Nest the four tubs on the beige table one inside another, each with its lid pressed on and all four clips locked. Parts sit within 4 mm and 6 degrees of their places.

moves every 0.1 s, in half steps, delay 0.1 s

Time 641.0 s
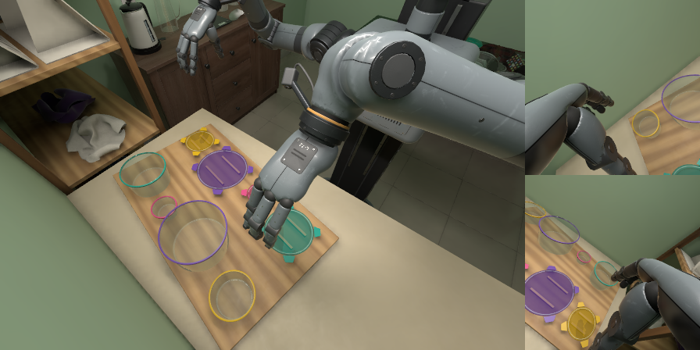C553 R458582425499600500433499426096t517487622i529606624m506607625r482607621e510595500 L506579301500600500567500574096t517513622i529394623m506393625r482393621e608550299

hold
R500494500 L500494500
R500480500e500482500 L500480500e500482500
R500466500e501466502 L500466500e500464500
R503464501e503462501 L501462502e502460499
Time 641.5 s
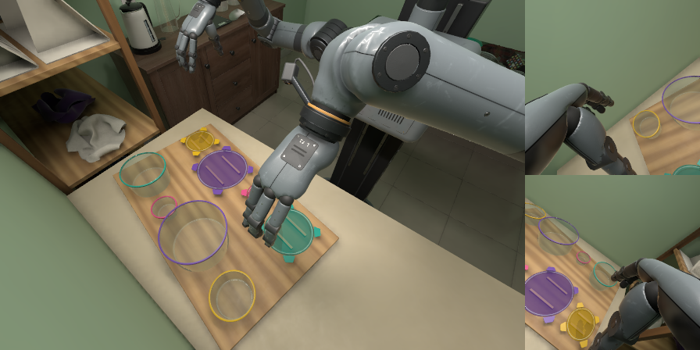C553 R458579425499600500433499426096t517487622i529606624m506607625r482607621e510593500 L506576301500600500567500574096t517513622i529394623m506393625r482393621e608549299

R503474501e503472501 L503472501e502472499
hold
R499498498
hold
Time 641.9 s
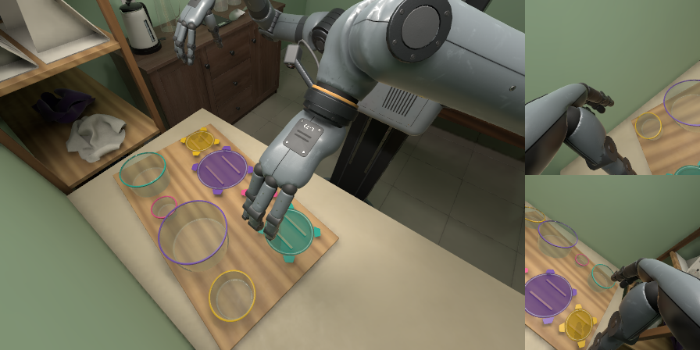C553 R459575425499600500433499426096t517487622i529606624m506607625r482607621e510587500 L507571301500600500567500574096t517513622i529394623m506393625r482393621e608542299

hold
R501498502
hold
Lm500508500r500502501
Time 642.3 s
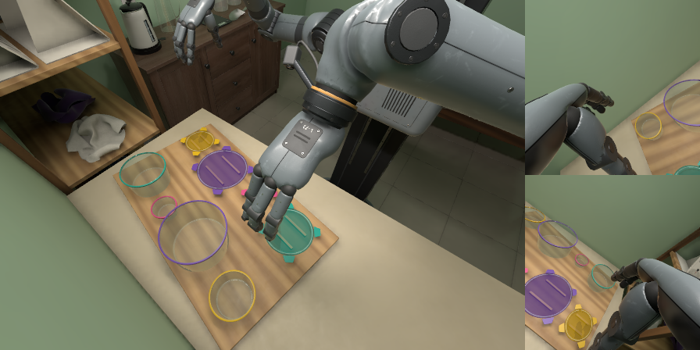C553 R458574425499600500433499426096t517487622i529606624m506607625r482607621e510587500 L507571301500600500567500574096t517513622i529394623m506393625r482393621e608543299

Lm500530495r502525501
Li500501500m500552475r505554485
Lm500551455r504558459
Lm500529458r502537448
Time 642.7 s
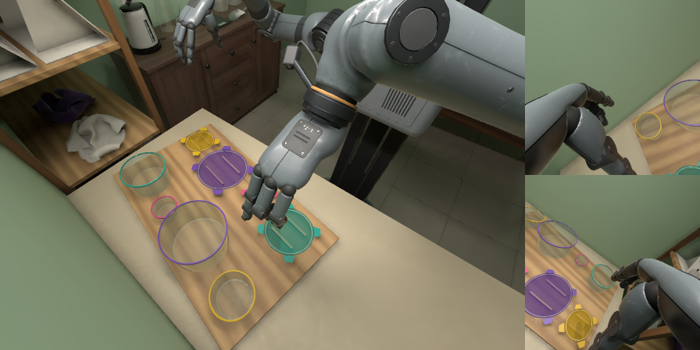C553 R458575425499600500433499426096t517487622i529606624m506607625r482607621e510587500 L506571301500600500567500574079t517513622i529395624m506438609r486436614e608543299

hold
Lr500502485
Lr500500495
hold
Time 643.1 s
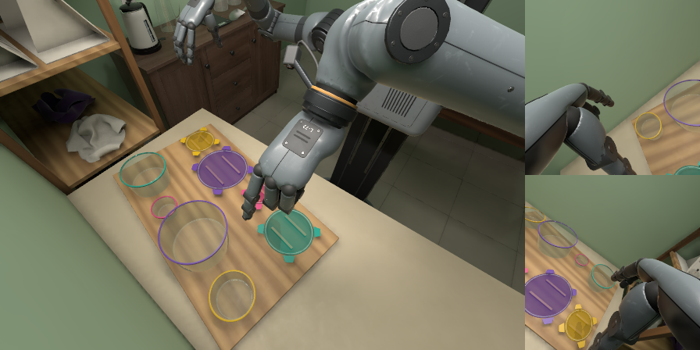C553 R458574425499600500433499426096t517487622i529606624m506607625r482607621e510587500 L507571301500600500567500574071t517513622i529395624m506456575r487460568e608543299

L498502504503500501500
L493506515509500506500
L485514527515502511500
L480520541523502516500
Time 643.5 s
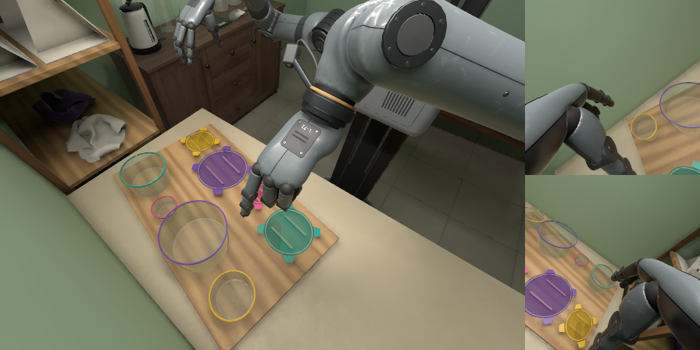C553 R458575425499600500433499426096t517487622i529606624m506607625r482607621e510587500 L505572304497600504567499574071t517513622i529395624m506456575r487460567e608543298

L475520556534502521500
L472518568543500524500
L472512580555500527500e506542488
L474502589565496531500e513552486
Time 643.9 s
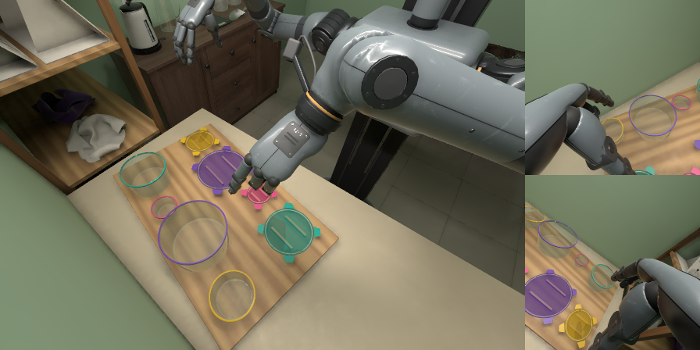C553 R458574425499600500433499426096t517487622i529606624m506607625r482607621e510587500 L499576318482593531569490572071t517513622i529395624m506456575r487460567e608550296

L478486591576492533500e513564486
L482470590588490532500e514576488
L491448579598486530500e519578492
L499428559610482526500e527580493
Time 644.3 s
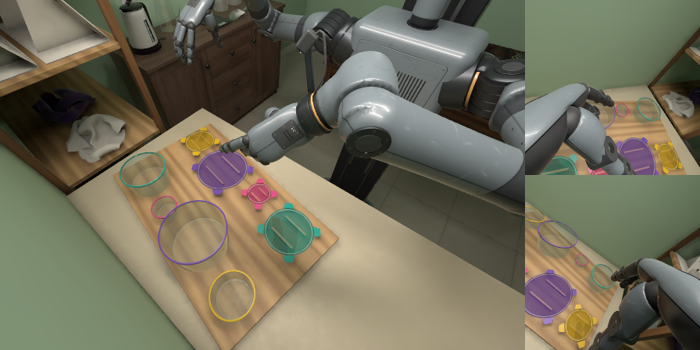C553 R458575425499600500433499426096t517487622i529606624m506607625r482607621e510587500 L494571339461555574570465563071t517513622i529395624m506456575r487460567e610563294

L507410532619480525500
L511398495623478527500
L515394455621474528500
L527394423625476526500e538570510
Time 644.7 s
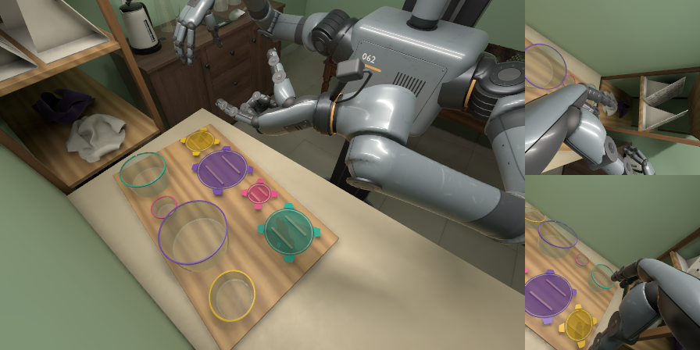C553 R458574425499600500433499426096t517487622i529606624m506607625r482607621e510587500 L495545341443464574573436524071t517513622i529395624m506456575r487460567e618585294

L551394397640484520500e544560511
L570410369656490514500
L578444345662496513500
L578488335663498514500
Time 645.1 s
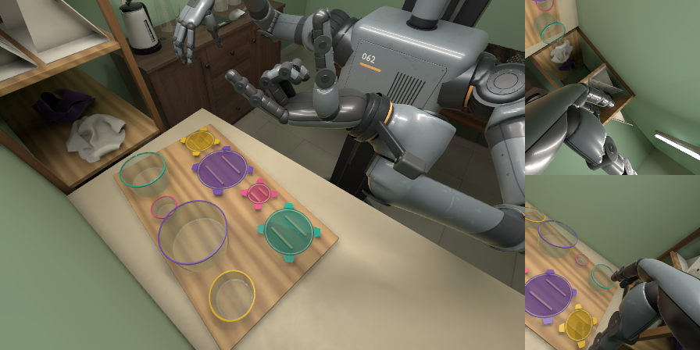C553 R458575425499600500433499426096t517487622i529606624m506607625r482607621e510587500 L506525316445417507579446470071t517513622i529395624m506456575r487460567e626593295

L576536336662496513500e554556526
L574578350658496510500
L571612374652494509500
L569636406645490507500e552536530
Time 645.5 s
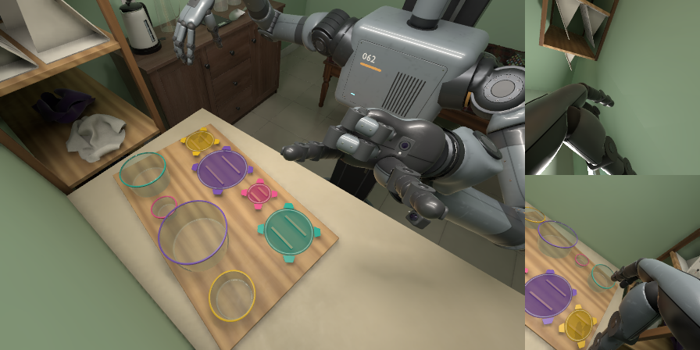C553 R458574425499600500433499426096t517487622i529606624m506607625r482607621e510587500 L522537280451459423581510442071t517513622i529395624m506456575r487460567e638603300

L567650439639486504500e554528529
L567654471629482501500e549524529
L568652500620480495500e546520529
L567644524611478492500e545516527
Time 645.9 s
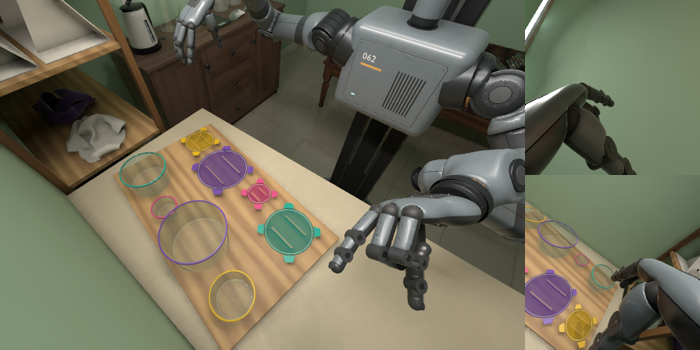C553 R458574425499600500433499426096t517487622i529606624m506607625r482607621e510587500 L536572268459544420584552485071t517513622i529395624m506456575r487460567e650610306

L567632541599476488500e544510525
L574618527582474485500
L582604489564474480500
L587592467552476481500
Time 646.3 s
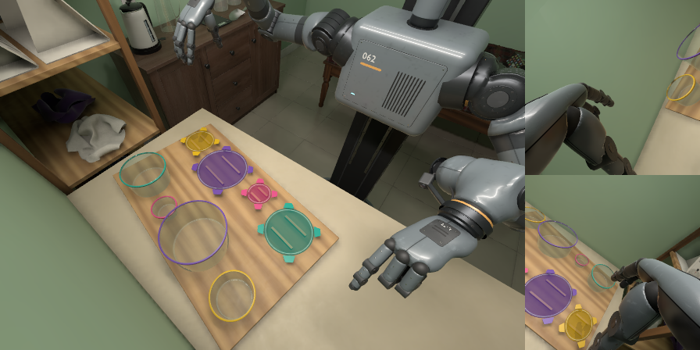C553 R458574425499600500433499426096t517487622i529606624m506607625r482607621e510587500 L553601275476589460586538533071t517513622i529395623m506456575r487460567e660614313

L583578469544478482500
L572562482536482485500
L558546489528486488500
L544534494522490492500
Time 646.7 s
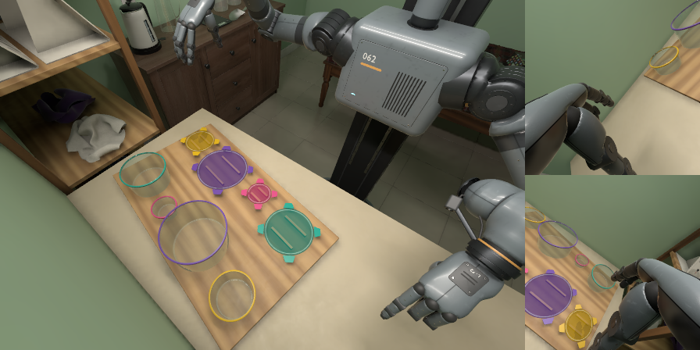C553 R459574425499600500433499426096t517487622i529606624m506607625r482607621e510587500 L571618270492599489583513555071t517513622i529395623m506456575r487460567e669615320

L529522497514494495500
L516512499508498497500
hold
hold
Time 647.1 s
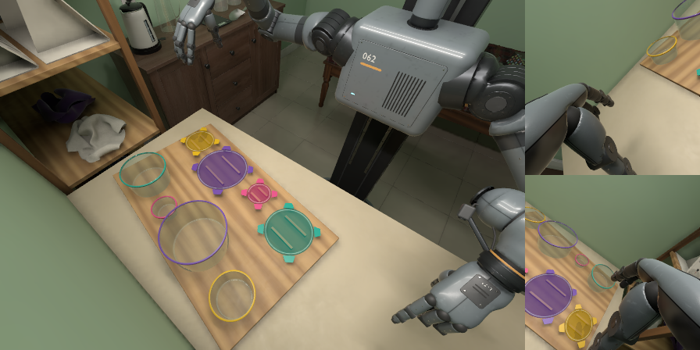C553 R458574425499600500433499426096t517487622i529606624m506607625r482607621e510587500 L576621270494600496581507558071t517513622i529395623m506456575r487460567e671615321

hold
hold
hold
Rm500491501r500497501
Rm500466493r502477499
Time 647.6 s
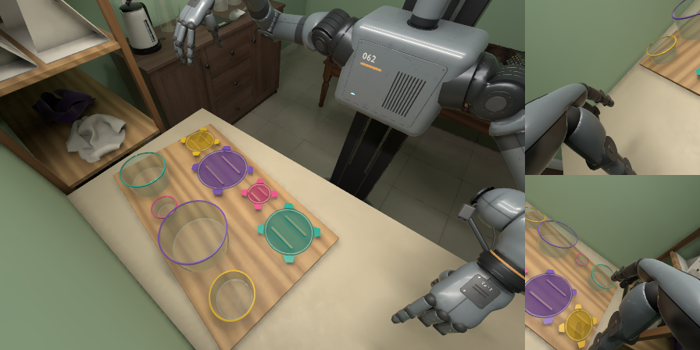C553 R458574425499600500433499426096t517487622i529606624m506607625r482607621e510587500 L575621270494600496581507558071t517513622i529395623m506456575r487460567e671615321

Rm500445472r505443481
Ri500499500m500451458r504441456
Rm500474463r502463451
hold
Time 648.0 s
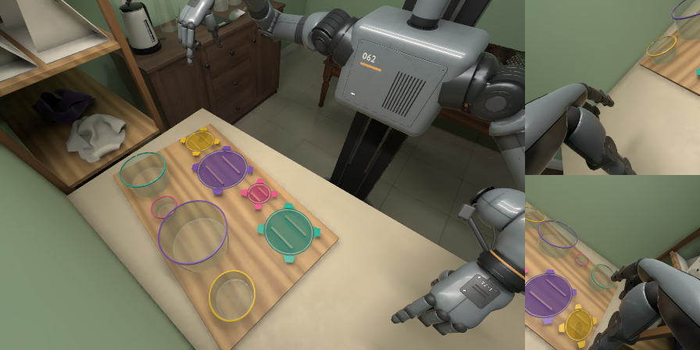C553 R458574425499600500433499426072t517487622i529605624m506547590r487544590e510587500 L575621270494600496581507558071t517513622i529395623m506456575r487460567e671615321

Rm500498493r500499489
Rm500500495r500500495
hold
Re487520485
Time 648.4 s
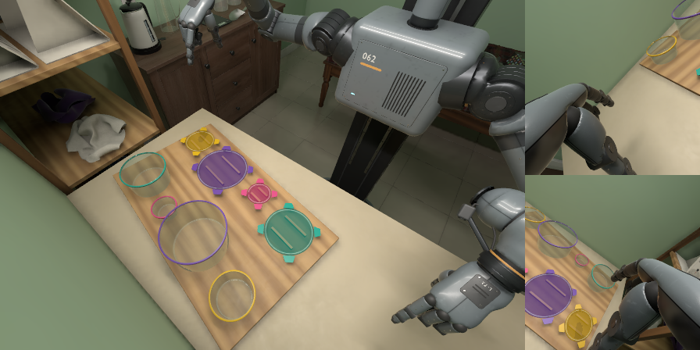C553 R458574425499600500433499426071t517487622i529605624m506544576r487540568e510587500 L575621270494600496581507558071t517513622i529395623m506456575r487460567e671615321

Re479534473
R499500498e477538467
Re478534464
R502500499e482528471
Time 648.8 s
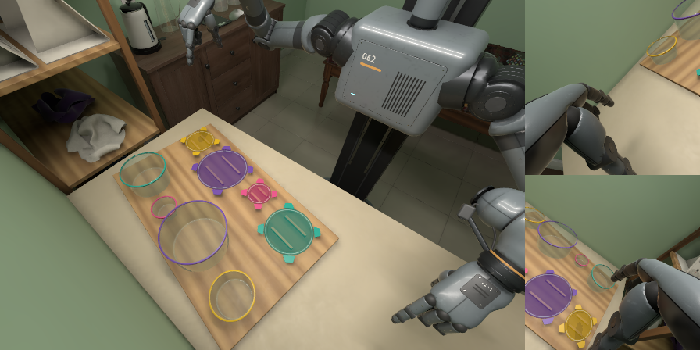C553 R458575425499600500433499426071t517487622i529605624m506544575r487540567e507593496 L575621270494600496581507558071t517513622i529395623m506456575r487460567e671615321

R502500499e490514485
hold
hold
hold
R504512488t500501500i499496501e510494510 Lt500499500i500503501
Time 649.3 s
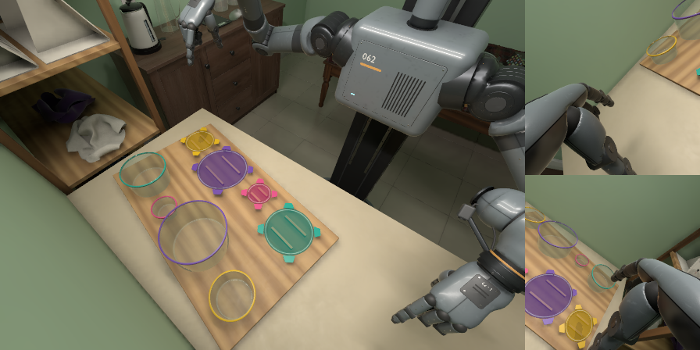C553 R458575425499600500433499426071t517487622i529605624m506544575r487540567e504596492 L575621270494600496581507558071t517513622i529395623m506456575r487460567e671615321

R507526471500502500500i499495502e516486520 Lt500494502i499512502
R514544449500504500500t500508502i499490503m500500499r500501498e514490517 Lt500488502i499516501
R520558433500506500500t500504502i500499501m500499500r500501499 Lt500486501i499513500
R521566425500506500500 Lt500489500i499510500
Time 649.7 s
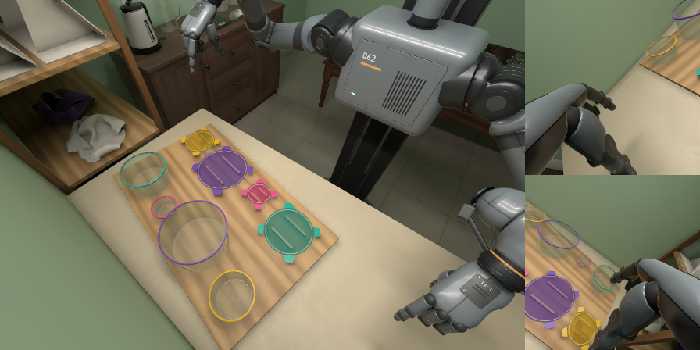C553 R460580419499600500432500427066t517489622i528599626m506544575r487540567e506594494 L575621270494600496581507558059t517507624i528407625m506456575r487460567e671615321

R520568423498506501500r500500501 Lt500491499
R520568423498504501500 Lt500489500i500505500
R521568425498504501500m500501500 Lt500494500i500504500
R521566425498506501500 Lt500496500i500504500
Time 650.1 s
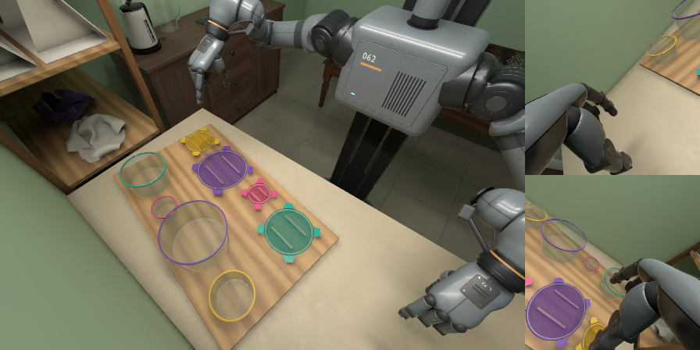C553 R464595402500600501429500430064t517492623i529601625m506543575r487541567e505592494 L575621270494600496581507558040t517492624i527417625m506456575r487460567e671615321

R521566425498506501500 Lt500498500
R524568425498506501500e465466473 Lt500498500i500502500
R529570429497506499500e463468467 Lt500498500i500504500
R535572435497506499500e462476458 Lt500488499i499514498m500500497r500500498
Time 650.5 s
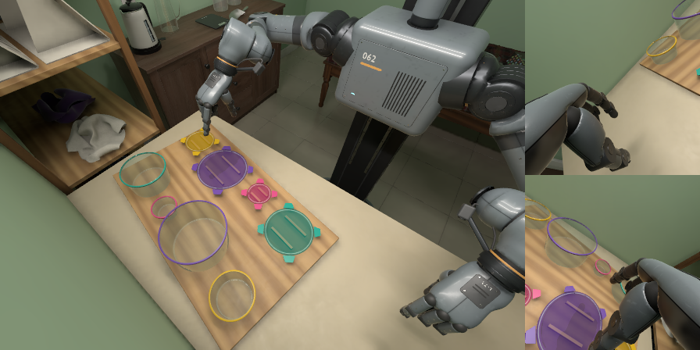C553 R469609386500600501426500433065t517491623i529601625m506544575r487541567e499585490 L575621270494600496581507558033t517488624i527420625m506456575r487460567e671615321

R540572438498506501500e463504453 Lt500499500i500501500m500501500r500501500
R548572443498506501500 Li501495500m500500501r500500501
R554574448497506499500 Lr500500501
R558574453497504499500
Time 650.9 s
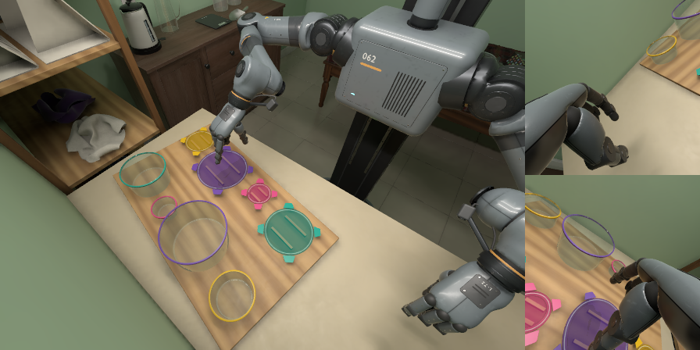C553 R477625373500600501422500437065t517491623i529601625m506544575r487541567e491585480 L575621270494600496581507558027t517484624i526424625m506457575r487460567e671615321

R563572457500504500500
R564572459500506500500
R560570461500506500500
R546554468
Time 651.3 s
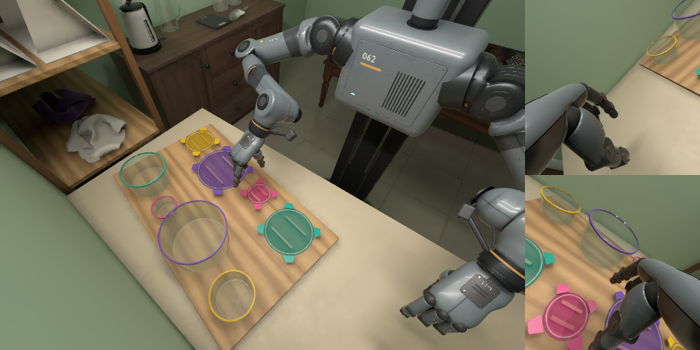C553 R490641364500600500420500440065t517491623i529601625m506544575r487541567e490602467 L575621270494600496581507558031t517486624i526421625m506456575r487460567e671615321

R531536478498502501500
R516518491
hold
hold
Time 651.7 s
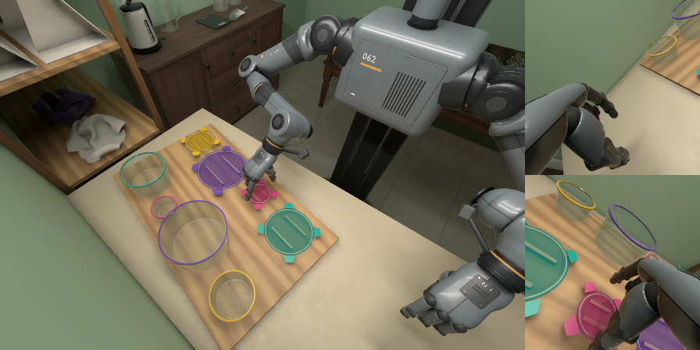C553 R497650359499600500418499442065t517491623i529601625m506544575r487541567e492611460 L575621269494600496581507558031t517486624i526421625m506456575r487460567e671615321

hold
Re508510502
R500500500e527536503
Re544554501
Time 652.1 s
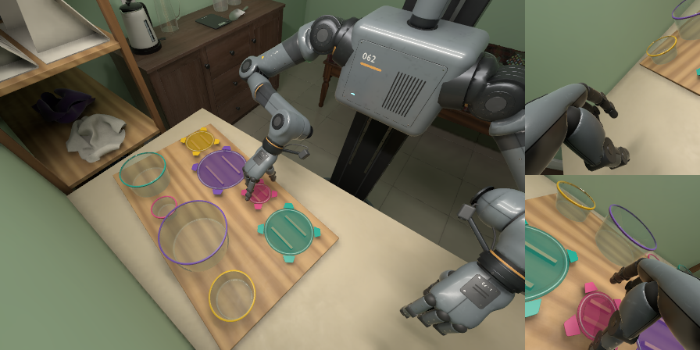C553 R497650359500600500418500442065t517491623i529601625m506544575r487541567e493612460 L575621270494600496581507558031t517486624i526421625m506456575r487460567e671615321

Re553560500
R500500500e558560496
R500500500500500500500e558554492
Re537532494
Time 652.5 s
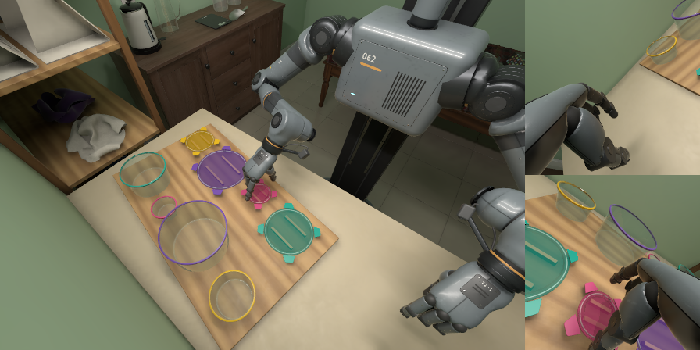C553 R497650359500600500418500442065t517491623i529601625m506544575r487541567e504624460 L575621270494600496581507558031t517486624i526421625m506456575r487460567e671615321

hold
L500500500
hold
hold
R498514501498502501500
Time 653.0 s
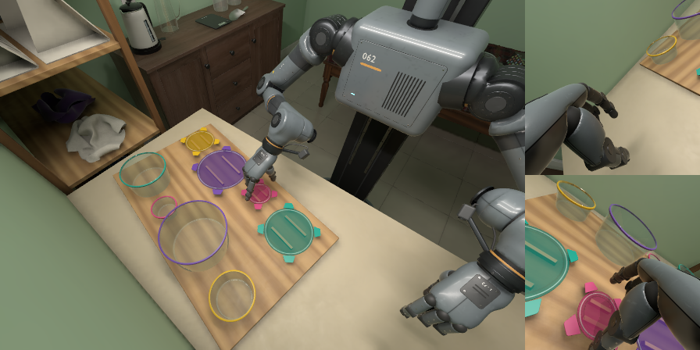C553 R497650359500600500418500442065t517491623i529601625m506544575r487541567e508628460 L575621269494600496581507558031t517486624i526421625m506456575r487460567e671615321

R495528506
R494536509499502503500
R497536507498502504500t500504500i500498500
R499530503t500510501i499492500
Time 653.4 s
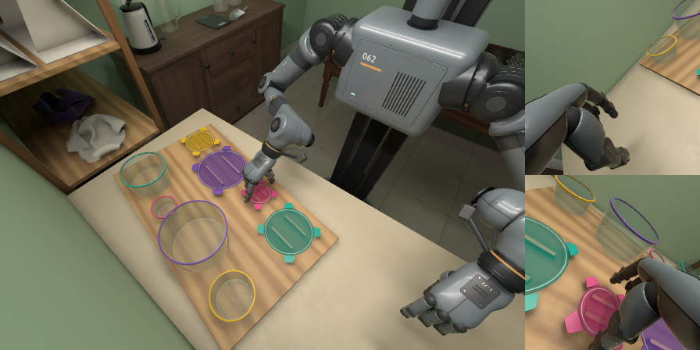C553 R496656360498600499418498443064t517492623i529601625m506544575r487541567e510628462 L575621270494600496581507558031t517486624i526421625m506456575r487460567e671615321

R498520501i499491500
Rt500504501i500497501m500500499r500500499
R500502500t500507501i500495501m500500497r500500497
Rt500510501i499492501
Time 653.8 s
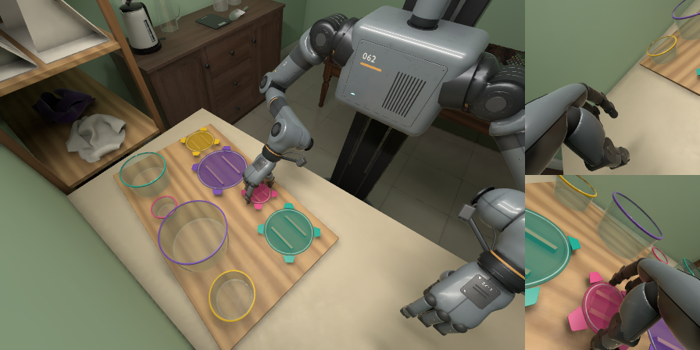C553 R496659360498600498417497444053t517500624i528594626m506544574r487541566e511629464 L576621270494600496581507558031t517486624i526421625m506456575r487460567e671615321

R497496499m500500497r500500497
R489472498m500500497r500500497
R475446495t501508501i499492501m500500497r500500497
R454430490500502500500m500500497r500500497
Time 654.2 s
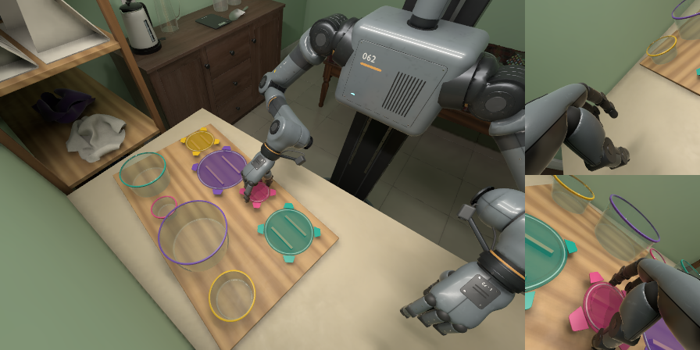C553 R494655360498600498417497444052t516501624i528594626m506544570r487541562e510628463 L576621270494600496581507558031t517486624i526421625m506456575r487460567e671615321

R438424487m500500497r500500497e461478468
R428418484500502500500e457474466
R427420485500502500500t502508501m500500497r500501497e459474462
R423432483500502500500e463474465
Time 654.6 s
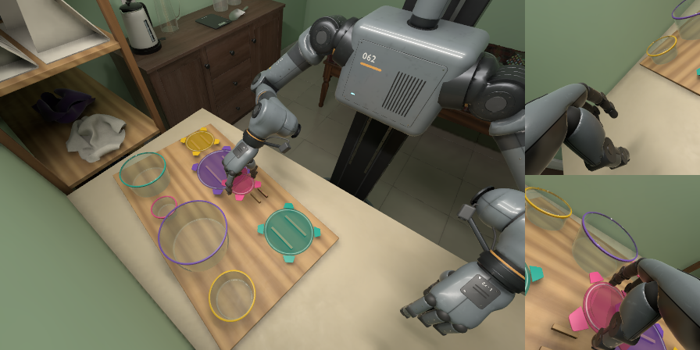C553 R480639357498600498417497445052t516501624i528594626m506544567r487541559e503624457 L575621269494600496581507558031t517486624i526421625m506456575r487460567e671615321

R415448483500504500500m500500497
R406470480m500501498r500501499
R398490478
R393500479501502502500
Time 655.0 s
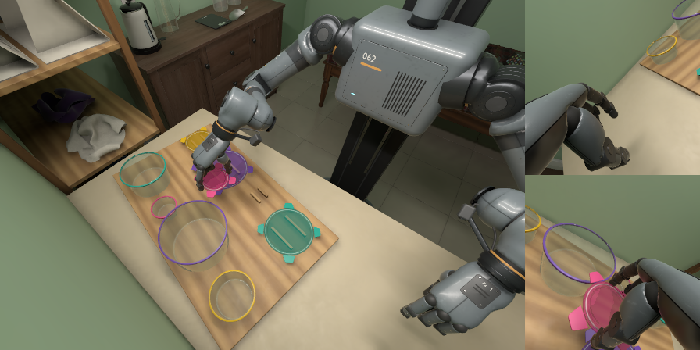C553 R461629353498600499416498446052t517501625i528594626m506545564r487542557e496619450 L576621270494600496581507558031t517486624i526421625m506456575r487460567e671615321

R393502479
R392500477499502503500
R395502478
R400506479498502501500
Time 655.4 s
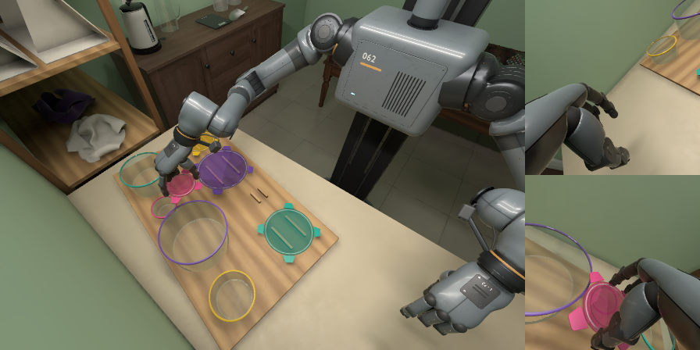C553 R435629348498600499415498448052t517501625i528594626m506545564r486542556e489612440 L575621270494600496581507558031t517486624i526421625m506456575r487460567e671615321

R409518480498504501500
R439548486
R472578495499502503500
R493580500
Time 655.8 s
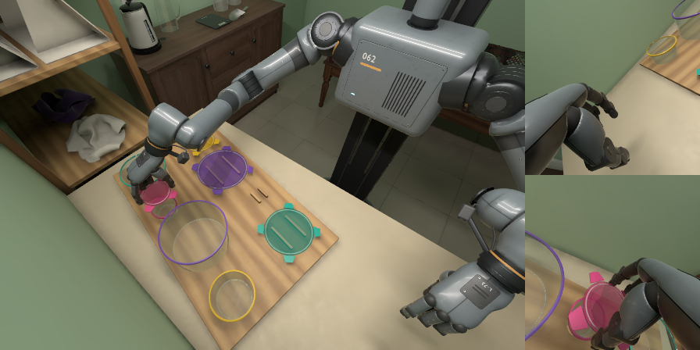C553 R421638345499600499414498449052t517501625i528594626m506545564r486542556e489610434 L575621269494600496581507558031t517486624i526421625m506456575r487460567e671615321

R500562500e509516506
R503534501
hold
hold
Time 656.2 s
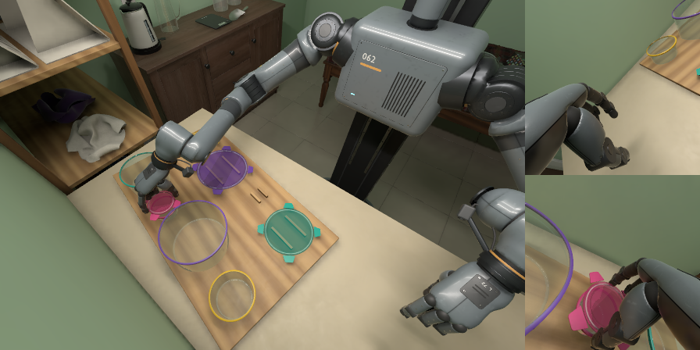C553 R421647345498600499414497449052t517501625i528594626m506545564r486542556e490612435 L575621269494600496581507558031t517486624i526421625m506456575r487460567e671615321

R500500500
R500502500
R500506500
R500512500
R499518498
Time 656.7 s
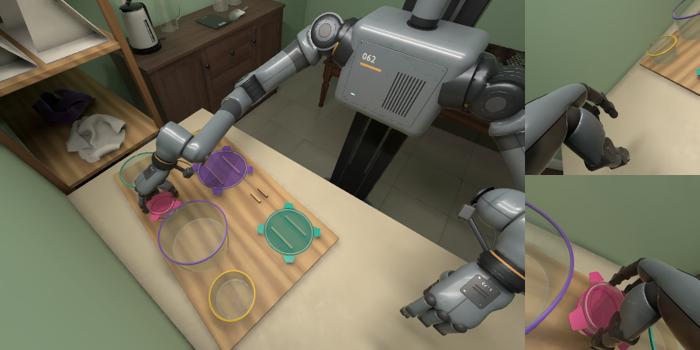C553 R421648345498600499414497450052t517501625i528594626m506545564r486542556e490613434 L575621269494600496581507558031t517486624i526421625m506456575r487460567e671615321

R499520498
R500518500
R501516502
R501512502
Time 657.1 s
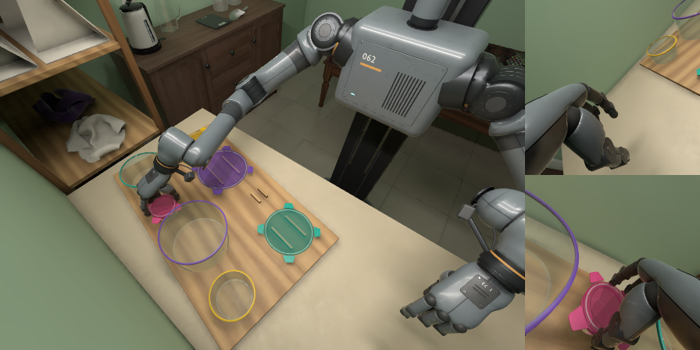C553 R421652345498600499414497450052t517501625i528594626m506545564r486542556e491614434 L575621269494600496581507558031t517486624i526421625m506456575r487460567e671615321

R502508499
R503504498
Rt500506500i499494500
R502504499t500502500i500498500
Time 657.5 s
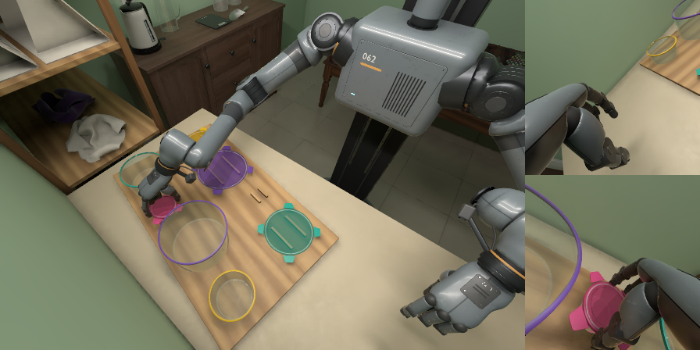C553 R421653344497600499414497450052t517501625i528594626m506545564r486542556e491614434 L576621270494600496581507558031t517486624i526421625m506456575r487460567e671615321

Rt500499500i500501500
Rt501498501
Rt501498501i500502501
Rt500498500
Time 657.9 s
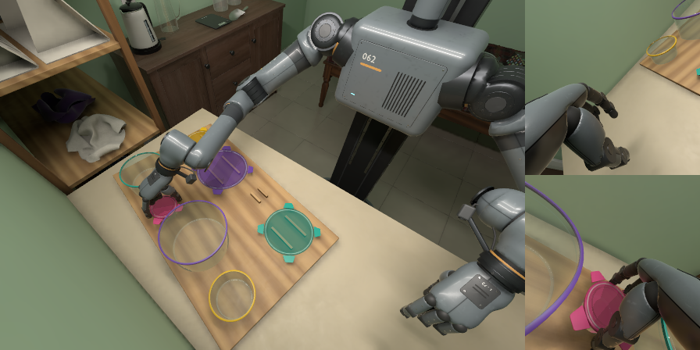C553 R421653344498600499414497450056t517498625i528596626m506545564r486542556e491614434 L575621270494600496581507558031t517486624i526421625m506456575r487460567e671615321

Rt500498500i500502500
hold
R500498500
R500488500
R499476503501500497500
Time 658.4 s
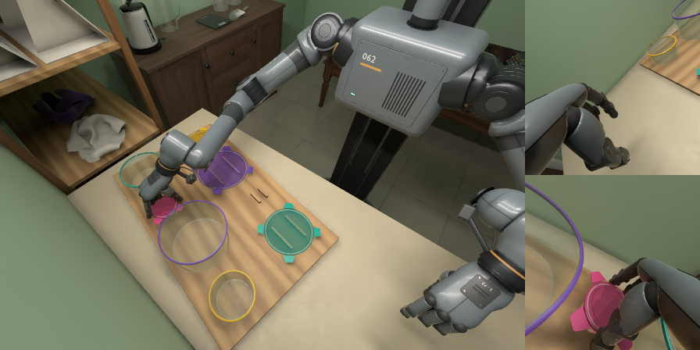C553 R421653344498600499414497450059t517496624i528597626m506545564r486542556e491614434 L575621270494600496581507558031t517486624i526421625m506456575r487460567e671615321

R507466510502500496500t500498499i500502499m500499503r500499502
R518466519t500496499i500504499m500500506r500499505
R540478533t500496499m500500506r500500506
R557498544t500497499i500505498m500500506r500499506
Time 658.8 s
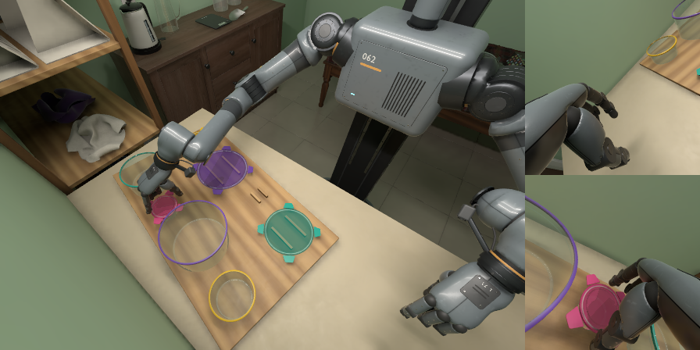C553 R423647346499600499414499449060t517494624i528596626m506545567r487541559e490613436 L575621269494600496581507558031t517486624i526421625m506456575r487460567e671615321

R544518535501500497500m500499505r500499505
R521532517t500499500m500499504
R507534503t500499500r500500502
R502528499r500500501
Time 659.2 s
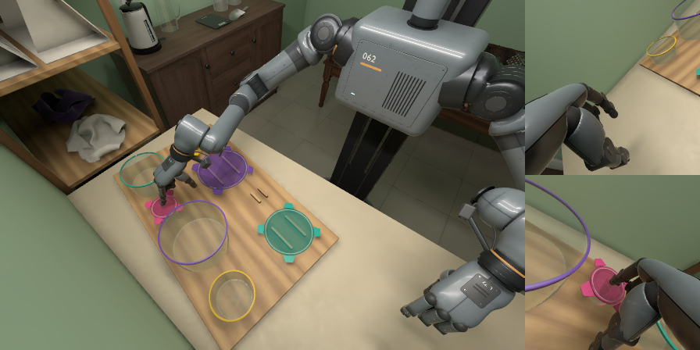C553 R432649353500600499414499449063t516491623i528597626m506544574r487540565e494617445 L576621270494600496581507558031t517486624i526421625m506456575r487460567e671615321

R503526501i500505499
Ri501506498
hold
hold
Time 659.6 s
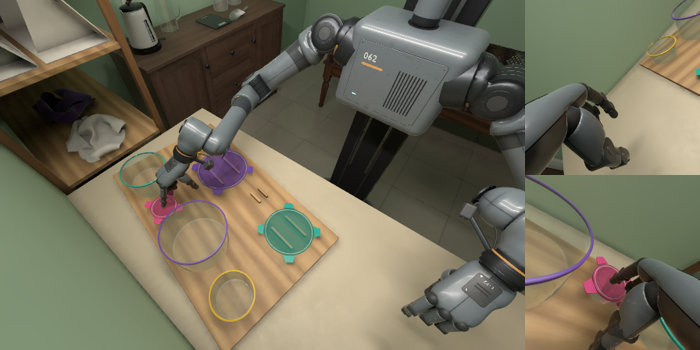C553 R432650353498600498414497450065t516491623i529601625m506544574r487540566e495618446 L576621270494600496581507558031t517486624i526421625m506456575r487460567e671615321

Ri500501500
hold
hold
R496510498i500498501
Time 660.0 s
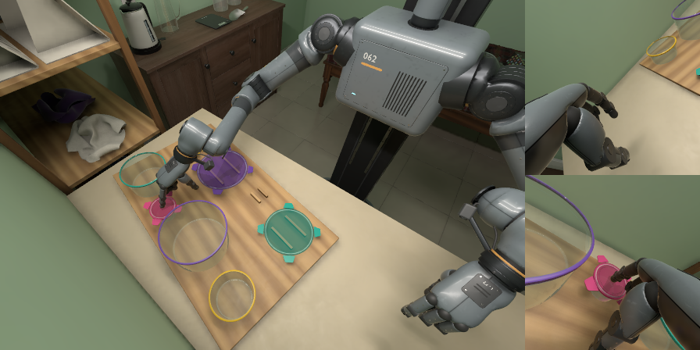C553 R432651353498600498414497450067t516491623i529604624m506544574r487540566e495618446 L576621270494600496581507558031t517486624i526421625m506456575r487460567e671615321

R495500496505502494500
R492486491505504497500i500498501
R485474486503508498500t501503501i500496501m500500501
R467476474502516499500t501504501e483478454
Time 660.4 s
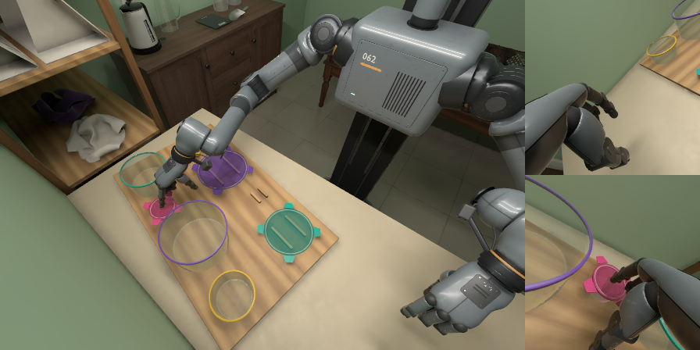C553 R432649352499600499413499451066t516491623i529602625m506544574r487540566e494618444 L576621270494600496581507558031t517486624i526421625m506456575r487460567e671615321

R452486462502520499500t500509502i499493502m500500498r500500499
R453496464500518500500t500501500i500503499m500501500r500500501
R467502474500520500500t500501500i501503499m500500501r500500501
R482502488501542502500t500506501i500496501m500500499r500500498
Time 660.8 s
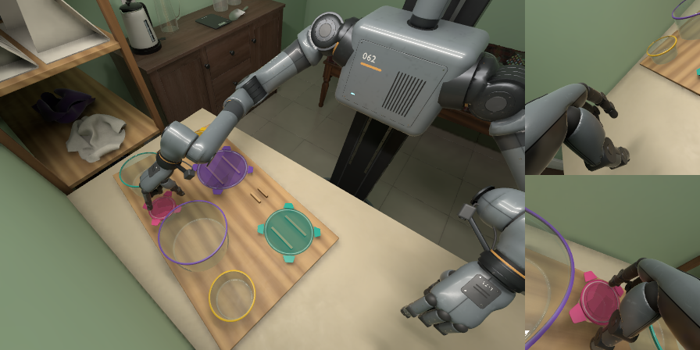C553 R423646346500600500408500462056t517497625i528595627m506544574r487540566e491613433 L576621269494600496581507558031t517486624i526421625m506456575r487460567e671615321

R496498498499568503500t500498499i500501499m500499500r500499500
R504498499499582503500t500503500i500497500m500500499r500500499
R506502498501580502500t500508501i500492501m500500497r500500498
R504516499501550502500t500514502i499489501m500500497r500500497
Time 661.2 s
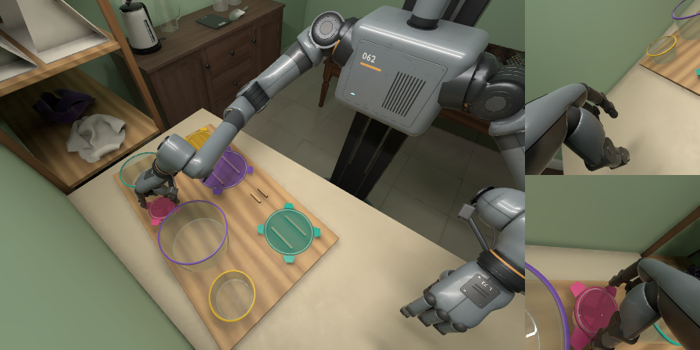C553 R421647344501600499400501505054t517498624i528594627m506544574r487540566e493612420 L576621270494600496581507558031t517486624i526421625m506456575r487460567e671615321

R503532501t500494499i501509498m500500502r500500502
R499540503t500496499i501511498m500500502r500500502
R501540504t500502500i501505499m500500499r500501499
R499524503t500508501m500500497r500500497
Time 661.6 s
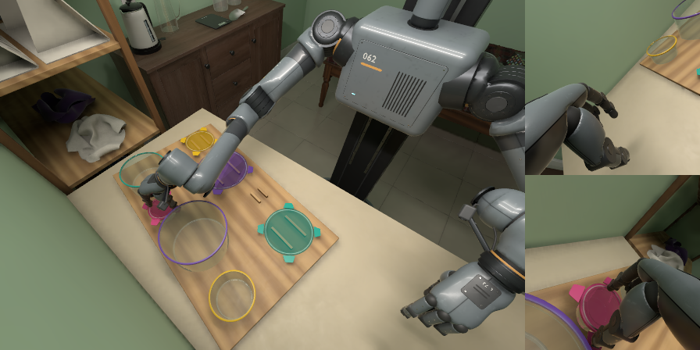C553 R422650344499600499404499527048t517501625i527587628m506544574r487540566e495612413 L576621270494600496581507558031t517486624i526421625m506456575r487460567e671615321

R499496498t500505500i500498500m500500497r500500497e493494505
R499466498i501503500m500500497r500500497
R501464502i501504500m500500497r500500497
R502480503t500487499i501509498m500500505r500500505
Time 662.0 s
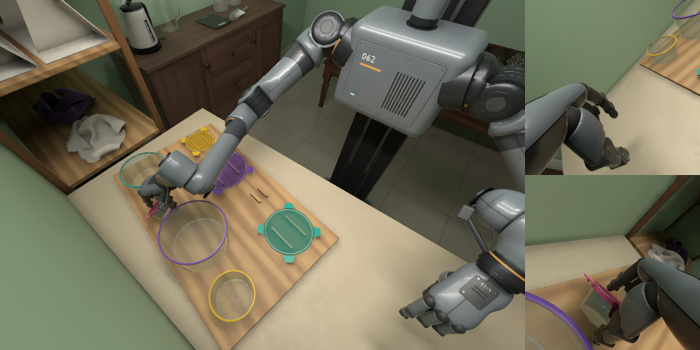C553 R421650344500600500404500527041t517507625i527586628m506544570r487540562e495611414 L575621269494600496581507558031t517486624i526421625m506456575r487460567e671615321

R500494500i501510497
hold
Rr500500501
hold
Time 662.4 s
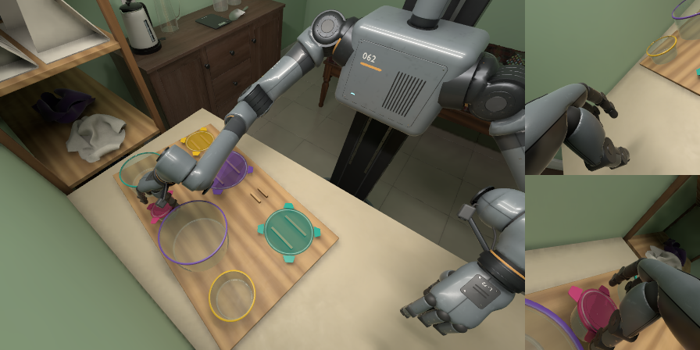C553 R421648344500600500404500527059t517495624i528596626m506544575r487540567e494611414 L575621269494600496581507558031t517486624i526421625m506456575r487460567e671615321

hold
R502502499t500499500i500501500
R503506498
R506512498
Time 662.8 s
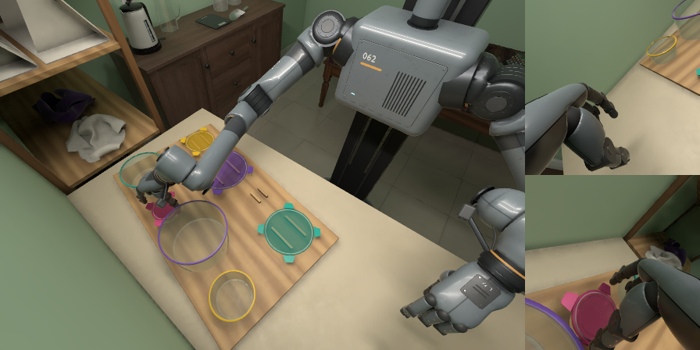C553 R422648344500600500404500527061t517494624i528598625m506544575r487540567e494611414 L576621270494600496581507558031t517486624i526421625m506456575r487460567e671615321

R508514497
R508516497
R504520499
R503524501
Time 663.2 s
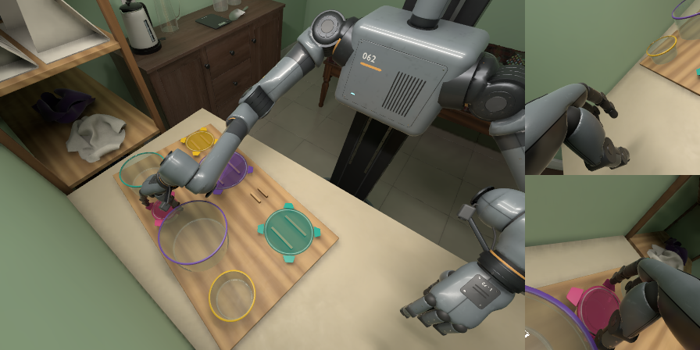C553 R423651343500600500404500527062t517493624i528599625m506544575r487540567e495612414 L576621270494600496581507558031t517486624i526421625m506456575r487460567e671615321

R503524501
R503520501
R500512500
R500506500
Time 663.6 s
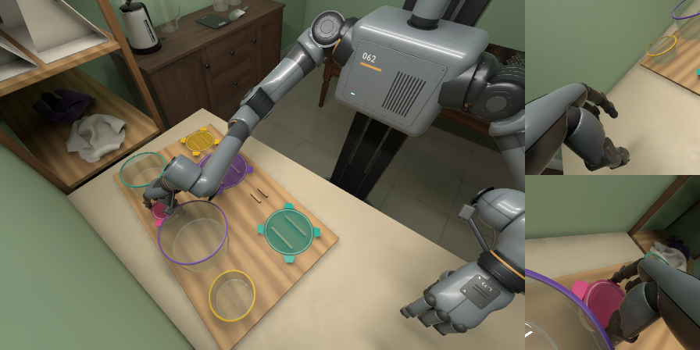C553 R424655344500600500404500527062t517493624i528599625m506544575r487540567e496613414 L575621269494600496581507558031t517486624i526421625m506456575r487460567e671615321

hold
Ri500497500
Rt500504501i500496501
Rt500512502i499489502m500500497r500500498
Rt501520503i499482502r500500497
Rt501520503i499480502m500500497r500500497
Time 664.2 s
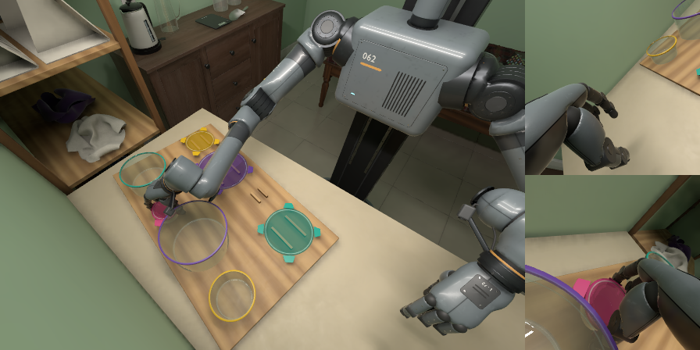C553 R424656343500600500404500527057t516497624i528596626m506544573r487540565e496613414 L576621269494600496581507558031t517486624i526421625m506456575r487460567e671615321

Rt501519502i498480501m500500497r500500497
Rm500500497r500500497
Rt502519502m500500497r500500497
Rm500500497r500500497
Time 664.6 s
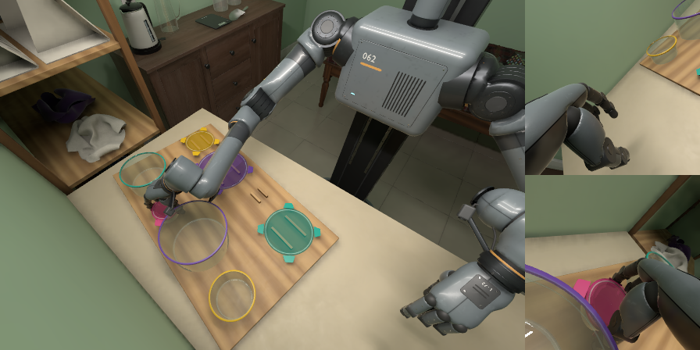C553 R424656343500600500404500527056t515497624i528595626m506544570r487540562e496613414 L575621269494600496581507558031t517486624i526421625m506456575r487460567e671615321

Rt502514502i499486502
Rt501504501i500495501m500500501r500500501
R500498500t500499500i500500501
R500484500t500499500i500501500
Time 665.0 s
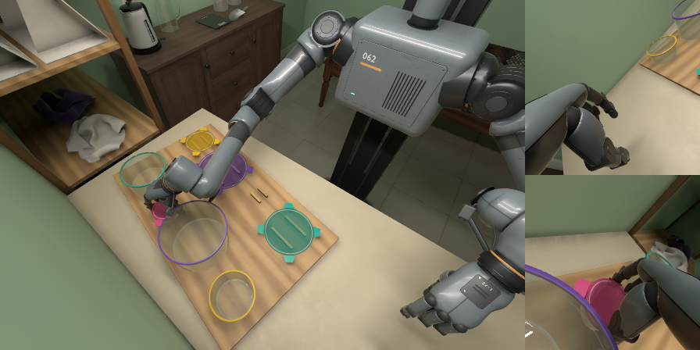C553 R424656343500600500404500527058t515496624i528597626m506544568r487540560e496613414 L576621269494600496581507558031t517486624i526421625m506456575r487460567e671615321

R500468500
R500460500
R500462500500494500500t502502501m500500506r500500506
R497476499500464500500t502509502i500490502m500500504r500500504
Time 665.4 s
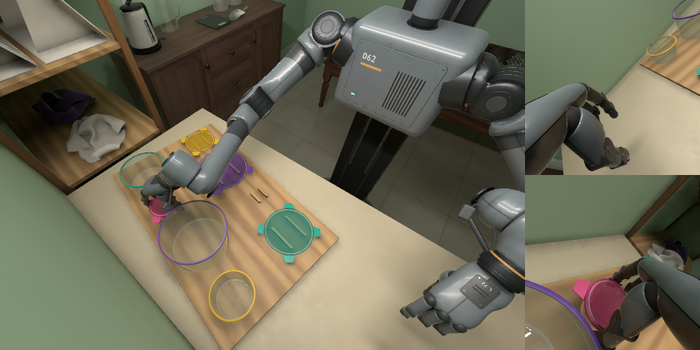C553 R424648343500600500403500525061t515494624i528599625m506544571r487540563e495612415 L576621269494600496581507558031t517486624i526421625m506456575r487460567e671615321

R496494501502434499500t502518503i499482503m500500499r500501500
R495502503501420497500t500520503i498480502r500500497e481506574
R497502502499416498500i499481502m500500497r500500497
R497500499499414498500m500500497r500500497
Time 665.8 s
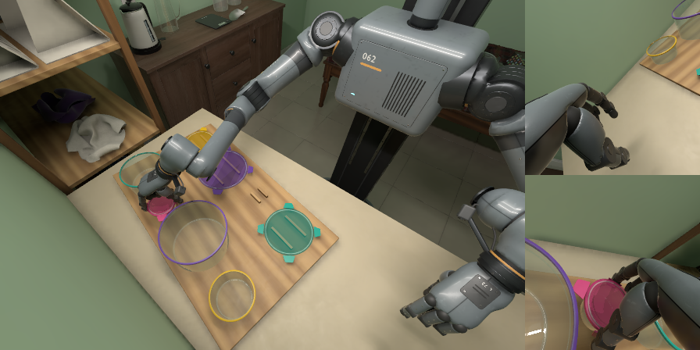C553 R423648344500600501402500479057t515496624i528596626m506544570r487541563e492613424 L575621270494600496581507558031t517486624i526421625m506456575r487460567e671615321

R496500498499414498500t502519503m500500497
R496500498499416498500m500500497r500500497
R497502499499416498500
R496500498499416498500t503519503m500500497r500501498
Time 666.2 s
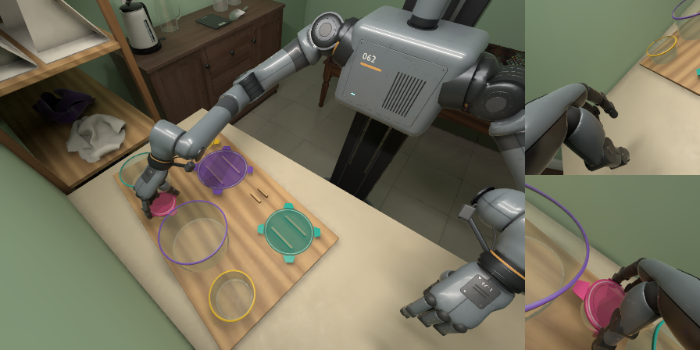C553 R422648343500600501434501425058t514495624i528596626m506544566r487541559e489610434 L575621269494600496581507558031t517486624i526421625m506456575r487460567e671615321

R498500497497422499500
R498514497497450499500
R502530499499482498500m500501499r500501499
R502538499
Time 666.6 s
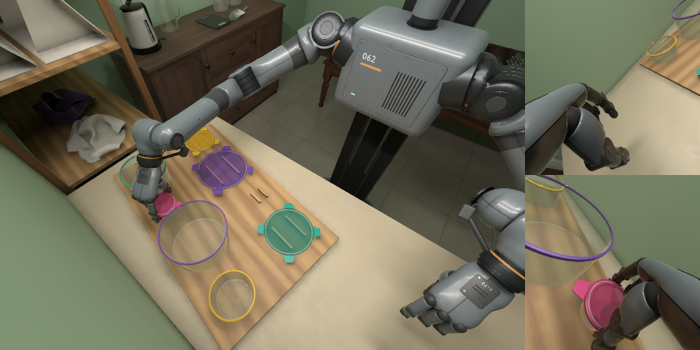C553 R422651342499600500474500403057t515496624i528596626m506544564r487542558e486605432 L575621269494600496581507558031t517486624i526421625m506456575r487460567e671615321

R501536502
R498522501
R500508500
hold
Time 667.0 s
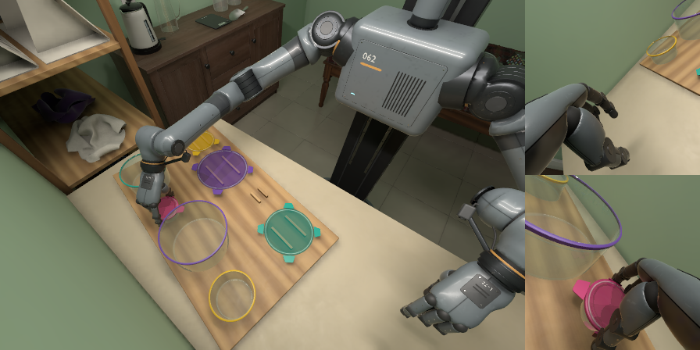C553 R422655342500600500473499404058t515496624i528596626m506545563r486542557e487606431 L576621270494600496581507558031t517486624i526421625m506456575r487460567e671615321

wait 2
Rt502514502i499487501
Rt501505501i500496501
R500504500t500499500i500500501
R500490500
R500474500t500501500i500498500
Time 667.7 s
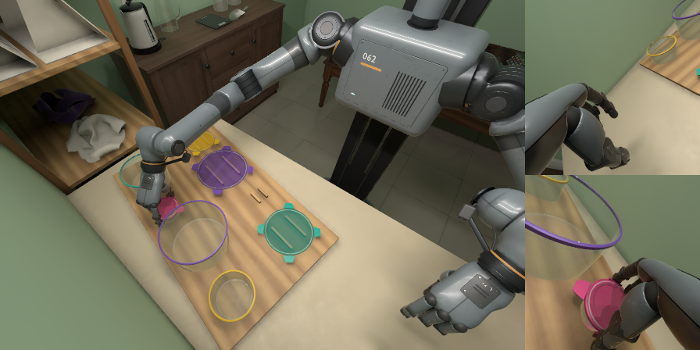C553 R422655342500600500473499404061t514494624i528598626m506545563r486542557e487606431 L576621270494600496581507558031t517486624i526421625m506456575r487460567e671615321

R500462500t502501500i500501499m500499512r500498510
R501460502500504500500t503506502i500497501m500499510r500498508
R499476503500530500500t502514502i499488501m500500505r500499504
R499492503500556500500t501521502i498480501m500500497r500500497
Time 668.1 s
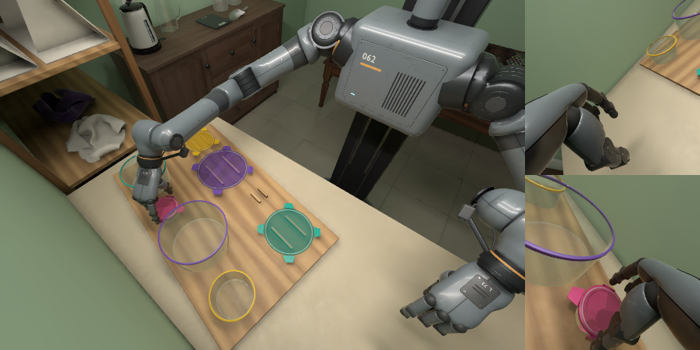C553 R422648342500600500472500404059t516495624i528598626m506543572r487540564e486605433 L576621269494600496581507558031t517486624i526421625m506456575r487460567e671615321

R504500502500568500500t500499498i500503498m500500502r500500502
R504500502500570500500t500492498i501508498
R503500501499570503500t500492498i501506498
R503500501499566503500t500500499
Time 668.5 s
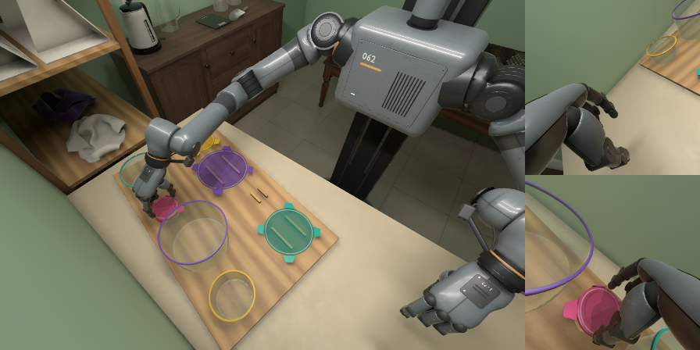C553 R422647343501600500432500426048t517503624i528591626m506544574r487540565e488609435 L575621270494600496581507558031t517486624i526421625m506456575r487460567e671615321

R503502501501542502500t500504500i500496500e507506485
Rt500514500i499488500m500500497r500500498
R498500501500502500500t500499500i500500501m500500501r500500501
Rt500496500i500504500m500500501r500500501
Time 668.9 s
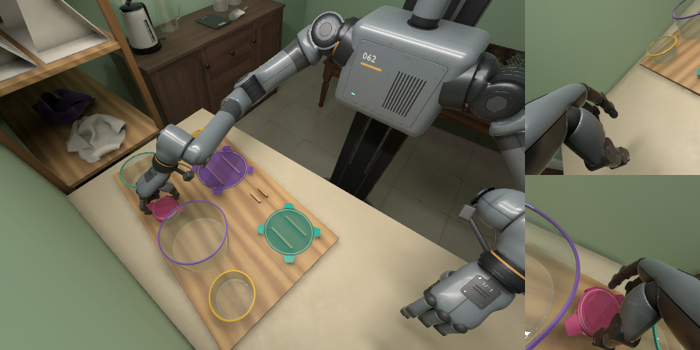C553 R423647343500600500413500451042t517507624i527586625m506544574r487540566e490611433 L576621269494600496581507558031t517486624i526421625m506456575r487460567e671615321

hold
R500500500500502500500t500495499i500505499
R501498502500514500500t500491500i501509500
R501498502500526500500t500492500
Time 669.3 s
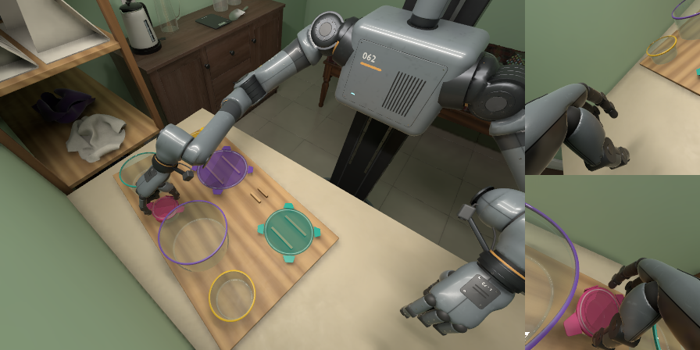C553 R422648343500600500412500452048t517503624i528590625m506544575r487540567e490612433 L575621269494600496581507558031t517486624i526421625m506456575r487460567e671615321

R503498501501532502500
R503500501501532502500
R500498500500532500500
R502498499500534500500
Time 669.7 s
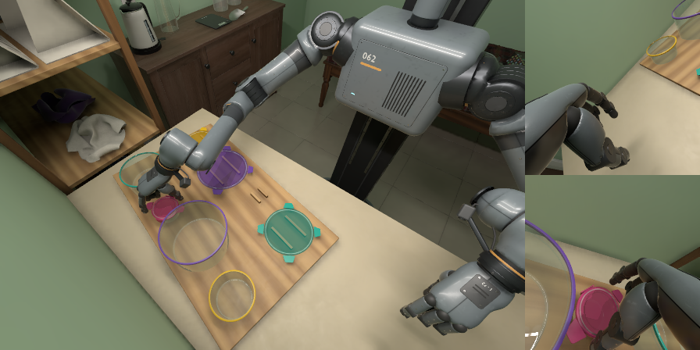C553 R423647344500600500404500472060t517495624i528598625m506544575r487540567e491613429 L575621269494600496581507558031t517486624i526421625m506456575r487460567e671615321

R501498502501534502500
R503498501501532502500
R501500502500532500500
R502500499500532500500
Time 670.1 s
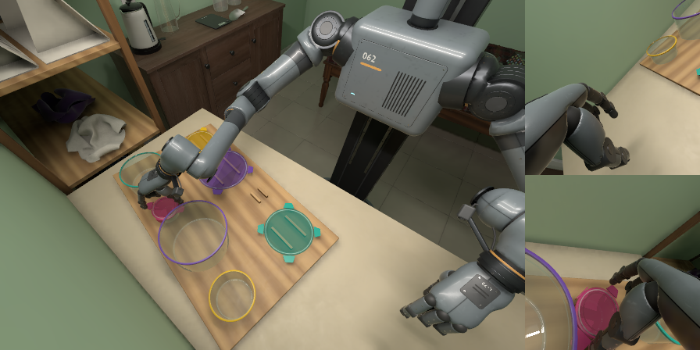C553 R423647344500600500400500497060t517495624i528598625m506544575r487540567e493613423 L575621269494600496581507558031t517486624i526421625m506456575r487460567e671615321

R502498499500532500500
R503502501501532502500
R501516502500520500500
R500532500
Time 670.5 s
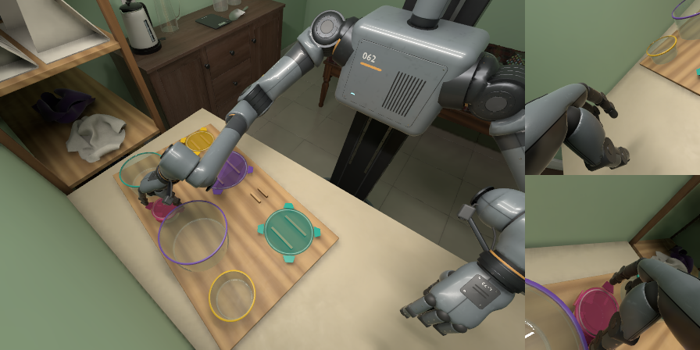C553 R423647344500600500402500521060t517495624i528598625m506544575r487540567e494612416 L575621269494600496581507558031t517486624i526421625m506456575r487460567e671615321

R500540500
R500540500
R499530503
R500510500i500499500
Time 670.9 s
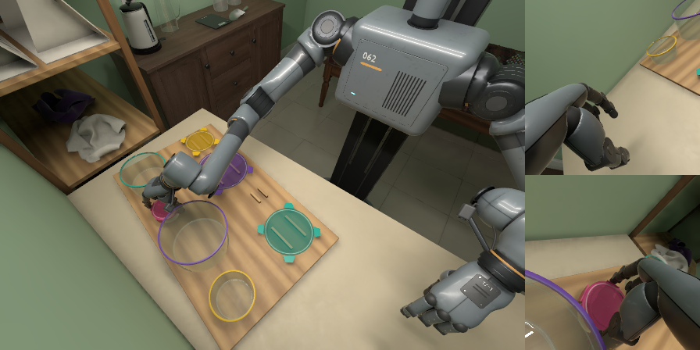C553 R423655344500600500403500524061t516494624i528599625m506544575r487540567e496613415 L576621270494600496581507558031t517486624i526421625m506456575r487460567e671615321

R500500500
Rt501503501i500498501
Rt500511502i499490502m500500498r500500498
Rt501519502i499482502m500500497r500500497
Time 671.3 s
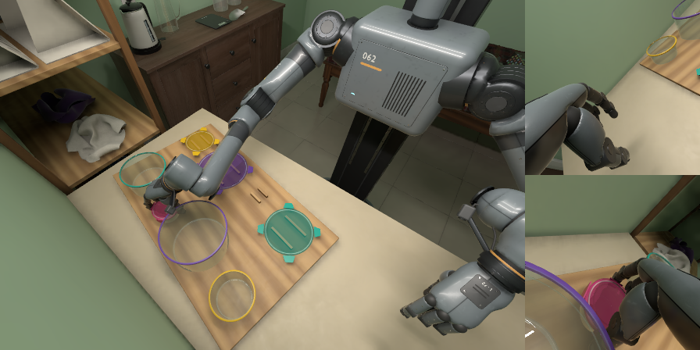C553 R423656344500600500403500524060t517494624i528598625m506544575r487540567e496614415 L576621270494600496581507558031t517486624i526421625m506456575r487460567e671615321

Rt500521502i498479502m500500497r500500497
Rt501515502i499486502
Rt501504501i500496501m500500501r500500501
Rt501498500i500501500m500500502r500500502
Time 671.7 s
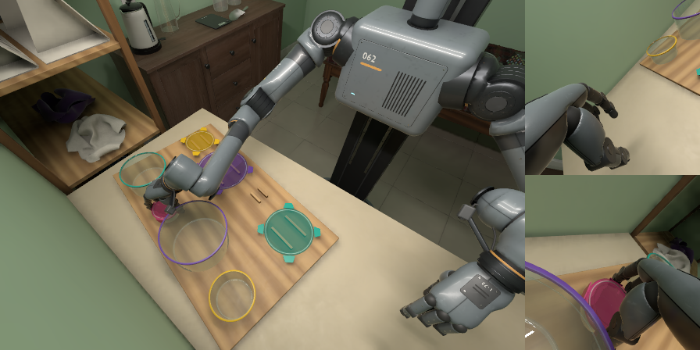C553 R423656344500600500403500524056t515498624i528596626m506544572r487540564e496614415 L575621269494600496581507558031t517486624i526421625m506456575r487460567e671615321

Rt501498500i500502500
Rt501498500i500502500
Rt501499500i500501500
hold
hold
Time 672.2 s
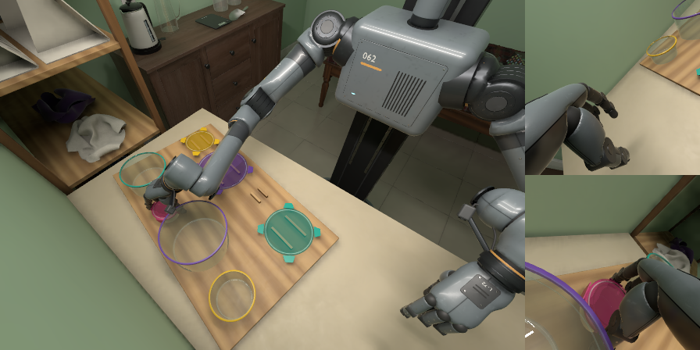C553 R423656344500600500403500524064t516492623i529601625m506544573r487540566e496614415 L576621270494600496581507558031t517486624i526421625m506456575r487460567e671615321

R500498500
R500484500e492492503
R500468500e488490504
R500458500i500499500
R500462500500498500500t500502500i500499500m500500502r500500501
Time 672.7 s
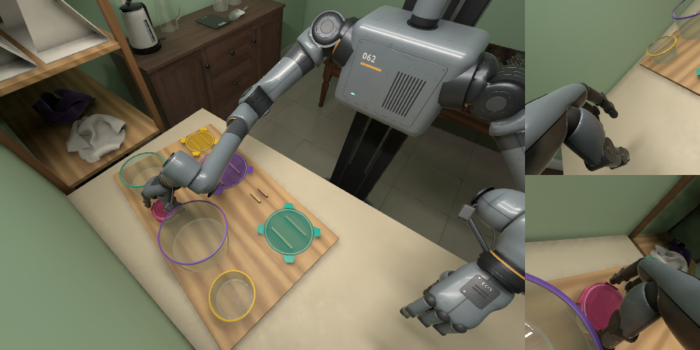C553 R423652344500600500403500524063t516492624i528600626m506544573r487540566e495612416 L575621270494600496581507558031t517486624i526421625m506456575r487460567e671615321

R500476500500486500500t500508500i499494499
R498492501502474499500t500507500i499494500m500500501
R498500501500468500500t500505501i500496501m500500499
R498500501500466500500t500500499i500500499m500500499
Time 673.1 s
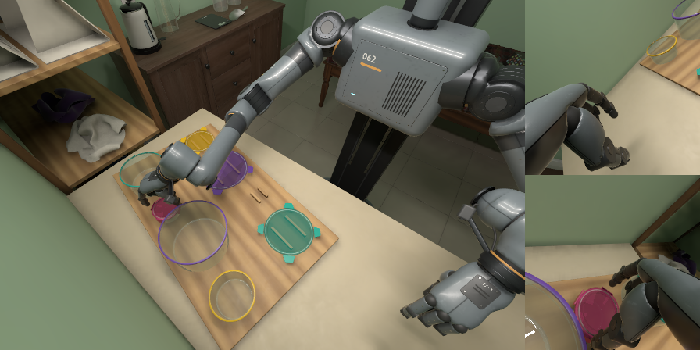C553 R423647344500600500401500511052t517500624i528593625m506544575r487540566e493612418 L576621269494600496581507558031t517486624i526421625m506456575r487460567e671615321

R498500501500466500500t500503499i500498499m500500501
R499500498500468500500t500502499i500499499m500500501
R497500499500468500500t500503500i500497500
R498500501499466498500t500501500
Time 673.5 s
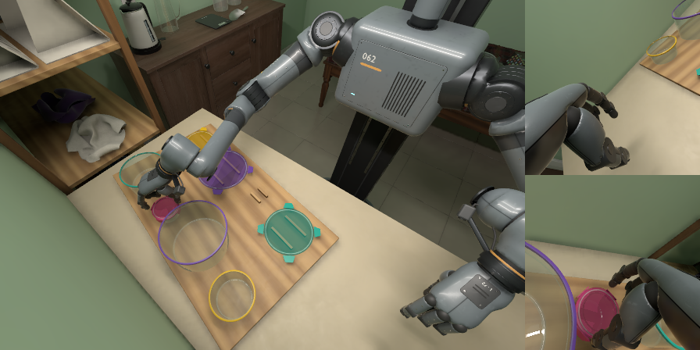C553 R423647344499600500401499483049t517502623i528591625m506544575r487540567e492613426 L576621269494600496581507558031t517486624i526421625m506456575r487460567e671615321

R498500501499466498500
R500498500500468500500
R498498501500468500500
R499500498499470498500e490490521
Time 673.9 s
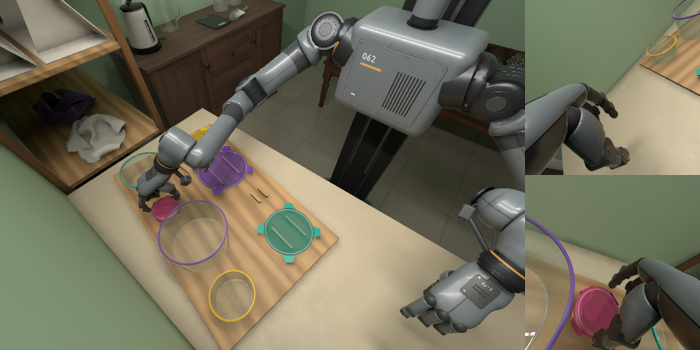C553 R423647344499600500408500462047t517503623i527590625m506544575r487540567e491613430 L575621270494600496581507558031t517486624i526421625m506456575r487460567e671615321

R497500499499482498500
R500500500
hold
R500500500500500500500
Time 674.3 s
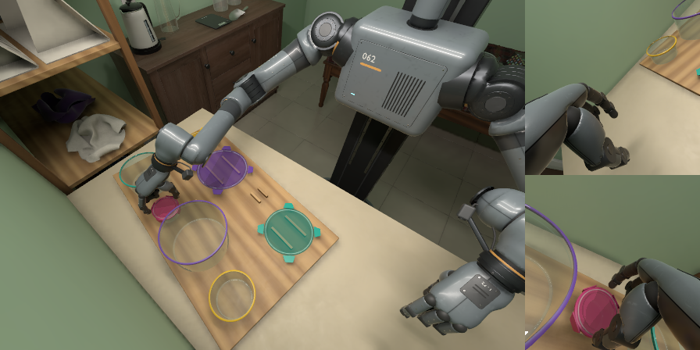C553 R422647344500600500413500452047t517503623i527590625m506544575r487540567e490611433 L575621270494600496581507558031t517486624i526421625m506456575r487460567e671615321

hold
hold
R501504502498498501500
R503508501499496503500
R502512499499496503500
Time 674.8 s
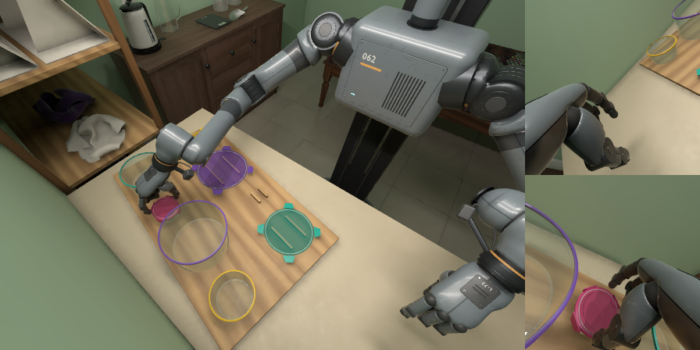C553 R422648344499600500413499450047t517503623i527590625m506544575r487540567e490612434 L575621270494600496581507558031t517486624i526421625m506456575r487460567e671615321

R502514499498496501500
R500512500
R500506500
R500504500
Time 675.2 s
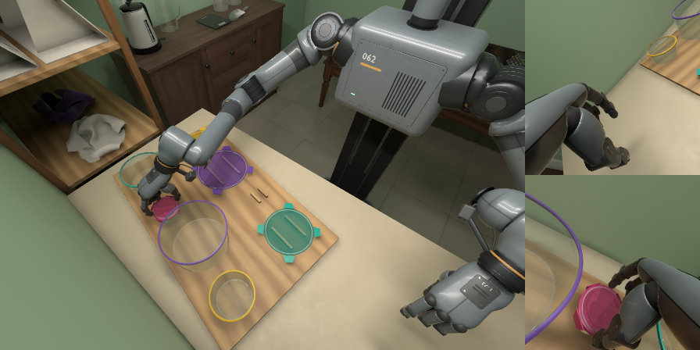C553 R422650343498600499414498449047t517503623i527590625m506544575r487540567e490613434 L575621270494600496581507558031t517486624i526421625m506456575r487460567e671615321

Rt500504500i500497500
Rt500509500i499492500
Rt500502500i500499500
Rt500509500i499493500m500500498r500500499
Rt501515500i499487500m500500497r500500497
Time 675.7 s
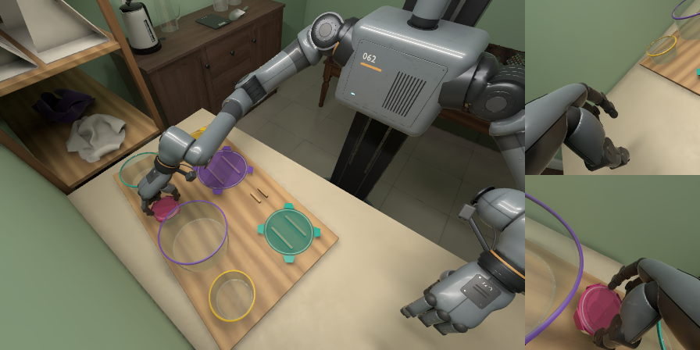C553 R423650343498600499414498449043t517506623i527587625m506544575r487540566e490613434 L576621270494600496581507558031t517486624i526421625m506456575r487460567e671615321

Rt501518500i499483499m500500497
R500504500t501516499m500500497r500500497
R498498501i499485498m500500497r500500497
R498486501m500500497r500500497
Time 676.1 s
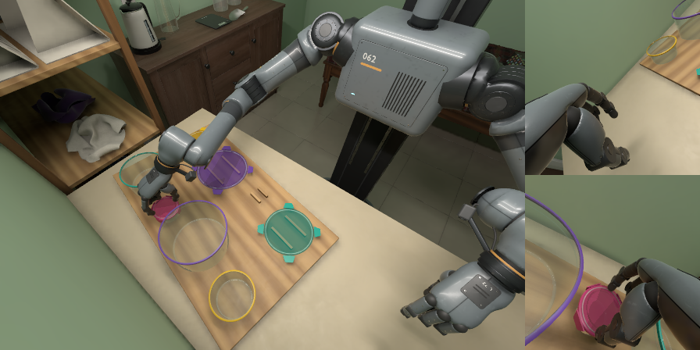C553 R423650343499600499414498449037t515510624i527584625m506544571r487541562e490613434 L576621270494600496581507558031t517486624i526421625m506456575r487460567e671615321

R498460501500498500500m500500497r500500497
R500432500500494500500m500500497r500500497
R500410500500492500500
R502398499500490500500m500500497r500501498
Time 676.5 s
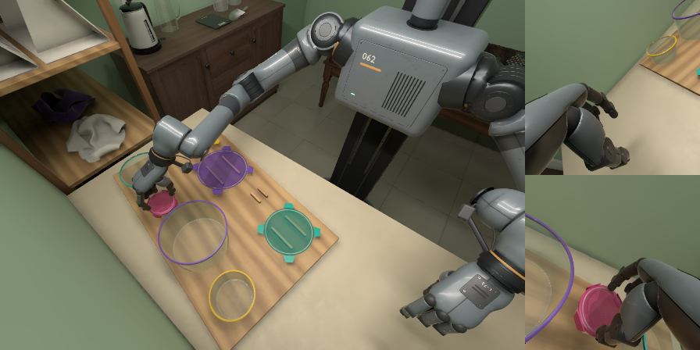C553 R422640343499600499416498446037t515510624i527584625m506544567r487541559e489610434 L575621270494600496581507558031t517486624i526421625m506456575r487460567e671615321

R508402490500490500500
R519420478500490500500
R543452453500490500500m500501498r500501499
R563482432502488499500e502490460
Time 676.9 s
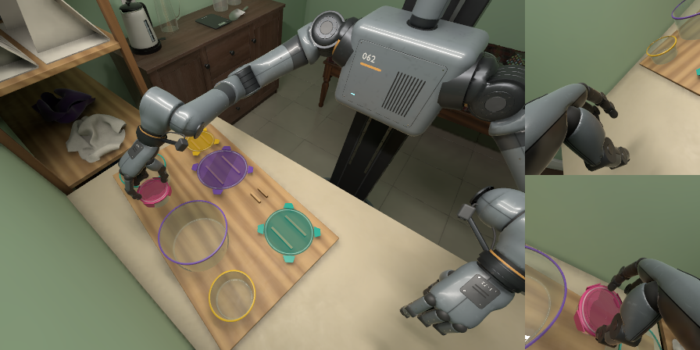C553 R427620338498600498421498439038t515510624i527584625m506544564r487542557e485603430 L575621270494600496581507558031t517486624i526421625m506456575r487460567e671615321

R572496421502488499500
R574498417500490500500
R575500419500490500500
R576500421500490500500
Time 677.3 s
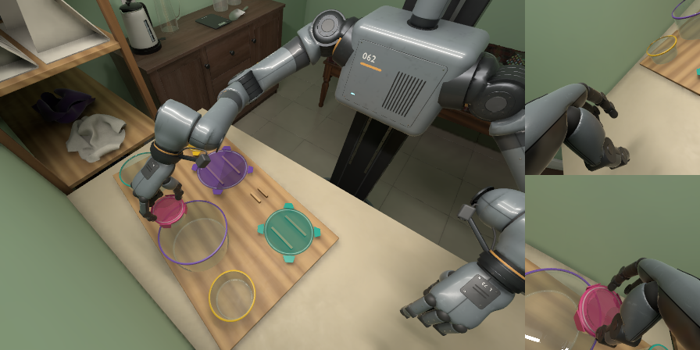C553 R441620323499600499425498434038t515510624i527584625m506545563r486542557e487603422 L575621269494600496581507558031t517486624i526421625m506456575r487460567e671615321

R574498420498488501500
R575498419498488501500
R574500420500490500500
R574500420500490500500
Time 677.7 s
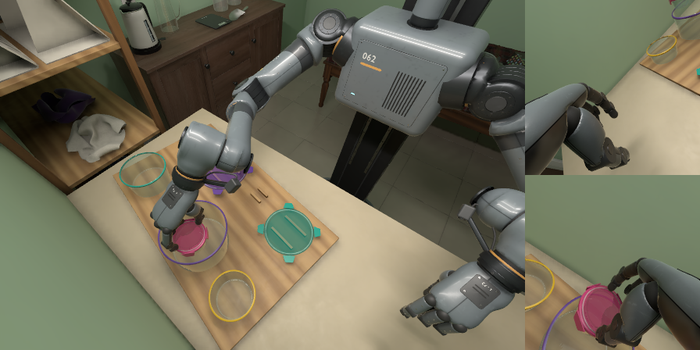C553 R457620305499600499431498428038t515510624i527584625m506545563r486542557e491602409 L575621270494600496581507558031t517486624i526421625m506456575r487460567e671615321

R575500422498488501500
R572506424498488501500e530482445
R561530434498490501500e530490455
R549554447500490500500
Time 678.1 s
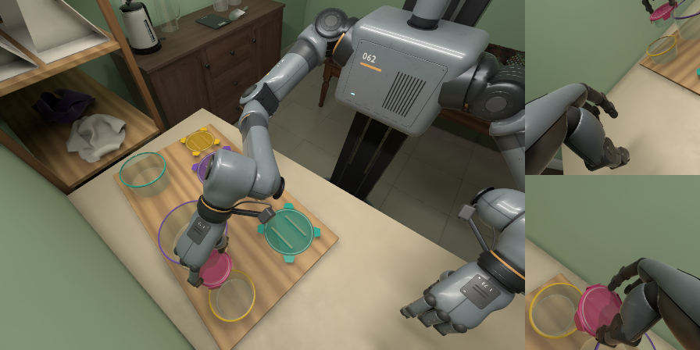C553 R474622287498600499438498422038t515510624i527584625m506545563r486542557e499598393 L576621269494600496581507558031t517486624i526421625m506456575r487460567e671615321

R534558465499492498500
R521546478497494499500
R509526492
hold
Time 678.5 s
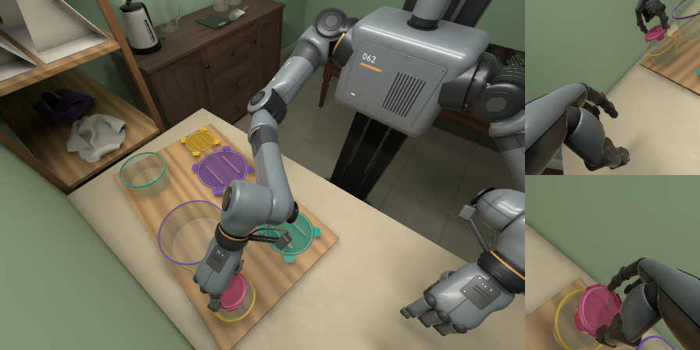C553 R479632281499600498441498419038t515510624i527584625m506545563r486542557e504600390 L575621269494600496581507558031t517486624i526421625m506456575r487460567e671615321

hold
hold
R500500500
R503506501t503514499i499486499
R504516502t502513499i499487499
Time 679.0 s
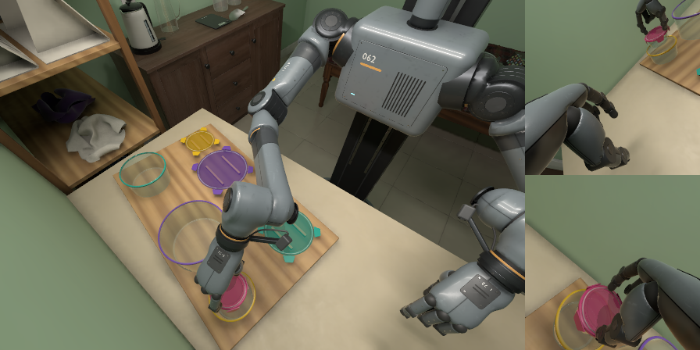C553 R479632281499600498441498419038t515510624i527584625m506545563r486542557e504600390 L575621269494600496581507558031t517486624i526421625m506456575r487460567e671615321

R506532501
R506544501t502512499i499488499
R503550501
R503548501
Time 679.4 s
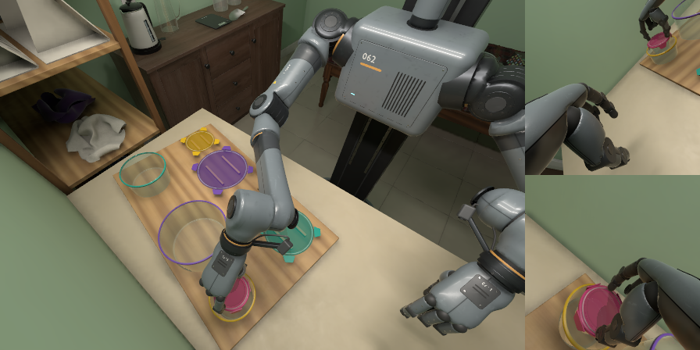C553 R480640281499600498441498419038t515510624i527584625m506545563r486542557e505603391 L575621269494600496581507558031t517486624i526421625m506456575r487460567e671615321

R501540502
R500528500t502511499i499489499
R500520500
R500514500
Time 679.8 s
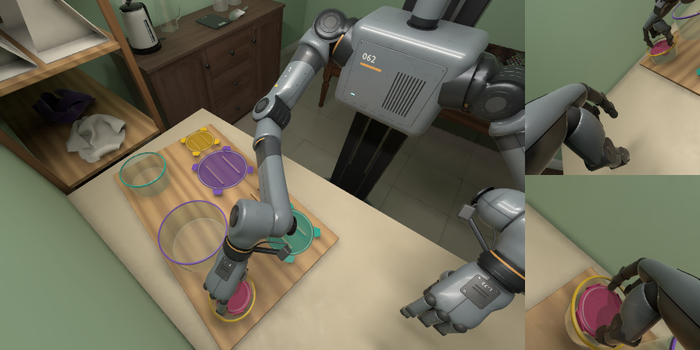C553 R480648281499600498441498419038t515510624i527584625m506545563r486542557e507606391 L575621269494600496581507558031t517486624i526421625m506456575r487460567e671615321

R500508500t502510500i499490500m500500501
Rt502505500i500495500m500499505r500499504
Rt502499500i500501500m500501507r500497507
Rt501497500i500502500m500499509r500499506
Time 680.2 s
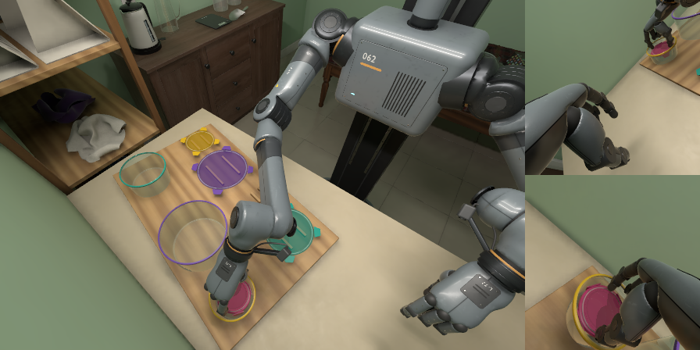C553 R480649281499600498441498419038t516510624i527584625m506544567r487541559e507606391 L576621270494600496581507558031t517486624i526421625m506456575r487460567e671615321

R500502500t501494500i500504500m500499507r500500506
R500500500t501494500i500504500r500500504
R501492502t501494500i500504500
R501482502i500501500
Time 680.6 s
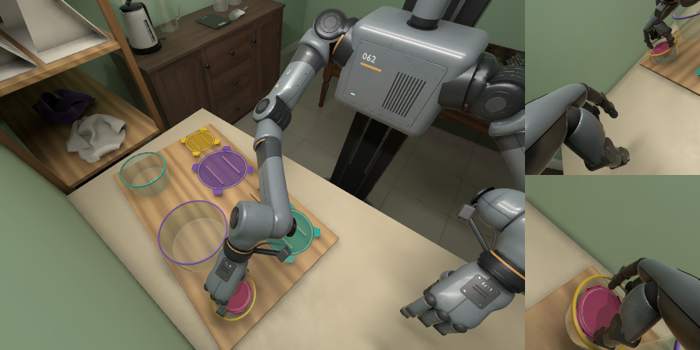C553 R480649281499600498441498419043t517506624i527587625m506543575r487540566e507606391 L576621269494600496581507558031t517486624i526421625m506456575r487460567e671615321

R501464502t501497500
R503446505t500503500i500498500
R509432513t500510500i500493500m500500498r500500498e480484509
R516422523t499501500i500500499m500501500r500501500
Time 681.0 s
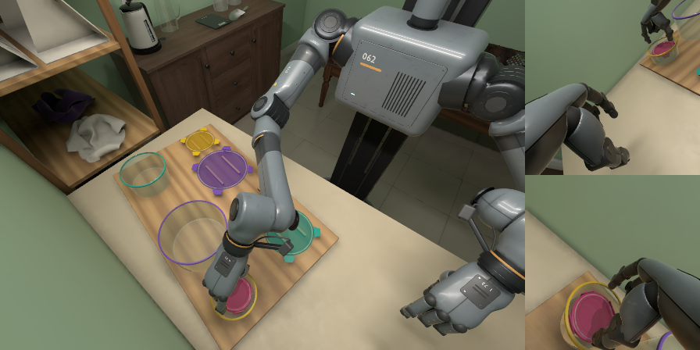C553 R481640282499600498441498419044t517505624i527587625m506543575r487540567e506605392 L576621269494600496581507558031t517486624i526421625m506456575r487460567e671615321

R520428525i500502500m500500501r500500501
R518446522502500499500t500496500m500500501r500500501
R512468514i500501500
R503486505
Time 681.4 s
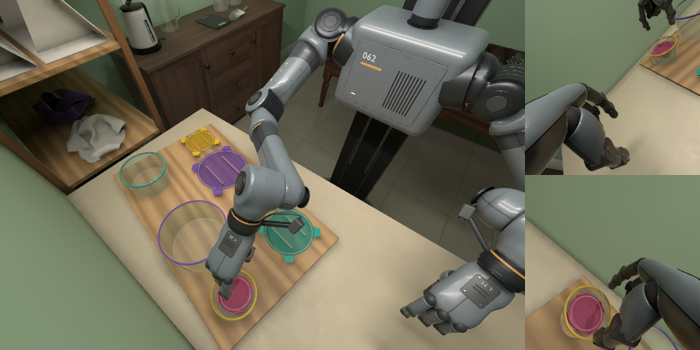C553 R485626287499600498441498419044t517505624i527587625m506544575r487540567e502603395 L576621270494600496581507558031t517486624i526421625m506456575r487460567e671615321

hold
R500500500
hold
B497500501
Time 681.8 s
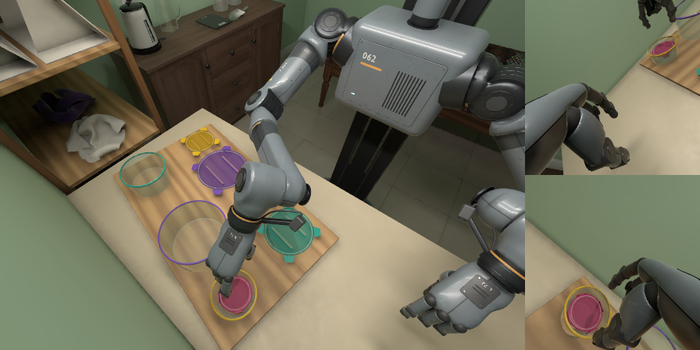C553 R485626287499600498441498419044t517505624i527587625m506544575r487540567e501603395 L575621269494600496581507558031t517486624i526421625m506456575r487460567e671615321

B488500505
B475500510
B462499516
B452499521
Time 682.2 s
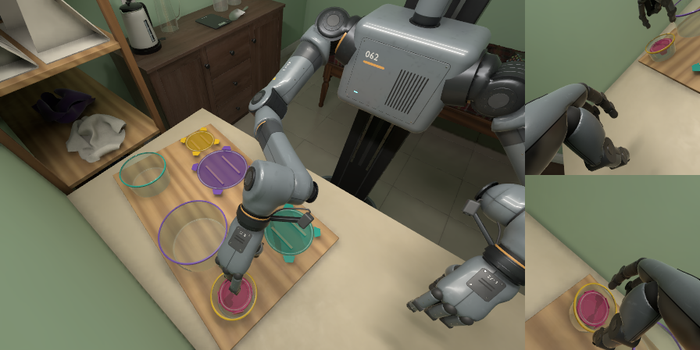C553 R491627289500600499443499418044t517505624i527587625m506544575r487540567e505603397 L582622274495600496580506559031t517486624i526421625m506456575r487460567e675615326

R508492504 B444499523
L504498502 B439499524
B437498525
B438498526
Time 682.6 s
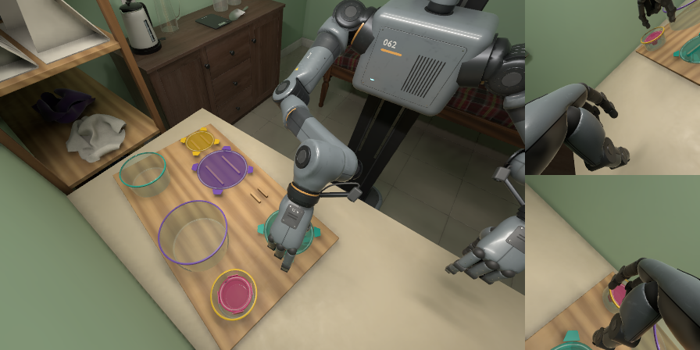C553 R518626301499600499449498414044t517505624i527587625m506544575r487540567e522603408 L610621292495600496576507565031t517486624i526421625m506456575r487460567e697615349

B442499522
B449499518
R494504499 L494502499 B458499516
B470500512
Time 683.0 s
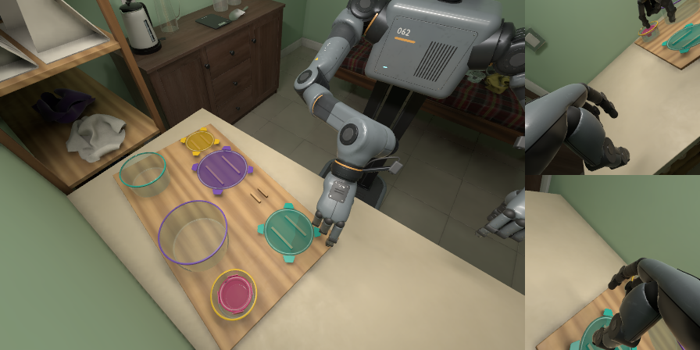C553 R544625315499600498455498410044t517505624i527587625m506544575r487540567e542603424 L636621313495600495571507570031t517486624i526421625m506456575r487460567e721615379

B483500505
R495504496 B495500500
L494502495 B500500493
B501500484
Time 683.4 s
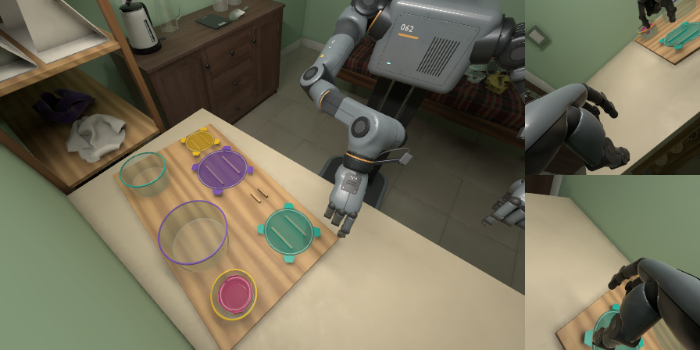C553 R547625318499600498456498410044t517505624i527587625m506544575r487540567e545603427 L639621316495600495570507571031t517486624i526421625m506456575r487460567e724615384

R500500500 B500500473
R501496504 B500500464
R498498504 L498498504 B500500455
L496500501 B500500448
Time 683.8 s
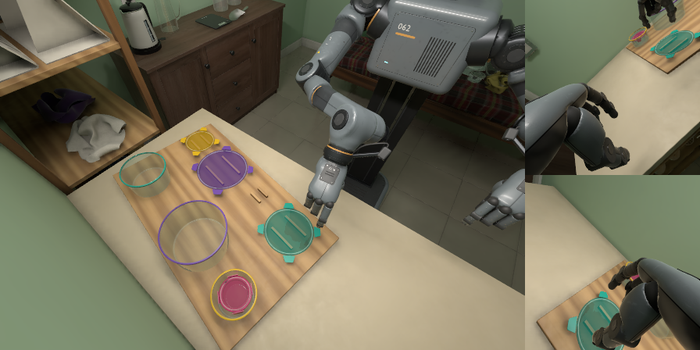C553 R534625327499600498448498414044t517505624i527587625m506544575r487540567e542603434 L626621317494600496576507564031t517486624i526421625m506456575r487460567e718615378

R496502501 B500500441
B500500435
B500500429
L498498501 B500500424
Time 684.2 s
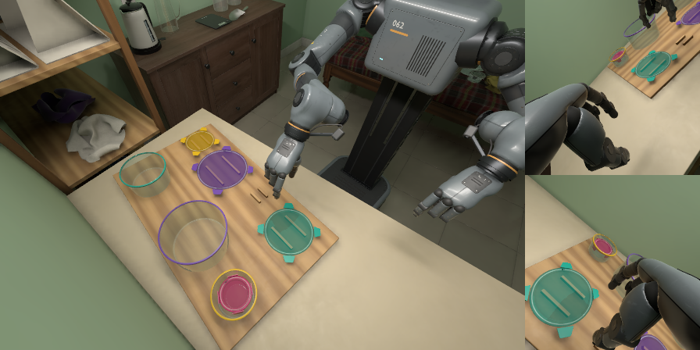C553 R510626348499600499434498425044t517505624i527587625m506544575r487540567e538603451 L599621322494600497587507549031t517486624i526421625m506456575r487460567e701615366

B500500421
R498500501 L498500501 B500500418
B500500417
B500500417
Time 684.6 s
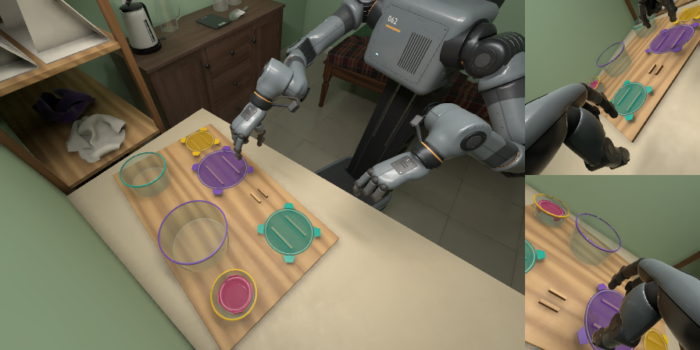C553 R483626388499600499416498445044t517505624i527587625m506544575r487540567e538603483 L561621339493600499597507524031t517486624i526421625m506456575r487460567e669615353

B500500419
B500500421
B500500424
B500500428
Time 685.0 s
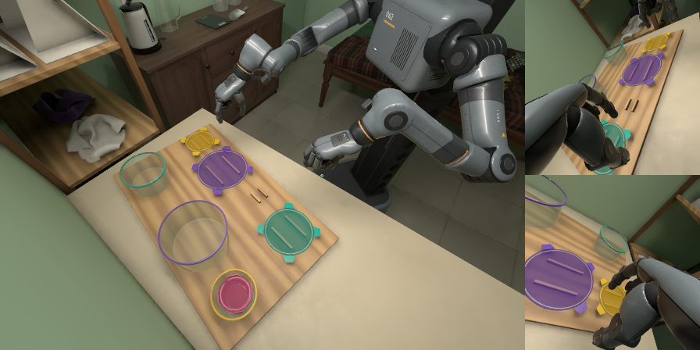C553 R470626423498600499407498464044t517505624i527587625m506544575r487540567e542603501 L537621359493600500600507504031t517486624i526421625m506456575r487460567e648615350

B500500433
R502500499 B500500439
L502500499 B500500447
B500500455
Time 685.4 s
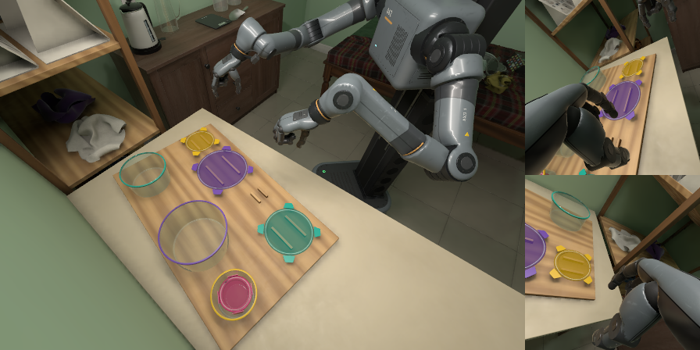C553 R465626457498600500401498483044t517505624i527587625m506544575r487540567e552603521 L518621382493600501598507484031t517486624i526421625m506456575r487460567e624615351

R501498497 B500500463
B500500472
R501500497 L503500498 B500500481
B500500491
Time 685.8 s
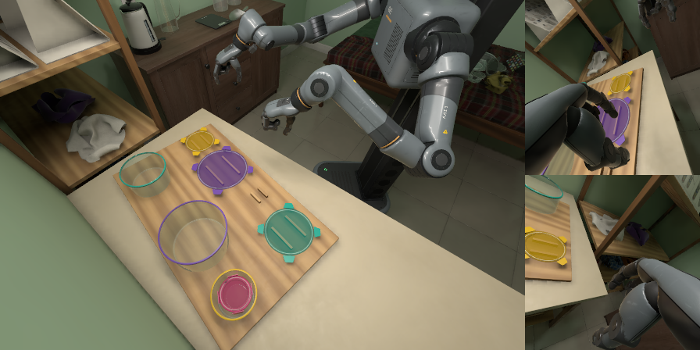C553 R465626476498600500400498493044t517505624i527587625m506544575r487540567e559603531 L510621395493600502596507474031t517486624i526421625m506456575r487460567e611615354

R502500496 L502498496
hold
hold
hold
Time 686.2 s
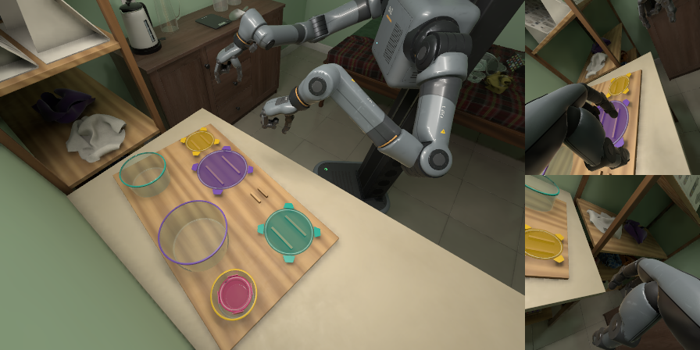C553 R465626477498600500400498494044t517505624i527587625m506544575r487540567e560603532 L509621395493600502596507473031t517486624i526421625m506456575r487460567e610615354

hold
hold
B505500506
B513500517
B522501530
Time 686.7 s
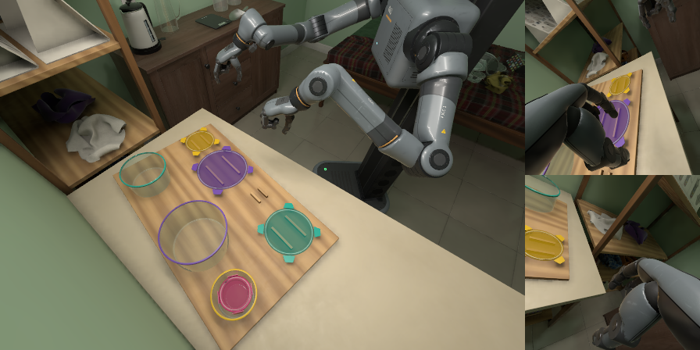C553 R464625474498600500400498492044t517505624i527587625m506544575r487540567e556603530 L509620393493600502597507475031t517486624i526421625m506456575r487460567e609615354

R495506496 L495504496 B530501541
R495504493 B537502550
B543502558
B549503566
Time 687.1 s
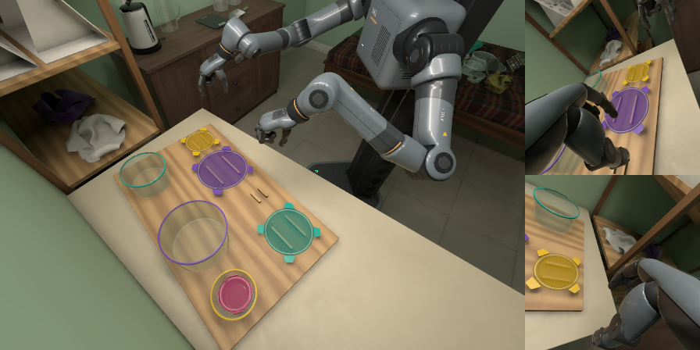C553 R449626447498600499402498478044t517505624i527587625m506544575r487540567e532603517 L505621374493600501599507489031t517486624i526421625m506456575r487460567e611615350

R499500498 B553504571
R498502497 L498502497 B556504576
B558504577
L503500498 B559504577
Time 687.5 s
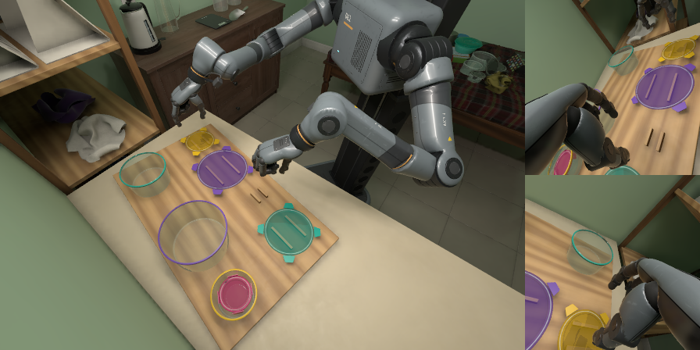C553 R435626409498600499409498459044t517505624i527587625m506544575r487540567e508603497 L505621348493600499599507509031t517486624i526421625m506456575r487460567e613615346

R502498499 B559504578
B557504575
B553504570
B548503564
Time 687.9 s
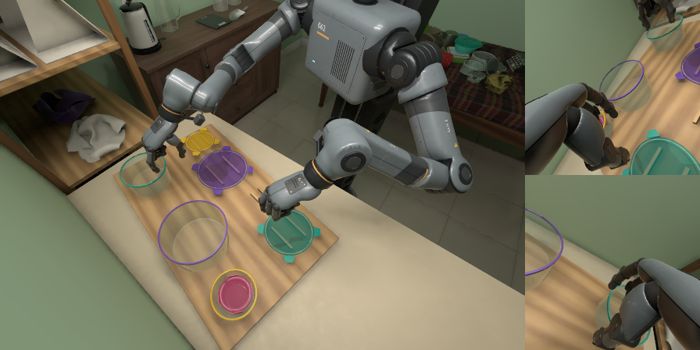C553 R429626361499600499421498439044t517505624i527587625m506544575r487540567e479603464 L511621318493600498595507532031t517486624i526421625m506456575r487460567e617615341

B543503556
L502498503 B536502547
R501498504 L499498503 B529502537
L499498503 B521501526
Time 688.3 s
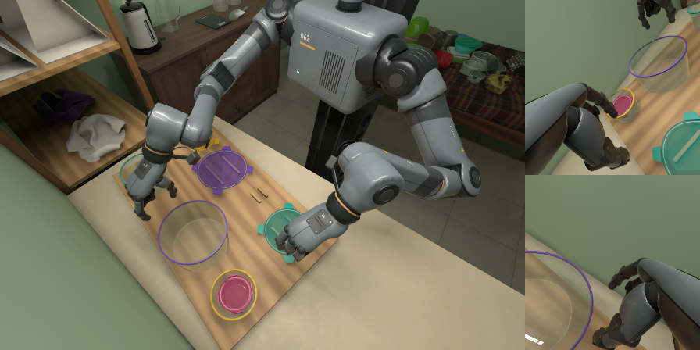C553 R432626324499600499432498426044t517505624i527587625m506544575r487540567e461603430 L520621297494600497588507548031t517486624i526421625m506456575r487460567e621615338

R499496506 B512501515
R498496508 L499498506
R500496507
L501496504
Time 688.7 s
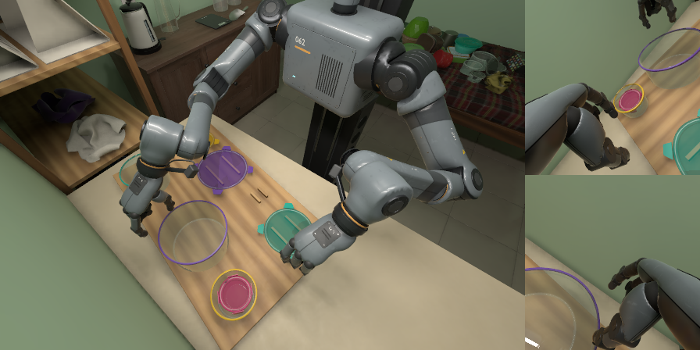C553 R432626320499600499434498425044t517505624i527587625m506544575r487540567e459603425 L521621294494600497586507550031t517486624i526421625m506456575r487460567e621615337

hold
hold
hold
hold
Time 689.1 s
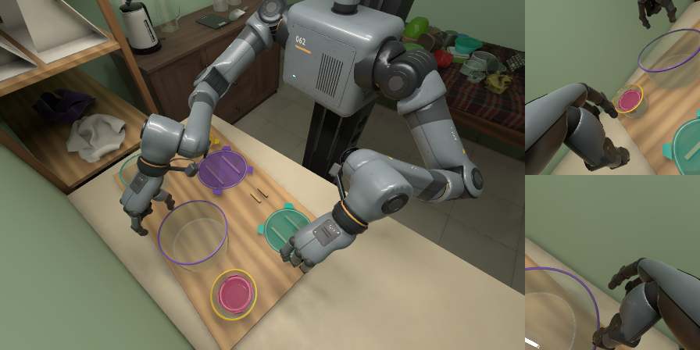C553 R432626319499600499434498425044t517505624i527587625m506544575r487540567e459603426 L521621294494600497586507550031t517486624i526421625m506456575r487460567e621615337

hold
hold
hold
R499502516498498501500t500503500i500496500 L489504515 B500500500
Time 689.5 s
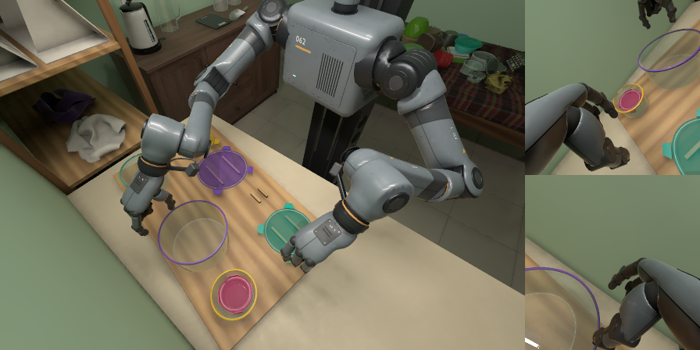C553 R433626320499600499434498425044t517505624i527587625m506544575r487540567e459603425 L521621294494600497586507550031t517486624i526421625m506456575r487460567e621615337

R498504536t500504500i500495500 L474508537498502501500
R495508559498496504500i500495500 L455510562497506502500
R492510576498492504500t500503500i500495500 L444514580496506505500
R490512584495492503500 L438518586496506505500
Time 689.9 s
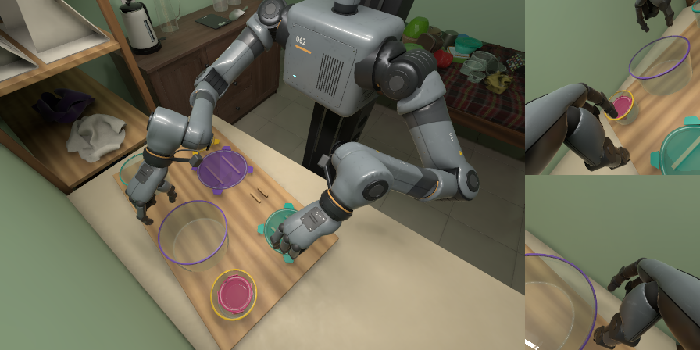C553 R432627328496600497437495423038t517508624i527582625m506544575r487540567e457607433 L515623304493600495587509548031t517486624i526421625m506456575r487460567e619616337

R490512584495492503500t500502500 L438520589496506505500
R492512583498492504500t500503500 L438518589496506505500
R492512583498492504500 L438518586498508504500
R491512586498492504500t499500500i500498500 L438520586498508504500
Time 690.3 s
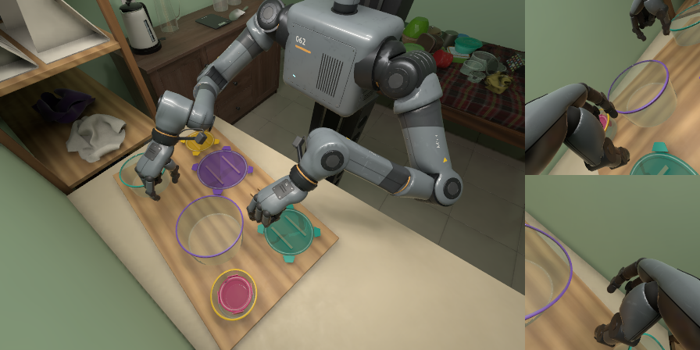C553 R430629347493600493441491419034t517511624i526579625m506544575r487540567e454614452 L501627323489599493589513543031t517486624i526421625m506456575r487460567e612620337

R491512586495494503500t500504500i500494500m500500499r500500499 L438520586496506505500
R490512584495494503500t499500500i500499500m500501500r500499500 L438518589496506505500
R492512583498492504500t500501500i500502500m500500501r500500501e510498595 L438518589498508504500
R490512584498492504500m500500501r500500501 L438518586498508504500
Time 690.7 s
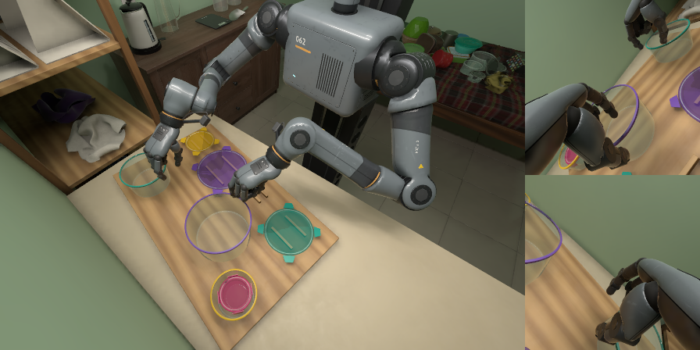C553 R428632367489599489447485416032t517513624i526577625m506544575r487540567e457618478 L485632344486599491591517538031t517486624i526421625m506456575r487460567e595627339

R490514584495492503500 L438518586496506505500
R491514586495492503500 L439520588496506505500
R491512586497494502500 L439520588498508504500
R493514585495494503500 L439518588499508506500
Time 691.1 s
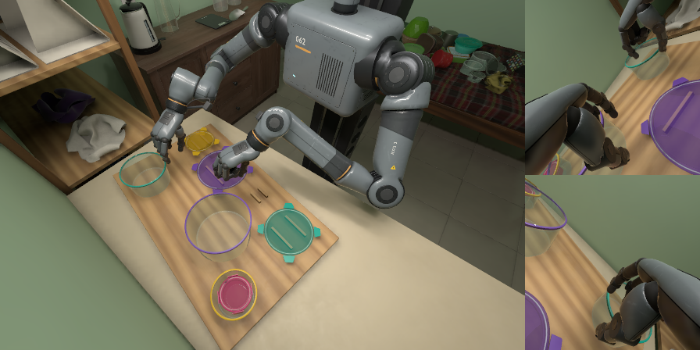C553 R426635386487598485452481414032t517513624i526579625m506544575r487540567e463615499 L472636363482598489592520533031t517486624i526421625m506456575r487460567e579631344

R492518583496492505500 L438518586497508507500
R491522586496492505500 L438518586497506507500
R491524586495492503500 L439520588498506504500e435500535
R491526586495492503500 L439520588498508504500e429486520
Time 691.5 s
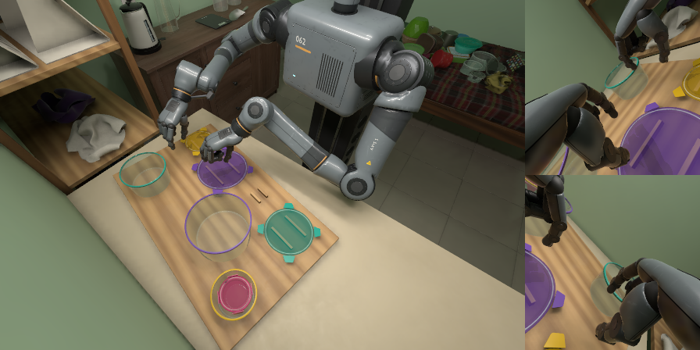C553 R425639402485597481458476412032t517513624i526579625m506544575r487540567e471610514 L460640380479597488593524528031t517486624i526421625m506456575r487460567e568633350

R491526586495494503500 L439518588497508507500e427478514
R491528586497494502500 L440520585497506507500e433482529
R492526581497494502500 L444520580499506506500e442488542
R494526562497494502500 L457522561499506503500
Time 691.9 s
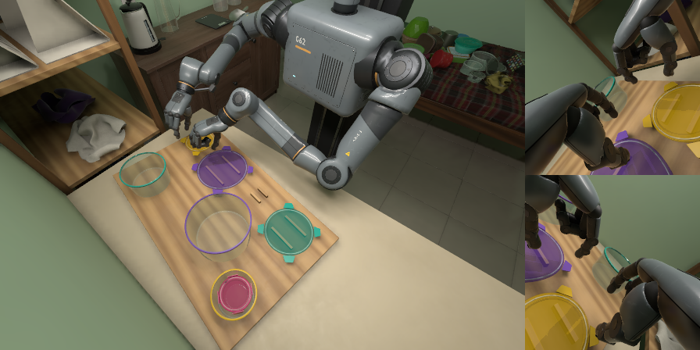C553 R423644420483596477464472411032t517513624i526579625m506544575r487540567e483600529 L447644399475596486593528523031t517486624i526421625m506456575r487460567e553629356

R496524539 L473522538499504503500
R497514517 L487512516
R499504503501500502500
hold
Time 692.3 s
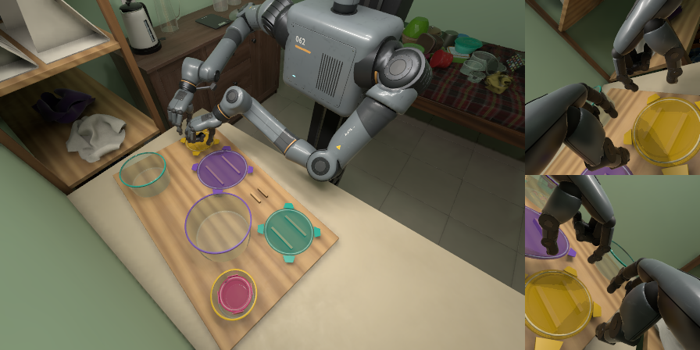C553 R422648427483595475466471411032t517513624i526579625m506544575r487540567e487593534 L441648406473595486593529521031t517486624i526421625m506456575r487460567e547628362

hold
L504494481
L505486458501498502500
L507476429502498503500
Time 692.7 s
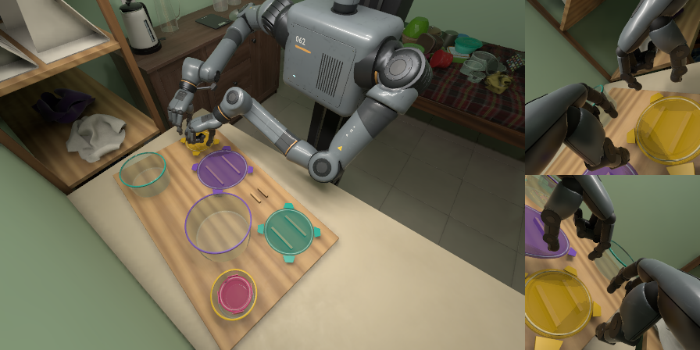C553 R422648427482595475466471411032t517513624i526579625m506544575r487540567e487593533 L442647403473595486593530521031t517486624i526421625m506456575r487460567e547628361

L509468407501496504500
L512464397501496504500e536490443
L512464397501496504500e536486443
L512464397501496504500e537486448
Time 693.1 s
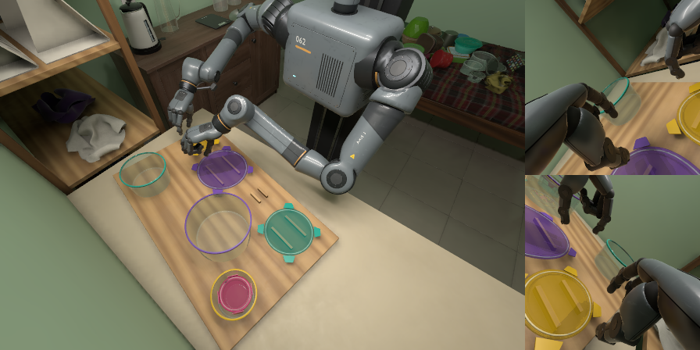C553 R423648427482595475466471411032t517513624i526579625m506544575r487540567e487593533 L444640384470594487592532524031t517486624i526421625m506456575r487460567e554628352

L512466397501496504500e536486453
L510466398501496504500e535484456
L510466398501496504500e535480459
L512466397501496504500
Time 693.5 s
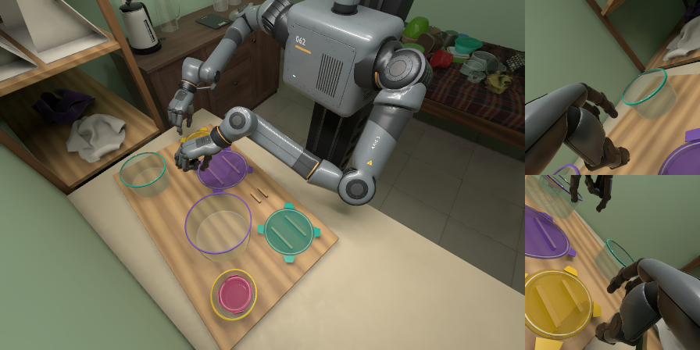C553 R423648427482595475466471411032t517513624i526579625m506544575r487540567e487593533 L446632362467593487590535526031t517486624i526421625m506456575r487460567e562624341

L512470397501494504500
L512480397501494504500
L512490394501496504500
L512498394501496504500
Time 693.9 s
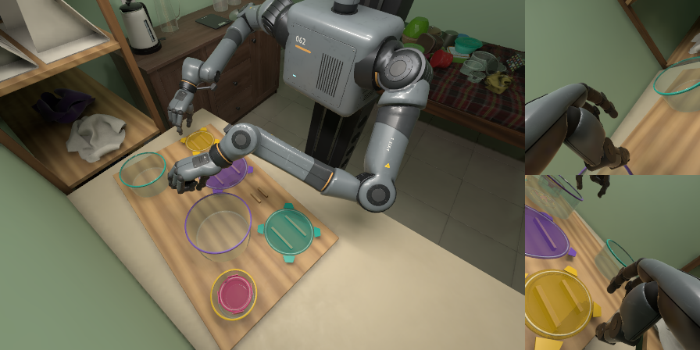C553 R422648427482595475466471411032t517513624i526579625m506544575r487540567e487593533 L448627339465593486588538530031t517486624i526421625m506456575r487460567e569620333

L511504403501496504500e533482477
L504520432501496504500e521492488
L494536463
L485546486
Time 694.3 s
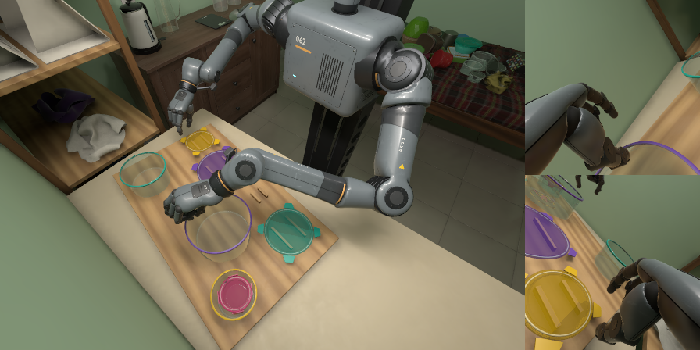C553 R423648427482595475466471411032t517513624i526579625m506544575r487540567e487593533 L449629321462592486586540532031t517486624i526421625m506456575r487460567e576617329

L481542496
L474526501
L466510499
L454500500
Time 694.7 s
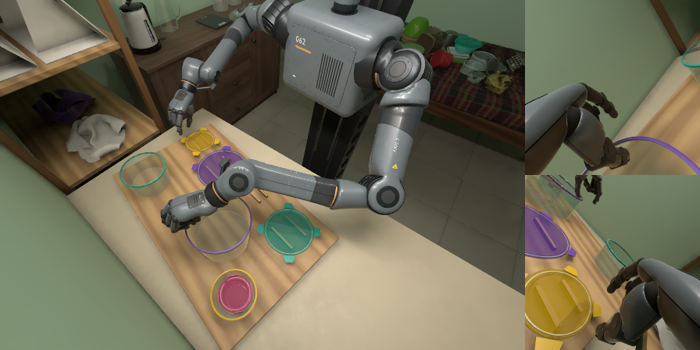C553 R423648427482595475466471411032t517513624i526579625m506544575r487540567e487593533 L444636320462591486586540532031t517486624i526421625m506456575r487460567e573619331

L445498501
L441500499
L443500498
L453498499
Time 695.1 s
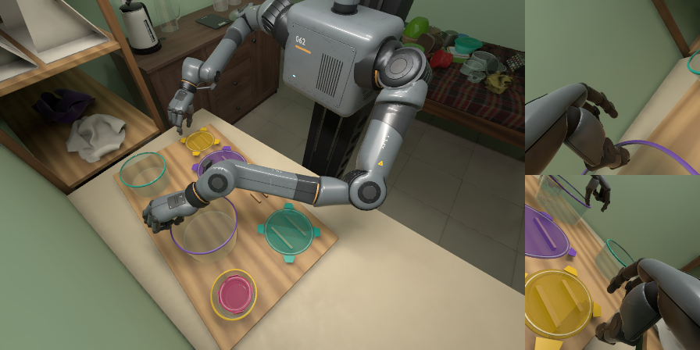C553 R422648427482595475466471411032t517513624i526579625m506544575r487540567e487593533 L433637320462592486586540532032t517487624i526421625m506456575r487460567e562618333

L468496500
L490486500
L507472503
L512456511
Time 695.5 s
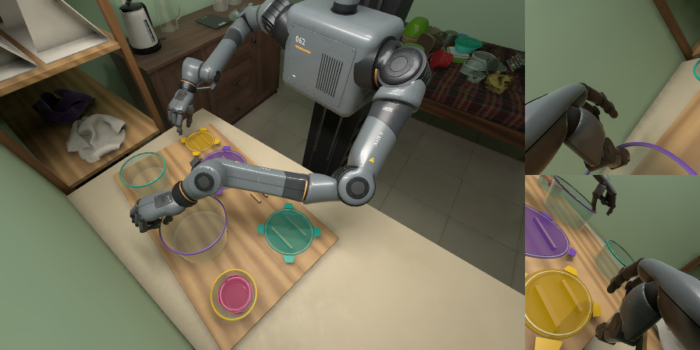C553 R422648427482595475466471411032t517513624i526579625m506544575r487540567e487593533 L428634320462591486586540532032t517487624i526421625m506456575r487460567e556615334

L512450528500502500500
L513464561499502498500e502496496
L515486589499504496500e498508508
L515500604498504494500e494518519
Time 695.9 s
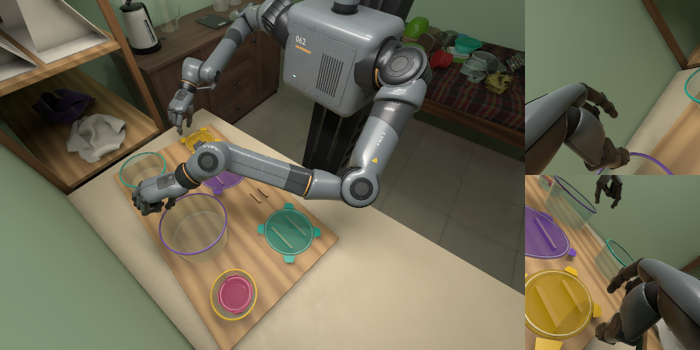C553 R423648427482595475466471411032t517513624i526579625m506544575r487540567e487593533 L430626330462592486586540531032t517487624i526421625m506456575r487460567e557614333

L515506606498504494500e490520524
L515514606499504496500e490520528
Re502504499 L517526602501504494500
L516534601500504493500
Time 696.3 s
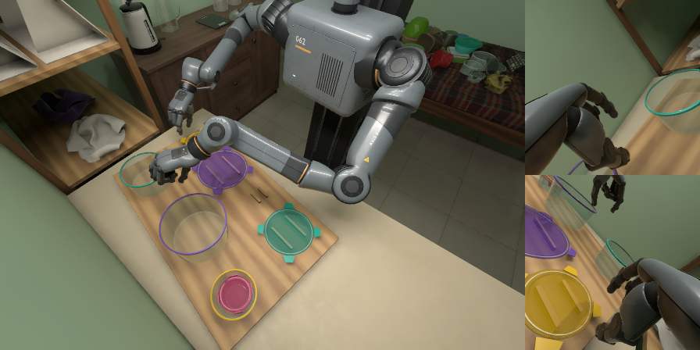C553 R422648427482595475466471411032t517513624i526579625m506544575r487540567e487593533 L434629352465593486588537528032t517487624i526421625m506456575r487460567e555619338

L513536600498504494500
R500500500 L513538600499504496500
L516538601499504496500e488516535
L516538601499506496500e481498518
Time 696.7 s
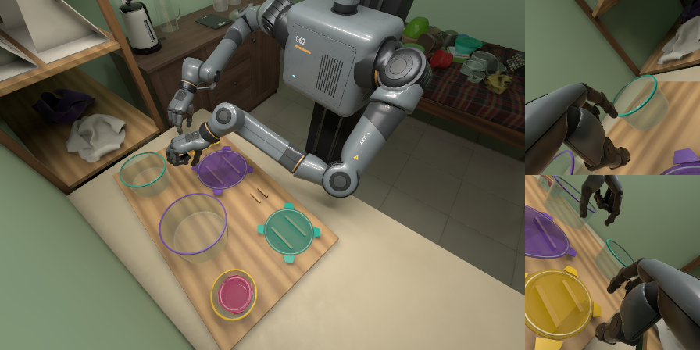C553 R422648427482595475466471411032t517513624i526579625m506544575r487540567e488593533 L438638377469594486591533525032t517487624i526421625m506456575r487460567e552625348

L515538599499506496500e476498519
L514540597499504496500e478508535
L514538595499504496500e480512545
L512528577499504496500
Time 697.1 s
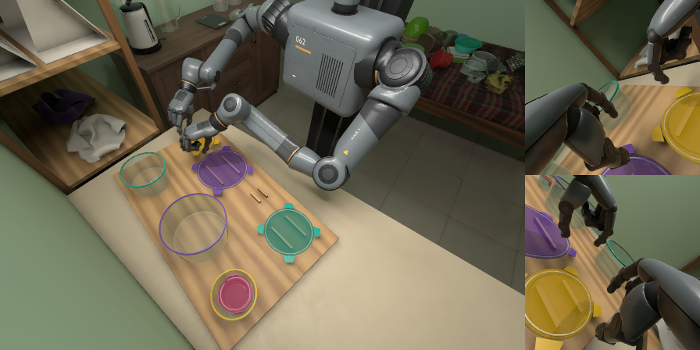C553 R422648427482595475466471411032t517513624i526579625m506544575r487540567e488593533 L441647398472595486593531522032t517487624i526421625m506456575r487460567e548626355

L507518553
L505510525
hold
L500500500
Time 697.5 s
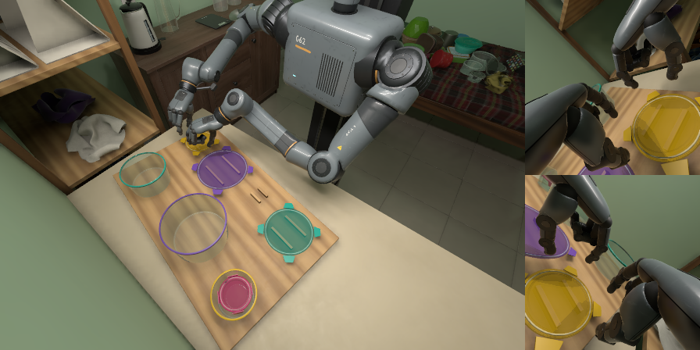C553 R422648427482595475466471411032t517513624i526579625m506544575r487540567e488593533 L442649405473595486593530521032t517487624i526421625m506456575r487460567e546627359

hold
R500502500 L500500500
R502512499 L500510500
R502524496 L497522499
R503534493 L496532501
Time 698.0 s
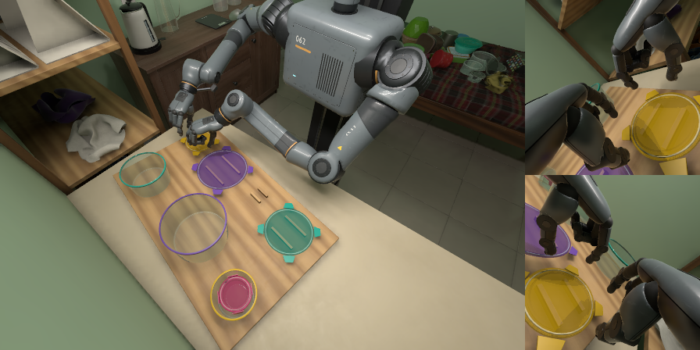C553 R423651427482595475466471411032t517513624i526579625m506544575r487540567e488595533 L442652405473595487593530521032t517487624i526421625m506456575r487460567e547627359

R503534493 L495534503
R505526494 L495526506
R509514492 L494514509
R508504490 L494504509
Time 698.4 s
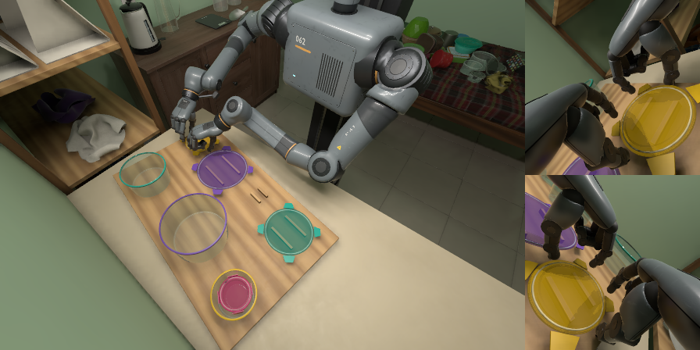C553 R423656426482595476466471411032t517513624i526579625m506544575r487540567e488599531 L441657406473595487593530521032t517487624i526421625m506456575r487460567e547628361

R509498489 L495498506
R510482483t502502500 L498482497t501499500
R511466473 L503464483e498492482
R519452446499498498500t504504500 L514450454500498500500t503496500e511492463
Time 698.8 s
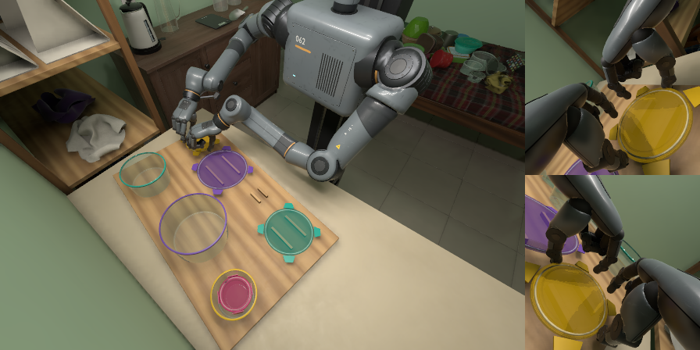C553 R425654423482595476466471411035t514510623i526579625m506544575r487540567e489602530 L440655406473595486593530521035t514490623i526421625m506456575r487460567e546627361

R528444420t505505500 L525446427t504495500e527492447
R532442405t506506500 L531446411t505495500e538492442
R534444401500498500500 L531446408502498499500t506494500e541490443
R535444403t506506500 L531446408502496499500e540488446
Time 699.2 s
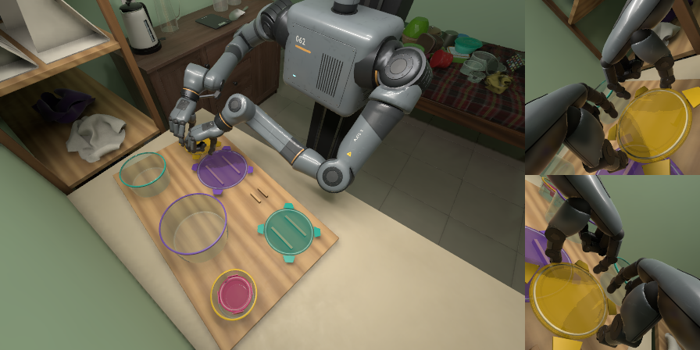C553 R431642404483596476468471410034t514511623i526579625m506544575r487540567e480611520 L446643387473595486593529521034t514489623i526421625m506456575r487460567e554625348

R533444404497498499500t507507500 L530446409t507493500e541484447
R533444404497498499500 L530446409e542480452
R536446400t507507500 L530448409500496500500t507492500e543478453
R536458397499498498500t507507500 L533458407t507492500
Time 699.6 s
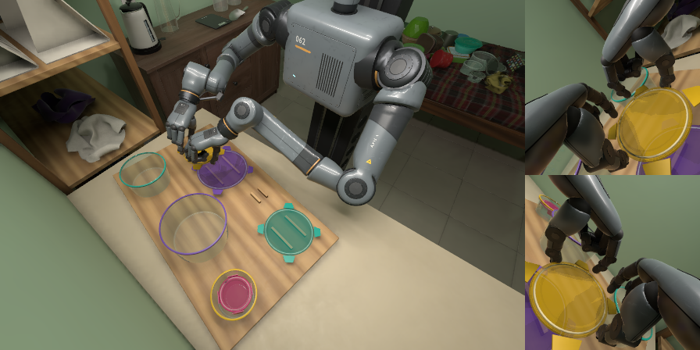C553 R436632387483595475469471409033t515512623i526579625m506544575r487540567e471616508 L452633370474596486593529523034t515489623i526421625m506456575r487460567e561622339

R538472396t507508500 L533472404
R540484392497498499500 L532486402501498502500t508491500
R542492391497498499500t507508500 L533494400501496502500
R543496390497498499500t508508500 L535498399e564476470
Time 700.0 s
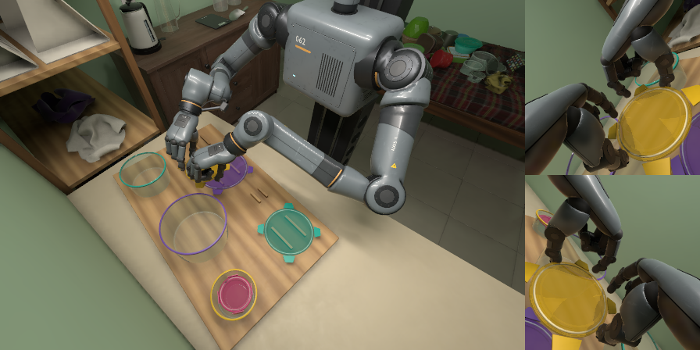C553 R443627362484596475470471409033t516512623i526579625m506544575r487540567e461622480 L461628345474595485593529525033t515488623i526421625m506456575r487460567e577617329

R543498390497498499500 L533498400t508491500e564472473
R543498390t508508500 L533498400501498502500e558472479
R543496390497498499500t508509500 L533498400501496502500e555472481
R543496390 L533498400t509491500
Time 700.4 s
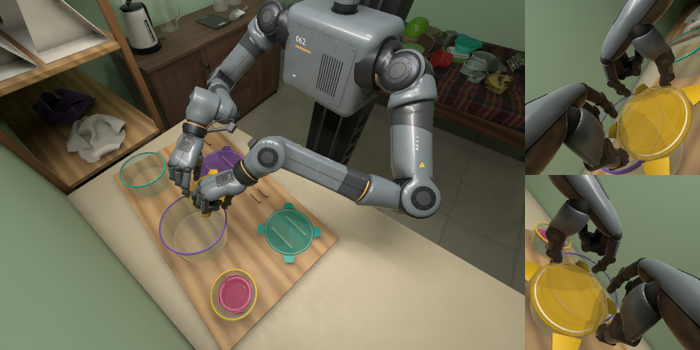C553 R450627343484596475471471409033t516512624i526579625m506544575r487540567e460623463 L467628325474596485592529526032t516487624i526421625m506456575r487460567e587612325

R542498388497498499500 L534498401501496502500
R542498388 L534498401t509491500
R543496390497498499500t509509499 L531498401
R544496392e526462407 L531498401501498502500t508490499
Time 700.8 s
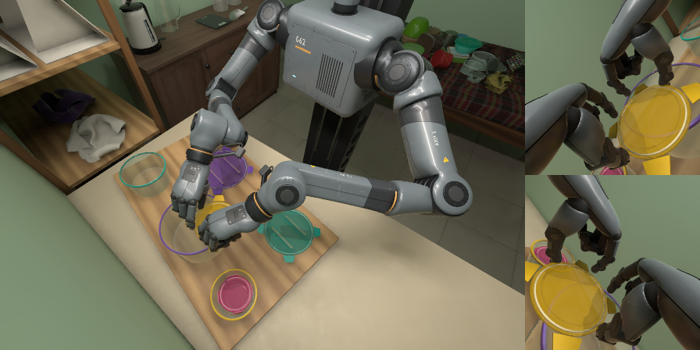C553 R457627320484596475473472408032t516513624i526579625m506544575r487540567e463619441 L475628302475595485592529527032t517487624i526421625m506456575r487460567e598605321

R544498392497498499500e514442410 L531498401501496502500
R543500390e510426413 L531498401
R539504395e530434414 L527504406501496502500t508491499
R535526410496498498500 L523526421
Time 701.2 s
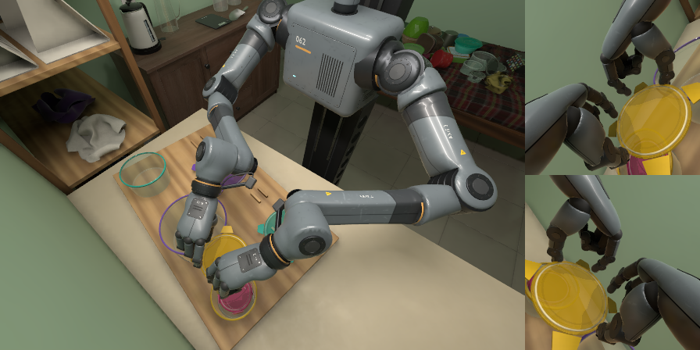C553 R465628294484596475475472407031t517514623i526579625m506544575r487540567e468604417 L483629277475596484591529529031t517486624i526421625m506456575r487460567e603596319

R533550428t509508500 L518552439
R523556452 L510560462501498502500
R517548471e531498478 L502550482
R511528488e513498491 L498528497t507493499
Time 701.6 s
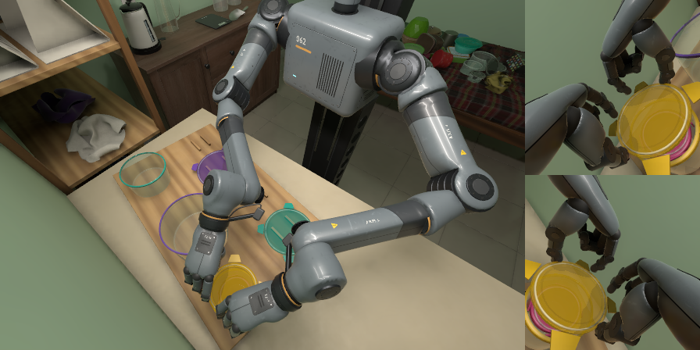C553 R468638284485596475476472407031t518514624i526579625m506544575r487540567e476602409 L487639267475596484591529530030t517485624i526421625m506456575r487460567e603597319

hold
Rt507507499
R509498496 Lt507493500
Rt506507499
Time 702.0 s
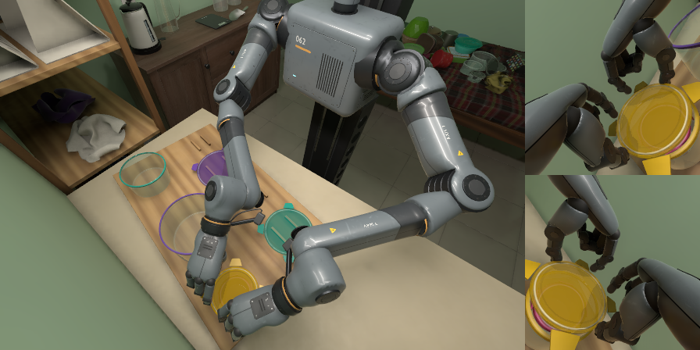C553 R468640283485595475476471407031t518514624i526579625m506544575r487540567e477601408 L488641266475595484591529530031t517486623i526421625m506456575r487460567e602599319

hold
Rt506507500 Lt507493500
hold
R508498497t505506500
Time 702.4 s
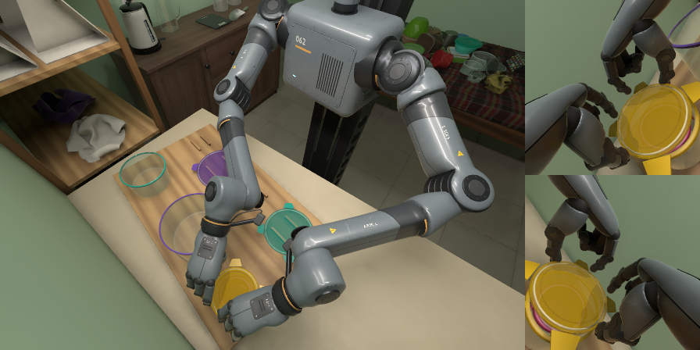C553 R468641283485595474476471407031t518514624i526579625m506544575r487540567e477601408 L487642266475595484591529530032t517487624i526421625m506456575r487460567e602599319

R506504498 L493502507
R503510501 L492506506
R499516503 L492510506
R498520504 L495512506t506493499
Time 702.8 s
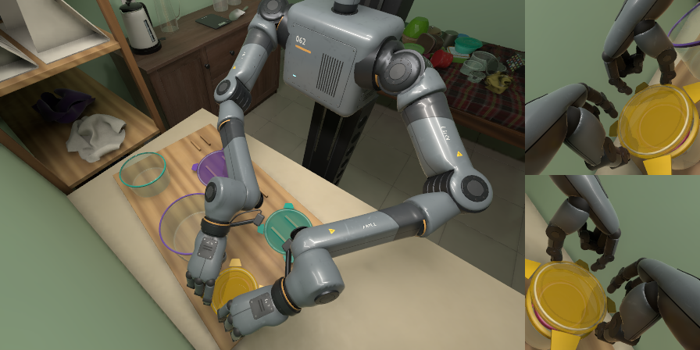C553 R468642284485595474476471407031t518514624i526579625m506544575r487540567e477602408 L487643266475595484591529530031t518486624i526421625m506456575r487460567e602599319

R501518502t505506499 L495514506t505494499
R503512501 L497512507
R507508500t504505499 L498508508t503496500
R507506503t503505500 L500504507t503496500
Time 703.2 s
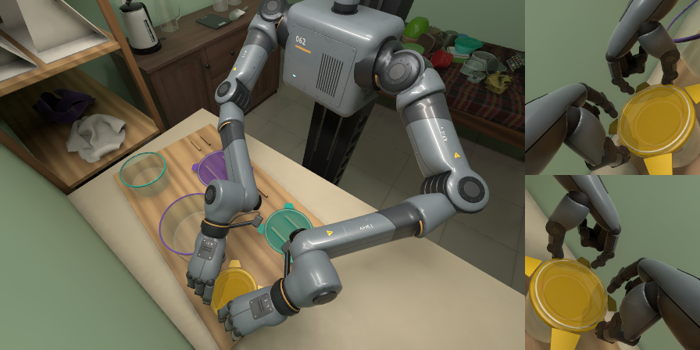C553 R467646284485595474475471407030t518515623i526579625m506544575r487540567e478603409 L487645266475595484591529530029t519484623i526421625m506456575r487460567e602601320

R504502502t503504500 L499500503t502497500
R497498502 L502498499
R494496502t502502500 L504498495
R494496502 L503498493t501498500
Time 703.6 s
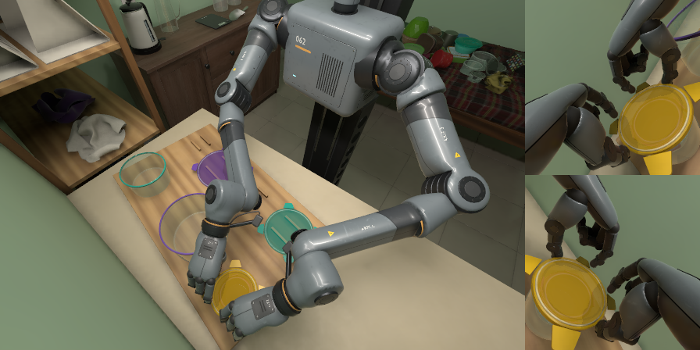C553 R467646285485595474475471408028t520517623i526579625m506544575r487540567e477604410 L488646266475595484591529530028t520483623i526421625m506456575r487460567e602600320

R496496501t500500501 Lt500499500
Rt499498500 Lt499502500
R498496501t497497500 L502496499500498500500t497503500
R500492500498502497500t497497500 L502492499502498503500t497504500
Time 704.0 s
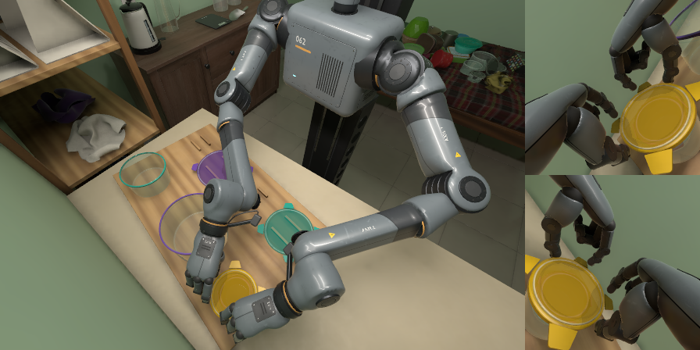C553 R466646285485595474475471408029t519516624i526579625m506544575r487540567e477604410 L488646265474595484591529530028t520483623i526421625m506456575r487460567e602600320

R500478500493506490500 L500478500508494509500
R501468497489510484500 L497468502515490511500
R509476489487510485500 L488474511515490511500
R519494482489508488500 L479492519512490511500
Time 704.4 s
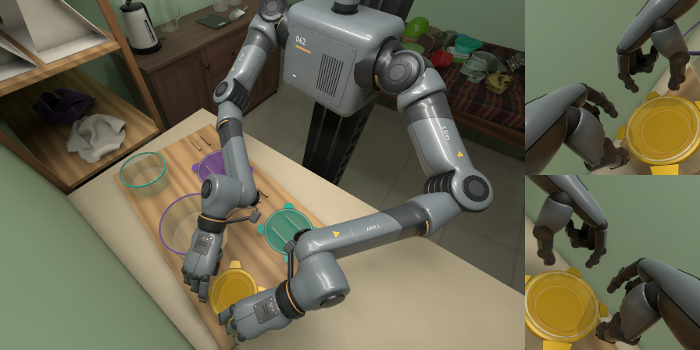C553 R467640284492595469468468411031t517514624i526579625m506544575r487540567e476604411 L487641266469595490587532537031t517486623i526421625m506456575r487460567e603600320

R519510485494506492500e515498490 L483510514507494507500
R509520492e507496495 L492522506
R501522497e501496497 L497522502
R498516501e497498499 L499516503
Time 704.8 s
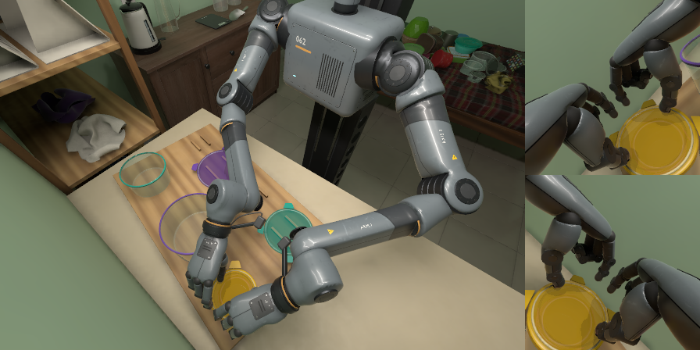C553 R470643281495594465463466413031t516514624i526579625m506544575r487540567e479604409 L484642268465594493584534542031t517486623i526421625m506456575r487460567e602604321

R498516501t501498500e498502501 L500516500
hold
Rt500495500 Lt501503501
Rt501495500
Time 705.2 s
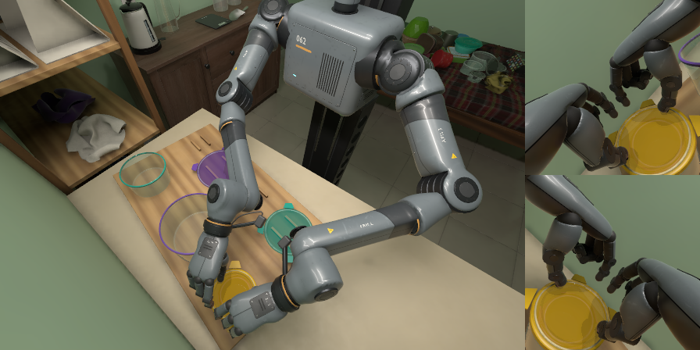C553 R470643282495594465463466413028t516517623i526579625m506544575r487540567e478604409 L485643269465594493584534542029t516484623i526421625m506456575r487460567e602604321

Rt501494500 Lt501504501
R497512495t501493501 L498514497
R497510495 L499512498t502505500
R502508503t501493501 L506510505
R512508514 L515508514
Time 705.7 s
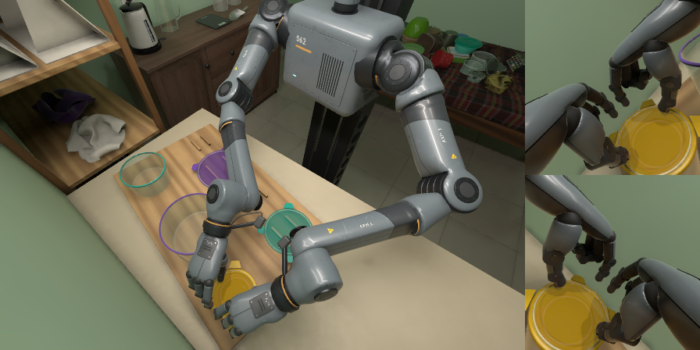C553 R470643282495594466463466413030t517515623i526579625m506544575r487540567e478603409 L485643269466594493584534542030t516485624i526421625m506456575r487460567e602604321

R525508526t501493500 L525506526t501506500
R536506538t501492500 L536506538t501507500
R539506543t501491500 L539506543
R537508540 L537506540
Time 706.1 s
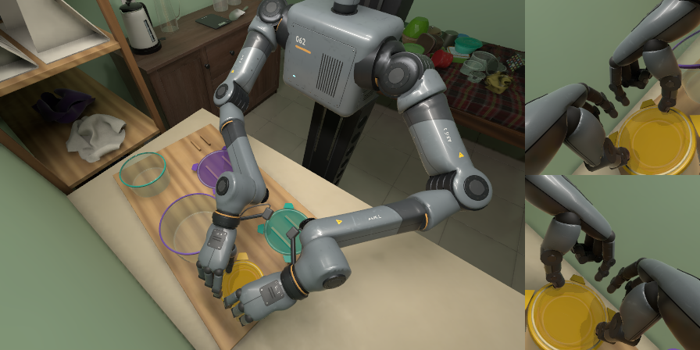C553 R477642289495594465463466413032t517513623i526579625m506544575r487540567e475610416 L491642276465594493584534542032t518487623i526421625m506456575r487460567e611604325

R528506530500500500500t500493501 L528506530t500505501
R518504519 L518502519
R508494509500500500500 L511492509
R505484507t500496500e489494505 L504484499t500503500e508480494
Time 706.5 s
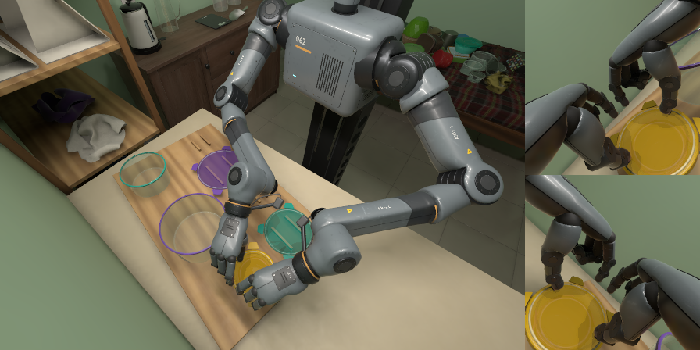C553 R481642293495594465463466413034t517511624i526579625m506544575r487540567e474613419 L496642281465594493584534542034t518489624i526421625m506456575r487460567e616604327

R510480522t499500500 L490480482503508501500t499499500e492464478
R520486540t500505499 L480486468504516502500t499496499e475454467
R532504546 L468502457504520502500e452462462
R539518543t500504500 L459516458504520502500
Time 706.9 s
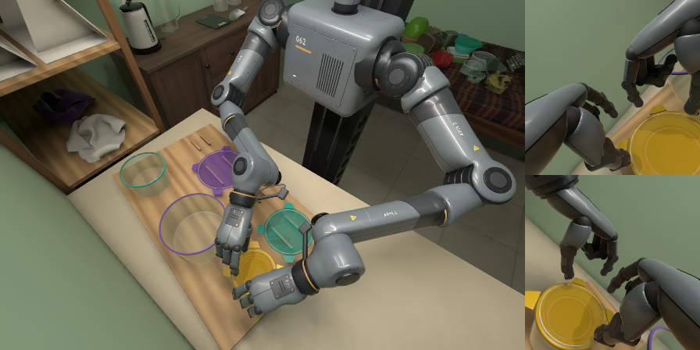C553 R486639300495593465463465414033t517512624i526579625m506544575r487540567e471615424 L492640275464593498588534534033t517488623i526421625m506456575r487460567e611596321

R530532526 L469528476503512501500t500499500
R513538505 L488534496
R504532492 L500530510500502500500
R502522489 L501520512
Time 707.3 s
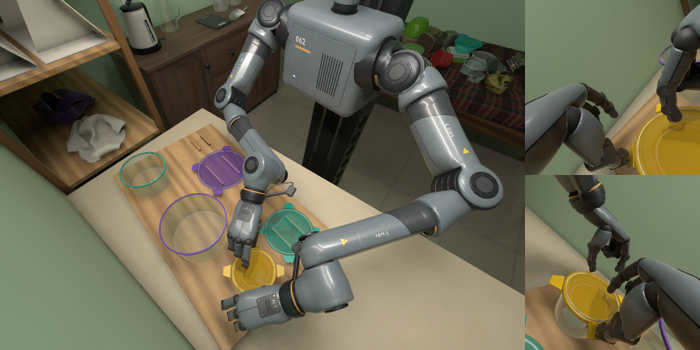C553 R489646303495594465463466413032t517513624i526579625m506544575r487540567e473619427 L488645272464593502589534530031t517486623i526421625m506456575r487460567e605597319

R499508498 L498508501
R498496508t501502499 L500496493
R495474511t501503499 L503476491500498500500
R489456502499498498500 L511456498
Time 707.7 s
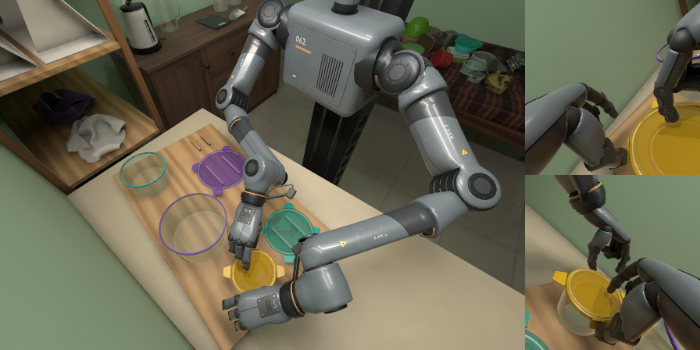C553 R489647303495594465463466413032t517513624i526579625m506544575r487540567e473619427 L488646272464593502589534529031t516486623i526421625m506456575r487460567e605598319

R472458480499494498500 L532460519498494501500
R454474459501490497500t500499500e479460476 L552476540497488499500
R443488445501486497500 L560492556497486499500
R442498438499484498500 L558498562497484499500
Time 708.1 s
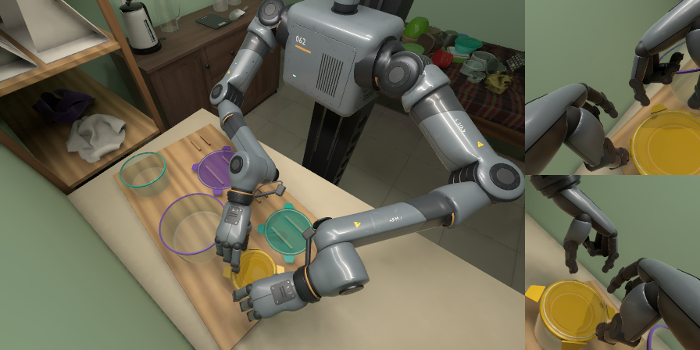C553 R481639296499594465469466411031t517514623i526579625m506544575r487540567e469612422 L497639279464593497587534535031t517486623i526421625m506456575r487460567e618593323

R450510438498486497500 L548510562499486498500
R463518446498488497500 L536518555499490498500
R480528468 L518530534497494499500
R496534488 L504538512
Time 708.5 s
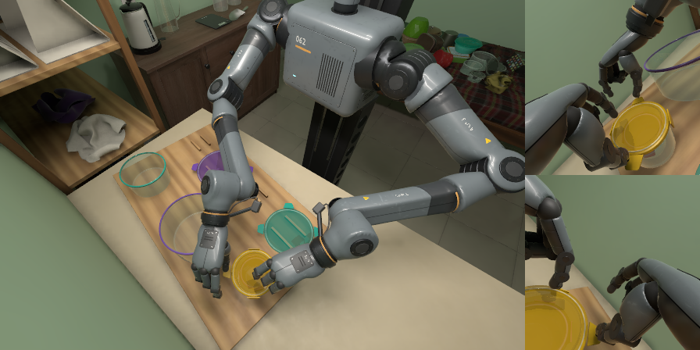C553 R473642285504593464476466409032t517513623i526579625m506544575r487540567e472605414 L505642289465594493584534542031t517486623i526421625m506456575r487460567e627599331

R509532499 L491534501
R510522500t500500501 L487524499
R502506499 L497508499
R491494501 L511492502
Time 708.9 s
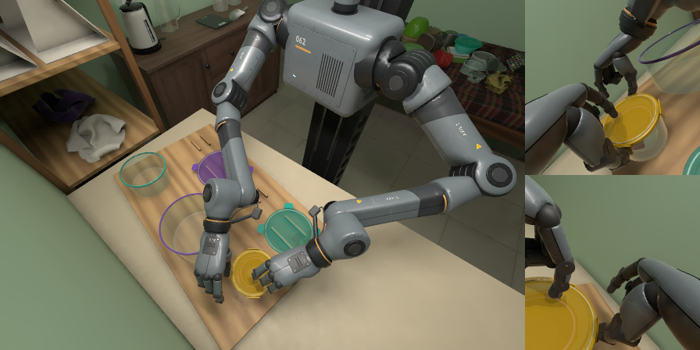C553 R474647285504593464476466409032t516513623i526579625m506544575r487540567e474607414 L504647289465594493584534542033t516488623i526421625m506456575r487460567e626603332

R489474502 L513470501
R493458507502500503500t500501500i500499500 L508456497496500498500t501497500i500503500
R501464519508498509500e471480508 L501462484488498494500t500492500i499508500
R507478532513498515500 L497476471478498489500t500488500i499512500
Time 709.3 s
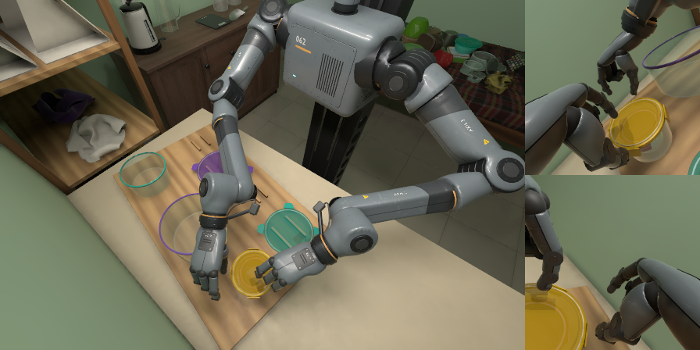C553 R472641286502594465477467409031t517514624i526579625m506544575r487540567e472605414 L506641289466594491585534541030t517485623i526422625m506456575r487460567e628599332

R514492539515498519500 L489490464471498486500t500489500i499511500
R522498536518496519500 L483498465468498486500t501497499i500504499m500500499
R524504525519492521500 L485504481467498484500t501486497i499514496m500500497r500500498
R520506508518488519500 L491508497467498484500t500498500i500501500m500501500r500500499
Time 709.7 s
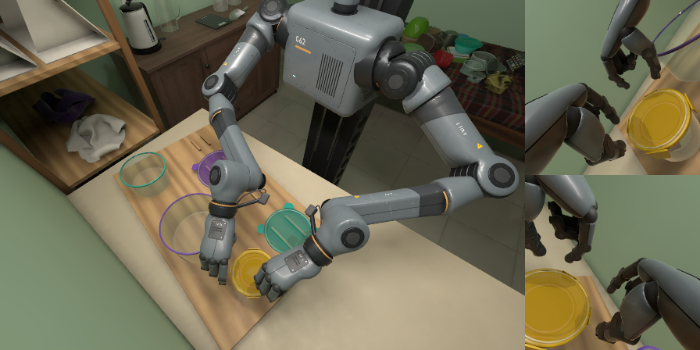C553 R476639294490597476483475405030t517514624i526578625m506544575r487540567e467603417 L504639281477592470587534535013t517475623i525434624m506456575r487460567e623601330

R518508498518484519500 L494510509465498485500t499502501i500497501m500500501r500500501
R513510491515484519500 L499512516467498484500t500492498i499508498m500500499r500500499
R510510490512486514500 L500510514474498487500t500501501i500498501m500500501r500500501
R505506494508490509500 L498508511482498491500t501493498i500506498m500500499r500500499
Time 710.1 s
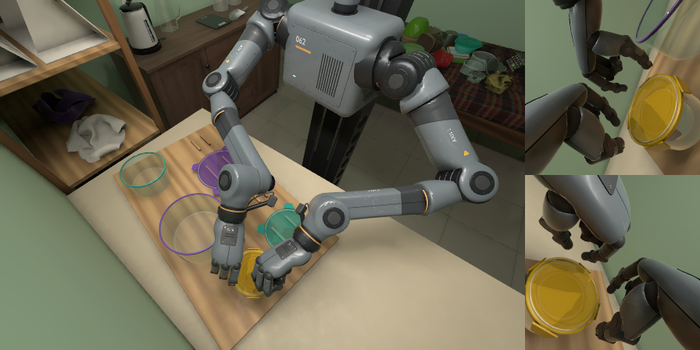C553 R479642293479597486497485401030t517514624i526578625m506544575r487540567e469598412 L503641282488585448591531529002t517468622i525441623m506456574r487460566e620608331

R503502498505494507500 L500504507489500495500t500506502i501493502m500500501r500500501
L499500503
hold
Lt500502500
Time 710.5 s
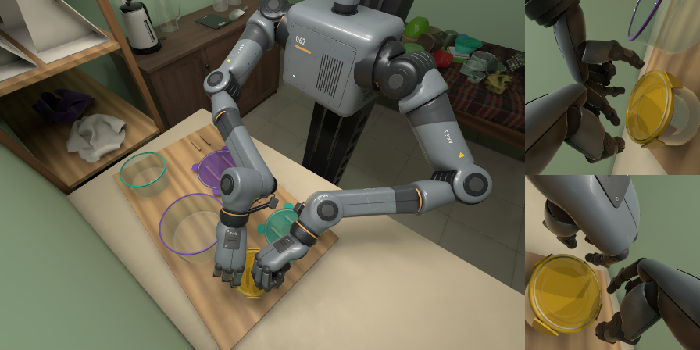C553 R479642293475596488501488401030t517514624i526578625m506544575r487540567e470596410 L503642283490581442592530527009t517472624i525435625m506456575r487460567e619611333

R500500500 L500502500
R502504499 L500504500
R503506498 L499508503
R503510498 L498512504
R505514497 L496514505
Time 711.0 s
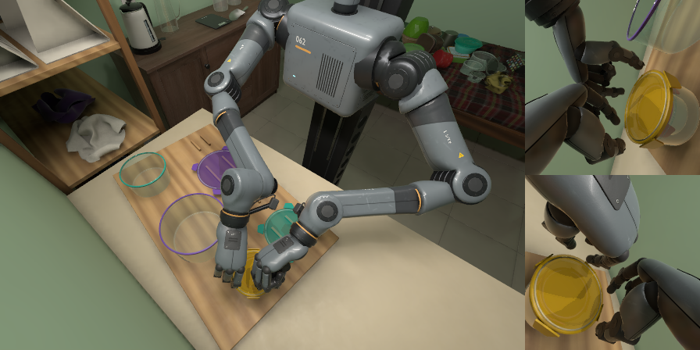C553 R480643292476596488501488401030t517514624i526578625m506544575r487540567e471597410 L503643283490581443592530527011t517473624i525435625m506456575r487460567e618612333

R507510495 L493510505
R509506496 L492506506
R510502493 L490502507
R510502493 L490500507
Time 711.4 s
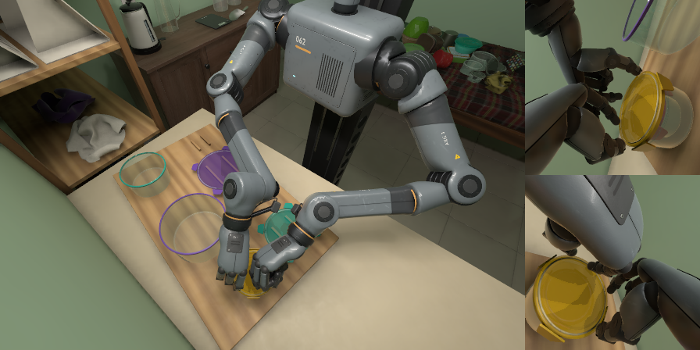C553 R481645291475596488501488401031t516514624i526578625m506544575r487540567e473597409 L502645284490581443592530527011t516473623i525435625m506456575r487460567e617613334

R510502493 L492502506
R507502495t503502500 L493502505
Lt503498500
Rt505504500 Lt504497500
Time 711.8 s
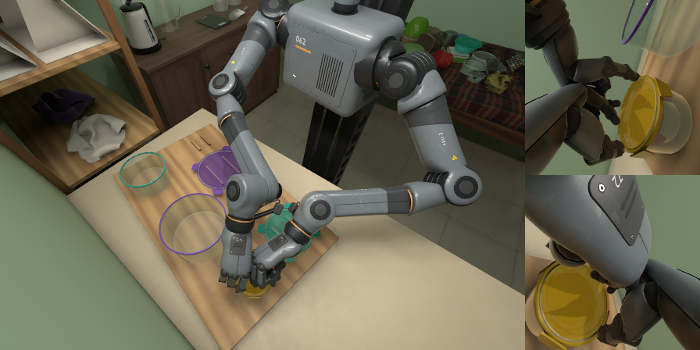C553 R482645290475596489501489401033t513512624i526578625m506544575r487540567e474597408 L500645285491581442592530527013t514475624i525435625m506456575r487460567e616614333

Rt506505500 Lt505496500
Rt507505499 Lt505495500
R504500499
R506496498t508506500 L498496501t506494499
R506486498 L498488501
R503470501t507507500 L496472505t507493499
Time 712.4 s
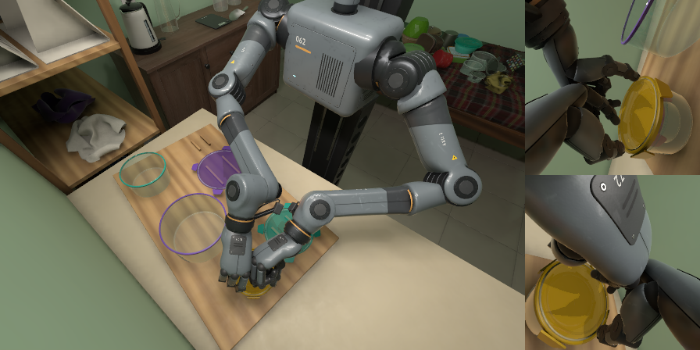C553 R482645291475596489501489401033t515512623i526578625m506544575r487540567e474597408 L501645285491581442592529527013t515475624i525435625m506456575r487460567e616614333

R498452504499502498500t506508500e482480502 L491454508501502502500t506491498
R491428511499506498500t506509500e475470505 L483428514501504502500t506490498e493466473
R485408520499510498500e466466511 L473406521501508502500t505489498
R481398522499510498500t506509500 L468398524501510502500t505489498
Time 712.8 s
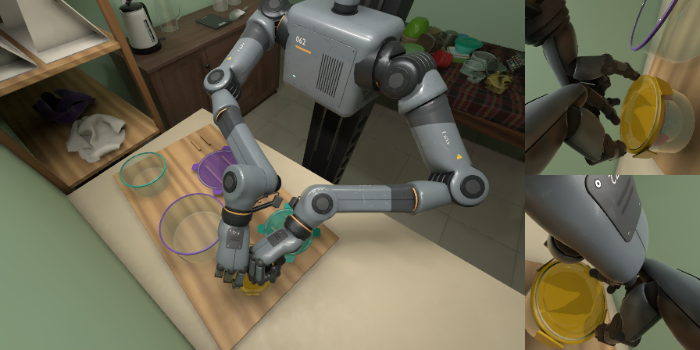C553 R480636292475596489500489401032t517512624i526578625m506544575r487540567e470593409 L499636286490581443592529526014t517476624i525435625m506456575r487460567e616609330

R478400525499510498500 L464400529501510502500t505488497
R466422535499512498500t506510499 L452420540501510502500
R454448549499512498500 L439448552501512502500t505487497
R437474560501512497500 L424474562501512502500t506487497
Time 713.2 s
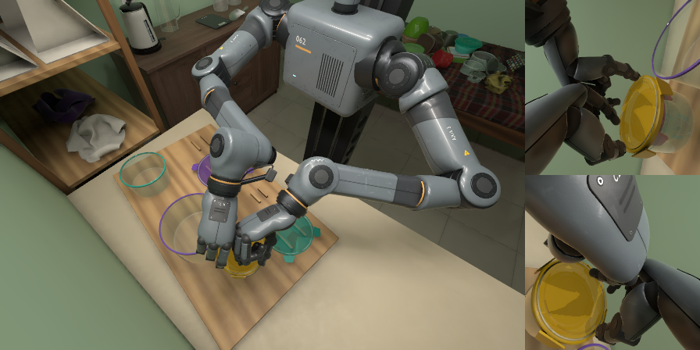C553 R474617298474596490493488401032t516512624i526578625m506544575r487540567e462587413 L492617291486581443594529519014t516476624i525435625m506456575r487460567e610602323

R429490566501512497500t507510499e452506560 L415488571501510502500t506486497
R427498570501510497500t507510499e452506567 L411494576501510502500
R427496570499510498500 L411496576502510503500t507486497
R427496570499512498500 L413496575502510503500t507485497
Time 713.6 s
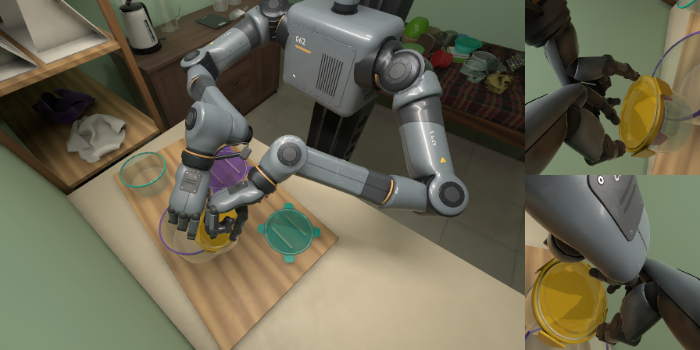C553 R456614315474596493484488402031t516513624i526578625m506544575r487540567e449589430 L474614306482581445595528511013t516475624i525435625m506456575r487460567e588607321

R428496569499512498500t508511499 L414496576502512503500t507485496
R428498569501512497500 L412496577501512502500t507485496
R427496570501512497500 L412496577501512502500e411500515
R427496570499510498500 L412496577502512503500t508485496e414496520
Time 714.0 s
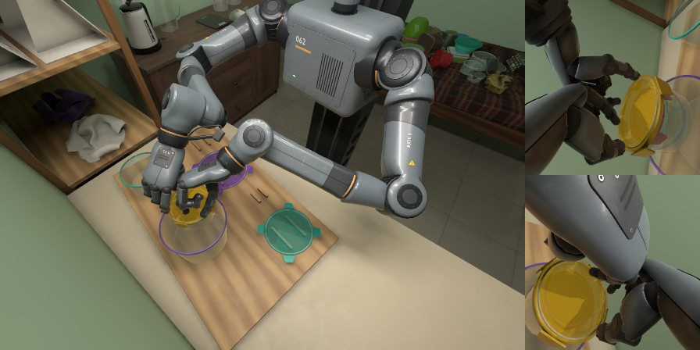C553 R441614329473596495478488403031t516513624i526578625m506544575r487540567e444591442 L458614318479581446596528505012t516474624i525435625m506456575r487460567e574609323

R428496569499510498500t509512499 L414496579502512503500e416496526
R427496567499512498500 L414496579502512503500t508485496e417494531
R427496567499512498500 L414498579502510503500e417490535
R427500567499512498500 L414500579502510503500
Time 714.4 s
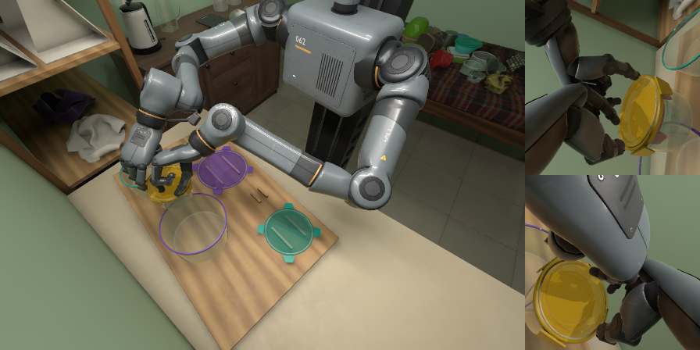C553 R424614345473596497471489405031t516513624i526578625m506544575r487540567e441590457 L440613333475581448596528497011t516473624i525435625m506456575r487460567e557607328

R427506567499512498500t510513498e497488563 L414504579502512503500
R427512567499512498500e499488559 L415510578502512503500
R429518566499512498500e503490557 L417516577502512503500
R429520566497510499500 L418520578502512503500t508484496
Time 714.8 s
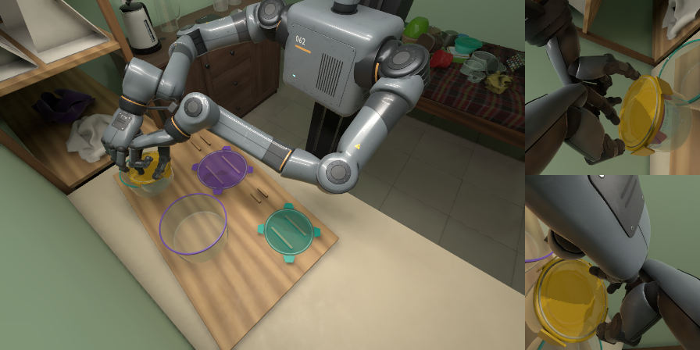C553 R407616361473596499464489408030t516515623i526578625m506544575r487540567e440588471 L423615347471581450596528491011t516473624i525435625m506456575r487460567e541604337

R432520564496510498500 L421520576502512503500
R446516549497510499500 L435514564503510505500
R467510530499508498500t509511499 L455508548503508505500t508485496
R488502511 L477502530
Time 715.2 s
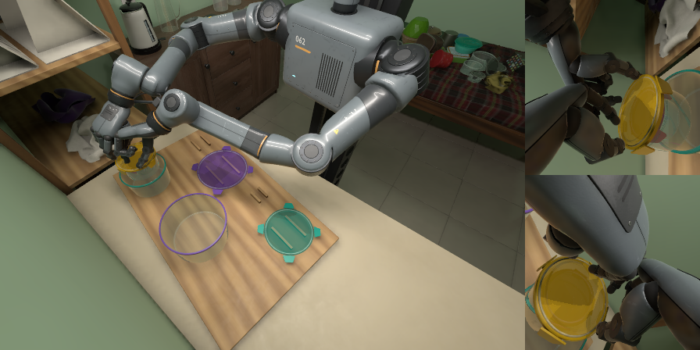C553 R390621376472596501457489410030t517515623i526578625m506544575r487540567e442586483 L406620361467581452595528484010t516472624i525435625m506456575r487460567e528600350

L491498516502502503500
Rt509511499
Lt508486496
Rt509511499
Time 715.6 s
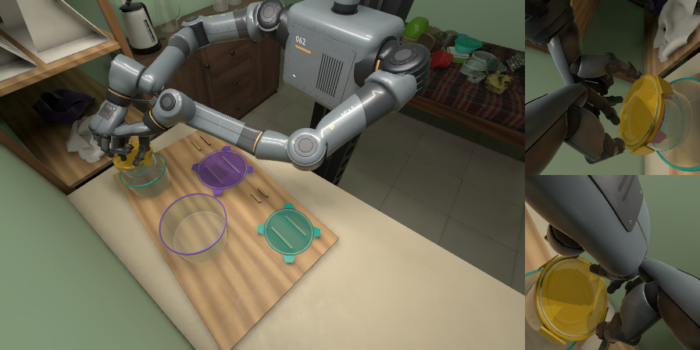C553 R389621377473596502456489411030t517515624i526578625m506544575r487540567e442586483 L404621362467581452594529483010t517472623i525435625m506456575r487460567e527600351

R507496493 L499498513
R505502497 L500508510t508486496
R503514501 L501522509
R501534504 L503540508
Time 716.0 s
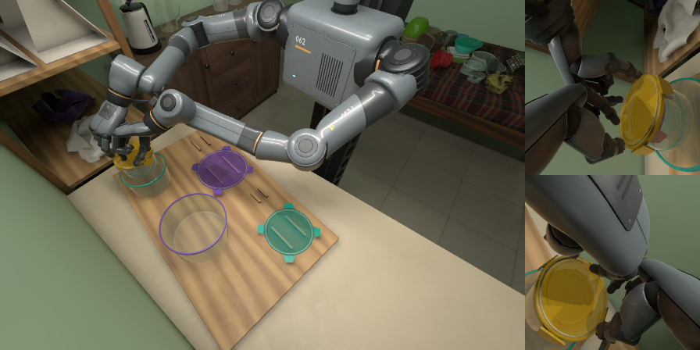C553 R389622378473596501456489411029t518515624i526578625m506544575r487540567e442587484 L404622362466581452594529483009t518471623i525435625m506456575r487460567e528601351

R500550507 L502556506t507488497
R502562503t506509499 L500568507t505490497
R504568499t505507499 L500568507
R505556497t504506499 L500554507t503493498e504514509
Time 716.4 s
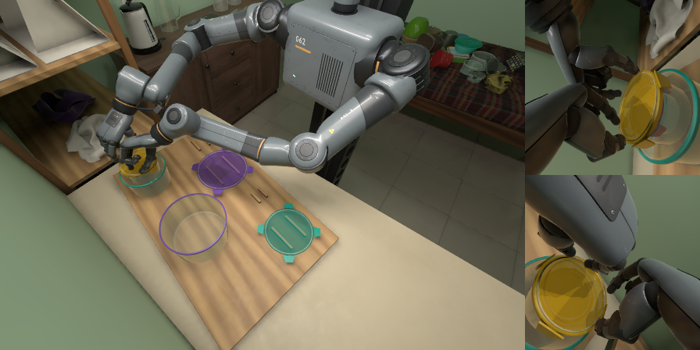C553 R388632380473596501456489411027t520518624i526578625m506544575r487540567e443590485 L405633362466581452594529483006t521468623i525435625m506456575r487460567e529605353

R504536495t503505499 L499538506t502494498
R504522495t503504499 L499522506t501495499
R503514498t502504499 L501516504t501496499
R501508504t502503499 L504510499t501497499
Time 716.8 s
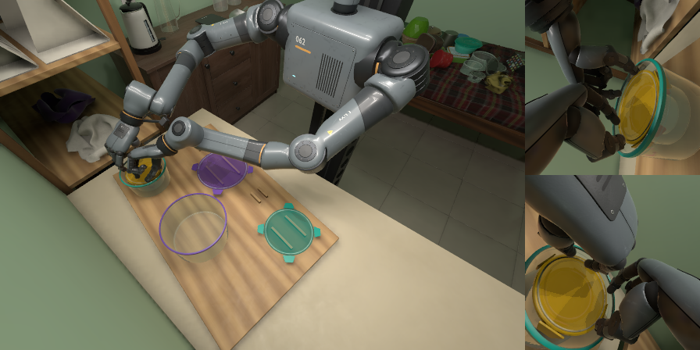C553 R388642380473596501456489411026t520518623i526578625m506544575r487540567e445595484 L405643362466581453594529483005t520467623i525435625m506456575r487460567e530608354

R497506509t501502500 L508512494t501499499
R494506509t501500500 L506510491t501501500
Rt499498500 Lt501504501
R496504505t498496500 L501508494t501507502
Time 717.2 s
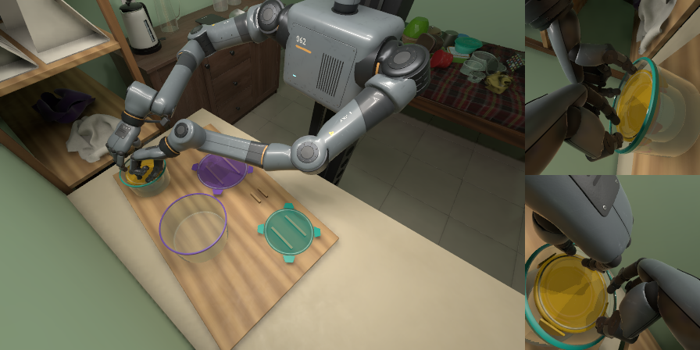C553 R388642380473596501456488411024t521521623i526578625m506544575r487540567e445595485 L406644362465581453594530482002t518464621i525435625m506456575r487460567e531609354

R497502502t497495500 L499508496t500509502
R499494496t497493500 L497508502t500510502
R502486492t496493500 L495506506t500512502
R503478493t496494500 L496500505t501511502
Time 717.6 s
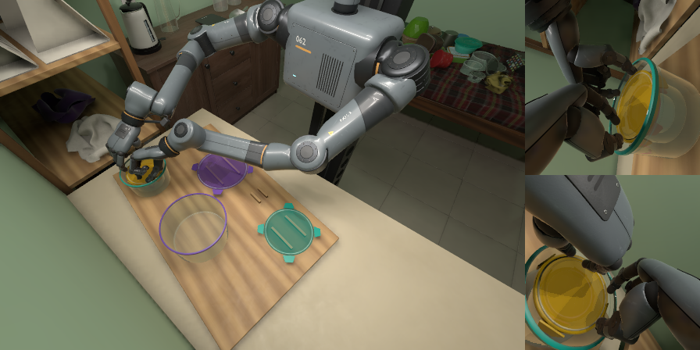C553 R389642380473596501456489411028t520517623i526578625m506544575r487540567e445595484 L405644363466581453594529482006t517468623i525435625m506456575r487460567e530609355

R503472493t496495500 L499492503t501509501
R502470496t499499501 L500476500t501508501
R502474499t501501500 L499462498
R500480500t501502500 L497458499t499499500
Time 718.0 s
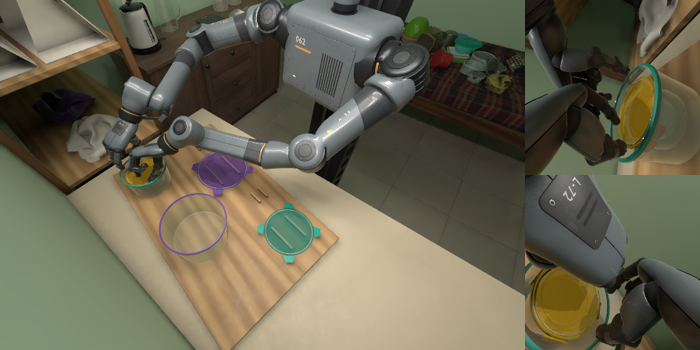C553 R389637379473596501456488411033t516512623i526578625m506544575r487540567e444593484 L405642364466581453594530483015t518477624i525435625m506456575r487460567e530608355

R500486500 L497464499t499495500
L498478501
R502498499 L500492500t500496500
hold
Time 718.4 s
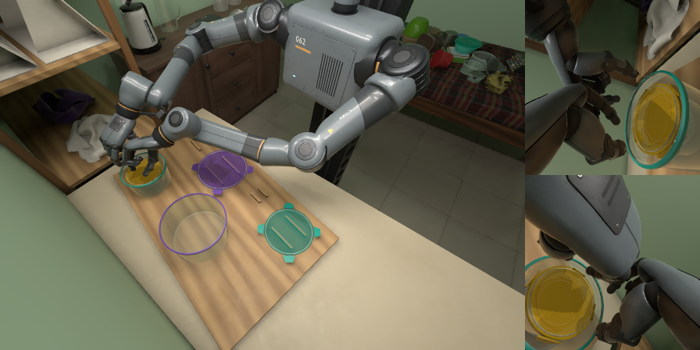C553 R389634379473596501456488411031t517514623i526578625m506544575r487540567e444592484 L404635364466581453594530483012t517474624i525435625m506456575r487460567e529606353

hold
R498500501496498498500i500501500 L501500497506496501500t499502500i500498500
R496500501492496496500 L501498494513490501500t500508500i501492500
R492500503488492494500 L502496492522484500500t500513500i501487500
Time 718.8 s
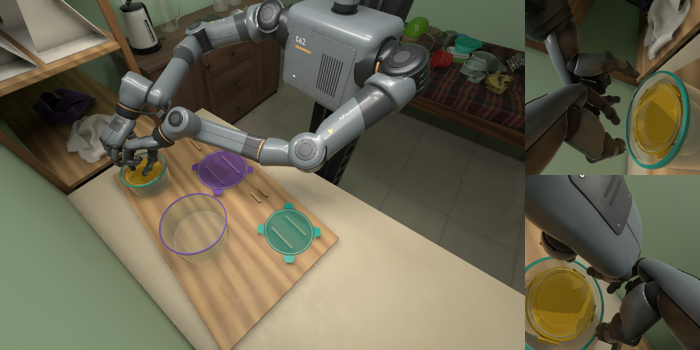C553 R389634378474596500456488411031t517514623i526578625m506544575r487540567e444592484 L404635363466582454594530484011t517473624i525434625m506456575r487460567e529606354

R491500504484490491500 L502496489528480502500t500511500
R491502504483492490500e501488516 L505498487529476504500
R491502501483492490500e501490512 L507498485528476505500
R492500498482494491500 L504496488529478507500
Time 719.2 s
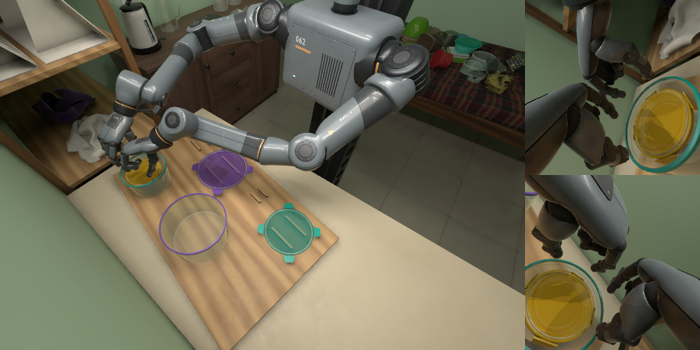C553 R387634379480597488461481410031t517514623i526579625m506544575r487540567e444590487 L405634362470589466594533504030t517485624i526422625m506456575r487460567e529607355

R496500498480496489500 L499496491532482507500
R504500495481502486500 L490498500533486509500
R513500494481508486500 L483498504531490510500e496498505
R514500493483510490500 L485500506527494508500e497492495
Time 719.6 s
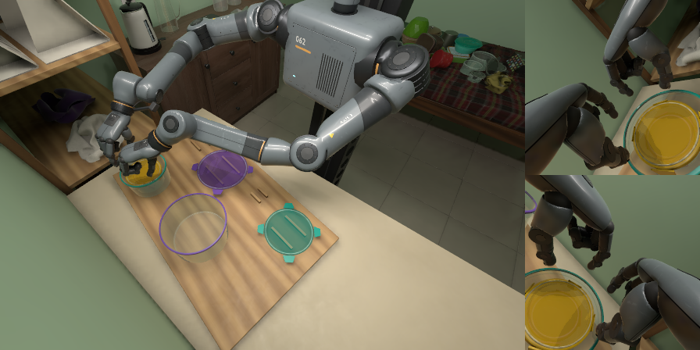C553 R387634378488596474461471413031t517514623i526579625m506544575r487540567e445591489 L404634361469594484591534525031t517486624i526421625m506456575r487460567e530609357

R510500493488508494500 L489500502519496506500e498490489
L496500501509498503500e500494493
hold
L500500500501500502500
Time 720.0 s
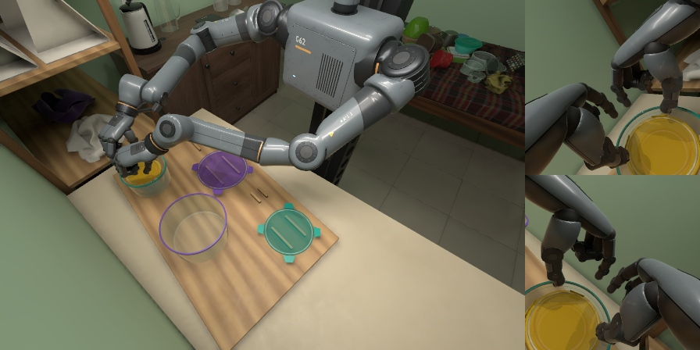C553 R389634376492594466455466418031t517514623i526579625m506544575r487540567e446594491 L402634362465594497588534533031t517486624i526421625m506456575r487460567e529608356

L500500500
hold
hold
R500506500 L501506502
R500514500 L501514502
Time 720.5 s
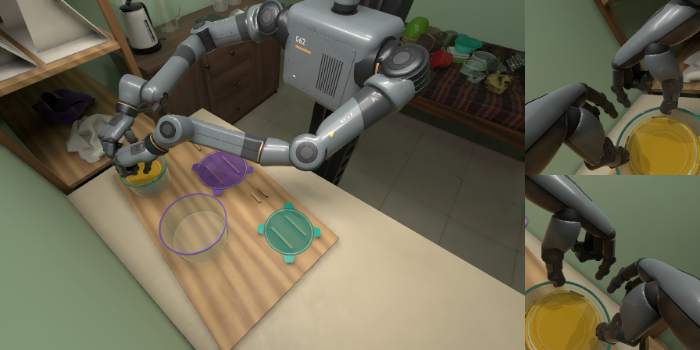C553 R389634376492594466455466418031t517514623i526579625m506544575r487540567e446594491 L402634362465593497588534533031t517486624i526421625m506456575r487460567e529608356

R500524500 L500526500
R500530500 L497532499
R500530500 L500530500
R501522502 L501524502
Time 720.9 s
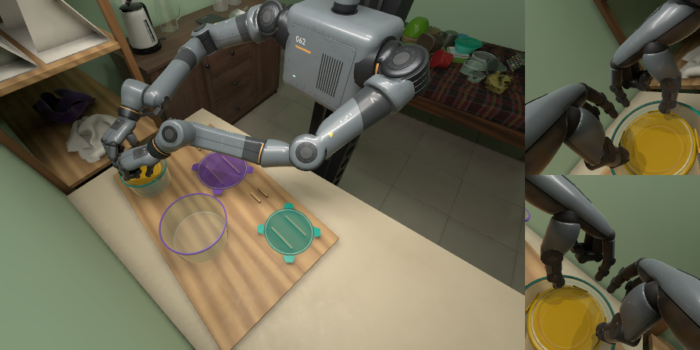C553 R389639376492594466455466418031t517514623i526579625m506544575r487540567e447597490 L402640362465594497588534533031t517486624i526421625m506456575r487460567e529610358

R502512503 L501514502
Rt500499500 L502506503
R501506502 L502506503
R502506503 L502504503t501503500
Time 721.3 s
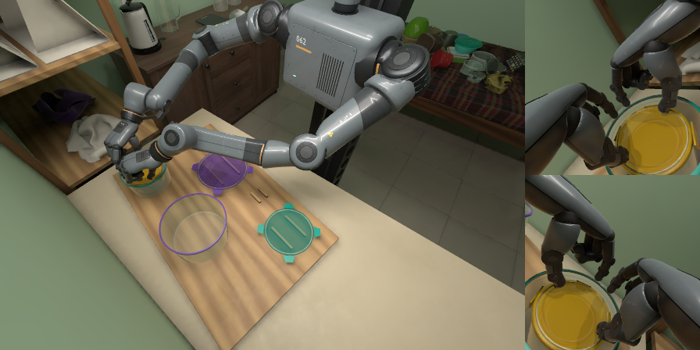C553 R389641376492594466455466418029t516516623i526579625m506544575r487540567e447597490 L402642362465593497588534533029t516484624i526421625m506456575r487460567e530610358

R502502503t500496501 L499500503
R501496502 L499494503
R500480500t501495501 L500480500t501504500
R500466500 L502466499t500501500
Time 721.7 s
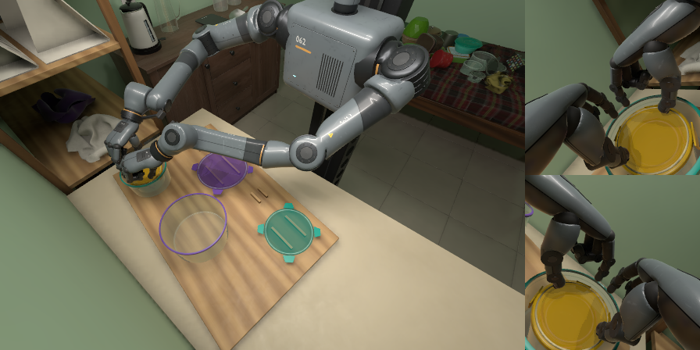C553 R389641377492594466455466417031t517514624i526579625m506544575r487540567e448597491 L402641363465594497588534533031t517486624i526421625m506456575r487460567e530610358

R500464500t501500500 L500464500
R500474500t500502499 L502474499t500499500
R500486500 L500486500
R500496500t499501500
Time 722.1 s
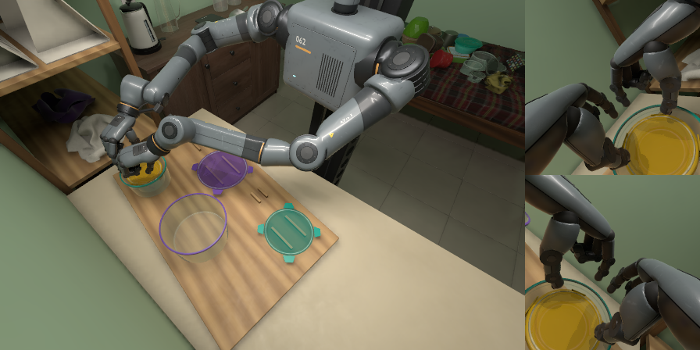C553 R389634377492594466455466418033t517512624i526579625m506544575r487540567e447594492 L402635363465593497588534533032t517487624i526421625m506456575r487460567e529609357

hold
hold
R512494496 L514490495
R528488491 L531482486499500498500e523504467
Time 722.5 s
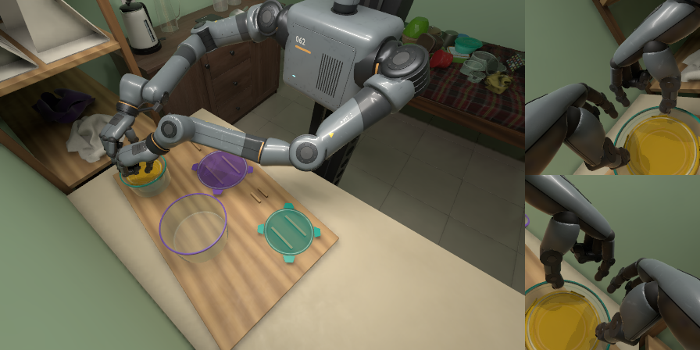C553 R390634377492594466455466418032t517513624i526579625m506544575r487540567e447594492 L402634363465594497588534533032t517487624i526421625m506456575r487460567e529609357

R552488481501500502500 L557480473e543500432
R574492471502498503500 L582484463499502498500e563502415
R584496467 L594486457498504497500e576510423
R587496467502498503500 L595484459498504497500e579514438
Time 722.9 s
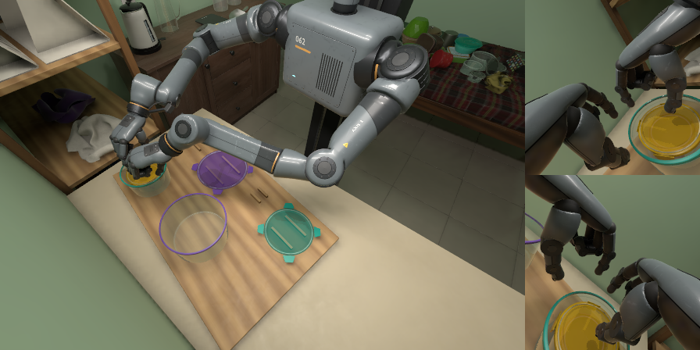C553 R404632371491594467456467417032t517513624i526579625m506544575r487540567e449598492 L419630355465594496589534531032t517487624i526421625m506456575r487460567e543611340

R586500470502498503500 L594486460498502497500e580512447
R585498468501498502500 L594486460498502497500
R585498468501496502500 L593490458498502497500
R587498467502496503500 L594496457497502495500
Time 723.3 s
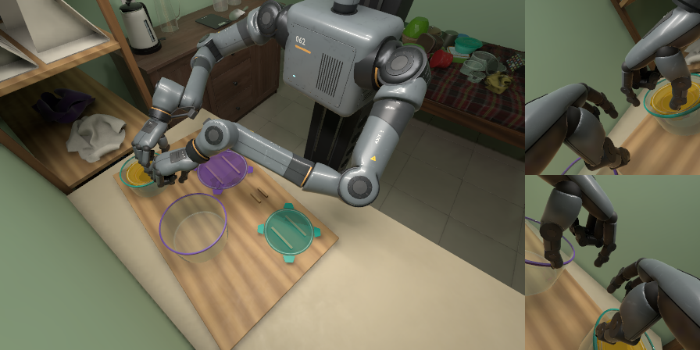C553 R420632365490594468457467416032t517513624i526579625m506544575r487540567e451604490 L436627348466594495589534530032t517487624i526421625m506456575r487460567e556613332

R588498469502498503500 L596498456497502495500
R588498469504498502500 L595500459498502497500
R585498468504498502500 L594500457498502497500e599484475
R585498468502498503500 L594502457498502497500e602474478
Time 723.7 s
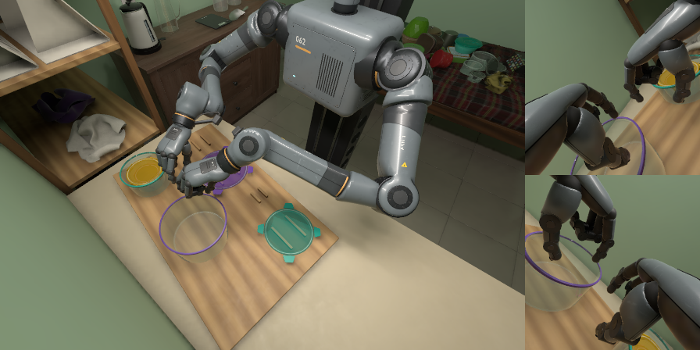C553 R439631358488595470459468414032t517513624i526579625m506544575r487540567e453611483 L457627338468594493590533528032t517487624i526421625m506456575r487460567e576613326

R587498467502498503500 L594504457498502497500
R585498468501498502500e509520450 L594508460498502497500e607456489
R585498468501498502500 L593516458496502498500e609448496
R584498471502496503500 L591524459496502498500
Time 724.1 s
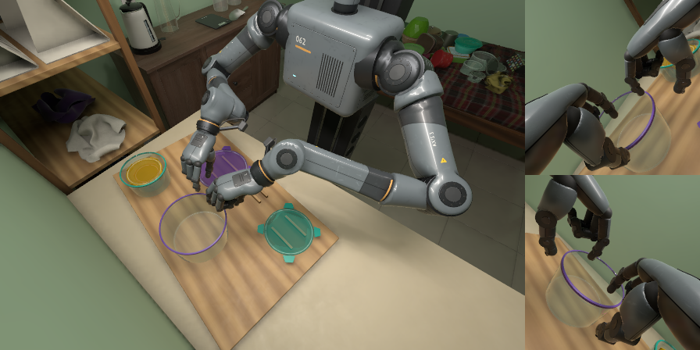C553 R457631351486595471461468414032t517513624i526579625m506544575r487540567e455617473 L477628329470595491591532526032t517487624i526421625m506456575r487460567e599606322

R583498472 L591530459498502497500
R582500470504498502500 L589532460498502497500
R582508470504498502500 L588534461498502497500
R582516470502498503500 L588534461498502497500
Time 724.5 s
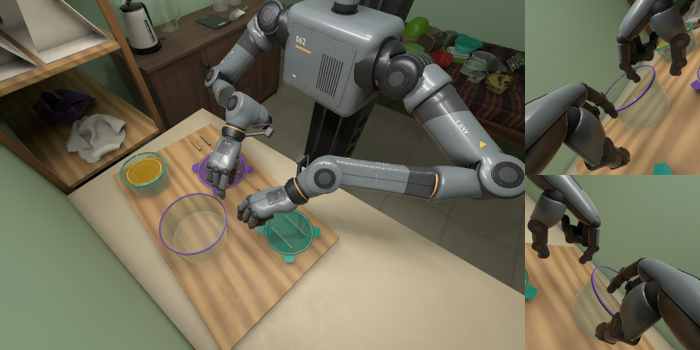C553 R475631345485595473463470412032t517513624i526579625m506544575r487540567e459621461 L497635320471595489592531524032t517487624i526421625m506456575r487460567e621595325

R580530472e529514451 L588536461
R580544472501498502500 L588536461496502498500
R580552472502496503500 L586536460
R576552472 L582538463498500497500
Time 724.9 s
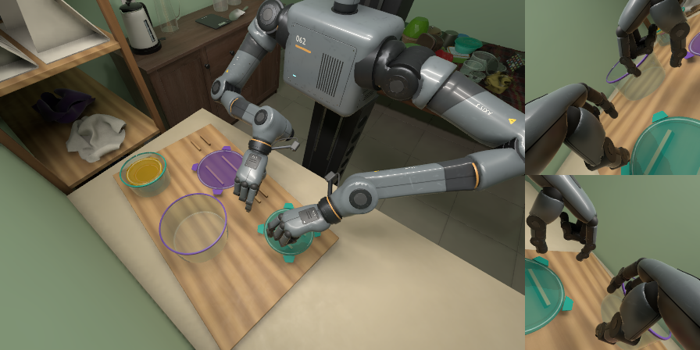C553 R492639338484595475465470411032t517513624i526579625m506544575r487540567e465625449 L516642311472595487593530521032t517487624i526421625m506456575r487460567e636581332

R557544480501498502500 L561536472
R534534489 L539528483499500498500
R514520495 L517516493
hold
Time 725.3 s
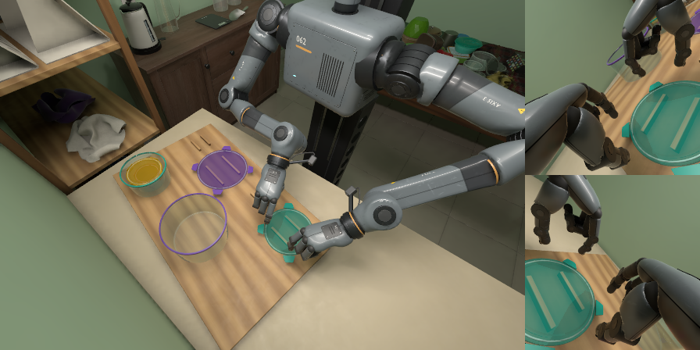C553 R503648334483595476466471411032t517513624i526579625m506544575r487540567e473628443 L528649306473595487593529521032t517487624i526421625m506456575r487460567e643577338

L500500500
hold
R500502500 L500502500
R496512501 L497512499
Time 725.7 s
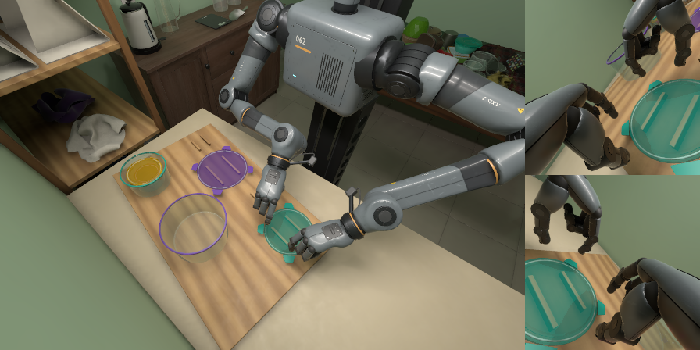C553 R503648334483595475466471411032t517513624i526579625m506544575r487540567e473628443 L528649306473595487593529521032t517487624i526421625m506456575r487460567e643577339

R492526498 L494522499
R492534496e496500505 L492530503
R495538496 L493532505
R499528496 L493524505
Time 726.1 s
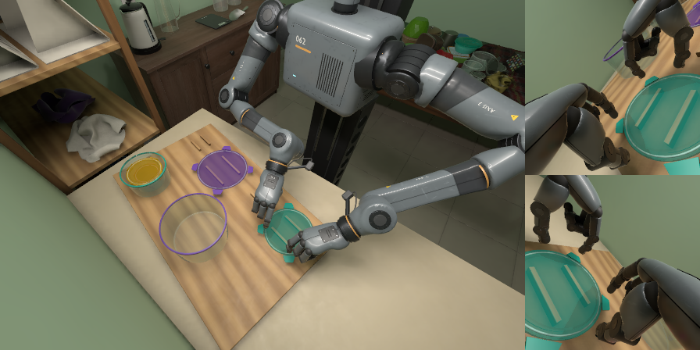C553 R501655334483595475466471411032t517513624i526579625m506544575r487540567e473629445 L526655306473595487593529521032t517487624i526421625m506456575r487460567e642584339

R505516494 L493514507
R509506492 L492506510
R507498493 L492500510
R504482495 L491484508
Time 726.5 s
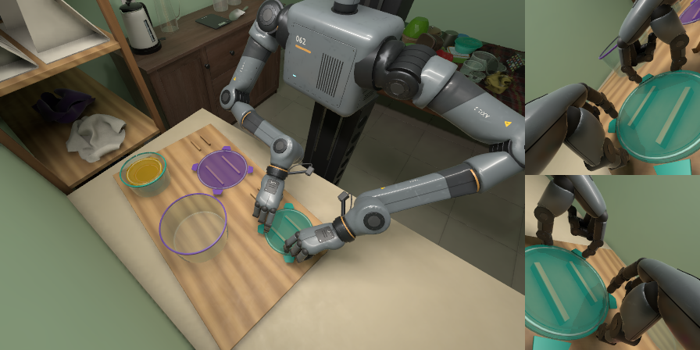C553 R502657332483595475466471411033t515512624i526579625m506544575r487540567e474629444 L525657308473595486593529521032t516487624i526421625m506456575r487460567e641587339

R496464501t503502500 L487464509
R480436506t504503500 L475436513t503497500
R463414513t505504500e468480500 L460414520t503496500
R455404516t505505500e462474502 L452404521t504495500
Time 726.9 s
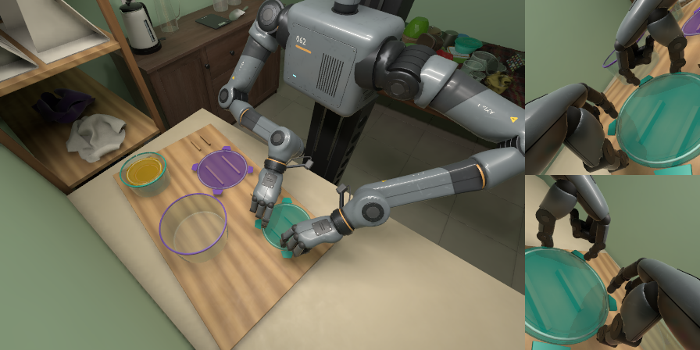C553 R500647333483595475466471411034t514511624i526579625m506544575r487540567e472628443 L521647309473595486593529521034t514490624i526421625m506456575r487460567e641582337

R450408520t506505500e465474505 L447408525t505494500
R441424524t506506500 L437424529
R429446527 L427446531t505493500
R415470532t506506500 L411468537t506493500
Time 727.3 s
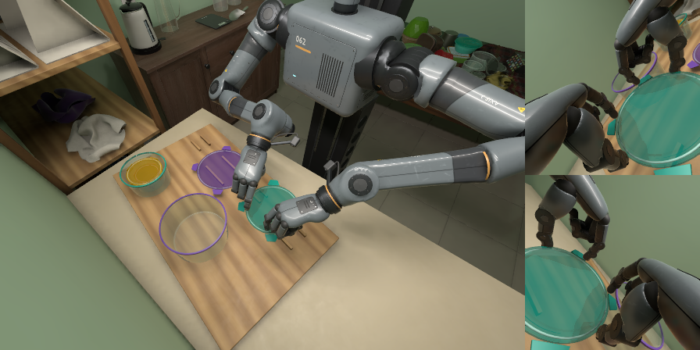C553 R487630338483595475467471410034t515511624i526579625m506544575r487540567e464623446 L509630314474595486593529521034t514489623i526421625m506456575r487460567e634573330

R404490537 L401486544
R401498539t506506499 L396496547t506493500
R401498539t506507499e471476571 L395496548t506493500
R401498539e473472570 L395496548t507493500
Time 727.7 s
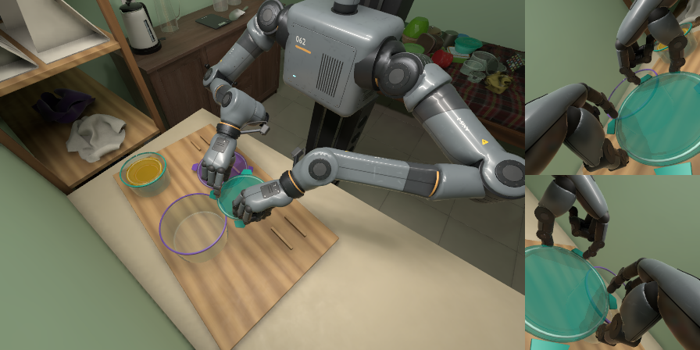C553 R467628346483595475467471410033t516512623i526579625m506544575r487540567e458620459 L489628322474596486594528521032t515488623i526421625m506456575r487460567e617591322

R401498539499502498500 L395496548
R402498541t506506500 L396498547
R402498538 L396496547t507492500
R402498538t506507501 L398496549e386522511
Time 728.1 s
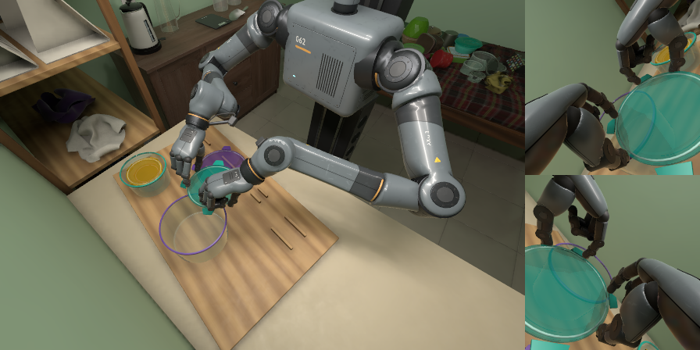C553 R442628357483595476466471410032t516513623i526579625m506544575r487540567e452612477 L465628332474596486594528521032t516487624i526421625m506456575r487460567e586606320

R402498538t507507501 L398498549t507492499e389512516
R404500540 L396498547
R402498538 L395498548
R404500537 L396500550
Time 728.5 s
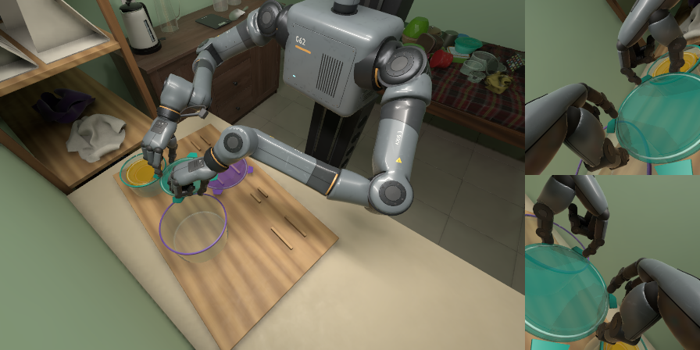C553 R423628364482595476466471410032t516513624i526579625m506544575r487540567e450606485 L446628340474596486594528521031t517486623i526421625m506456575r487460567e569607323

R404502537 L398502549
R404510537t507507499 L399508548t507493500
R406516536 L398516546
R407522535 L399522548e414482562
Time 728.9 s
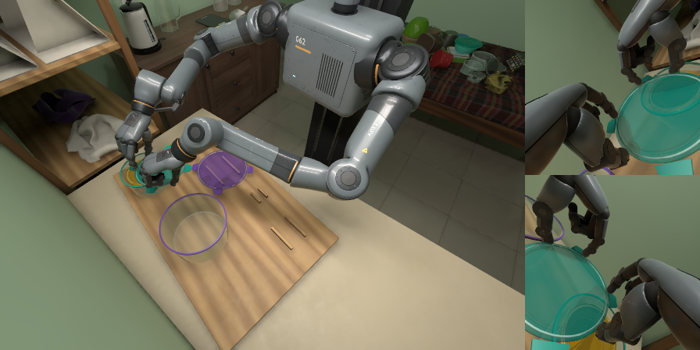C553 R402630373483595475466471410031t517514624i526579625m506544575r487540567e448599491 L425630349474596486594528521031t517486623i526421625m506456575r487460567e548606332

R412522534 L404524547e422478566
R433522527 L426522537
R459520514 L452518526
R485510503 L477510516
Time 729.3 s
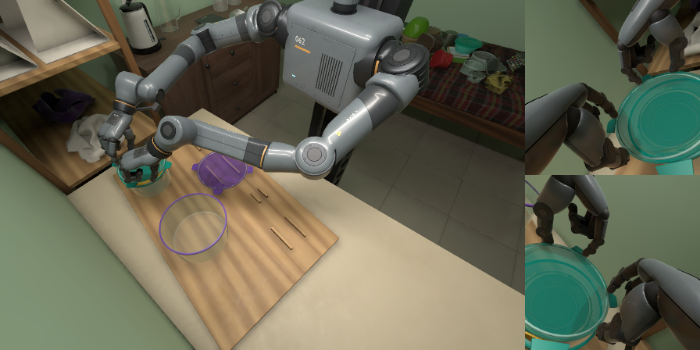C553 R385635381483595475466471411031t517514623i526579625m506544575r487540567e447595491 L407635356475596486594528521031t517486623i526421625m506456575r487460567e532602345

R499500496500502500500
R505496494
Lt506494500
R507498495499500498500
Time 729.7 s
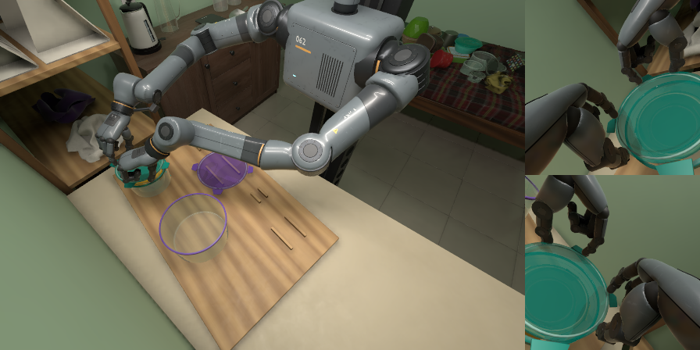C553 R383636381482595476466471411031t517514623i526579625m506544575r487540567e447595490 L406636356474595486594529521031t517486623i526421625m506456575r487460567e530601348

hold
R505500494 L499502506
R505502494 L501508504
R505506497t506505500 L502514503
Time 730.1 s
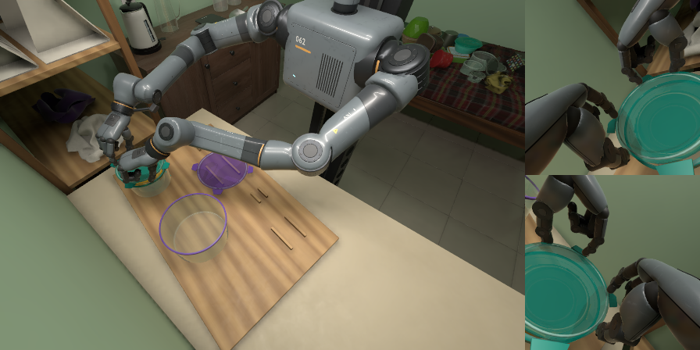C553 R383637381483595476466471410031t517514623i526579625m506544575r487540567e447595490 L406637356474595486594529521031t517487624i526421625m506456575r487460567e530602348

R505510497 L502518503
R505512497 L501516502501500502500t505494500
R505510497 L501512504t504494500
R508508497 L502508506
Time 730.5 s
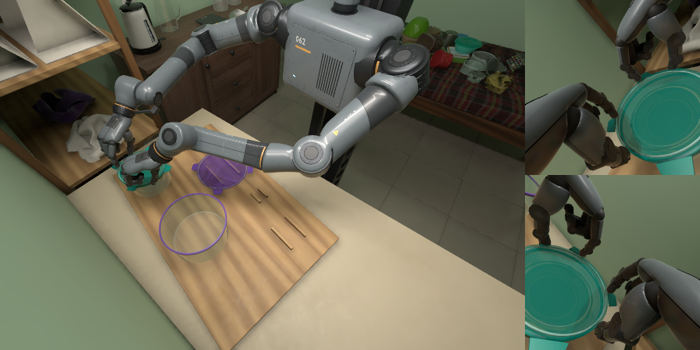C553 R383639381483595476466471410030t518515624i526579625m506544575r487540567e447596490 L407640356473595486594529520030t518485624i526421625m506456575r487460567e531603348

R507506500t504504500 L503506508t503495500
R507504503 L503502505t503496500
R502500506t503503500 L506498501
R498498508 L508498494
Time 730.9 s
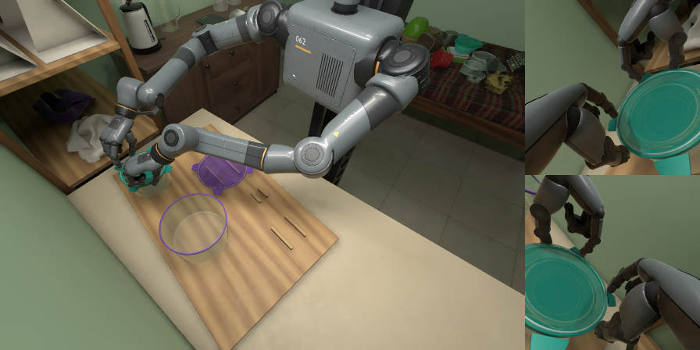C553 R384640382483595476466471411030t519515624i526579625m506544575r487540567e447596491 L407641356473595486593529520028t518484624i526421625m506456575r487460567e531604348

R497498509t501502500 L509496492t502499500
Rt500501500 L507496493t500500499
R499496503t497498500 Lt497503500
R498494501499502498500t497497500 L501496497503498501500t496504500
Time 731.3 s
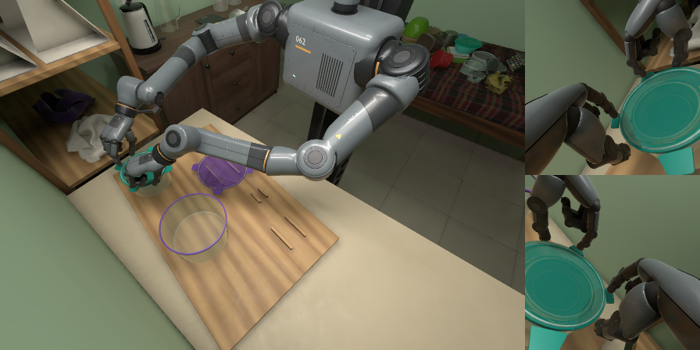C553 R383640384483595475466471411028t520517624i526579625m506544575r487540567e448596492 L409641355473595486593529520027t520482624i526421625m506456575r487460567e533605346

R498488501497504495500t497497500 L499488498505496504500
R501476497490506490500t498498500 L497476499510492508500
R504468492485510486500 L495468503517490510500
R513478484486510487500 L489478515517490510500
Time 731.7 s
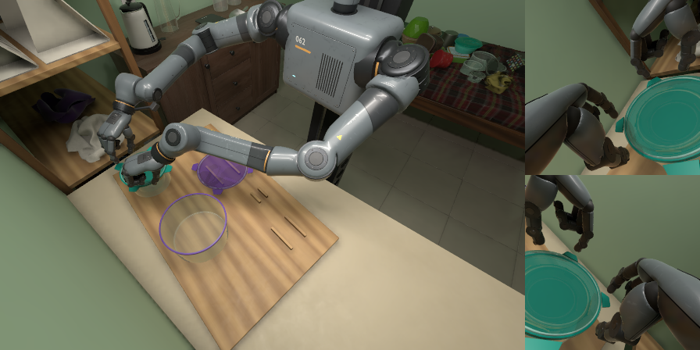C553 R383636383487595471461468414031t517514624i526579625m506544575r487540567e448595492 L408637355470595491591532526030t517486624i526421625m506456575r487460567e533605346

R520494476490508490500 L481496522511492509500
R515512483495504493500 L484512516506496505500
R505522494 L493520507
R502522499 L498520501
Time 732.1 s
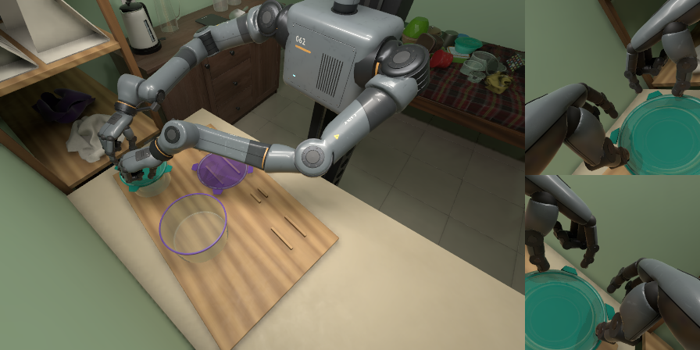C553 R386637379492594466455466418031t517514624i526579625m506544575r487540567e448598491 L405638359465594497588534533031t517486624i526421625m506456575r487460567e532607350

R503518501500500500500t500499500 L500516500
R500518500 Lt500502500
Rt502497500
Rt502496501 Lt501505500
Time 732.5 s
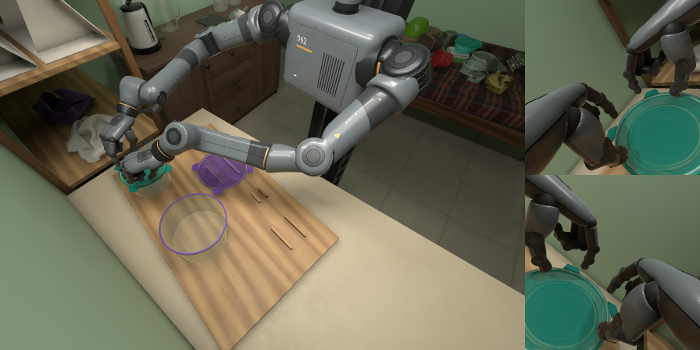C553 R387637380491593466455465418029t516516623i526579625m506544575r487540567e449599491 L405638359465594497588534533028t516483623i526421625m506456575r487460567e532607350

Rt502495501
Lt501506501
R499516498t502494501 L497510499t501507501
R500514500 L498508501e502500496
R511512505t503493500e505498514 L508508504t501508501e510504490
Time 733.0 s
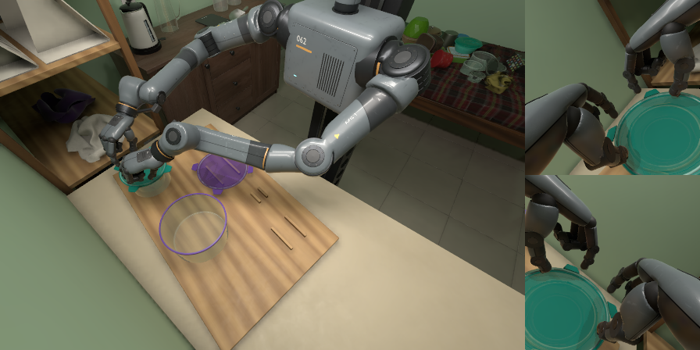C553 R386637380491594466455466418029t516516624i526579625m506544575r487540567e448598491 L405638359465594497588534533028t517483623i526421625m506456575r487460567e532607350

R522510511t503493500 L522506511
R540508519t503492500 L539506517t501509501
R549508522 L546506521t501509500
R542508519t502493501 L540506519
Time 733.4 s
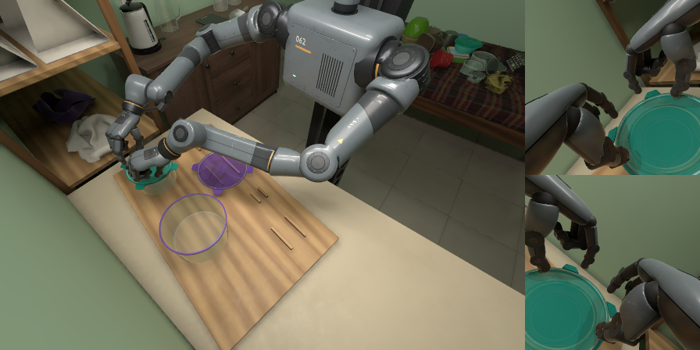C553 R392637382492594466455466417031t517514623i526579625m506544575r487540567e450598495 L411638362465594497588534533031t517486624i526421625m506456575r487460567e535609347

R528506512 L528504512
R515496507t501494500 L515496507
R507486507t500495500 L506486501500500500500t500503500
R512480518t499499500 L493480486501504502500t499499500
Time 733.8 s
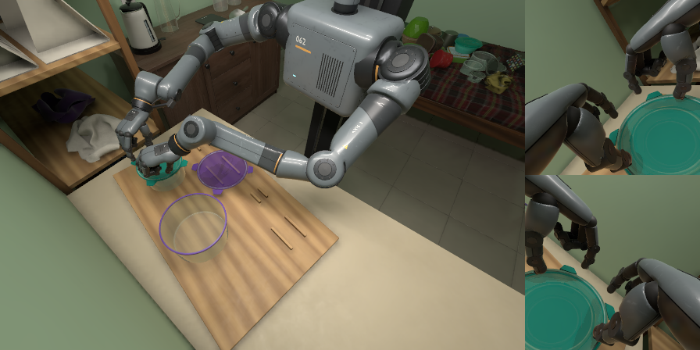C553 R397636385492594466455466417036t519509624i526579625m506544575r487540567e453597501 L416637364465594497588534533037t518492624i526421625m506456575r487460567e540613345

R525482533t498504500 L478482471503512501500t499495500
R545494544t498505500 L456494460503518501500
R558508545 L441508456504522502500t500496500e464454498
R546526531 L452524470504516502500
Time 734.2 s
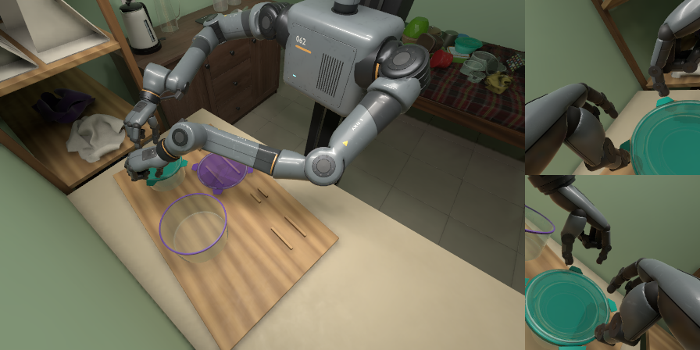C553 R405633392491594466455466417033t517512624i526579625m506544575r487540567e456593508 L409635358465593502591534525033t517488624i526421625m506456575r487460567e537608344

R525538512499500498500 L474534487503508501500
R511538495 L491536504
R502532489 L500528510
R500516493t501501500 L500514507
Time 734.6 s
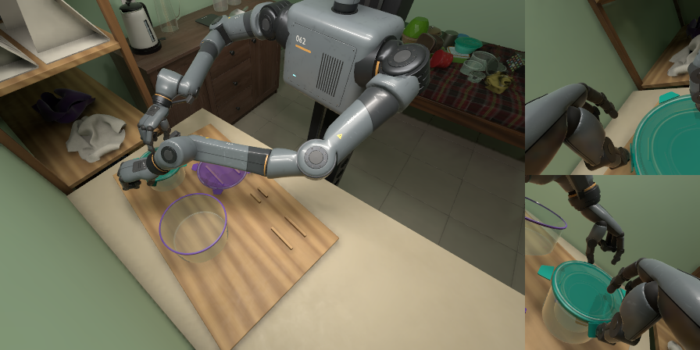C553 R410641394492594466455466418033t516512624i526579625m506544575r487540567e461598512 L404641356465593506592534520031t516486624i526421625m506456575r487460567e533605347

R499502503 L501502497
R500480510 L502482492
R496462508t501503499 L505464489
R475460495500496500500t500501500 L527462503498496501500
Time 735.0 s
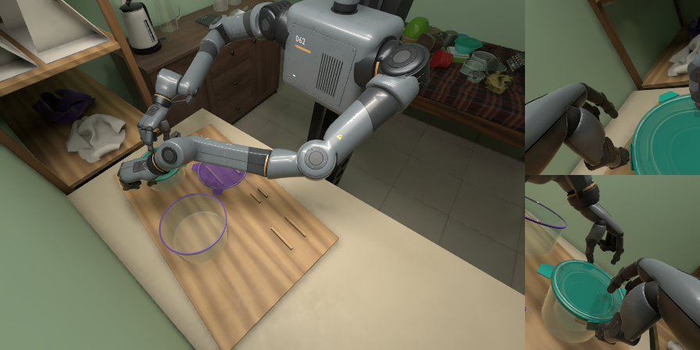C553 R409639395492594466455466418032t517513624i526579625m506544575r487540567e461597513 L404639355465593506592534520031t517486624i526421625m506456575r487460567e533605346

R450468476500492500500 L554468521498492501500
R434482458499490498500t500499500 L569482540497488499500e546534478
R431492443501488497500 L571494553497486499500
R430498434501486497500 L569502564499486498500
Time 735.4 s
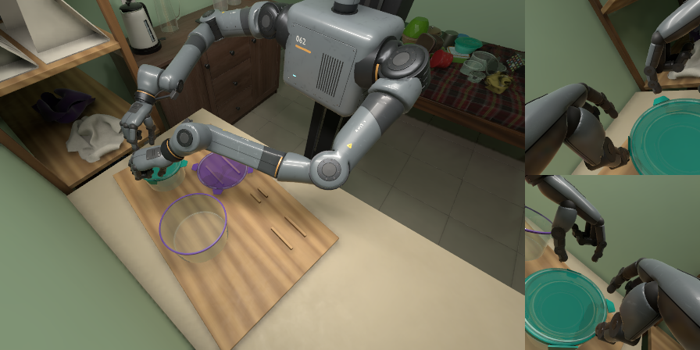C553 R399634389495593465459466415031t517514624i526579625m506544575r487540567e453589507 L416634361464593502590535525031t517486624i526421625m506456575r487460567e540609341

R436504432499486498500 L563506566498486497500
R458518442499490498500 L547518555498490497500
R479530459499494498500 L527530540499494498500
R495534479 L507536524
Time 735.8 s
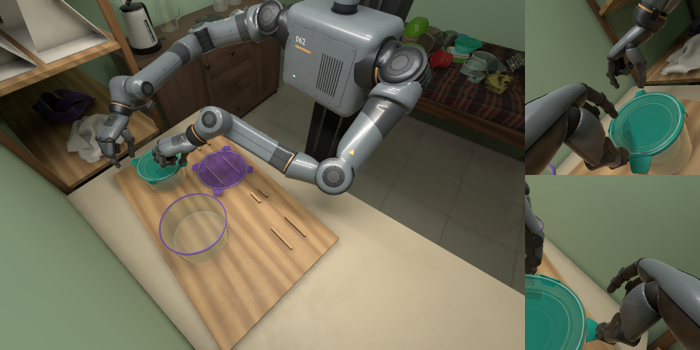C553 R387636376500593464466466412031t517514623i526579625m506544575r487540567e445593488 L427636373465593497588534532031t517486624i526421625m506456575r487460567e546617344

R505532494 L495534511e498504508
R510524500 L492526503
L496512501
R494494499 L504494499
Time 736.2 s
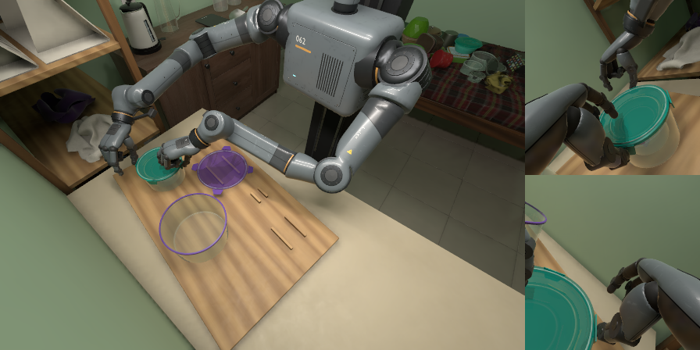C553 R388641374501593464467466412031t517514623i526579625m506544575r487540567e446597485 L427643375465594497588534533032t517487624i526421625m506456575r487460567e547619346

R487480502501500502500t500503500i500497500 L512478496t500501500i500503500
R492464513503500505500t500505500i500495500 L508462487496502498500i499505500
R504460527507502510500 L499458477491506494500i499505500
R521472548512502518500t500504500i500495500 L482470459484512487500i500502500
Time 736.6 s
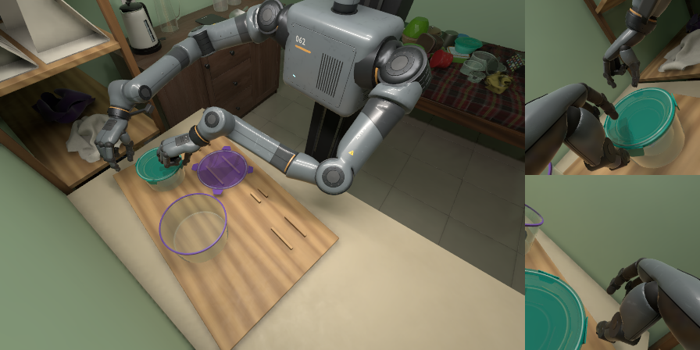C553 R386636376498594465467467412026t517517623i526575625m506544575r487540567e445595486 L428637373466594496589534531031t517488624i526425625m506456575r487460567e547618344

R536490563520502525500t500504500 L468488447476516483500t501489499i500509498m500500499r500500499
R542500554522500529500t500501500m500500499r500500499 L463500453473516482500t500498500i500503500m500500501r500500501
R542506537522496529500t500506499i499494499m500500498r500500498 L467506469473516482500t500495500m500500501r500500501
R535510515521492527500t500499500i500499500m500500499r500500499 L477508491471516483500t500497500i500501500m500500501r500500501e463460503
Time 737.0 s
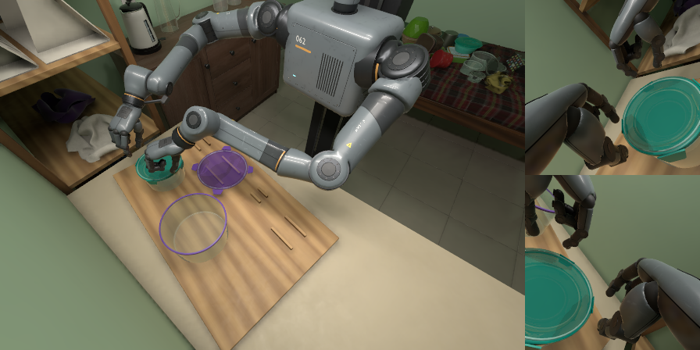C553 R394634388477595481474475407020t517521623i526570625m506544574r487540566e449588500 L421635362478595480596525514024t517483624i526430625m506456575r487460567e538606341

R522512500518488526500t500504499i500496499 L488510508471516483500t501482497i499516496m500500497r500500497e468466507
R514510493515488521500t500499501i500503501m500500501r500500501 L496510512477512487500t500498500i500499500m500500499r500500499e477480509
R509508496511490516500 L500508510483508492500t500501500e486488507
R506504498 L499504506491504497500r500500501
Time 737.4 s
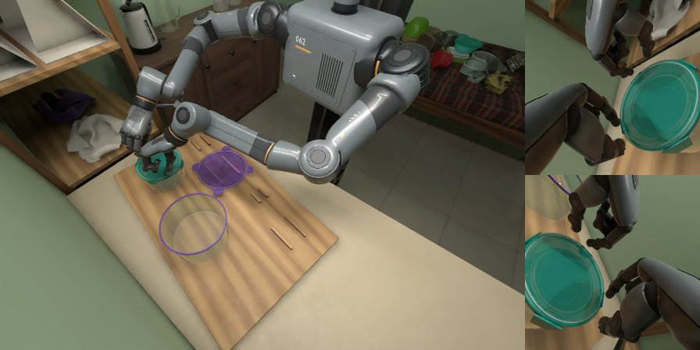C553 R397636388464593489484482403018t517522623i526570625m506544574r487540566e449589500 L420637363484593466598517502012t517475623i525435624m506456574r487460566e534602342

Lm500500501
R500500500500500500500
hold
R500500500
R502504499 L501504502
R504508499 L501508502
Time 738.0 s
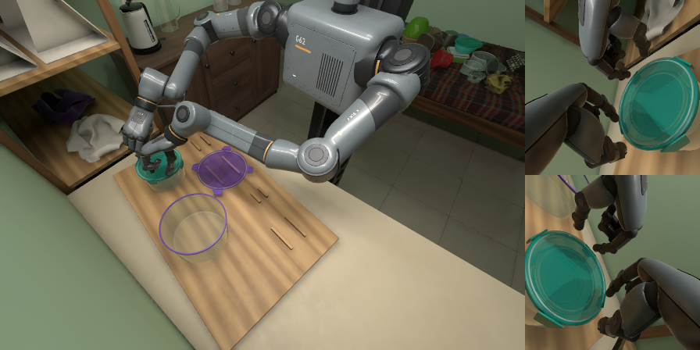C553 R397637388462592490485483402020t517521624i526571625m506544575r487540567e449589500 L419637364485592464599517500019t517478623i526429625m506456575r487460566e533601343

R506512498 L501512504
R508514497 L499514506
R508512494 L496510508
R509506492 L494504509
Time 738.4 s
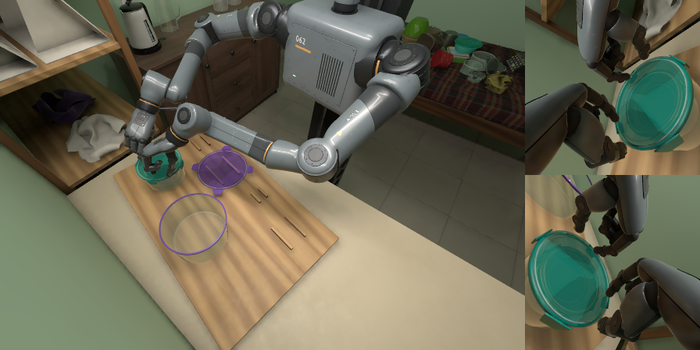C553 R399639388462592490485483403020t517521624i526571625m506544575r487540567e450591500 L419640364485592464599516500019t517478623i526429625m506456575r487460566e533602344

R510502490 L492502510
R510502490 L491502508
R508504490t502502499 L491502508
R506504491t504502499 L494502509
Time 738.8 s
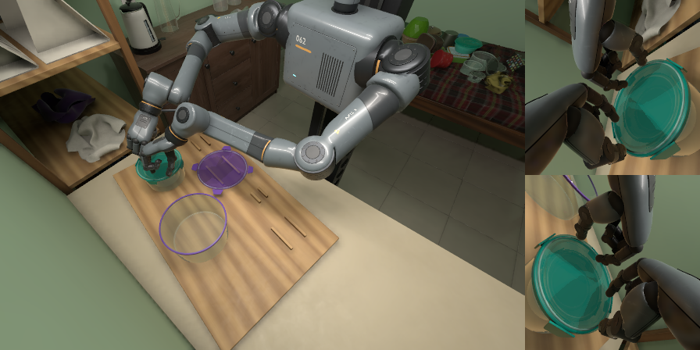C553 R400639386462592490485484402021t514520624i526571625m506544575r487540567e450592499 L418640366485592463599516500021t515480623i526429625m506456575r487460566e531602345

Rt505504499 Lt504497500
Rt506506500 Lt505495500
Rt507507500
Rt508508500i500500499 Lt506494500
Rt508507500i500501499 Lt507495500i500498500
R505498497t509507500 L498496504t508495500
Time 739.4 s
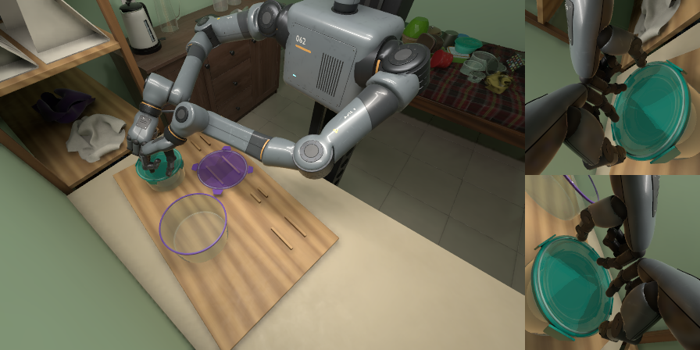C553 R400639386461592490486484402024t513518624i526571625m506544575r487540567e449593498 L417640367485592463599516500023t513482623i526429625m506456575r487460566e531602346

R505492494 L498490504t508494500
R506478491t509508499 L499478503t508493500
R510462486t508510499 L503462498t507491500
R521444471t507511498 L515444483t507489499
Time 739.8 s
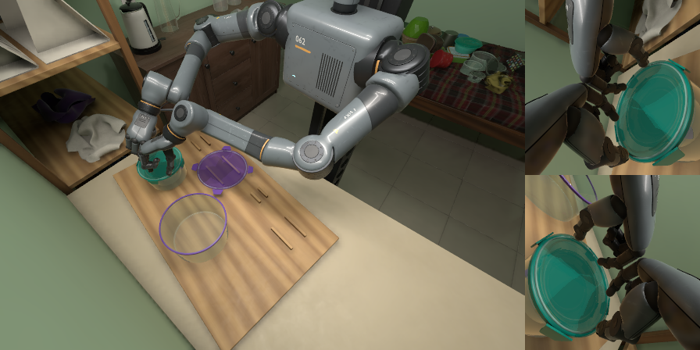C553 R400637385462592491486484402026t517516624i526572624m506544575r487540567e449592498 L418638366485592463599516500027t516485624i526427625m506456575r487460566e531601345

R534432455 L527432465t507488499
R542424442t506512498 L535424452t506487498
R548424435 L539424447t506486498e531472450
R548426435t505512498 L539426447t506485498
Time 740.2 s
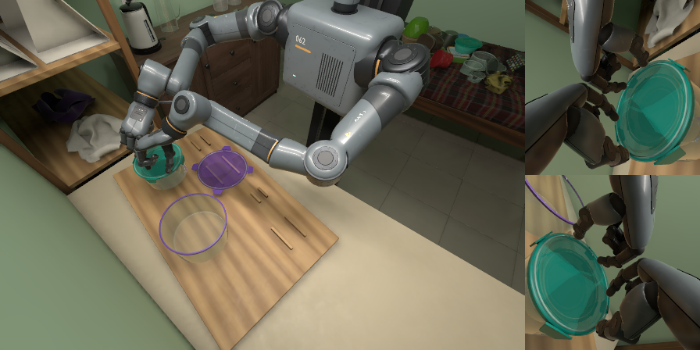C553 R406623376461592491486484402025t518517624i526572624m506544575r487540567e446590493 L424624357485592463599516500026t517484624i526427625m506456575r487460566e536598338

R551430436499500498500t505513498 L540430446
R556448430 L547448441t506485497
R562470421t506513498e486508420 L551470433
R565484414t506513498e491512414 L554486427t506486497
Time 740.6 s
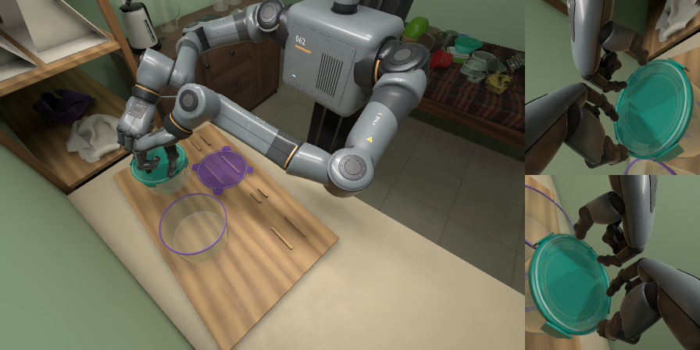C553 R417611361462592491485485402024t516518624i526572624m506544575r487540567e441590476 L435612341485592463599516500023t517481624i526427625m506456575r487460566e548593325

R565490411t506514498e498514412 L556494423
R568494412 L557496424t506487497
R567496415498500501500 L555496425
R567494415t506514497 L555494425
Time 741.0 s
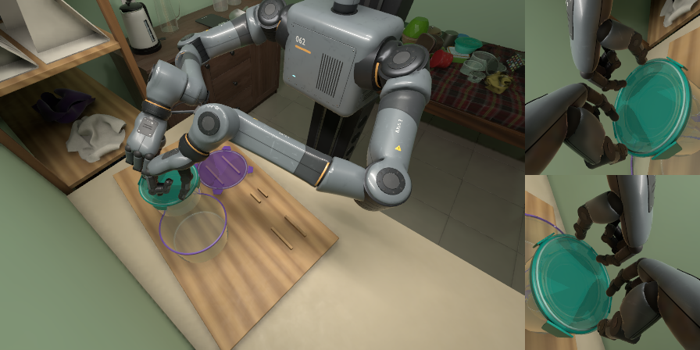C553 R428611346462592491485485402023t516519624i526572624m506544575r487540567e441592463 L446612325485592463599516500022t517480623i526427625m506456575r487460566e560593319

R564494417 L553494429t506487498e566486479
R554494434t507513497 L542496444
R539496454t507512498 L526496467
R523496477 L510496490
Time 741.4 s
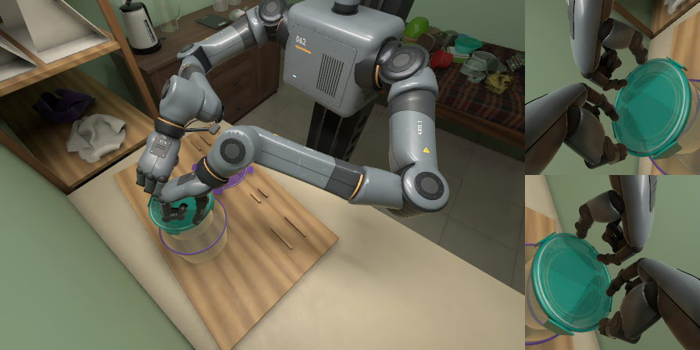C553 R438611331461592492485485402021t516521623i526572624m506544575r487540567e444593445 L457612310485592463599516500021t517480623i526427625m506456575r487460566e574591315

R512496492
L496496508t506488498
Rt507511498
hold
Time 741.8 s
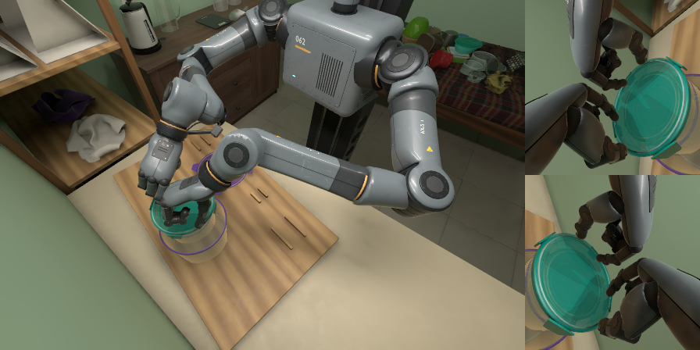C553 R439611330461592492485485402021t517521623i526572624m506544575r487540567e445593443 L457611308485592463599516500021t517480624i526427625m506456575r487460566e576591315

Rt507511498
hold
R508498497
R509508499t507510498 L500506510
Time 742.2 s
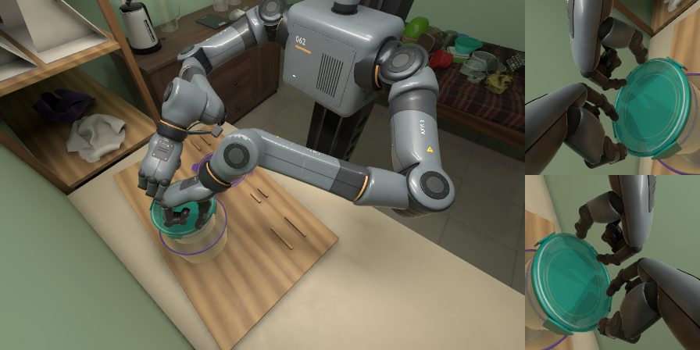C553 R439611330461592492485485402021t517521623i526572624m506544575r487540567e445593443 L458611308485592463599516500021t517480624i526427625m506456575r487460566e576591315

R508520502 L501520509
R508542504 L505542507t506489498
R506564505 L505560507
R505584504t505509499e510534518 L502580506
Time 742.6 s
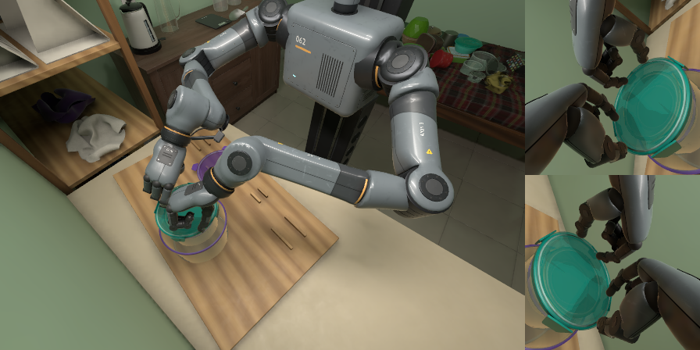C553 R439618331461592491485485402020t519522623i526572624m506544575r487540567e445596445 L459618309485592463599516500019t518478623i526427625m506456575r487460566e577593315

R504590499t504508499e512534514 L499590506t505492498
R505574497t503507499 L497574507
R506550498t502506499 L497550507t504494499
R506528498 L499528506t503494499
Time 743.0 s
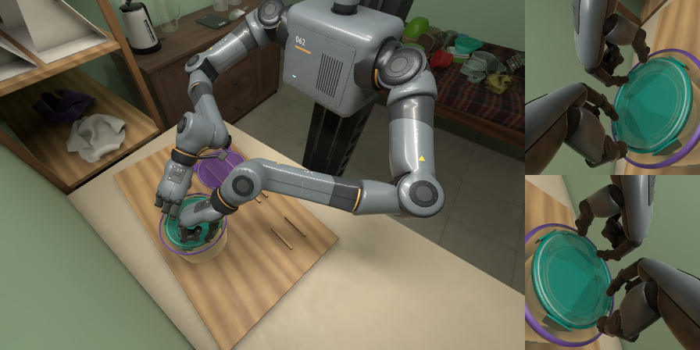C553 R439635331461592492485485402019t519522624i526572624m506544575r487540567e448603447 L459635308485592463599516500019t519477623i526427625m506456575r487460566e579601318

R504516499t502506499 L501516504t503495499
R501506504t502505499 L504510499t502495499
R494502509t501504499 L509508496t502496499
R494500509 L510504493t501498500
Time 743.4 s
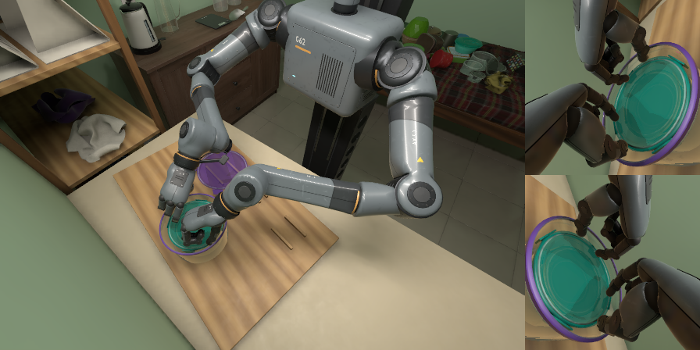C553 R439638332462592491485484402017t520524623i526572624m506544575r487540567e449605448 L460639308485592464599517500017t520475623i526427625m506456575r487460566e580603319

R495500506t499500500 L507506493t500501500
Rt498498500 L504506495t499503500
R497498499t497496500 L502506499t498505501
R501492494t497494501 L497506502t497507501
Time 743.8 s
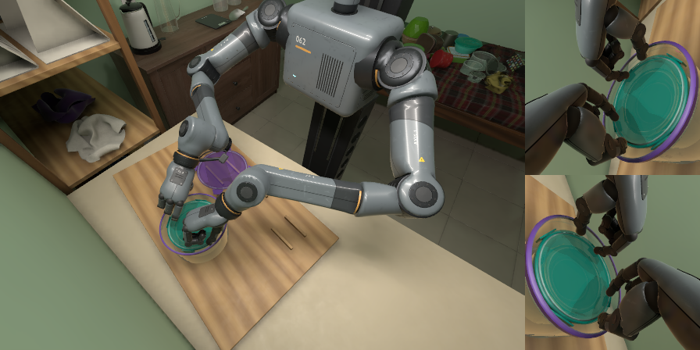C553 R439638333462592491485484402015t520527623i526572624m506544575r487540567e448605449 L460639308485592464599517500014t520473623i526427625m506456575r487460566e581603319

R506486491t496493501 L495504506t497508501
R507478493t497494501 L495498506t498508501
R505472494 L498490504t499507500
R502470496t500499500 L498474501t499505500
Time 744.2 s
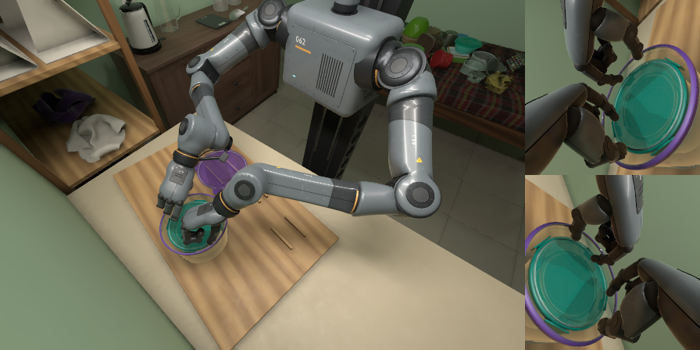C553 R440634331462592491485484402022t516520624i526572624m506544575r487540567e448604448 L459639309485592464599516500021t517479623i526427625m506456575r487460566e580604319

R502474499 L499460498t499504500
R501482502 L497458499t499502500
R500488500 L498464501t500498500
R500492500 L498478501t501497500
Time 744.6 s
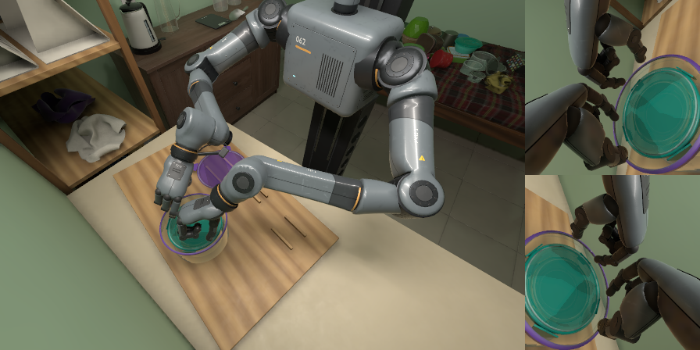C553 R440630331462592491485484402022t516520624i526572624m506544575r487540567e448602447 L459631310484592464599517500025t516483623i526427625m506456575r487460566e579601318

hold
L500500500
hold
R499500503t500497500i500504501 L501500502t500503500i500496500
R500498517498500497500t500494500i500507501 L505498514503498501500t500506500i501494500e503496498
R500496539497502495500 L509496530504498502500
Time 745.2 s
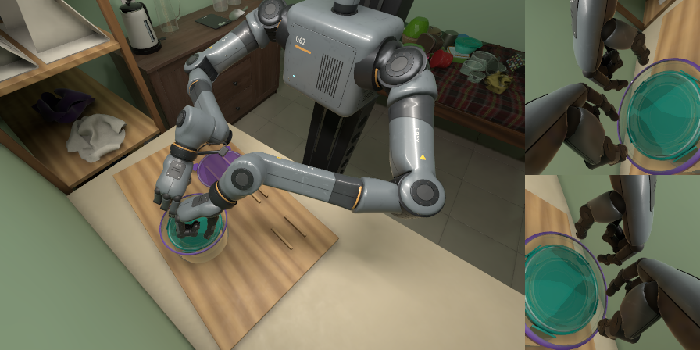C553 R440629331462592491485484402023t517519624i526573625m506544575r487540567e447602447 L459629310485592464599517500023t517481623i526426625m506456575r487460566e579600318

R500498568494504492500i500503500 L515494553507496503500
R502500591493506490500e490504594 L521494573511496505500
R503506603492506488500 L522494582512494506500
R503514603492506488500 L521496580512494506500
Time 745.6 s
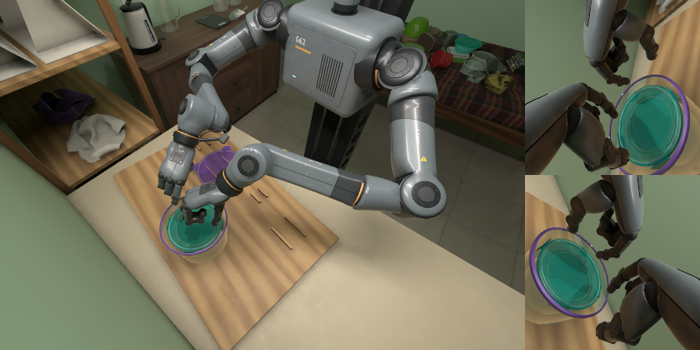C553 R440629344466593488482481404031t516514624i526579625m506544575r487540567e446603461 L462628320483593469598519504031t517486623i526421625m506456575r487460566e581602318

R502526598492506488500 L522498577512494506500
R501534597492506488500 L521500576512494506500
R503538595493506490500 L519506574512494506500
R503538595493506490500 L521516573512494506500
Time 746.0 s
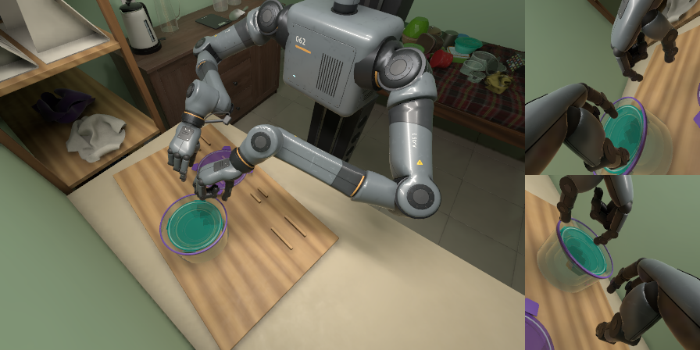C553 R441633365473595483476476406031t516514624i526579625m506544575r487540567e449604486 L466628337479595476597524510031t517487623i526421625m506456575r487460566e583608322

R501536594493508490500 L520536571511494505500
R502536588493508490500 L520552568509494506500
R502536584493506490500 L520566564509494506500e521544537
R500536578494504492500 L516570559509496506500
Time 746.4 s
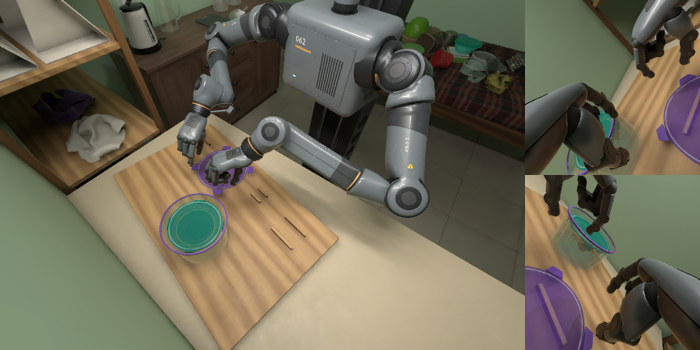C553 R442641385479595478470473409031t516514624i526579625m506544575r487540567e458599508 L470635353476595482595527517031t517487623i526421625m506456575r487460566e585618328

R501534558497504495500 L512560543506496505500
R501528533498504497500 L508544526504498502500
R500516514 L504524512
hold
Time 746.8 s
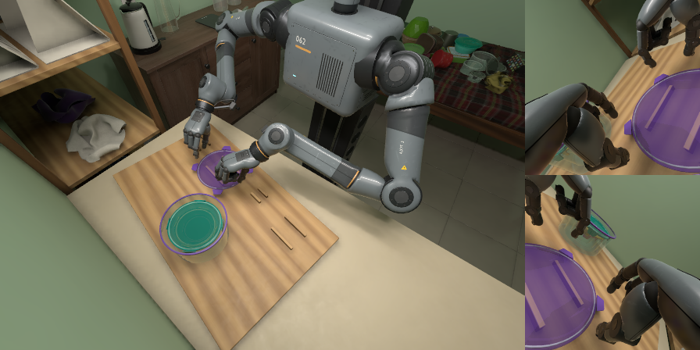C553 R443648398483595475466471411031t516514624i526579625m506544575r487540567e467595519 L473648363473595486593529521031t517487623i526421625m506456575r487460566e589625335

hold
hold
R500500500
L500500500
R500506500 L500506500
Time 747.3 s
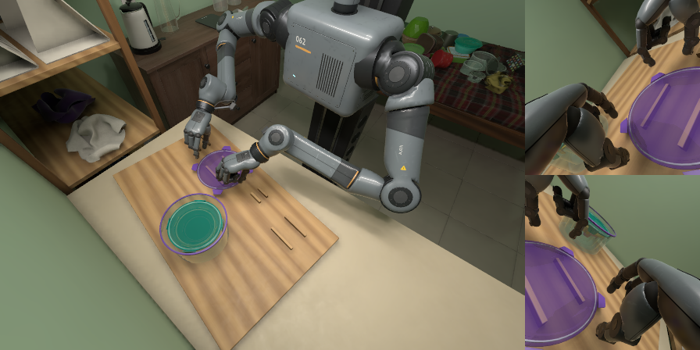C553 R443649398483595476466471411031t516514624i526579625m506544575r487540567e467596520 L473649364473595487593529520031t517487623i526421625m506456575r487460566e590625336

R501514497 L500516500
R502524496 L498528501
R505532497 L496536501
R505532497 L495532503
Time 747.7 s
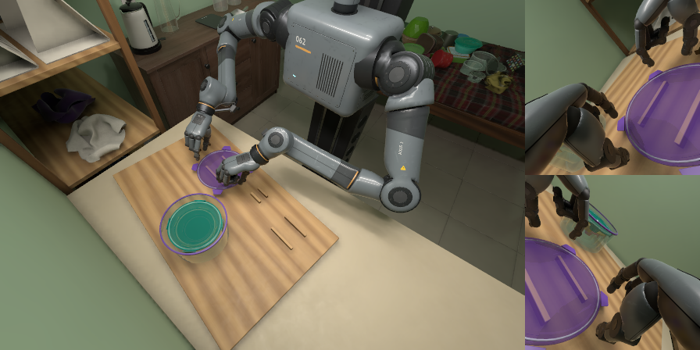C553 R443652398483595476466471411031t516514624i526579625m506544575r487540567e468598519 L473652364473595486593529520031t517487623i526421625m506456575r487460566e590626337

R505520494 L496522505
R507510493 L494510509
R509504492 L494504509
R506494491 L493494507
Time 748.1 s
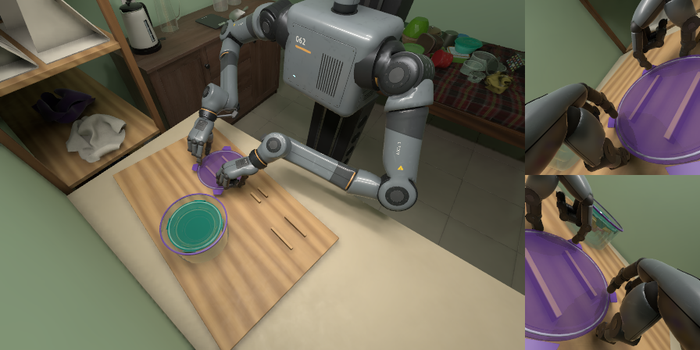C553 R444657397483595476466471411031t516514624i526579625m506544575r487540567e470603518 L472657365473595487594529520031t516487623i526421625m506456575r487460566e590628339

R504482492t502500500 L493482505e489496495
R503458491 L494456499t503498500e487488485
R500426486t504503500 L496426491t504496500e484480477
R500404478t505504500 L498406482e478476471
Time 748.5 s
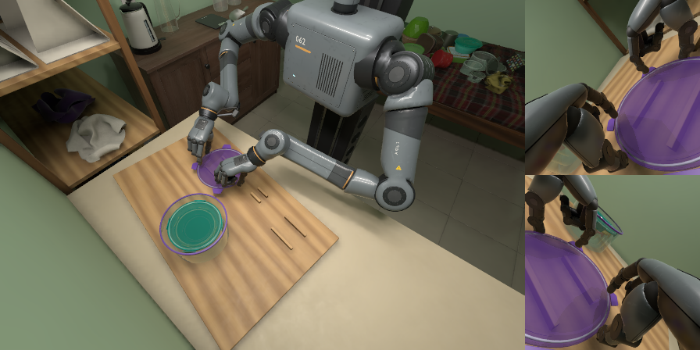C553 R445651395482595476466471411035t514510623i526579625m506544575r487540567e466599517 L471651365473595486594529520034t514490623i526421625m506456575r487460566e587625336

R498398472t505505500e454440483 L496400476t505495500e476472468
R495414457t505505500 L494416463t505494501e481468469
R492442435t506506500 L488442440
R490468415 L486470420t505494501
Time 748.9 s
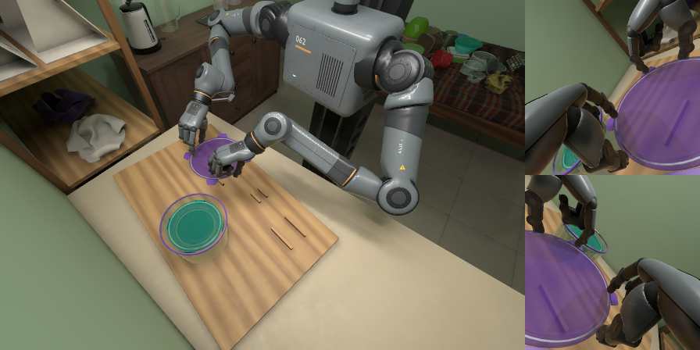C553 R443633389482595476466471411034t515511623i526579625m506544575r487540567e459591513 L470634359473595486594529520033t515489623i526421625m506456575r487460566e584621331

R488486401t506506500 L483486405t506494500
R488492394t506507500 L481494399t506494500
R489494393 L481496399t506493500
R491494392t506507500 L482496400
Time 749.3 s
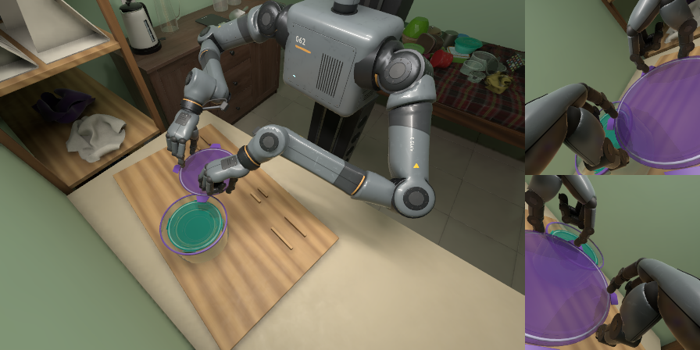C553 R439629367483596476466472410033t516512623i526579625m506544575r487540567e449603487 L466630337474596486594529520032t515488624i526421625m506456575r487460566e587612324

R491494392t506507500 L482494400t507493499e504466478
R489494393 L482494400
R489496393497500499500t507508500 L480496400
R494500410 L484500416
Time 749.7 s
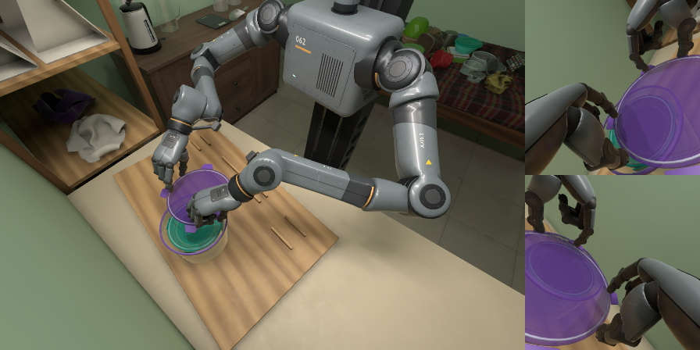C553 R436629348483596476466472410033t516512623i526579625m506544575r487540567e447606470 L464630317474596486594529520032t516487623i526421625m506456575r487460566e588607321

R496504435 L487504443t507493500
R501504463e503498466 L492502471
hold
R507496495497500499500 L496498505
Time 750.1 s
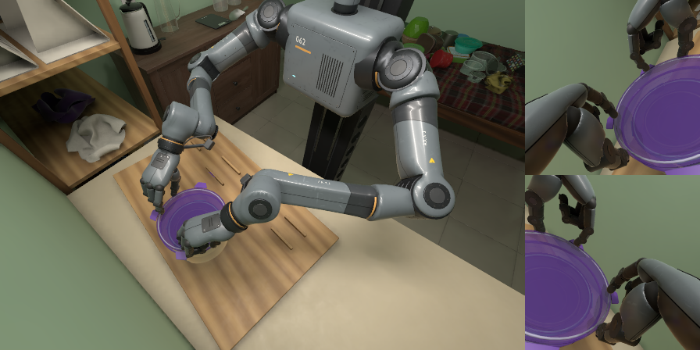C553 R434630334483596476466472410032t516513624i526579625m506544575r487540567e447605456 L461631302474596486594529520032t516487623i526421625m506456575r487460566e586603319

hold
R505498494t507508500 L496498505t507493500
hold
hold
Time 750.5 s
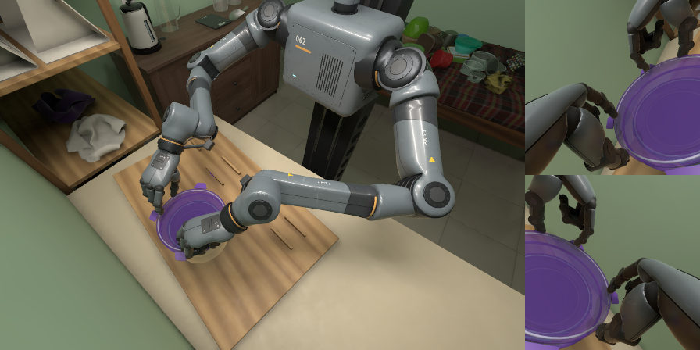C553 R434630334483596476466471410032t516513624i526579625m506544575r487540567e447605456 L461631302474595486594529520032t517487624i526421625m506456575r487460566e586603319

Lt507492500
R506498498 L497500507
R505502497t508507499 L496504505
R503508498 L498508504
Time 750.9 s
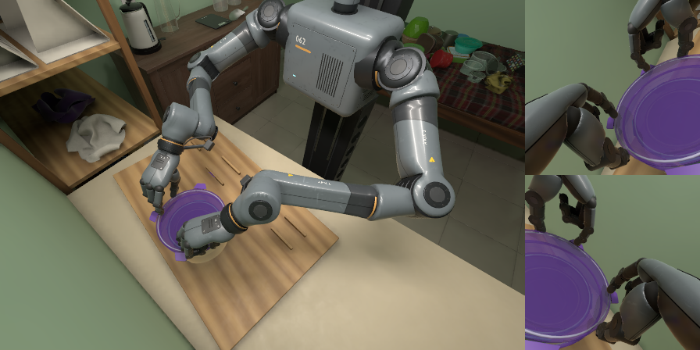C553 R433630334483596476466471410031t517514624i526579625m506544575r487540567e447605457 L461631302474595486594529520031t517486624i526421625m506456575r487460566e586603319

R503514498t507506499 L498512504
R503514498 L498514504
R503514498 L496514505
R506510498t505505500 L497510507
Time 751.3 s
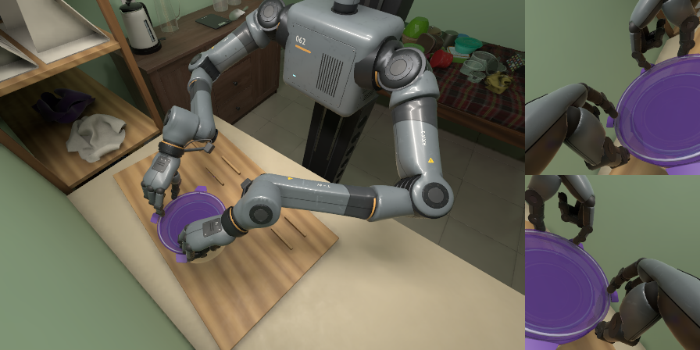C553 R433634334483595476466471410030t518515623i526579625m506544575r487540567e448607457 L462634302474595486594529520030t518486624i526421625m506456575r487460566e587605320

R507506500 L500506507t505494499
R507502503t504504500 L502502506
R502500506 L506500501t504495499
R496500508 L508498494
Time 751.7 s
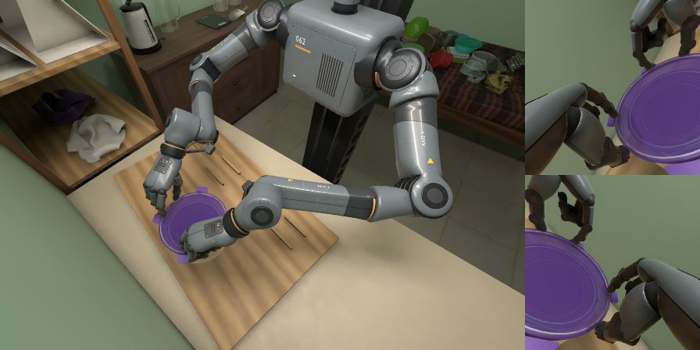C553 R433635335483595476466471410030t518515623i526579625m506544575r487540567e448607458 L462636302473595486594529520028t519484623i526421625m506456575r487460566e587605320

R490498510t503503500 L512498489t502498500
R490496510t501501500 L509496489t501500500
R492492506499500498500t497498500 L505492494504500502500t497503500
R498482501494502495500t496496500 L499480498508498504500t496505500
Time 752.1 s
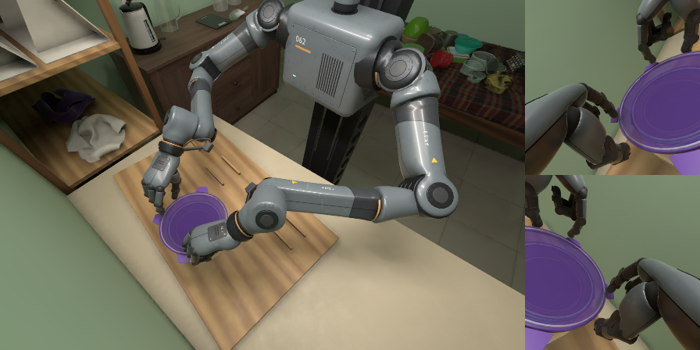C553 R432635337483595475466471411027t522518623i526579625m506544575r487540567e448607460 L464635300473595487593529521026t521482623i526421625m506456575r487460566e589604320

R504470495489502488500t496496500 L495470503513498508500
R513472486488502486500 L489472512515498511500
R522486475489502488500 L480486524512498511500
R523504474492502491500 L478504525509498506500
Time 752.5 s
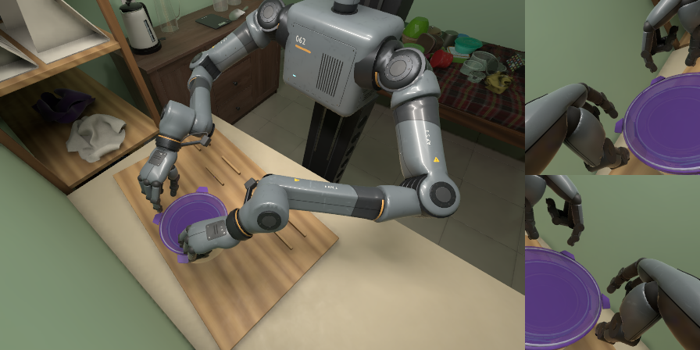C553 R434629334491594468462467414031t517514623i526579625m506544575r487540567e449608459 L461630303466594496591534525031t518486623i526421625m506456575r487460566e589605320

R511518485 L486518515
R502522496 L496522505
R502518499 L499518503
R500518500 L501516502
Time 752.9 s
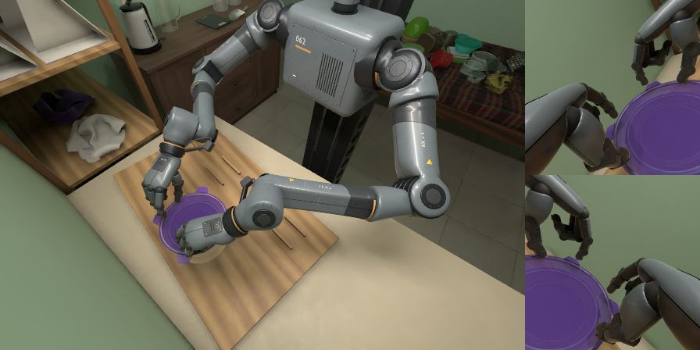C553 R436632332493594466461466415031t517515623i526579625m506544575r487540567e450610458 L460632305465594498590534526030t517485623i526421625m506456575r487460566e587607321

Lt500502501
Rt501497501
Lt500504501
Rt501496501 Lt500505501
R498512497t501495501 L498510497
R498504497 L498502497t501506501
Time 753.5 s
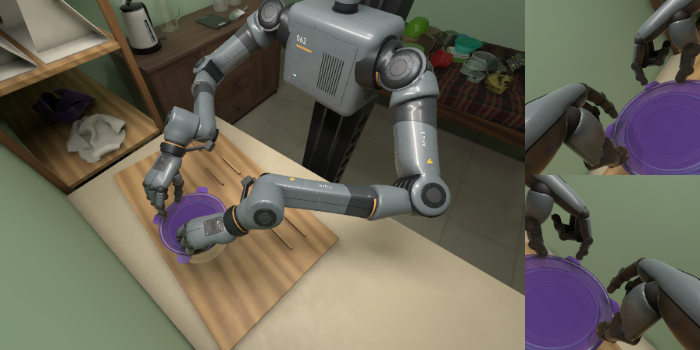C553 R436632332493594466461466415029t516516624i526579625m506544575r487540567e450610458 L460632305465594498590534526028t516484623i526421625m506456575r487460566e587607321

R500492500t501494500 L497492495
R506478508 L495478489500502500500t501506500
R520474525t500498500e493492522 L481474476501508502500t500503500
R542484544t500502500e498502540 L458484461503516501500t500498499
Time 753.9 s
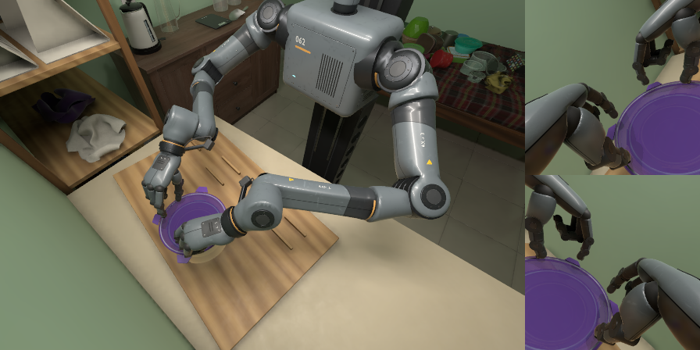C553 R436630332493594466461466414034t517511624i526579625m506544575r487540567e450610458 L459630304466594498591534526034t517489624i526421625m506456575r487460566e587606320

R557502548e508516543 L441500456504518502500
R562512540 L434510461504518502500
R551524525 L447524476503514501500
R528534510 L473532492
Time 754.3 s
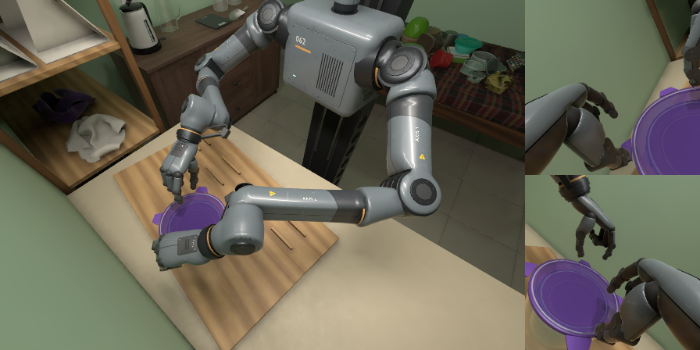C553 R447629341492594466461466415033t517512624i526579625m506544575r487540567e451612466 L448630296465594505593534515032t517487623i526421625m506456575r487460566e574599318

R509536496 L495534503
R502532489 L502528511
R500518490 L500516507
R498506501t500502500 L499506498
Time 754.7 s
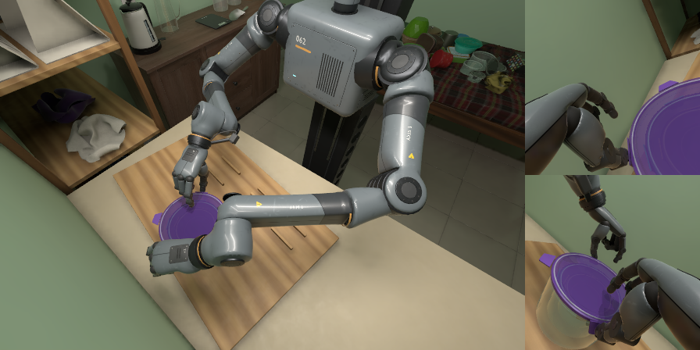C553 R451636341492594466461466415033t517512624i526579625m506544575r487540567e454616467 L444636296465593506593534513031t517487623i526421625m506456575r487460566e570600319

R500486510 L499490491
R498466511t500504500 L500468490
R482458502500498500500t500501500 L519458499500498500500
R457464486499494498500 L545466513498494501500e556490486
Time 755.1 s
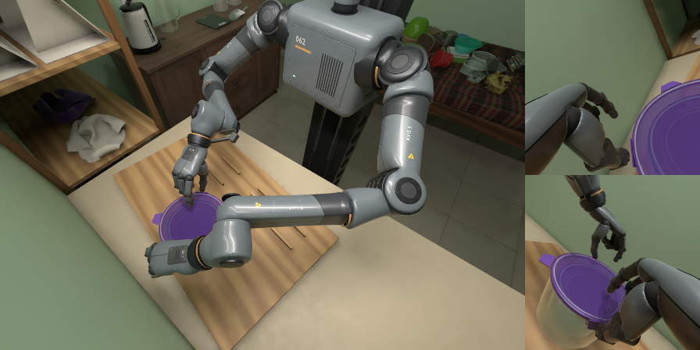C553 R451633343493594466461466415031t517514624i526579625m506544575r487540567e453615468 L444633295465593506593534513031t517487623i526421625m506456575r487460566e570599319

R437478468499492498500 L565480528498492501500e579502492
R431488453499490498500 L574490544499490498500
R430496444499490498500 L573496557499490498500
R431500438499488498500 L569500562497490499500
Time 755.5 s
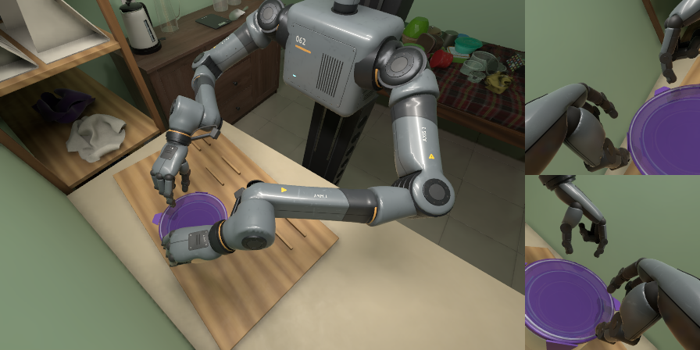C553 R437628335496594465466466412031t517514624i526579625m506544575r487540567e448606460 L459628302465594502592534519031t517487623i526421625m506456575r487460566e589600318

R437504434499488498500 L564506565497490499500
R445508431499490498500 L555508569499490498500
R465518442499494498500 L537518557500492500500
R483530465500496500500e507492464 L517532535500496500500
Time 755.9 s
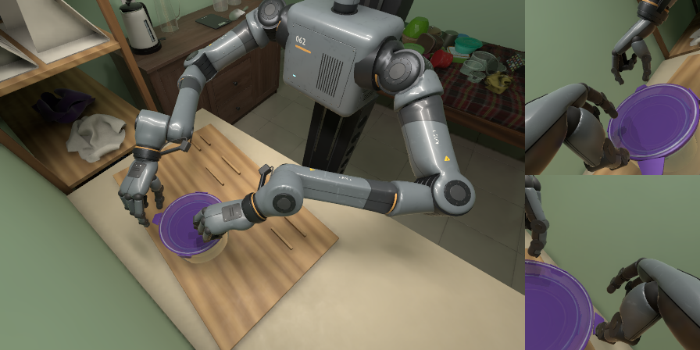C553 R426629323500594465472466410031t517514624i526579625m506544575r487540567e446601449 L470629314465594498591534524031t517487623i526421625m506456575r487460566e599605321

R500536486e507504485 L500536514
R509530496498500501500 L490532507
R509522499 L489524502
R503510501t500499500 L497512499
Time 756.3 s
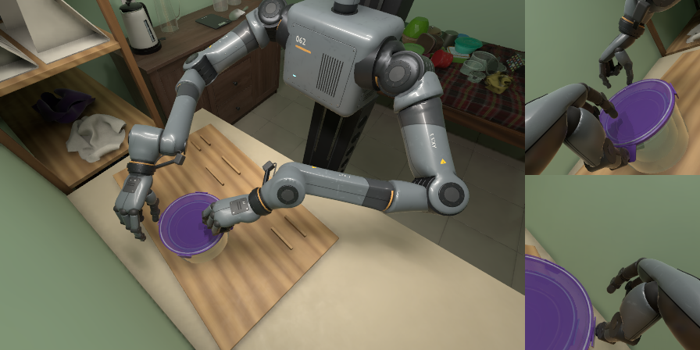C553 R424635318501594465474466410031t517514624i526579625m506544575r487540567e448601444 L472635319465594498590534526031t517487623i526421625m506456575r487460566e600610325

R496494501 L507494500
R488476501 L514474500
R488464501 L512462499
R494464502 L504462499
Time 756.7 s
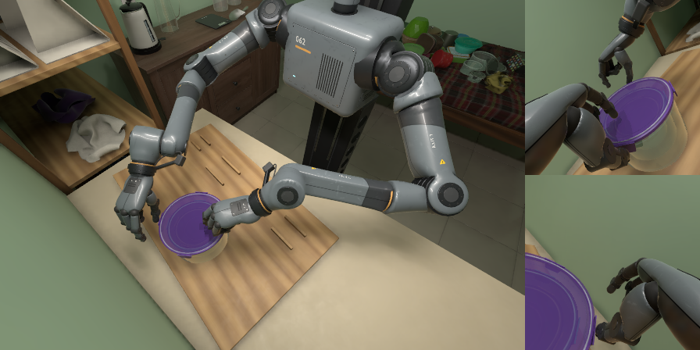C553 R423634318501593464474466410032t517513624i526579625m506544575r487540567e448600444 L473635319465594498590534526032t517487623i526421625m506456575r487460566e601609325

R498474501 L500472500
R500488500 L499486498
L500496500
hold
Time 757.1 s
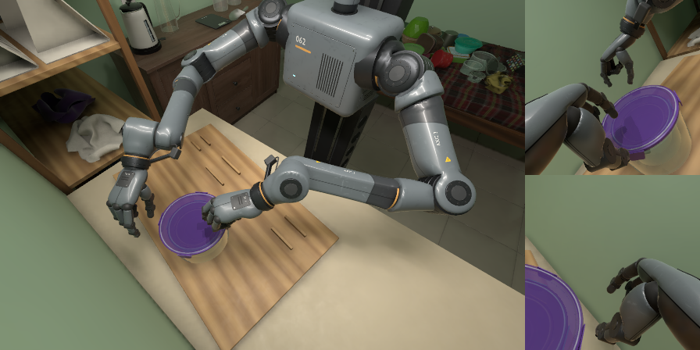C553 R423628318501593464474466410032t517513624i526579625m506544575r487540567e446598444 L473629318465594498590534526032t517487623i526421625m506456575r487460566e601607323

hold
R508490512500502500500t500495500i500505500 L506492498t500505500i501494500
R517482527t500489500i501511500 L512482496t500511500i501488500
R530478554501506502500t500486500i501514500 L524476496t499514500i501486500
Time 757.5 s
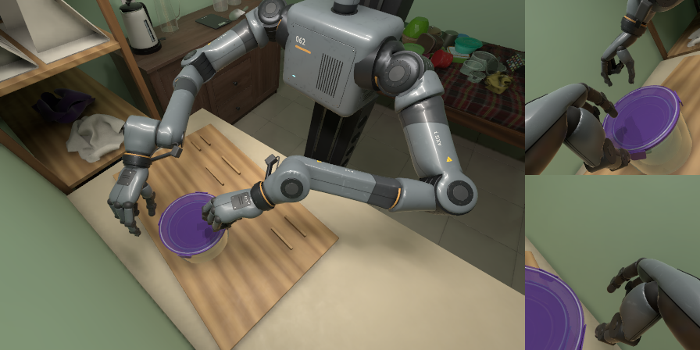C553 R424627319501593464473466410036t517511624i527582625m506544575r487540567e446598445 L474628318465594498590534526036t517490623i527418625m506456575r487460566e602606323

R543476577501508502500 L533476495t500510500
R550476587500508500500 L536476492
R551478589500508500500e497508584 L538478491
R550480587501508502500 L536480489
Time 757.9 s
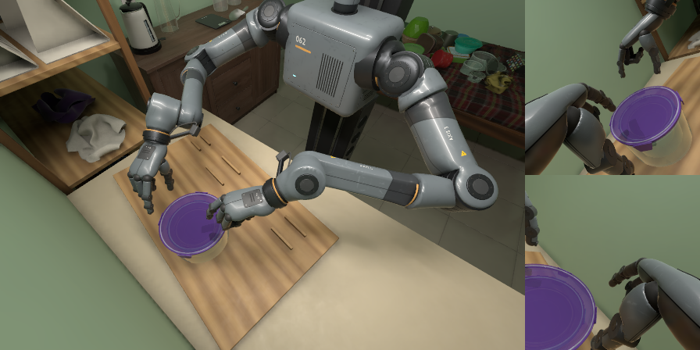C553 R433622336498593464468465412054t516498624i528594625m506544575r487540567e445602460 L481622316465594498590535526054t517502623i528406625m506456575r487460566e608601322

R550480587501508502500 L536480489
R549478588501508502500 L538478488e541458503
R547478586503508501500 L536478489e538452503
R539484568503506501500 L527484493
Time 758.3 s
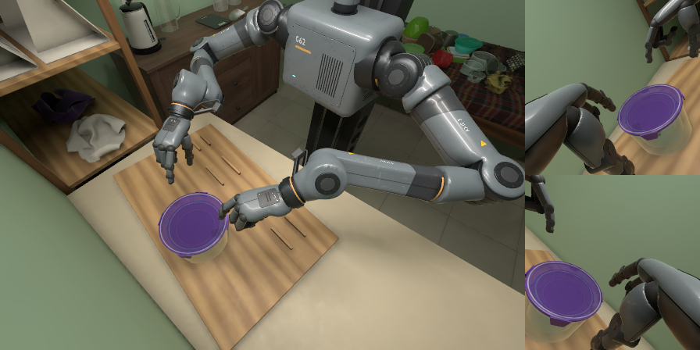C553 R444617354494593465464465414054t516498624i528594625m506544575r487540567e446602478 L489618314465594498590535526054t517502623i528406625m506456575r487460566e617594323

R526490545502504499500 L518492495
R511496519502502499500 L508496497
hold
R500502500
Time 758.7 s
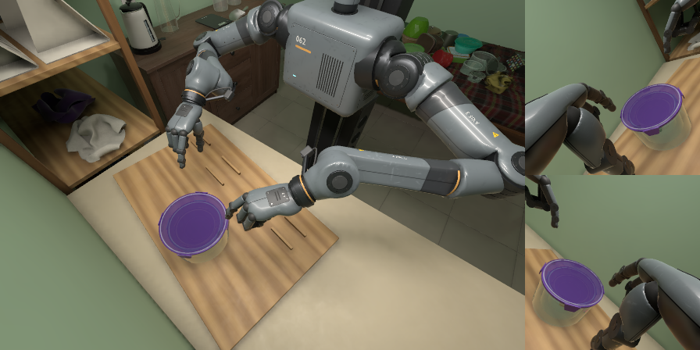C553 R449616363493594465461465415054t516498624i528594625m506544575r487540567e448601487 L492616313465594498590535526054t517502623i528406625m506456575r487460566e621588323

hold
hold
hold
hold
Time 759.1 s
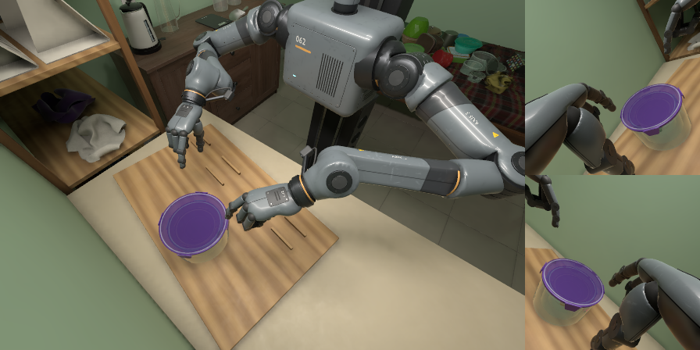C553 R449616363493594466461466414054t516498624i528594625m506544575r487540567e448601487 L492616313465594498590535526054t517502623i528406625m506456575r487460566e621588323

hold
hold
hold
hold
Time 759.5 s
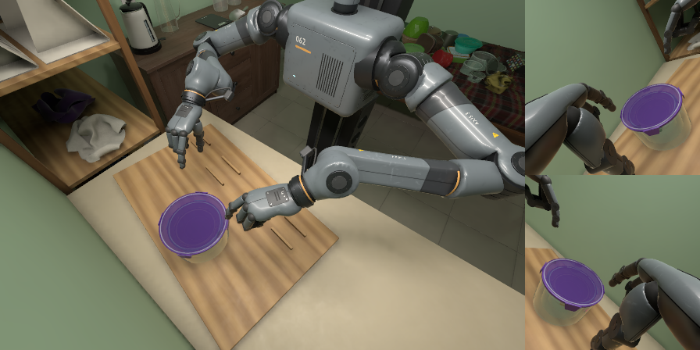C553 R449616363493594466461466414054t516498624i528594625m506544575r487540567e448601487 L492616313465594498590534526054t517502623i528406625m506456575r487460566e621588323

hold
hold
hold
hold
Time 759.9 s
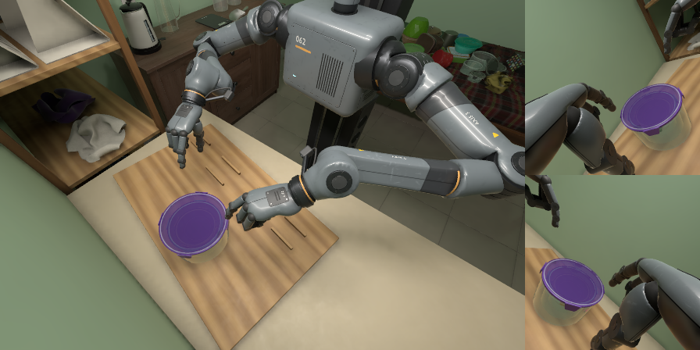C553 R449616363493594466461466414054t516498624i528594625m506544575r487540567e448601487 L492616313465594498590535526054t517502623i528406625m506456575r487460566e621588323

done
